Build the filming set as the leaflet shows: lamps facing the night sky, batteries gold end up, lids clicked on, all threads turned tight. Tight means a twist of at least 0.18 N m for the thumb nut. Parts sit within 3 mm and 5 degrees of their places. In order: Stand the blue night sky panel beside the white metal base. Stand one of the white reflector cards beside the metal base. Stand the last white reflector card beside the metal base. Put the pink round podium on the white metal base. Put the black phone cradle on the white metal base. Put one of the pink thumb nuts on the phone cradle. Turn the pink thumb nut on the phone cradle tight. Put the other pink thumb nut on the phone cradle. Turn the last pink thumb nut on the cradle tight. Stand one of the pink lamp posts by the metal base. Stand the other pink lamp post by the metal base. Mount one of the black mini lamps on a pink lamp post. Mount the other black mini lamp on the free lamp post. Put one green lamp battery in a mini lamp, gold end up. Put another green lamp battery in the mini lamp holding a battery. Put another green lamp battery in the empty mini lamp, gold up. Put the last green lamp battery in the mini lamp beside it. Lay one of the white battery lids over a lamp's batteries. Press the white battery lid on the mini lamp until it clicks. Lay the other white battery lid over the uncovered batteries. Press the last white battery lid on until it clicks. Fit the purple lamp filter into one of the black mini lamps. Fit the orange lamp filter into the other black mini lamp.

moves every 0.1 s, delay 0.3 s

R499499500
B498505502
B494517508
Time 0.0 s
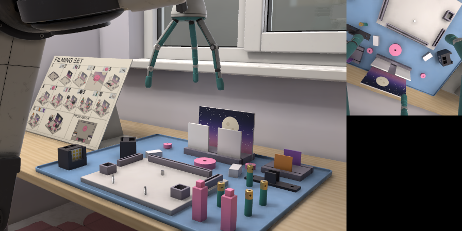C511 R505528472500600500429500570175t500404700i583548700m417548700e550466392

B489532514
B484545520
B482550522
R494499503 B484546520
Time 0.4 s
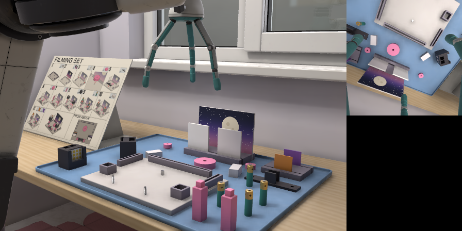C511 R499528475499600501427499569175t500404700i583548700m417548700e543466398

B488534515
B494517509
hold
hold
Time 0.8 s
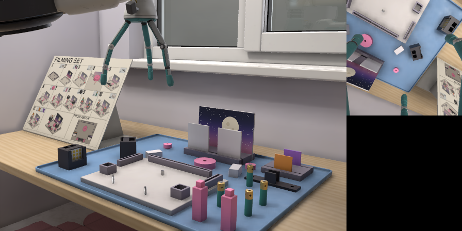C511 R471528490501600499423501564175t500404700i583548700m417548700e523466414

hold
hold
hold
hold
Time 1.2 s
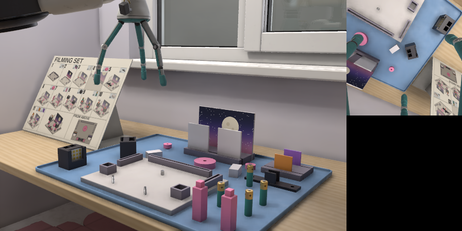C511 R473528488500600500423500564175t500404700i583548700m417548700e524466412

hold
R497499501
hold
hold
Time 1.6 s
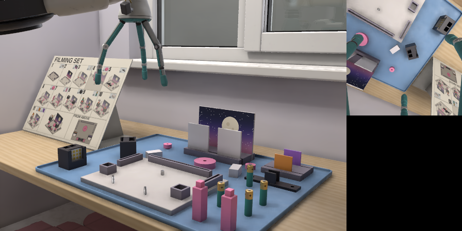C511 R472528489500600500423500564175t500404700i583548700m417548700e523466414

R499500499 B500500500
Re500500499
R498500500e499497499
Re498494498
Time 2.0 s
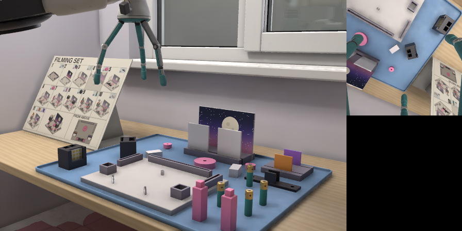C511 R472528489500600500423500564175t500404700i583548700m417548700e523466413

R498499500
R499499500e499494497
hold
hold
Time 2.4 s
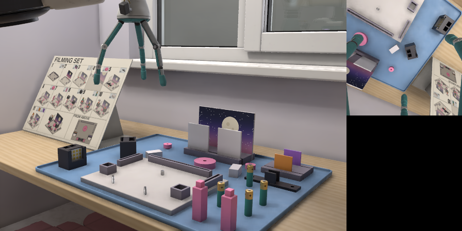C511 R472528489500600500423500564175t500404700i583548700m417548700e522464413

hold
hold
hold
R499499500
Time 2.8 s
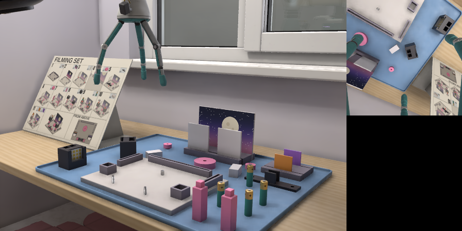C511 R472528489500600500423500564175t500404700i583548700m417548700e522463413

R501500502501502499500
R504502504503504499500
R509505507506507498500e506500491
R514508509509509498500e508497487
R518510511512511497500e511495481
R523511513514513498500e512494478
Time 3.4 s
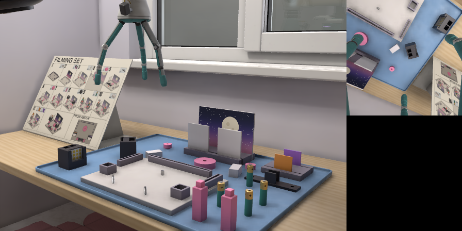C511 R473529490500600501425499566175t500404700i583548700m417548700e522464412

R526512514517515498500e514493473
R528513514519516499500e515494470
R528513513521516501500e516494466
R527512511522515503500e517495462
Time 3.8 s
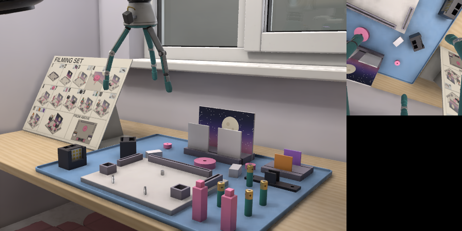C511 R479532494504599513433493574175t500404700i583548700m417548700e526461406

R524512507523514506500e518496456
R520510501524512508500e518496452
R517506495524510509500e518495447
R513500488524508508500e515494445
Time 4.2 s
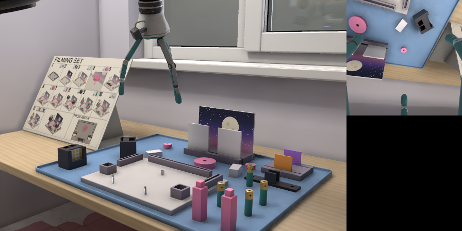C511 R489537501506593536448472581175t500404700i583548700m417548700e531459396

R505496481523506509500e513494443
R494494473522503512500e510496441
R479494464520499516500e508497438
R464494454517496520500e506502436
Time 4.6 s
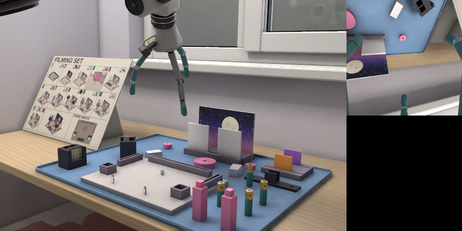C511 R494537500504583555458451577175t500404700i583548700m417548700e535457380

R447489450515491522500e504503438
R430468468519479518500e501504457
R416444491524465509500e501501480
R407430503529453499500e500500502
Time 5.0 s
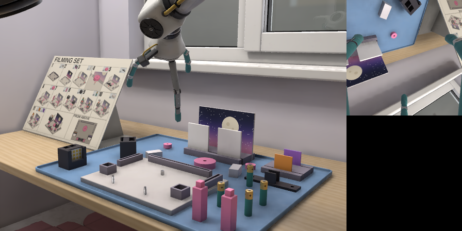C511 R488535491491570571469430564175t500404700i583548700m417548700e538457362

R404432498529446492500
R408446482527443486500e499500518
R418466466523442481500e501504519
R434487454519444477500e500505519
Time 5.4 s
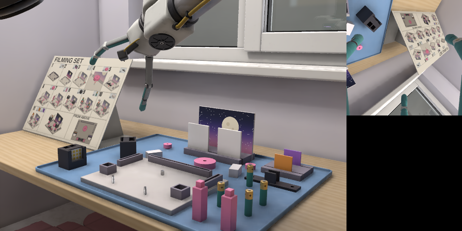C511 R461518487459549577460414533175t500404700i583548700m417548700e538456359

R453507449514447473500e500506520
R473524447510451470500e499504519
R493535451507455467500e499504519
R512543458504460465500e499505519
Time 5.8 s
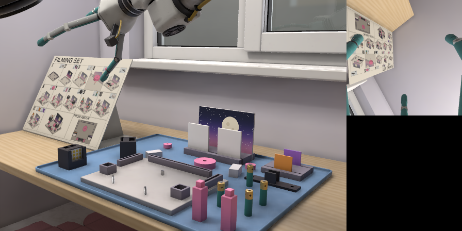C511 R435507475428544554440422482175t500404700i583548700m417548700e537455365

R529545466501465463500e499504519
R542544474500471462500e498505518
R552541482498476462500e499504517
R559535489498481463500e498503515
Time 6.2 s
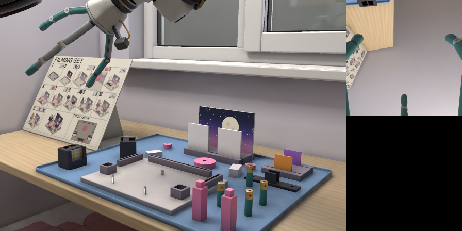C511 R432519458428565524434447446175t500404700i583548700m417548700e537456371

R562528495497485465500e499501513
R561521499497489468500e497500513
R558514502497492471500e498501511
R553508504498494474500e498500509
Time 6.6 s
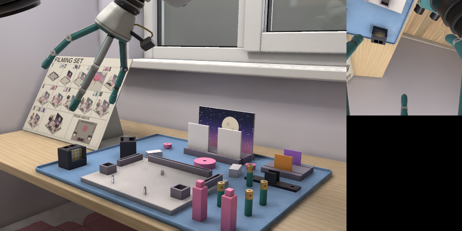C511 R450533451454589508435472429175t500404700i583548700m417548700e536457376

R546504504498496477500e499502508
R539502504498498481500e499500506
R530502501498499485500e499500504
R521502499498500489500e500501502
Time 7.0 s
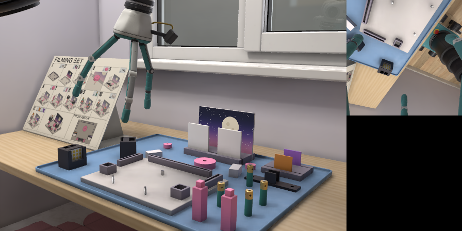C511 R472539451485599502436492424175t500404700i583548700m417548700e536457379

R512502497
R506501498499500496500
hold
hold
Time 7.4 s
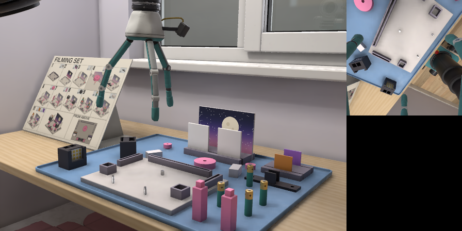C511 R481540451497600501436499423175t500404700i583548700m417548700e535457381

R499499499500500499500
hold
hold
R498499500
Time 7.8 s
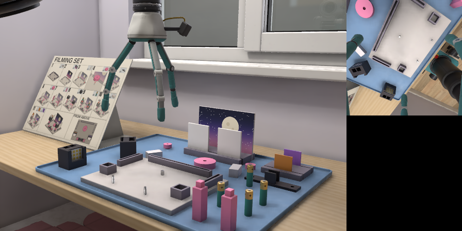C511 R482540451500600500436500423175t500404700i583548700m417548700e535457381

hold
hold
hold
hold
hold
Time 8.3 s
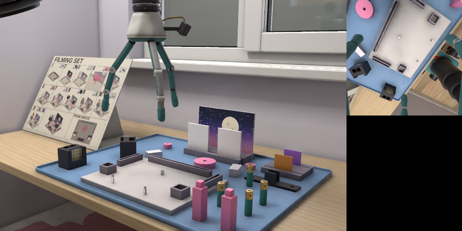C511 R482540451500600500436500423175t500404700i583548700m417548700e535457381

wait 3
R508495510t500504500i496498500m504498500
R519493521t500510500i491495500m509495500
R533493536t500512500i490494500m510494500
R543497546t500511500i490494500m509494500
R549500553t500511500i490494500m510494500e496508521
R552502556t500511500i491495500m510495500e494508526
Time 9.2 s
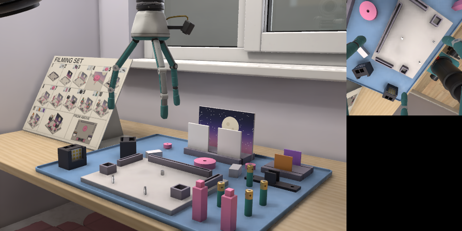C511 R488539458500600500436500423155t500416700i573542700m427542700e535458382

R554503557t500511500i490495500m510495500e492509530
R554503557t500511500i490494500m510495500e490510534
R554503557t500511500i490494500m509494500e488512537
R554504557t500511500i490494500m510494500e485514541
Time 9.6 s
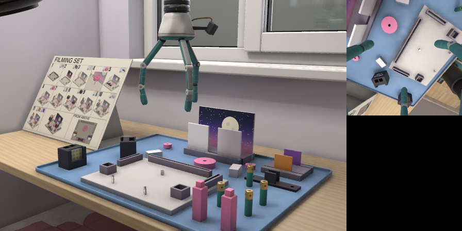C511 R504540475499600499436499423126t500431700i560535700m440535700e533460390

R554504558t500511500i490494500m510494500e480514547
R552504556t500511500i490494500m510494500
R545505549t500512500i490494500m510494500
R536507539t500512500i490494500m510494500
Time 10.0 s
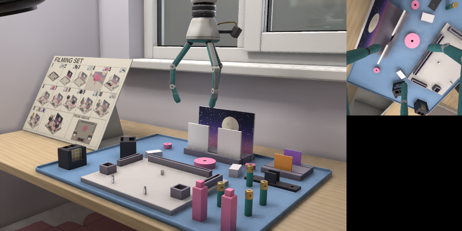C511 R521541493499600499436498423095t500446700i546527700m453527700e528464402

R523506525t500512500i490494500m510494500
R512503513t500512500i489494500m511494500
Rt500512500i489494500m511494500
Rt500513500i489494500m511494500
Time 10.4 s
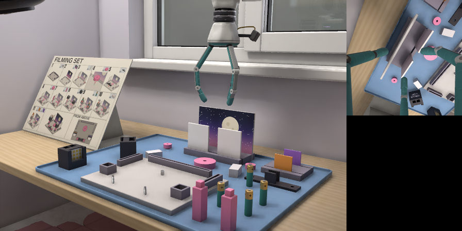C511 R532543504499600499436499423068t500460700i535520700m464520700e521468415

Rt500505499i494497499m506497499
Rt500519494i477487492m523487492
Rt500502500i497498500m503498500
Rt500510498i489493497m511493497
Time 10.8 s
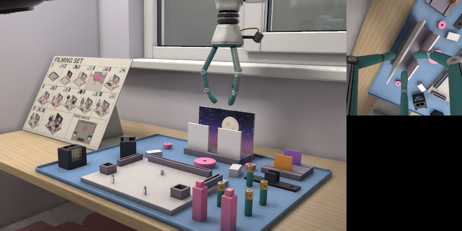C511 R533544505500600500436500423038t500475700i522513700m477513700e520469416

R498498500t500493503i509505504m491505504
R497497500
hold
R497498499
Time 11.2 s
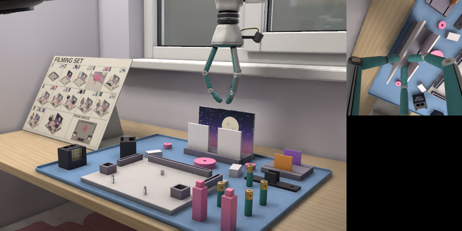C511 R533544505500600500436500423015t500485698i511506697m488507697e520469416

hold
hold
hold
R499509499t500505500i495497500m505497500
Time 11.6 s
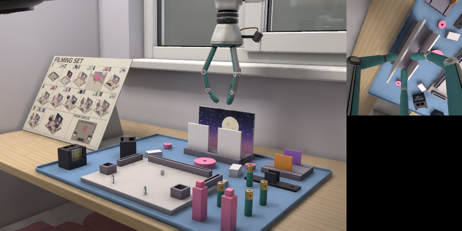C511 R533543505500600500436500423032t500478700i519511700m481511700e520468416

R500519499
R500525499t500505500i495497500m505497500
R500524500t500505500i495497500m505497500
R499516500t500505500i495497500m505497500
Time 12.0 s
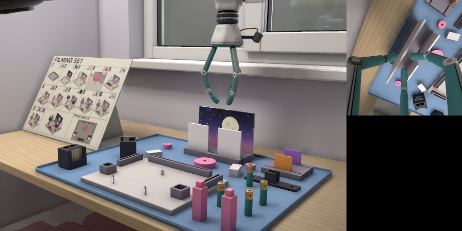C511 R533547505500600500436500423022t500483700i515508700m485509700e521469416

R499509500t500505500i495497500m505497500
Rt500505500i495497500m505497500
R499502499t500505500i495497500m505497500
R498500499t500500499i499499500m505497500
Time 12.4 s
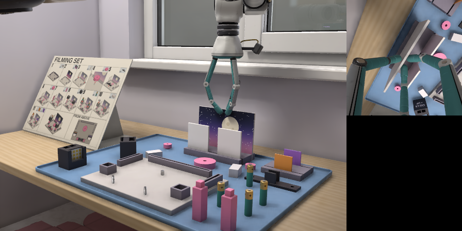C511 R533552505500600500436500423009t500489700i509505700m491505700e521473416

Rt500503499i498498499m502498499
Rt500508497i492494496m507495496
Rt500514495i486491493m512492493
Rt500516494i483489492m516489492
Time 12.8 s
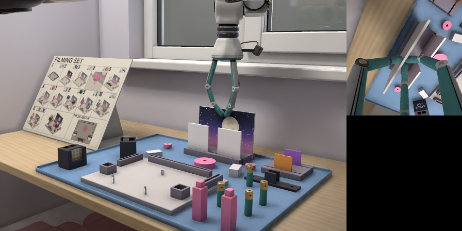C511 R533552505500600500436500423003t500490699i505504699m495504699e521473416

hold
Ri485488493m514489493
R499497500t500514495
R499490500
R499479500
R498465500
R497453499i484489492m516490492
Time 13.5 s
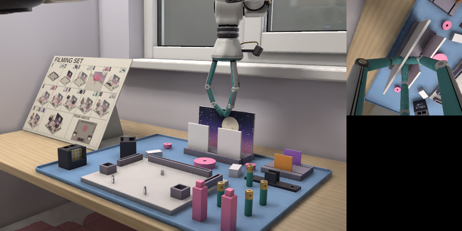C511 R533552505500600500436500423001t500491699i504504699m496504699e521473416

R493440494
R487435487
R475444472
R464461458
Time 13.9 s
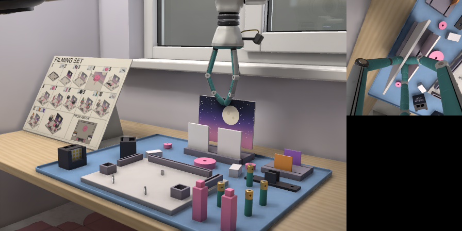C511 R533540505500600500436500423001t500491699i504504699m496504699e520467416

R455484447
R450501441499500500500e525490449
R448512439
R447518439
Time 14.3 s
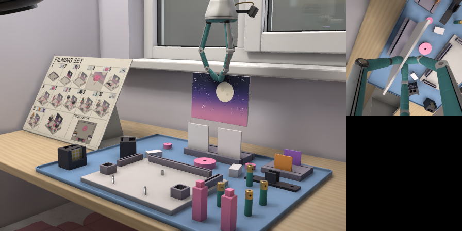C511 R524526495500600501436501423001t500491699i504504699m496504699e526458405

R448524441
R451530445
R461535457
R473536470
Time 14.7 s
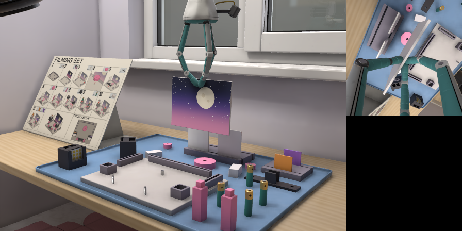C511 R508532474501600501436501423001t500491699i504504699m496504699e532457390

R485527483
R492516492
hold
hold
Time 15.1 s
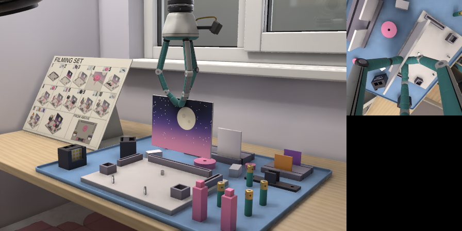C511 R500542465501600500436500423001t500491699i504504699m496504699e535461384

hold
hold
hold
R499498499502500500500e501499495
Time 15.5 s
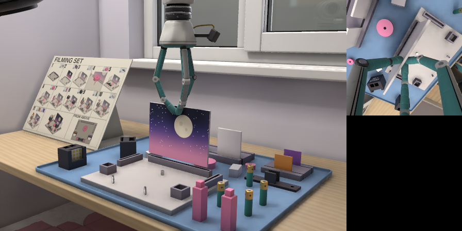C511 R499544464500600500436500423001t500491699i504504699m496504699e535462384

R500499498504500499500e502497490
Re503499488
R500500499
R499502500
R499503501
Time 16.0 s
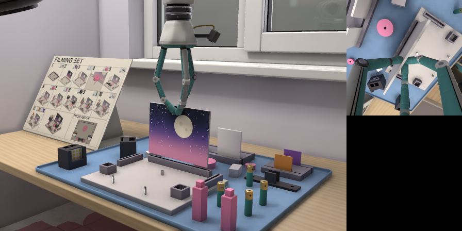C511 R499544464500600502436502423001t500491699i504504699m496504699e536461382

R498504500
R499504499
R500503499
R501501498
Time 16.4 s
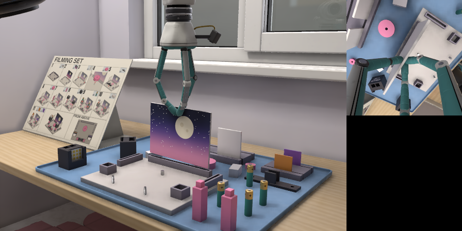C511 R500545464501600503436503423001t500491699i504504699m496504699e536462382

R501500498
R499500499
R497502500499500498500
R496503502m515489493
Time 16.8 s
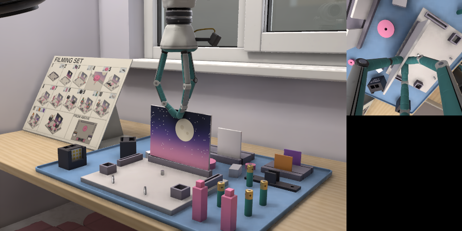C511 R500546464501600503436503423001t500491699i504504699m496504699e536462381

R496504502498500498500
R496505502
R497506501499500499500
R498506500
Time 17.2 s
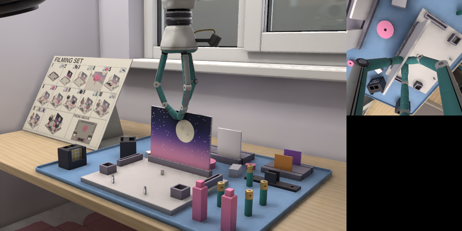C511 R500547464502600502436503423001t500491699i504504699m496504699e536462383

R498506500
R498506500
hold
hold
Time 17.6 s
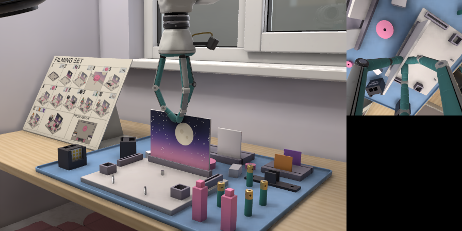C511 R499549464503600501436503423001t500491699i504504699m496504699e536463384

hold
Rt500507498i492495497m508495497
R499500500t500499500i500500501m500500501
R499499500i501500500m499500500
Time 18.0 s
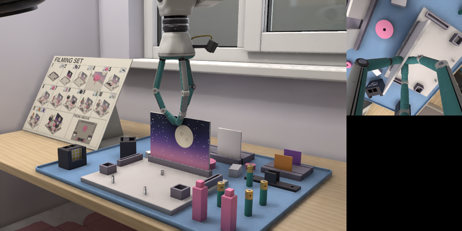C511 R499550464503600502436503423003t500490699i505505700m495505699e536463385

Rt500499500i501500500m499500500
R498498500t500499500i502501499m498501499
Rt500498499i502501499m498501499
Rt500497500i503501500m497501500
Rt500498500i503501500m497501500
Rt500500501i503501500m497501500
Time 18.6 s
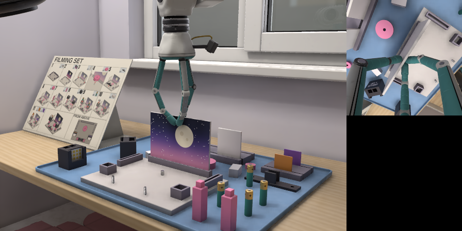C511 R499550464503600501436503423007t500488699i507505699m494505699e536463385

hold
Rt500498500i504502500m496502500
Rt500491500i509504501m491504501
hold
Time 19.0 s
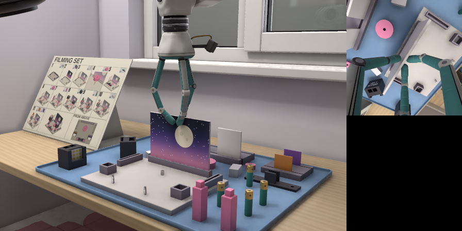C511 R499550464503600501436503423013t500486700i510507699m490507699e536463385

hold
Ri502501500m498501500
hold
R499497500
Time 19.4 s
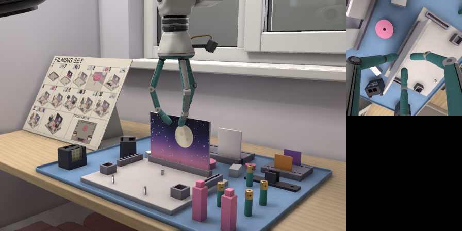C511 R499550464503600501436503423032t500478700i519511700m481511700e536463385

R499486500
R500475503500500499500
R506473521497500497500
R513481542494500495500e482489544
R520495563491500492500e471494568
R524506575489500489500
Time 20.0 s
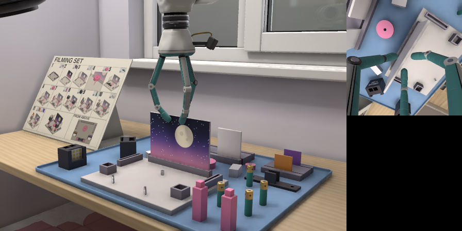C511 R500546465503600501436503423032t500478700i520511700m481511700e535461385

R525512580488500488500
R525516578489500488500
R520524563491500490500
R513530543494500492500
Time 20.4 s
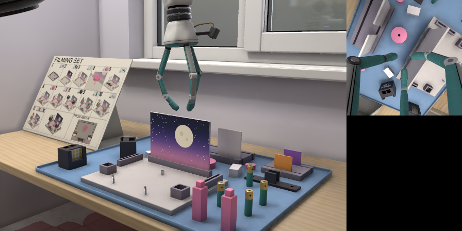C511 R507544485513599490436500423032t500478700i520511700m481511700e524460408

R507525522497500494500
hold
hold
hold
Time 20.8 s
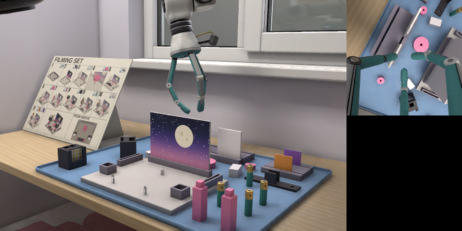C511 R513552501521596481436499423032t500478700i520511700m481511700e510467427

hold
hold
R498509500t500506500i495497500m505497500
R498518500
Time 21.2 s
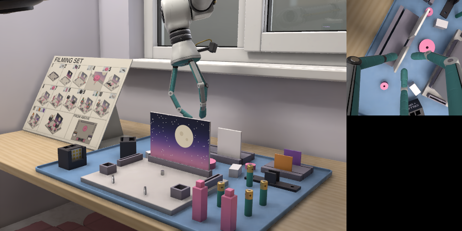C511 R514554502523596481436500423032t500478700i520511700m481511700e510468428

R498524500t500506500i495497500m505497500
R499522500t500506500i495497500m505497500
R499515500t500506500i495497500m505497500
R499508500t500506500i495497500m505497500
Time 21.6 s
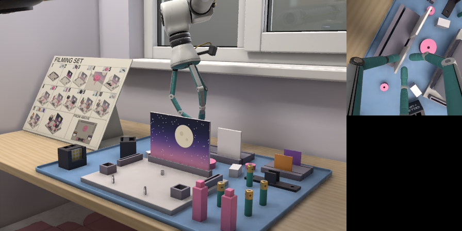C511 R514558502523596481436500423020t500484700i515508700m485508700e509470429

R499504500t500506500i495497500m505497500
Rt500501500i499499500m505497500
Rm505497499
Rm505496499
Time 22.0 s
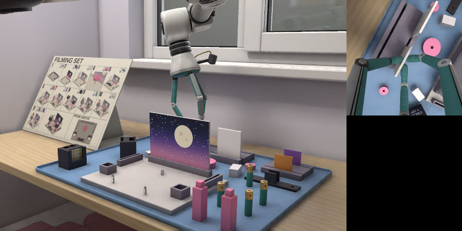C511 R514562502523596482436500423007t500491700i509506700m492506700e509472429

Rt500508497i492495497m506496497
Rt500513495i486492494m511492494
Rt500517494i482489492m516489492
Ri485490493m516488492
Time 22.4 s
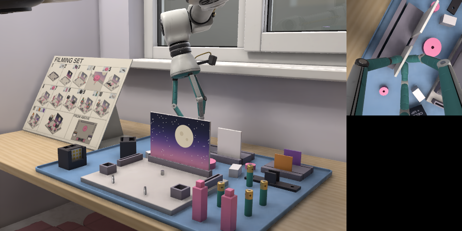C511 R514562502523596482436500423003t500490700i507504699m495504699e509473429

hold
R498497499i486489493
R498489499
R498478499500499500500
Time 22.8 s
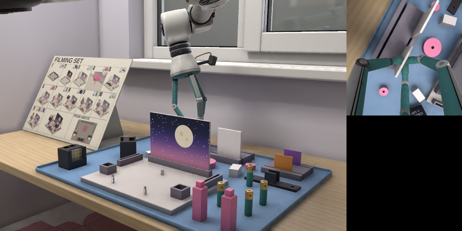C511 R514562502523596481436500423001t500492699i505504699m496504699e509473429

R499462499500493501500
R497448498500486503500
R490436493501474504500
R480432486501464506500
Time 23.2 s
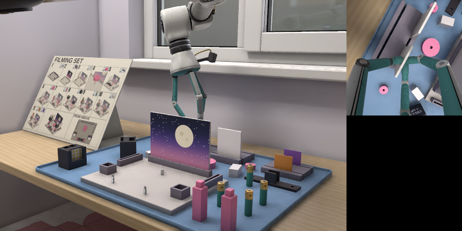C511 R514558502523596482437500422001t500492699i505504699m496504699e510470428

R464444476502455506500i484490493m513488493
R451463468502450505500m514489493
R442484463502448503500e522482463
R438499461502447502500e520490467
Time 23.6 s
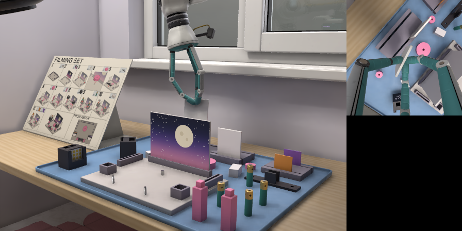C511 R509539500522597490465499406001t500491699i505504699m497504699e515459420

R436507460502447500500e516494473
R435514459502447498500e514499478
R436523459502448496500e510503486
R439533461502452495500e507508494
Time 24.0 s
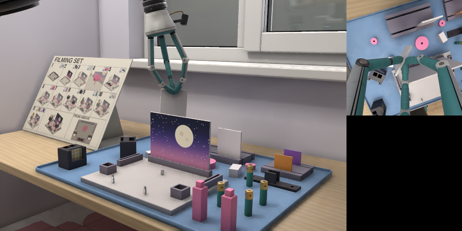C511 R492536489521598505520501402001t500492699i505504699m497504699e521454409

R452542469502461495500
R468543480501471496500
R483532489501482498500
R491519495
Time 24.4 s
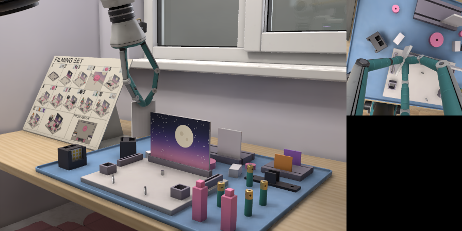C511 R472547477520596520569501428001t500492699i505504699m497504699e523455407

hold
hold
hold
R499499500
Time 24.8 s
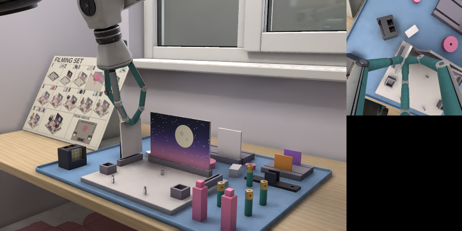C511 R470553476519595523577500436001t500492699i505504699m497504699e524458408

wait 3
R499499500
hold
hold
R499499500
R499498500
hold
R498498498502501500500
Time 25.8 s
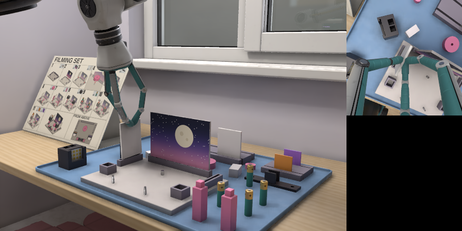C511 R470553476518596523577500436001t500492699i505504699m497504699e524459408

R497498497504501500500
R496499496506501499500
R496499496505501499500
R497501497
hold
R498500499501501500500
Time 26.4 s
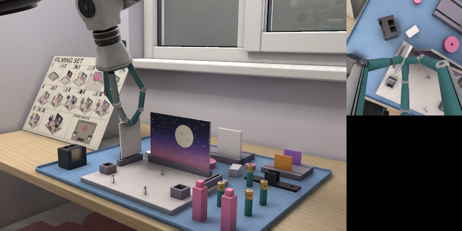C511 R469553475519594528576503436001t500492699i505504699m497504699e525458407

R498500500
R498501500
R498502499
R497502498
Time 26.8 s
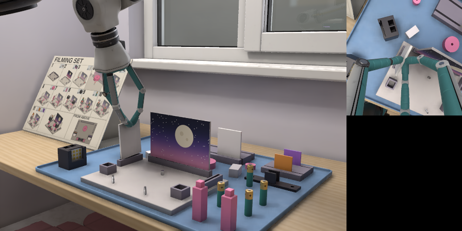C511 R469553475519594528576504435001t500492699i505504699m497504699e525458407

hold
R498500499499500500500
R499500501498500501500
R501501503496500503500
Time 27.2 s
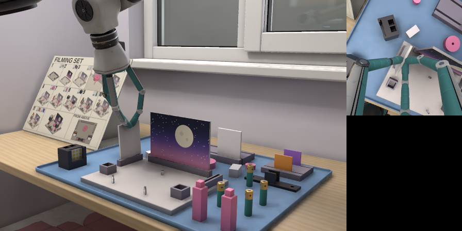C511 R469554475519594529576504435001t500492699i505504699m497504699e525459407

R503502504496500504500
R503503504496500504500
R501505503
R499506501
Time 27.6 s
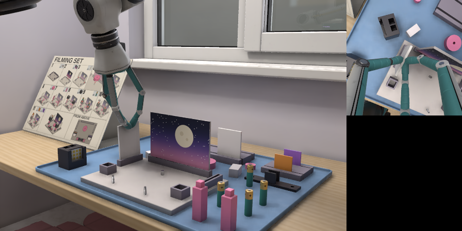C511 R469555475517595526576504435001t500492699i505504699m497504699e525460407

R499506500
R499506500
R499505500
hold
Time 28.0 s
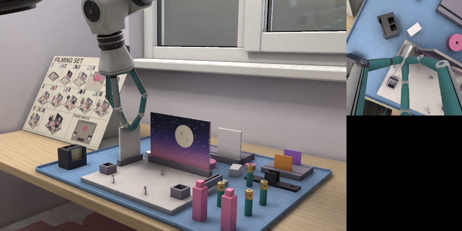C511 R469557475515596524576504435001t500492699i505504699m497504699e526462406

hold
R499501500t500514495i486490493m514490493
R499500500t500507498i493495497m507495497
Rt500499500i500500501m500500501
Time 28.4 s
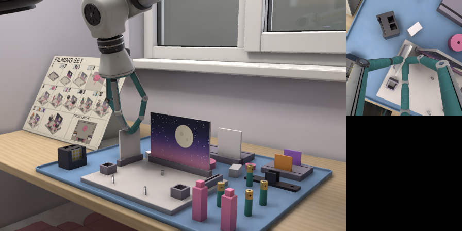C511 R470558475515596524576504435001t500492699i505504699m497504699e526463407

R499499500i501500500m499500500
R499496500t500499500i501501500m498501500
R499483500500502500500t500499500i501501499m498501499e500488495
R502467501500506501500t500497500i502501500m497501500
R513450503500517505500t500491500i508504500m490504500
R528444506500528509500t500493499i508503500m491503500
R550457509499540512500t500497500i506502500
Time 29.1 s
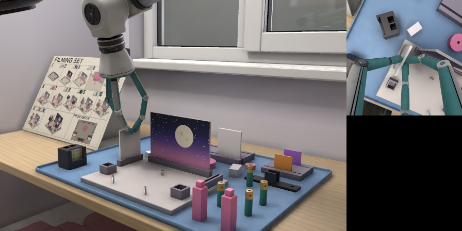C511 R470556475515596523575504434007t500489700i507506699m494506699e525460406

R565477511498548514500
R575498513497554514500
R578511514497556513500e513520482
R579517514496557512500e509520490
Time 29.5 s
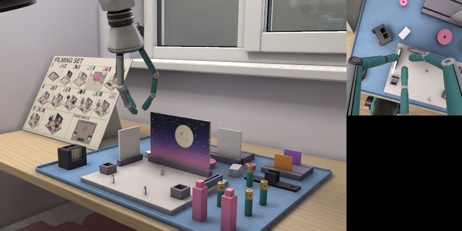C511 R482541478512598518546510412023t500482700i515509699m485509699e529457397

R579519513495557510500e506519496
R581520514495555508500e503520503
R580522513495551507500e501522509
R571522512495541505500e498519512
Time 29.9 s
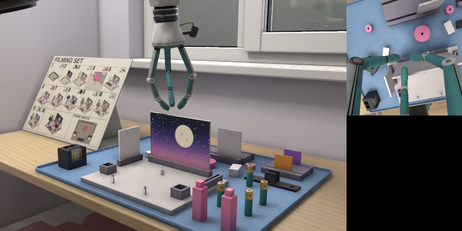C511 R502545481506599509495509401023t500482700i515509699m485509699e532463393

R558520509496530503500e497517513
R537514505498518501500e498513510
R519507503
hold
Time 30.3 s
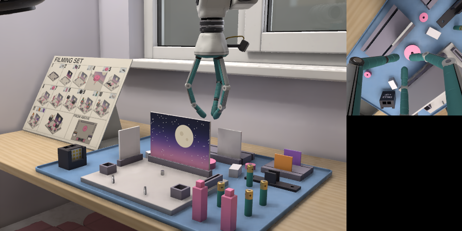C511 R526551485500600501446501416023t500482700i515509699m485509699e532468396

hold
R499499500
hold
R499501500
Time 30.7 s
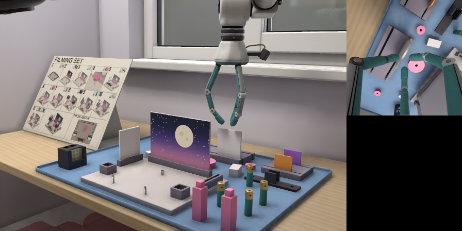C511 R533554486500600499436499423023t500482700i515509699m485509699e532470397

R498508499
R498516499
R498521499
R498520500
R498514500
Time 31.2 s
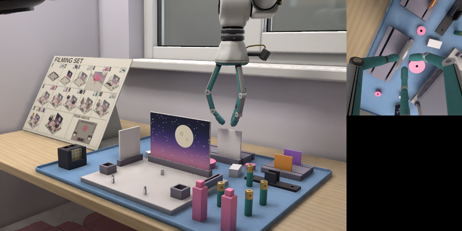C511 R533556486500600500436500423023t500482700i515509699m485509699e532471398

hold
hold
hold
hold
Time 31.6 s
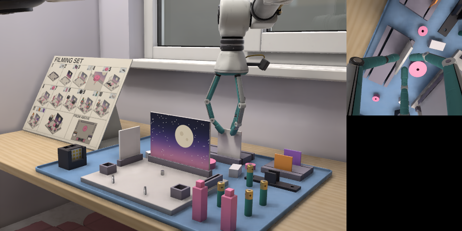C511 R533562486500600500436500423023t500482700i515509699m485509699e532474398

hold
R499499499t500506499i496498500m503498500
R499500499t500506499
Rt500505500i496498500m503498500
R499500500t500504500i496497500m503498500
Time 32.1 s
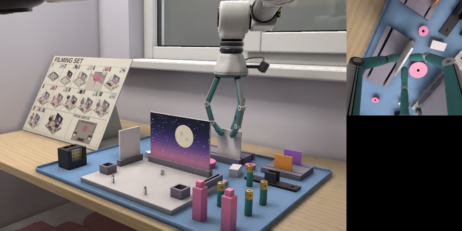C511 R533562486500600500436500423021t500484699i515509699m485509699e532474398

Rt500504500m503498500
Rt500504500i496497500m503498500
Rt500499500i501500500m503498500
Ri501500500m504497500
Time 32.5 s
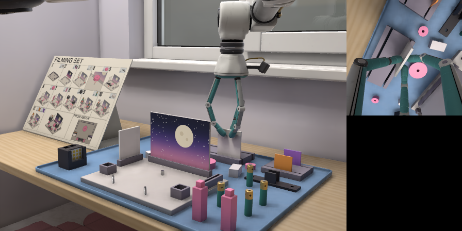C511 R533562486500600500436500423009t500490699i510506700m490506699e532474398

Rm504497500
Rm504497500
Rm504497500
Rt500502500i497498499m503498499
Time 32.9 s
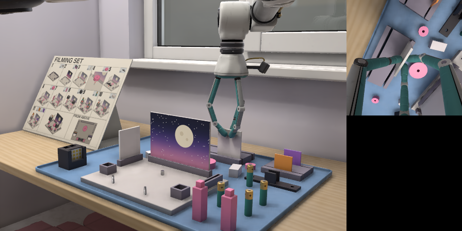C511 R533562486500600500436500423008t500488699i510506700m493505700e532474398

Rt500508497i491495496m508495495
R499497500t500513495i485491493m514491492
R499489500t500514495i486491494m515490493
R499478499m514489493
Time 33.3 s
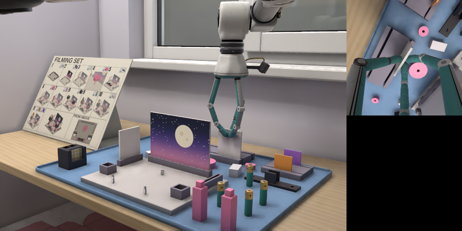C511 R533562486500600500436500423004t500489699i507504698m496504699e532474398

R498464497501497499500
R496453493501492499500m513489493
R492443483500484500500
R488438471500477500500
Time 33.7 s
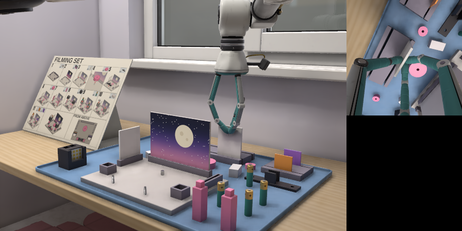C511 R533558486500600500437500423001t500491699i506504698m497504698e532472397

R484440457499470500500
R480445446500465500500
R478451439499461500500e510481443
R477455435499459500500m512488493e508484442
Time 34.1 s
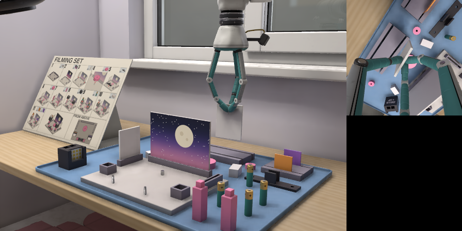C511 R530538477501600501458501409001t500490699i506504698m497503698e534464389

R476456434499457500500e506487440
R475460433499456500500
R475475434499455501500t500512495i487492494m515490493
R476496437499456501500
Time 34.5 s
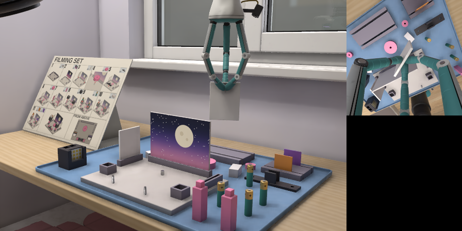C511 R525526460501600501494501400001t500490699i505503698m496503698e537458371

R482526452499457501500
R488550469499460500500e505527469
R494568485499463500500e504528484
R496575495499467500500
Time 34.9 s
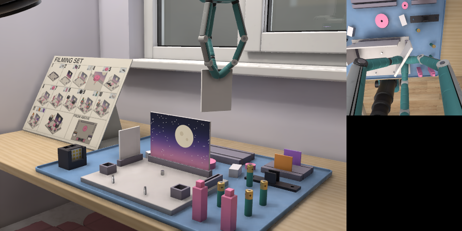C511 R518522441500600501540501408001t500490698i505503698m497503698e538460354

R497569498499474500500
R497557499500481500500
R498537499500488500500
R499519500501494500500
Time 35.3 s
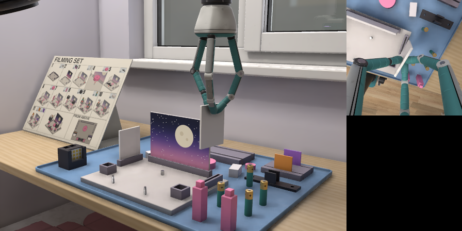C511 R517544437500600500570500429001t500490698i505503698m497503698e540468351

hold
R499501500
hold
hold
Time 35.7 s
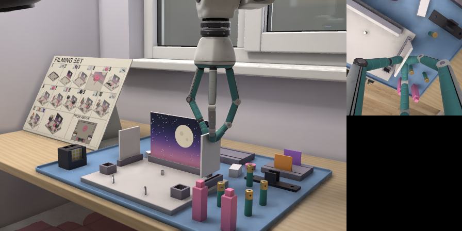C511 R517553437500600500577500436001t500490698i505503698m497503698e540472351

hold
R498499499501501499500
R497499498503501498500
R496500496504501497500
R496500496505501496500
R497502497
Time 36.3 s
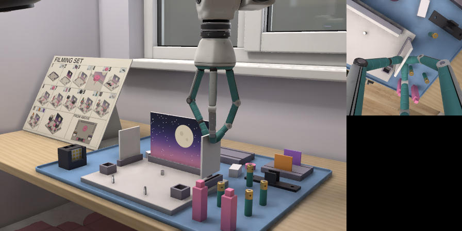C511 R517554437500600502577501436001t500490698i505503698m497503698e540472351

R498504499502501498500
R499505499
R499506500
R498504499
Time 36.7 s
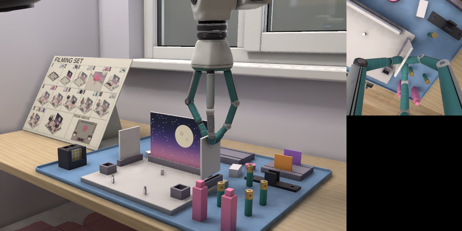C511 R516554436504600506576501435001t500490698i505503698m497503698e540473348

R496502498
hold
hold
R500500501498500502500
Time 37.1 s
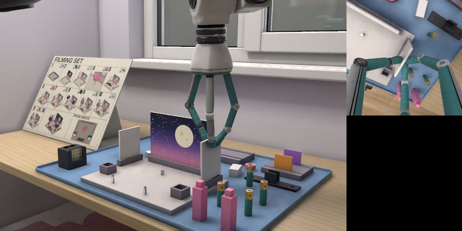C511 R516556436504600506576501435001t500490698i505503698m497503698e540473348

R502502504496500504500t500511496m514489492
R503503505495500504500
R502505504
R500505502
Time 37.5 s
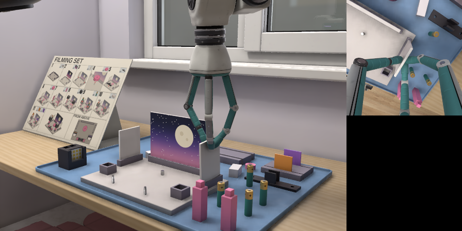C511 R516556435503600505576501435001t500490698i505503698m497503698e540474348

R499505500
R499505500
R499506500
R499505500
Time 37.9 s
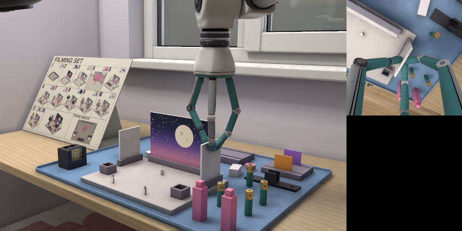C511 R517558436500600501576501435001t500490698i505503698m497503698e541474351

hold
hold
hold
R499500500t500506498i493496497m507494497
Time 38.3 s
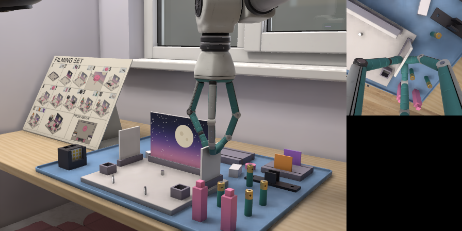C511 R517560436500600501576501435001t500490698i505503698m497503698e541475351

R499499500t500500501i500500501m500500501
R499498500t500499500i501500500m499500500
R499496500t500499500i501501500m499501500
R499487500t500498499i502501499m498501499
R498474501500501500500t500498500i502501500e499489497
R498457504500505500500t500491500i509505500m489506500e498482500
R498445510500510500500t500486501i514508501m484508501
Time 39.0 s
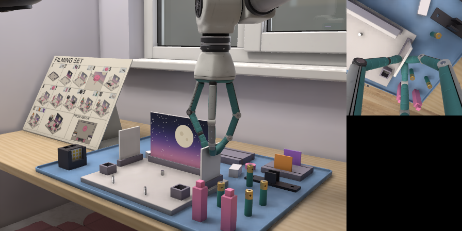C511 R517558437500600501576501435007t500487698i508505698m494505698e541475351

R499444526500517500500t500482500i517509501m481510501
R499452543500522500500t500483501i516509501m483509501
R499470561499527500500t500483500i516509500m484509500
R499487571499530500500i512507500m489506500e494488568
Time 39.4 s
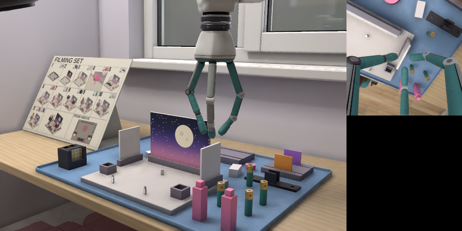C511 R517545439500600502570501429039t500472699i522513699m479513699e540469353

R499504575499533500500t500495500e491495571
R499518573500534500500e489503567
R499535563500533499500e489513559
R499551550501532499500m499500500e491522547
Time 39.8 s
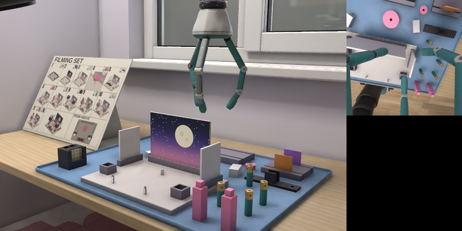C511 R517540461500600500542500409075t500455699i538522699m463522699e538464372

R499564532501530499500e494529534
R499570517501527499500e497532521
R499565507501521499500
R498554502501515500500
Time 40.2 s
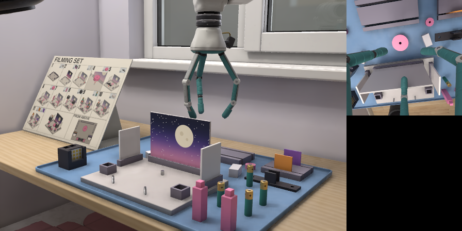C511 R517555477500600499509500400076t500455700i538522699m462522699e535469389

R498535500501509500500
R499519500
hold
hold
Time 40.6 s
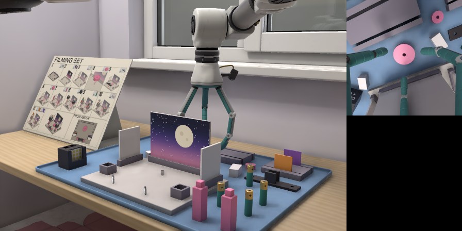C511 R517571478500600500493500400076t500455700i538522699m462522699e535477393

hold
hold
R498507499t500503500i498499500m502499500
R498514499t500505500i496498500m504498500
R498519499t500505500m504498500
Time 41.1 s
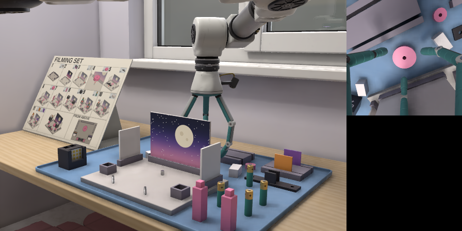C511 R517572478500600500492500400076t500455700i538522699m462522699e535478393

R499518500t500505500i496498500m504498500
R499513500t500505500i496498500m504498500
Rt500505500i496498500m504498500
R499504500t500505500i496498500m504498500
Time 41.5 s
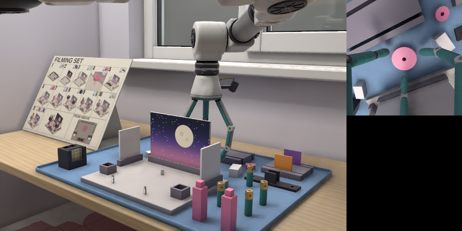C511 R517577478500600500492500400066t500461700i534520699m466520699e534481393

Rt500505500i496498500m504498500
Rt500505500i496498500m504497500
R498496500t500505500i496497500m504497500
R498482499500499499500t500501500i500499500m501499500
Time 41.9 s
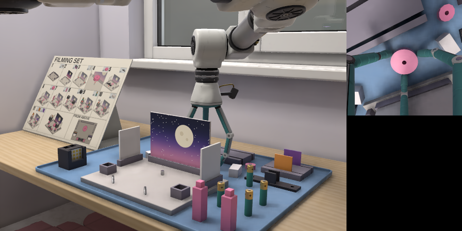C511 R517579478500600500492500400056t500467700i530518699m470517699e534482394

R498464499500497499500t500506498i493496498m508496498
R499443500500495500500t500512497i486492497m515492496
R498428500500492500500t500515496i482490495m518489495
R497419498500490500500e499462493
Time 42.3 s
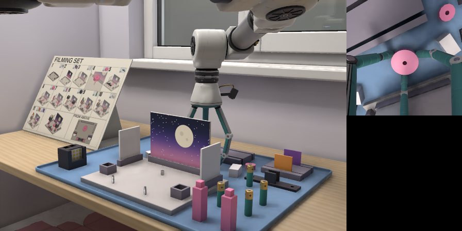C511 R517578478500600500492500400052t500469700i529517699m472517700e534480393

R493416495500488500500i483489495
R482421486500487500500t500513497
R470430475499486500500
R457446463499485500500
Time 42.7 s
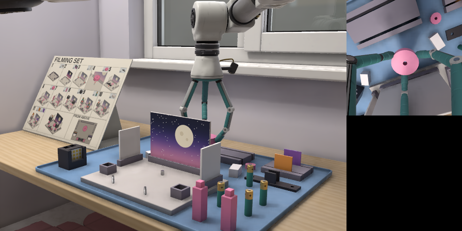C511 R517557478500600501500501400049t500471699i527517699m473517699e535469390

R447464454499485500500
R443489450499485500500e505492475
R444513451499485500500
R457540462499485500500
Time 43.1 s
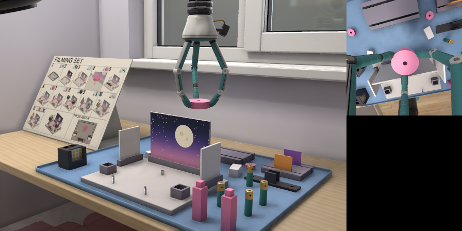C511 R506535468501600501517501402049t500471699i527516699m473517699e535461384

R471560475499486501500
R484575487500487501500
R492579495500488501500e505539505
R496573498500491500500i482490495m517488495e504534505
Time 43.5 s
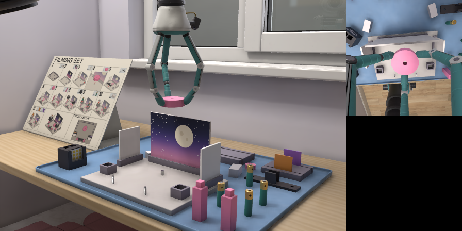C511 R493541456501600501531500405049t500471699i527516699m473517699e537463379

R497560499500493500500e501527507
R498539499
R498521499
hold
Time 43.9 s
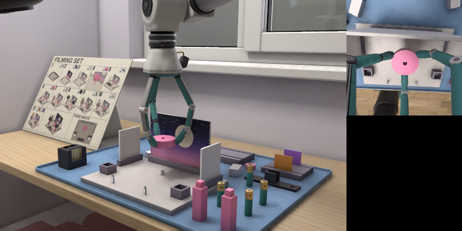C511 R490564454500600500542500409049t500471699i527517699m473516699e538474382

hold
hold
hold
hold
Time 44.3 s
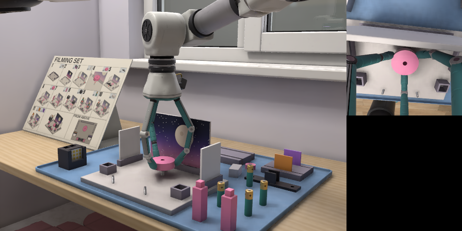C511 R490572454500600500544500410049t500471699i527517699m473516699e538476383

R499499501500500501500
R499499502499500501500i483489495m518489494
R499501502
R499503501
R498505500
R498505500
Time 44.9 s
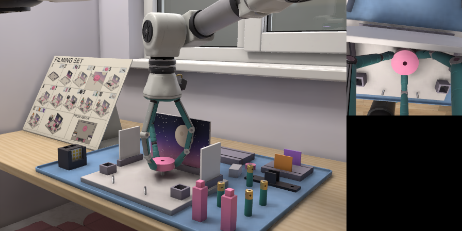C511 R490572454499600500544500410049t500471699i527516699m473516699e538476383

R498506500
R499506500
R499506500
R499505500
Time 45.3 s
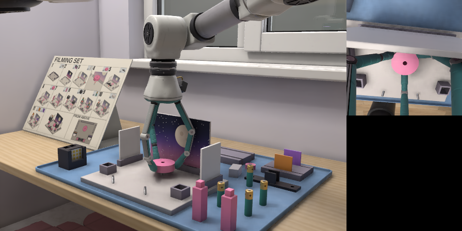C511 R490573454499600499544500410049t500471699i527516699m473516699e538477383

R499505500
R499505500
R499504500
hold
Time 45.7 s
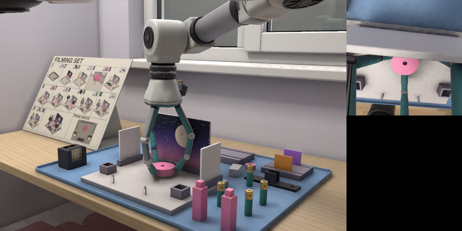C511 R490576454499600499544500410049t500471699i527516699m473516699e538478384

hold
hold
Rt500506499i491495498m509495498
R499499500t500499500i500500501m500500501
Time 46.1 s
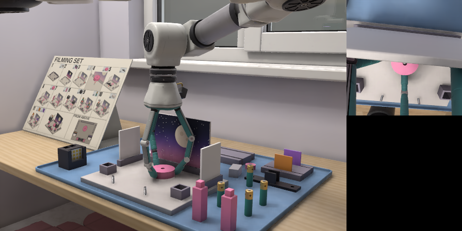C511 R490577454499600499544500410051t500470699i528517699m472517699e538479384

R499498500i501500500m499500500
R499496500t500499500i501501500m499501500
R498485500500499500500t500498500i502501500m499501500
R498471500500498500500t500497500i502501500m498501500
R498450500500493500500t500492500i506503500m494503500
R499434500500488500500t500493500i505502500m495502500
R499423500500483500500e499464488
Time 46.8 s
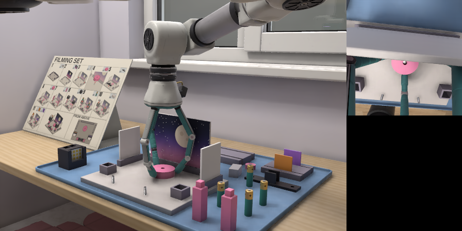C511 R490574454499600499545500411056t500467699i530518699m470518700e538478383

R499418499500479500500t500498500
R498417499500475500500
R499416499500473500500
R505419499500470500500
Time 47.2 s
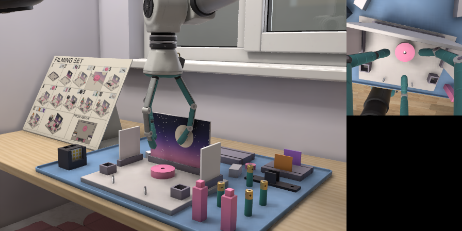C511 R490550454499600500560500420067t500460699i534520699m466520699e537468380

R515424499500469500500
R535443497500467500500e500487480
R555463496500466500500e504497472
R571481494500465500500e506506469
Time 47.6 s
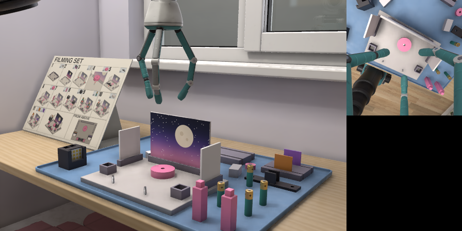C511 R492528454499600500579500439067t500460699i535520699m466520699e536459377

R578490493500464500500e507512470
R581494493500463500500e506513475
R581496493500463499500e504510480
R581496494501463499500
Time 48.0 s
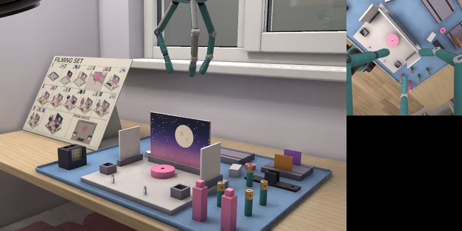C511 R511519453499600500596501471067t500460699i535520699m466520699e538458369

R580498493501463499500
R575507494501464499500
R567521494500465499500
R546543496500466499500
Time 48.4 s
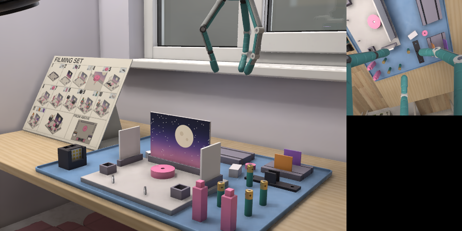C511 R539518451498600500599502514067t500460699i535520699m466520699e539461364

R526561498500467498500
R509574499500469499500
R502579499501471499500e504531495
R499581499501474499500e503530496
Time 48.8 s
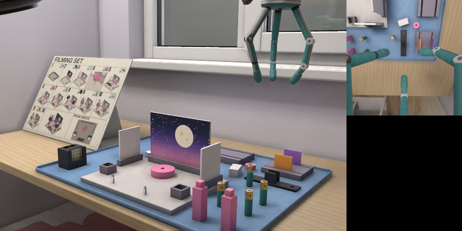C511 R553528450498600500590502544067t500460699i535520699m466520699e540467363

R498580499501477499500
R498571500501481499500
R498559500500486500500
R498538500500491500500
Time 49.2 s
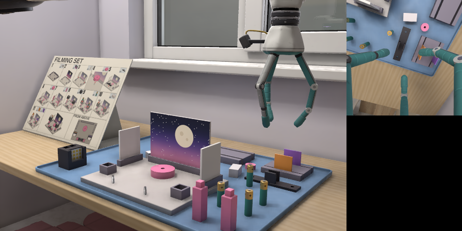C511 R554553450499600500573501568067t500460699i535520699m466520699e541476362

hold
hold
hold
hold
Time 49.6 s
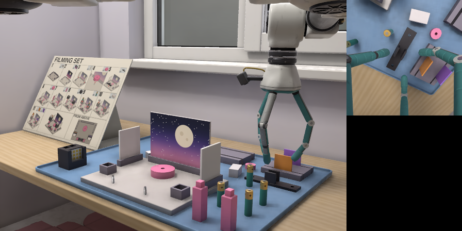C511 R554568450499600500564501577067t500460699i535520699m466520699e541482363

hold
Ri495497501m505497501
hold
Ri495497500m506497500
Ri494496500m506496500
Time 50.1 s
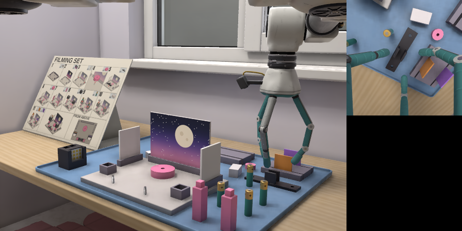C511 R554569450499600500564501577063t500460699i532519700m468518700e541482363

Ri494496500m506496500
Ri494497500m506496500
Ri494497500m506497500
Ri494497499m506497499
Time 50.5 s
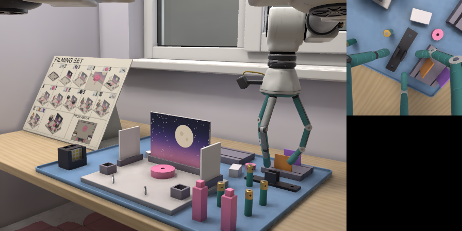C511 R554569450499600500564501577053t500460699i526514700m475514700e541482363

hold
Ri497498500
hold
hold
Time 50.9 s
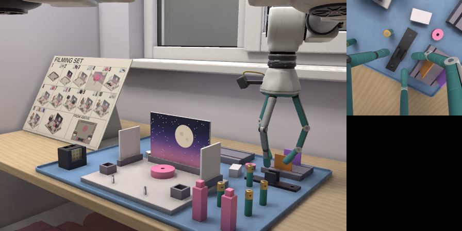C511 R554569450499600500564501577041t500460699i517510700m482510699e541482363

hold
R498508500t500505500i495497500m504498500
R498516500
R498522500t500504500i495497499m504498500
R499520499t500504500i495497499m504498500
R499514499t500504500i496498500m504498500
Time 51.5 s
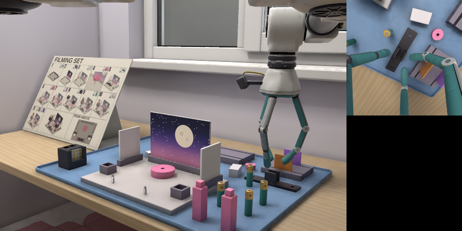C511 R554571450499600500564501577032t500464699i513507700m486508699e541483363

R499507500t500504500i497498500m504498500
R498504500t500504500i497498500m504498500
Rt500504500i496498500m504498500
Rt500499500i501500500m504497500
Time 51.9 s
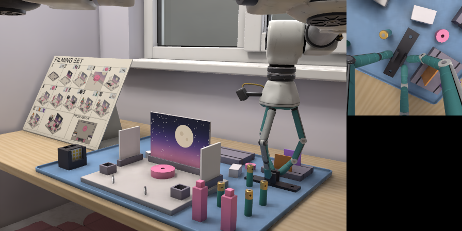C511 R554576450499600500564501577022t500469699i508505699m491506699e541485364

R499496500t500499500m504497500
R499482500m504497500
R499463500t500503500i497498499m502498499
R499442500t500508498i490494496m508495495
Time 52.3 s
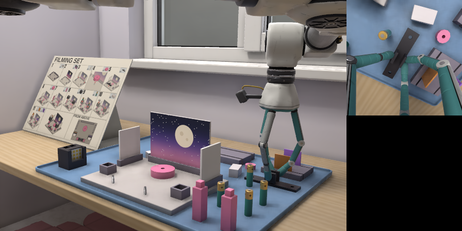C511 R554576450499600500564501577019t500468699i508505699m495504700e541486364

R498427499t500514497i484491494m514491493e500472495
R495418499t500514496i484491493m515490492e499468496
R489416498m515490493e498466495
R472426495t500513497i485491493e498472493
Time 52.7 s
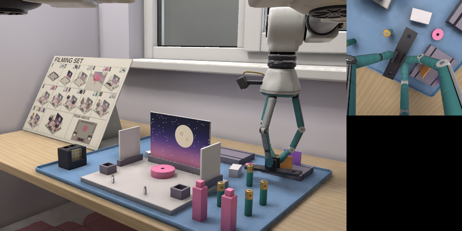C511 R554560450499600500564500577014t500471699i505503698m496503699e541481362

R453441492
R435464488
R424483486m516490492
R418498485
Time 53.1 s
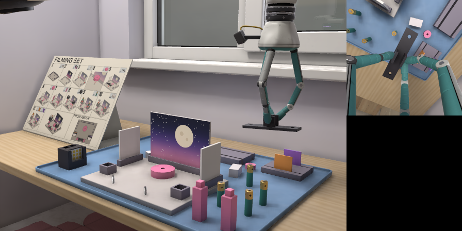C511 R546539449500600500564500577014t500471699i505503698m496503699e541471360

R415505485
R414509485e500499501
R414509484
R414509484
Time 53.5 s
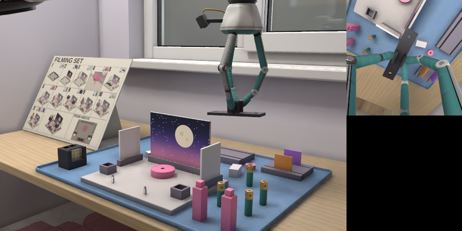C511 R525537445500600500564500577014t500471699i505503698m496503699e540470358

R414511484
R417519485
R423529486
R437545489e500516530
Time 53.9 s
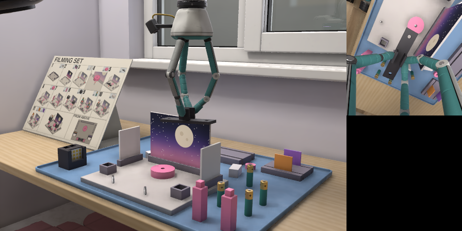C511 R499540440500600500564500577014t500471699i505503698m496503699e540469362

R453559491e499524527
R472563494e500528517
R485557496
R493538498
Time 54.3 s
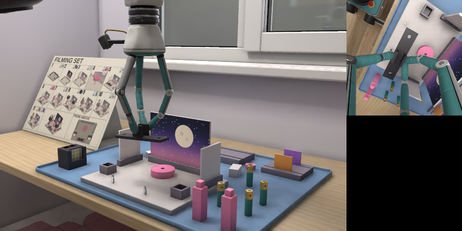C511 R477555436500600500564500577014t500471699i505503698m496503699e539472373

R497521499
hold
hold
hold
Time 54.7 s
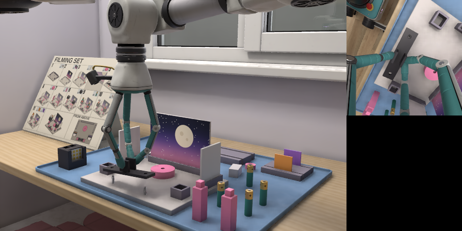C511 R475567435499600500564501577014t500471699i505503698m496503699e539479377

hold
hold
R500498499502501501500
R501498499504502503500
R501498498505503504500
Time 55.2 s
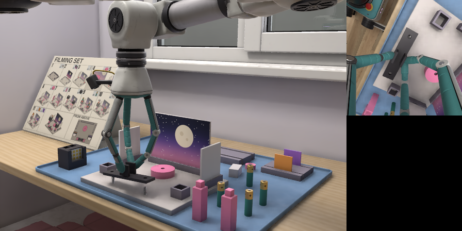C511 R475567435499600500564501577014t500471699i505503698m496503699e539480376

R501499498505503504500
R500501498504503503500
R500504499
R499506500501501501500
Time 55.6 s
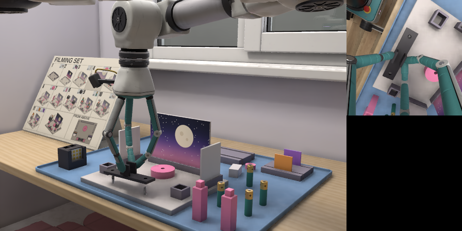C511 R475567435496600504566500575014t500471699i505503698m496503699e540481371

R499507500
R498506500
R498506500
R498506500
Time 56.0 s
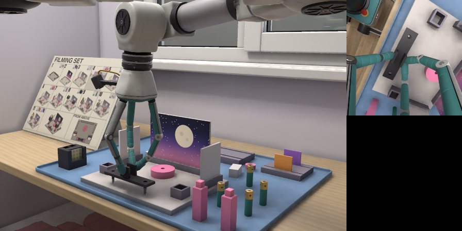C511 R476569435494600506567499574014t500471699i505503698m496503699e541482368

R499507500
R499507500
R499507500
R499506500
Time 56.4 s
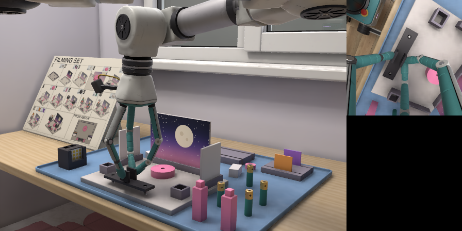C511 R476571435494600506567499574014t500471699i505503698m496503699e541483369

R498505500
R499504500
hold
R499500500
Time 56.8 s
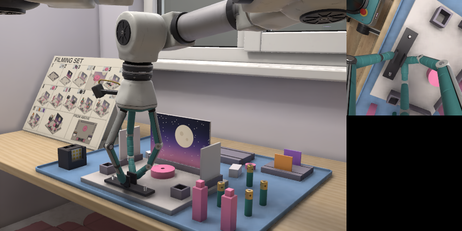C511 R476574435494600506567499574014t500471699i505503698m496503699e540484369

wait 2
Rt500506499i492495497m508495497
R499499500t500501500i500500501m500500501
R499498500t500499500i501500500m499500500
R499496500t500499500i501501500m499500500
R499485500t500498500i502501499m498501499
R499470500500501500500t500498500
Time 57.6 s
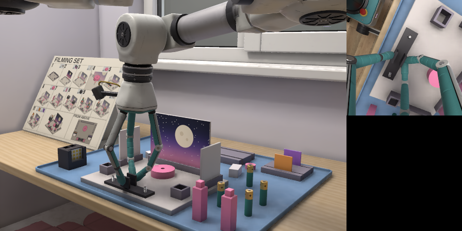C511 R476574435494600506567500574017t500469699i506504699m495504699e540485369

R504451503500505500500t500491500i511506500m488506500e500475491
R511438507499509500500t500486501i521512501m479511501e501470488
R527435514498513500500i521511501m478512501e500468485
R541440522498516500500t500495500m486507500
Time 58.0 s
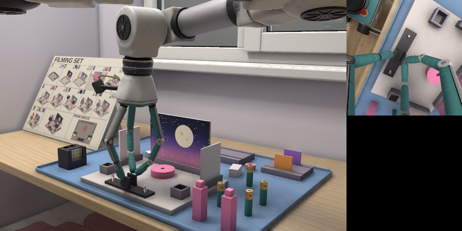C511 R476567435494600506568499573026t500465699i510507698m491507699e541482368

R555452529498519500500t500501500i505503500
R564464534498521500500t500503500
R569472536498522500500t500504500
R572476537498524499500t500504500e499493505
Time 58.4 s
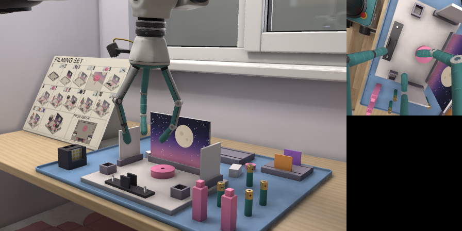C511 R489547442495600505580501560065t500455700i531518699m469518699e540473365

R573478537498525499500t500504500e498491512
R573478538498525499500t500504500e497489518
R573479538498525499500t500504500
R572482538498525498500
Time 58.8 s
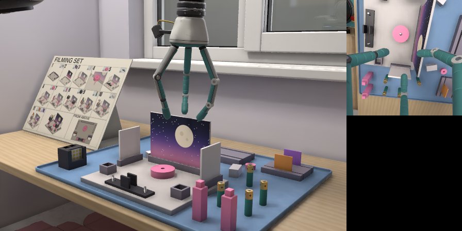C511 R508541452496600504591502541062t500460700i531518699m469518699e540470366

R570494536498525498500t500501500
R565511534498525498500
R550536526499524498500
R533558517499522498500
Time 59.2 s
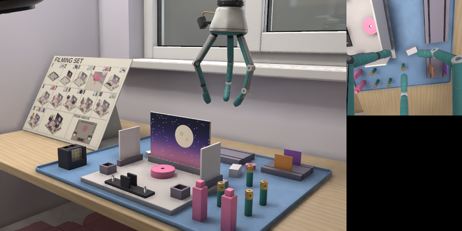C511 R533536466497600502599503513060t500464700i531518699m469518699e539468374

R516574508499520498500
R506580503499518498500e500533508
R501573501500514498500
R499561500500510498500
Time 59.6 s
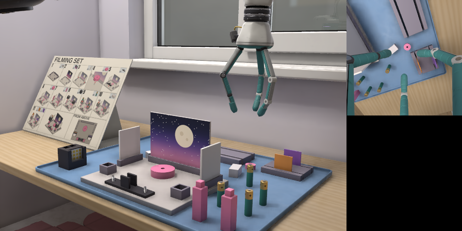C511 R545553471498600500599502489060t500464700i531518699m469518699e538474382

R498539500500506499500
R498521500
hold
hold
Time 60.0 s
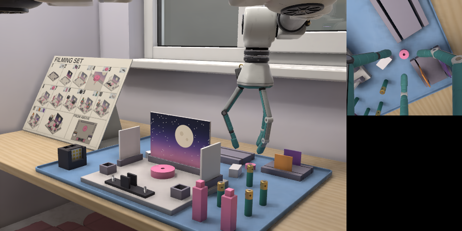C511 R545571471499600500598501478060t500464700i531518699m469518699e538482384

hold
hold
R498507499501500499500t500503500i498498500m502499500
R498514499t500505500i496497500m504498500
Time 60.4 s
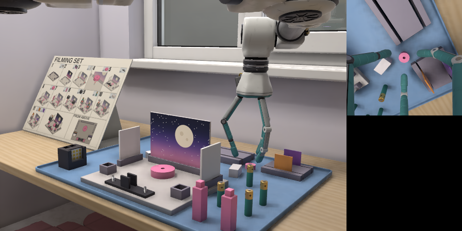C511 R545573472499600500597501478060t500464700i531518699m469518699e538483384

R498519499t500505500m504498500
R498517500t500505500i496498500m504498500
R499512500t500506500i496498500m504498500
Rt500506500i496498500m504498500
R499503500t500505500i496498500m504497500
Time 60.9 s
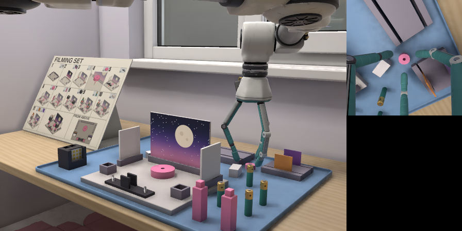C511 R545577471500600501597500477050t500469700i527516699m472516699e538485384

R499501500t500505500i496498500m504497500
Rt500505500i496498500m504498500
Rt500505500i496498500m504498500
Rt500505500i496498500m504498500
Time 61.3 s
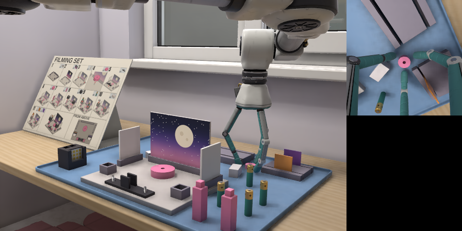C511 R545579471500600501597500478038t500476700i522513699m477513699e537486384

Rt500505500i496498500m504498500
Rt500505500i496498500m504498500
R499495500t500506500i496497500m504498500
R498481500500497500500t500503499i497498499m503498499
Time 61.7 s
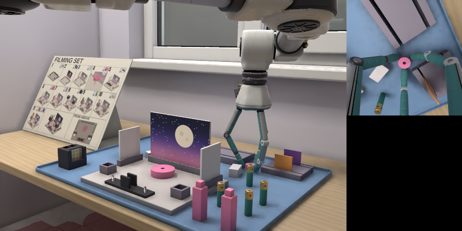C511 R545580471500600501597500478025t500483700i517510699m483510699e537486384

R498463500500493500500t500507497i491494496m510494496
R498442500500487500500t500512495i484491493m516490493
R498427499500482500500t500513495i483490493m518489493
R498418499499476500500i483491494m517489493
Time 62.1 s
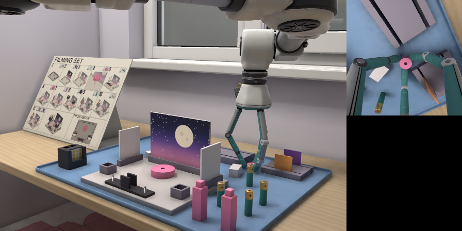C511 R545576472500600501598500480021t500486700i515509699m484510700e538485384

R498415499499472500500
R492415497499469500500e497463498
R483420494500466500500i484495494
R464438487500464500500
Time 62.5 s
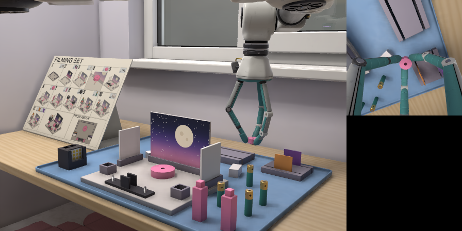C511 R545556472500600501600500498019t500488699i514507699m484510699e538475382

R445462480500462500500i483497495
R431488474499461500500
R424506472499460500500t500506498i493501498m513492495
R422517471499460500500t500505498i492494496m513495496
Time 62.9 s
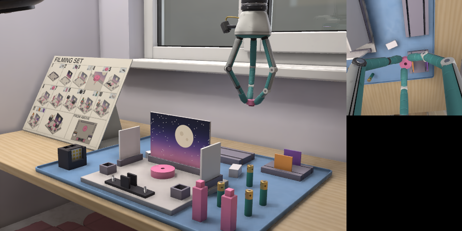C511 R539534469500600501594500533017t500489698i512506698m483510699e538466379

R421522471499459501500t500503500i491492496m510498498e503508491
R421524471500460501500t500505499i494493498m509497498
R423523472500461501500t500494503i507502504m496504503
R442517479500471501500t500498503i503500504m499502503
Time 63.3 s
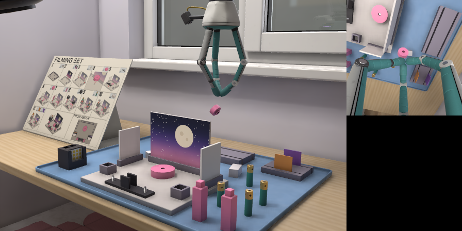C511 R517535461501600501573499569000t500495696i505505696m493502696e539467374

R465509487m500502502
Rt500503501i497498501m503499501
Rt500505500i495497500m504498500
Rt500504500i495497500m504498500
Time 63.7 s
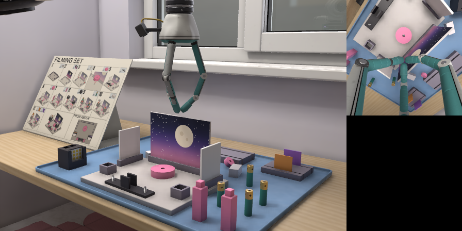C511 R496542453500600501542499591005t500492699i508505699m491504699e539469375

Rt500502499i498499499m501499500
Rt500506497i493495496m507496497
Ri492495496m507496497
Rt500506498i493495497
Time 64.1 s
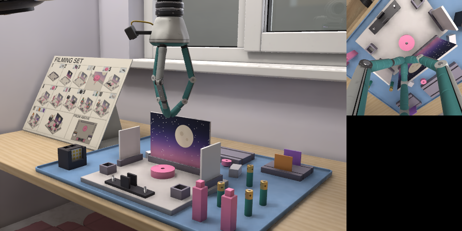C511 R494542452499600501538500592000t500495700i505504701m494504700e539470375

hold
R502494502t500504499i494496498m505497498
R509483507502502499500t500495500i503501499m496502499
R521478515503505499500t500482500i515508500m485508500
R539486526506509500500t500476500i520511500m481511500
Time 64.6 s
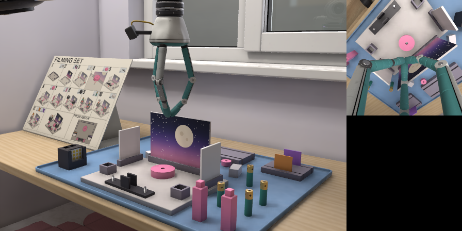C511 R494542452499600501538500592000t500496699i505504700m495504700e539470375

R554500536507512500500
R564515542509514501500m493504500e503515494
R566526543510516501500e503519496
R563536541511517501500e503523496
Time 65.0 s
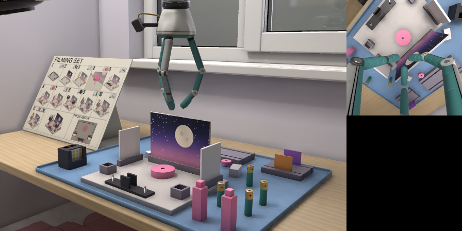C511 R501538457499600504543496590038t500474700i521512700m478513699e539469374

R556548536512517501500e503529496
R544561528511516501500e502533497
R530569519510514501500e502535494
R516567510508511501500
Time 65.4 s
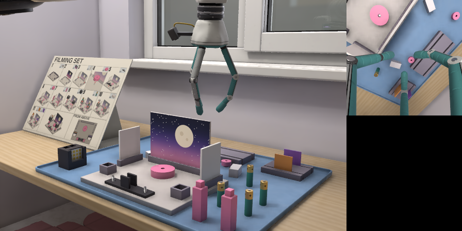C511 R523548473499599515560488579046t500470700i525515700m475515699e540475374

R506555503506507501500
R501535500504504500500
hold
hold
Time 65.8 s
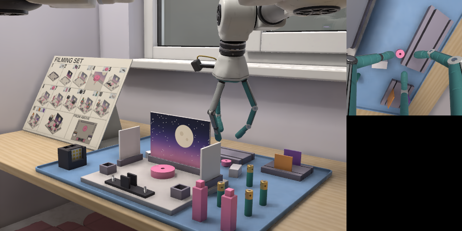C511 R531568478500597524570483570046t500470700i525515700m475515699e540485373

hold
hold
hold
R498506500t500505500i496497500m503498500
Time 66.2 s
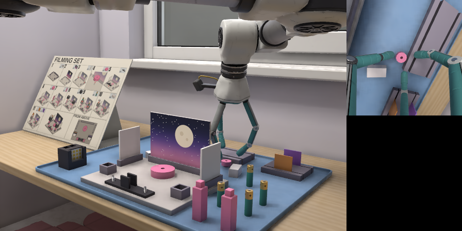C511 R531572478500597526571482568046t500470700i525515700m475515699e540487372

R498514500i495497500m504498500
R497518500t500505500i495497500m504498500
R498517500t500505500i495497500m504498500
R498512500t500505500i495497500m504498500
Rt500505500i495497500m504499501
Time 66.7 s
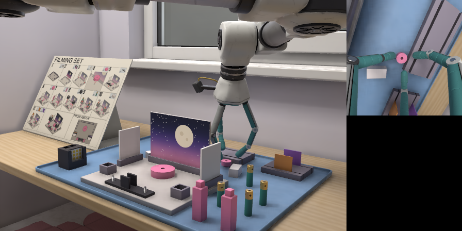C511 R531576478500597526571482568036t500476700i521512700m478513699e540489372

R499507499t500505500m504499501
Rt500505500i496497500m504498500
Rt500505500m505498500
R500503498t500500499m501500500
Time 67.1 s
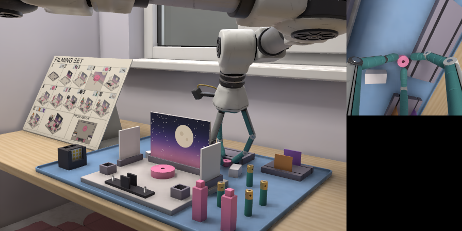C511 R531577479500596527571481568025t500482700i517510699m483509700e540490372

R500490498498499500500t500499499
R500472498498497500500
R499448499498493500500i495497500
R498427500499490500500t500499500i496498500
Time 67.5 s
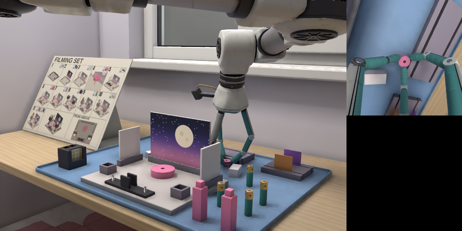C511 R531577479500596527571481568024t500484699i517510699m484509700e540490372

R496418498498487500500i496498500e500467499
R494417494498485500500i496498500
R483424483498483500500t500499500i496498500
R471436470498481499500i496498500
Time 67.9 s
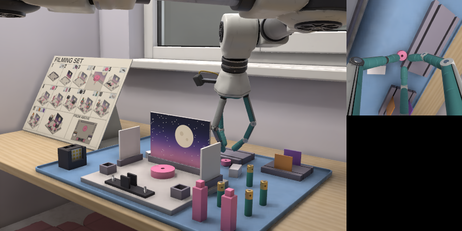C511 R531563478498597526566482573020t500483699i512507699m484509700e540483371

R458456456499480499500i496498500
R450474447499479500500t500499500i496498500
R445489441499479500500i499499500m502499499e501499455
R443497438499479501500t500505499i494497497m508495497e499502456
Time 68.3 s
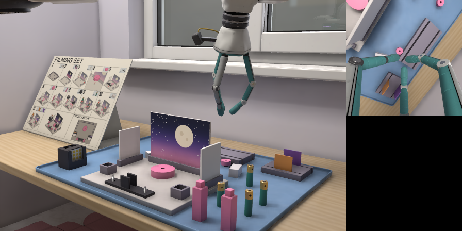C511 R526541473494597523552483584017t500482699i507504699m484509700e541475366

R442501438499478501500t500501500i498499500m503499500e498503456
R442503438499478501500t500503501i499499501m503499501e497505456
R442505438500479501500t500503501m502499501
R443511440500480501500t500504500m504498500
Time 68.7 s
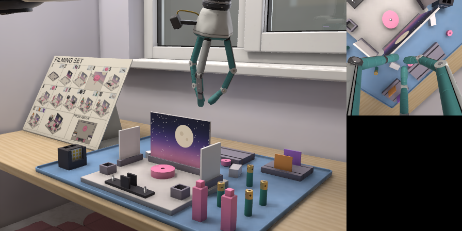C511 R507537453489597521529483594007t500484699i501501698m490506698e541474353

R449526446500481502500t500505500m504497500
R457543454500482502500t500505500m504497500
R470561469500483502500t500505500m505497500
R482570481500485501500t500505500m505497500e497524487
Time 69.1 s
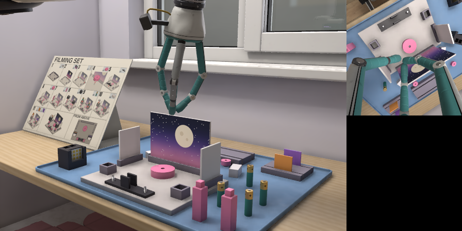C511 R490540434485597519508482598003t500488699i503501700m492505700e539477341

R490568491500488501500t500506499
R495559497500491501500t500503499i497499499m503498498
R497539499t500505498i492496497m509495496
R499522499t500505498
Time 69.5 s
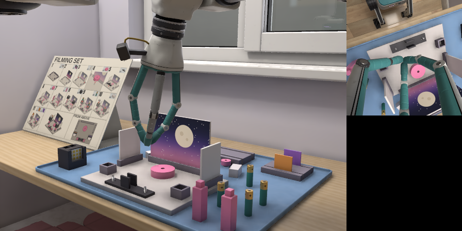C511 R483557426481597516494482598000t500492700i504502700m494503701e539484336

hold
Ri493496497m508496497
hold
hold
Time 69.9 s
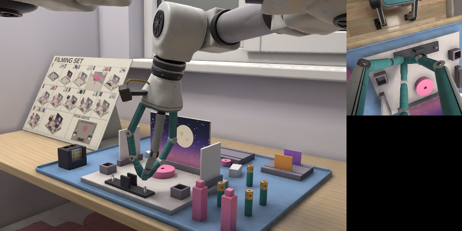C511 R482570425479597515488482598000t500493700i504502700m495502700e539488337

R499482502500502499500m507496497
R501466504499504499500t500499499i499500498m501499498
R509447513497507499500t500489500i510506499m491506499
R517439522496510499500t500483500i517510499m484510499e503477518
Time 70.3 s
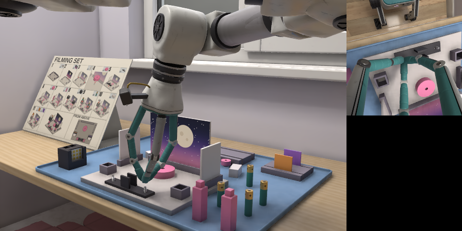C511 R483569425479597515488482598000t500493700i504502700m495502700e539487337

R529442536495513498500t500486500i516509500e505475530
R538450546494515498500t500493500
R545461554494517497500
R549468558493519497500
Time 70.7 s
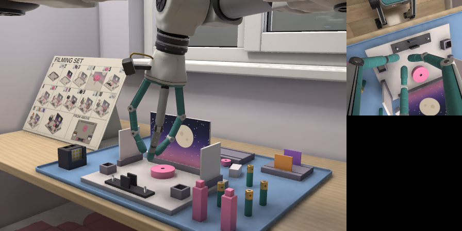C511 R487553431481597514497485599032t500477699i519511699m481511699e540481342

R551472560494520497500e501484551
R552474561494521496500e498482555
R552475561494521496500
R551478561494521495500
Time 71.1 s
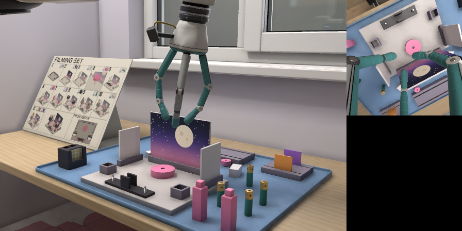C511 R502543447486599510515493599037t500475699i522512699m478512699e541476357

R550491559495521495500
R546508556495521495500
R535535542496520495500
R523557528496518495500e494520530
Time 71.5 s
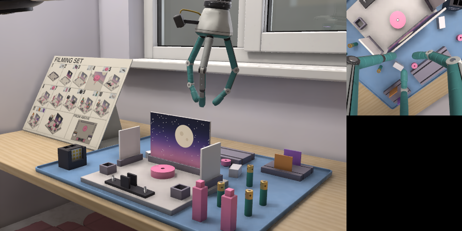C511 R521536468492600505539499592037t500475699i522512699m478512699e539471375

R511573514497517495500e497527518
R504579505498515495500e498530513
R500572502499512496500
R498560500499509497500
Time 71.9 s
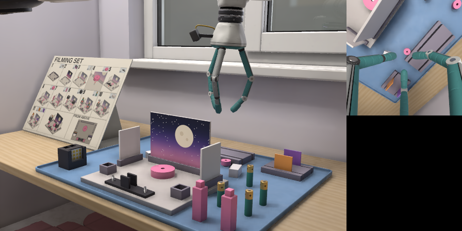C511 R529553477497600501556501583037t500475699i522512699m478512699e536475387

R498539499
R498521499
hold
hold
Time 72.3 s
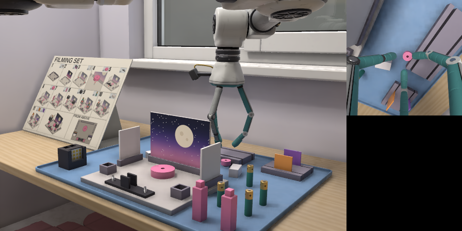C511 R529570477500600500563501577037t500475699i522512699m478512699e536483390

hold
R498499500
hold
hold
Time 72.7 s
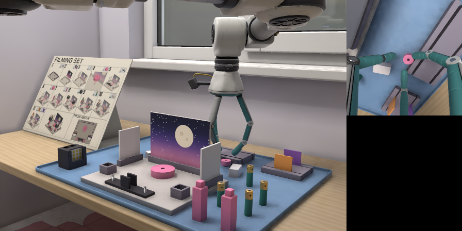C511 R529572477500600500564500577037t500475699i522512699m478512699e536484390

hold
hold
R498498500
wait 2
R498506499
R498514499
R498518499
R499516500
R499511500
R499507500
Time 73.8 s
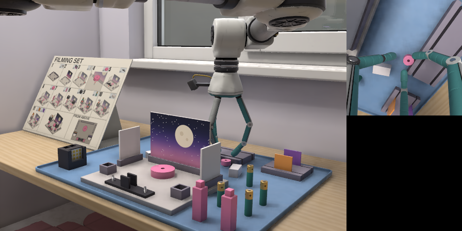C511 R528575477500600500564500577037t500475699i522512699m478512699e536486390

hold
R499501500
hold
hold
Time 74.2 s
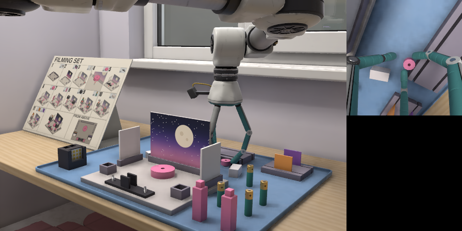C511 R528579477500600500564500577037t500475699i522512699m478512699e535487390

hold
hold
hold
hold
R500498500
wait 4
Ri496498501m504498501
hold
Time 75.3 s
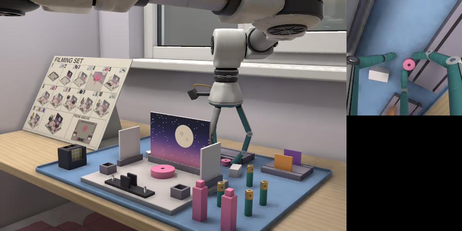C511 R529579477500600500564500577037t500475699i522512699m478512699e536487390

Ri496498500m504498500
Ri494497500m506497500
hold
Ri494497499m506497499
Ri492497498m508497498
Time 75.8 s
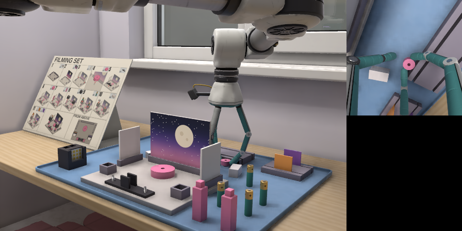C511 R529579477500600500564500577030t500475699i517510700m483509700e536487390

Ri491497497m510498497
Ri490498497m511499497
Ri489499497m512500497
Ri489500497m512501497
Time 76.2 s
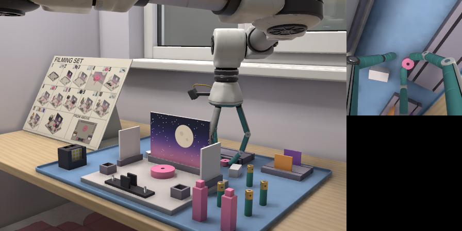C511 R529579477500600500564500577028t500475699i517508700m484508700e536487390

hold
hold
R496499497
R494499494
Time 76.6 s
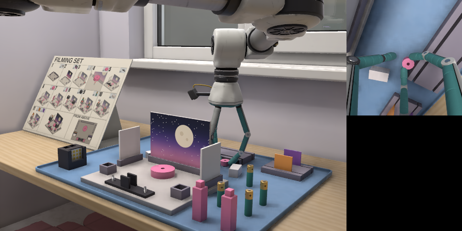C511 R529579477500600500564500577028t500475699i517509700m485509700e536487390

R492499492
R491499491
hold
R495499496
hold
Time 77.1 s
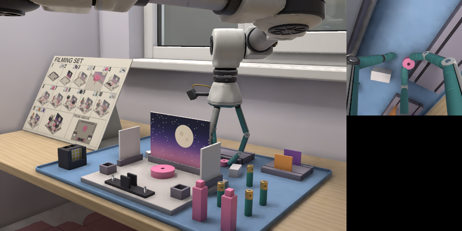C511 R528579476500600500564500577029t500475699i517509700m485509700e536487389

hold
hold
Ri491499498m508500498
Ri497500499m503500499
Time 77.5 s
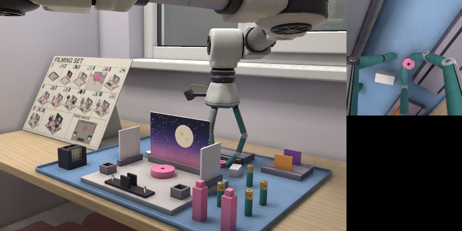C511 R526579475500600500564500577029t500475699i517509700m485509700e536487388

R499498500i501500500m499500500
Rt500498500i501501500m499501500
Rt500497500i501501500m499501500
Rt500497500i502502500m498501500
Rt500495500i505503500m495503500
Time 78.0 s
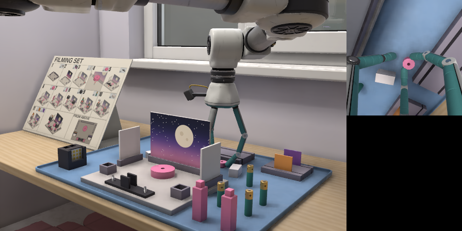C511 R526579474500600500564500577031t500475699i518509700m483510700e536487388

Rt500497500i506504499m493504499
Rt500501500i504503499m495503499
hold
hold
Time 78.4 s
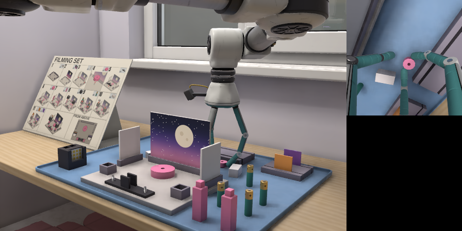C511 R526579475500600500564500577042t500469699i523513700m478513700e536487388

R500499501
R500498502i499500500
R502499504
R502499506
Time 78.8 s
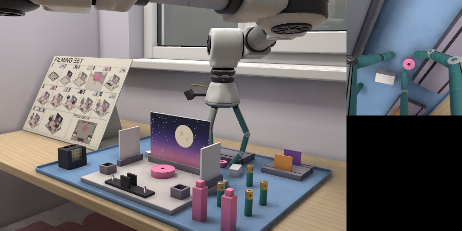C511 R526579475500600500564500577044t500472699i525514699m475514699e536487388

R502499505
hold
hold
hold
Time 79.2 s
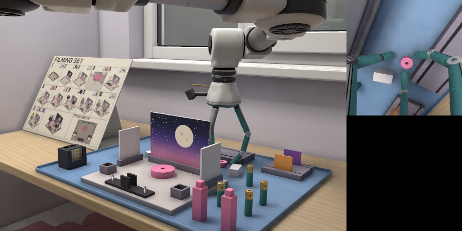C511 R527579476500600500564500577044t500472699i524514699m475514699e536487389

hold
R499499501t500505500i496497500m504498500
R500499501500500499500
Rt500505500i496497500m504498500
Rt500505500i496498500m504498500
R499499500t500505500i496498500m504498500
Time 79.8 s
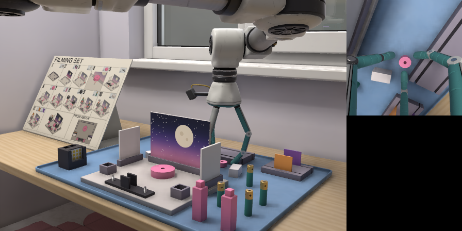C511 R528579476500600500564500577038t500475699i522513699m478513699e536487390

R498500500t500505500i496498500m504498500
R498501500t500505500i496498500m504498500
Rt500505500i496498500m504498500
Rt500501500i499499500m501499500
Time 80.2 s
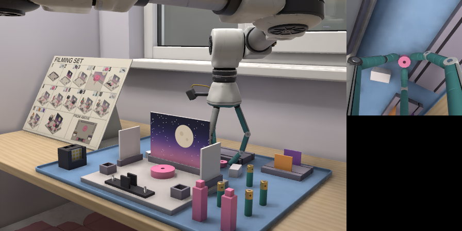C511 R528579477501600500564500577026t500481699i517510699m483510699e536487390

R499497500t500505498i492495497m508495497
R499484500500499500500t500511496i486491494m514491494
R499467500500497500500t500514495i483489493m517490493
R499445500500494500500t500513495
R498431499500491500500
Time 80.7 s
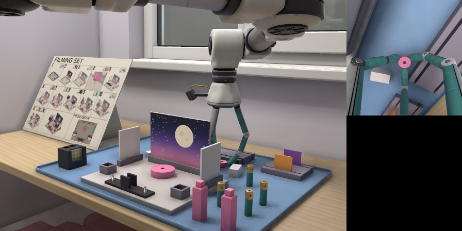C511 R528579477501600500564500577020t500485699i514509699m485509699e536487390

R497422499500488500500e501465494
R493420496500486500500t500512496e500463494
R481426489500484500500
R466437481499483500500
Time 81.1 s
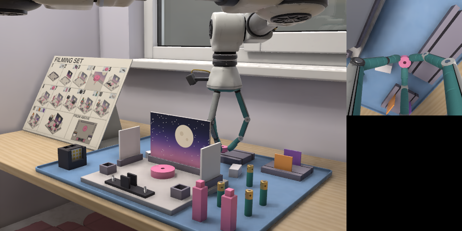C511 R528561477500600500558499582020t500485698i514509699m486509699e536479388

R449459472499482500500
R437479467499482500500
R431496463499481500500
R428504461500481500500e503499487
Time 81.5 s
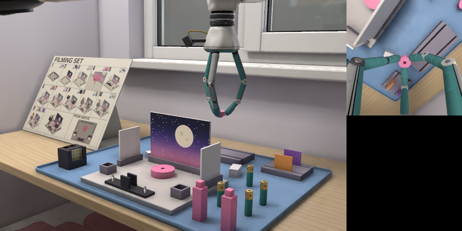C511 R522542473500600501545499589020t500485698i514509699m486509699e537469385

R428508460500481500500
R427509460500481501500
R427511460499482501500
R428513461499482501500
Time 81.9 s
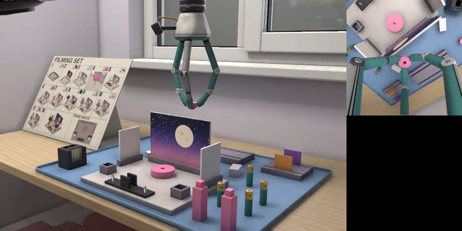C511 R502540462501600501526499597020t500485698i514509699m486509699e537468381

R431521462499483501500e496507516
R437531465499484501500e496512519
R450547472499485501500e497522519
R464559480500487501500e497530516
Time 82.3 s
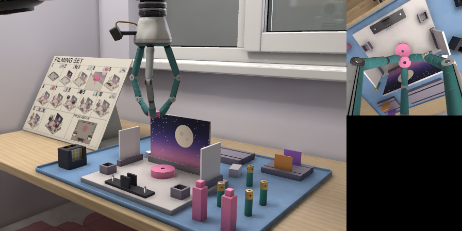C511 R480544450501600501507499600020t500485698i514509699m486509699e537470383

R478561488500489501500
R488554494500492500500
R494536497500495500500
R498520499
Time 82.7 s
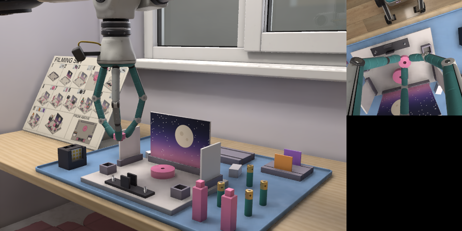C511 R465560441500600500490500600020t500485698i514509699m486509699e536476390

hold
hold
hold
hold
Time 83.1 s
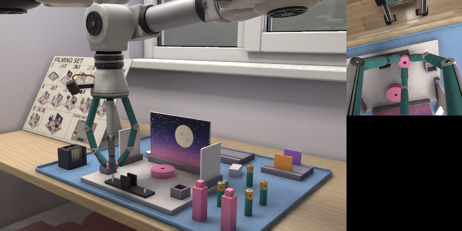C511 R464570441500600500486500599020t500485698i514509699m486509699e535482391

hold
R499499499500500501500
hold
R499501499
R499503499
R499505500
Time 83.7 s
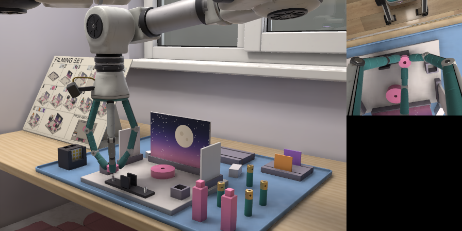C511 R464570441500600500486500599020t500485698i514509699m486509699e536482391

R499506500
R499506500
R498506500
R498506500
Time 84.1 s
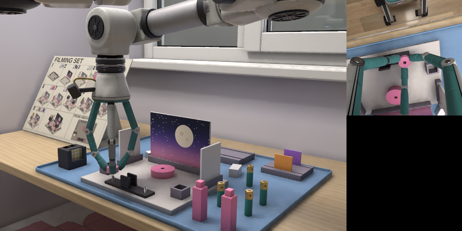C511 R464571440499600500486500599020t500485698i514509699m486509699e536483390

R498506500t500511497i483489493m516490494
hold
hold
hold
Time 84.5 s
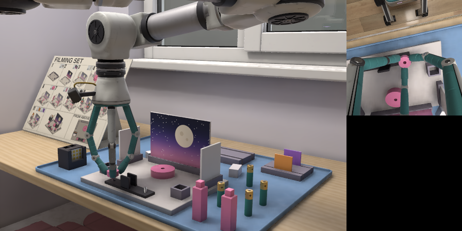C511 R464573440499600500486500599020t500485699i514509699m486509699e535484391

R499500499500512500500t500514496i481488492m518488493
R499500499500525500500t500515495i479487491m520487492
R498500499500545500500i478487490m521487491
R498500499500561500500e502506496
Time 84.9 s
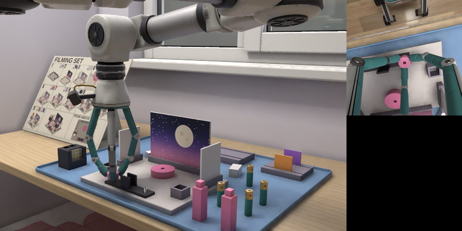C511 R464574441499600500487499599020t500485699i514508699m486509699e535484391

R498500499500573500500
R498500499500578500500
R498500499500580500500
R498500500500581500500e500510497
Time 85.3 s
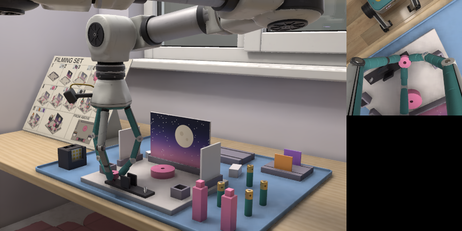C511 R464574440499600501540499592019t500485699i514508699m486508699e536486390

R498500500500581500500
R498500500500581500500
R498500500500581500500
R498500500500581500500e499511498
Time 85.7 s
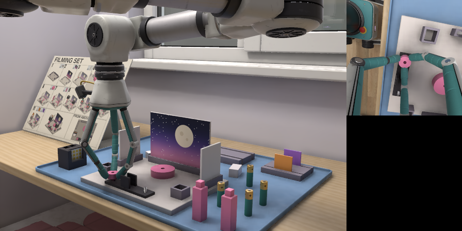C511 R464574440500600501595500531019t500485699i515508699m486508698e536489390

R498500500500581499500
R498500500500581499500i476489490m519488492
R499500500500581500500
R499500500500581500500e500512496
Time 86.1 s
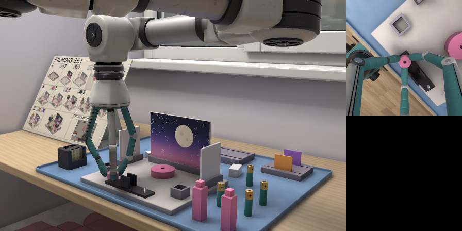C511 R464574441501600501586500449019t500485699i515507699m487509698e535492390

R499500500500581500500
R499500500499581500500
R499500500499581500500
R500500499500581500500e500512492
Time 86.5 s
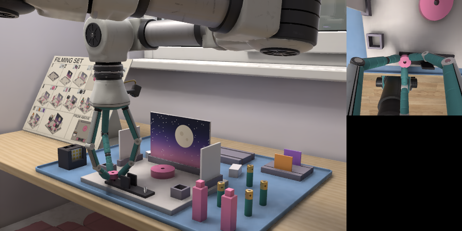C511 R464574441501600500508500400019t500485699i515508699m487508698e535496390

R499500499500581500500
R499500499500581500500
R499500499500581500500e500512492
R499500499499581500500
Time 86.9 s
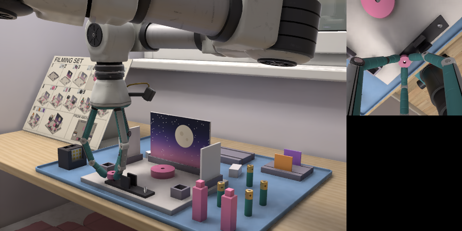C511 R464574441500600499439500421019t500485699i515507699m486508698e535500389

R499500499499581500500
R499500499500578500500
R499500499500558500500
R499500499500535500500t501516494i476489490
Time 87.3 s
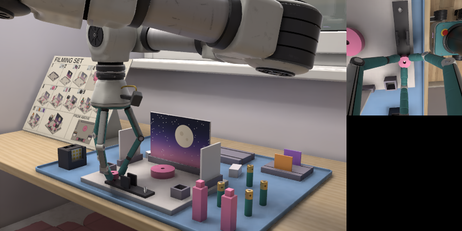C511 R464574441499600499400499494019t500485699i514508699m486508698e534504387

hold
hold
hold
hold
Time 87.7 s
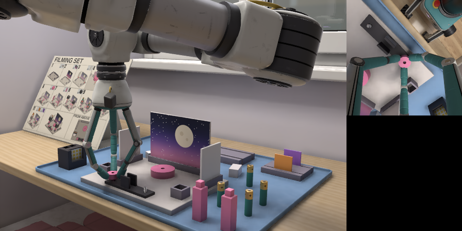C511 R464574441499600500410499543019t500485698i514508699m486508698e534507386

Rt501512496i482491493m516492494
R498498499500496500500t500504499i494497498m505497498
R498497499500475500500t500499500i501500500m499500500e502491500
R498495499500451500500t500499500i501501500m499500500
R498494500500432499500t500499500i502501500m499500500
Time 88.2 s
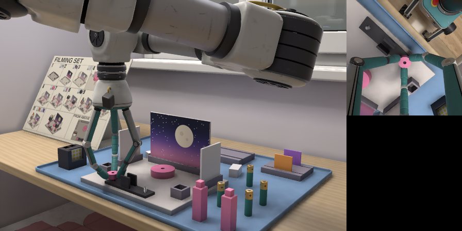C511 R464574441499600500410499544020t500485698i514509699m485509699e534507386

R498492500501422499500t500498500i502501500m500501500
R498494500501418500500t500498500i502501500m499501500
R498495500501417500500t500498500e503484500
R498497500501416500500t500498500i501500500m499501500e503484499
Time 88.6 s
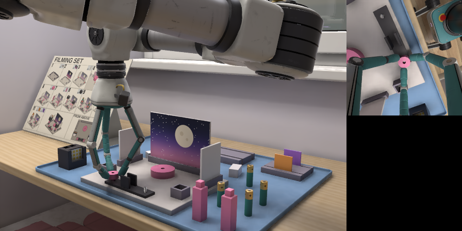C511 R464573440500600499401500487025t500482699i516510699m483509699e534503387

R499498500501416500500t500498500i502500500m499501500
R499498500500416500500t500498500m499501500
R499499500500416500500t500498501
R499499500500416500500i501501501
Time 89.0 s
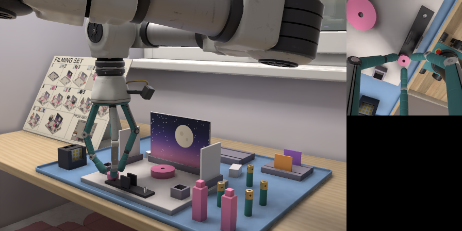C511 R464572441500600500456500410030t500479699i519511699m481510699e535498388

R499499500500416500500e502488499
R499498500500416500500m499501501
R498498500500416500500
R498498500500416500500
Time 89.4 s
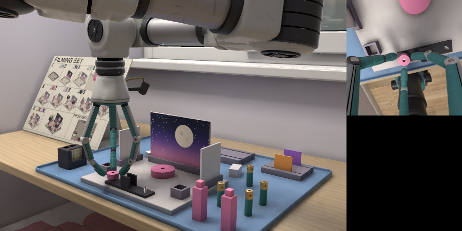C511 R464572441500600500541500409033t500477700i520512700m481511699e535495389

R498499500500416500500e502489499
R499499500500416500500
R499499500500416500500
R499498500500416500500
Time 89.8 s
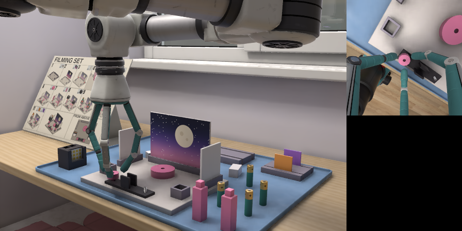C511 R464572441500600500597500474034t500477700i520512700m480512700e535492390

R499499499500416500500
R499498500500416500500e501490499
R499499500500417500500
R499501500500417500500
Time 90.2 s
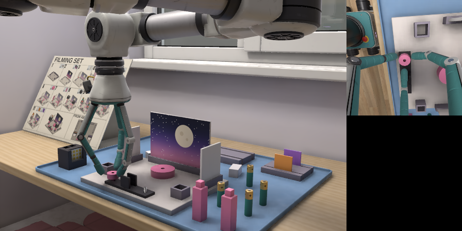C511 R464572441500600500581500558034t500477700i520512700m480512700e535489390

R498503500500416500500
R498504500500416500500e500493500
R498505500500420500500
R499504499500441500500
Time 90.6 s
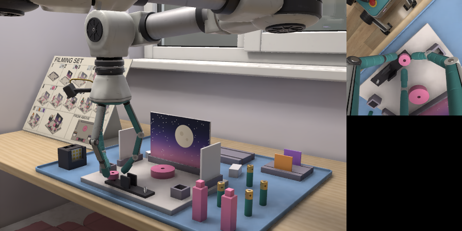C511 R464572441500600500518500598034t500477700i520512700m480512700e535487391

R499502500500464500500
hold
hold
hold
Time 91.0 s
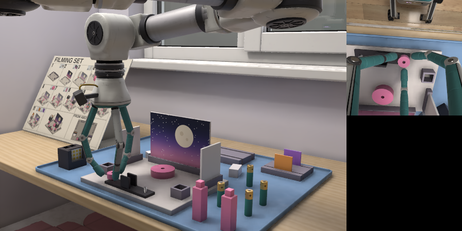C511 R464573441500600500451500587034t500477700i520512700m480512700e535485391

hold
R499499500500501500500t500503500i497498500m503498500
R499499500500502500500t500506500i495497500m505497500
R499499500500504500500i495497500m505497500
R498499499500508499500t500506500i495497500m505497500
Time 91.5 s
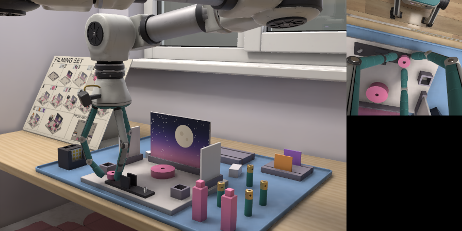C511 R464573441500600500446500584032t500478700i519511700m481511700e535485391

R498499499500528499500t500506500i499499500m501499500
R498499500500550500500t500504498i494497497m506496497
R499500500500569500500t500510496i485492494m515490494
R499500500500578500500t500516493i477487490m523485490e501508495
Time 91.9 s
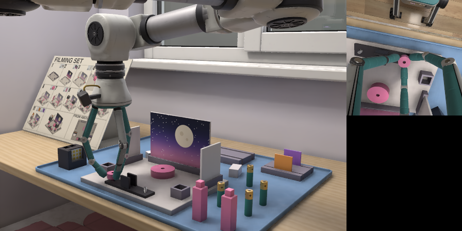C511 R464573441500600500454500589022t500484700i516509700m484510701e535485391

R499499500500581500500t500518493i476487490m523485489
R499499500500582500500t500517494m522485490
R499499500500583500500m521484490
R499499500500584500500e501509495
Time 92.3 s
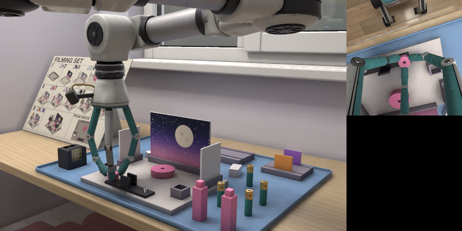C511 R464574441500600500516500599019t500485699i514508699m487510699e535488391

R499498500500584500500
R499498499500583500500
R499499499500583500500
R499499499500583500500
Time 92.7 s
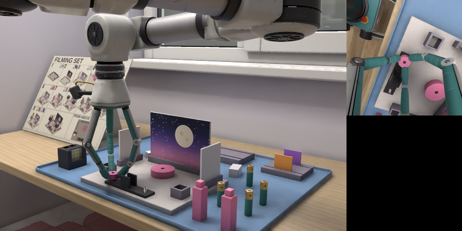C511 R464574441500600500591500541019t500485699i514508699m487509699e535491390

R499499499500583500500i476488490m520484491e500510495
R498499499500584500500
R498498499500584500500
R498498499500584500500
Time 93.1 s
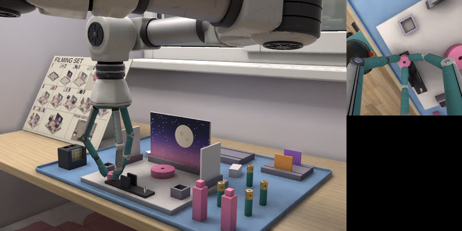C511 R464574441499600500594500467019t500485699i514508699m487509699e535494389

R498499499499583500500e500510495
R498499499499583500500
R498499499500583500500
R498499499500583500500i477489491m520484491
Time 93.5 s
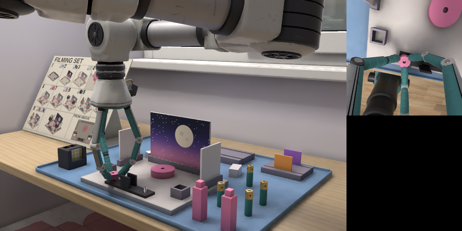C511 R464574441499600500535501406019t500484699i514508699m487509699e535498388

R498498499500583500500
R498499500500583500500e499512496
R498499500499583500500
R498499500500583500500
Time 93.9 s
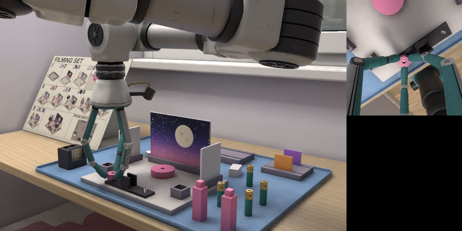C511 R464574441500600501451500413019t500484699i514508699m486508699e535502387

R498499500500584500500
R499499500500580500500
R499498500500559500500i479488491
R499499500499535500500
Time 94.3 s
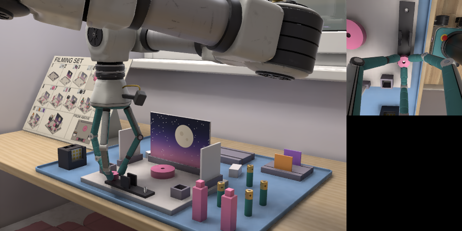C511 R464574441500600501400500493019t500484699i513508699m486508699e534506386

hold
hold
Ri480487491m522484490
hold
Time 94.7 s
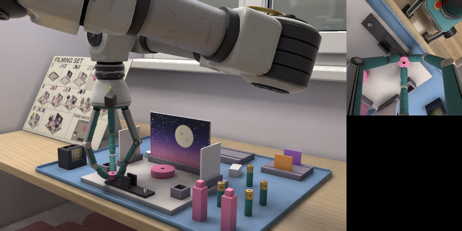C511 R464574441500600500409500541019t500484699i513509699m485508700e533509386

Rt500513496i484490494m516488493
R499498499t500505499i495497498m506496498
R499497500500496499500t500499500i500501500m499500500e503494498
R499496500500476500500t500499500i501501500m499501500
R498495500500452500500t500498500i501501500m499500500
R498493500500432500500t500498500i502500500m499501500
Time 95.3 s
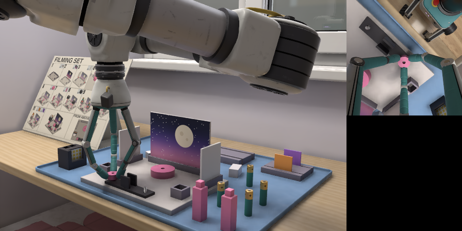C511 R464574441500600500410500543021t500484699i514509699m485508700e533509386

R499492500501422500500t500496500i504501500m497502500
R499494500501418500500t500496500e505482498
R499496500500417500500i503501500
R498498500500416500500
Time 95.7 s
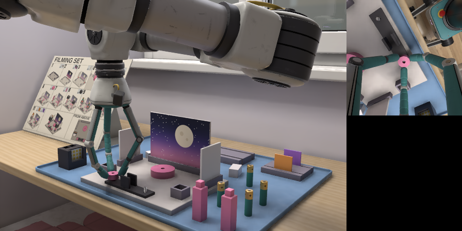C511 R464572441500600500400500497026t500481699i516510700m483510700e534505387

R499499500500416499500
R499499500500416500500
R499499500500416500500e503487499
R499499500500416500500
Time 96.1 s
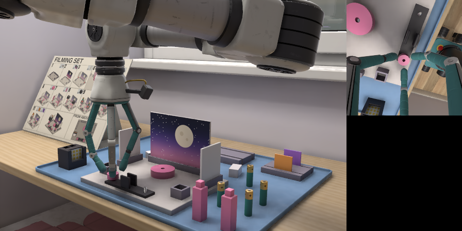C511 R464572441500600500438500422033t500477699i520511700m480511700e535500388

R499499500500416500500
R498499500500416500500
R498499500500416500500e502487500
R499499500500416500500
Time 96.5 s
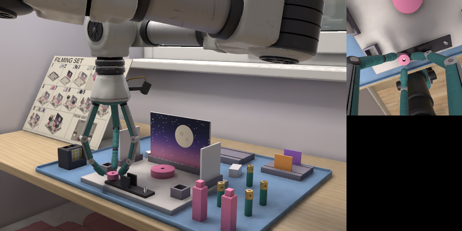C511 R464572441500600500531500405033t500477699i520511700m480511700e535497388

R499499500500417500500
R499499499500417500500
R498499500500416500500
R498499500500416500500
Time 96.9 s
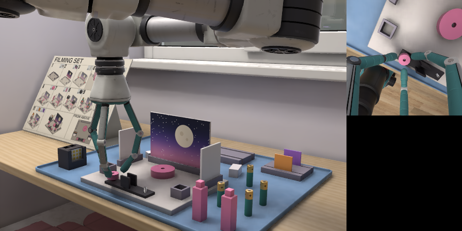C511 R464572441500600500593500464033t500477699i520511700m480511700e535493389

R498499500500416500500e501488500
R499499500500416500500
R499499500500416500500
R499501500500416500500
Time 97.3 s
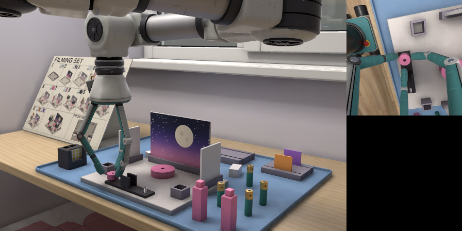C511 R464572441500600500587500549033t500477699i520511700m480511700e535491390

R499503500500416500500
R499505499500416500500
R499506500500420500500
R499504500500441500500e500495499
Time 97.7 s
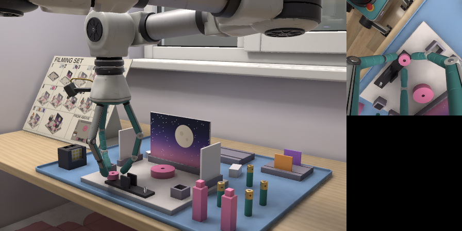C511 R464572441500600500529500596033t500477699i520511700m480511700e535488390

R499502500500465499500
hold
hold
R498499500500498500500
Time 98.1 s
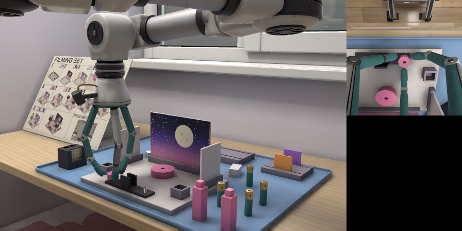C511 R464574441500600500454500589033t500477699i520511700m480511700e535487391

hold
hold
R499499500
Rt500503500i497498500m504498500
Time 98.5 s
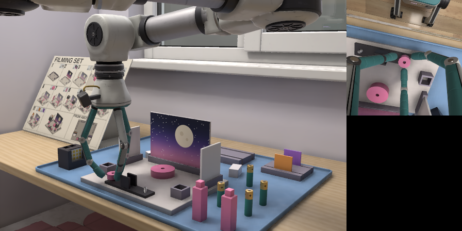C511 R464574441500600500446500584033t500477699i520511700m480511700e535486391

R499499500500501500500t500505500i495497500m505497500
R499499500500502500500t500505500m505497500
R499499500500504500500t500505500i495497500m505497500
R499499500500508500500t500505500i495497500m501500499
R499499500500528500500t500504499i494497498m507496497
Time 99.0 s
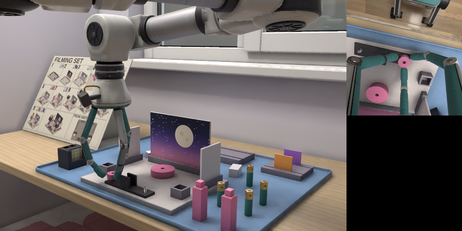C511 R464574441500600500447500585024t500482699i516509700m484509700e535486391

R499500500500550500500t500510496i486493494m515491494
R499500500500569500500t500512495i483491493m518488493
R499499500500578500500i483492493m517489493e500509496
R499499500500581500500i483494493
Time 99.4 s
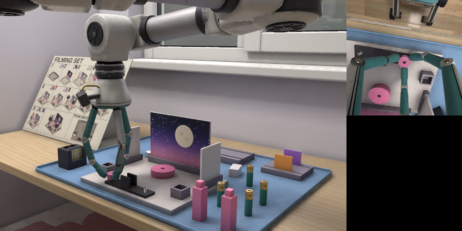C511 R464574441500600500459500591021t500484700i515508700m485509700e535487391

R499499500500582500500
R499499500500583500500
R499499499500583500500e500510495
R499499499500584500500i482494494m515488494
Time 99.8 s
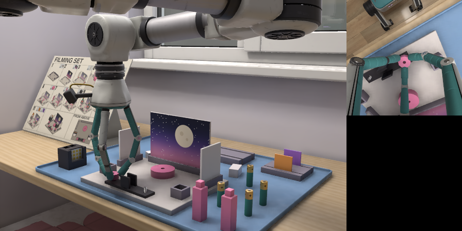C511 R464574441500600500537500593019t500484699i515507699m486509699e535490390

R499499499500583500500
R499499499500583500500i481494493m516487493
R499499499499583500500t500513495i478493492m519486492e500510495
R498499499500584500500t500515495i476492491m521485491
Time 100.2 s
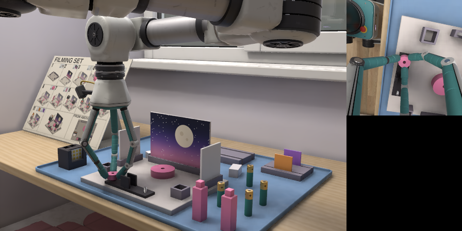C511 R464574441500600500595500531019t500484699i515507699m486509699e535494389

R498499499500584500500t500516494i475491490m522485490
R498499499500583500500
R498499499500583500500e500511495
R498499499500583500500
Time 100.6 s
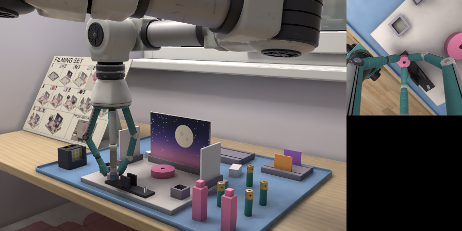C511 R464574441500600500579500438019t500484698i514507699m486508699e535497388

R498498499500583500500
R498498499500583500500
R498498499500583500500
R498498499500583500500t500516495i476492491e498513496
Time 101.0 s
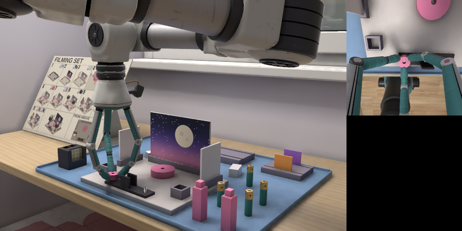C511 R464574441500600500514500401019t500484698i514507699m486508699e535501387

R498499500500584500500
R498499500500584500500
R498499500500584500500
R498498500500583500500e497513496
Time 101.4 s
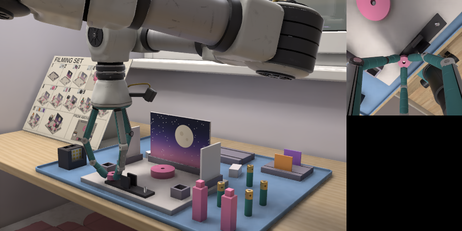C511 R464574441500600500426500433019t500484698i513507699m485508699e534505387

R498498500500579500500
R498498500500559500500
hold
hold
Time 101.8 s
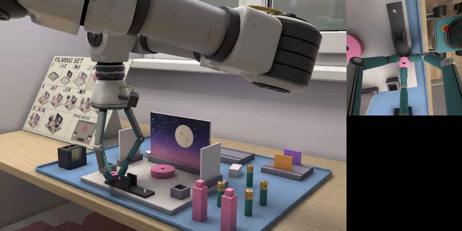C511 R464574441500600500401500514019t500484698i513508699m485507699e533510386

hold
hold
hold
Rt500512496i482494493m518490493
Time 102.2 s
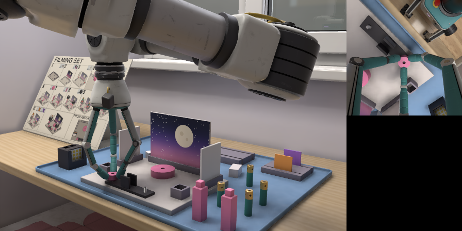C511 R464574441500600501409500542019t500484698i513508699m485507699e533511386

R499497500500497500500t500504499i494498498m506496498
R499496500500476500500t500499500i501500500m499500500
R499494500500452500500t500499500i501501500m499500500
R498493500500432499500t500499500i501501500m499501500
R498492500500422499500t500498500i502501500m499502500e505480502
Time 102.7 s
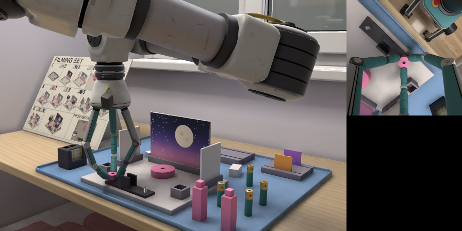C511 R464574440500600501406500533022t500482699i514509699m483508700e533511386

R498494500500418499500t500497500i503501500m498502500
R499496500499417500500i504502500m497502500
R499498500499417500500t500498500
R499499500500417500500
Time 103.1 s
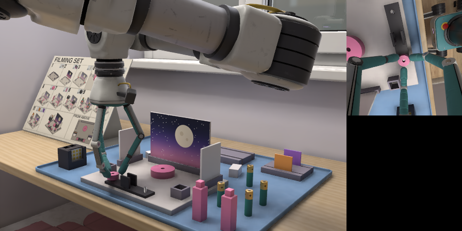C511 R464572441500600501406500466027t500480699i516510699m482509700e534506387

R499499500500416500500e504486498
R499499500501416500500t500499500
R499499500500416500500
R499499500500416500500
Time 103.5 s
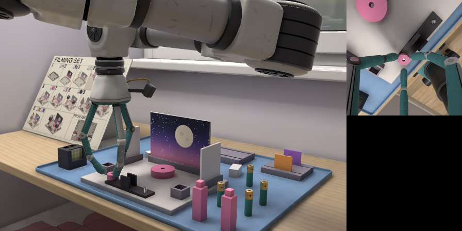C511 R464572441500600500477500403032t500478699i519511699m480511700e534502388

R499499500500416500500e503487499
R499499500500416500500
R499499500500416500500
R498499500500416500500
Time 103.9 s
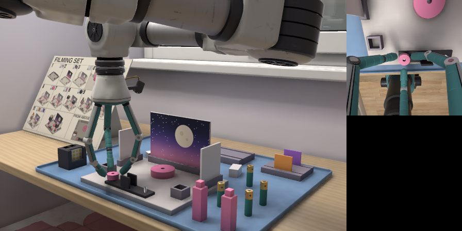C511 R464572441500600500551500414032t500477699i519511699m480511700e535498388

R499499500500416500500
R498499500500416500500e503487498
R499499500500417500500
R499499499500417500500
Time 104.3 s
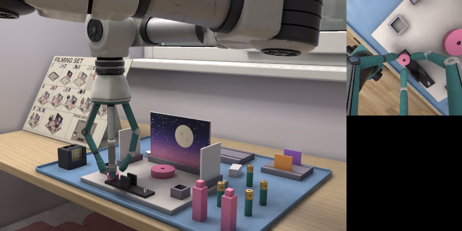C511 R464572441500600500600500496032t500477699i519511699m480511700e535495389

R498499499500417500500
R499499500500416500500
R499501500500416500500
R499503500500416500500e501492499
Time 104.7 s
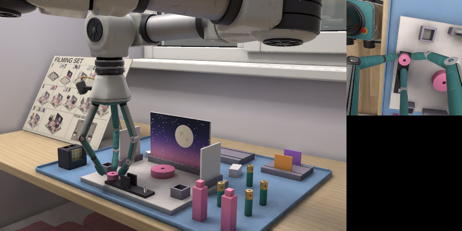C511 R464572441500600500575500566032t500477699i519511699m480511700e535491390

R498505500500416500500
R499505500500420500500
R499504500500440500500
hold
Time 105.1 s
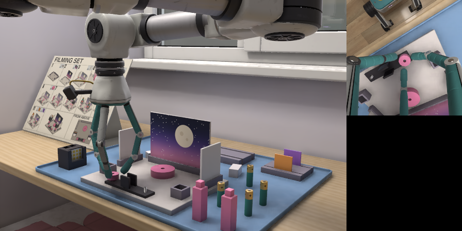C511 R464573441500600500497500600032t500477699i519511699m480511700e536489390

hold
hold
hold
hold
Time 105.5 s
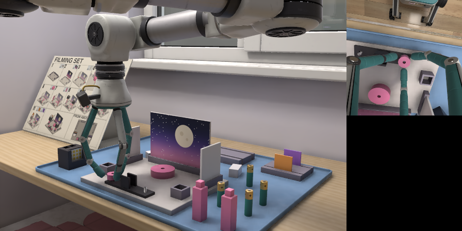C511 R464574441500600500448500585032t500477699i519511699m480511700e536488390

Rt500501500i498499500m504499499
R498499500500502499500t500503500i496498500m506498499
R498499500500503499500t500503501m505498500
R498499500500508499500t500503500i496498500m504498500
R498499500500527500500t500504500i496498500m499500500
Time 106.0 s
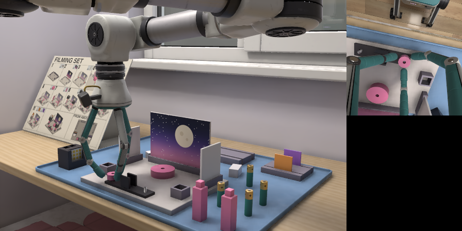C511 R464574441500600500447500585030t500478699i518511699m482510699e536488390

R499499499500550500500t500505500i496498500
R499499499500569500500t500500501i499500500m502499499e501507494
R499499500500578500500t500505498i491496497m510494497
R499499500500582500500t500509496i485493494m516490494
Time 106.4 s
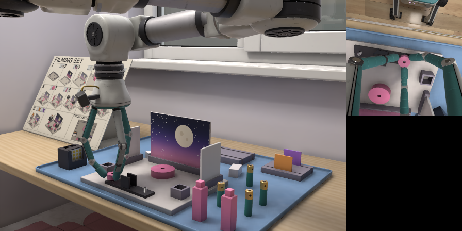C511 R464574441500600500467500594023t500483700i515508700m483510700e535489391

R499500500500583500500t500508497i486494495m513491495
R499499500500583500500t500508497i484494494m515490494e501510494
R499499500500583500500t500510496i481493493m517489493
R499499499500583500500t500512496i479492492m519487492
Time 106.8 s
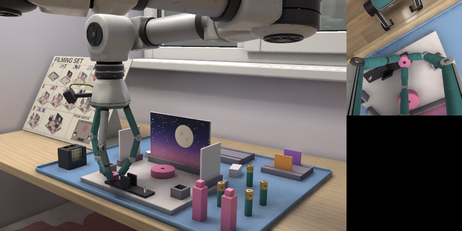C511 R464574441500600500537500593020t500485698i515506699m486510699e535492390

R499499499500583500500t500513495i477492491m521486491
R499499499500583500500t500514495i476491490
R499499499500583500500m521485491e500510495
R499498499500584500500i475492491
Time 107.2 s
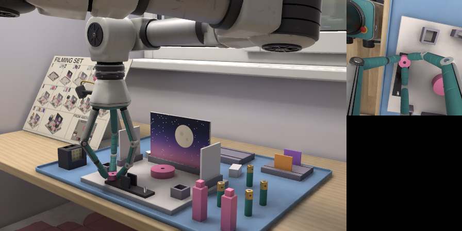C511 R464574441500600500598500521019t500485698i515505699m487509699e535495389

R499498499500584500500
R498498499500584500500
R498498499500583500500
R498499499500583500500i475494491e499512495
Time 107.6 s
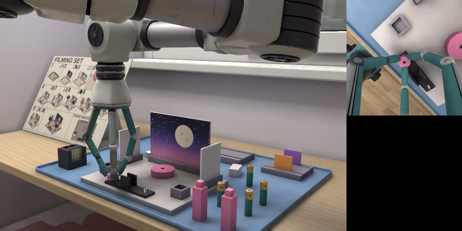C511 R464574441500600500585501447019t500485698i515504699m486509699e535499388

R498498499500583500500
R498498499500583500500
R497498499500583500500
R497498499500583500500
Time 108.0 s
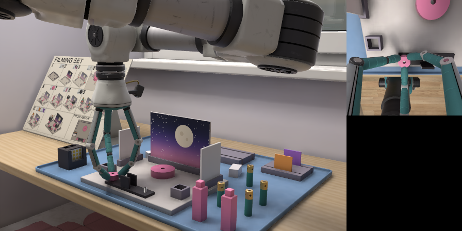C511 R464574441500600501503501400019t500485698i514505699m486509699e535503387

R497498499500583500500e497513496
R497498500500583500500
R497498500500583500500
R497498500500583500500i477493491m523486490
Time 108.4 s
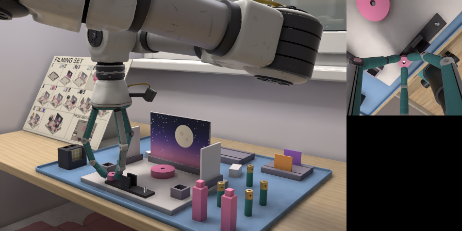C511 R464574441500600501433501426019t500485698i514505699m486508699e534508386

R498498500500580500500
R498498500500559500500t500511497i480495493m520488492e498510497
R498498500500536500500t500513496i478494492m523487491
Rt500508498i483497495m517490494
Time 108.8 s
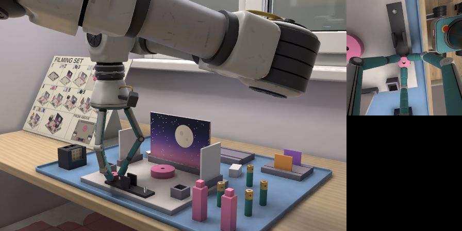C511 R464574440500600500401500514019t500485698i514505699m485508699e532512386

Rm517490493
hold
Ri484496494m518491493
Rt500507498i488497496m514493495
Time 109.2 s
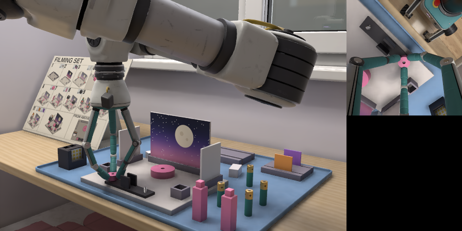C511 R464574440500600500410500544019t500484698i514506699m485508699e532514386

R499498500t500502500i496499499m505498499
R499497500500496500500t500499500i500501500m499500500
R499496500500475500500t500499500i501501500m499501500
R499495500500451500500t500498500i501501500m499501500
R499493500500432500500t500498500i502501500m498501500
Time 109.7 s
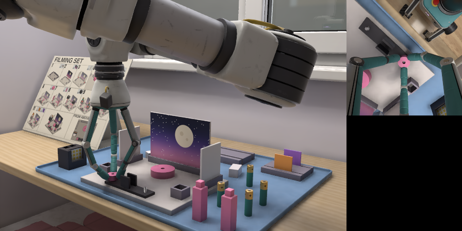C511 R464574440500600500410500544022t500483699i515506700m484509700e532514386

R499493500500422500500t500497500i503502500m497502500
R499494500500418499500i504503500e505481501
R498496500500417499500t500498500e505481501
R498498500500416500500i501502500e505482500
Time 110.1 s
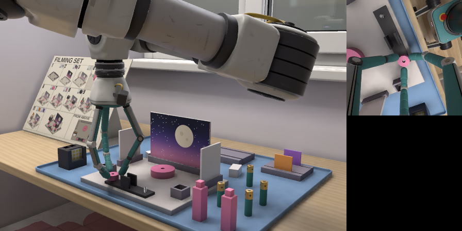C511 R464572441500600500403500477029t500479699i518508700m481510700e533510386

R499499500500416500500
R499499500500416500500i500501500
R499499500500416500500t500499501
R498499500500416500500
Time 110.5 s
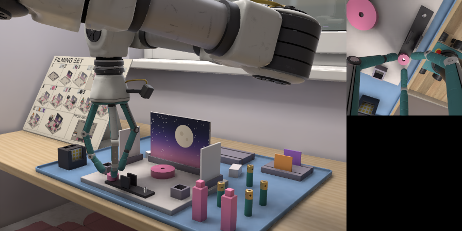C511 R464572441500600500446500416032t500478699i520511700m480511700e534505387

R499499500500416500500
R499499500500416500500e503486498
R499499500500416500500
R499499500500416500500
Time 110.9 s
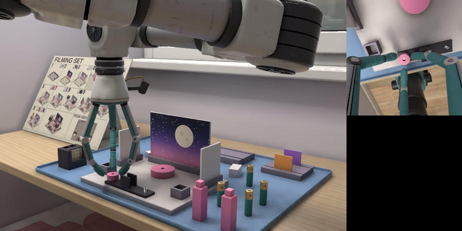C511 R464572441500600500531500405033t500477700i520511700m480511700e535501388

R499499500500416500500
R499499500500417500500
R499499500500417500500e502488499
R498499500500416500500
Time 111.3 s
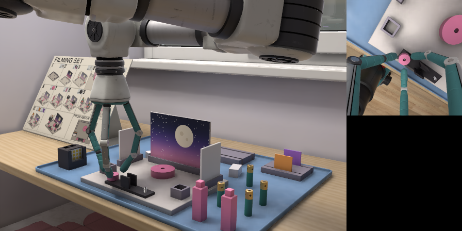C511 R464572441500600500597500474033t500477700i520511700m480511700e535497388

R498499500500416500500
R498499500500416500500
R499499500500416500500
R499501500500416500500
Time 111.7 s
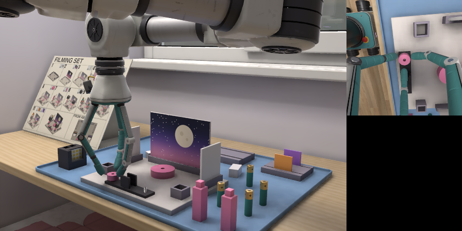C511 R464572441500600500588500548033t500477700i520511700m480511700e535494389

R499503500500416500500e501491499
R499505500500416500500
R499505500500420500500
R498504500500441500500
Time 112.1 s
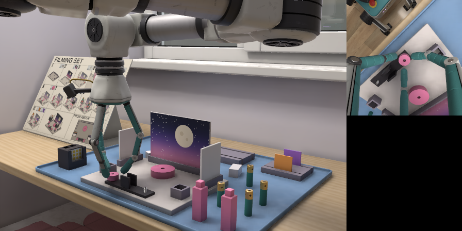C511 R464572441500600500518500598033t500477700i520511700m480511700e535491390

R499502500500465500500
hold
hold
hold
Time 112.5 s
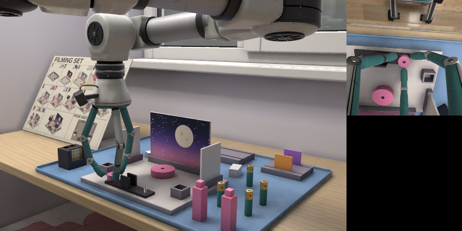C511 R464574441500600500449500586033t500477700i520511700m480511700e535490390

hold
Rt500504500i497499500m503499500
R498499500500502499500t500506500i495498500m505497500
R498499500500503499500t500506500i495497500m505497500
R498499500500508499500t500506500i495497500m505497500
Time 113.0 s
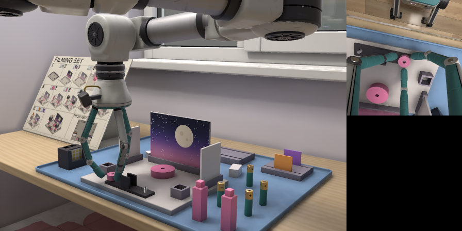C511 R464574441500600500447500585033t500477700i520511700m480511700e535490390

R499499500500527500500t500501500i495497500m501500500
R499499500500549500500t500506498i495497498m506497498
R499499500500567500500t500512495i487493494m514492494e501507495
R499499500500576500500t500515495i483493493m517488493
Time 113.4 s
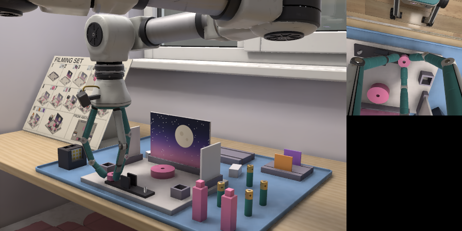C511 R464574441500600500454500589022t500482701i515508700m485509700e535490391

R499499500500580500500i482493493m516487493
R499499500500581500500t500513496i482494494
R499499500500582500500m515487493
R499499500500582500500t500512496e501509494
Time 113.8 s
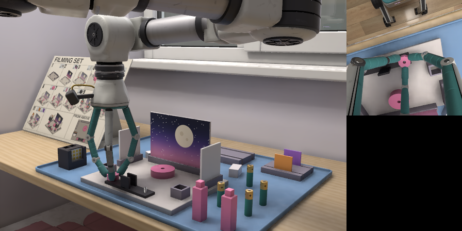C511 R464574441500600500525500597019t500485699i514507699m486510700e535492390

R499499499500582500500
R499498499500582500500t500514495i480494492m517485492
R499498499500582500500t500516494i477493491m519484491
R499498499500581500500t500518494i475491490m522483490
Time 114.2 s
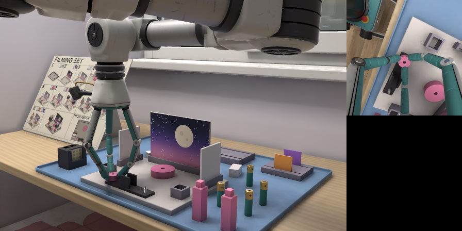C511 R464574441500600500585501553019t500485699i514507699m486509699e535496389

R499498499500581500500
R499498498500581500500e499511494
R498498498499582500500i475492490
R498498498499582500500
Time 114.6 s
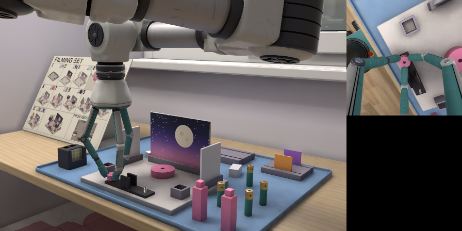C511 R464574441499600500596501471019t500485699i514507699m486509699e535500388

R498498498499582500500
R498498498500581500500
R497498499500576500500e498511496
R497498499500569500500
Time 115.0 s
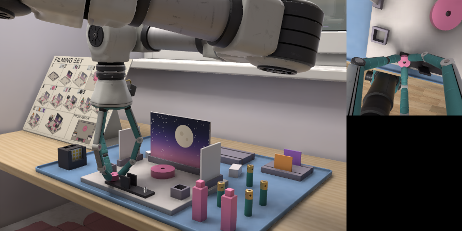C511 R464574441499600500530500405019t500485699i514507699m486509699e534504387

R497498499500559500500
R497498499500551500500i474494490m521482490
R497498499500545500500
R497498499500541500500i473496491m520480490
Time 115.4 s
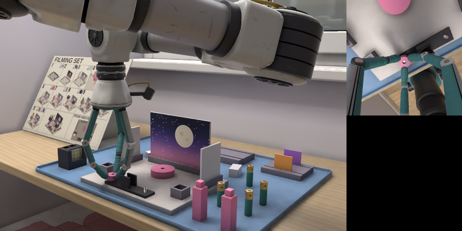C511 R464574441500600501457500410019t500485699i514506699m487510699e534507386

R497498500500534500500
R497498500500526500500t500517494i472497490
R499499500500493500500i472498490m519479490
hold
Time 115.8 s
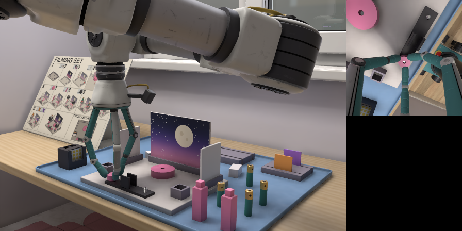C511 R464574441500600501425500434019t500485699i515506699m487510699e533510385

Ri470500490m517477490
hold
hold
R498499500500506500500t500520493i468495488m524476487
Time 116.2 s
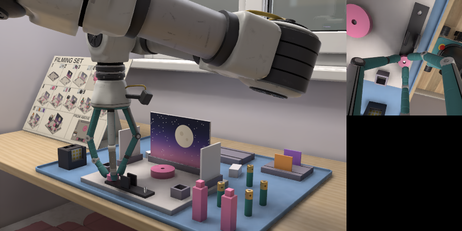C511 R464574441500600501425500434019t500485699i514507699m486509699e533510385

R498499500500512500500t500524490i464492484m529474483
R498499500500518500500t500525490i463492483m530473482
R498499500500519499500i462493484m529473483
R498499500500515499500m528472483
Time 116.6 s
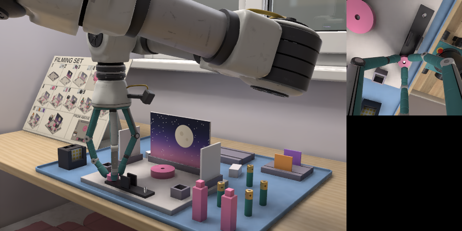C511 R464574441500600501425500434018t500485699i514507699m486509699e533510385

hold
R498499500500505500500t500524491i461495484m528471483
hold
hold
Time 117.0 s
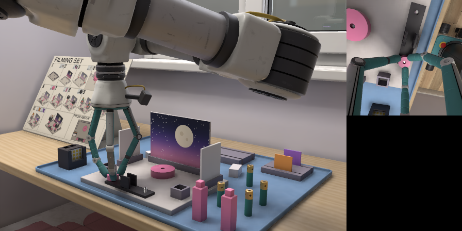C511 R464574441500600501414501449018t500486699i514506699m487510699e533511385

Ri460496484m527470483
R498499500500500500500t500518494i473491489m521477488
R498499500500495500500t500506498i489499497m507492497
R498499500500490500500t500499500i500501500m500501500
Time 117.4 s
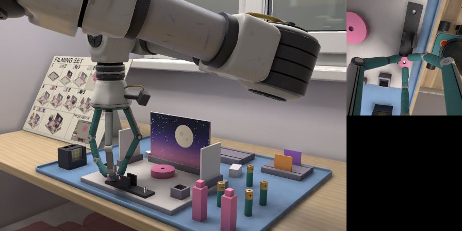C511 R464574441500600501414500450018t500486699i514506699m487510699e533511385

R498499500500486500500t500499500i501501500m499501500
R499496500500486500500t500499500i501501500m498501500
R499482500500487500500t500499500i501502500m498501500
R499465500500488499500t500495500i504504500m495502500
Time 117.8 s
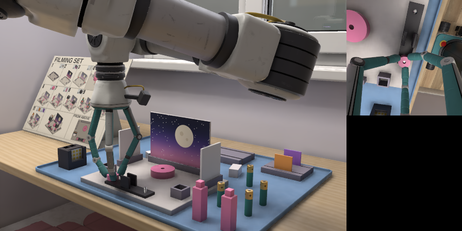C511 R464574441500600501417500445022t500484699i516506699m486511700e533511385

R499443500500482499500t500488500i508506500m491504500e506466509
R499428503500475499500i508506500m492503500e508445513
R504422513500467500500m495501500e507437513
R509426526500461500500t500499500m498500500e504431513
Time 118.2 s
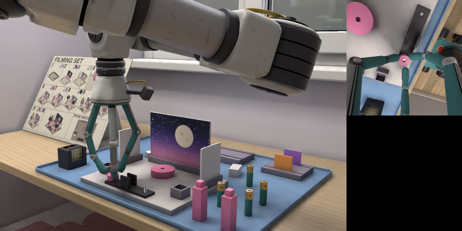C511 R464569441500600501425500434030t500479699i519510699m482513700e533506387

R516443545499456500500e498447518
R521461562500452500500e492464524
R525480574500448500500
R528491580500446500500
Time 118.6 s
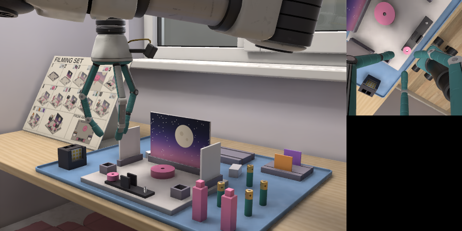C511 R466546445500600501452501412046t500471699i526514699m475515700e535487393

R530498581501444499500
R530501581501442499500
R530502582501442499500
R530503582501442499500
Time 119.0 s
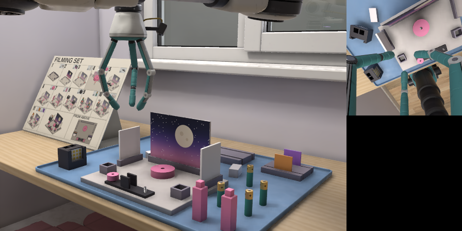C511 R473539467499600500504500400046t500471699i526515699m475515700e530482403

R530504582501443499500
R530509580502445499500
R527524573502448499500
R523542562502451499500
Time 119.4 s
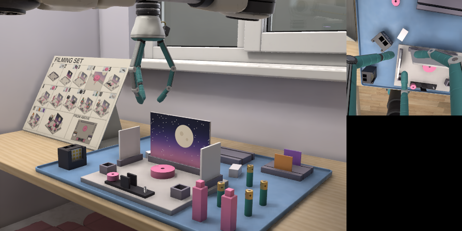C511 R483540492499600499560500420046t500471699i526515699m475515700e521481416

R516561544501455499500
R510573526501459499500
R505573512501467499500
R501563504501476499500
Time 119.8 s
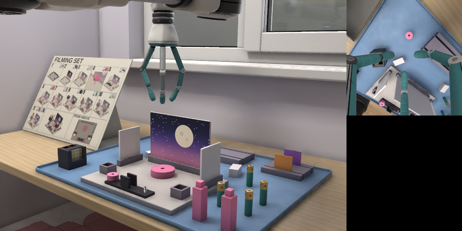C511 R491547514499600499593501463046t500471699i526515699m475515700e510483429

R499542500501485499500
R498523499
R498508500501497500500
hold
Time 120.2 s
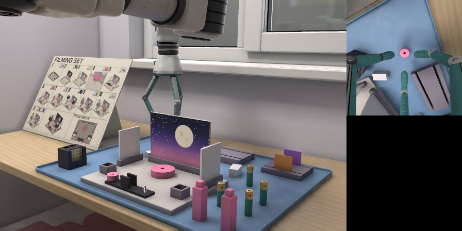C511 R493570519500600499600500498046t500471699i526515699m475515700e507493431

hold
hold
R499507499t500502500i498499500m503498500
R499515498500501499500t500505500i496498500m505497500
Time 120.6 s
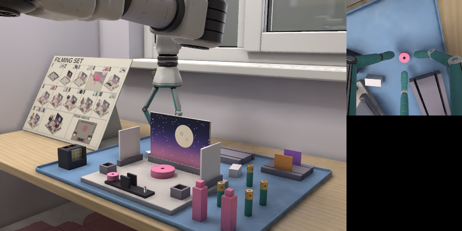C511 R493572519500600500600500501046t500471699i526515699m475515700e507494431

R499519498i496498500
R499518499t500505500i496498500m505497500
R498512499t500504500i496498500m505497500
R498508499t500504500i496498500m505497500
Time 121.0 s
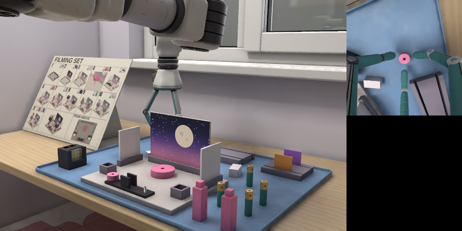C511 R493576519500600500600500500037t500475699i523513699m479512700e507496431

Rt500504500i496498500m505497500
R499501500t500504500i496498500m505497500
Rt500504500i496498500m505497500
R499496500t500501500i499500500m501499499
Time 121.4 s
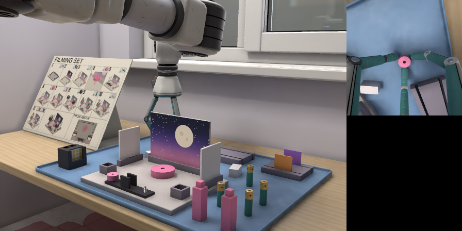C511 R493580519500600500600500500024t500481699i517510699m486509700e506498431

R499483500500499500500t500505499i493496498m507495497
R499466500500498500500t500510496i487492495m514492494
R499445500500496500500t500514495i483490493m518490493
R498430499500494500500m517490493
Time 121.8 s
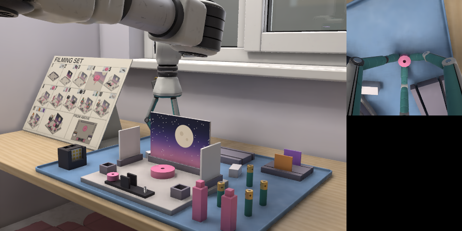C511 R493579519500600500600500500022t500482700i516509700m487508700e506497431

R499421500500493500500m516489493
R498417499500492500500i484490494
R498417495500491500500t500508498i490493496m511492496
R497420487500490500500
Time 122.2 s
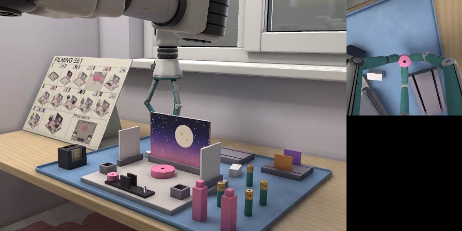C511 R493561519500600500600500505019t500483699i515509699m489508699e508488431

R495435468500489500500
R493454449499488500500t500509497
R491480433499487500500
R490499424499487500500t500510497i488492496m512492495
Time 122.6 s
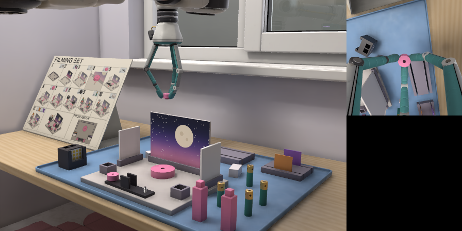C511 R492537516500600501599500515020t500483699i515509699m488507699e510476429

R489513421499487500500t500512496i486491495m514490494
R489520419499487500500t500513496i484490494m516489493
R488522419499487501500
R488522419499487501500
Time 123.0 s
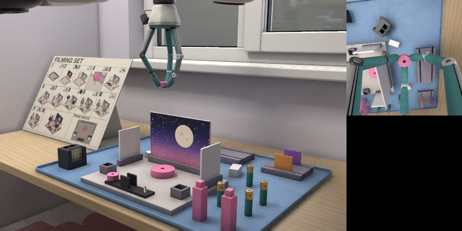C511 R490533495501600501596499528019t500483699i515509699m488507699e523476413

R488522419499488501500
R488522420499488501500
R488522420499488500500
R488522420499489500500
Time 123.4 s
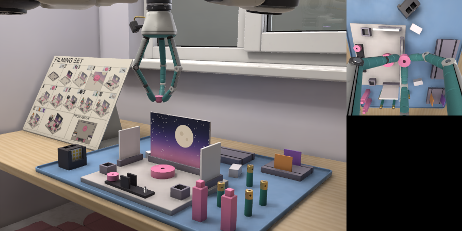C511 R488539471500600501591499541019t500483699i515509699m489507699e534481395

R488525421499489500500
R489530424498490500500
R490542434498491501500
R492552446498492500500i485489494
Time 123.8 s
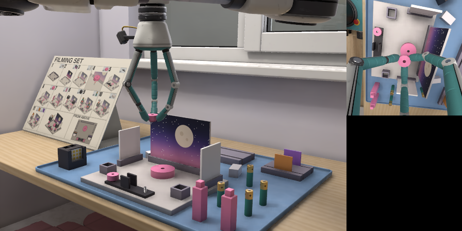C511 R485547446501600502586499552019t500483699i515509699m489507699e539486377

R494555463499493500500
R495550478
R497535489500497500500
Rt500511497i487491495m512491495
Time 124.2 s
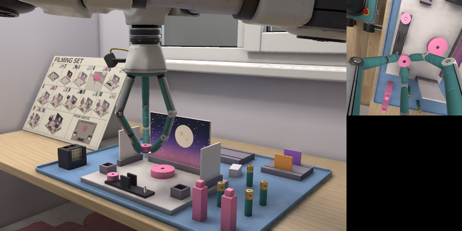C511 R483561428500600500580500559019t500483699i515508699m489507699e541493361

Rt500508497i490492496m510492496
Rt500509497
Rm510492496
Ri490493496
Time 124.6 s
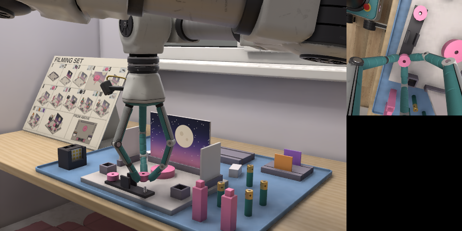C511 R482570425500600500579500561020t500482699i515508699m488507699e540497358

hold
R500499500
R501500500
R502501500e501496493
hold
R500502500
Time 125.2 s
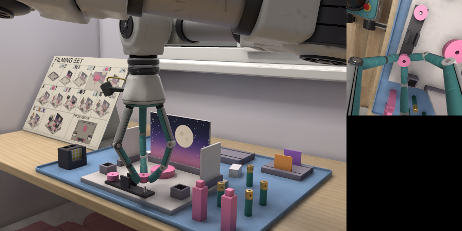C511 R483570425500600500579500561020t500482699i515508699m488507699e540497358

R499503500
R499505500500500500500
R498506500
R498506500
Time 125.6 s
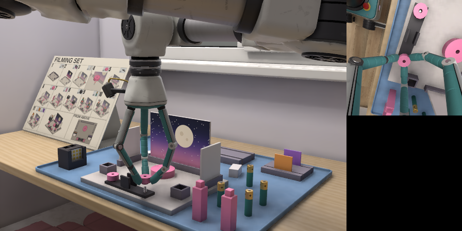C511 R483571425500600500579500561020t500482699i515508699m488507699e540496358

R498506500
R499506500
R499506500
hold
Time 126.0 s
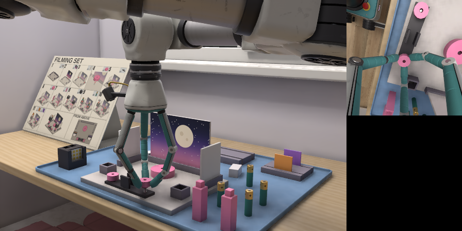C511 R483573425500600500579500561020t500482699i515508699m488507699e540497358

hold
Rt500510497i489492496m510491496
Rt500511497i487491495m512490495
Rt500513496i486490494m514489494
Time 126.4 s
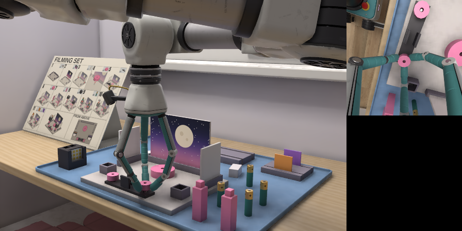C511 R483574425500600500579500562019t500482699i515508699m489507699e540498357

Rt500514496i485489494
R498500500500502500500t500516495i482488493m517488493
R498500499500511500500t500517494i481487492m519487491
R498500499500525500500i480487491m519486491
R498500498500545500500t500517494
R497500498500562500500
R497500498500574500500
R496500498500579500500e499506495
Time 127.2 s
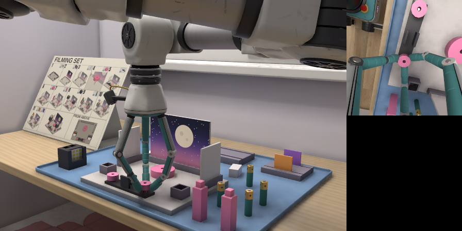C511 R483574425500600500589500545019t500483698i515508698m489507699e540498357

R496500499500581500500
R496500499500582500500
R496500499500583500500
R496500500500583500500
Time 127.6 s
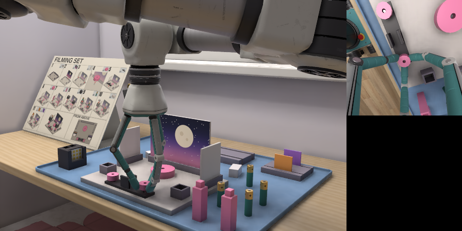C511 R483574425500600500595500469019t500483698i515508698m489507699e539501357

R496500501500583500500m518485492
R496500501500582500500e498509499
R496500502500582500500e498509500
R497500502500582500500e497508500
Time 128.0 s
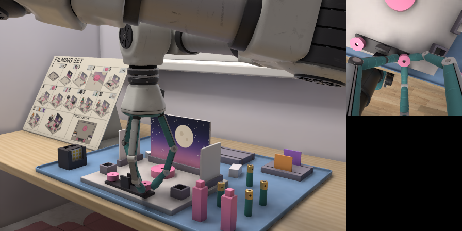C511 R482575425500600500538500407019t500483698i515507698m489507699e539504357

R497500502500583500500
R498500502500583500500m517485492
R499500502500583500500
R499500502500583500500
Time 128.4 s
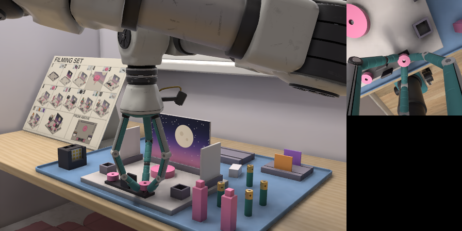C511 R481575425500600500465500406019t500482698i515507698m490506699e538507358

R500500502500583500500e497510497
R500501502499583500500m515484492
R501500501499582500500
R501501501499578500500
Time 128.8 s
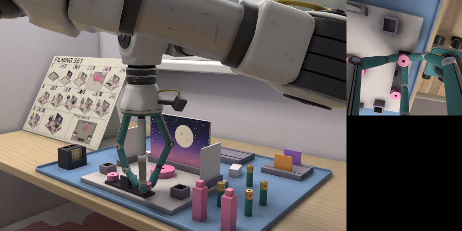C511 R481575426500600500403500477019t500482698i515507698m489506699e537511358

R500500500500558500500
R500500500500535500500
Ri481488493m517485492
hold
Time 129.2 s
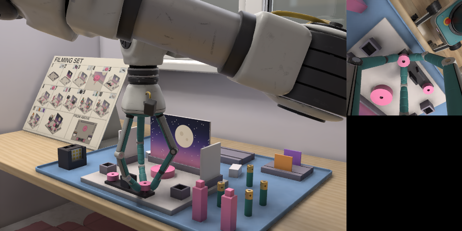C511 R482575426500600500416500554019t500482698i514507698m489505699e536514357

hold
hold
Rt500514496i486491494m513488494
R498498500500496500500t500505499i495497498m505496498
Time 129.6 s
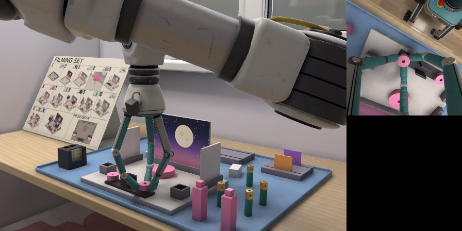C511 R482575426500600500424500565019t500482698i514507698m489505699e536515357

R498497499500475500500t500499500i501500500m499500500
R498495499500451500500t500499500i501501500m499500500e504488498
R499494499500431499500t500499500i502500500m499501500e505484498
R499492499500422499500t500498500i502500500m499502500e506482498
R499493498500418499500i502500500
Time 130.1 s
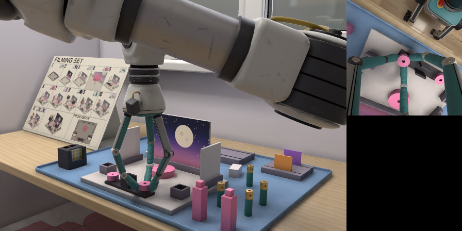C511 R482574426500600500418500557022t500480699i515509699m487506699e536514357

R499495498500417500500t500499500
R499497498500416500500t500502500
R498498498500416500500
R498498499500416500500
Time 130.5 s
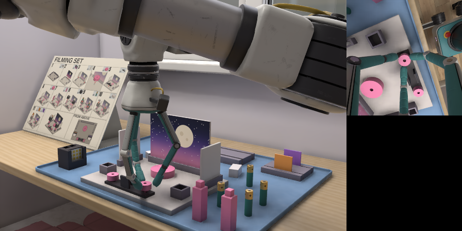C511 R482573426500600500402500481027t500478699i518509699m485508699e537509358

R498498499500416500500e503487496
R499498500500416500500
R499498500500416500500t500499500i500501500m496503500
R499498500500416500500t500498500i501501500
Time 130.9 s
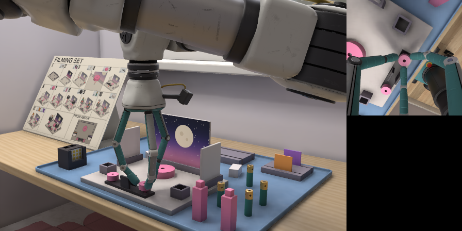C511 R482572425500600500453500412026t500480699i519510699m485508699e538506358

R499498500500416500500m496503500
R499498500500416500500i501501500
R499498500500416500500t500499501e503489496
R499498500500416500500
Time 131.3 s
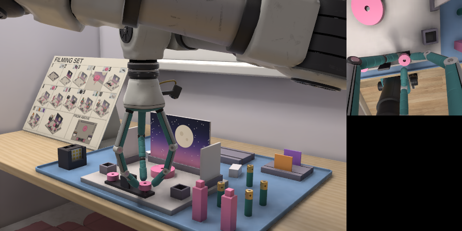C511 R482572425500600500548500412031t500478699i519510699m481511699e539503358

R498499500500416500500
R498498500500416500500
R498499500500416500500
R499498500500415500500
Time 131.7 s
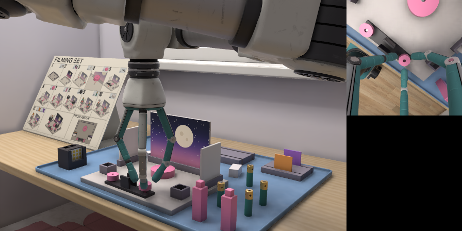C511 R482572425500600500596500471033t500477700i520511699m480511699e539500358

R499499500500415500500e502490497
R499500500500416500500
R499503500500416500500
R498504500500416500500
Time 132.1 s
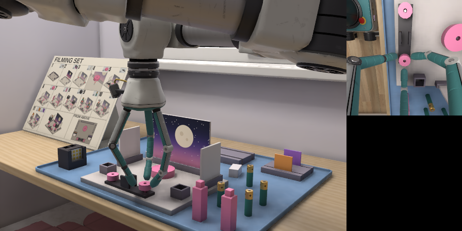C511 R482572425500600500583500555033t500477700i520511699m480511699e540498359

R498505500500420500500
R498503500500440500500
Ri501500501
R499500500
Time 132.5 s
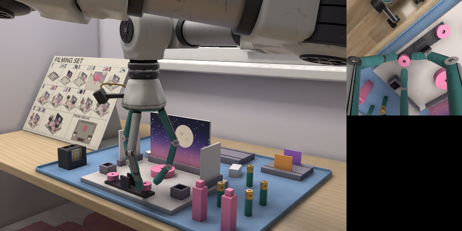C511 R482573425500600500499500600033t500477700i519511699m480511699e540497359

hold
hold
hold
Rt500504500i497499500m502499500
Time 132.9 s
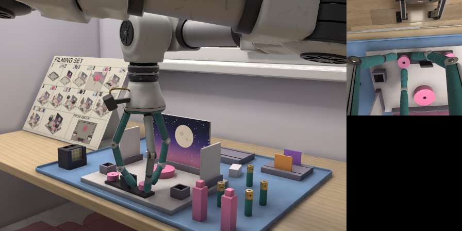C511 R482573425500600500469500595033t500477700i520511700m480511699e540496359

R499499500500502499500t500506500i495497500m504498500
R499499500500503499500t500506500i495497500m504498500
R498499500500508499500t500506500i495497500m504498500
R498499500500527500500t500501500i495497500m504498500e500499497
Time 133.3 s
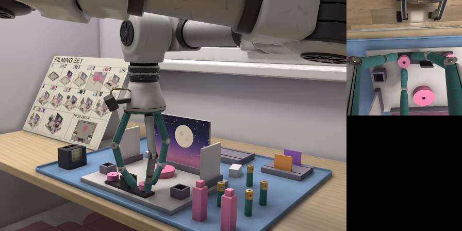C511 R482573425500600500469500595027t500481700i518510700m482510699e540496359

R498499500500550500500t500502499i498499499m501499500
R499499500500568500500t500509497i490495496m509494497
R499499500500578500500t500516495i481492493m517488493
R499499500500581500500t500514495i482492493m516488493
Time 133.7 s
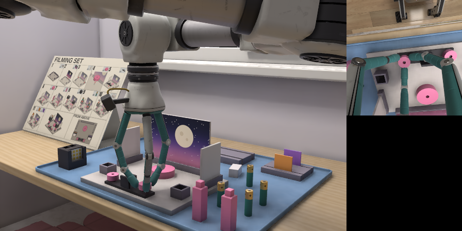C511 R482573425500600500491500600022t500483700i516507700m484510700e540496359

R499499500500583500500
R499499500500583500500e499506493
R499499500500584500500t500514495i481493493m516487493
R499499499500583500500t500515495i479492492m518486492
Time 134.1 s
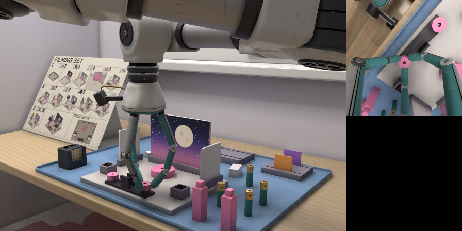C511 R482574425500600500574500567019t500485699i515507700m486510699e540499359

R499499499500583500500t500517494i476491491m520484491
R499499499500583500500t500518494i475490490m522484490
R499499499500584500500e499506494
R499499498500584500500i475491490m521483490
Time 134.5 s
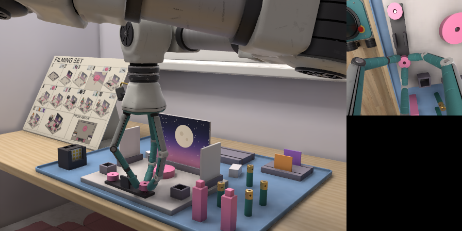C511 R482574426499600500599501486019t500486699i514507699m486510699e539501358

R498499498500583500500
R498499498500583500500
R498499498499583500500
R497499498499583500500
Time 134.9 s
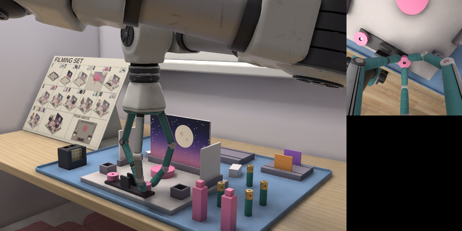C511 R482574426500600501561501421019t500486699i514507699m485509699e539504357

R497499499500583500500e498508496
R497499499500583500500
R496499499500583500500
R496499500500583500500
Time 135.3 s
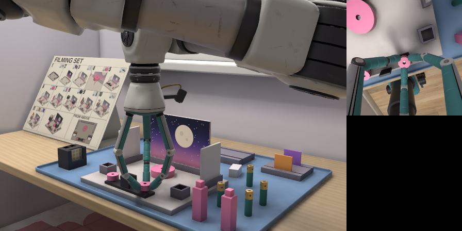C511 R483574426500600500479500402019t500485699i514507699m485509699e538507357

R496499500500583500500i476492491m522485490
R497499500500583500500e497509497
R497499501500583500500
R497499501500583500500
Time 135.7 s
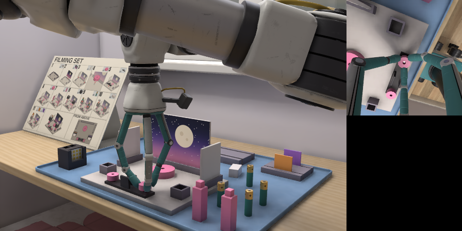C511 R483574425500600500411501453019t500485699i513507699m485508699e537510357

R497498501500579500500
R497499501500559500500
R498498501500536500500
hold
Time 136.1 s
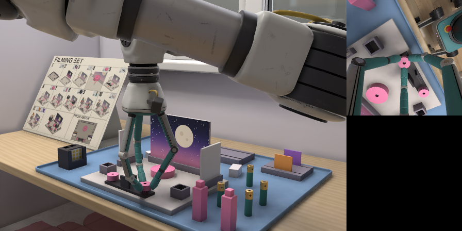C511 R482574425500600500411501546019t500486699i513508699m485508699e536514357

hold
hold
hold
Rt500513496i483493494m518489493
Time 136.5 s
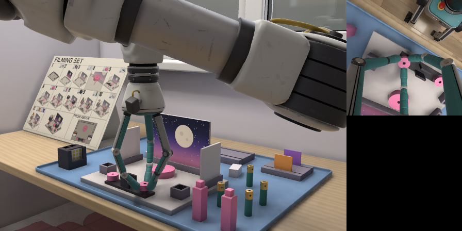C511 R482574425500600499423501564019t500486699i513508699m484508699e535515357

R498497502501495500500t500504499i494497498m506496498
R498496502501475500500t500499500i501500500m499500500
R499494501501451500500t500499500i501501500m499501500e503487497
R499493501500431500500t500499500i501501500m499502500e505484498
R499492501500421500500t500499500i501501500m498502500e505482498
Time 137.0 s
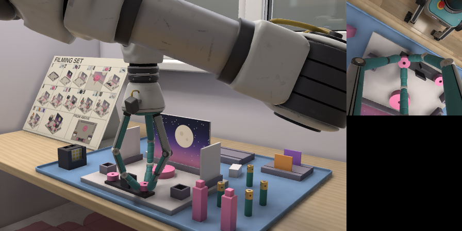C511 R482574425500600499422500563020t500484700i513508700m483508700e535515357

R498494500500417500500t500495499i504502500m496503500
R498496500500416500500i505502500m498501500
R498498499500416500500t500497500
R499498500500416500500
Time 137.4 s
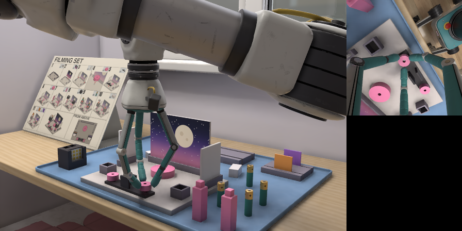C511 R482572425500600500400500501026t500482700i515510700m481510700e537510357

R499499500500416500500
R499499500500416500500e504487496
R499499500501416500500
R499499500501416500500
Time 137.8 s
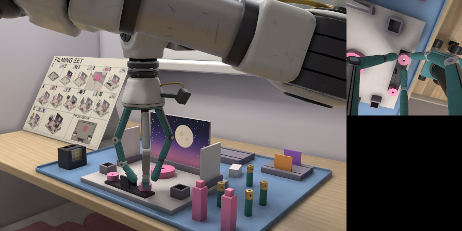C511 R482571425500600500436500423033t500477700i520511700m480511700e538508357

R499499500500416500500
R499499499500416500500
R498499500500416500500
R498499500500416500500
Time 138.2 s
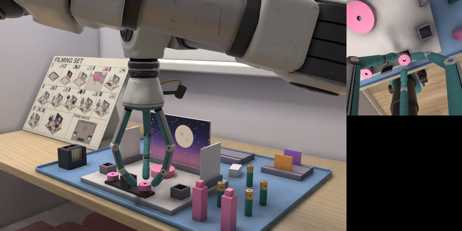C511 R482571425500600501519501402033t500477700i520511700m480511700e539504357

R498499500500416500500e502489499
R499499500500416500500
R499498500500416500500
R499499500500416500500
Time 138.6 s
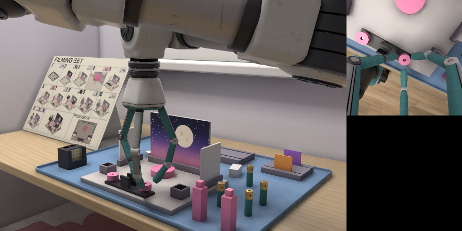C511 R482572425500600500592500462033t500477700i520511700m480511700e539502358

R499499500500416500500
R498500500500416500500
R499501500500416500500e501493498
R498503500500416500500
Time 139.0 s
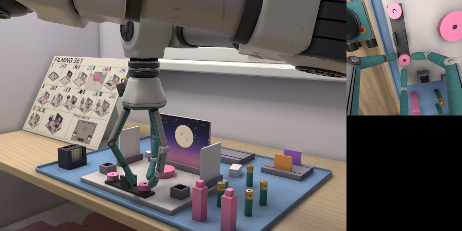C511 R482572425500600500588500547033t500477700i520511700m480511700e540500358

R499505500500416500500
R499505500500420500500
R499504500500441500500
R498502500500464500500
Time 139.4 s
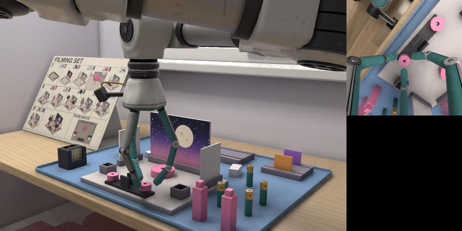C511 R482572425500600500530500595033t500477700i520511700m480511700e540498359

hold
hold
R499499500
hold
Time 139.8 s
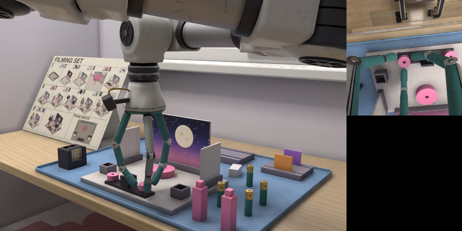C511 R482574425500600500469500595033t500477700i519511700m480511700e540497359

hold
R499499500500501500500t500503500i497498500m503499500
R499499500500503500500t500505500i495497500m505498500
R499499500500504500500t500505500m505498500
R498499500500508500500t500505500i495497500m505497500e500497497
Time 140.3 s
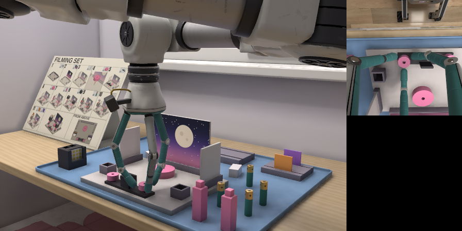C511 R482574425500600500467500594031t500478700i519511700m480511700e540497359

R498499500500527499500t500501500i495497500m505497500
R498499500500550499500t500504498i495497498m505497498
R499499500500569500500t500511496i487493494m513492494
R499499499500578500500t500517494i478491491m520486491
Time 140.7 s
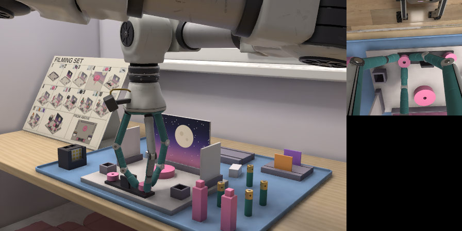C511 R482574425500600500482500598022t500482700i515507700m485509700e540497359

R499499499500582500500t500518494i477490491m522485490e499506493
R499499500500583500500i476491490m522484490
R499498500500583500500t500516495m521483490
R499498500500584500500
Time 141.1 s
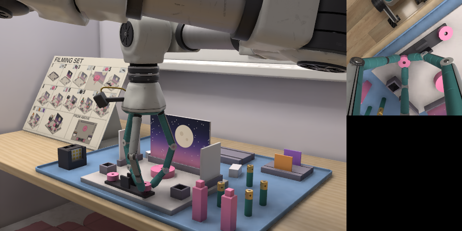C511 R482574425500600500548500587019t500485699i514506699m487510699e540500359

R499499499500584500500i476492491
R499499499500584500500
R499499499500583500500e499506494
R499498499500583500500
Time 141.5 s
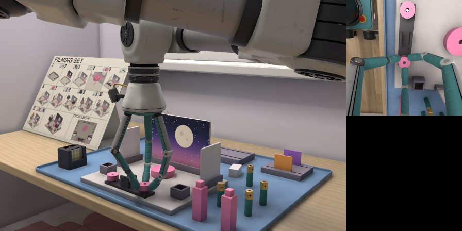C511 R482574426499600500598501519019t500485699i514506699m486510699e539502358

R498498499500583500500
R498498499500584500500i475493491m521482490
R498499499500584500500
R497499499499584500500
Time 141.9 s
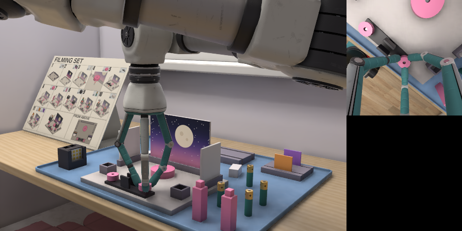C511 R482574426499600501570501429019t500485699i514507699m486509699e539504357

R497499499499583500500e498508496
R497498499500583500500
R497498499500583500500
R497498500500583500500
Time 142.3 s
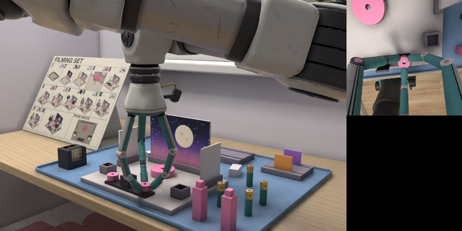C511 R483574425500600500489500401019t500485699i513507699m485508699e538508357

R497499500500584500500
R497499500500584500500e496510498
R497499501500584500500
R497498501500583500500
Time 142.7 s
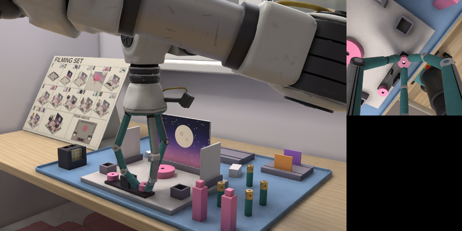C511 R483574425500600500424500436019t500485699i513507699m485508700e537511356

R497498501500583500500
R498498501500579500500i477493491m522485490
R498499501500559500500e497506497
R498499501500536500500
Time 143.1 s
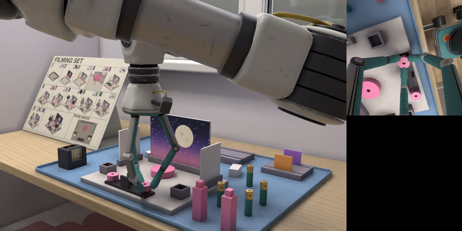C511 R482574425500600500404500528019t500485699i512507699m485508700e536514356

hold
R499498501
hold
hold
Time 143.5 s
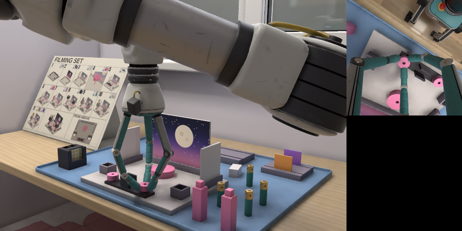C511 R482574425500600500423500564019t500485699i512508699m485508699e535516356

Rt500512496i482495494m518489493
R499497501500495499500t500504499i494498498m506496498
R499496501500475499500t500499500i501500500m499500500
R499494501500451500500t500499500i501501500m499500500
R499493501500431500500t500499500i501501500m499501500
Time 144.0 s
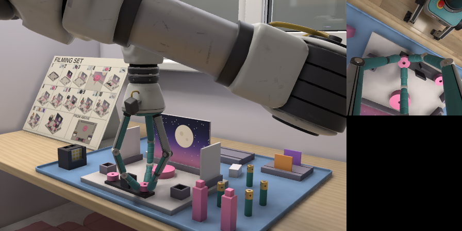C511 R482574425500600500424500565019t500485699i513508699m485509700e535516356

R499492500500421500500t500499500i501501500m498501500
R498494500500418500500t500496500i505502500m497502500
R498496500500417500500e505485496
R498498500500416500500t500497500e505485496
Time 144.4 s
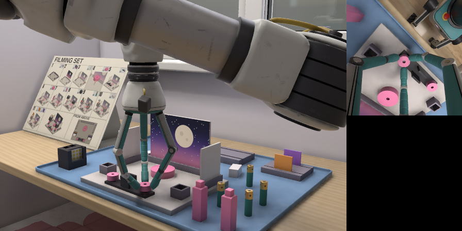C511 R482572425500600500401500512024t500482699i515509700m483509700e536514357

R499498500500416500500
R499499500500416500500
R499499499500416500500
R499499500500416500500
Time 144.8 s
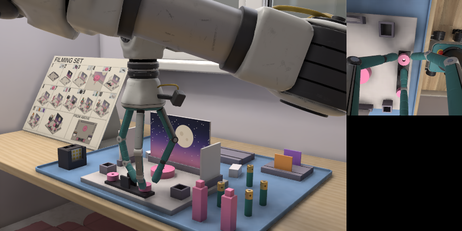C511 R482572425500600500427500431032t500478699i519511700m480511700e537509357

R499499500500416500500
R499499500500416500500
R499499500500416500500e503488496
R499499500500416500500
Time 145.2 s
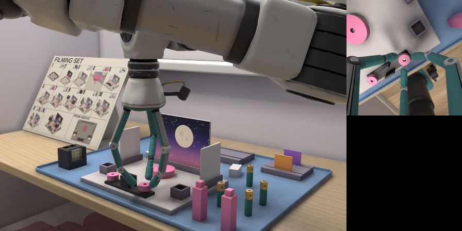C511 R482572425500600500507500400032t500478699i519511700m480511700e538507357

R498498500500416500500
R498499500500416500500
R498499500500416501500
R498499500500416501500
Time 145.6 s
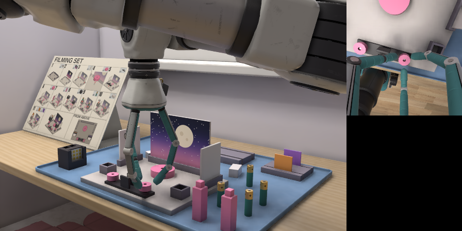C511 R482572425500600500574500433032t500478699i519511700m480511700e539504358

R499499500500416500500e502490497
R499499500500416500500
R499499500500416500500
R499501500500416500500
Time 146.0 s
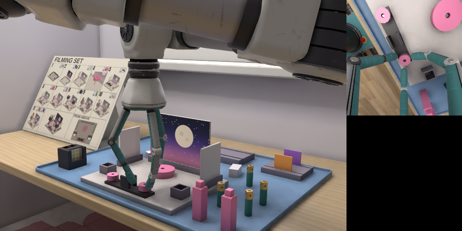C511 R482572425499600500597501526032t500478699i519511700m480511700e539502358

R499503500500416500500
R499505500500416500500
R499505500500420500500e502493497
R498504500500440500500
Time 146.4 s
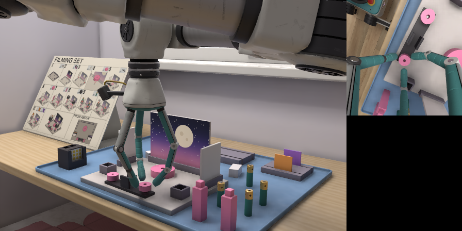C511 R482572425500600500551501586032t500478699i519511700m480511700e540499359

R498502500
Ri502501500
hold
hold
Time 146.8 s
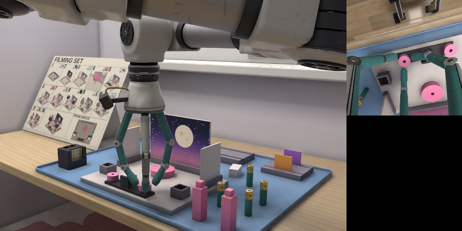C511 R482574425500600500476500597032t500478699i518511699m480511700e540498359

hold
Rt500502500i498499500m504499499
R499499500500502500500t500505500i496498500m506497499
R499499500500503500500i496498500
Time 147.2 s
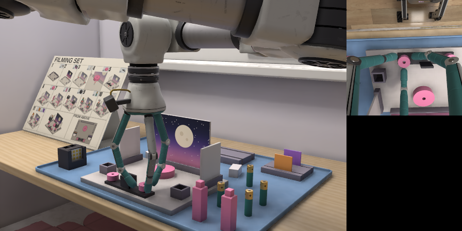C511 R482574425500600500469500595033t500478699i520512699m480511700e540498359

R499499500500508500500t500505500i496498500m504498500
R498499500500527500500t500499500i496498500m499500500
R498499500500550500500t500499500i496498500
R498499500500569499500t500504499i497498499m504497499
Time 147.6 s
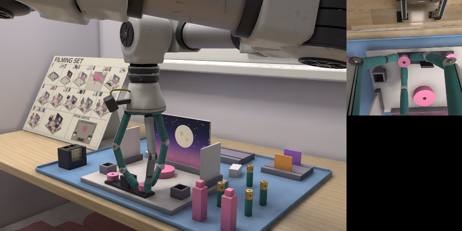C511 R482574425500600500471500596023t500482700i516509699m485509699e540498359

R499499500500578499500t500510497i490495496m512493496
R499499500500581499500t500516495i482491493m520488493e500505494
R499499500500583500500t500512496i484493494m516489494
R499499499500583500500i484494494
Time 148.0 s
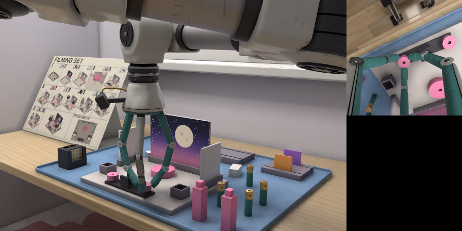C511 R482574425500600499539500592020t500484699i515506699m485510699e540500359

R499499499500584500500i483495494
R499499499500583500500
R499499499500583500500t500512496i481494493m517487493
R499498499500583500500t500514496i478493492m519486492
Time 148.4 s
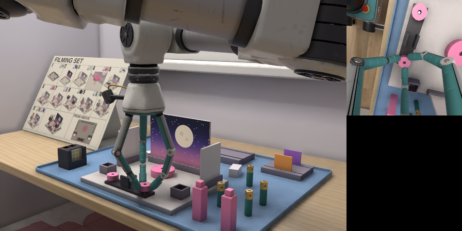C511 R482574425500600500596501529019t500485699i515505699m486510699e539502358

R499498499500583500500t500516494i476492490m521484490e498507494
R498498499500584500500
R498499499500584500500i476492491
R498498499500584500500i476493491
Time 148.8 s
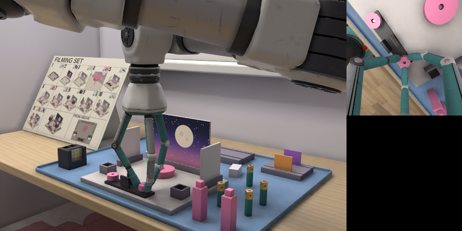C511 R482574426499600500589501455019t500485699i515505699m486509699e538505357

R498498499499583500500
R497498499499583500500e498507497
R497498499500583500500
R497498499500583500500
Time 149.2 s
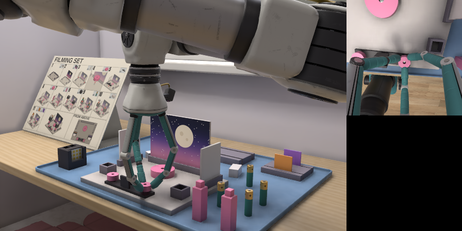C511 R483574426499600501522501402019t500485698i514505699m486509699e538508356

R497498499500583500500
R497498500500583500500
R497498500500583500500
R497498500500583500500
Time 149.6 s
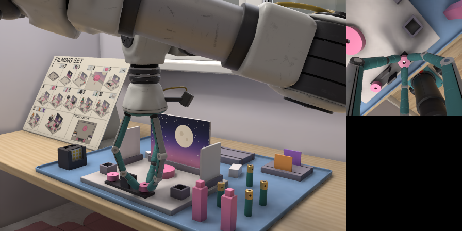C511 R483574425500600501439500420019t500485698i514506699m486509699e537511356

R497498500500583500500e496510498
R497498501500583500500
R498498501500579500500
R498498501500559500500t500515495i476494491m522485490
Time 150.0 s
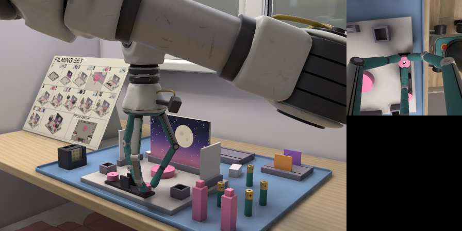C511 R482574425500600500400500495019t500485698i514506699m486509699e535515356

R498498501500536500500
hold
hold
hold
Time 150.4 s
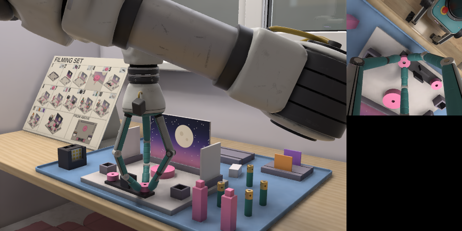C511 R482574425500600500420500560019t500485698i514506699m486509699e534518356

hold
R498497501t500512496i482495494m517489493
R498496501500495500500t500504499i494498498m506496498
R498495501500475500500t500499500i501500500m499500500
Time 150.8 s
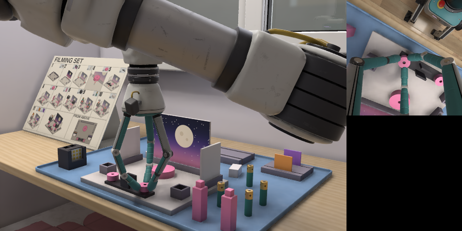C511 R482574425500600500424500565019t500485698i514506699m486509699e534518356

R499494501500451500500t500499500i501501500m499501500
R499492500500432500500t500499500i501501500m499501500
R499492500500422500500t500499500i502501500m498502500e506482497
R499494500500418500500t500498500i503502500m497502500e506482497
R499496500500417500500t500497500i503503500e506483496
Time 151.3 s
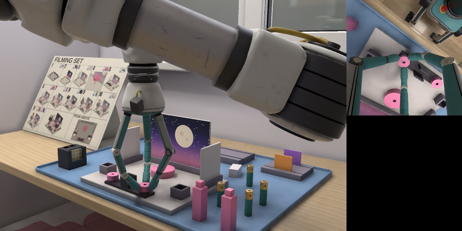C511 R482573425500600500409500541023t500482699i515507699m484509699e535516357

R498498499500416500500t500497500e505486495
R499499500500416499500i501502500m499500500
R499499500500416500500i501501500
R498499500500416500500t500499500
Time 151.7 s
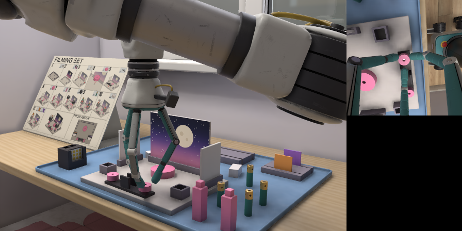C511 R482572425500600500414500449030t500479699i519510699m481511700e537512357

R499499500500416500500
R499499499500416500500
R499499500501416500500e503487495
R499499500500417500500
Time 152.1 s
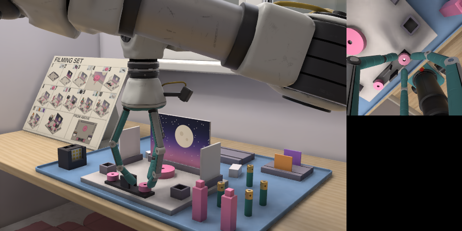C511 R482572425500600500474500403032t500478699i520511699m480511700e537509357

R499499500500417500500
R499499500500417500500
R498499500500416500500
R498499500500416500500
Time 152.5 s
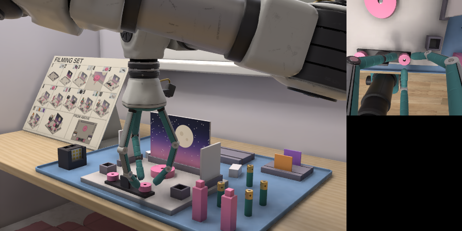C511 R482572425500600500558500419032t500477699i520511699m480511700e538506357

R498499500500416500500
R498499500500416500500e502489497
R499499500500416500500
R499499500500416500500
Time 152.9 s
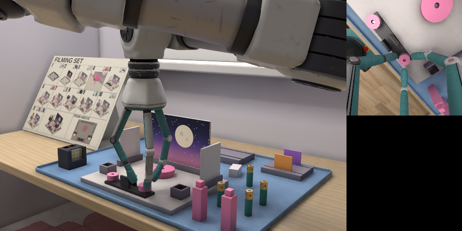C511 R482572425500600500600500493032t500477699i520511699m480511700e539503358

R499501500499416500500
R499503500500416500500
R499505500500416500500
R499505500500420500500
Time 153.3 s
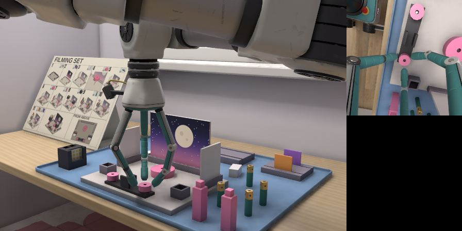C511 R482572425500600500569500572032t500477699i520511699m480511700e539501358

R499504500500441500500
R498502500500465500500i501500501
Ri501501501
hold
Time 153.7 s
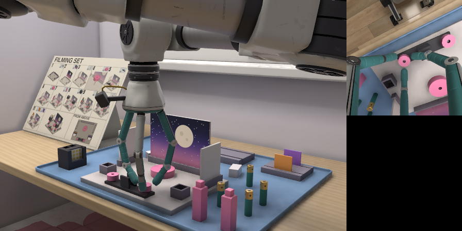C511 R482574425500600500482500598032t500477699i519511699m480511700e540500358

hold
hold
Rt500502501i497498500m503498500
R499499500500502500500t500504501i495497500m504497500
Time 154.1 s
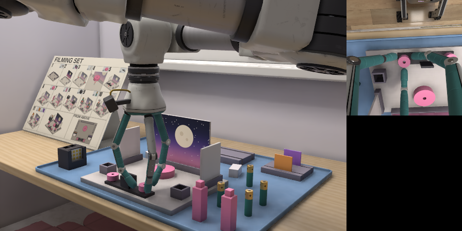C511 R482574425500600500469500595033t500477699i520511700m480511700e540499358

R499499500500503500500t500505500i495497500m504497500
R499499500500508500500t500506500i495497500m505498500e500496498
R499499500500527500500t500506500i495497500m505498500
R499499500500550499500t500504499i494497498m505497498
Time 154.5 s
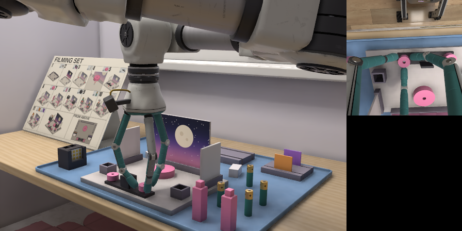C511 R482574425500600500471500596023t500482700i515509700m484509700e540499358

R498499500500568500500t500510495i485493493m513491494
R498499500500577500500t500515493i478490490m519487491
R499499500500581500500t500512496i482492493m515489494
R499498500500582500500i483493494
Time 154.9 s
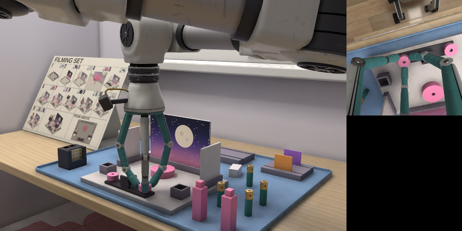C511 R482574425500600500520500598020t500484699i514507699m486509699e540500359

R499498500500583500500
R499498499500583500500t500512496i482493493m516489493e498506494
R499498499500583500500i481493493m516488493
R499498499500583500500m517488493
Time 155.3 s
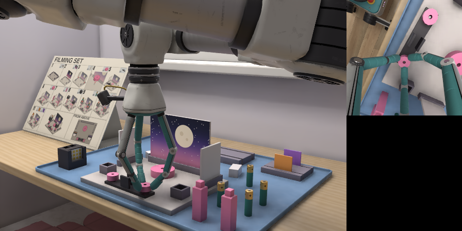C511 R482574425500600500581500558019t500484699i514507699m486509699e539503358

R498498499500583500500t500514495i479492492m518487492
R498498499500583500500t500515495i477491491m520486491
R498498499500583500500t500516494i475491490m521485490e497508496
R498498499500583500500
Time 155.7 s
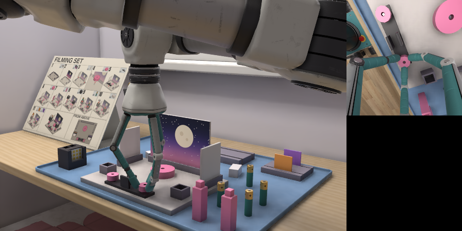C511 R482574426500600500594501465019t500484699i514507699m486508699e538505357

R498498499500583500500
R498498499500583500500
R498498499500582500500e497508496
R497498500500582500500
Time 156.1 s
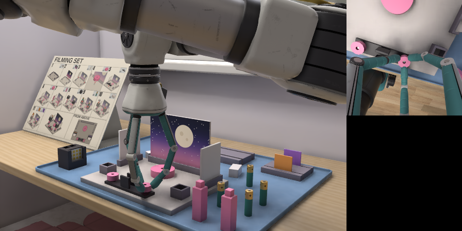C511 R482574425500600500544501410019t500484698i514507699m486508699e538508356

R497498500500582500500
R497498500500583500500
R498498500500583500500
R498498500500581500500e497509497
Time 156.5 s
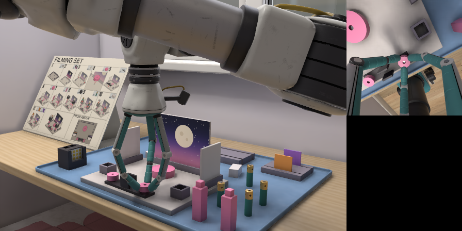C511 R482574425500600500460500408019t500484698i514507699m486508699e537512356

R498498500500573500500
R498497500500563500500
R498497501500553500500t500516495i475492490
R498498501500547500500
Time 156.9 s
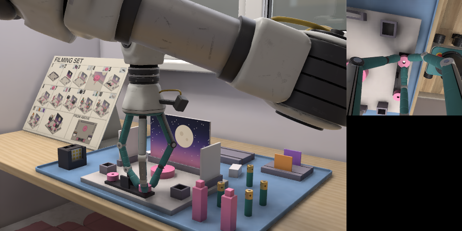C511 R482574425500600500405500470019t500484698i514507699m486508699e535515356

R498498500500543500500
R498498500500541500500i473495490m520483490
R498497500500533500500
R498498500500526500500i472497490m518481490
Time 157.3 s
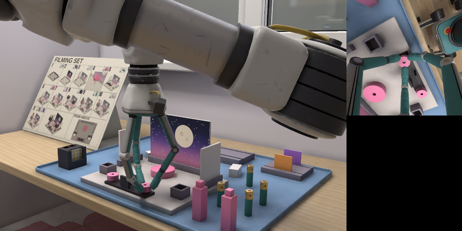C511 R482574425500600500403500522019t500484699i515505699m488510699e534518356

R499499500500495500500
Ri471499490m517479490
hold
hold
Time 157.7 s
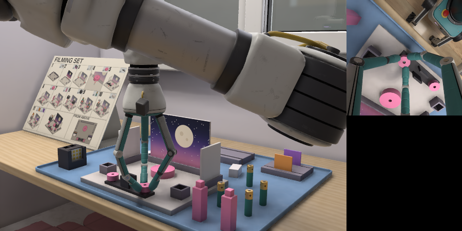C511 R482574425500600500412500548019t500485698i515505699m488510699e534519356

hold
R499499501500507500500t500518494i468495488m523478488
R499499501500514500500t500522492i463493484m528475484
R499499501500520499500i462493484m528474484
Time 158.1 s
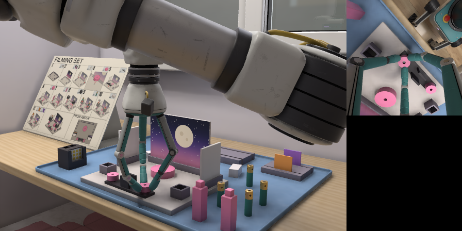C511 R482574425500600500407500537019t500485698i514506699m486509699e534519356

R498499501500522499500t500523491i461493483
R498499501500517499500i461494484m527473484
R499499501500511500500
hold
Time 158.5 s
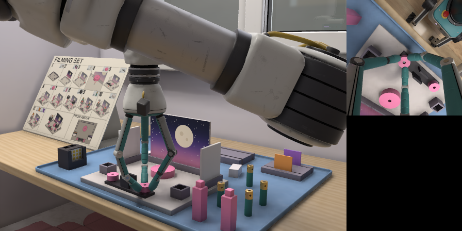C511 R482574425500600500414500551018t500485698i514506699m487510699e534520356

Ri460496483m527472484
hold
hold
Rt500490501i508505500m491505500
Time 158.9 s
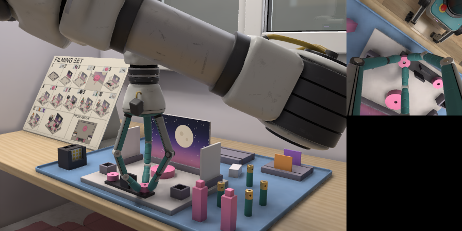C511 R482574425500600500418500558018t500485698i514506699m487510699e533520356

Rt500491500i507504499m492505500
Rt500491500i506504498m492504499
Rt500489500i507504500m495503500
R498499499t500487501i503502501m499499501
Rt500486501i500501502
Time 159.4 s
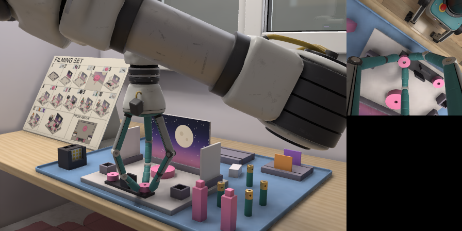C511 R482574426500600500419500559034t500476698i520510698m480514699e533520356

Rt500490501m501498501
hold
hold
Ri499501500
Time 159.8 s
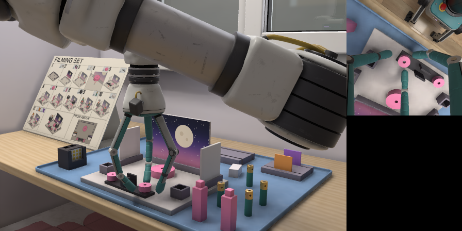C511 R482574425500600500419500559047t500461699i523512699m478513699e533520356

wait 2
R502487497
R507474493500501500500
R521463483500502500500
R535460472500503500500
R547462462500504499500
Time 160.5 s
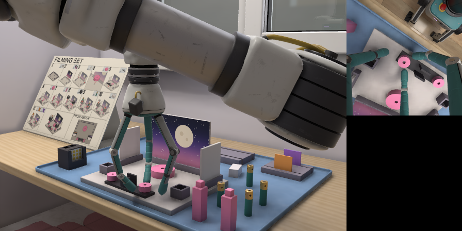C511 R483572425500600500419500559048t500458700i521513699m479513700e534519355

R552467457500505499500
R547478460
R539488467
R525495479500502500500
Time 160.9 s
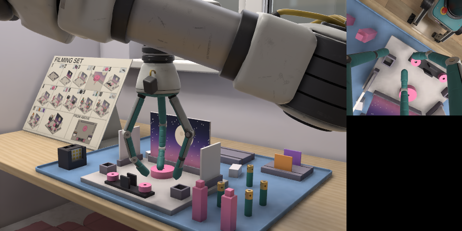C511 R493562417500600500421500561048t500458700i521513699m479513700e536508339

hold
hold
hold
hold
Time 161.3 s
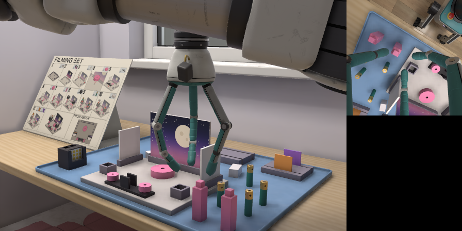C511 R505558407500600500423500564048t500458700i521513699m479513700e533500324

hold
R499508500t500505500i496497500m504497500
R499518500499500500500
R499526499t500505500i496497500m505497500
R499527500t500505500i496498500m505497500
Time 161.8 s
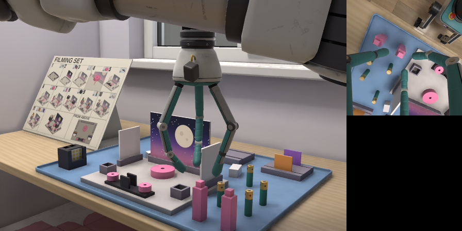C511 R506558407500600500423500564046t500459700i520512699m480512700e533500324

R498523500t500505500i496498500m505497500
R498518500t500505500i496498500m505497500
R498511500t500505500i496498500m505497500
R499506500t500505500i496498500m505497500
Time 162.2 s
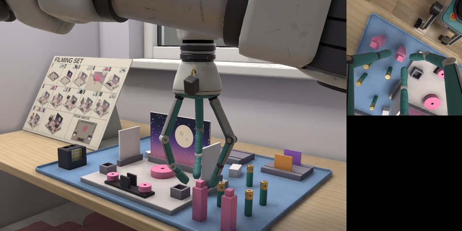C511 R506566407500600499423500564031t500467700i514508699m487508700e533502323

R499503500t500505500i496498500m505497500
Rt500505500i496498500m505497500
Rt500501500i496497500m501499500
R499499500i496497500
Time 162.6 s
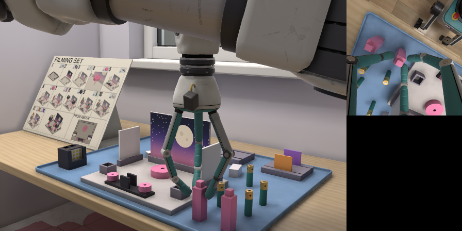C511 R506569407500600499423500564020t500472700i510506699m492505700e532502323

Ri496497500
R498497501t500502499i499499499m502498499
R497484504t500508498i493495496m509495496
R494470510t500513496i487492493m515491493e506496513
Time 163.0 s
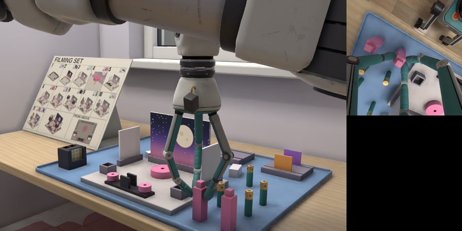C511 R506570407500600499423500564015t500473700i506504700m494504700e532502323

R486462527t500515496i483490492m517489492e512506538
R478464544e515516563
R475478551e513519570
R477493547e510511561
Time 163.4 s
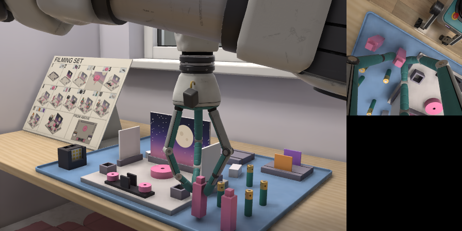C511 R506565408500600500423500564011t500475699i505504699m496503699e534502327

R484501531e505503537
hold
hold
hold
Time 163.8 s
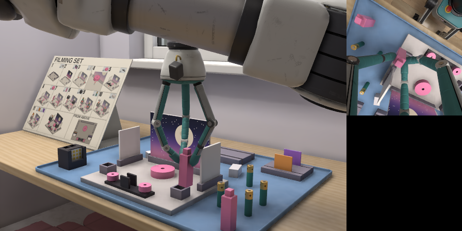C511 R499559422500600499423500564011t500475699i504503699m496503699e537507347

hold
hold
R498499500500498499500
R498500500500496497500
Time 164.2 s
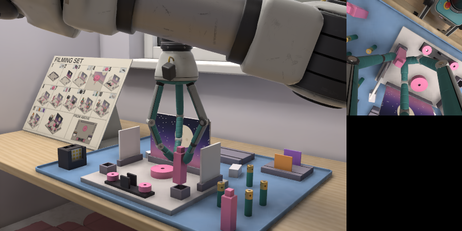C511 R498559425500600499423500564011t500475699i504503699m496503699e538507349

R498501501499496496500
R498502501
R498503501
R499504500
R499505499
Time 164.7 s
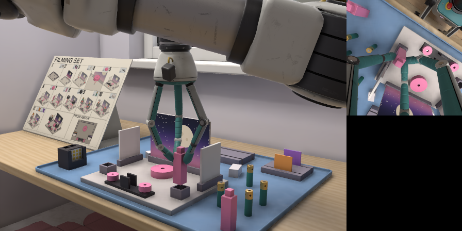C511 R498560425502600499421503562011t500475699i504503699m496503699e538507351

R499506500
R499506500
R498506500
R498507500
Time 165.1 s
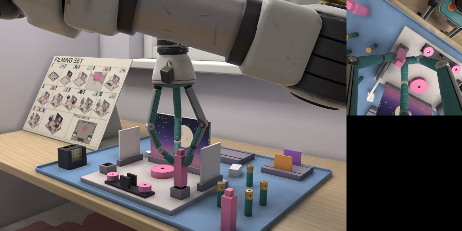C511 R498562425503600499421504561011t500475699i504503699m496503699e537508351

R498507500
R499507500m515488492
R499507500
R499507500
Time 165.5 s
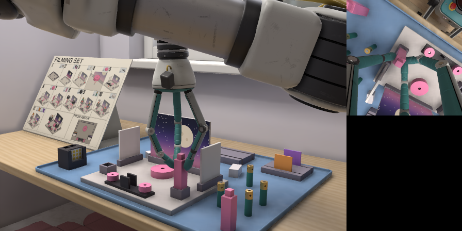C511 R498564425503600499421504561011t500475699i504503699m496503699e537509350

R499506500
R499505500
hold
hold
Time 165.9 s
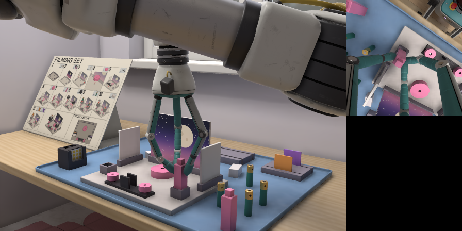C511 R498567425503600499421504561011t500475699i504503699m496503699e537510350

hold
Rt500494500i505502500m497502499
hold
Rt500493500i505502500m497502499
Rt500493500i506503501m495502500
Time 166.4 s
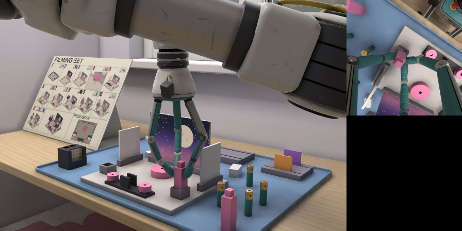C511 R498567425504600499421504561011t500475699i504503699m496503699e537510349

Rt500494500i506503501m494503501
Ri506503501m493504502
Ri505503500m494504501
Rt500499501i503502500
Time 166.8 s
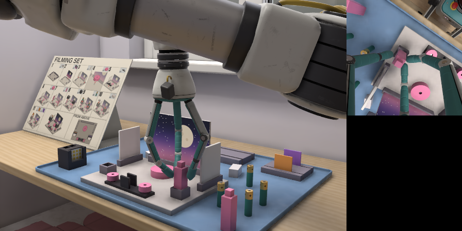C511 R498568425503600499421504561029t500464699i512507699m490506698e537510349

Rm498501500
hold
hold
R498488500
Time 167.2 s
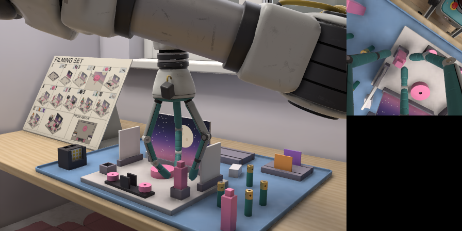C511 R498567425503600499421504561038t500462700i517510699m484510699e537510349

R499477499
R503466494
R509463486500500500500
R520471469500501501500
R530481454501502502500
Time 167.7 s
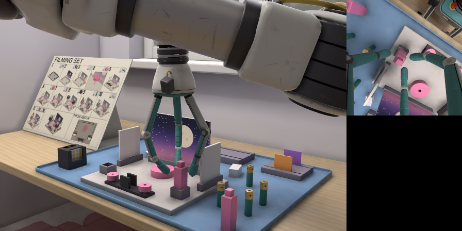C511 R498563425504600499421504561038t500462700i517510699m484510699e537508350

R538493442501503502500
R541500438501504502500
R537505445
R530506455500502501500
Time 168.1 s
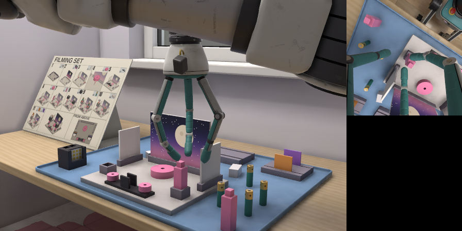C511 R506556414502600499422502563038t500462700i517510699m484510699e536500333

R519505472
R509503485500501500500
hold
hold
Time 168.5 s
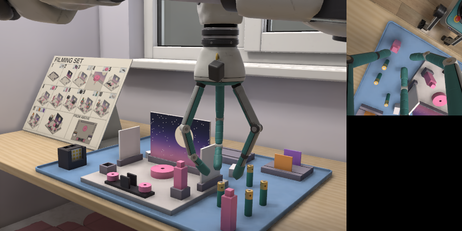C511 R517558398500600500424500565038t500462700i517510699m484510699e529489311

R499499500
hold
R499500500t500503500i498499500m501499500
R499508500500501500500t500505500i496498500m503498500
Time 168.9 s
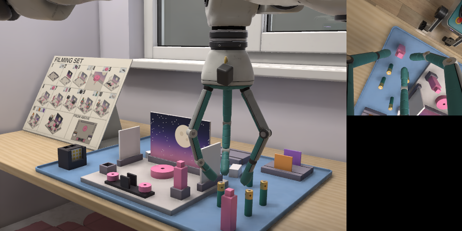C511 R518558397500600500424500565038t500462700i517510699m484510699e528488309

R499516500500502500500t500505500i496498500
R499524500t500506499i496498500m503498500
R499526501t500506499i496498500m503498500
R499523501t500505500i496498500m503498500
R499517500t500504500i496497500m503498500
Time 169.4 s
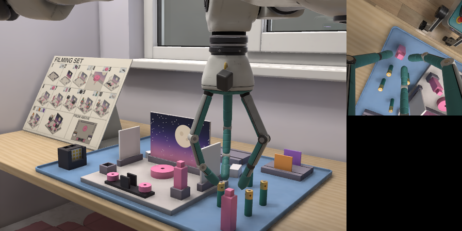C511 R518563397500600500425500566026t500470699i512507699m487507699e528489309

R499511500t500504500i496497500m503498500
Rt500504500i496497500m504498500
R499503500t500501500i499499500m501500500
R499502500t500505498i494495497m506496497
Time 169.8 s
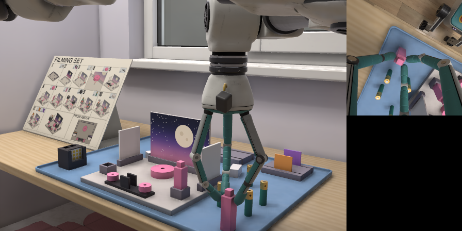C511 R518569397500600500425500566018t500474699i508505699m490506699e528490309

R499501500t500511497i488491494m511492495
R499496500t500514496i486490492m514490493
R499481500500496500500i487490493m511491494
R498462501500492500500t500514496i487490494m511491495
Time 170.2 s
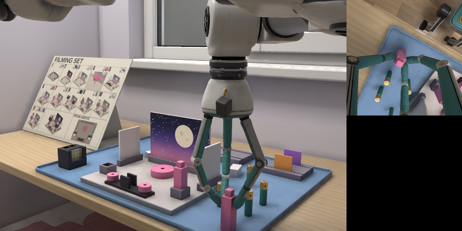C511 R518570397500600500425500566013t500476699i505504699m494505698e528490309

R497440502500484500500i488490494
R493427505500477500500i488489494
R482428517500470500500e515503527
R467439530500465500500e524514551
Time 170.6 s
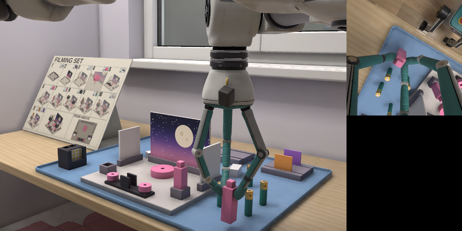C511 R518558397500600500419500559011t500476698i504504698m494504698e528489309

R453463544499460500500e530524574
R444486553499457500500i489488494m510490495e529521586
R438504558499455500500e524512592
R436514560500455500500e517502593
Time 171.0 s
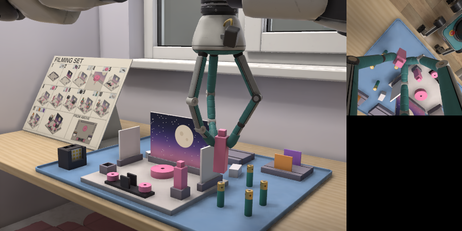C511 R509541406500600500403500526011t500476698i504504698m495504698e534492322

R435517560500455500500e511492593
R435519560501455500500i490487494m510490495e503493592
R436519559501457500500e494499594
R436519560501458500500
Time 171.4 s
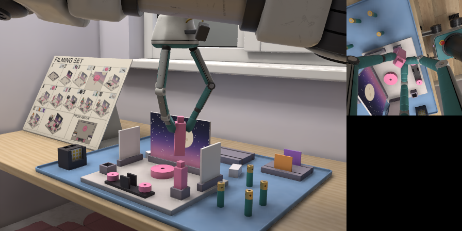C511 R490545424500600499402500479011t500476699i504503698m494504698e540495353

R436520560501462500500
R437521558501466500500
R445524550501473500500m508490495
R456524539501480500500
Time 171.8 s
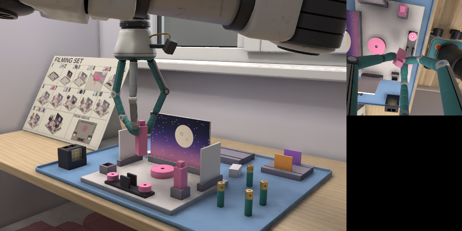C511 R470552443500600500421500439011t500475699i504503698m495503698e537495383

R472519525501488500500i491487495m508490496
hold
hold
hold
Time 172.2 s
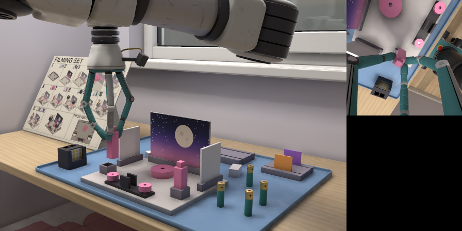C511 R458558454500600500435500424011t500475699i504503698m494503698e528500403

hold
R498499500
hold
R498499500500500499500
R497500500500500497500
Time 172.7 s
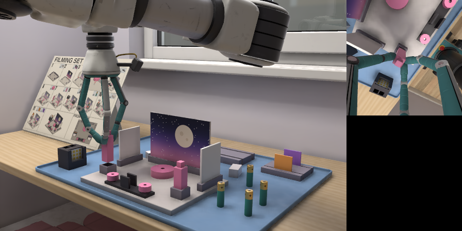C511 R457559455500600500436500423011t500475699i504503698m494503698e528500404

R498502500i492487495m507490496
R498505500
R499506500
R499507500
R498507500
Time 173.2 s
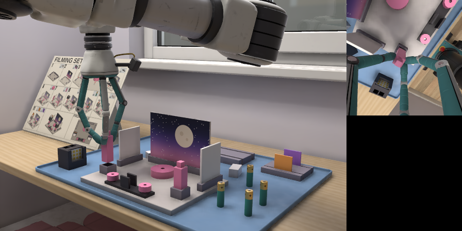C511 R457560456503600500436502423011t500475699i504502698m494503698e527500406

R498507500
R499507500
R499507500
R499507500
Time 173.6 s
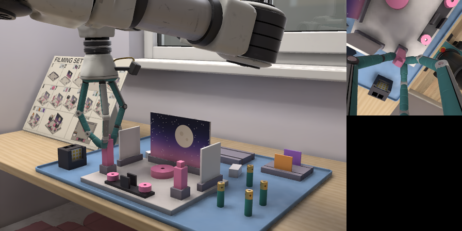C511 R457563455503600500436502423011t500475699i504502698m494503698e527501406

R498507500
R498507500i493487495m506490496
R499507500
R499505500
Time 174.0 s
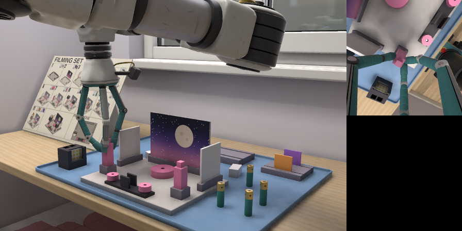C511 R457565456503600500436502423011t500475699i504502698m494503698e527503405

hold
hold
Rt500512497i494491496m504492497
R499499500t500504499i498497499m501497499
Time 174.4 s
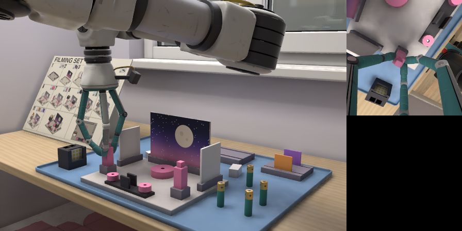C511 R457567456503600500436502423011t500475699i504502698m494502698e527504405

Rt500499500i501500500m499500500
R499496500t500499500i501500500m499500500
R499487500t500499500i502501500m498501500
R497475501t500498500i502501500m498501500e501484504
R490465505t500494500i507504500m493504500e498468513
R479461512t500488501i517509501m483510501e492463524
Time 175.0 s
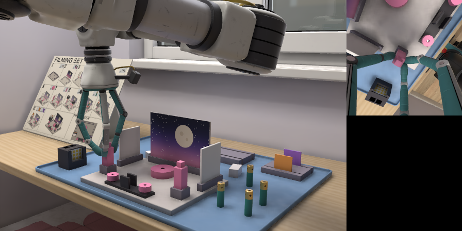C511 R457566456503600500436502423016t500472699i505504699m493504698e527503405

R463472523500499501500i520511500m482510501e478472539
R448487532t500496500i514508500m488507501
R439504539499499501500t500501499
R437515540499499502500t500503500
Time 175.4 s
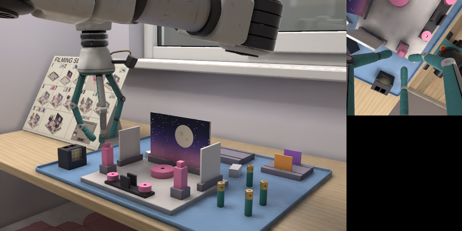C511 R450555460502600501437502423052t500460700i524514699m475514699e524494411

R446524533t500504500m499501500
R460527524t500504500
R476521514t500504500
R488513507
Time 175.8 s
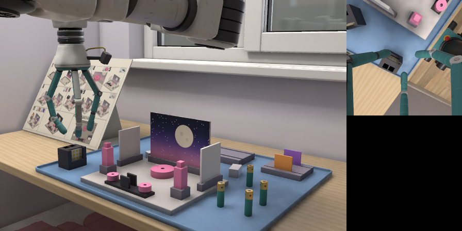C511 R432560471501600499437500422053t500464699i528516699m472516699e510495428

hold
hold
hold
hold
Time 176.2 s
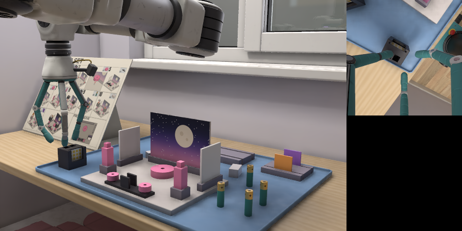C511 R428564473501600499437500422052t500468699i528516699m472516699e505498431

Rt500490501i495497501m505497500
hold
Rt500490501i495497500m505497500
Rt500490501m503498500
Rt500490500m502499500
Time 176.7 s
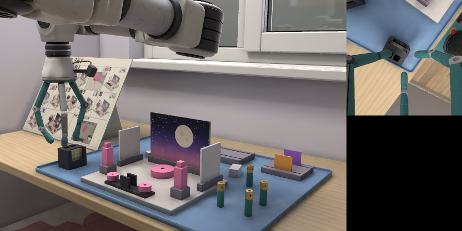C511 R428564474500600500437500422051t500458700i523514700m476513699e506498431

Rt500490500
Rt500491500
Rt500491499
Rt500493499
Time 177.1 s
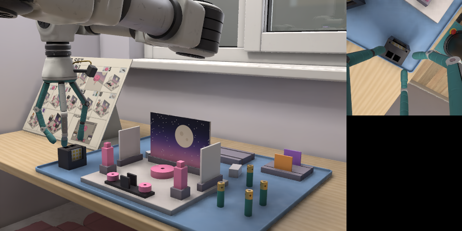C511 R428564474500600500437500422056t500447701i522513699m479512699e506498431

Rt500494499
hold
hold
hold
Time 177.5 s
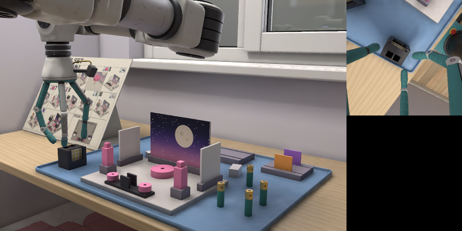C511 R428564474500600500437500422063t500436700i522513699m479512699e506498431

R499508499501499500500
R499517499
R499524499
R499523500
R499516500
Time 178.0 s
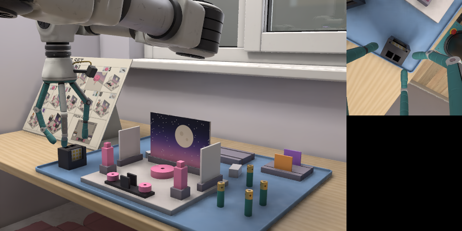C511 R428566473500600500438500422064t500435700i522513699m479512699e506499431

hold
R499503500
hold
hold
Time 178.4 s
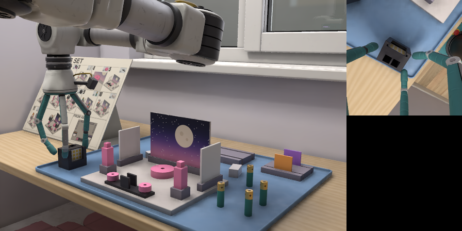C511 R428572474500600500438500422064t500435700i522513699m479512699e506502430

hold
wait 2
Rt500510501i496497501m504498501
hold
Rt500510500i495497500m505497500
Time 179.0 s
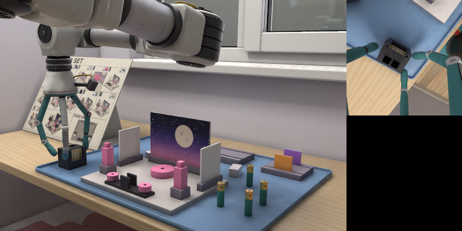C511 R428572474500600500438500421064t500435700i522513699m479512699e506503430

Rt500510500i494497500m505497500
Rt500510500i493496499m506496499
Ri493495498m507495498
Ri493493497m507493497
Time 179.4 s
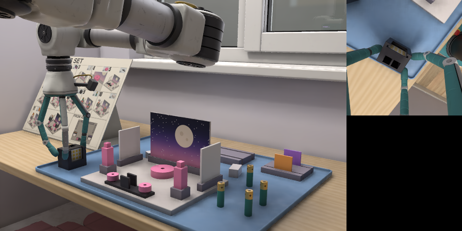C511 R428572474500600500438500421050t500445700i516511701m484511701e506503430

Ri494491497m506491497
Ri495490497m506490497
Ri495489497m505489497
hold
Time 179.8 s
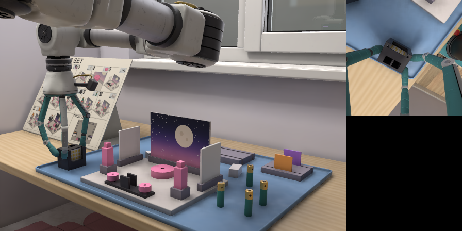C511 R428572473500600500438500421047t500445701i514509700m485509700e506503430

hold
R503486497500494500500
R509472494500485500500
R521460487500470500500
R532455481500456500500
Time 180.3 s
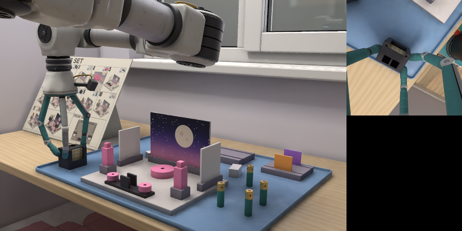C511 R428572473500600500439500421047t500443701i514507699m485507700e506502430

R539457477500446500500
R542461475500440500500
R542465474499438499500
R542467474499438499500
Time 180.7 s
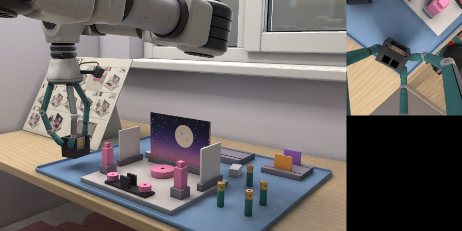C511 R435561470500600501465501406047t500443701i514507699m485507700e514494425

R546469473499438499500
R548474471500440500500
R543488474500449500500
R533504479500462500500
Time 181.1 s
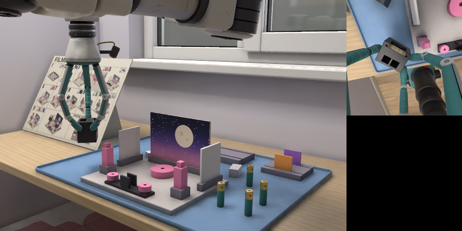C511 R450550461500600500536500407047t500443701i514507699m485507700e524488413

R519510488499477500500
R508509494499488499500
hold
hold
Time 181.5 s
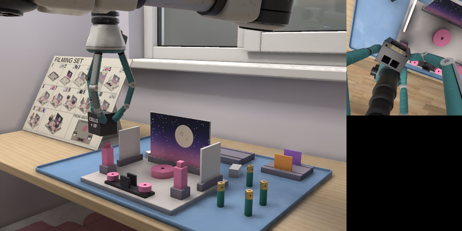C511 R462547455499600501572501431047t500443701i514507699m485507700e531488400

hold
hold
hold
hold
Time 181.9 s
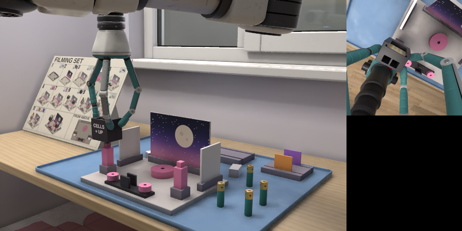C511 R463549454500600500577500436047t500443701i514507699m485507700e532488400

R499499499501500501500
R500499499502500502500
R500501499
R500503499
R499505499
R498506499
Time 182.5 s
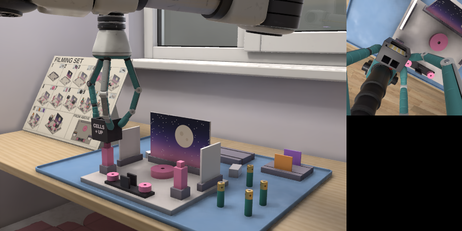C511 R463549454499600501577502436047t500443701i514507699m485507700e532488398

R498506499
R498506500
R498505500
R498505500
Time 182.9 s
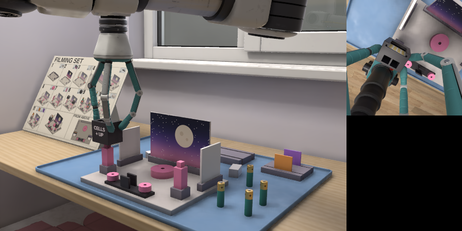C511 R463552453498600501577502436047t500443701i514507699m485507700e533490397

R499505500
R499505500
R499504500
hold
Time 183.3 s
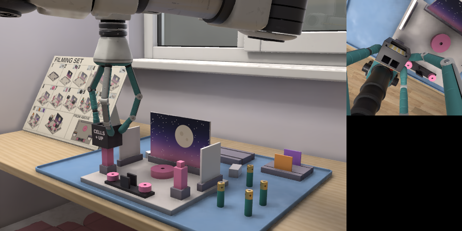C511 R463553453498600501577502436047t500443701i514507699m485507700e533491397

hold
Rt500497500i505503500m495503500
Rt500495500i504503499
Rt500494500i504502499m496502499
Rt500497500i505503500m495503500
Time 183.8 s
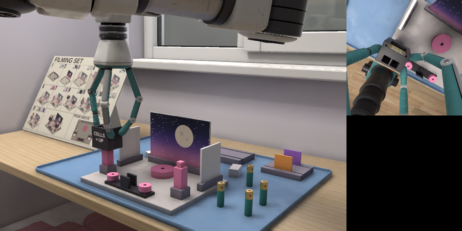C511 R463554453498600502577502436047t500443700i514507699m485507699e533491397

Ri503502501m497502501
Rt500499499i502502501m499502501
hold
hold
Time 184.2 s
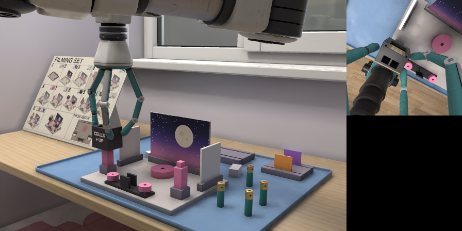C511 R463555453498600501577502436060t500437701i520511699m479511699e533491397

Rt500499500
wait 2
R498488500
R499478502500501500500
R500470516500506500500
R501470532500513500500
R503481550499523500500
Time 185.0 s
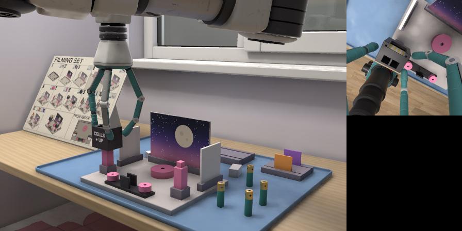C511 R463552453498600501577502436063t500435700i521512699m479512700e533490397

R504494563499531499500
R504508569499536499500
R504517571499539499500
R504529566500539499500
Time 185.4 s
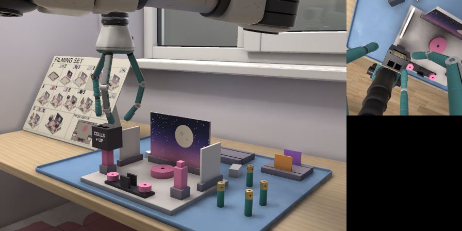C511 R464546466498600501563502423063t500435700i521512699m479512700e529486405

R503538558500536499500
R503543542500529499500
R501540526501520499500
R500529512501512499500
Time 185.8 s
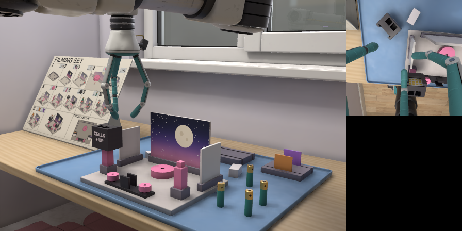C511 R466553486499600499528500404063t500435700i521512699m479512700e521489417

hold
hold
hold
hold
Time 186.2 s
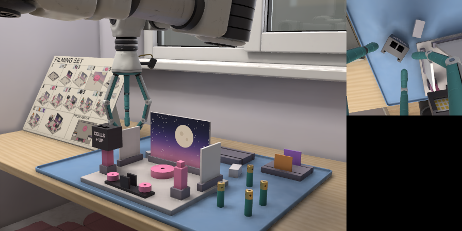C511 R466563493500600500511500401063t500435700i521512699m479512700e517494420

hold
R499509500
R499519500
R499525500
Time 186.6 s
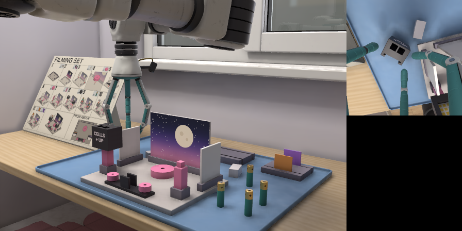C511 R466564493500600500510500400063t500435700i521512699m479512700e518494420

R499524500
R498516499
hold
hold
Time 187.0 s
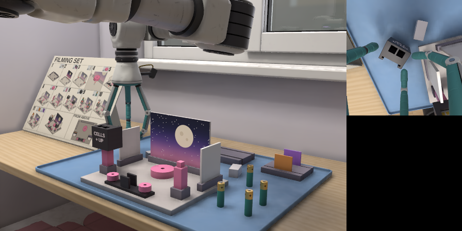C511 R466570493500600500510500400063t500435700i521512699m479512700e517497420

hold
R499500500
hold
hold
hold
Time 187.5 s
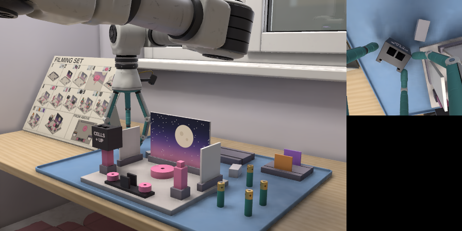C511 R466572493500600500510500400063t500435700i521512699m479512700e517499420

Rt500510500i495498500m505497500
hold
Rt500510500i495497500m505497500
Rt500510500i496497500m505497500
Rt500510500i495497500m506496499
Rt500510500i495496500m506494499
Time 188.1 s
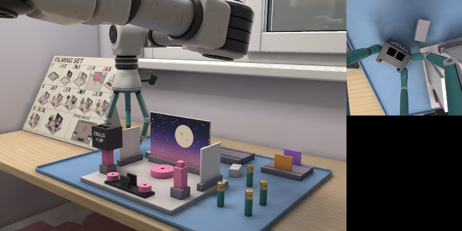C511 R466572493500600500510500400051t500444700i517510700m483510700e517499420

Rt500510499i495494499m507492497
Ri494491498m506490497
Ri495490497m505489497
Ri495490497
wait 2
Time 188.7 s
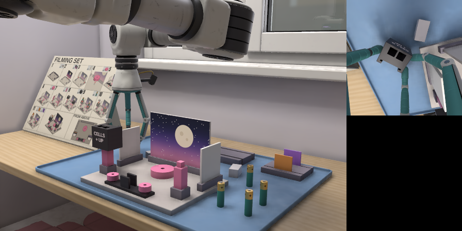C511 R466572493500600500510500400047t500445699i515509701m485509700e517499420

R498483500500504500500
R498466500500510500500
R499445500500520500500
R499431499500529500500
R500422497500538500500
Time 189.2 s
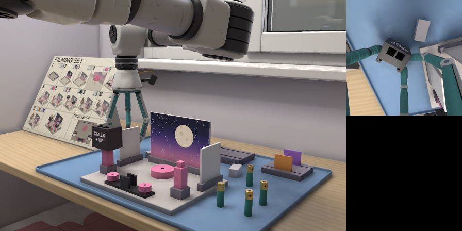C511 R466571493500600500508500400047t500444699i515508700m485508700e517497420

R501419494500544500500
R507425481500550500500e511457488
R513437465500554500500e520455473
R521457448499557500500e531466455
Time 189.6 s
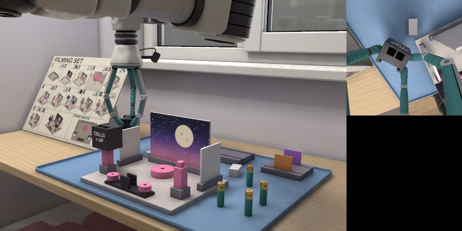C511 R467548492500600501472500404047t500444699i515508700m485508700e518487421

R526477435499559500500
R529493428499560500500
R531502425499561500500
R531506424499560500500
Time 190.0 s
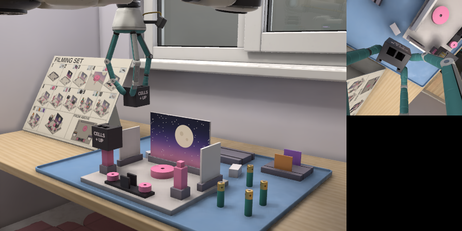C511 R472532480500600501424501435047t500444699i515508700m485508700e526476410

R531507424499559500500
R530508425499556500500
R530510426499553500500
R528519429499549500500
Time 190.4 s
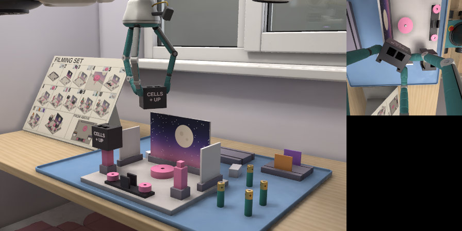C511 R481533460500600501401500485047t500444699i515508700m485508700e536477388

R525529435499543500500
R518538451499534500500e502515434
R511540468499525500500
R505530485499515500500
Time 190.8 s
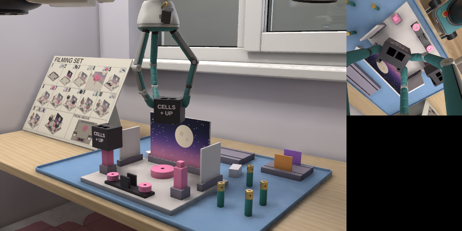C511 R492538435500600501411500545047t500444699i515508700m485508700e541480363

R501517494
hold
hold
hold
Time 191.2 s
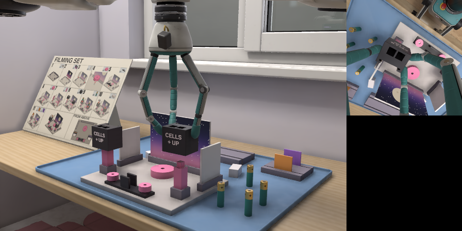C511 R495548427500600500422500563047t500444699i515508700m485508700e541483352

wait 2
R499499500500501500500
R499500500
R499502500
R499504500
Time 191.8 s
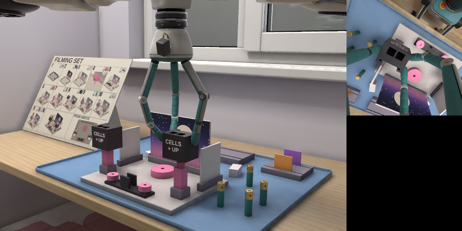C511 R495549427500600500423500564047t500444699i515508700m485508700e541484352

R499505500
R499506500500500499500
R499506500
R498506500
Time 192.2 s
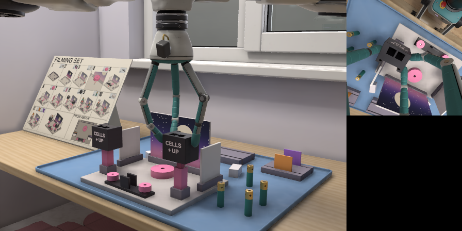C511 R495551427500600500423500564047t500444699i515508700m485508700e541484352

R498505500
R498505500
R498505500
R499505500
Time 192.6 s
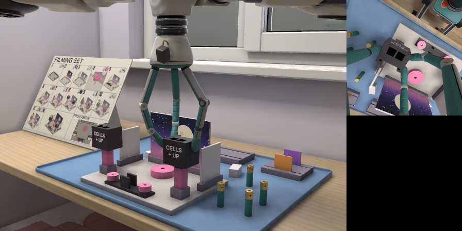C511 R495553427501600500423501564047t500444699i515508700m485508700e541485352

hold
R499501500
hold
hold
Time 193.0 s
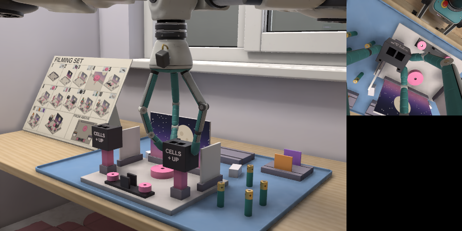C511 R495554427501600500423501564047t500444699i514508700m485508700e541486352

R499500500t500505500i499500500m501500500
R499499500t500501500i500500501m500500501
Rt500499500i501500500m499500500
R499496500t500498500i502500500m498500500
R499487500t500498500i503500499m497500499
R499477500t500498500i503501500m497501500
R498478500t500493500i510506499m490506499
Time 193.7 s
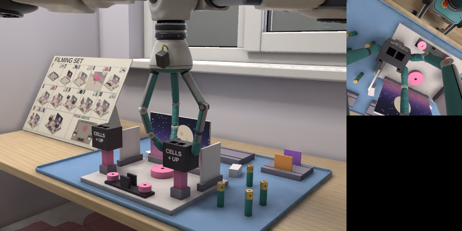C511 R495554427501600500423501564051t500442699i516509700m484510700e541486352

R498485500t500488500i519511499m481511499
Rt500484500i526515499m475515499
Rt500484500i527516500m473516500
Rt500487500i521512500m479512500
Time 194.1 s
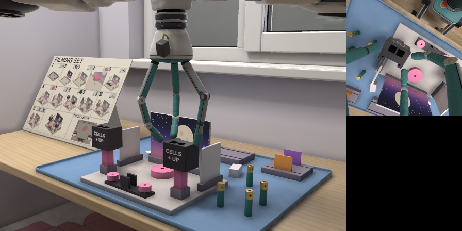C511 R495549427501600500423501564073t500434699i527515699m473516700e541484352

Rt500494500
Rt500501500
Rt500504500
Rt500504500
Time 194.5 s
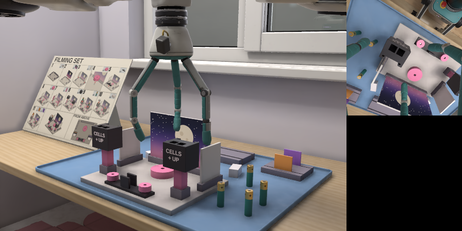C511 R496548427501600500423501564130t500416699i556532699m444532699e541484352

R502496498t500503500i496498500m504498500
R515489494500498500500t500507500i491495500m509495500
R531483488500496500500t500512500i489494500m511494500
R551484481500492500500t500512500i489494500m511494500
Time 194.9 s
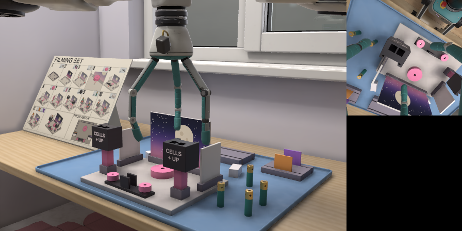C511 R496548427501600500423501564126t500421699i556532699m444532699e541484352

R561495477500490500500t500512500i489494500m510494500
R556522478500488500500t500512500i490494500m510494500e489505451
R542545483500488500500t500512500i490494500m510494500e491510461
R524557490500489499500t500512500i490494500m510494500
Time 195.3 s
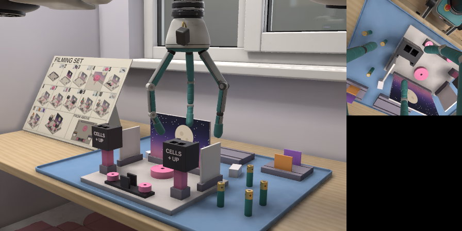C511 R508544423500600500420500559094t500436699i541524699m458524699e540483341

R511553495500492499500t500512500i490494500m510494500
R503536498t500512500i490494500m510494500
Rt500512500i496498500m504498500
Rt500512500i496498500m504498500
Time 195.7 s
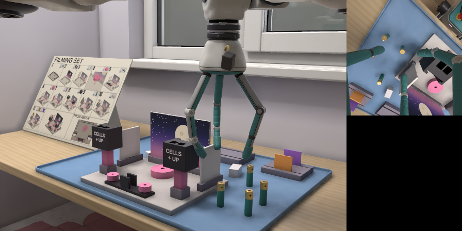C511 R519561419500600500413500549059t500455699i527515699m473516699e538486332

Rt500512500i497498500m504498500
Rt500512500
Rt500503499i494496499m506496499
Rt500501500i499500500m500499500
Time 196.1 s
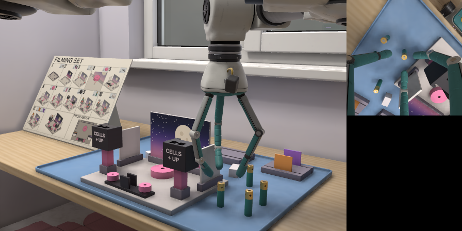C511 R519564418500600500412500548042t500469700i522513699m478513699e538487332

R499503500t500504500i497499500m502499500
R499511500t500504501
R499517500t500505500
R499519500i497498499m503498499
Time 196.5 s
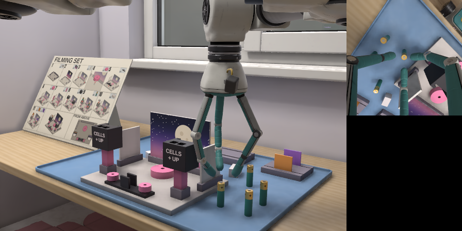C511 R519564418500600500412500548031t500477699i518511699m482510699e538487332

R499515500t500507498i491495498m509495498
Rt500502500i498499500m502499500
Rt500499500i504502501m497502501
Rt500498501
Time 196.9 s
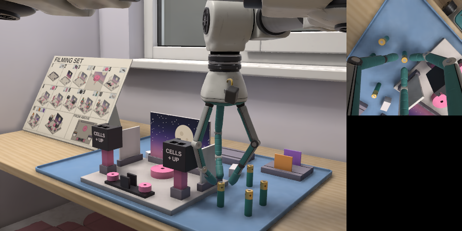C511 R519569419500600500412500548021t500481699i513508698m486508698e538489332

hold
hold
R499500500t500502500i499499500m502499500
Rt500505500i497498500m503498500
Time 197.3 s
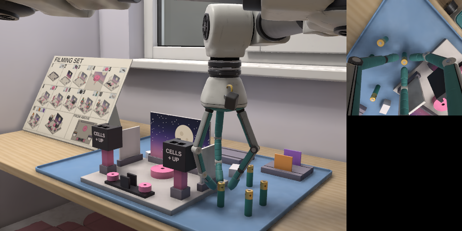C511 R520571418500600500412500548026t500481699i517510699m483510699e538489332

R499501500t500505500m503498500
Rt500505500i497498500m503498500
Rt500505500i497498500m503498500
R498499500t500505500i497498500m503498500
Rt500505500i497498500m503498500
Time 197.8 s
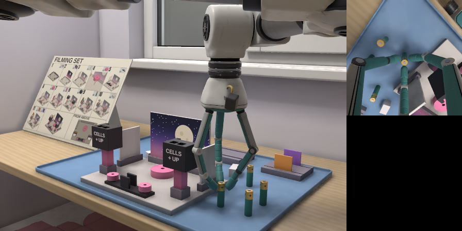C511 R520571418500600500412500548017t500487699i514508699m487508699e537490332

R498496500t500501500i499500500m501500500
R498482500t500505497i493496497m507496497
R498463500500501500500t500510495i486492494m513492494
R498441500500502500500t500513495i483490493m517490493
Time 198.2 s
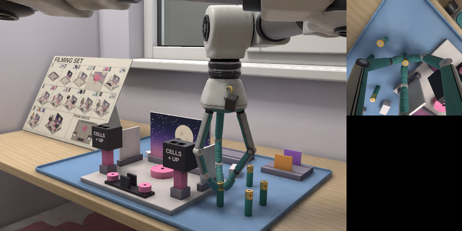C511 R520571418500600500412500548012t500491700i512507700m489507700e538490332

R495426500500503500500e500479499
R486419502500504500500e502477506
R473420505500504500500i483490493e504476516
R453433509499504500500e507478530
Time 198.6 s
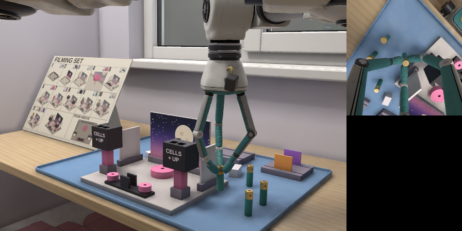C511 R519554419500600500413500550008t500492698i511506699m490506699e538486332

R439451512499504500500
R441481510499504500500
R453505508
R471514504
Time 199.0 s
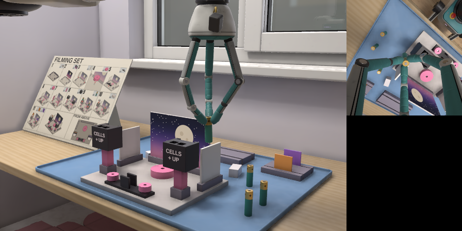C511 R506535421501600500416500554008t500492698i511506699m490506699e539479340

hold
hold
R497501500t500511496m516492493
hold
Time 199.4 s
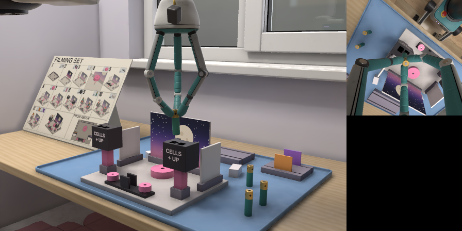C511 R497538423501600500417501555008t500492698i511506699m490506699e541479348

hold
hold
hold
R500499500500500502500
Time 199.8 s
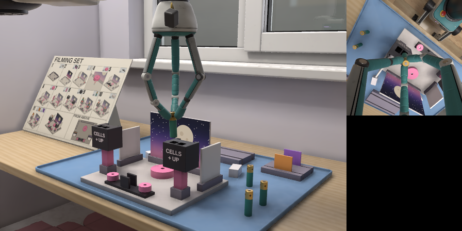C511 R497538423500600500417500555008t500492698i511506699m490506699e541479348

R502500499501500504500
R503502499501500505500
R502504499
R501506500
R499506501m517493493
R499507500
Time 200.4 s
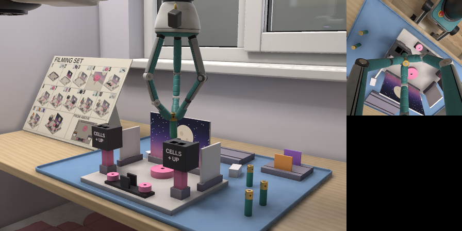C511 R497538422496600500417497555008t500492698i511506699m490506699e540480345

R498507500
R498507500
R498506500t500510497i482492493m515491494
R498506500
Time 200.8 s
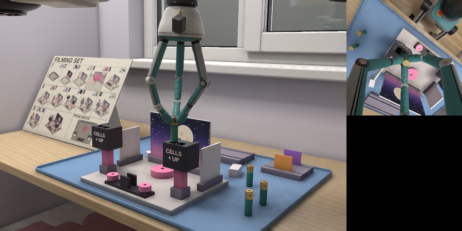C511 R498541423495600501417496555008t500492698i511506699m491507698e540481344

R499506500i481492492
R499507500
R499507500
R498507500
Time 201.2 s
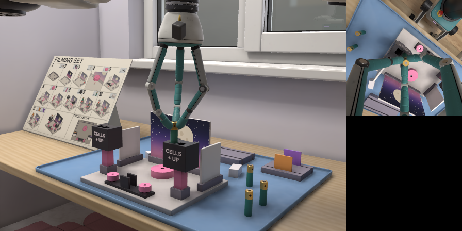C511 R497543422495600500417496555008t500492699i511506699m491506699e540482344

R498507500
R498507500
R499507500
R499506500
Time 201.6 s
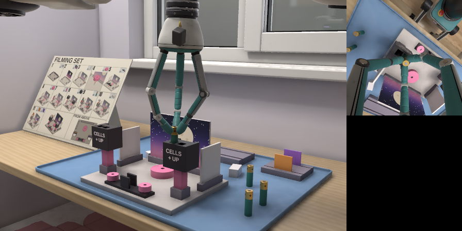C511 R498546423495600501417496555008t500492699i511506699m491506699e540483344

R499506500
R498505500
hold
hold
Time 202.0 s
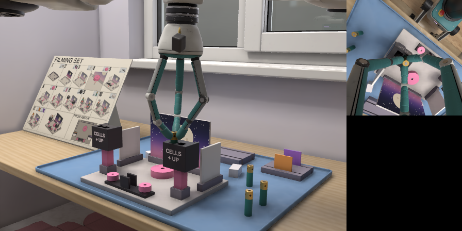C511 R498548423495600500417496555008t500492699i511506699m491506699e540484344

hold
Rt500505498i490496497m508496497
R499499500t500500501i500500501m500500501
R499498500t500499500i501500500m499500500
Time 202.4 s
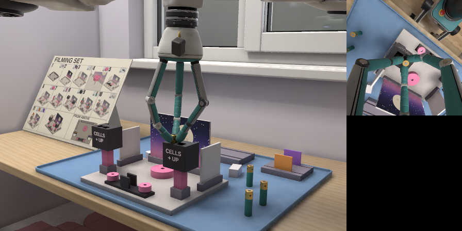C511 R497549423495600501417496555011t500491699i513507700m489507699e540484344

R499496500t500498500i501501500m499501500
R499485500t500498499i501501499m499501499
R502474498t500497500i502501500m498501500
R518476492t500490500i507504500m493504500
R536488484500501499500t500488500i507504500m492504500
R551510478500501498500t500491500i504503500m494503500
R557529475500501497500
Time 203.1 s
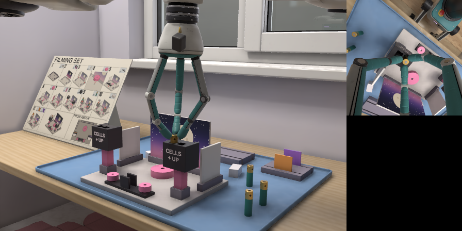C511 R498545422495600501417496555016t500488699i514508699m487508699e540483343

R559542474499501497500t500499501
R558547475499501497500
R550545477499501497500
R540538481
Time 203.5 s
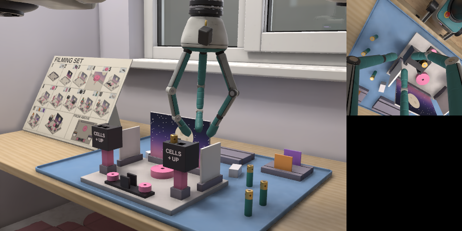C511 R513548417497600501417497556033t500477699i520512699m480512699e537484329

R525526488
hold
R504505498
hold
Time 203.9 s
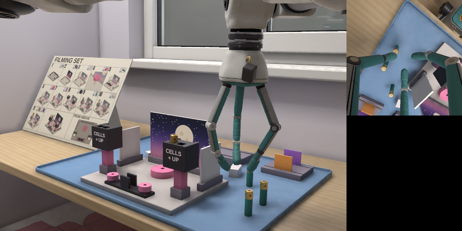C511 R529561410499600500418499557034t500476700i520512699m480512699e534487321

hold
hold
R499507500t500503500i498499501m501499501
R499514500t500506500i496498501m503498501e500499499
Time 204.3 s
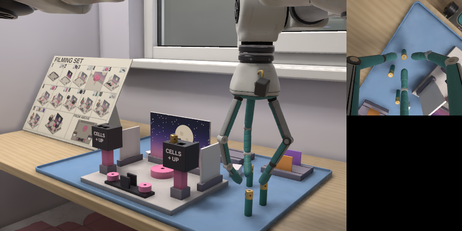C511 R531564409499600500418500557034t500476700i520512699m480512699e533487320

R499519499t500506500i496497500m504498500
R499518500t500506500i495497500m505497500
R498512500t500506500i495497500m505497500
R498507500t500506500i495497500m504497500
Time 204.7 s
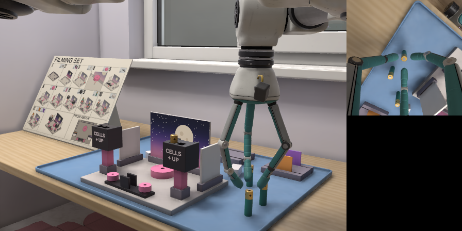C511 R531568409499600500418500557024t500483700i516509700m483510700e534487321

R498504500t500506500i495497500m505497500
Rt500506500i495497500m505497500
Rt500502499i497498499m502499499
R499496500t500506497i491495496m508495496
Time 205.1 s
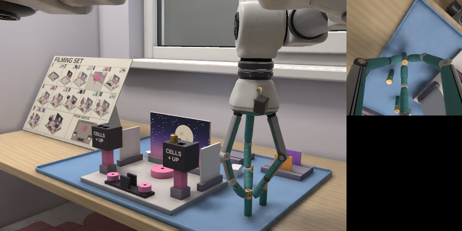C511 R531571409499600500418500557012t500489700i511506700m488507700e534487321

R498482500t500511495i484491492m515492493
R495463501500501499500t500514494i482489491m518490492
R487443504500502499500t500513495
R477431508500504499500
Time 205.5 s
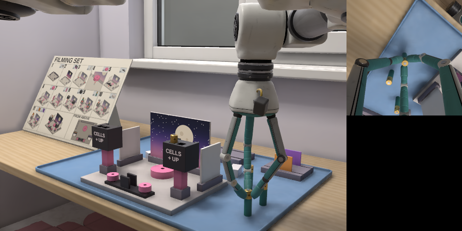C511 R531570409499600500418500557009t500491699i510506700m489506699e534487321

R463429513500504500500
R450432518500505500500
R439440522500505500500
R434451523500504500500e513485547
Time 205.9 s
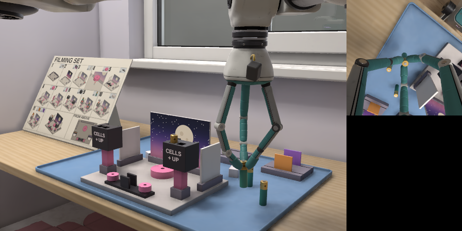C511 R524550411500600500420500560008t500492699i510506699m489506699e535484323

R441473520500503500500e511490541
R452494516499502501500e508495533
R470506509
R484506505500501501500i482490492m518492493
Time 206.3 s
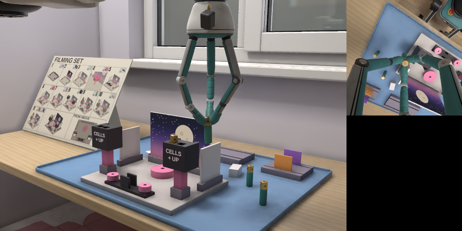C511 R508536417501600501422500563008t500492699i510506699m489506699e539480336

hold
R496500500
hold
hold
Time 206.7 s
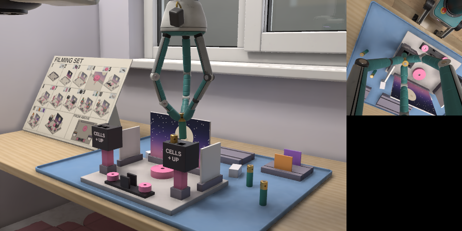C511 R500538420500600500423500564008t500492699i510506699m489506699e540479342

R499499500
R500500499501500502500
R501501498503500504500
R501503498
R500504498502500503500
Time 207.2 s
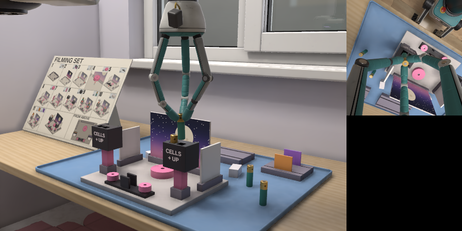C511 R500538420500600501423499564008t500492699i510506699m489506699e540480342

R499506500
R499507500
R499507500
R499506500
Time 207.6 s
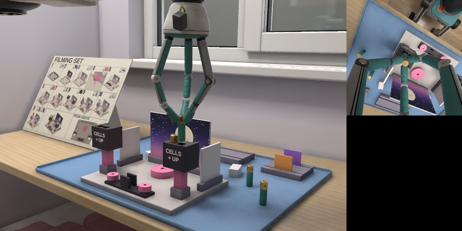C511 R501539419496600503423495564008t500492699i510506699m489506699e539481338

R498506500
R498506500
R498507500
R499507500t500511496m519492492
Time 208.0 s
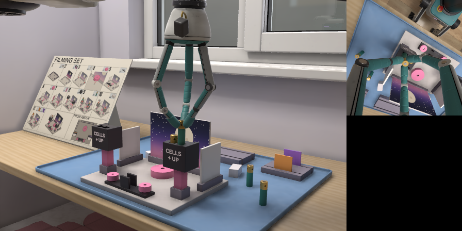C511 R501542419496600503423495564008t500492699i510506699m489506699e539482337

R499507500
R499506500
R498506500
R498506500
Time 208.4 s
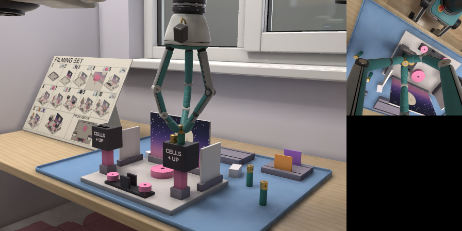C511 R501544419496600503423495564008t500492699i510506699m490506699e539483337

R498507500
R499507500
R499507500
R498506500
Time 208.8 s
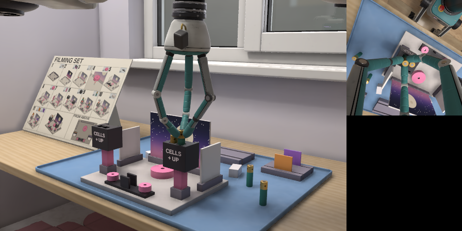C511 R501546419496600503423495564008t500492699i510506699m490507699e539483337

R498504500
hold
hold
Rt500508497i486493494m514493495
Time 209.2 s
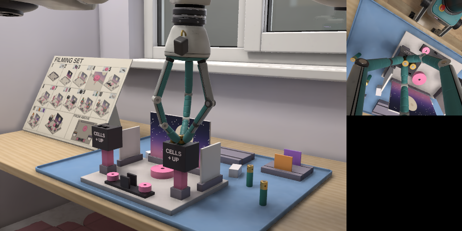C511 R501549419496600503423495564008t500492699i510506699m490507699e539484337

R499499500t500503499i495497498m505498498
R499498500t500499500i501500500m499500500
R499495500t500499500i501501500m499501500
R499483500500497500500t500498500i501501500m499501500
R503472500500492499500t500498500i501501500m498501500
R521472501500476498500t500494500i504502500m496502500
R540482501501458498500t500489500i508504500m492504500
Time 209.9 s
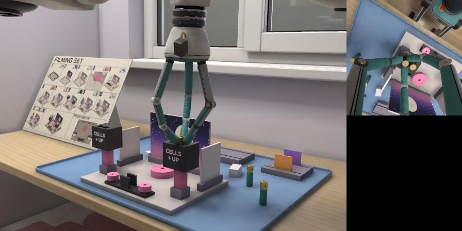C511 R501548419496600503423495564013t500490699i512507700m488508699e539484337

R553500501501444497500t500490501
R556514501501436497500e495504483
R553524501501433497500e496505486
R551528501500431497500e497505490
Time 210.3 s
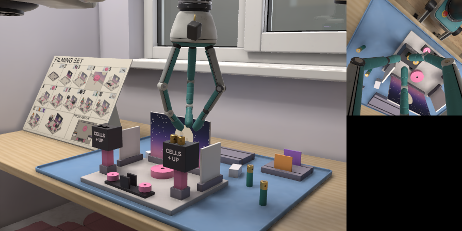C511 R508542420496600502409496542028t500480699i518510700m482511699e538483335

R551533501500431497500
R552536501500432497500
R545540500500441497500
R535540500500453498500
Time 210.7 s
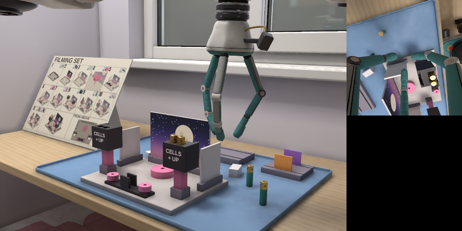C511 R525549420497600501403498474034t500477700i520512700m480512699e538484332

R522530500500469498500
R511517500
R503506500
hold
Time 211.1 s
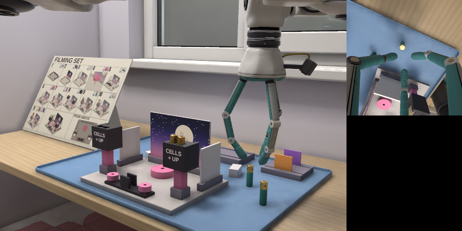C511 R539562420499600499438499421034t500477700i520511700m480512699e537487332

hold
hold
R499507500501500500500t500503500i497498500m502499500
R499515500t500506500i495497500m504498500
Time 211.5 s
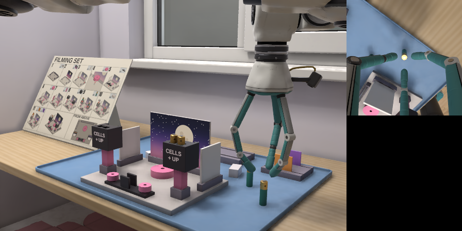C511 R541564420500600500443500418034t500477700i520512700m480512699e537488332

R499519500
R499518500t500506500i495497500m504498501
R499512500t500506500i495497500m503498501
R498508500t500506500i495497500m504497500
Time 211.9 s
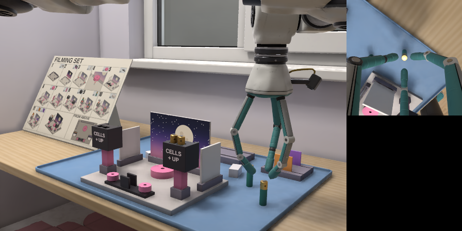C511 R541567420500600500443500418026t500482700i516509700m482510699e537489332

Rt500506500i495497500m505497500
Rt500506500i495497500m505497500
Rt500502499i498499499m502499499
R499497500t500506497i491495496m509495496
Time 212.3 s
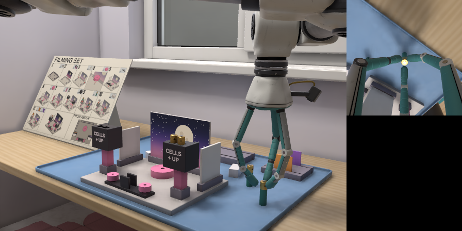C511 R541571420500600500443500418013t500489700i511506700m487508700e537490332

R499484500t500511495i485492493m516491493
R498467500500499500500t500513495i482490492m518489492
R494447502500498500500m518489492
R486435505500496500500e502482502
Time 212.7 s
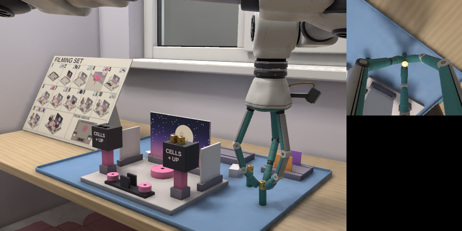C511 R541571420500600500443500418009t500492699i509505700m488507700e537490332

R472435511500495500500i482492492
R456442518500493500500
R442457525499493500500
R433471529499492500500i482495493m519491492
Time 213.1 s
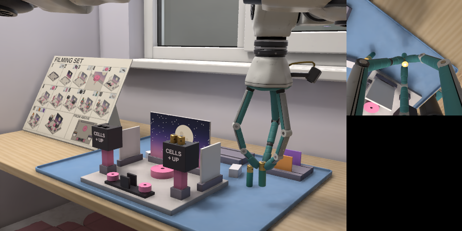C511 R539556421500600501445501416008t500492699i509504699m488507699e538485332

R428481531499492500500t500505498i487499496m513494495e509495547
R426487532500492500500e507495552
R425489532500492500500i487499496m516492494e505493556
R424489532500492500500e502496562
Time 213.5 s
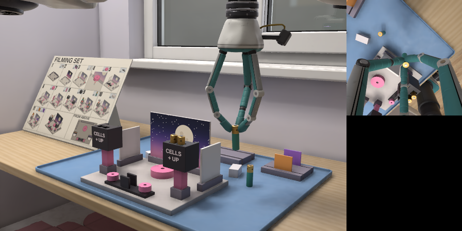C511 R519543430500600500453500412007t500494698i508503698m487507699e540483345

R424489532500492501500e498496566
R423490532500491501500i486499496e493495571
R424490532500492501500
R424490532500492500500
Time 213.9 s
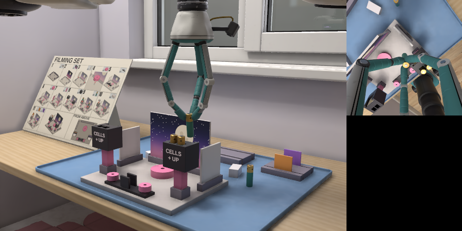C511 R500540438500600500459501409007t500494698i508503699m487507699e541481364

R424490532500493500500t500504499i485499495m517492493
R426493531500494500500
R436499527500496501500
R448505521501497501500
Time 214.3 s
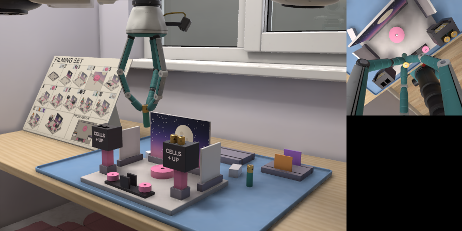C511 R477537448500600500467500405007t500494698i508504699m487507699e536478389

R467506513
R482504506
Rt500503499m518494493
hold
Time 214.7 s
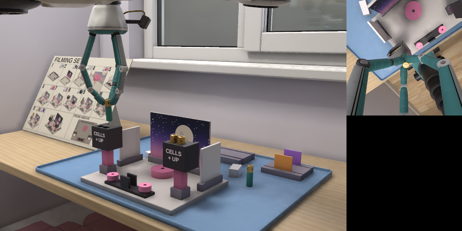C511 R458537456500600500472500404007t500494698i508504699m487507699e528478406

hold
hold
R499499501499500501500m518494494
R501500502497500502500
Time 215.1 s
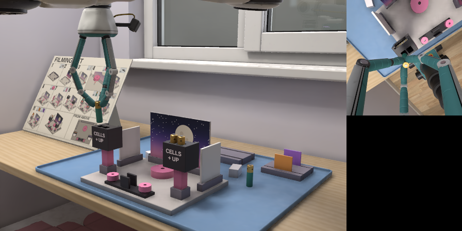C511 R455538457499600501472500404007t500494698i508504699m487507699e528478407

R502500504495500503500
R503501505494500504500t500502499m518494493
R503502505495500504500
R501503503m519494493
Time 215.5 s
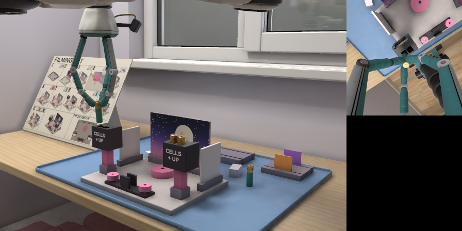C511 R456538458497600498472497404007t500494698i508504699m487507699e528479407

R500505501
R499506500m518495493
R499507500
R499507500
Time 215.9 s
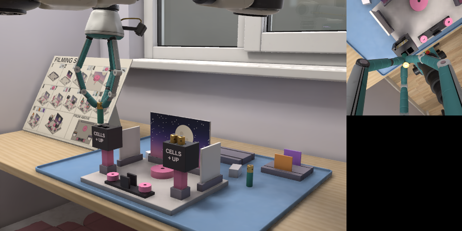C511 R456539458494600494473492404007t500494698i508504699m487507699e528481407

R498507500
R498507500
R498507500
R499507500
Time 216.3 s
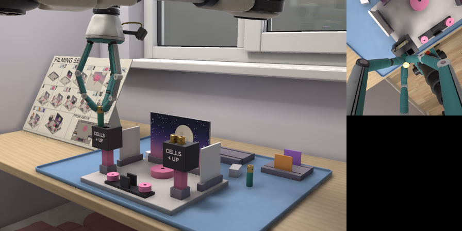C511 R456542458494600494473492404007t500494698i508504699m487507699e528482407

R499506500
R499506500
R498507499
R498507499
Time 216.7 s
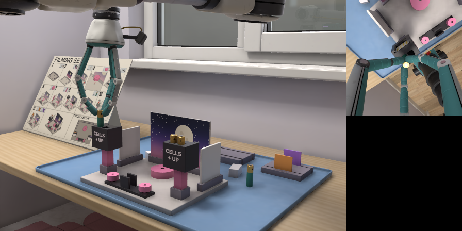C511 R456544458494600494473493404007t500494698i508504699m487507699e528483407

R498507499
R499507500
R499507500
R499507500
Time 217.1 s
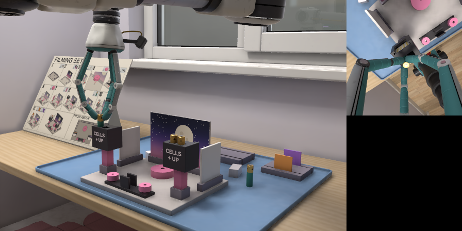C511 R456546458494600494473493404007t500494698i508504699m487507699e528485407

R499505500
R498503500
hold
hold
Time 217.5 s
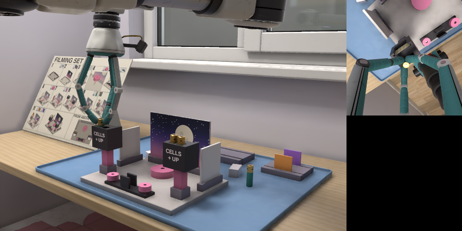C511 R456549458494600494473492404007t500494698i508504699m487507699e528486407

hold
hold
R499499500t500501500i493499498m509497497
Rt500499500i500500501m500500501
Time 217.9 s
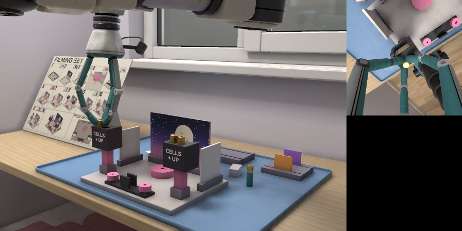C511 R456549458494600494473493404007t500494698i508504699m487507699e528486407

R499498500i501501500m499500500
R499495500t500498500i501501500m499501500
R500483500t500498500i502502499m499501499
R504470499t500497500i502502500m498502500
R522461496500499499500t500489501i507505500m494504500
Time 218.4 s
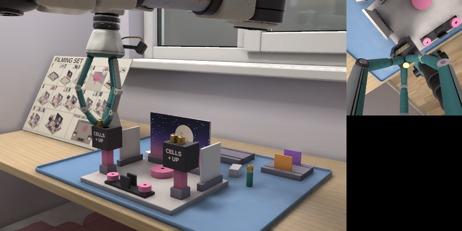C511 R456549458494600494473492404010t500493698i510504699m485508700e528486407

R543461491t500487501i509505500m493504500
R564472488501498499500t500490501i507504500m496502500e524485448
R577485485501498499500m500500499
R583496484502498499500m502499500
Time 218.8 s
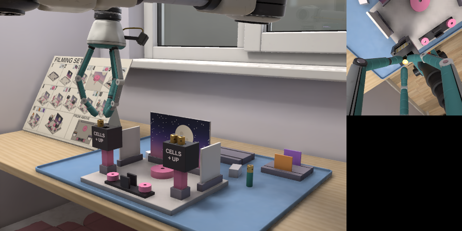C511 R459541458494600494473493404024t500484699i515508699m481511700e530481403

R585501484502498498500t500499500
R585504484502498498500
R586505484502497497500
R586505484
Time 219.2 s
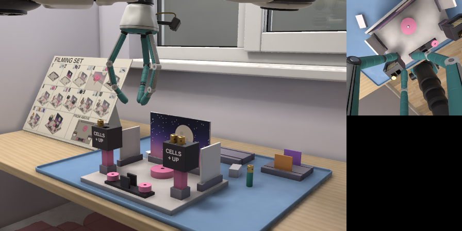C511 R482536454495600495475494403033t500477700i520511699m480512699e538480384

R586506483502497497500
R584512484
R579522484502497498500e501506463
R566540487502497498500
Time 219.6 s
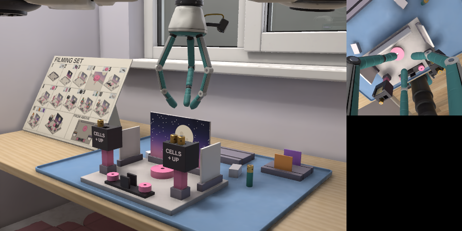C511 R513538449497600498478497403033t500477700i520511699m480511699e541481368

R549556490
R529563493501498497500
R514558496
R504540498
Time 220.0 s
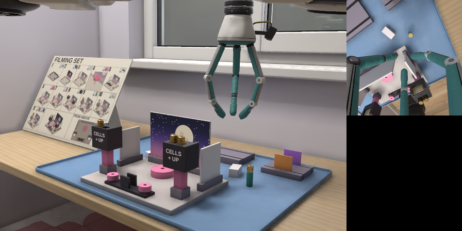C511 R533545446498600499480499402033t500477700i520511699m480511699e541484358

R500521500
R499508500
hold
R498500500
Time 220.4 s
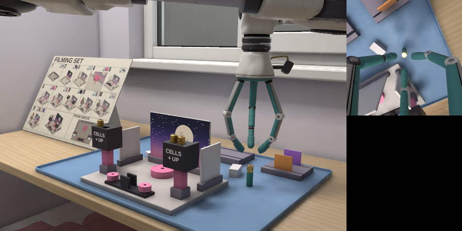C511 R539562444500600499481499402033t500477700i520511699m480511699e541490356

hold
hold
hold
R498507500t500505500i496498500m504498500
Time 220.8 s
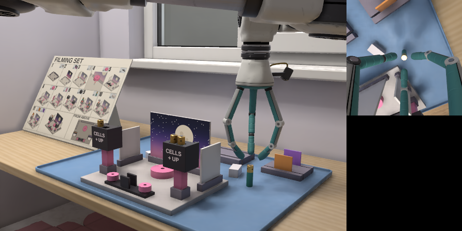C511 R539564445500600500481500402033t500477700i520511699m480511699e541490356

R498515500
R499520500t500505500m504498500
R499518500t500505500i496498500m504497500
R499512500t500505500m504497500
R498507500t500505500i496498500m504498500
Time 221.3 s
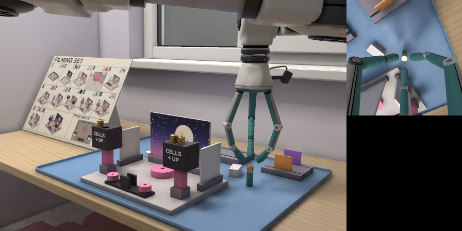C511 R539567445500600500481500402024t500482699i516509699m484509699e541491356

Rt500505500i496498500m504498500
R499501500t500505500m504498500
Rt500501500i496498500m501500500
R499497500t500504498i495497498m506497497
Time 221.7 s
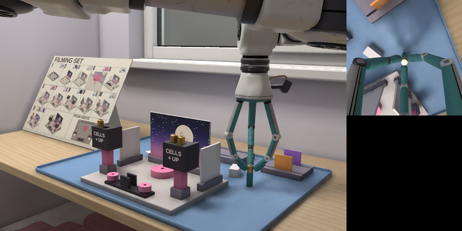C511 R539571445500600500481500402012t500489700i512507699m489506700e540493356

R499483500t500509496i488493495m513493495
R498466500t500514494i484490492m518490492
R498444500t500513495i484490493
R498430500t500512496
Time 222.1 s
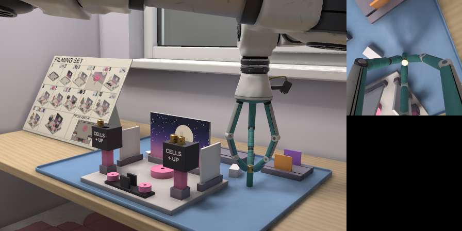C511 R539570445500600500481500402010t500490699i510506699m490506699e541493356

R497420500e502470502
R492419501
R476425503500499500500
R458437505
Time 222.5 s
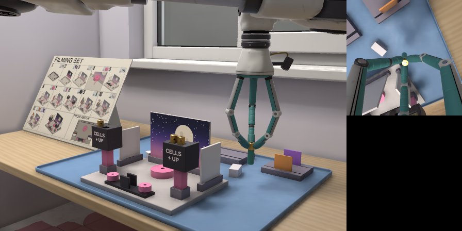C511 R539552445500600500481500402009t500491698i510506699m490506699e541486356

R440458507
R428479508
R420495510
R418503511e498499531
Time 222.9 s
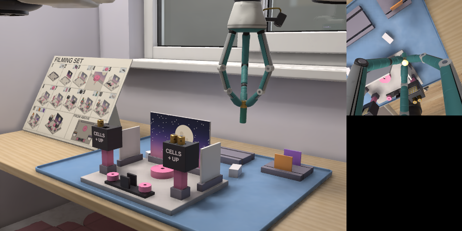C511 R527531446500600501482501402009t500491699i510506699m490506699e541478360

R416506510500499501500
R416507510
R416508510i483491493
R416508510
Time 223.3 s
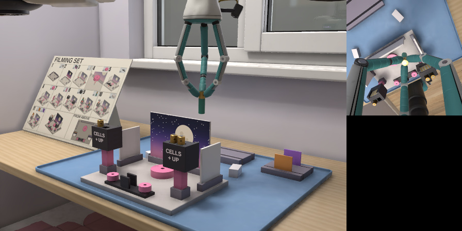C511 R505531449501600500482500402009t500491699i510506699m490506699e540477370

R416509510
R418509509
R428510508
R441510507
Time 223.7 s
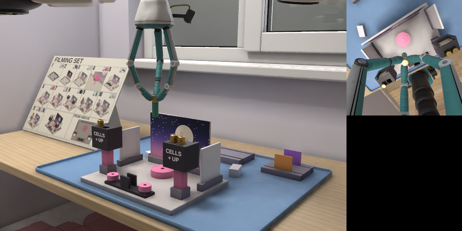C511 R477534452500600500483500401009t500491699i510506699m490506699e537478387

R461508504
hold
hold
hold
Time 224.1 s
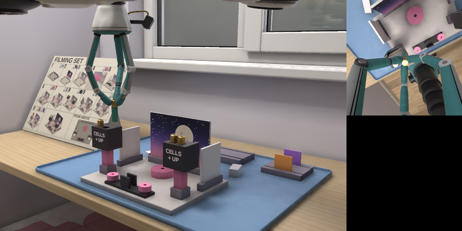C511 R460538454500600500483500401009t500491699i510506699m490506699e530478402

R498499500
hold
hold
R498499501499500499500
R497500501499500498500
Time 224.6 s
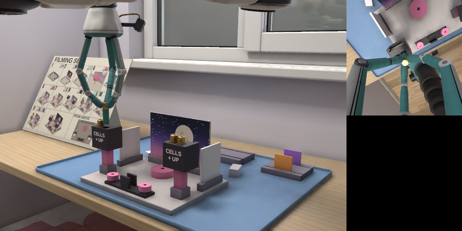C511 R459538454500600500483500401009t500491699i510506699m490506699e530479403

R497502501
R497504501499500498500
R498506500
R499507500e501500498
R499507500e502501497
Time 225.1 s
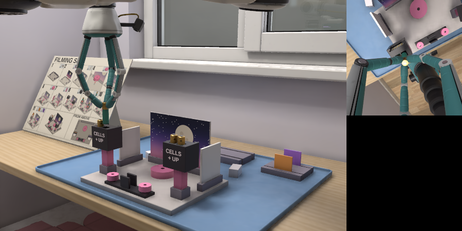C511 R458539455501600499483500401009t500491699i510506699m490506699e529478405

R499507500
R499507500
R499507500
R498507500
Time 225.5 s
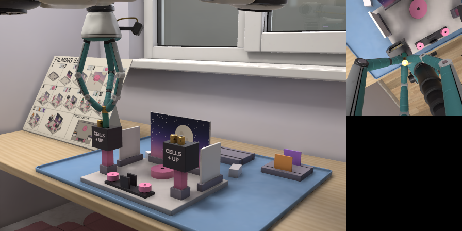C511 R458541455502600499483499401009t500491699i510506699m490506699e529479405

R498507500t500511496i483490492m517491493
R498507500
R499507500
R499506500
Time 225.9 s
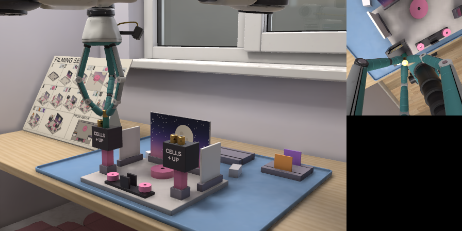C511 R458543455502600499483499401009t500491699i510506699m490506699e529480405

R499506500
R499507500
R498507500
R498507499
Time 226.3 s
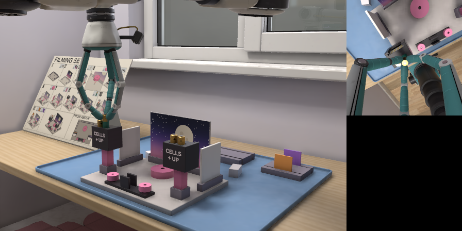C511 R458545455502600499483499401009t500491699i510506699m490506699e529481405

R498506499
hold
R499502500
hold
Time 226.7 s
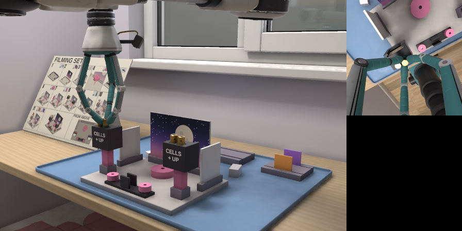C511 R458548455502600499483499401009t500491699i510506699m490506699e529483405

hold
hold
hold
R499500500
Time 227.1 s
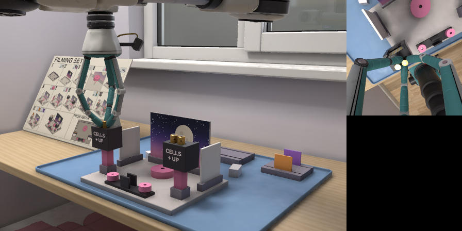C511 R458549455502600499483499401009t500491698i510506699m490506699e529483405

R498501500
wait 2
R499500500t500505499i491495497m509496497
R499499500t500499500i500500501m500500501
Ri501500500m499500500
R499496501t500499500i501501500m499501500
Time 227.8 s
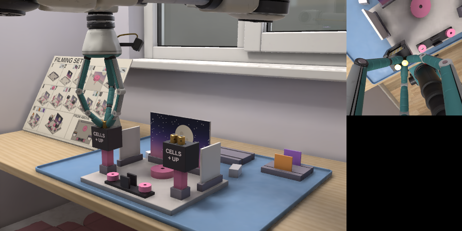C511 R458549455502600499483499401009t500491698i510506699m490506699e529483405

R499485501t500498500i501501499m498501499
R501472504500498500500t500497500i502501500
R512463518500494501500t500494500i504502500m496502500
R524463536499489503500t500494500
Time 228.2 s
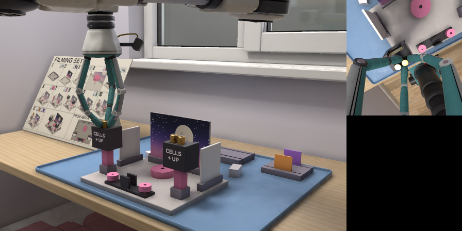C511 R458549455502600499483499401013t500489699i512507699m488507699e529483405

R537475553499485505500m497502500
R545489563498481506500m498501500
R548503567499479507500i501500500
R548514567499477507500
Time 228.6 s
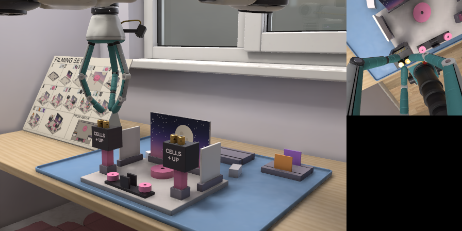C511 R464538463499600498492498400024t500482699i516509699m484509699e529478405

R544531560500476507500
R537548551501476507500
R526565535501478507500
R515574521502480507500
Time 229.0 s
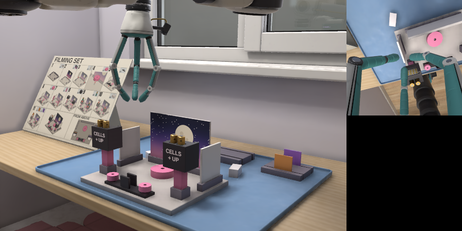C511 R478540483492600495515496401025t500481699i517509699m483510699e526482410

R507572509502484505500
R502562503502488503500
R500541501
hold
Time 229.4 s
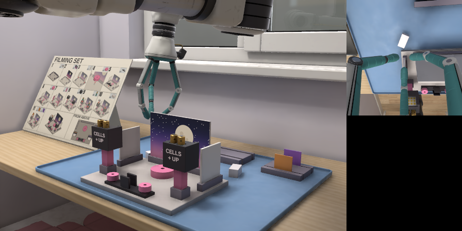C511 R484558492486599493534498406025t500481699i517509699m483510699e523493413

hold
hold
R498500499500500500500
hold
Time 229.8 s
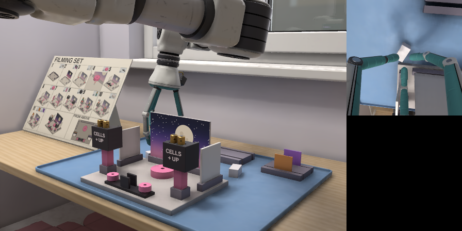C511 R485571493484599493542500409025t500481699i517509699m483510699e523498413

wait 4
R498498500
hold
hold
Rt500493500
hold
Rt500493500
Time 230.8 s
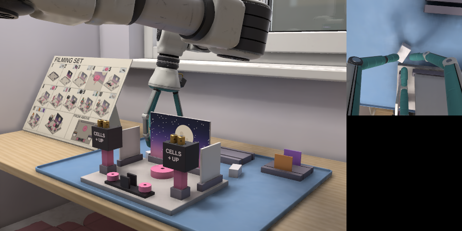C511 R484571492484599493542500409025t500481699i517509699m483510699e523498413

Rt500496500
hold
hold
hold
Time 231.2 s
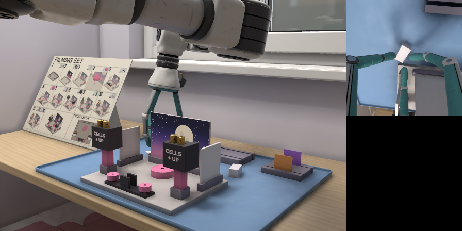C511 R484571493484599493542500409032t500472699i517509699m483510699e523498413

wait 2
R499508499
R499517499500499500500
R499522499
R499521499
R499514500
hold
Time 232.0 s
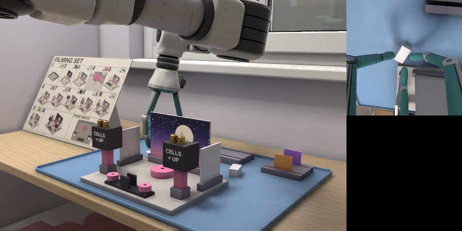C511 R484575492484598493542500409032t500472699i517509699m483510699e522500413

R499503500
hold
hold
hold
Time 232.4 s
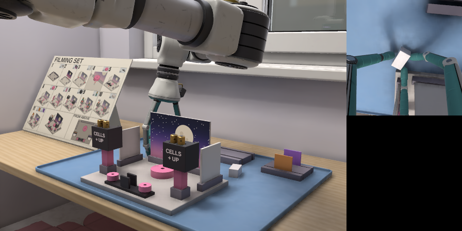C511 R485579492484598493543500410032t500472699i517509699m483510699e522502412

Rt500504501i496498501m504498501
hold
Rt500505500i495498500m505497500
Rt500506499i496498499
Rt500507499i495496498m504497498
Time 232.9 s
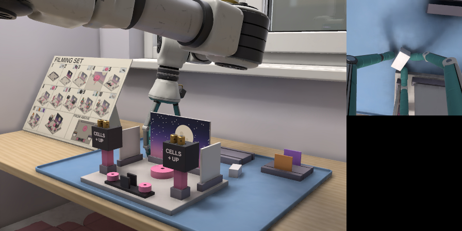C511 R485579492484598493543500410028t500474700i515509700m485509700e522502412

Ri494494498m506495498
Rt500506500i494493498m507493498
Rt500507499i494492497
Rt500509498i495492497m504493497
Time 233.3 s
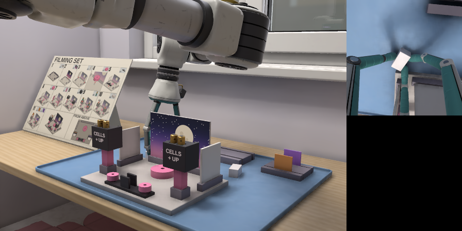C511 R485579492484598493543500410023t500476700i512508700m488508700e522502412

Rt500510497i496492497m503493497
hold
hold
hold
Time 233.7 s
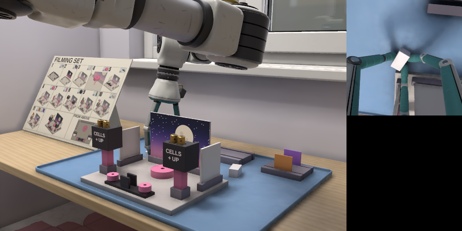C511 R485579492484598493543500410021t500475700i511507699m489507699e522502412

R499481500500504500500
R499463500500508499500
R499439500500516499500
R498425498500524498500
R496416495500531498500
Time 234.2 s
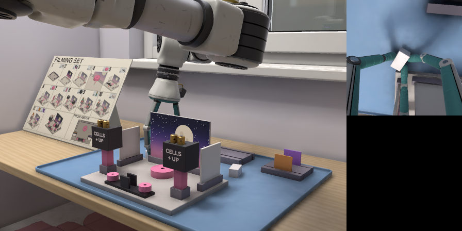C511 R485573492484599494538500408021t500475700i511507699m489506699e523501412

R491415489500536498500
R480426474500540499500e515465479
R467442458500542500500
R457466444500543501500
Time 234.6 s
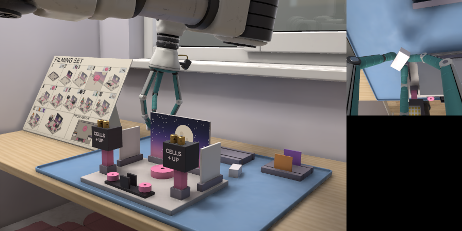C511 R483549491485599499508500400021t500475700i511507699m489506699e526490410

R450485435500542501500
R446499431500539502500
R446505430500535502500
R451509437500528503500
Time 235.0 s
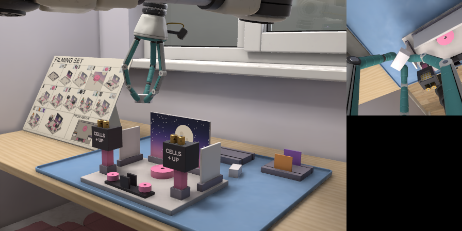C511 R472538475486599507464501407021t500475700i511507699m489506699e531483401

R459511448499521502500
R473509466499513502500
R485505482
hold
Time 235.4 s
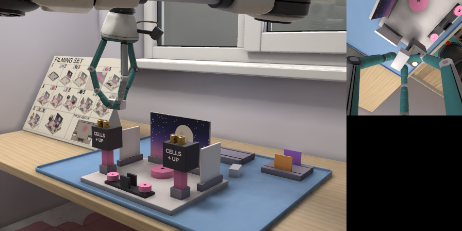C511 R458541457487598512438501421021t500475700i511507699m489506699e534484394

hold
hold
hold
R498499500
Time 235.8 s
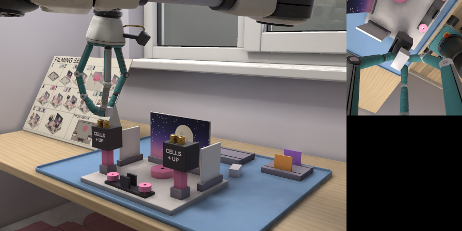C511 R455542454487598512435500424021t500475700i511507699m489506699e535485393

R498500499501499499500
R497500499502499497500
R497500499503498496500
R497500499503498495500
R498502499
R498505499
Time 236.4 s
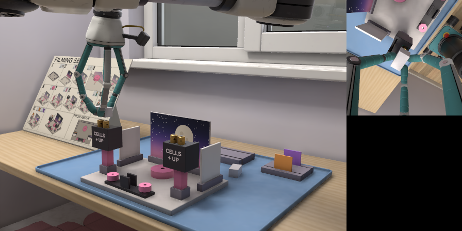C511 R455542454488598512436502423021t500475700i511507699m489506699e534484394

R498506499
R498507500
R498507500
R499507500
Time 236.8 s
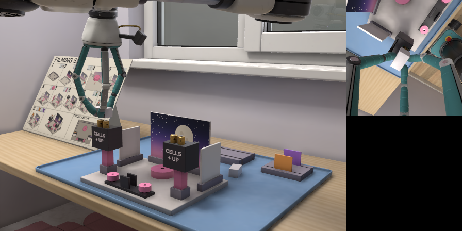C511 R455543454491599514437506422021t500475700i511507699m489506699e534484395

R499507500
R499507500e502501495
R499507500
R499507500
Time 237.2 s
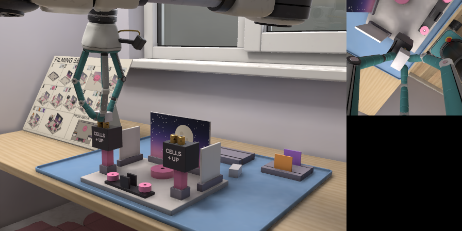C511 R455545454491599514437506422021t500475700i511507699m489506699e534485394

hold
hold
hold
Rt500504499i500500501m500500501
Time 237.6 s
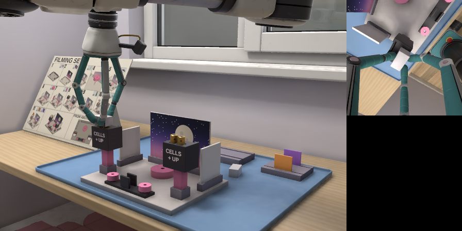C511 R455548454491599514437506422021t500475700i511507699m489506699e534486394

R498499500t500501500i500500501m500500501
R498498500t500499500i500500499m500500499
R498496500t500498500i501499499m499499499
R498488500t500498500i502500500m498500500
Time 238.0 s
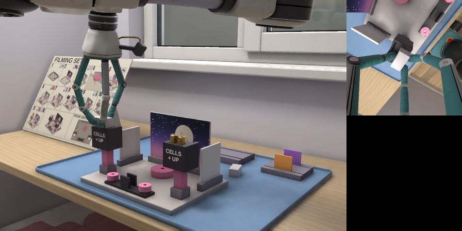C511 R455548454491599514437506422023t500475700i512508700m489508700e534486394

R499481500t500498500i503501500m497501500
R499481500t500496500i507503500m493503500
Rt500497499i509505500m491505500
Rt500500499
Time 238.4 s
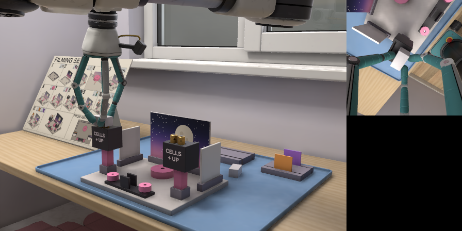C511 R455545454491599515437506422028t500472701i514508699m486508699e534484394

Rt500503499m496502500
Rt500504500m498501500
hold
R498499500499500499500t500502500i498499500m502499500
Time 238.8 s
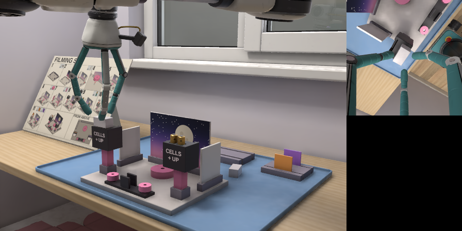C511 R455543454491599514437506422041t500471699i522513699m478513699e534483394

R499498503496500497500t500507500i493496500m507496500
R500497506492500495500t500512500i490494500m510494500
R501496509489500493500t500512500i490494500m510494500
R502496510488500492500t500502499i497498499m502499499
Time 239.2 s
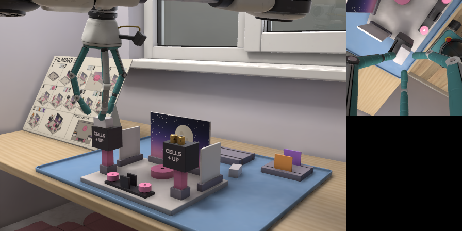C511 R455543454492599513437505422034t500476700i520511700m480511699e534483395

R501499507490500494500t500506498i491495497m508495498
R500502504t500504500i497498500m503498500
R499504501t500503499i497498499m503498499
R499505500t500498501i502501501m498501501
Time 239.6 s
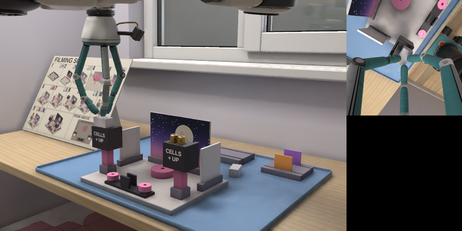C511 R457542456499600502437501422013t500486699i510506698m489506698e529479404

R499506500t500501500i499500500m501500500
R499508500t500507499i493496498m508496498
R499509500t500500501i501500501m500500501
R499510500t500501500i499499500m501499500
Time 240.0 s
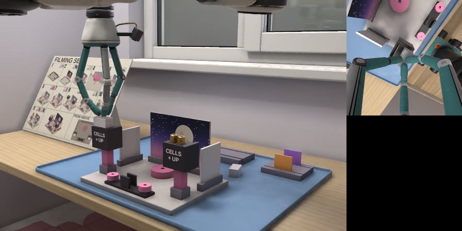C511 R457544456500600500437500422006t500490699i507504698m492504698e529480406

R499512500t500504498i494497498m505497498
R499514500t500508497i489494496m510494496
R500514500t500509497
R500512500t500510497i488493496m512493496
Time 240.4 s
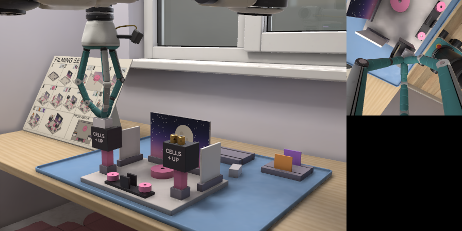C511 R457545456500600500438500422000t500492698i505502697m495503697e529481406

R500504500t500510497i487493496m513493496
R500495500
R500488500
R499482500i487493495
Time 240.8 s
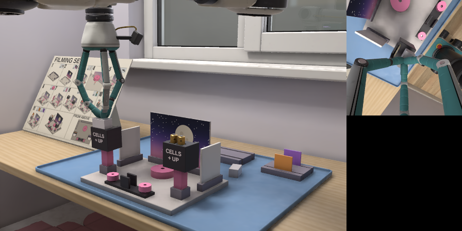C511 R457545456500600500438500422000t500493697i504502696m495502696e529481405

R498482499t500508498i489494496m511495496
Rt500496502i505503502m496503502
hold
hold
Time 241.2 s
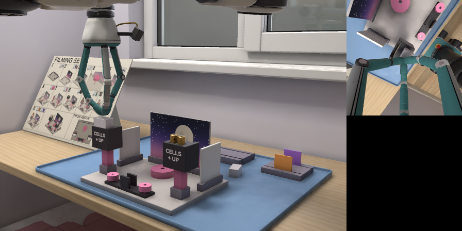C511 R457541456500600500437500422000t500494698i504502698m495502698e529479406

hold
Rt500495500i505503500m495503500
Rt500497499i504503500m496503500
Rt500497499i504503500m496503500
Rt500495500i505503500m495503500
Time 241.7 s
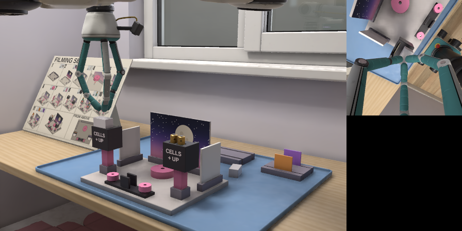C511 R457540456500600500437500422010t500488699i510505699m491505699e529478406

Rt500494500m495503500
Rt500494500i503502500
Rt500494500
Rt500493501
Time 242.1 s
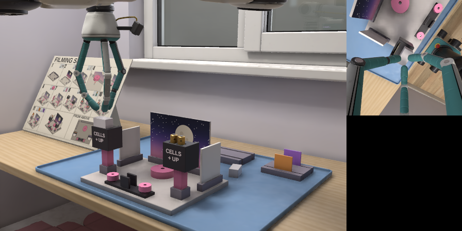C511 R457540456500600500437500422024t500482699i516509699m484509699e529478406

Rt500493501
hold
hold
hold
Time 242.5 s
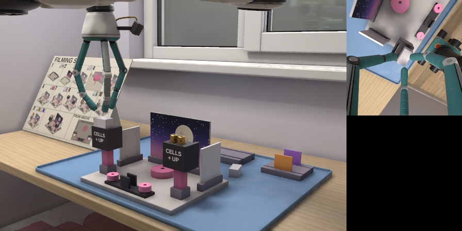C511 R457540456500600500437500422031t500474699i517510699m483510699e529478406

R513495501500495500500
R529492502500490500500
R551492503500481500500
R567495503500473500500
R576498504500465500500
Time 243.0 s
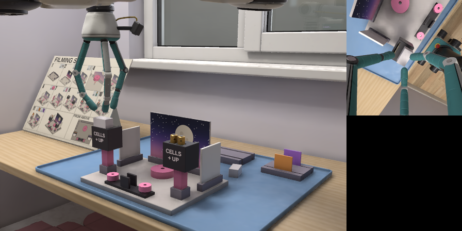C511 R460539456500600500440500420033t500471700i517510699m483510699e530478404

R581500504500459500500
R582501505500454499500
R582501505501451499500
R582501505501449499500
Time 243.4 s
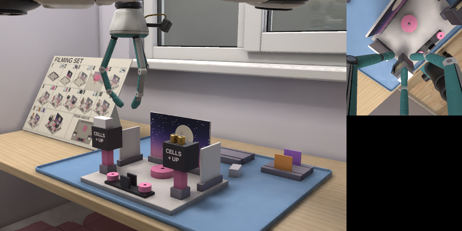C511 R478538458499600500463499407033t500471700i517510699m483510699e536480390

R582501505501448499500
R582504504500447499500
R580510504500447499500
R571526504500449499500
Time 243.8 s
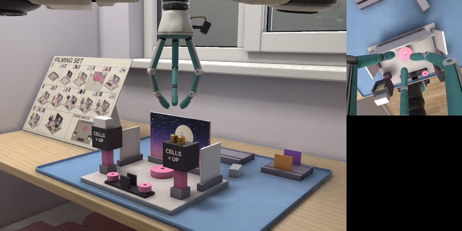C511 R504539460499600500513500401033t500471700i517510699m483510699e539481378

R559543503501452500500
R539561502501456499500e501522491
R523570501501460499500
R510568500501468499500
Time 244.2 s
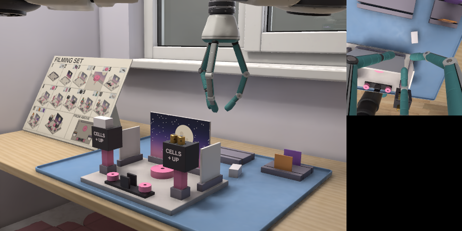C511 R530545461499600500567500426033t500471700i517510699m483510699e540484374

R502557500500477499500
R499538499500486499500
hold
hold
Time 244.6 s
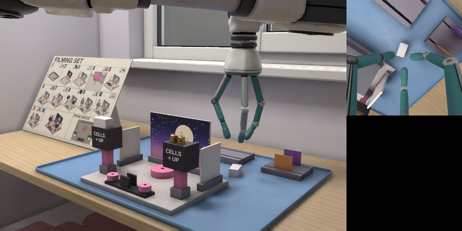C511 R536566462499600500589500455033t500471700i517510699m483510699e540491373

hold
R499500500
hold
R499501500
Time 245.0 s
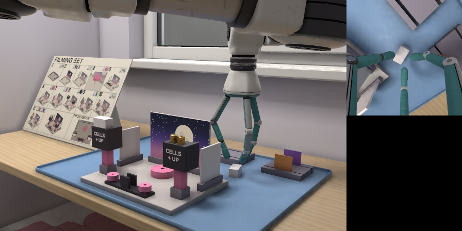C511 R536571462500600500592500461033t500471700i517510699m483510699e540493373

R499508500
R499516500
R499521500
R498520500
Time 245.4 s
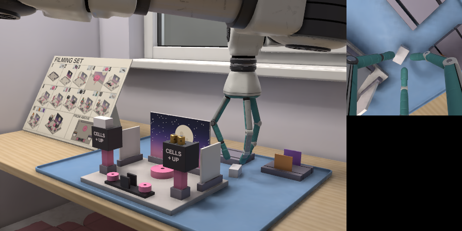C511 R536572462500600500592500461033t500471700i517510699m483510699e540494373

R498514500
hold
hold
hold
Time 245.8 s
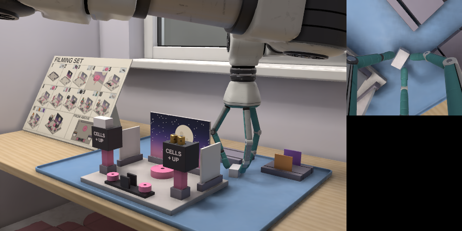C511 R536578462500600500592500461033t500471700i517510699m483510699e539496373

hold
hold
hold
hold
R499498501
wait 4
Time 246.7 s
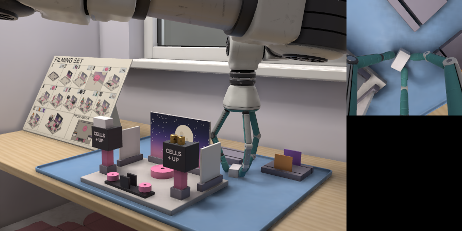C511 R536579462500600500592500461033t500471700i517510699m483510699e539497373

Rt500506500i495497500m505497500
hold
Rt500506500i495497500m505497500
Rt500507500i495497500m505497500
Rt500508499i495496500m505496500
Rt500510498i495495499m506494499
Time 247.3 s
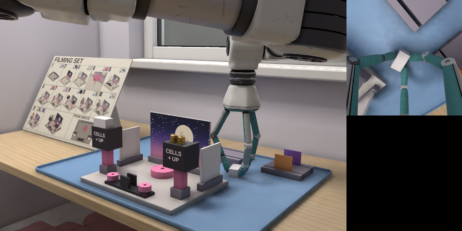C511 R536579462500600500592500461025t500475700i514509700m486509700e539497373

Ri494493497m506493497
Ri495493497m504493497
Ri496492498m502493498
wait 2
R499483499500505500500
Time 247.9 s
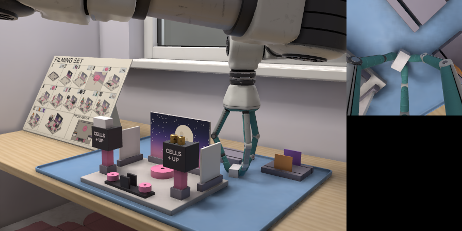C511 R536579462500600500592500461022t500476701i512508701m488508700e539497373

R499465499500512500500
R499442500501523500500
R498428499500532500500
R496419498500542500500
R493417494500549500500e502467497
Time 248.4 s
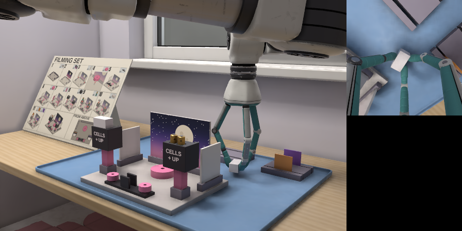C511 R536569462500600500586500449022t500476701i512508701m487508700e540494373

R481425482500555500500e502470488
R469438468500558500500e503476475
R456460454499560500500e503486465
R448479445499561501500
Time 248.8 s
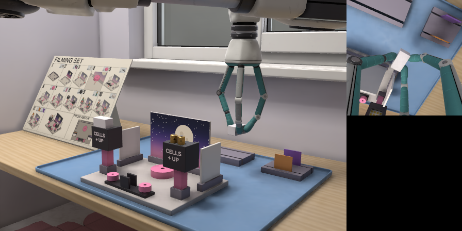C511 R535547461500600501556501417022t500476701i512508701m487508700e540484371

R444494441499560501500
R441501439500558501500
R440505438499554501500
R441507439499548501500
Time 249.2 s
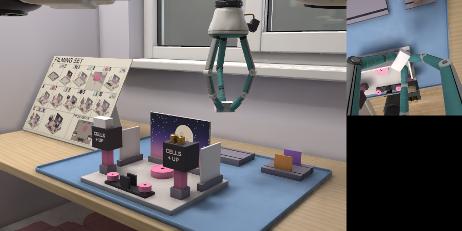C511 R521538446501600501497501400022t500476701i512508701m487508700e541481360

R448509446499539501500
R457509456499528501500e497501468
R471507471499517501500
R484504484
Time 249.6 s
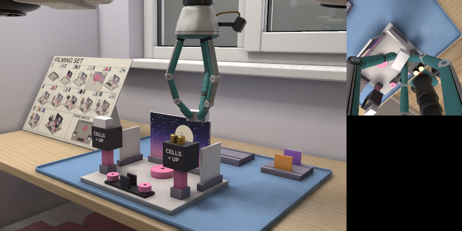C511 R504540427501600501447501415021t500476701i510507700m488507700e541482348

hold
hold
hold
hold
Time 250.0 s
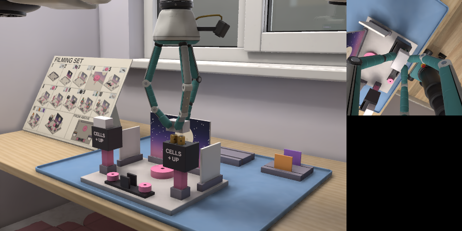C511 R497542420500600500435500424021t500476701i510507700m488507700e540482344

hold
R499499499501500500500
R500499498502500501500
R500500498
R500501498502499501500
R499502499
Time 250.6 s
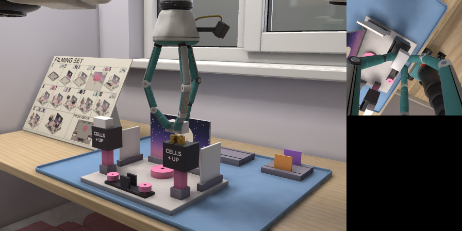C511 R497542419499600501435500424021t500476701i510507700m488507700e540482343

R499504500
R499504500
R499505500
R498505500
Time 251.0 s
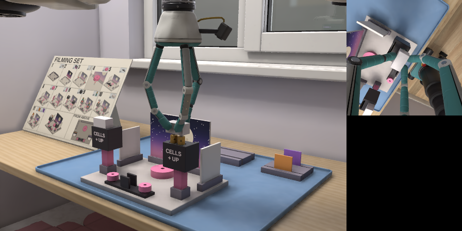C511 R498543419499600502436501424021t500476701i510507700m488507700e540482340

R498506500
R498506500
R499506500
R499505500
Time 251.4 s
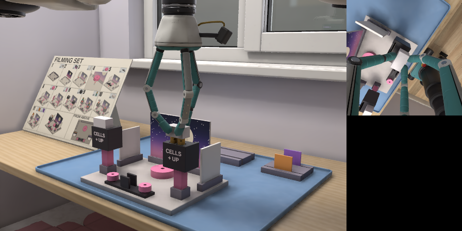C511 R498545419498600502436501423021t500476701i510507700m488507700e540483340

R499505500
hold
hold
hold
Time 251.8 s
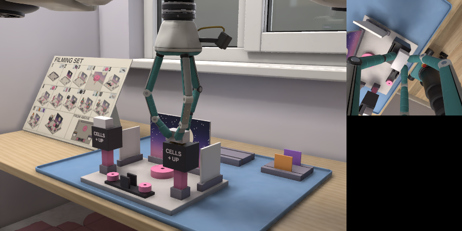C511 R498547419499600502436501423021t500476701i510507700m488507700e540484340

Rt500503499i501499500m500499500
R498499500t500501500i501500500m500499500
R498498500t500499500m499500500
R498496500t500499500i501500500
R499490500t500499500i502500500m498501500
R499485500t500498500i503501500m497501500
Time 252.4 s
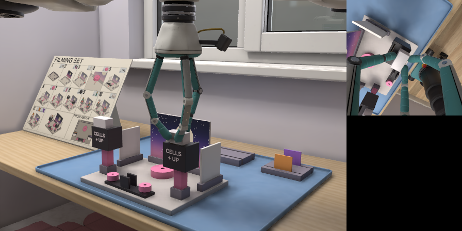C511 R498547419499600502436501423023t500475701i511508700m488508700e540484340

R499485500t500495500i506503500m493503500
Rt500495499i511505500m490505500
Rt500499498i509504499m492504499
Rt500503499m496502499
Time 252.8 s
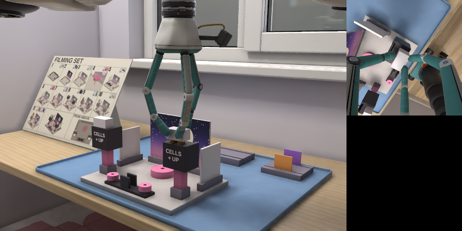C511 R498543419499600502436501423033t500470701i516510700m483510700e540483340

Rt500504500
Rt500503500
Rt500503500i498498500m502499500
R499498502499500499500t500507500i493496500m507496500
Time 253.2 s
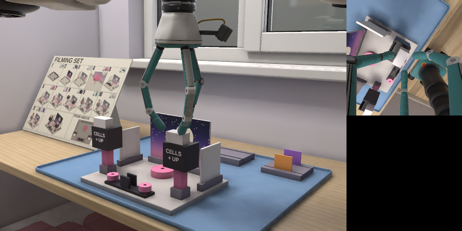C511 R498543419499600502436501423042t500472700i523514699m477514699e540483340

R500497505t500512500i490494500m510494500
R501496508498500499500t500513500i490494500m510494500
R502496508498500499500t500502499i498499499m502499499
R501499506t500506497i492495497m508495497
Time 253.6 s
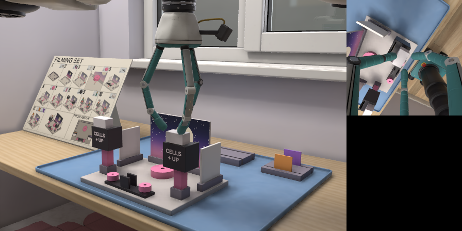C511 R498543419499600502436501423026t500481700i516510699m483510699e540483341

R500502503t500504500i497498500m503498500
R499504501t500504500i496498500m503498500
R498505501t500507498i492496497m508495497
R498506500t500499501i501501501m499500501
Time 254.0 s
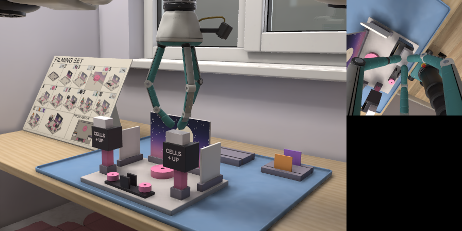C511 R499542421500600500436500423007t500490698i508505698m492505698e540482344

R498507500t500502499i497498499m503498499
R499508500t500498501i503502502m498502502
R499510500t500501500i498498500m502499500
R499512500t500505499i493496498m507496498
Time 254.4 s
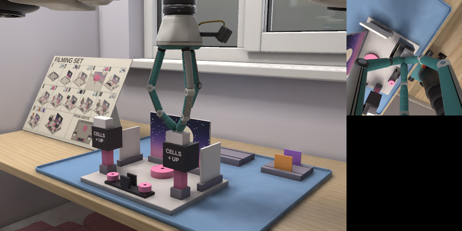C511 R499544421500600500436500423001t500493698i506504698m494503698e540483345

R499515500t500510497i487492495m513492495
Ri487492495m513492495
Rm512493495
R499505499
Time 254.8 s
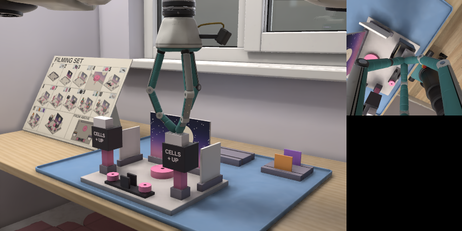C511 R499545422500600501436501424000t500495697i504503697m495503697e540484344

R499496499
R499488499
R499482499
R498482499t500507498i489494496m511494496
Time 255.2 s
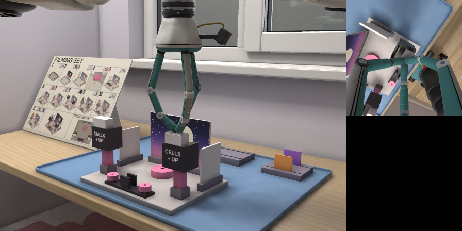C511 R499545422500600501436501424000t500495697i504503697m495502697e540484344

Rt500495502i505502502m496503502
hold
Ri504502501
hold
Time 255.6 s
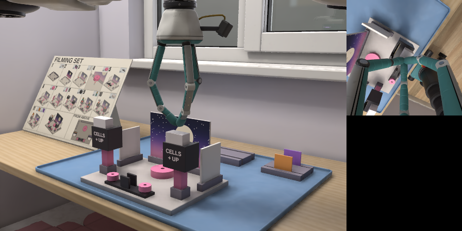C511 R499540421500600500436500423002t500492699i506503699m494503698e540482345

Rt500498500i502501500m498501500
R507499506t500493500i506504500m494504500
R519499514t500489500i509506500m490505500
R536503525
R549509535
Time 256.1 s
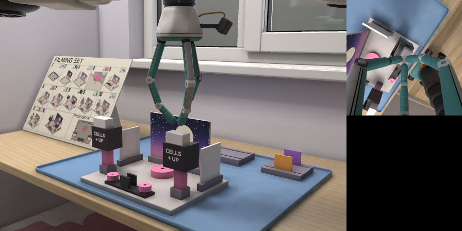C511 R499540422500600500436500423013t500487699i511506699m489506699e540482345

R559516541
R563520544i501500500
R565521545500501499500e502506523
R565521544
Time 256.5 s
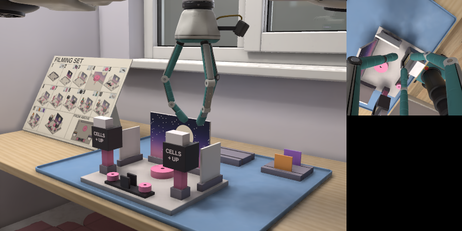C511 R512542431499600500436499423030t500478699i518511699m481510699e541484349

R565521544
R565522545
R565522545
R565522545501501499500
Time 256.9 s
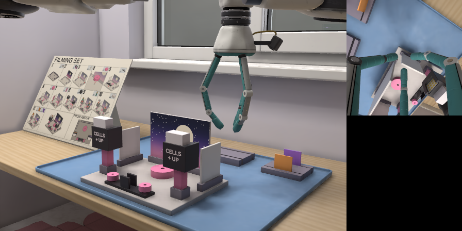C511 R534550446499600499435499424030t500478699i519511699m481510699e541486357

R565521545
R564522544
R557521540
R548521534
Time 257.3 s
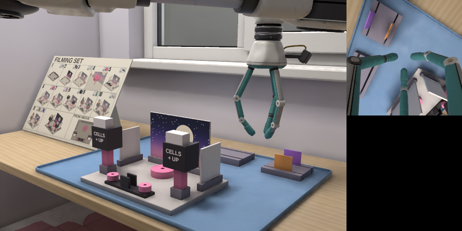C511 R555557460498600499435498424030t500478699i519511699m481510699e540488371

R532515523
R518509513
hold
hold
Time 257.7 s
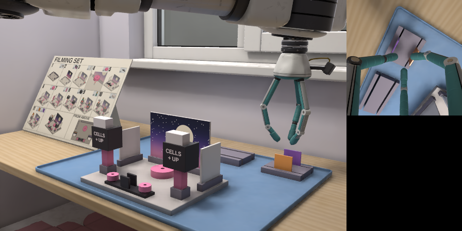C511 R569563471498600499434498425030t500478699i519511699m481510699e537490387

hold
hold
R499506502501499499500t500501500i499500500
R499512504501498499500t500505500i496498500m504499500
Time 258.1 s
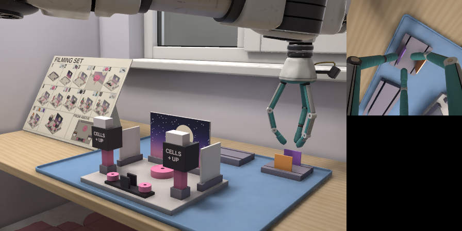C511 R571564471499600500434499425030t500478699i519511699m481510699e536490389

R499517504
R499516503500499499500t500505500i496498500m503498500
R498511501t500505500i496498500m503498500
R498507500t500505500i496498500m503498500
Rt500505500i496498500m503498500
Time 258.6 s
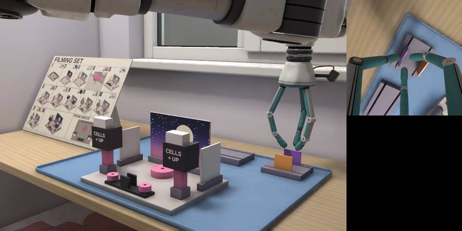C511 R571568473500600500436500424022t500483699i515509699m485509699e536492389

Rt500505500i496498500m503498500
Rt500505500i496498500m503498500
Rt500505500i496497500m503498500
Rt500500499i500499500m504498500
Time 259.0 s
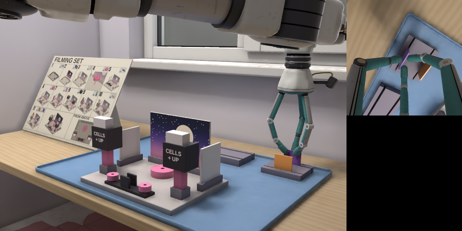C511 R571570473501600500436501424011t500490699i510506699m488507699e535493390

R499499500t500499499
Rm504497500
R499498500m504497500
Rt500499500m504497500
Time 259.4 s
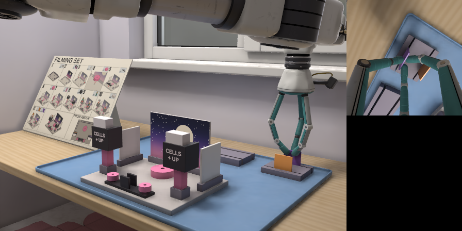C511 R571570473501600500436501424007t500491700i508505700m491506699e535493390

R498497499i499499500m501499500
R498490499t500506498i493496497m507496497
R497479498t500512496i487492494m512492494
R490464494t500514495i484491493m516490492
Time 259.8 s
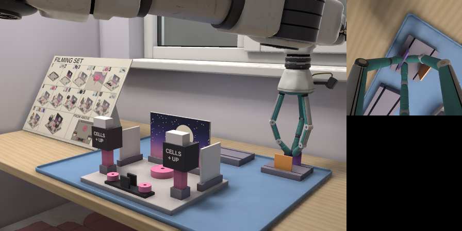C511 R571570473501600500436501423005t500489699i509505700m495504700e535493390

R480453488
R465452478
R452456468
R442465461
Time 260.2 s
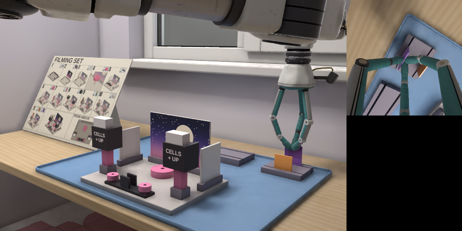C511 R569563472501600500436501424000t500492699i505503698m496503699e537490387

R436471457e508491450
R434475456
R432477455
R433478455
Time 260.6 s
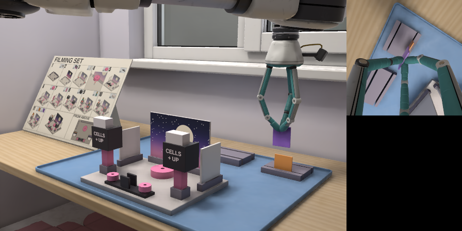C511 R556552463502600501436502423000t500492699i505503698m496503699e540486372

R432478455
R433478456
R432478456
R433479456
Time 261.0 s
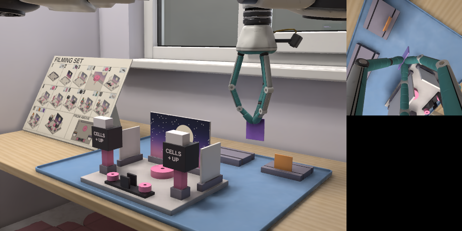C511 R537545449502600501436502423000t500492699i505503698m496503699e541484359

R434481457e499493475
R442489462
R453496469
R469501480
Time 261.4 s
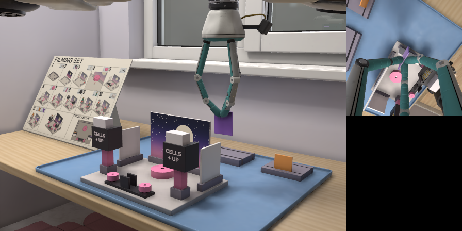C511 R514538434502600501436502423000t500492699i505503698m496503699e541482351

R483501489
hold
hold
hold
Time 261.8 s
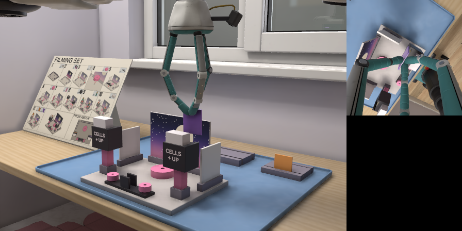C511 R503537426501600501436501424000t500492699i505503698m496503699e541481348

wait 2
R497500501500500499500
R496500501499500497500
R495501501499501495500
R495501502499501495500
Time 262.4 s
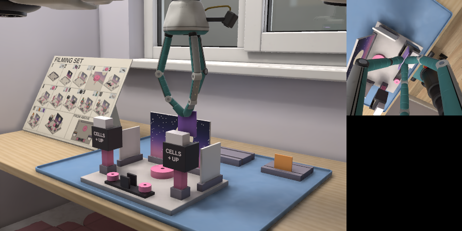C511 R502537426501600500436501424000t500492699i505503698m496503699e541481348

R495502501
R496504501500500498500
R498505500
R498505500
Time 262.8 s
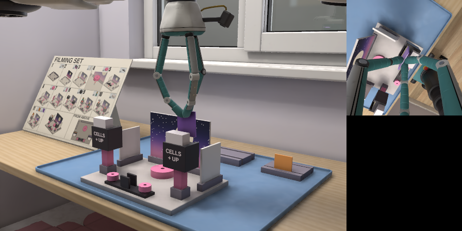C511 R502538426505600499435503424000t500492699i505503698m496503699e541481351

R498504500
R497502501
hold
R498500501501500501500
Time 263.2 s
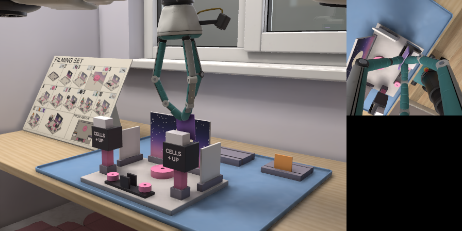C511 R501539426506600499435503424000t500492699i505503698m496503699e541481352

R500501499503500503500
R502502497505500506500
R503504496505500506500
R501505497
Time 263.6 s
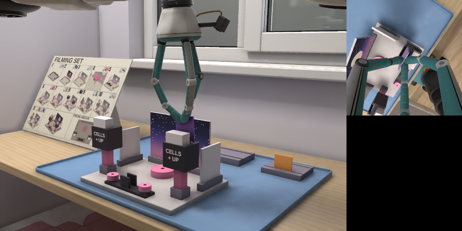C511 R501540426505600500435503424000t500492699i505503698m496503699e541482351

R500506499
R499506500501500500500
R499506500
R499506499
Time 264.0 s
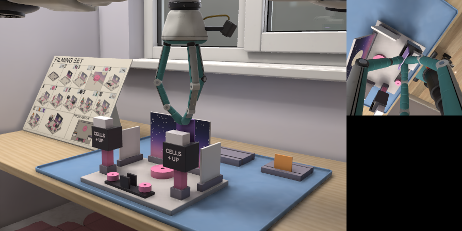C511 R502542426500600504435503424000t500492699i505503698m496503699e540484345

hold
hold
hold
R498500500
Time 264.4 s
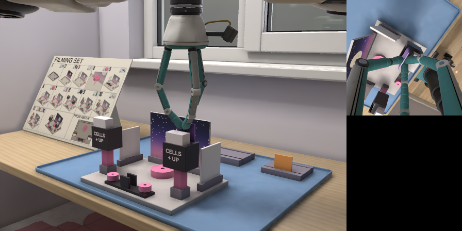C511 R502544426500600505435504424000t500492699i505503698m496503699e540484344

hold
hold
hold
hold
R499498500t500507498i492495497m509495496
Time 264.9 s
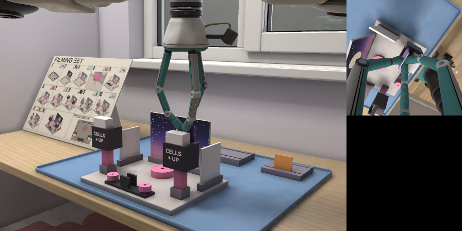C511 R502545426500600505435504424000t500492699i505503698m496503699e540484344

R499497501t500501500i499500500m501499500
Rt500499500i501500500m499500500
R500497501t500499500i501501500m499501500
R500497501t500498499i502501499m498501499
R500496501t500498500m498501500
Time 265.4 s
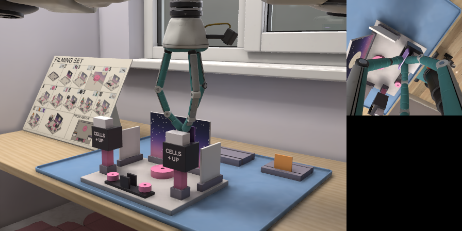C511 R502544426500600505435504424002t500491699i506504699m495504700e540484344

R499493501t500498500i502501500m498501500
R498489501t500499500m497501500
R498490500t500501500
Rt500500501i502501501m497501500
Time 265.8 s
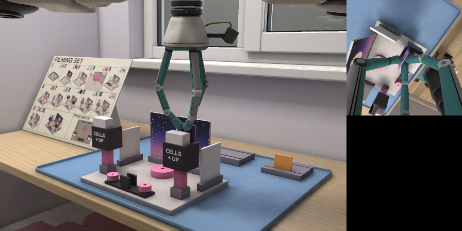C511 R502543426500600505435504424007t500488699i508505698m493505699e540484344

hold
Rt500499500i502501500m498500500
Ri502500500
Rt500499500
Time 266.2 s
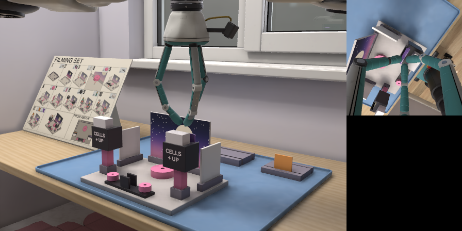C511 R502541426500600505435504424011t500488700i510506699m490507699e540483344

hold
hold
R510499507t500496500i504503500m496503500
R523500515t500492500i507504501m493504501
R540506525499500500500e501501506
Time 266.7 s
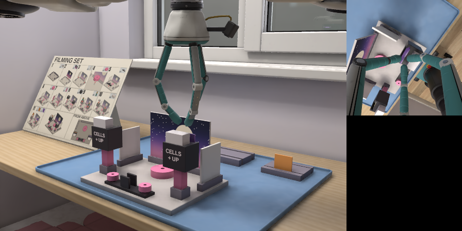C511 R502541426500600505435504424013t500487700i511506699m489506699e540483344

R552513531
R559519535i501501500m499501500
R562522537499500499500
R563524538498500499500
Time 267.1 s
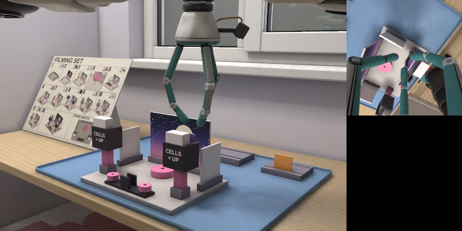C511 R514543433499600504435503424029t500479700i518510700m482510700e541484347

R563525538
R563525538
R563524537499500499500
R563524537
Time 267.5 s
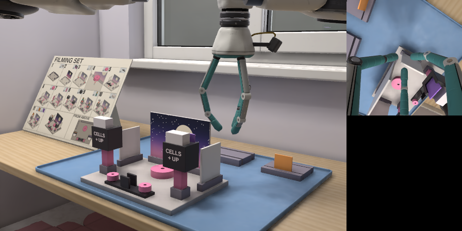C511 R533551445499600502435501424029t500479700i518511700m482511700e541486355

R562525536499500499500
R553523532
R542520525
R526514516500500498500
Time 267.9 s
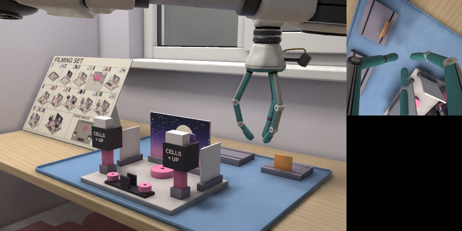C511 R553559457499600500435499424029t500479700i518511700m482511700e541489367

hold
hold
hold
hold
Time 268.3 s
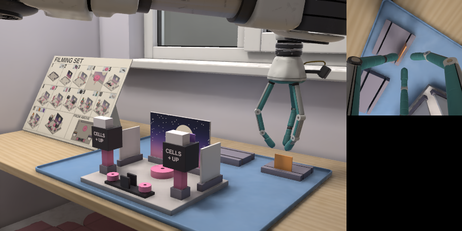C511 R562564462499600500435499424029t500479700i518511700m482511700e539491375

hold
R499506500500499500500t500505500i495497500m505497500e499501500
R499513500500498500500
R499517500t500505500i495497500m505497500
R498517500t500505500i495497500m505497500
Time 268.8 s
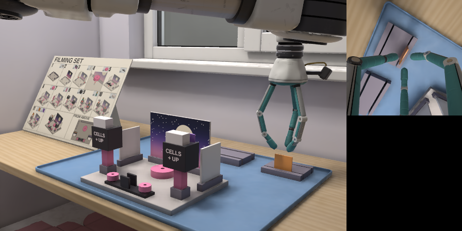C511 R562564462500600500435500424029t500479700i518511700m482511700e539491375

R498512500t500505500i495497500m505497500
Rt500505500i495497500m505497500
R499503500t500505500i495497500m505497500
Rt500505500i495497500m505497500
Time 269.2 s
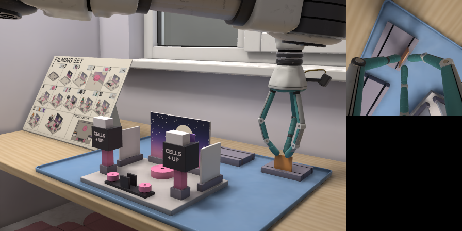C511 R562569462500600500436500423013t500487700i511506700m489506700e539493376

Rt500500499i495497500m501499500
Rt500505498i494496497m506495497
Rt500511496i489492494m513492494
Rt500516494i485490491m518489491
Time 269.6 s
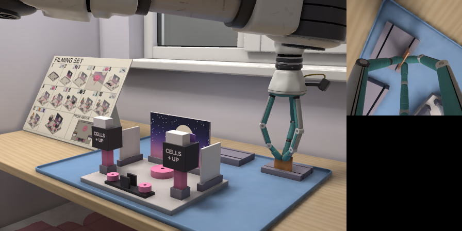C511 R562570462500600500436500423003t500491700i506504700m494504701e539493376

hold
Rt500514495m516489492
Rt500513495
R498497500i485489493
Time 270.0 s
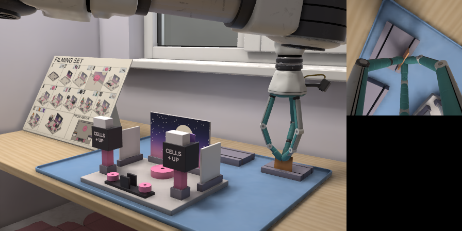C511 R562571462500600500436500423000t500493699i504503699m496503699e539493376

R498489500
R499478500
R499459500
R498443500
R495430500
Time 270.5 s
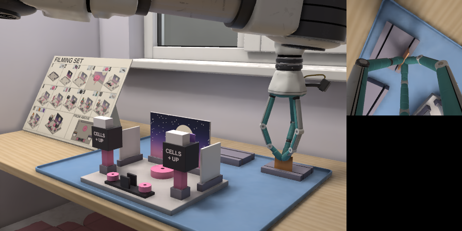C511 R562570462500600500436500423000t500492699i504503699m496503699e539492376

R490424500
R475427499
R459436499
R441453499
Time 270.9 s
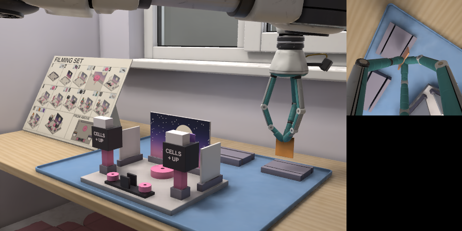C511 R562553462500600500436500423000t500492699i504503699m496503699e540485375

R428469499i486488492m515488492
R421483499
R417490499e500499502
R416493499e499498506
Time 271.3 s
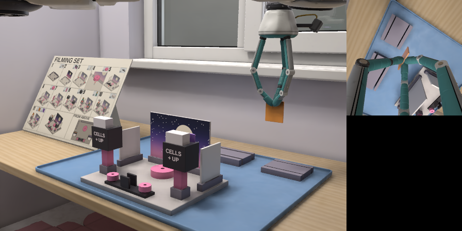C511 R547534462500600500436500423000t500492699i504503699m496503699e540479375

R416494499
R416494499
R416495499
R416495499
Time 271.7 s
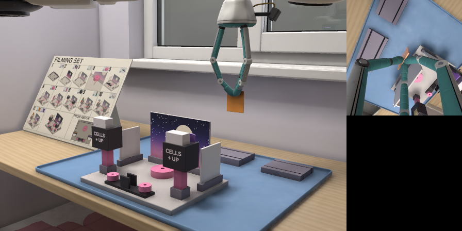C511 R525532462501600500436501423000t500492699i504503699m496503699e539478377

R416495499e491491531
R416494499e489484533
R416495498e486483537
R417501498e483488541
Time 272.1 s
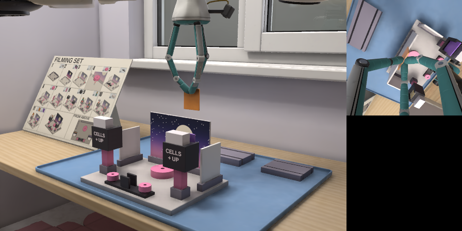C511 R497530461501600500436500423000t500492699i504503699m496503699e537477385

R421508498
R436518499i487488493m514488492
R454525499
R474522499
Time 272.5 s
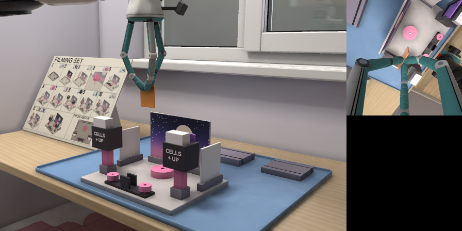C511 R475530461501600500436500423000t500492699i504503699m496503699e532472398

Ri484491492m516491492
hold
hold
Rm516490492
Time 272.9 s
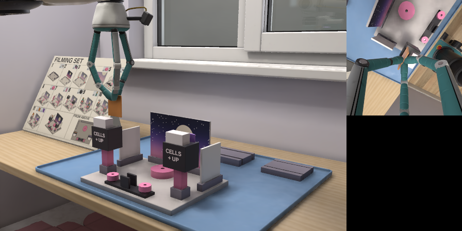C511 R461537460500600500436500423000t500492699i504503699m496503699e529475405

hold
R498499500500499500500
R498499501499499498500
R497500501498499497500
R496500502497499495500
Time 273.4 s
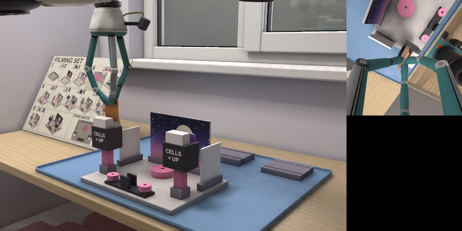C511 R460537460500600500437500423000t500492699i504503699m496503699e529475405

R496501502497499495500
R496503501
R497505501
R498506500
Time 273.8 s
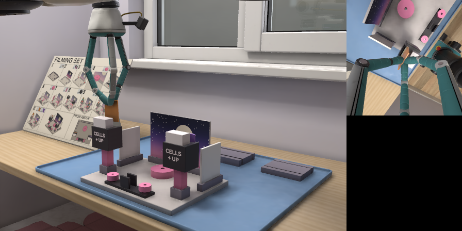C511 R460538461504600497438500422000t500492699i504503699m496503699e527474408

R499505500500500499500
R498503500
R497501501
R497500501500500500500
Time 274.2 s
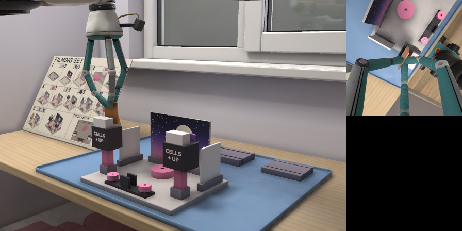C511 R460539461505600496438501422000t500492699i504503699m496503699e526474410

R498500500501500501500
R500502498503500504500
R503503497505500506500
R503504496505500506500
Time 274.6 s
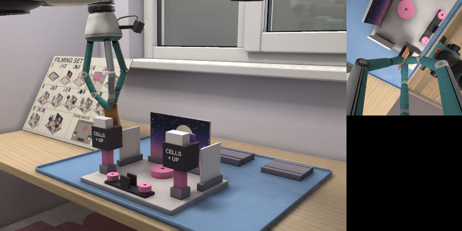C511 R460540461505600497438501422000t500492699i504503699m496503699e526474410

R502505497
R500506499
R499506500
R499506500
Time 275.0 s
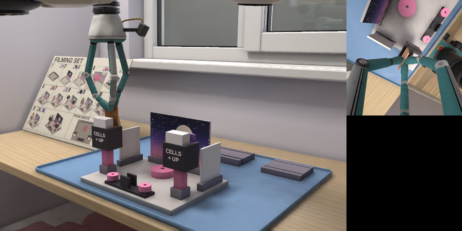C511 R460542460500600501438501422000t500492699i504503699m496503699e529477405

R498505500
R498505499
R498505500
R499504500
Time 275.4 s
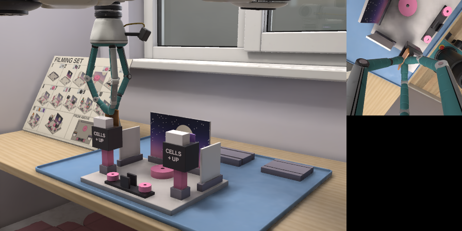C511 R460544460499600502438501422000t500492699i504503699m496503699e529478404

R499502500
hold
hold
hold
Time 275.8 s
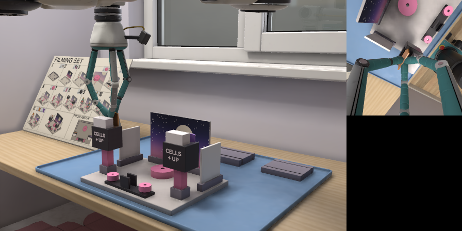C511 R460545460499600502438501422000t500492699i504503699m496503699e529479404

hold
Rt500507497i491494496m509494496
R499498500t500501500i499499500m501499500
R500497501t500499500i501500500m499500500
Rt500499500i501501500m499501500
R500497501t500499499i502501499m499501499
R499497501t500498500m498501500
R499493500t500497500i503501500m497501500
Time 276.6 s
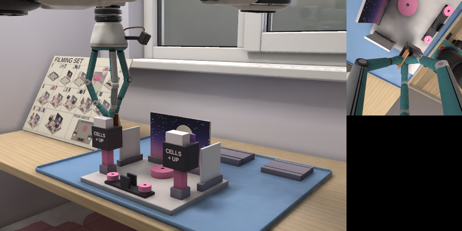C511 R461545461499600502438501422004t500490699i506504699m494504700e529479404

R499489500t500498500
Rt500501500
R498493500
Rt500500501i502501500m498501500
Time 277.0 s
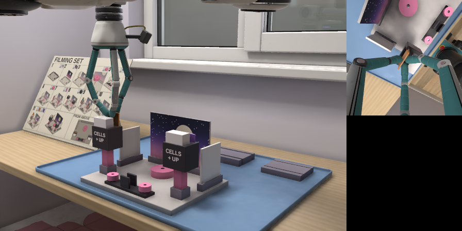C511 R461544461499600502438501422009t500487699i508506699m492506699e529478404

hold
Rt500498500i502501500m498501500
Rt500499500m499500500
hold
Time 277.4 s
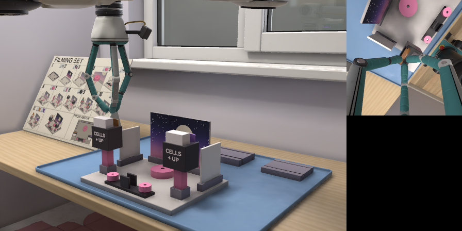C511 R461542461499600502438501422011t500488699i510506699m490506699e529478404

hold
hold
R500486500t500496500i504501500m497502500
R505473499t500491500i508504500m492505500
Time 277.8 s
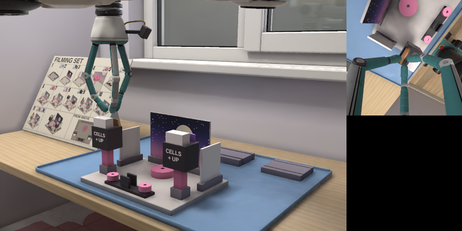C511 R461542461499600502438501422014t500487700i511507699m489507699e529478404

R524462498t500486500i512507500m488507500
R545460495t500484500i514508500m486508500
R565461494499500500500t500484500i515509500m485508500
R575463492t500487500i512507500m488507500
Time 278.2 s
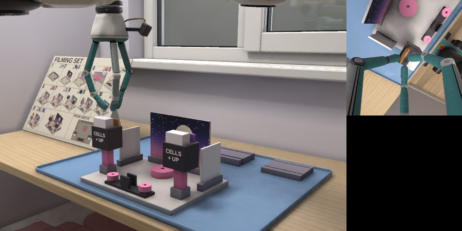C511 R463536461500600502438501422032t500477700i519511699m481511699e530475403

R579465492499500499500t500493500e516488450
R579467492499500499500e512480451
R571473493e508480459
R560480494e505484468
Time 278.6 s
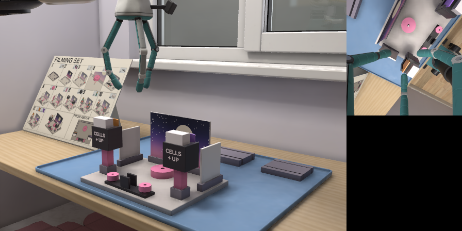C511 R484525459499600501438500422068t500459700i535520699m465520699e536471389

R539488495
hold
R507496499
hold
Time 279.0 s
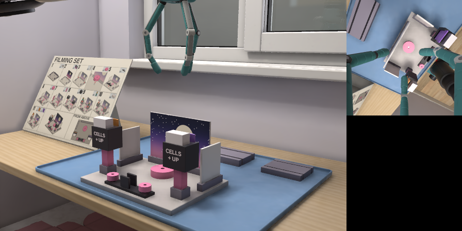C511 R504518457499600500438500422070t500459700i535521699m465521699e538466378

hold
hold
hold
hold
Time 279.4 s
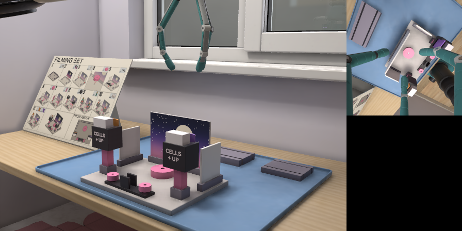C511 R506517457500600500438500422070t500459700i535521699m465521699e538465377

hold
hold
hold
hold
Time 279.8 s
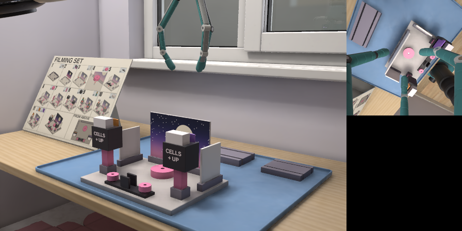C511 R506517457500600500438500422070t500459700i535521699m465521699e538465377

hold
hold
hold
hold
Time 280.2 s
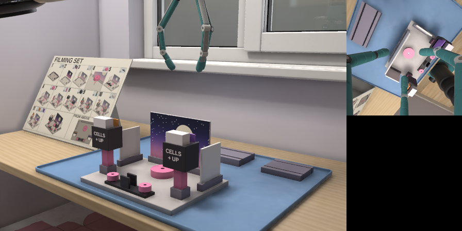C511 R506517457500600500438500422070t500459700i535521699m465521699e538465377

done
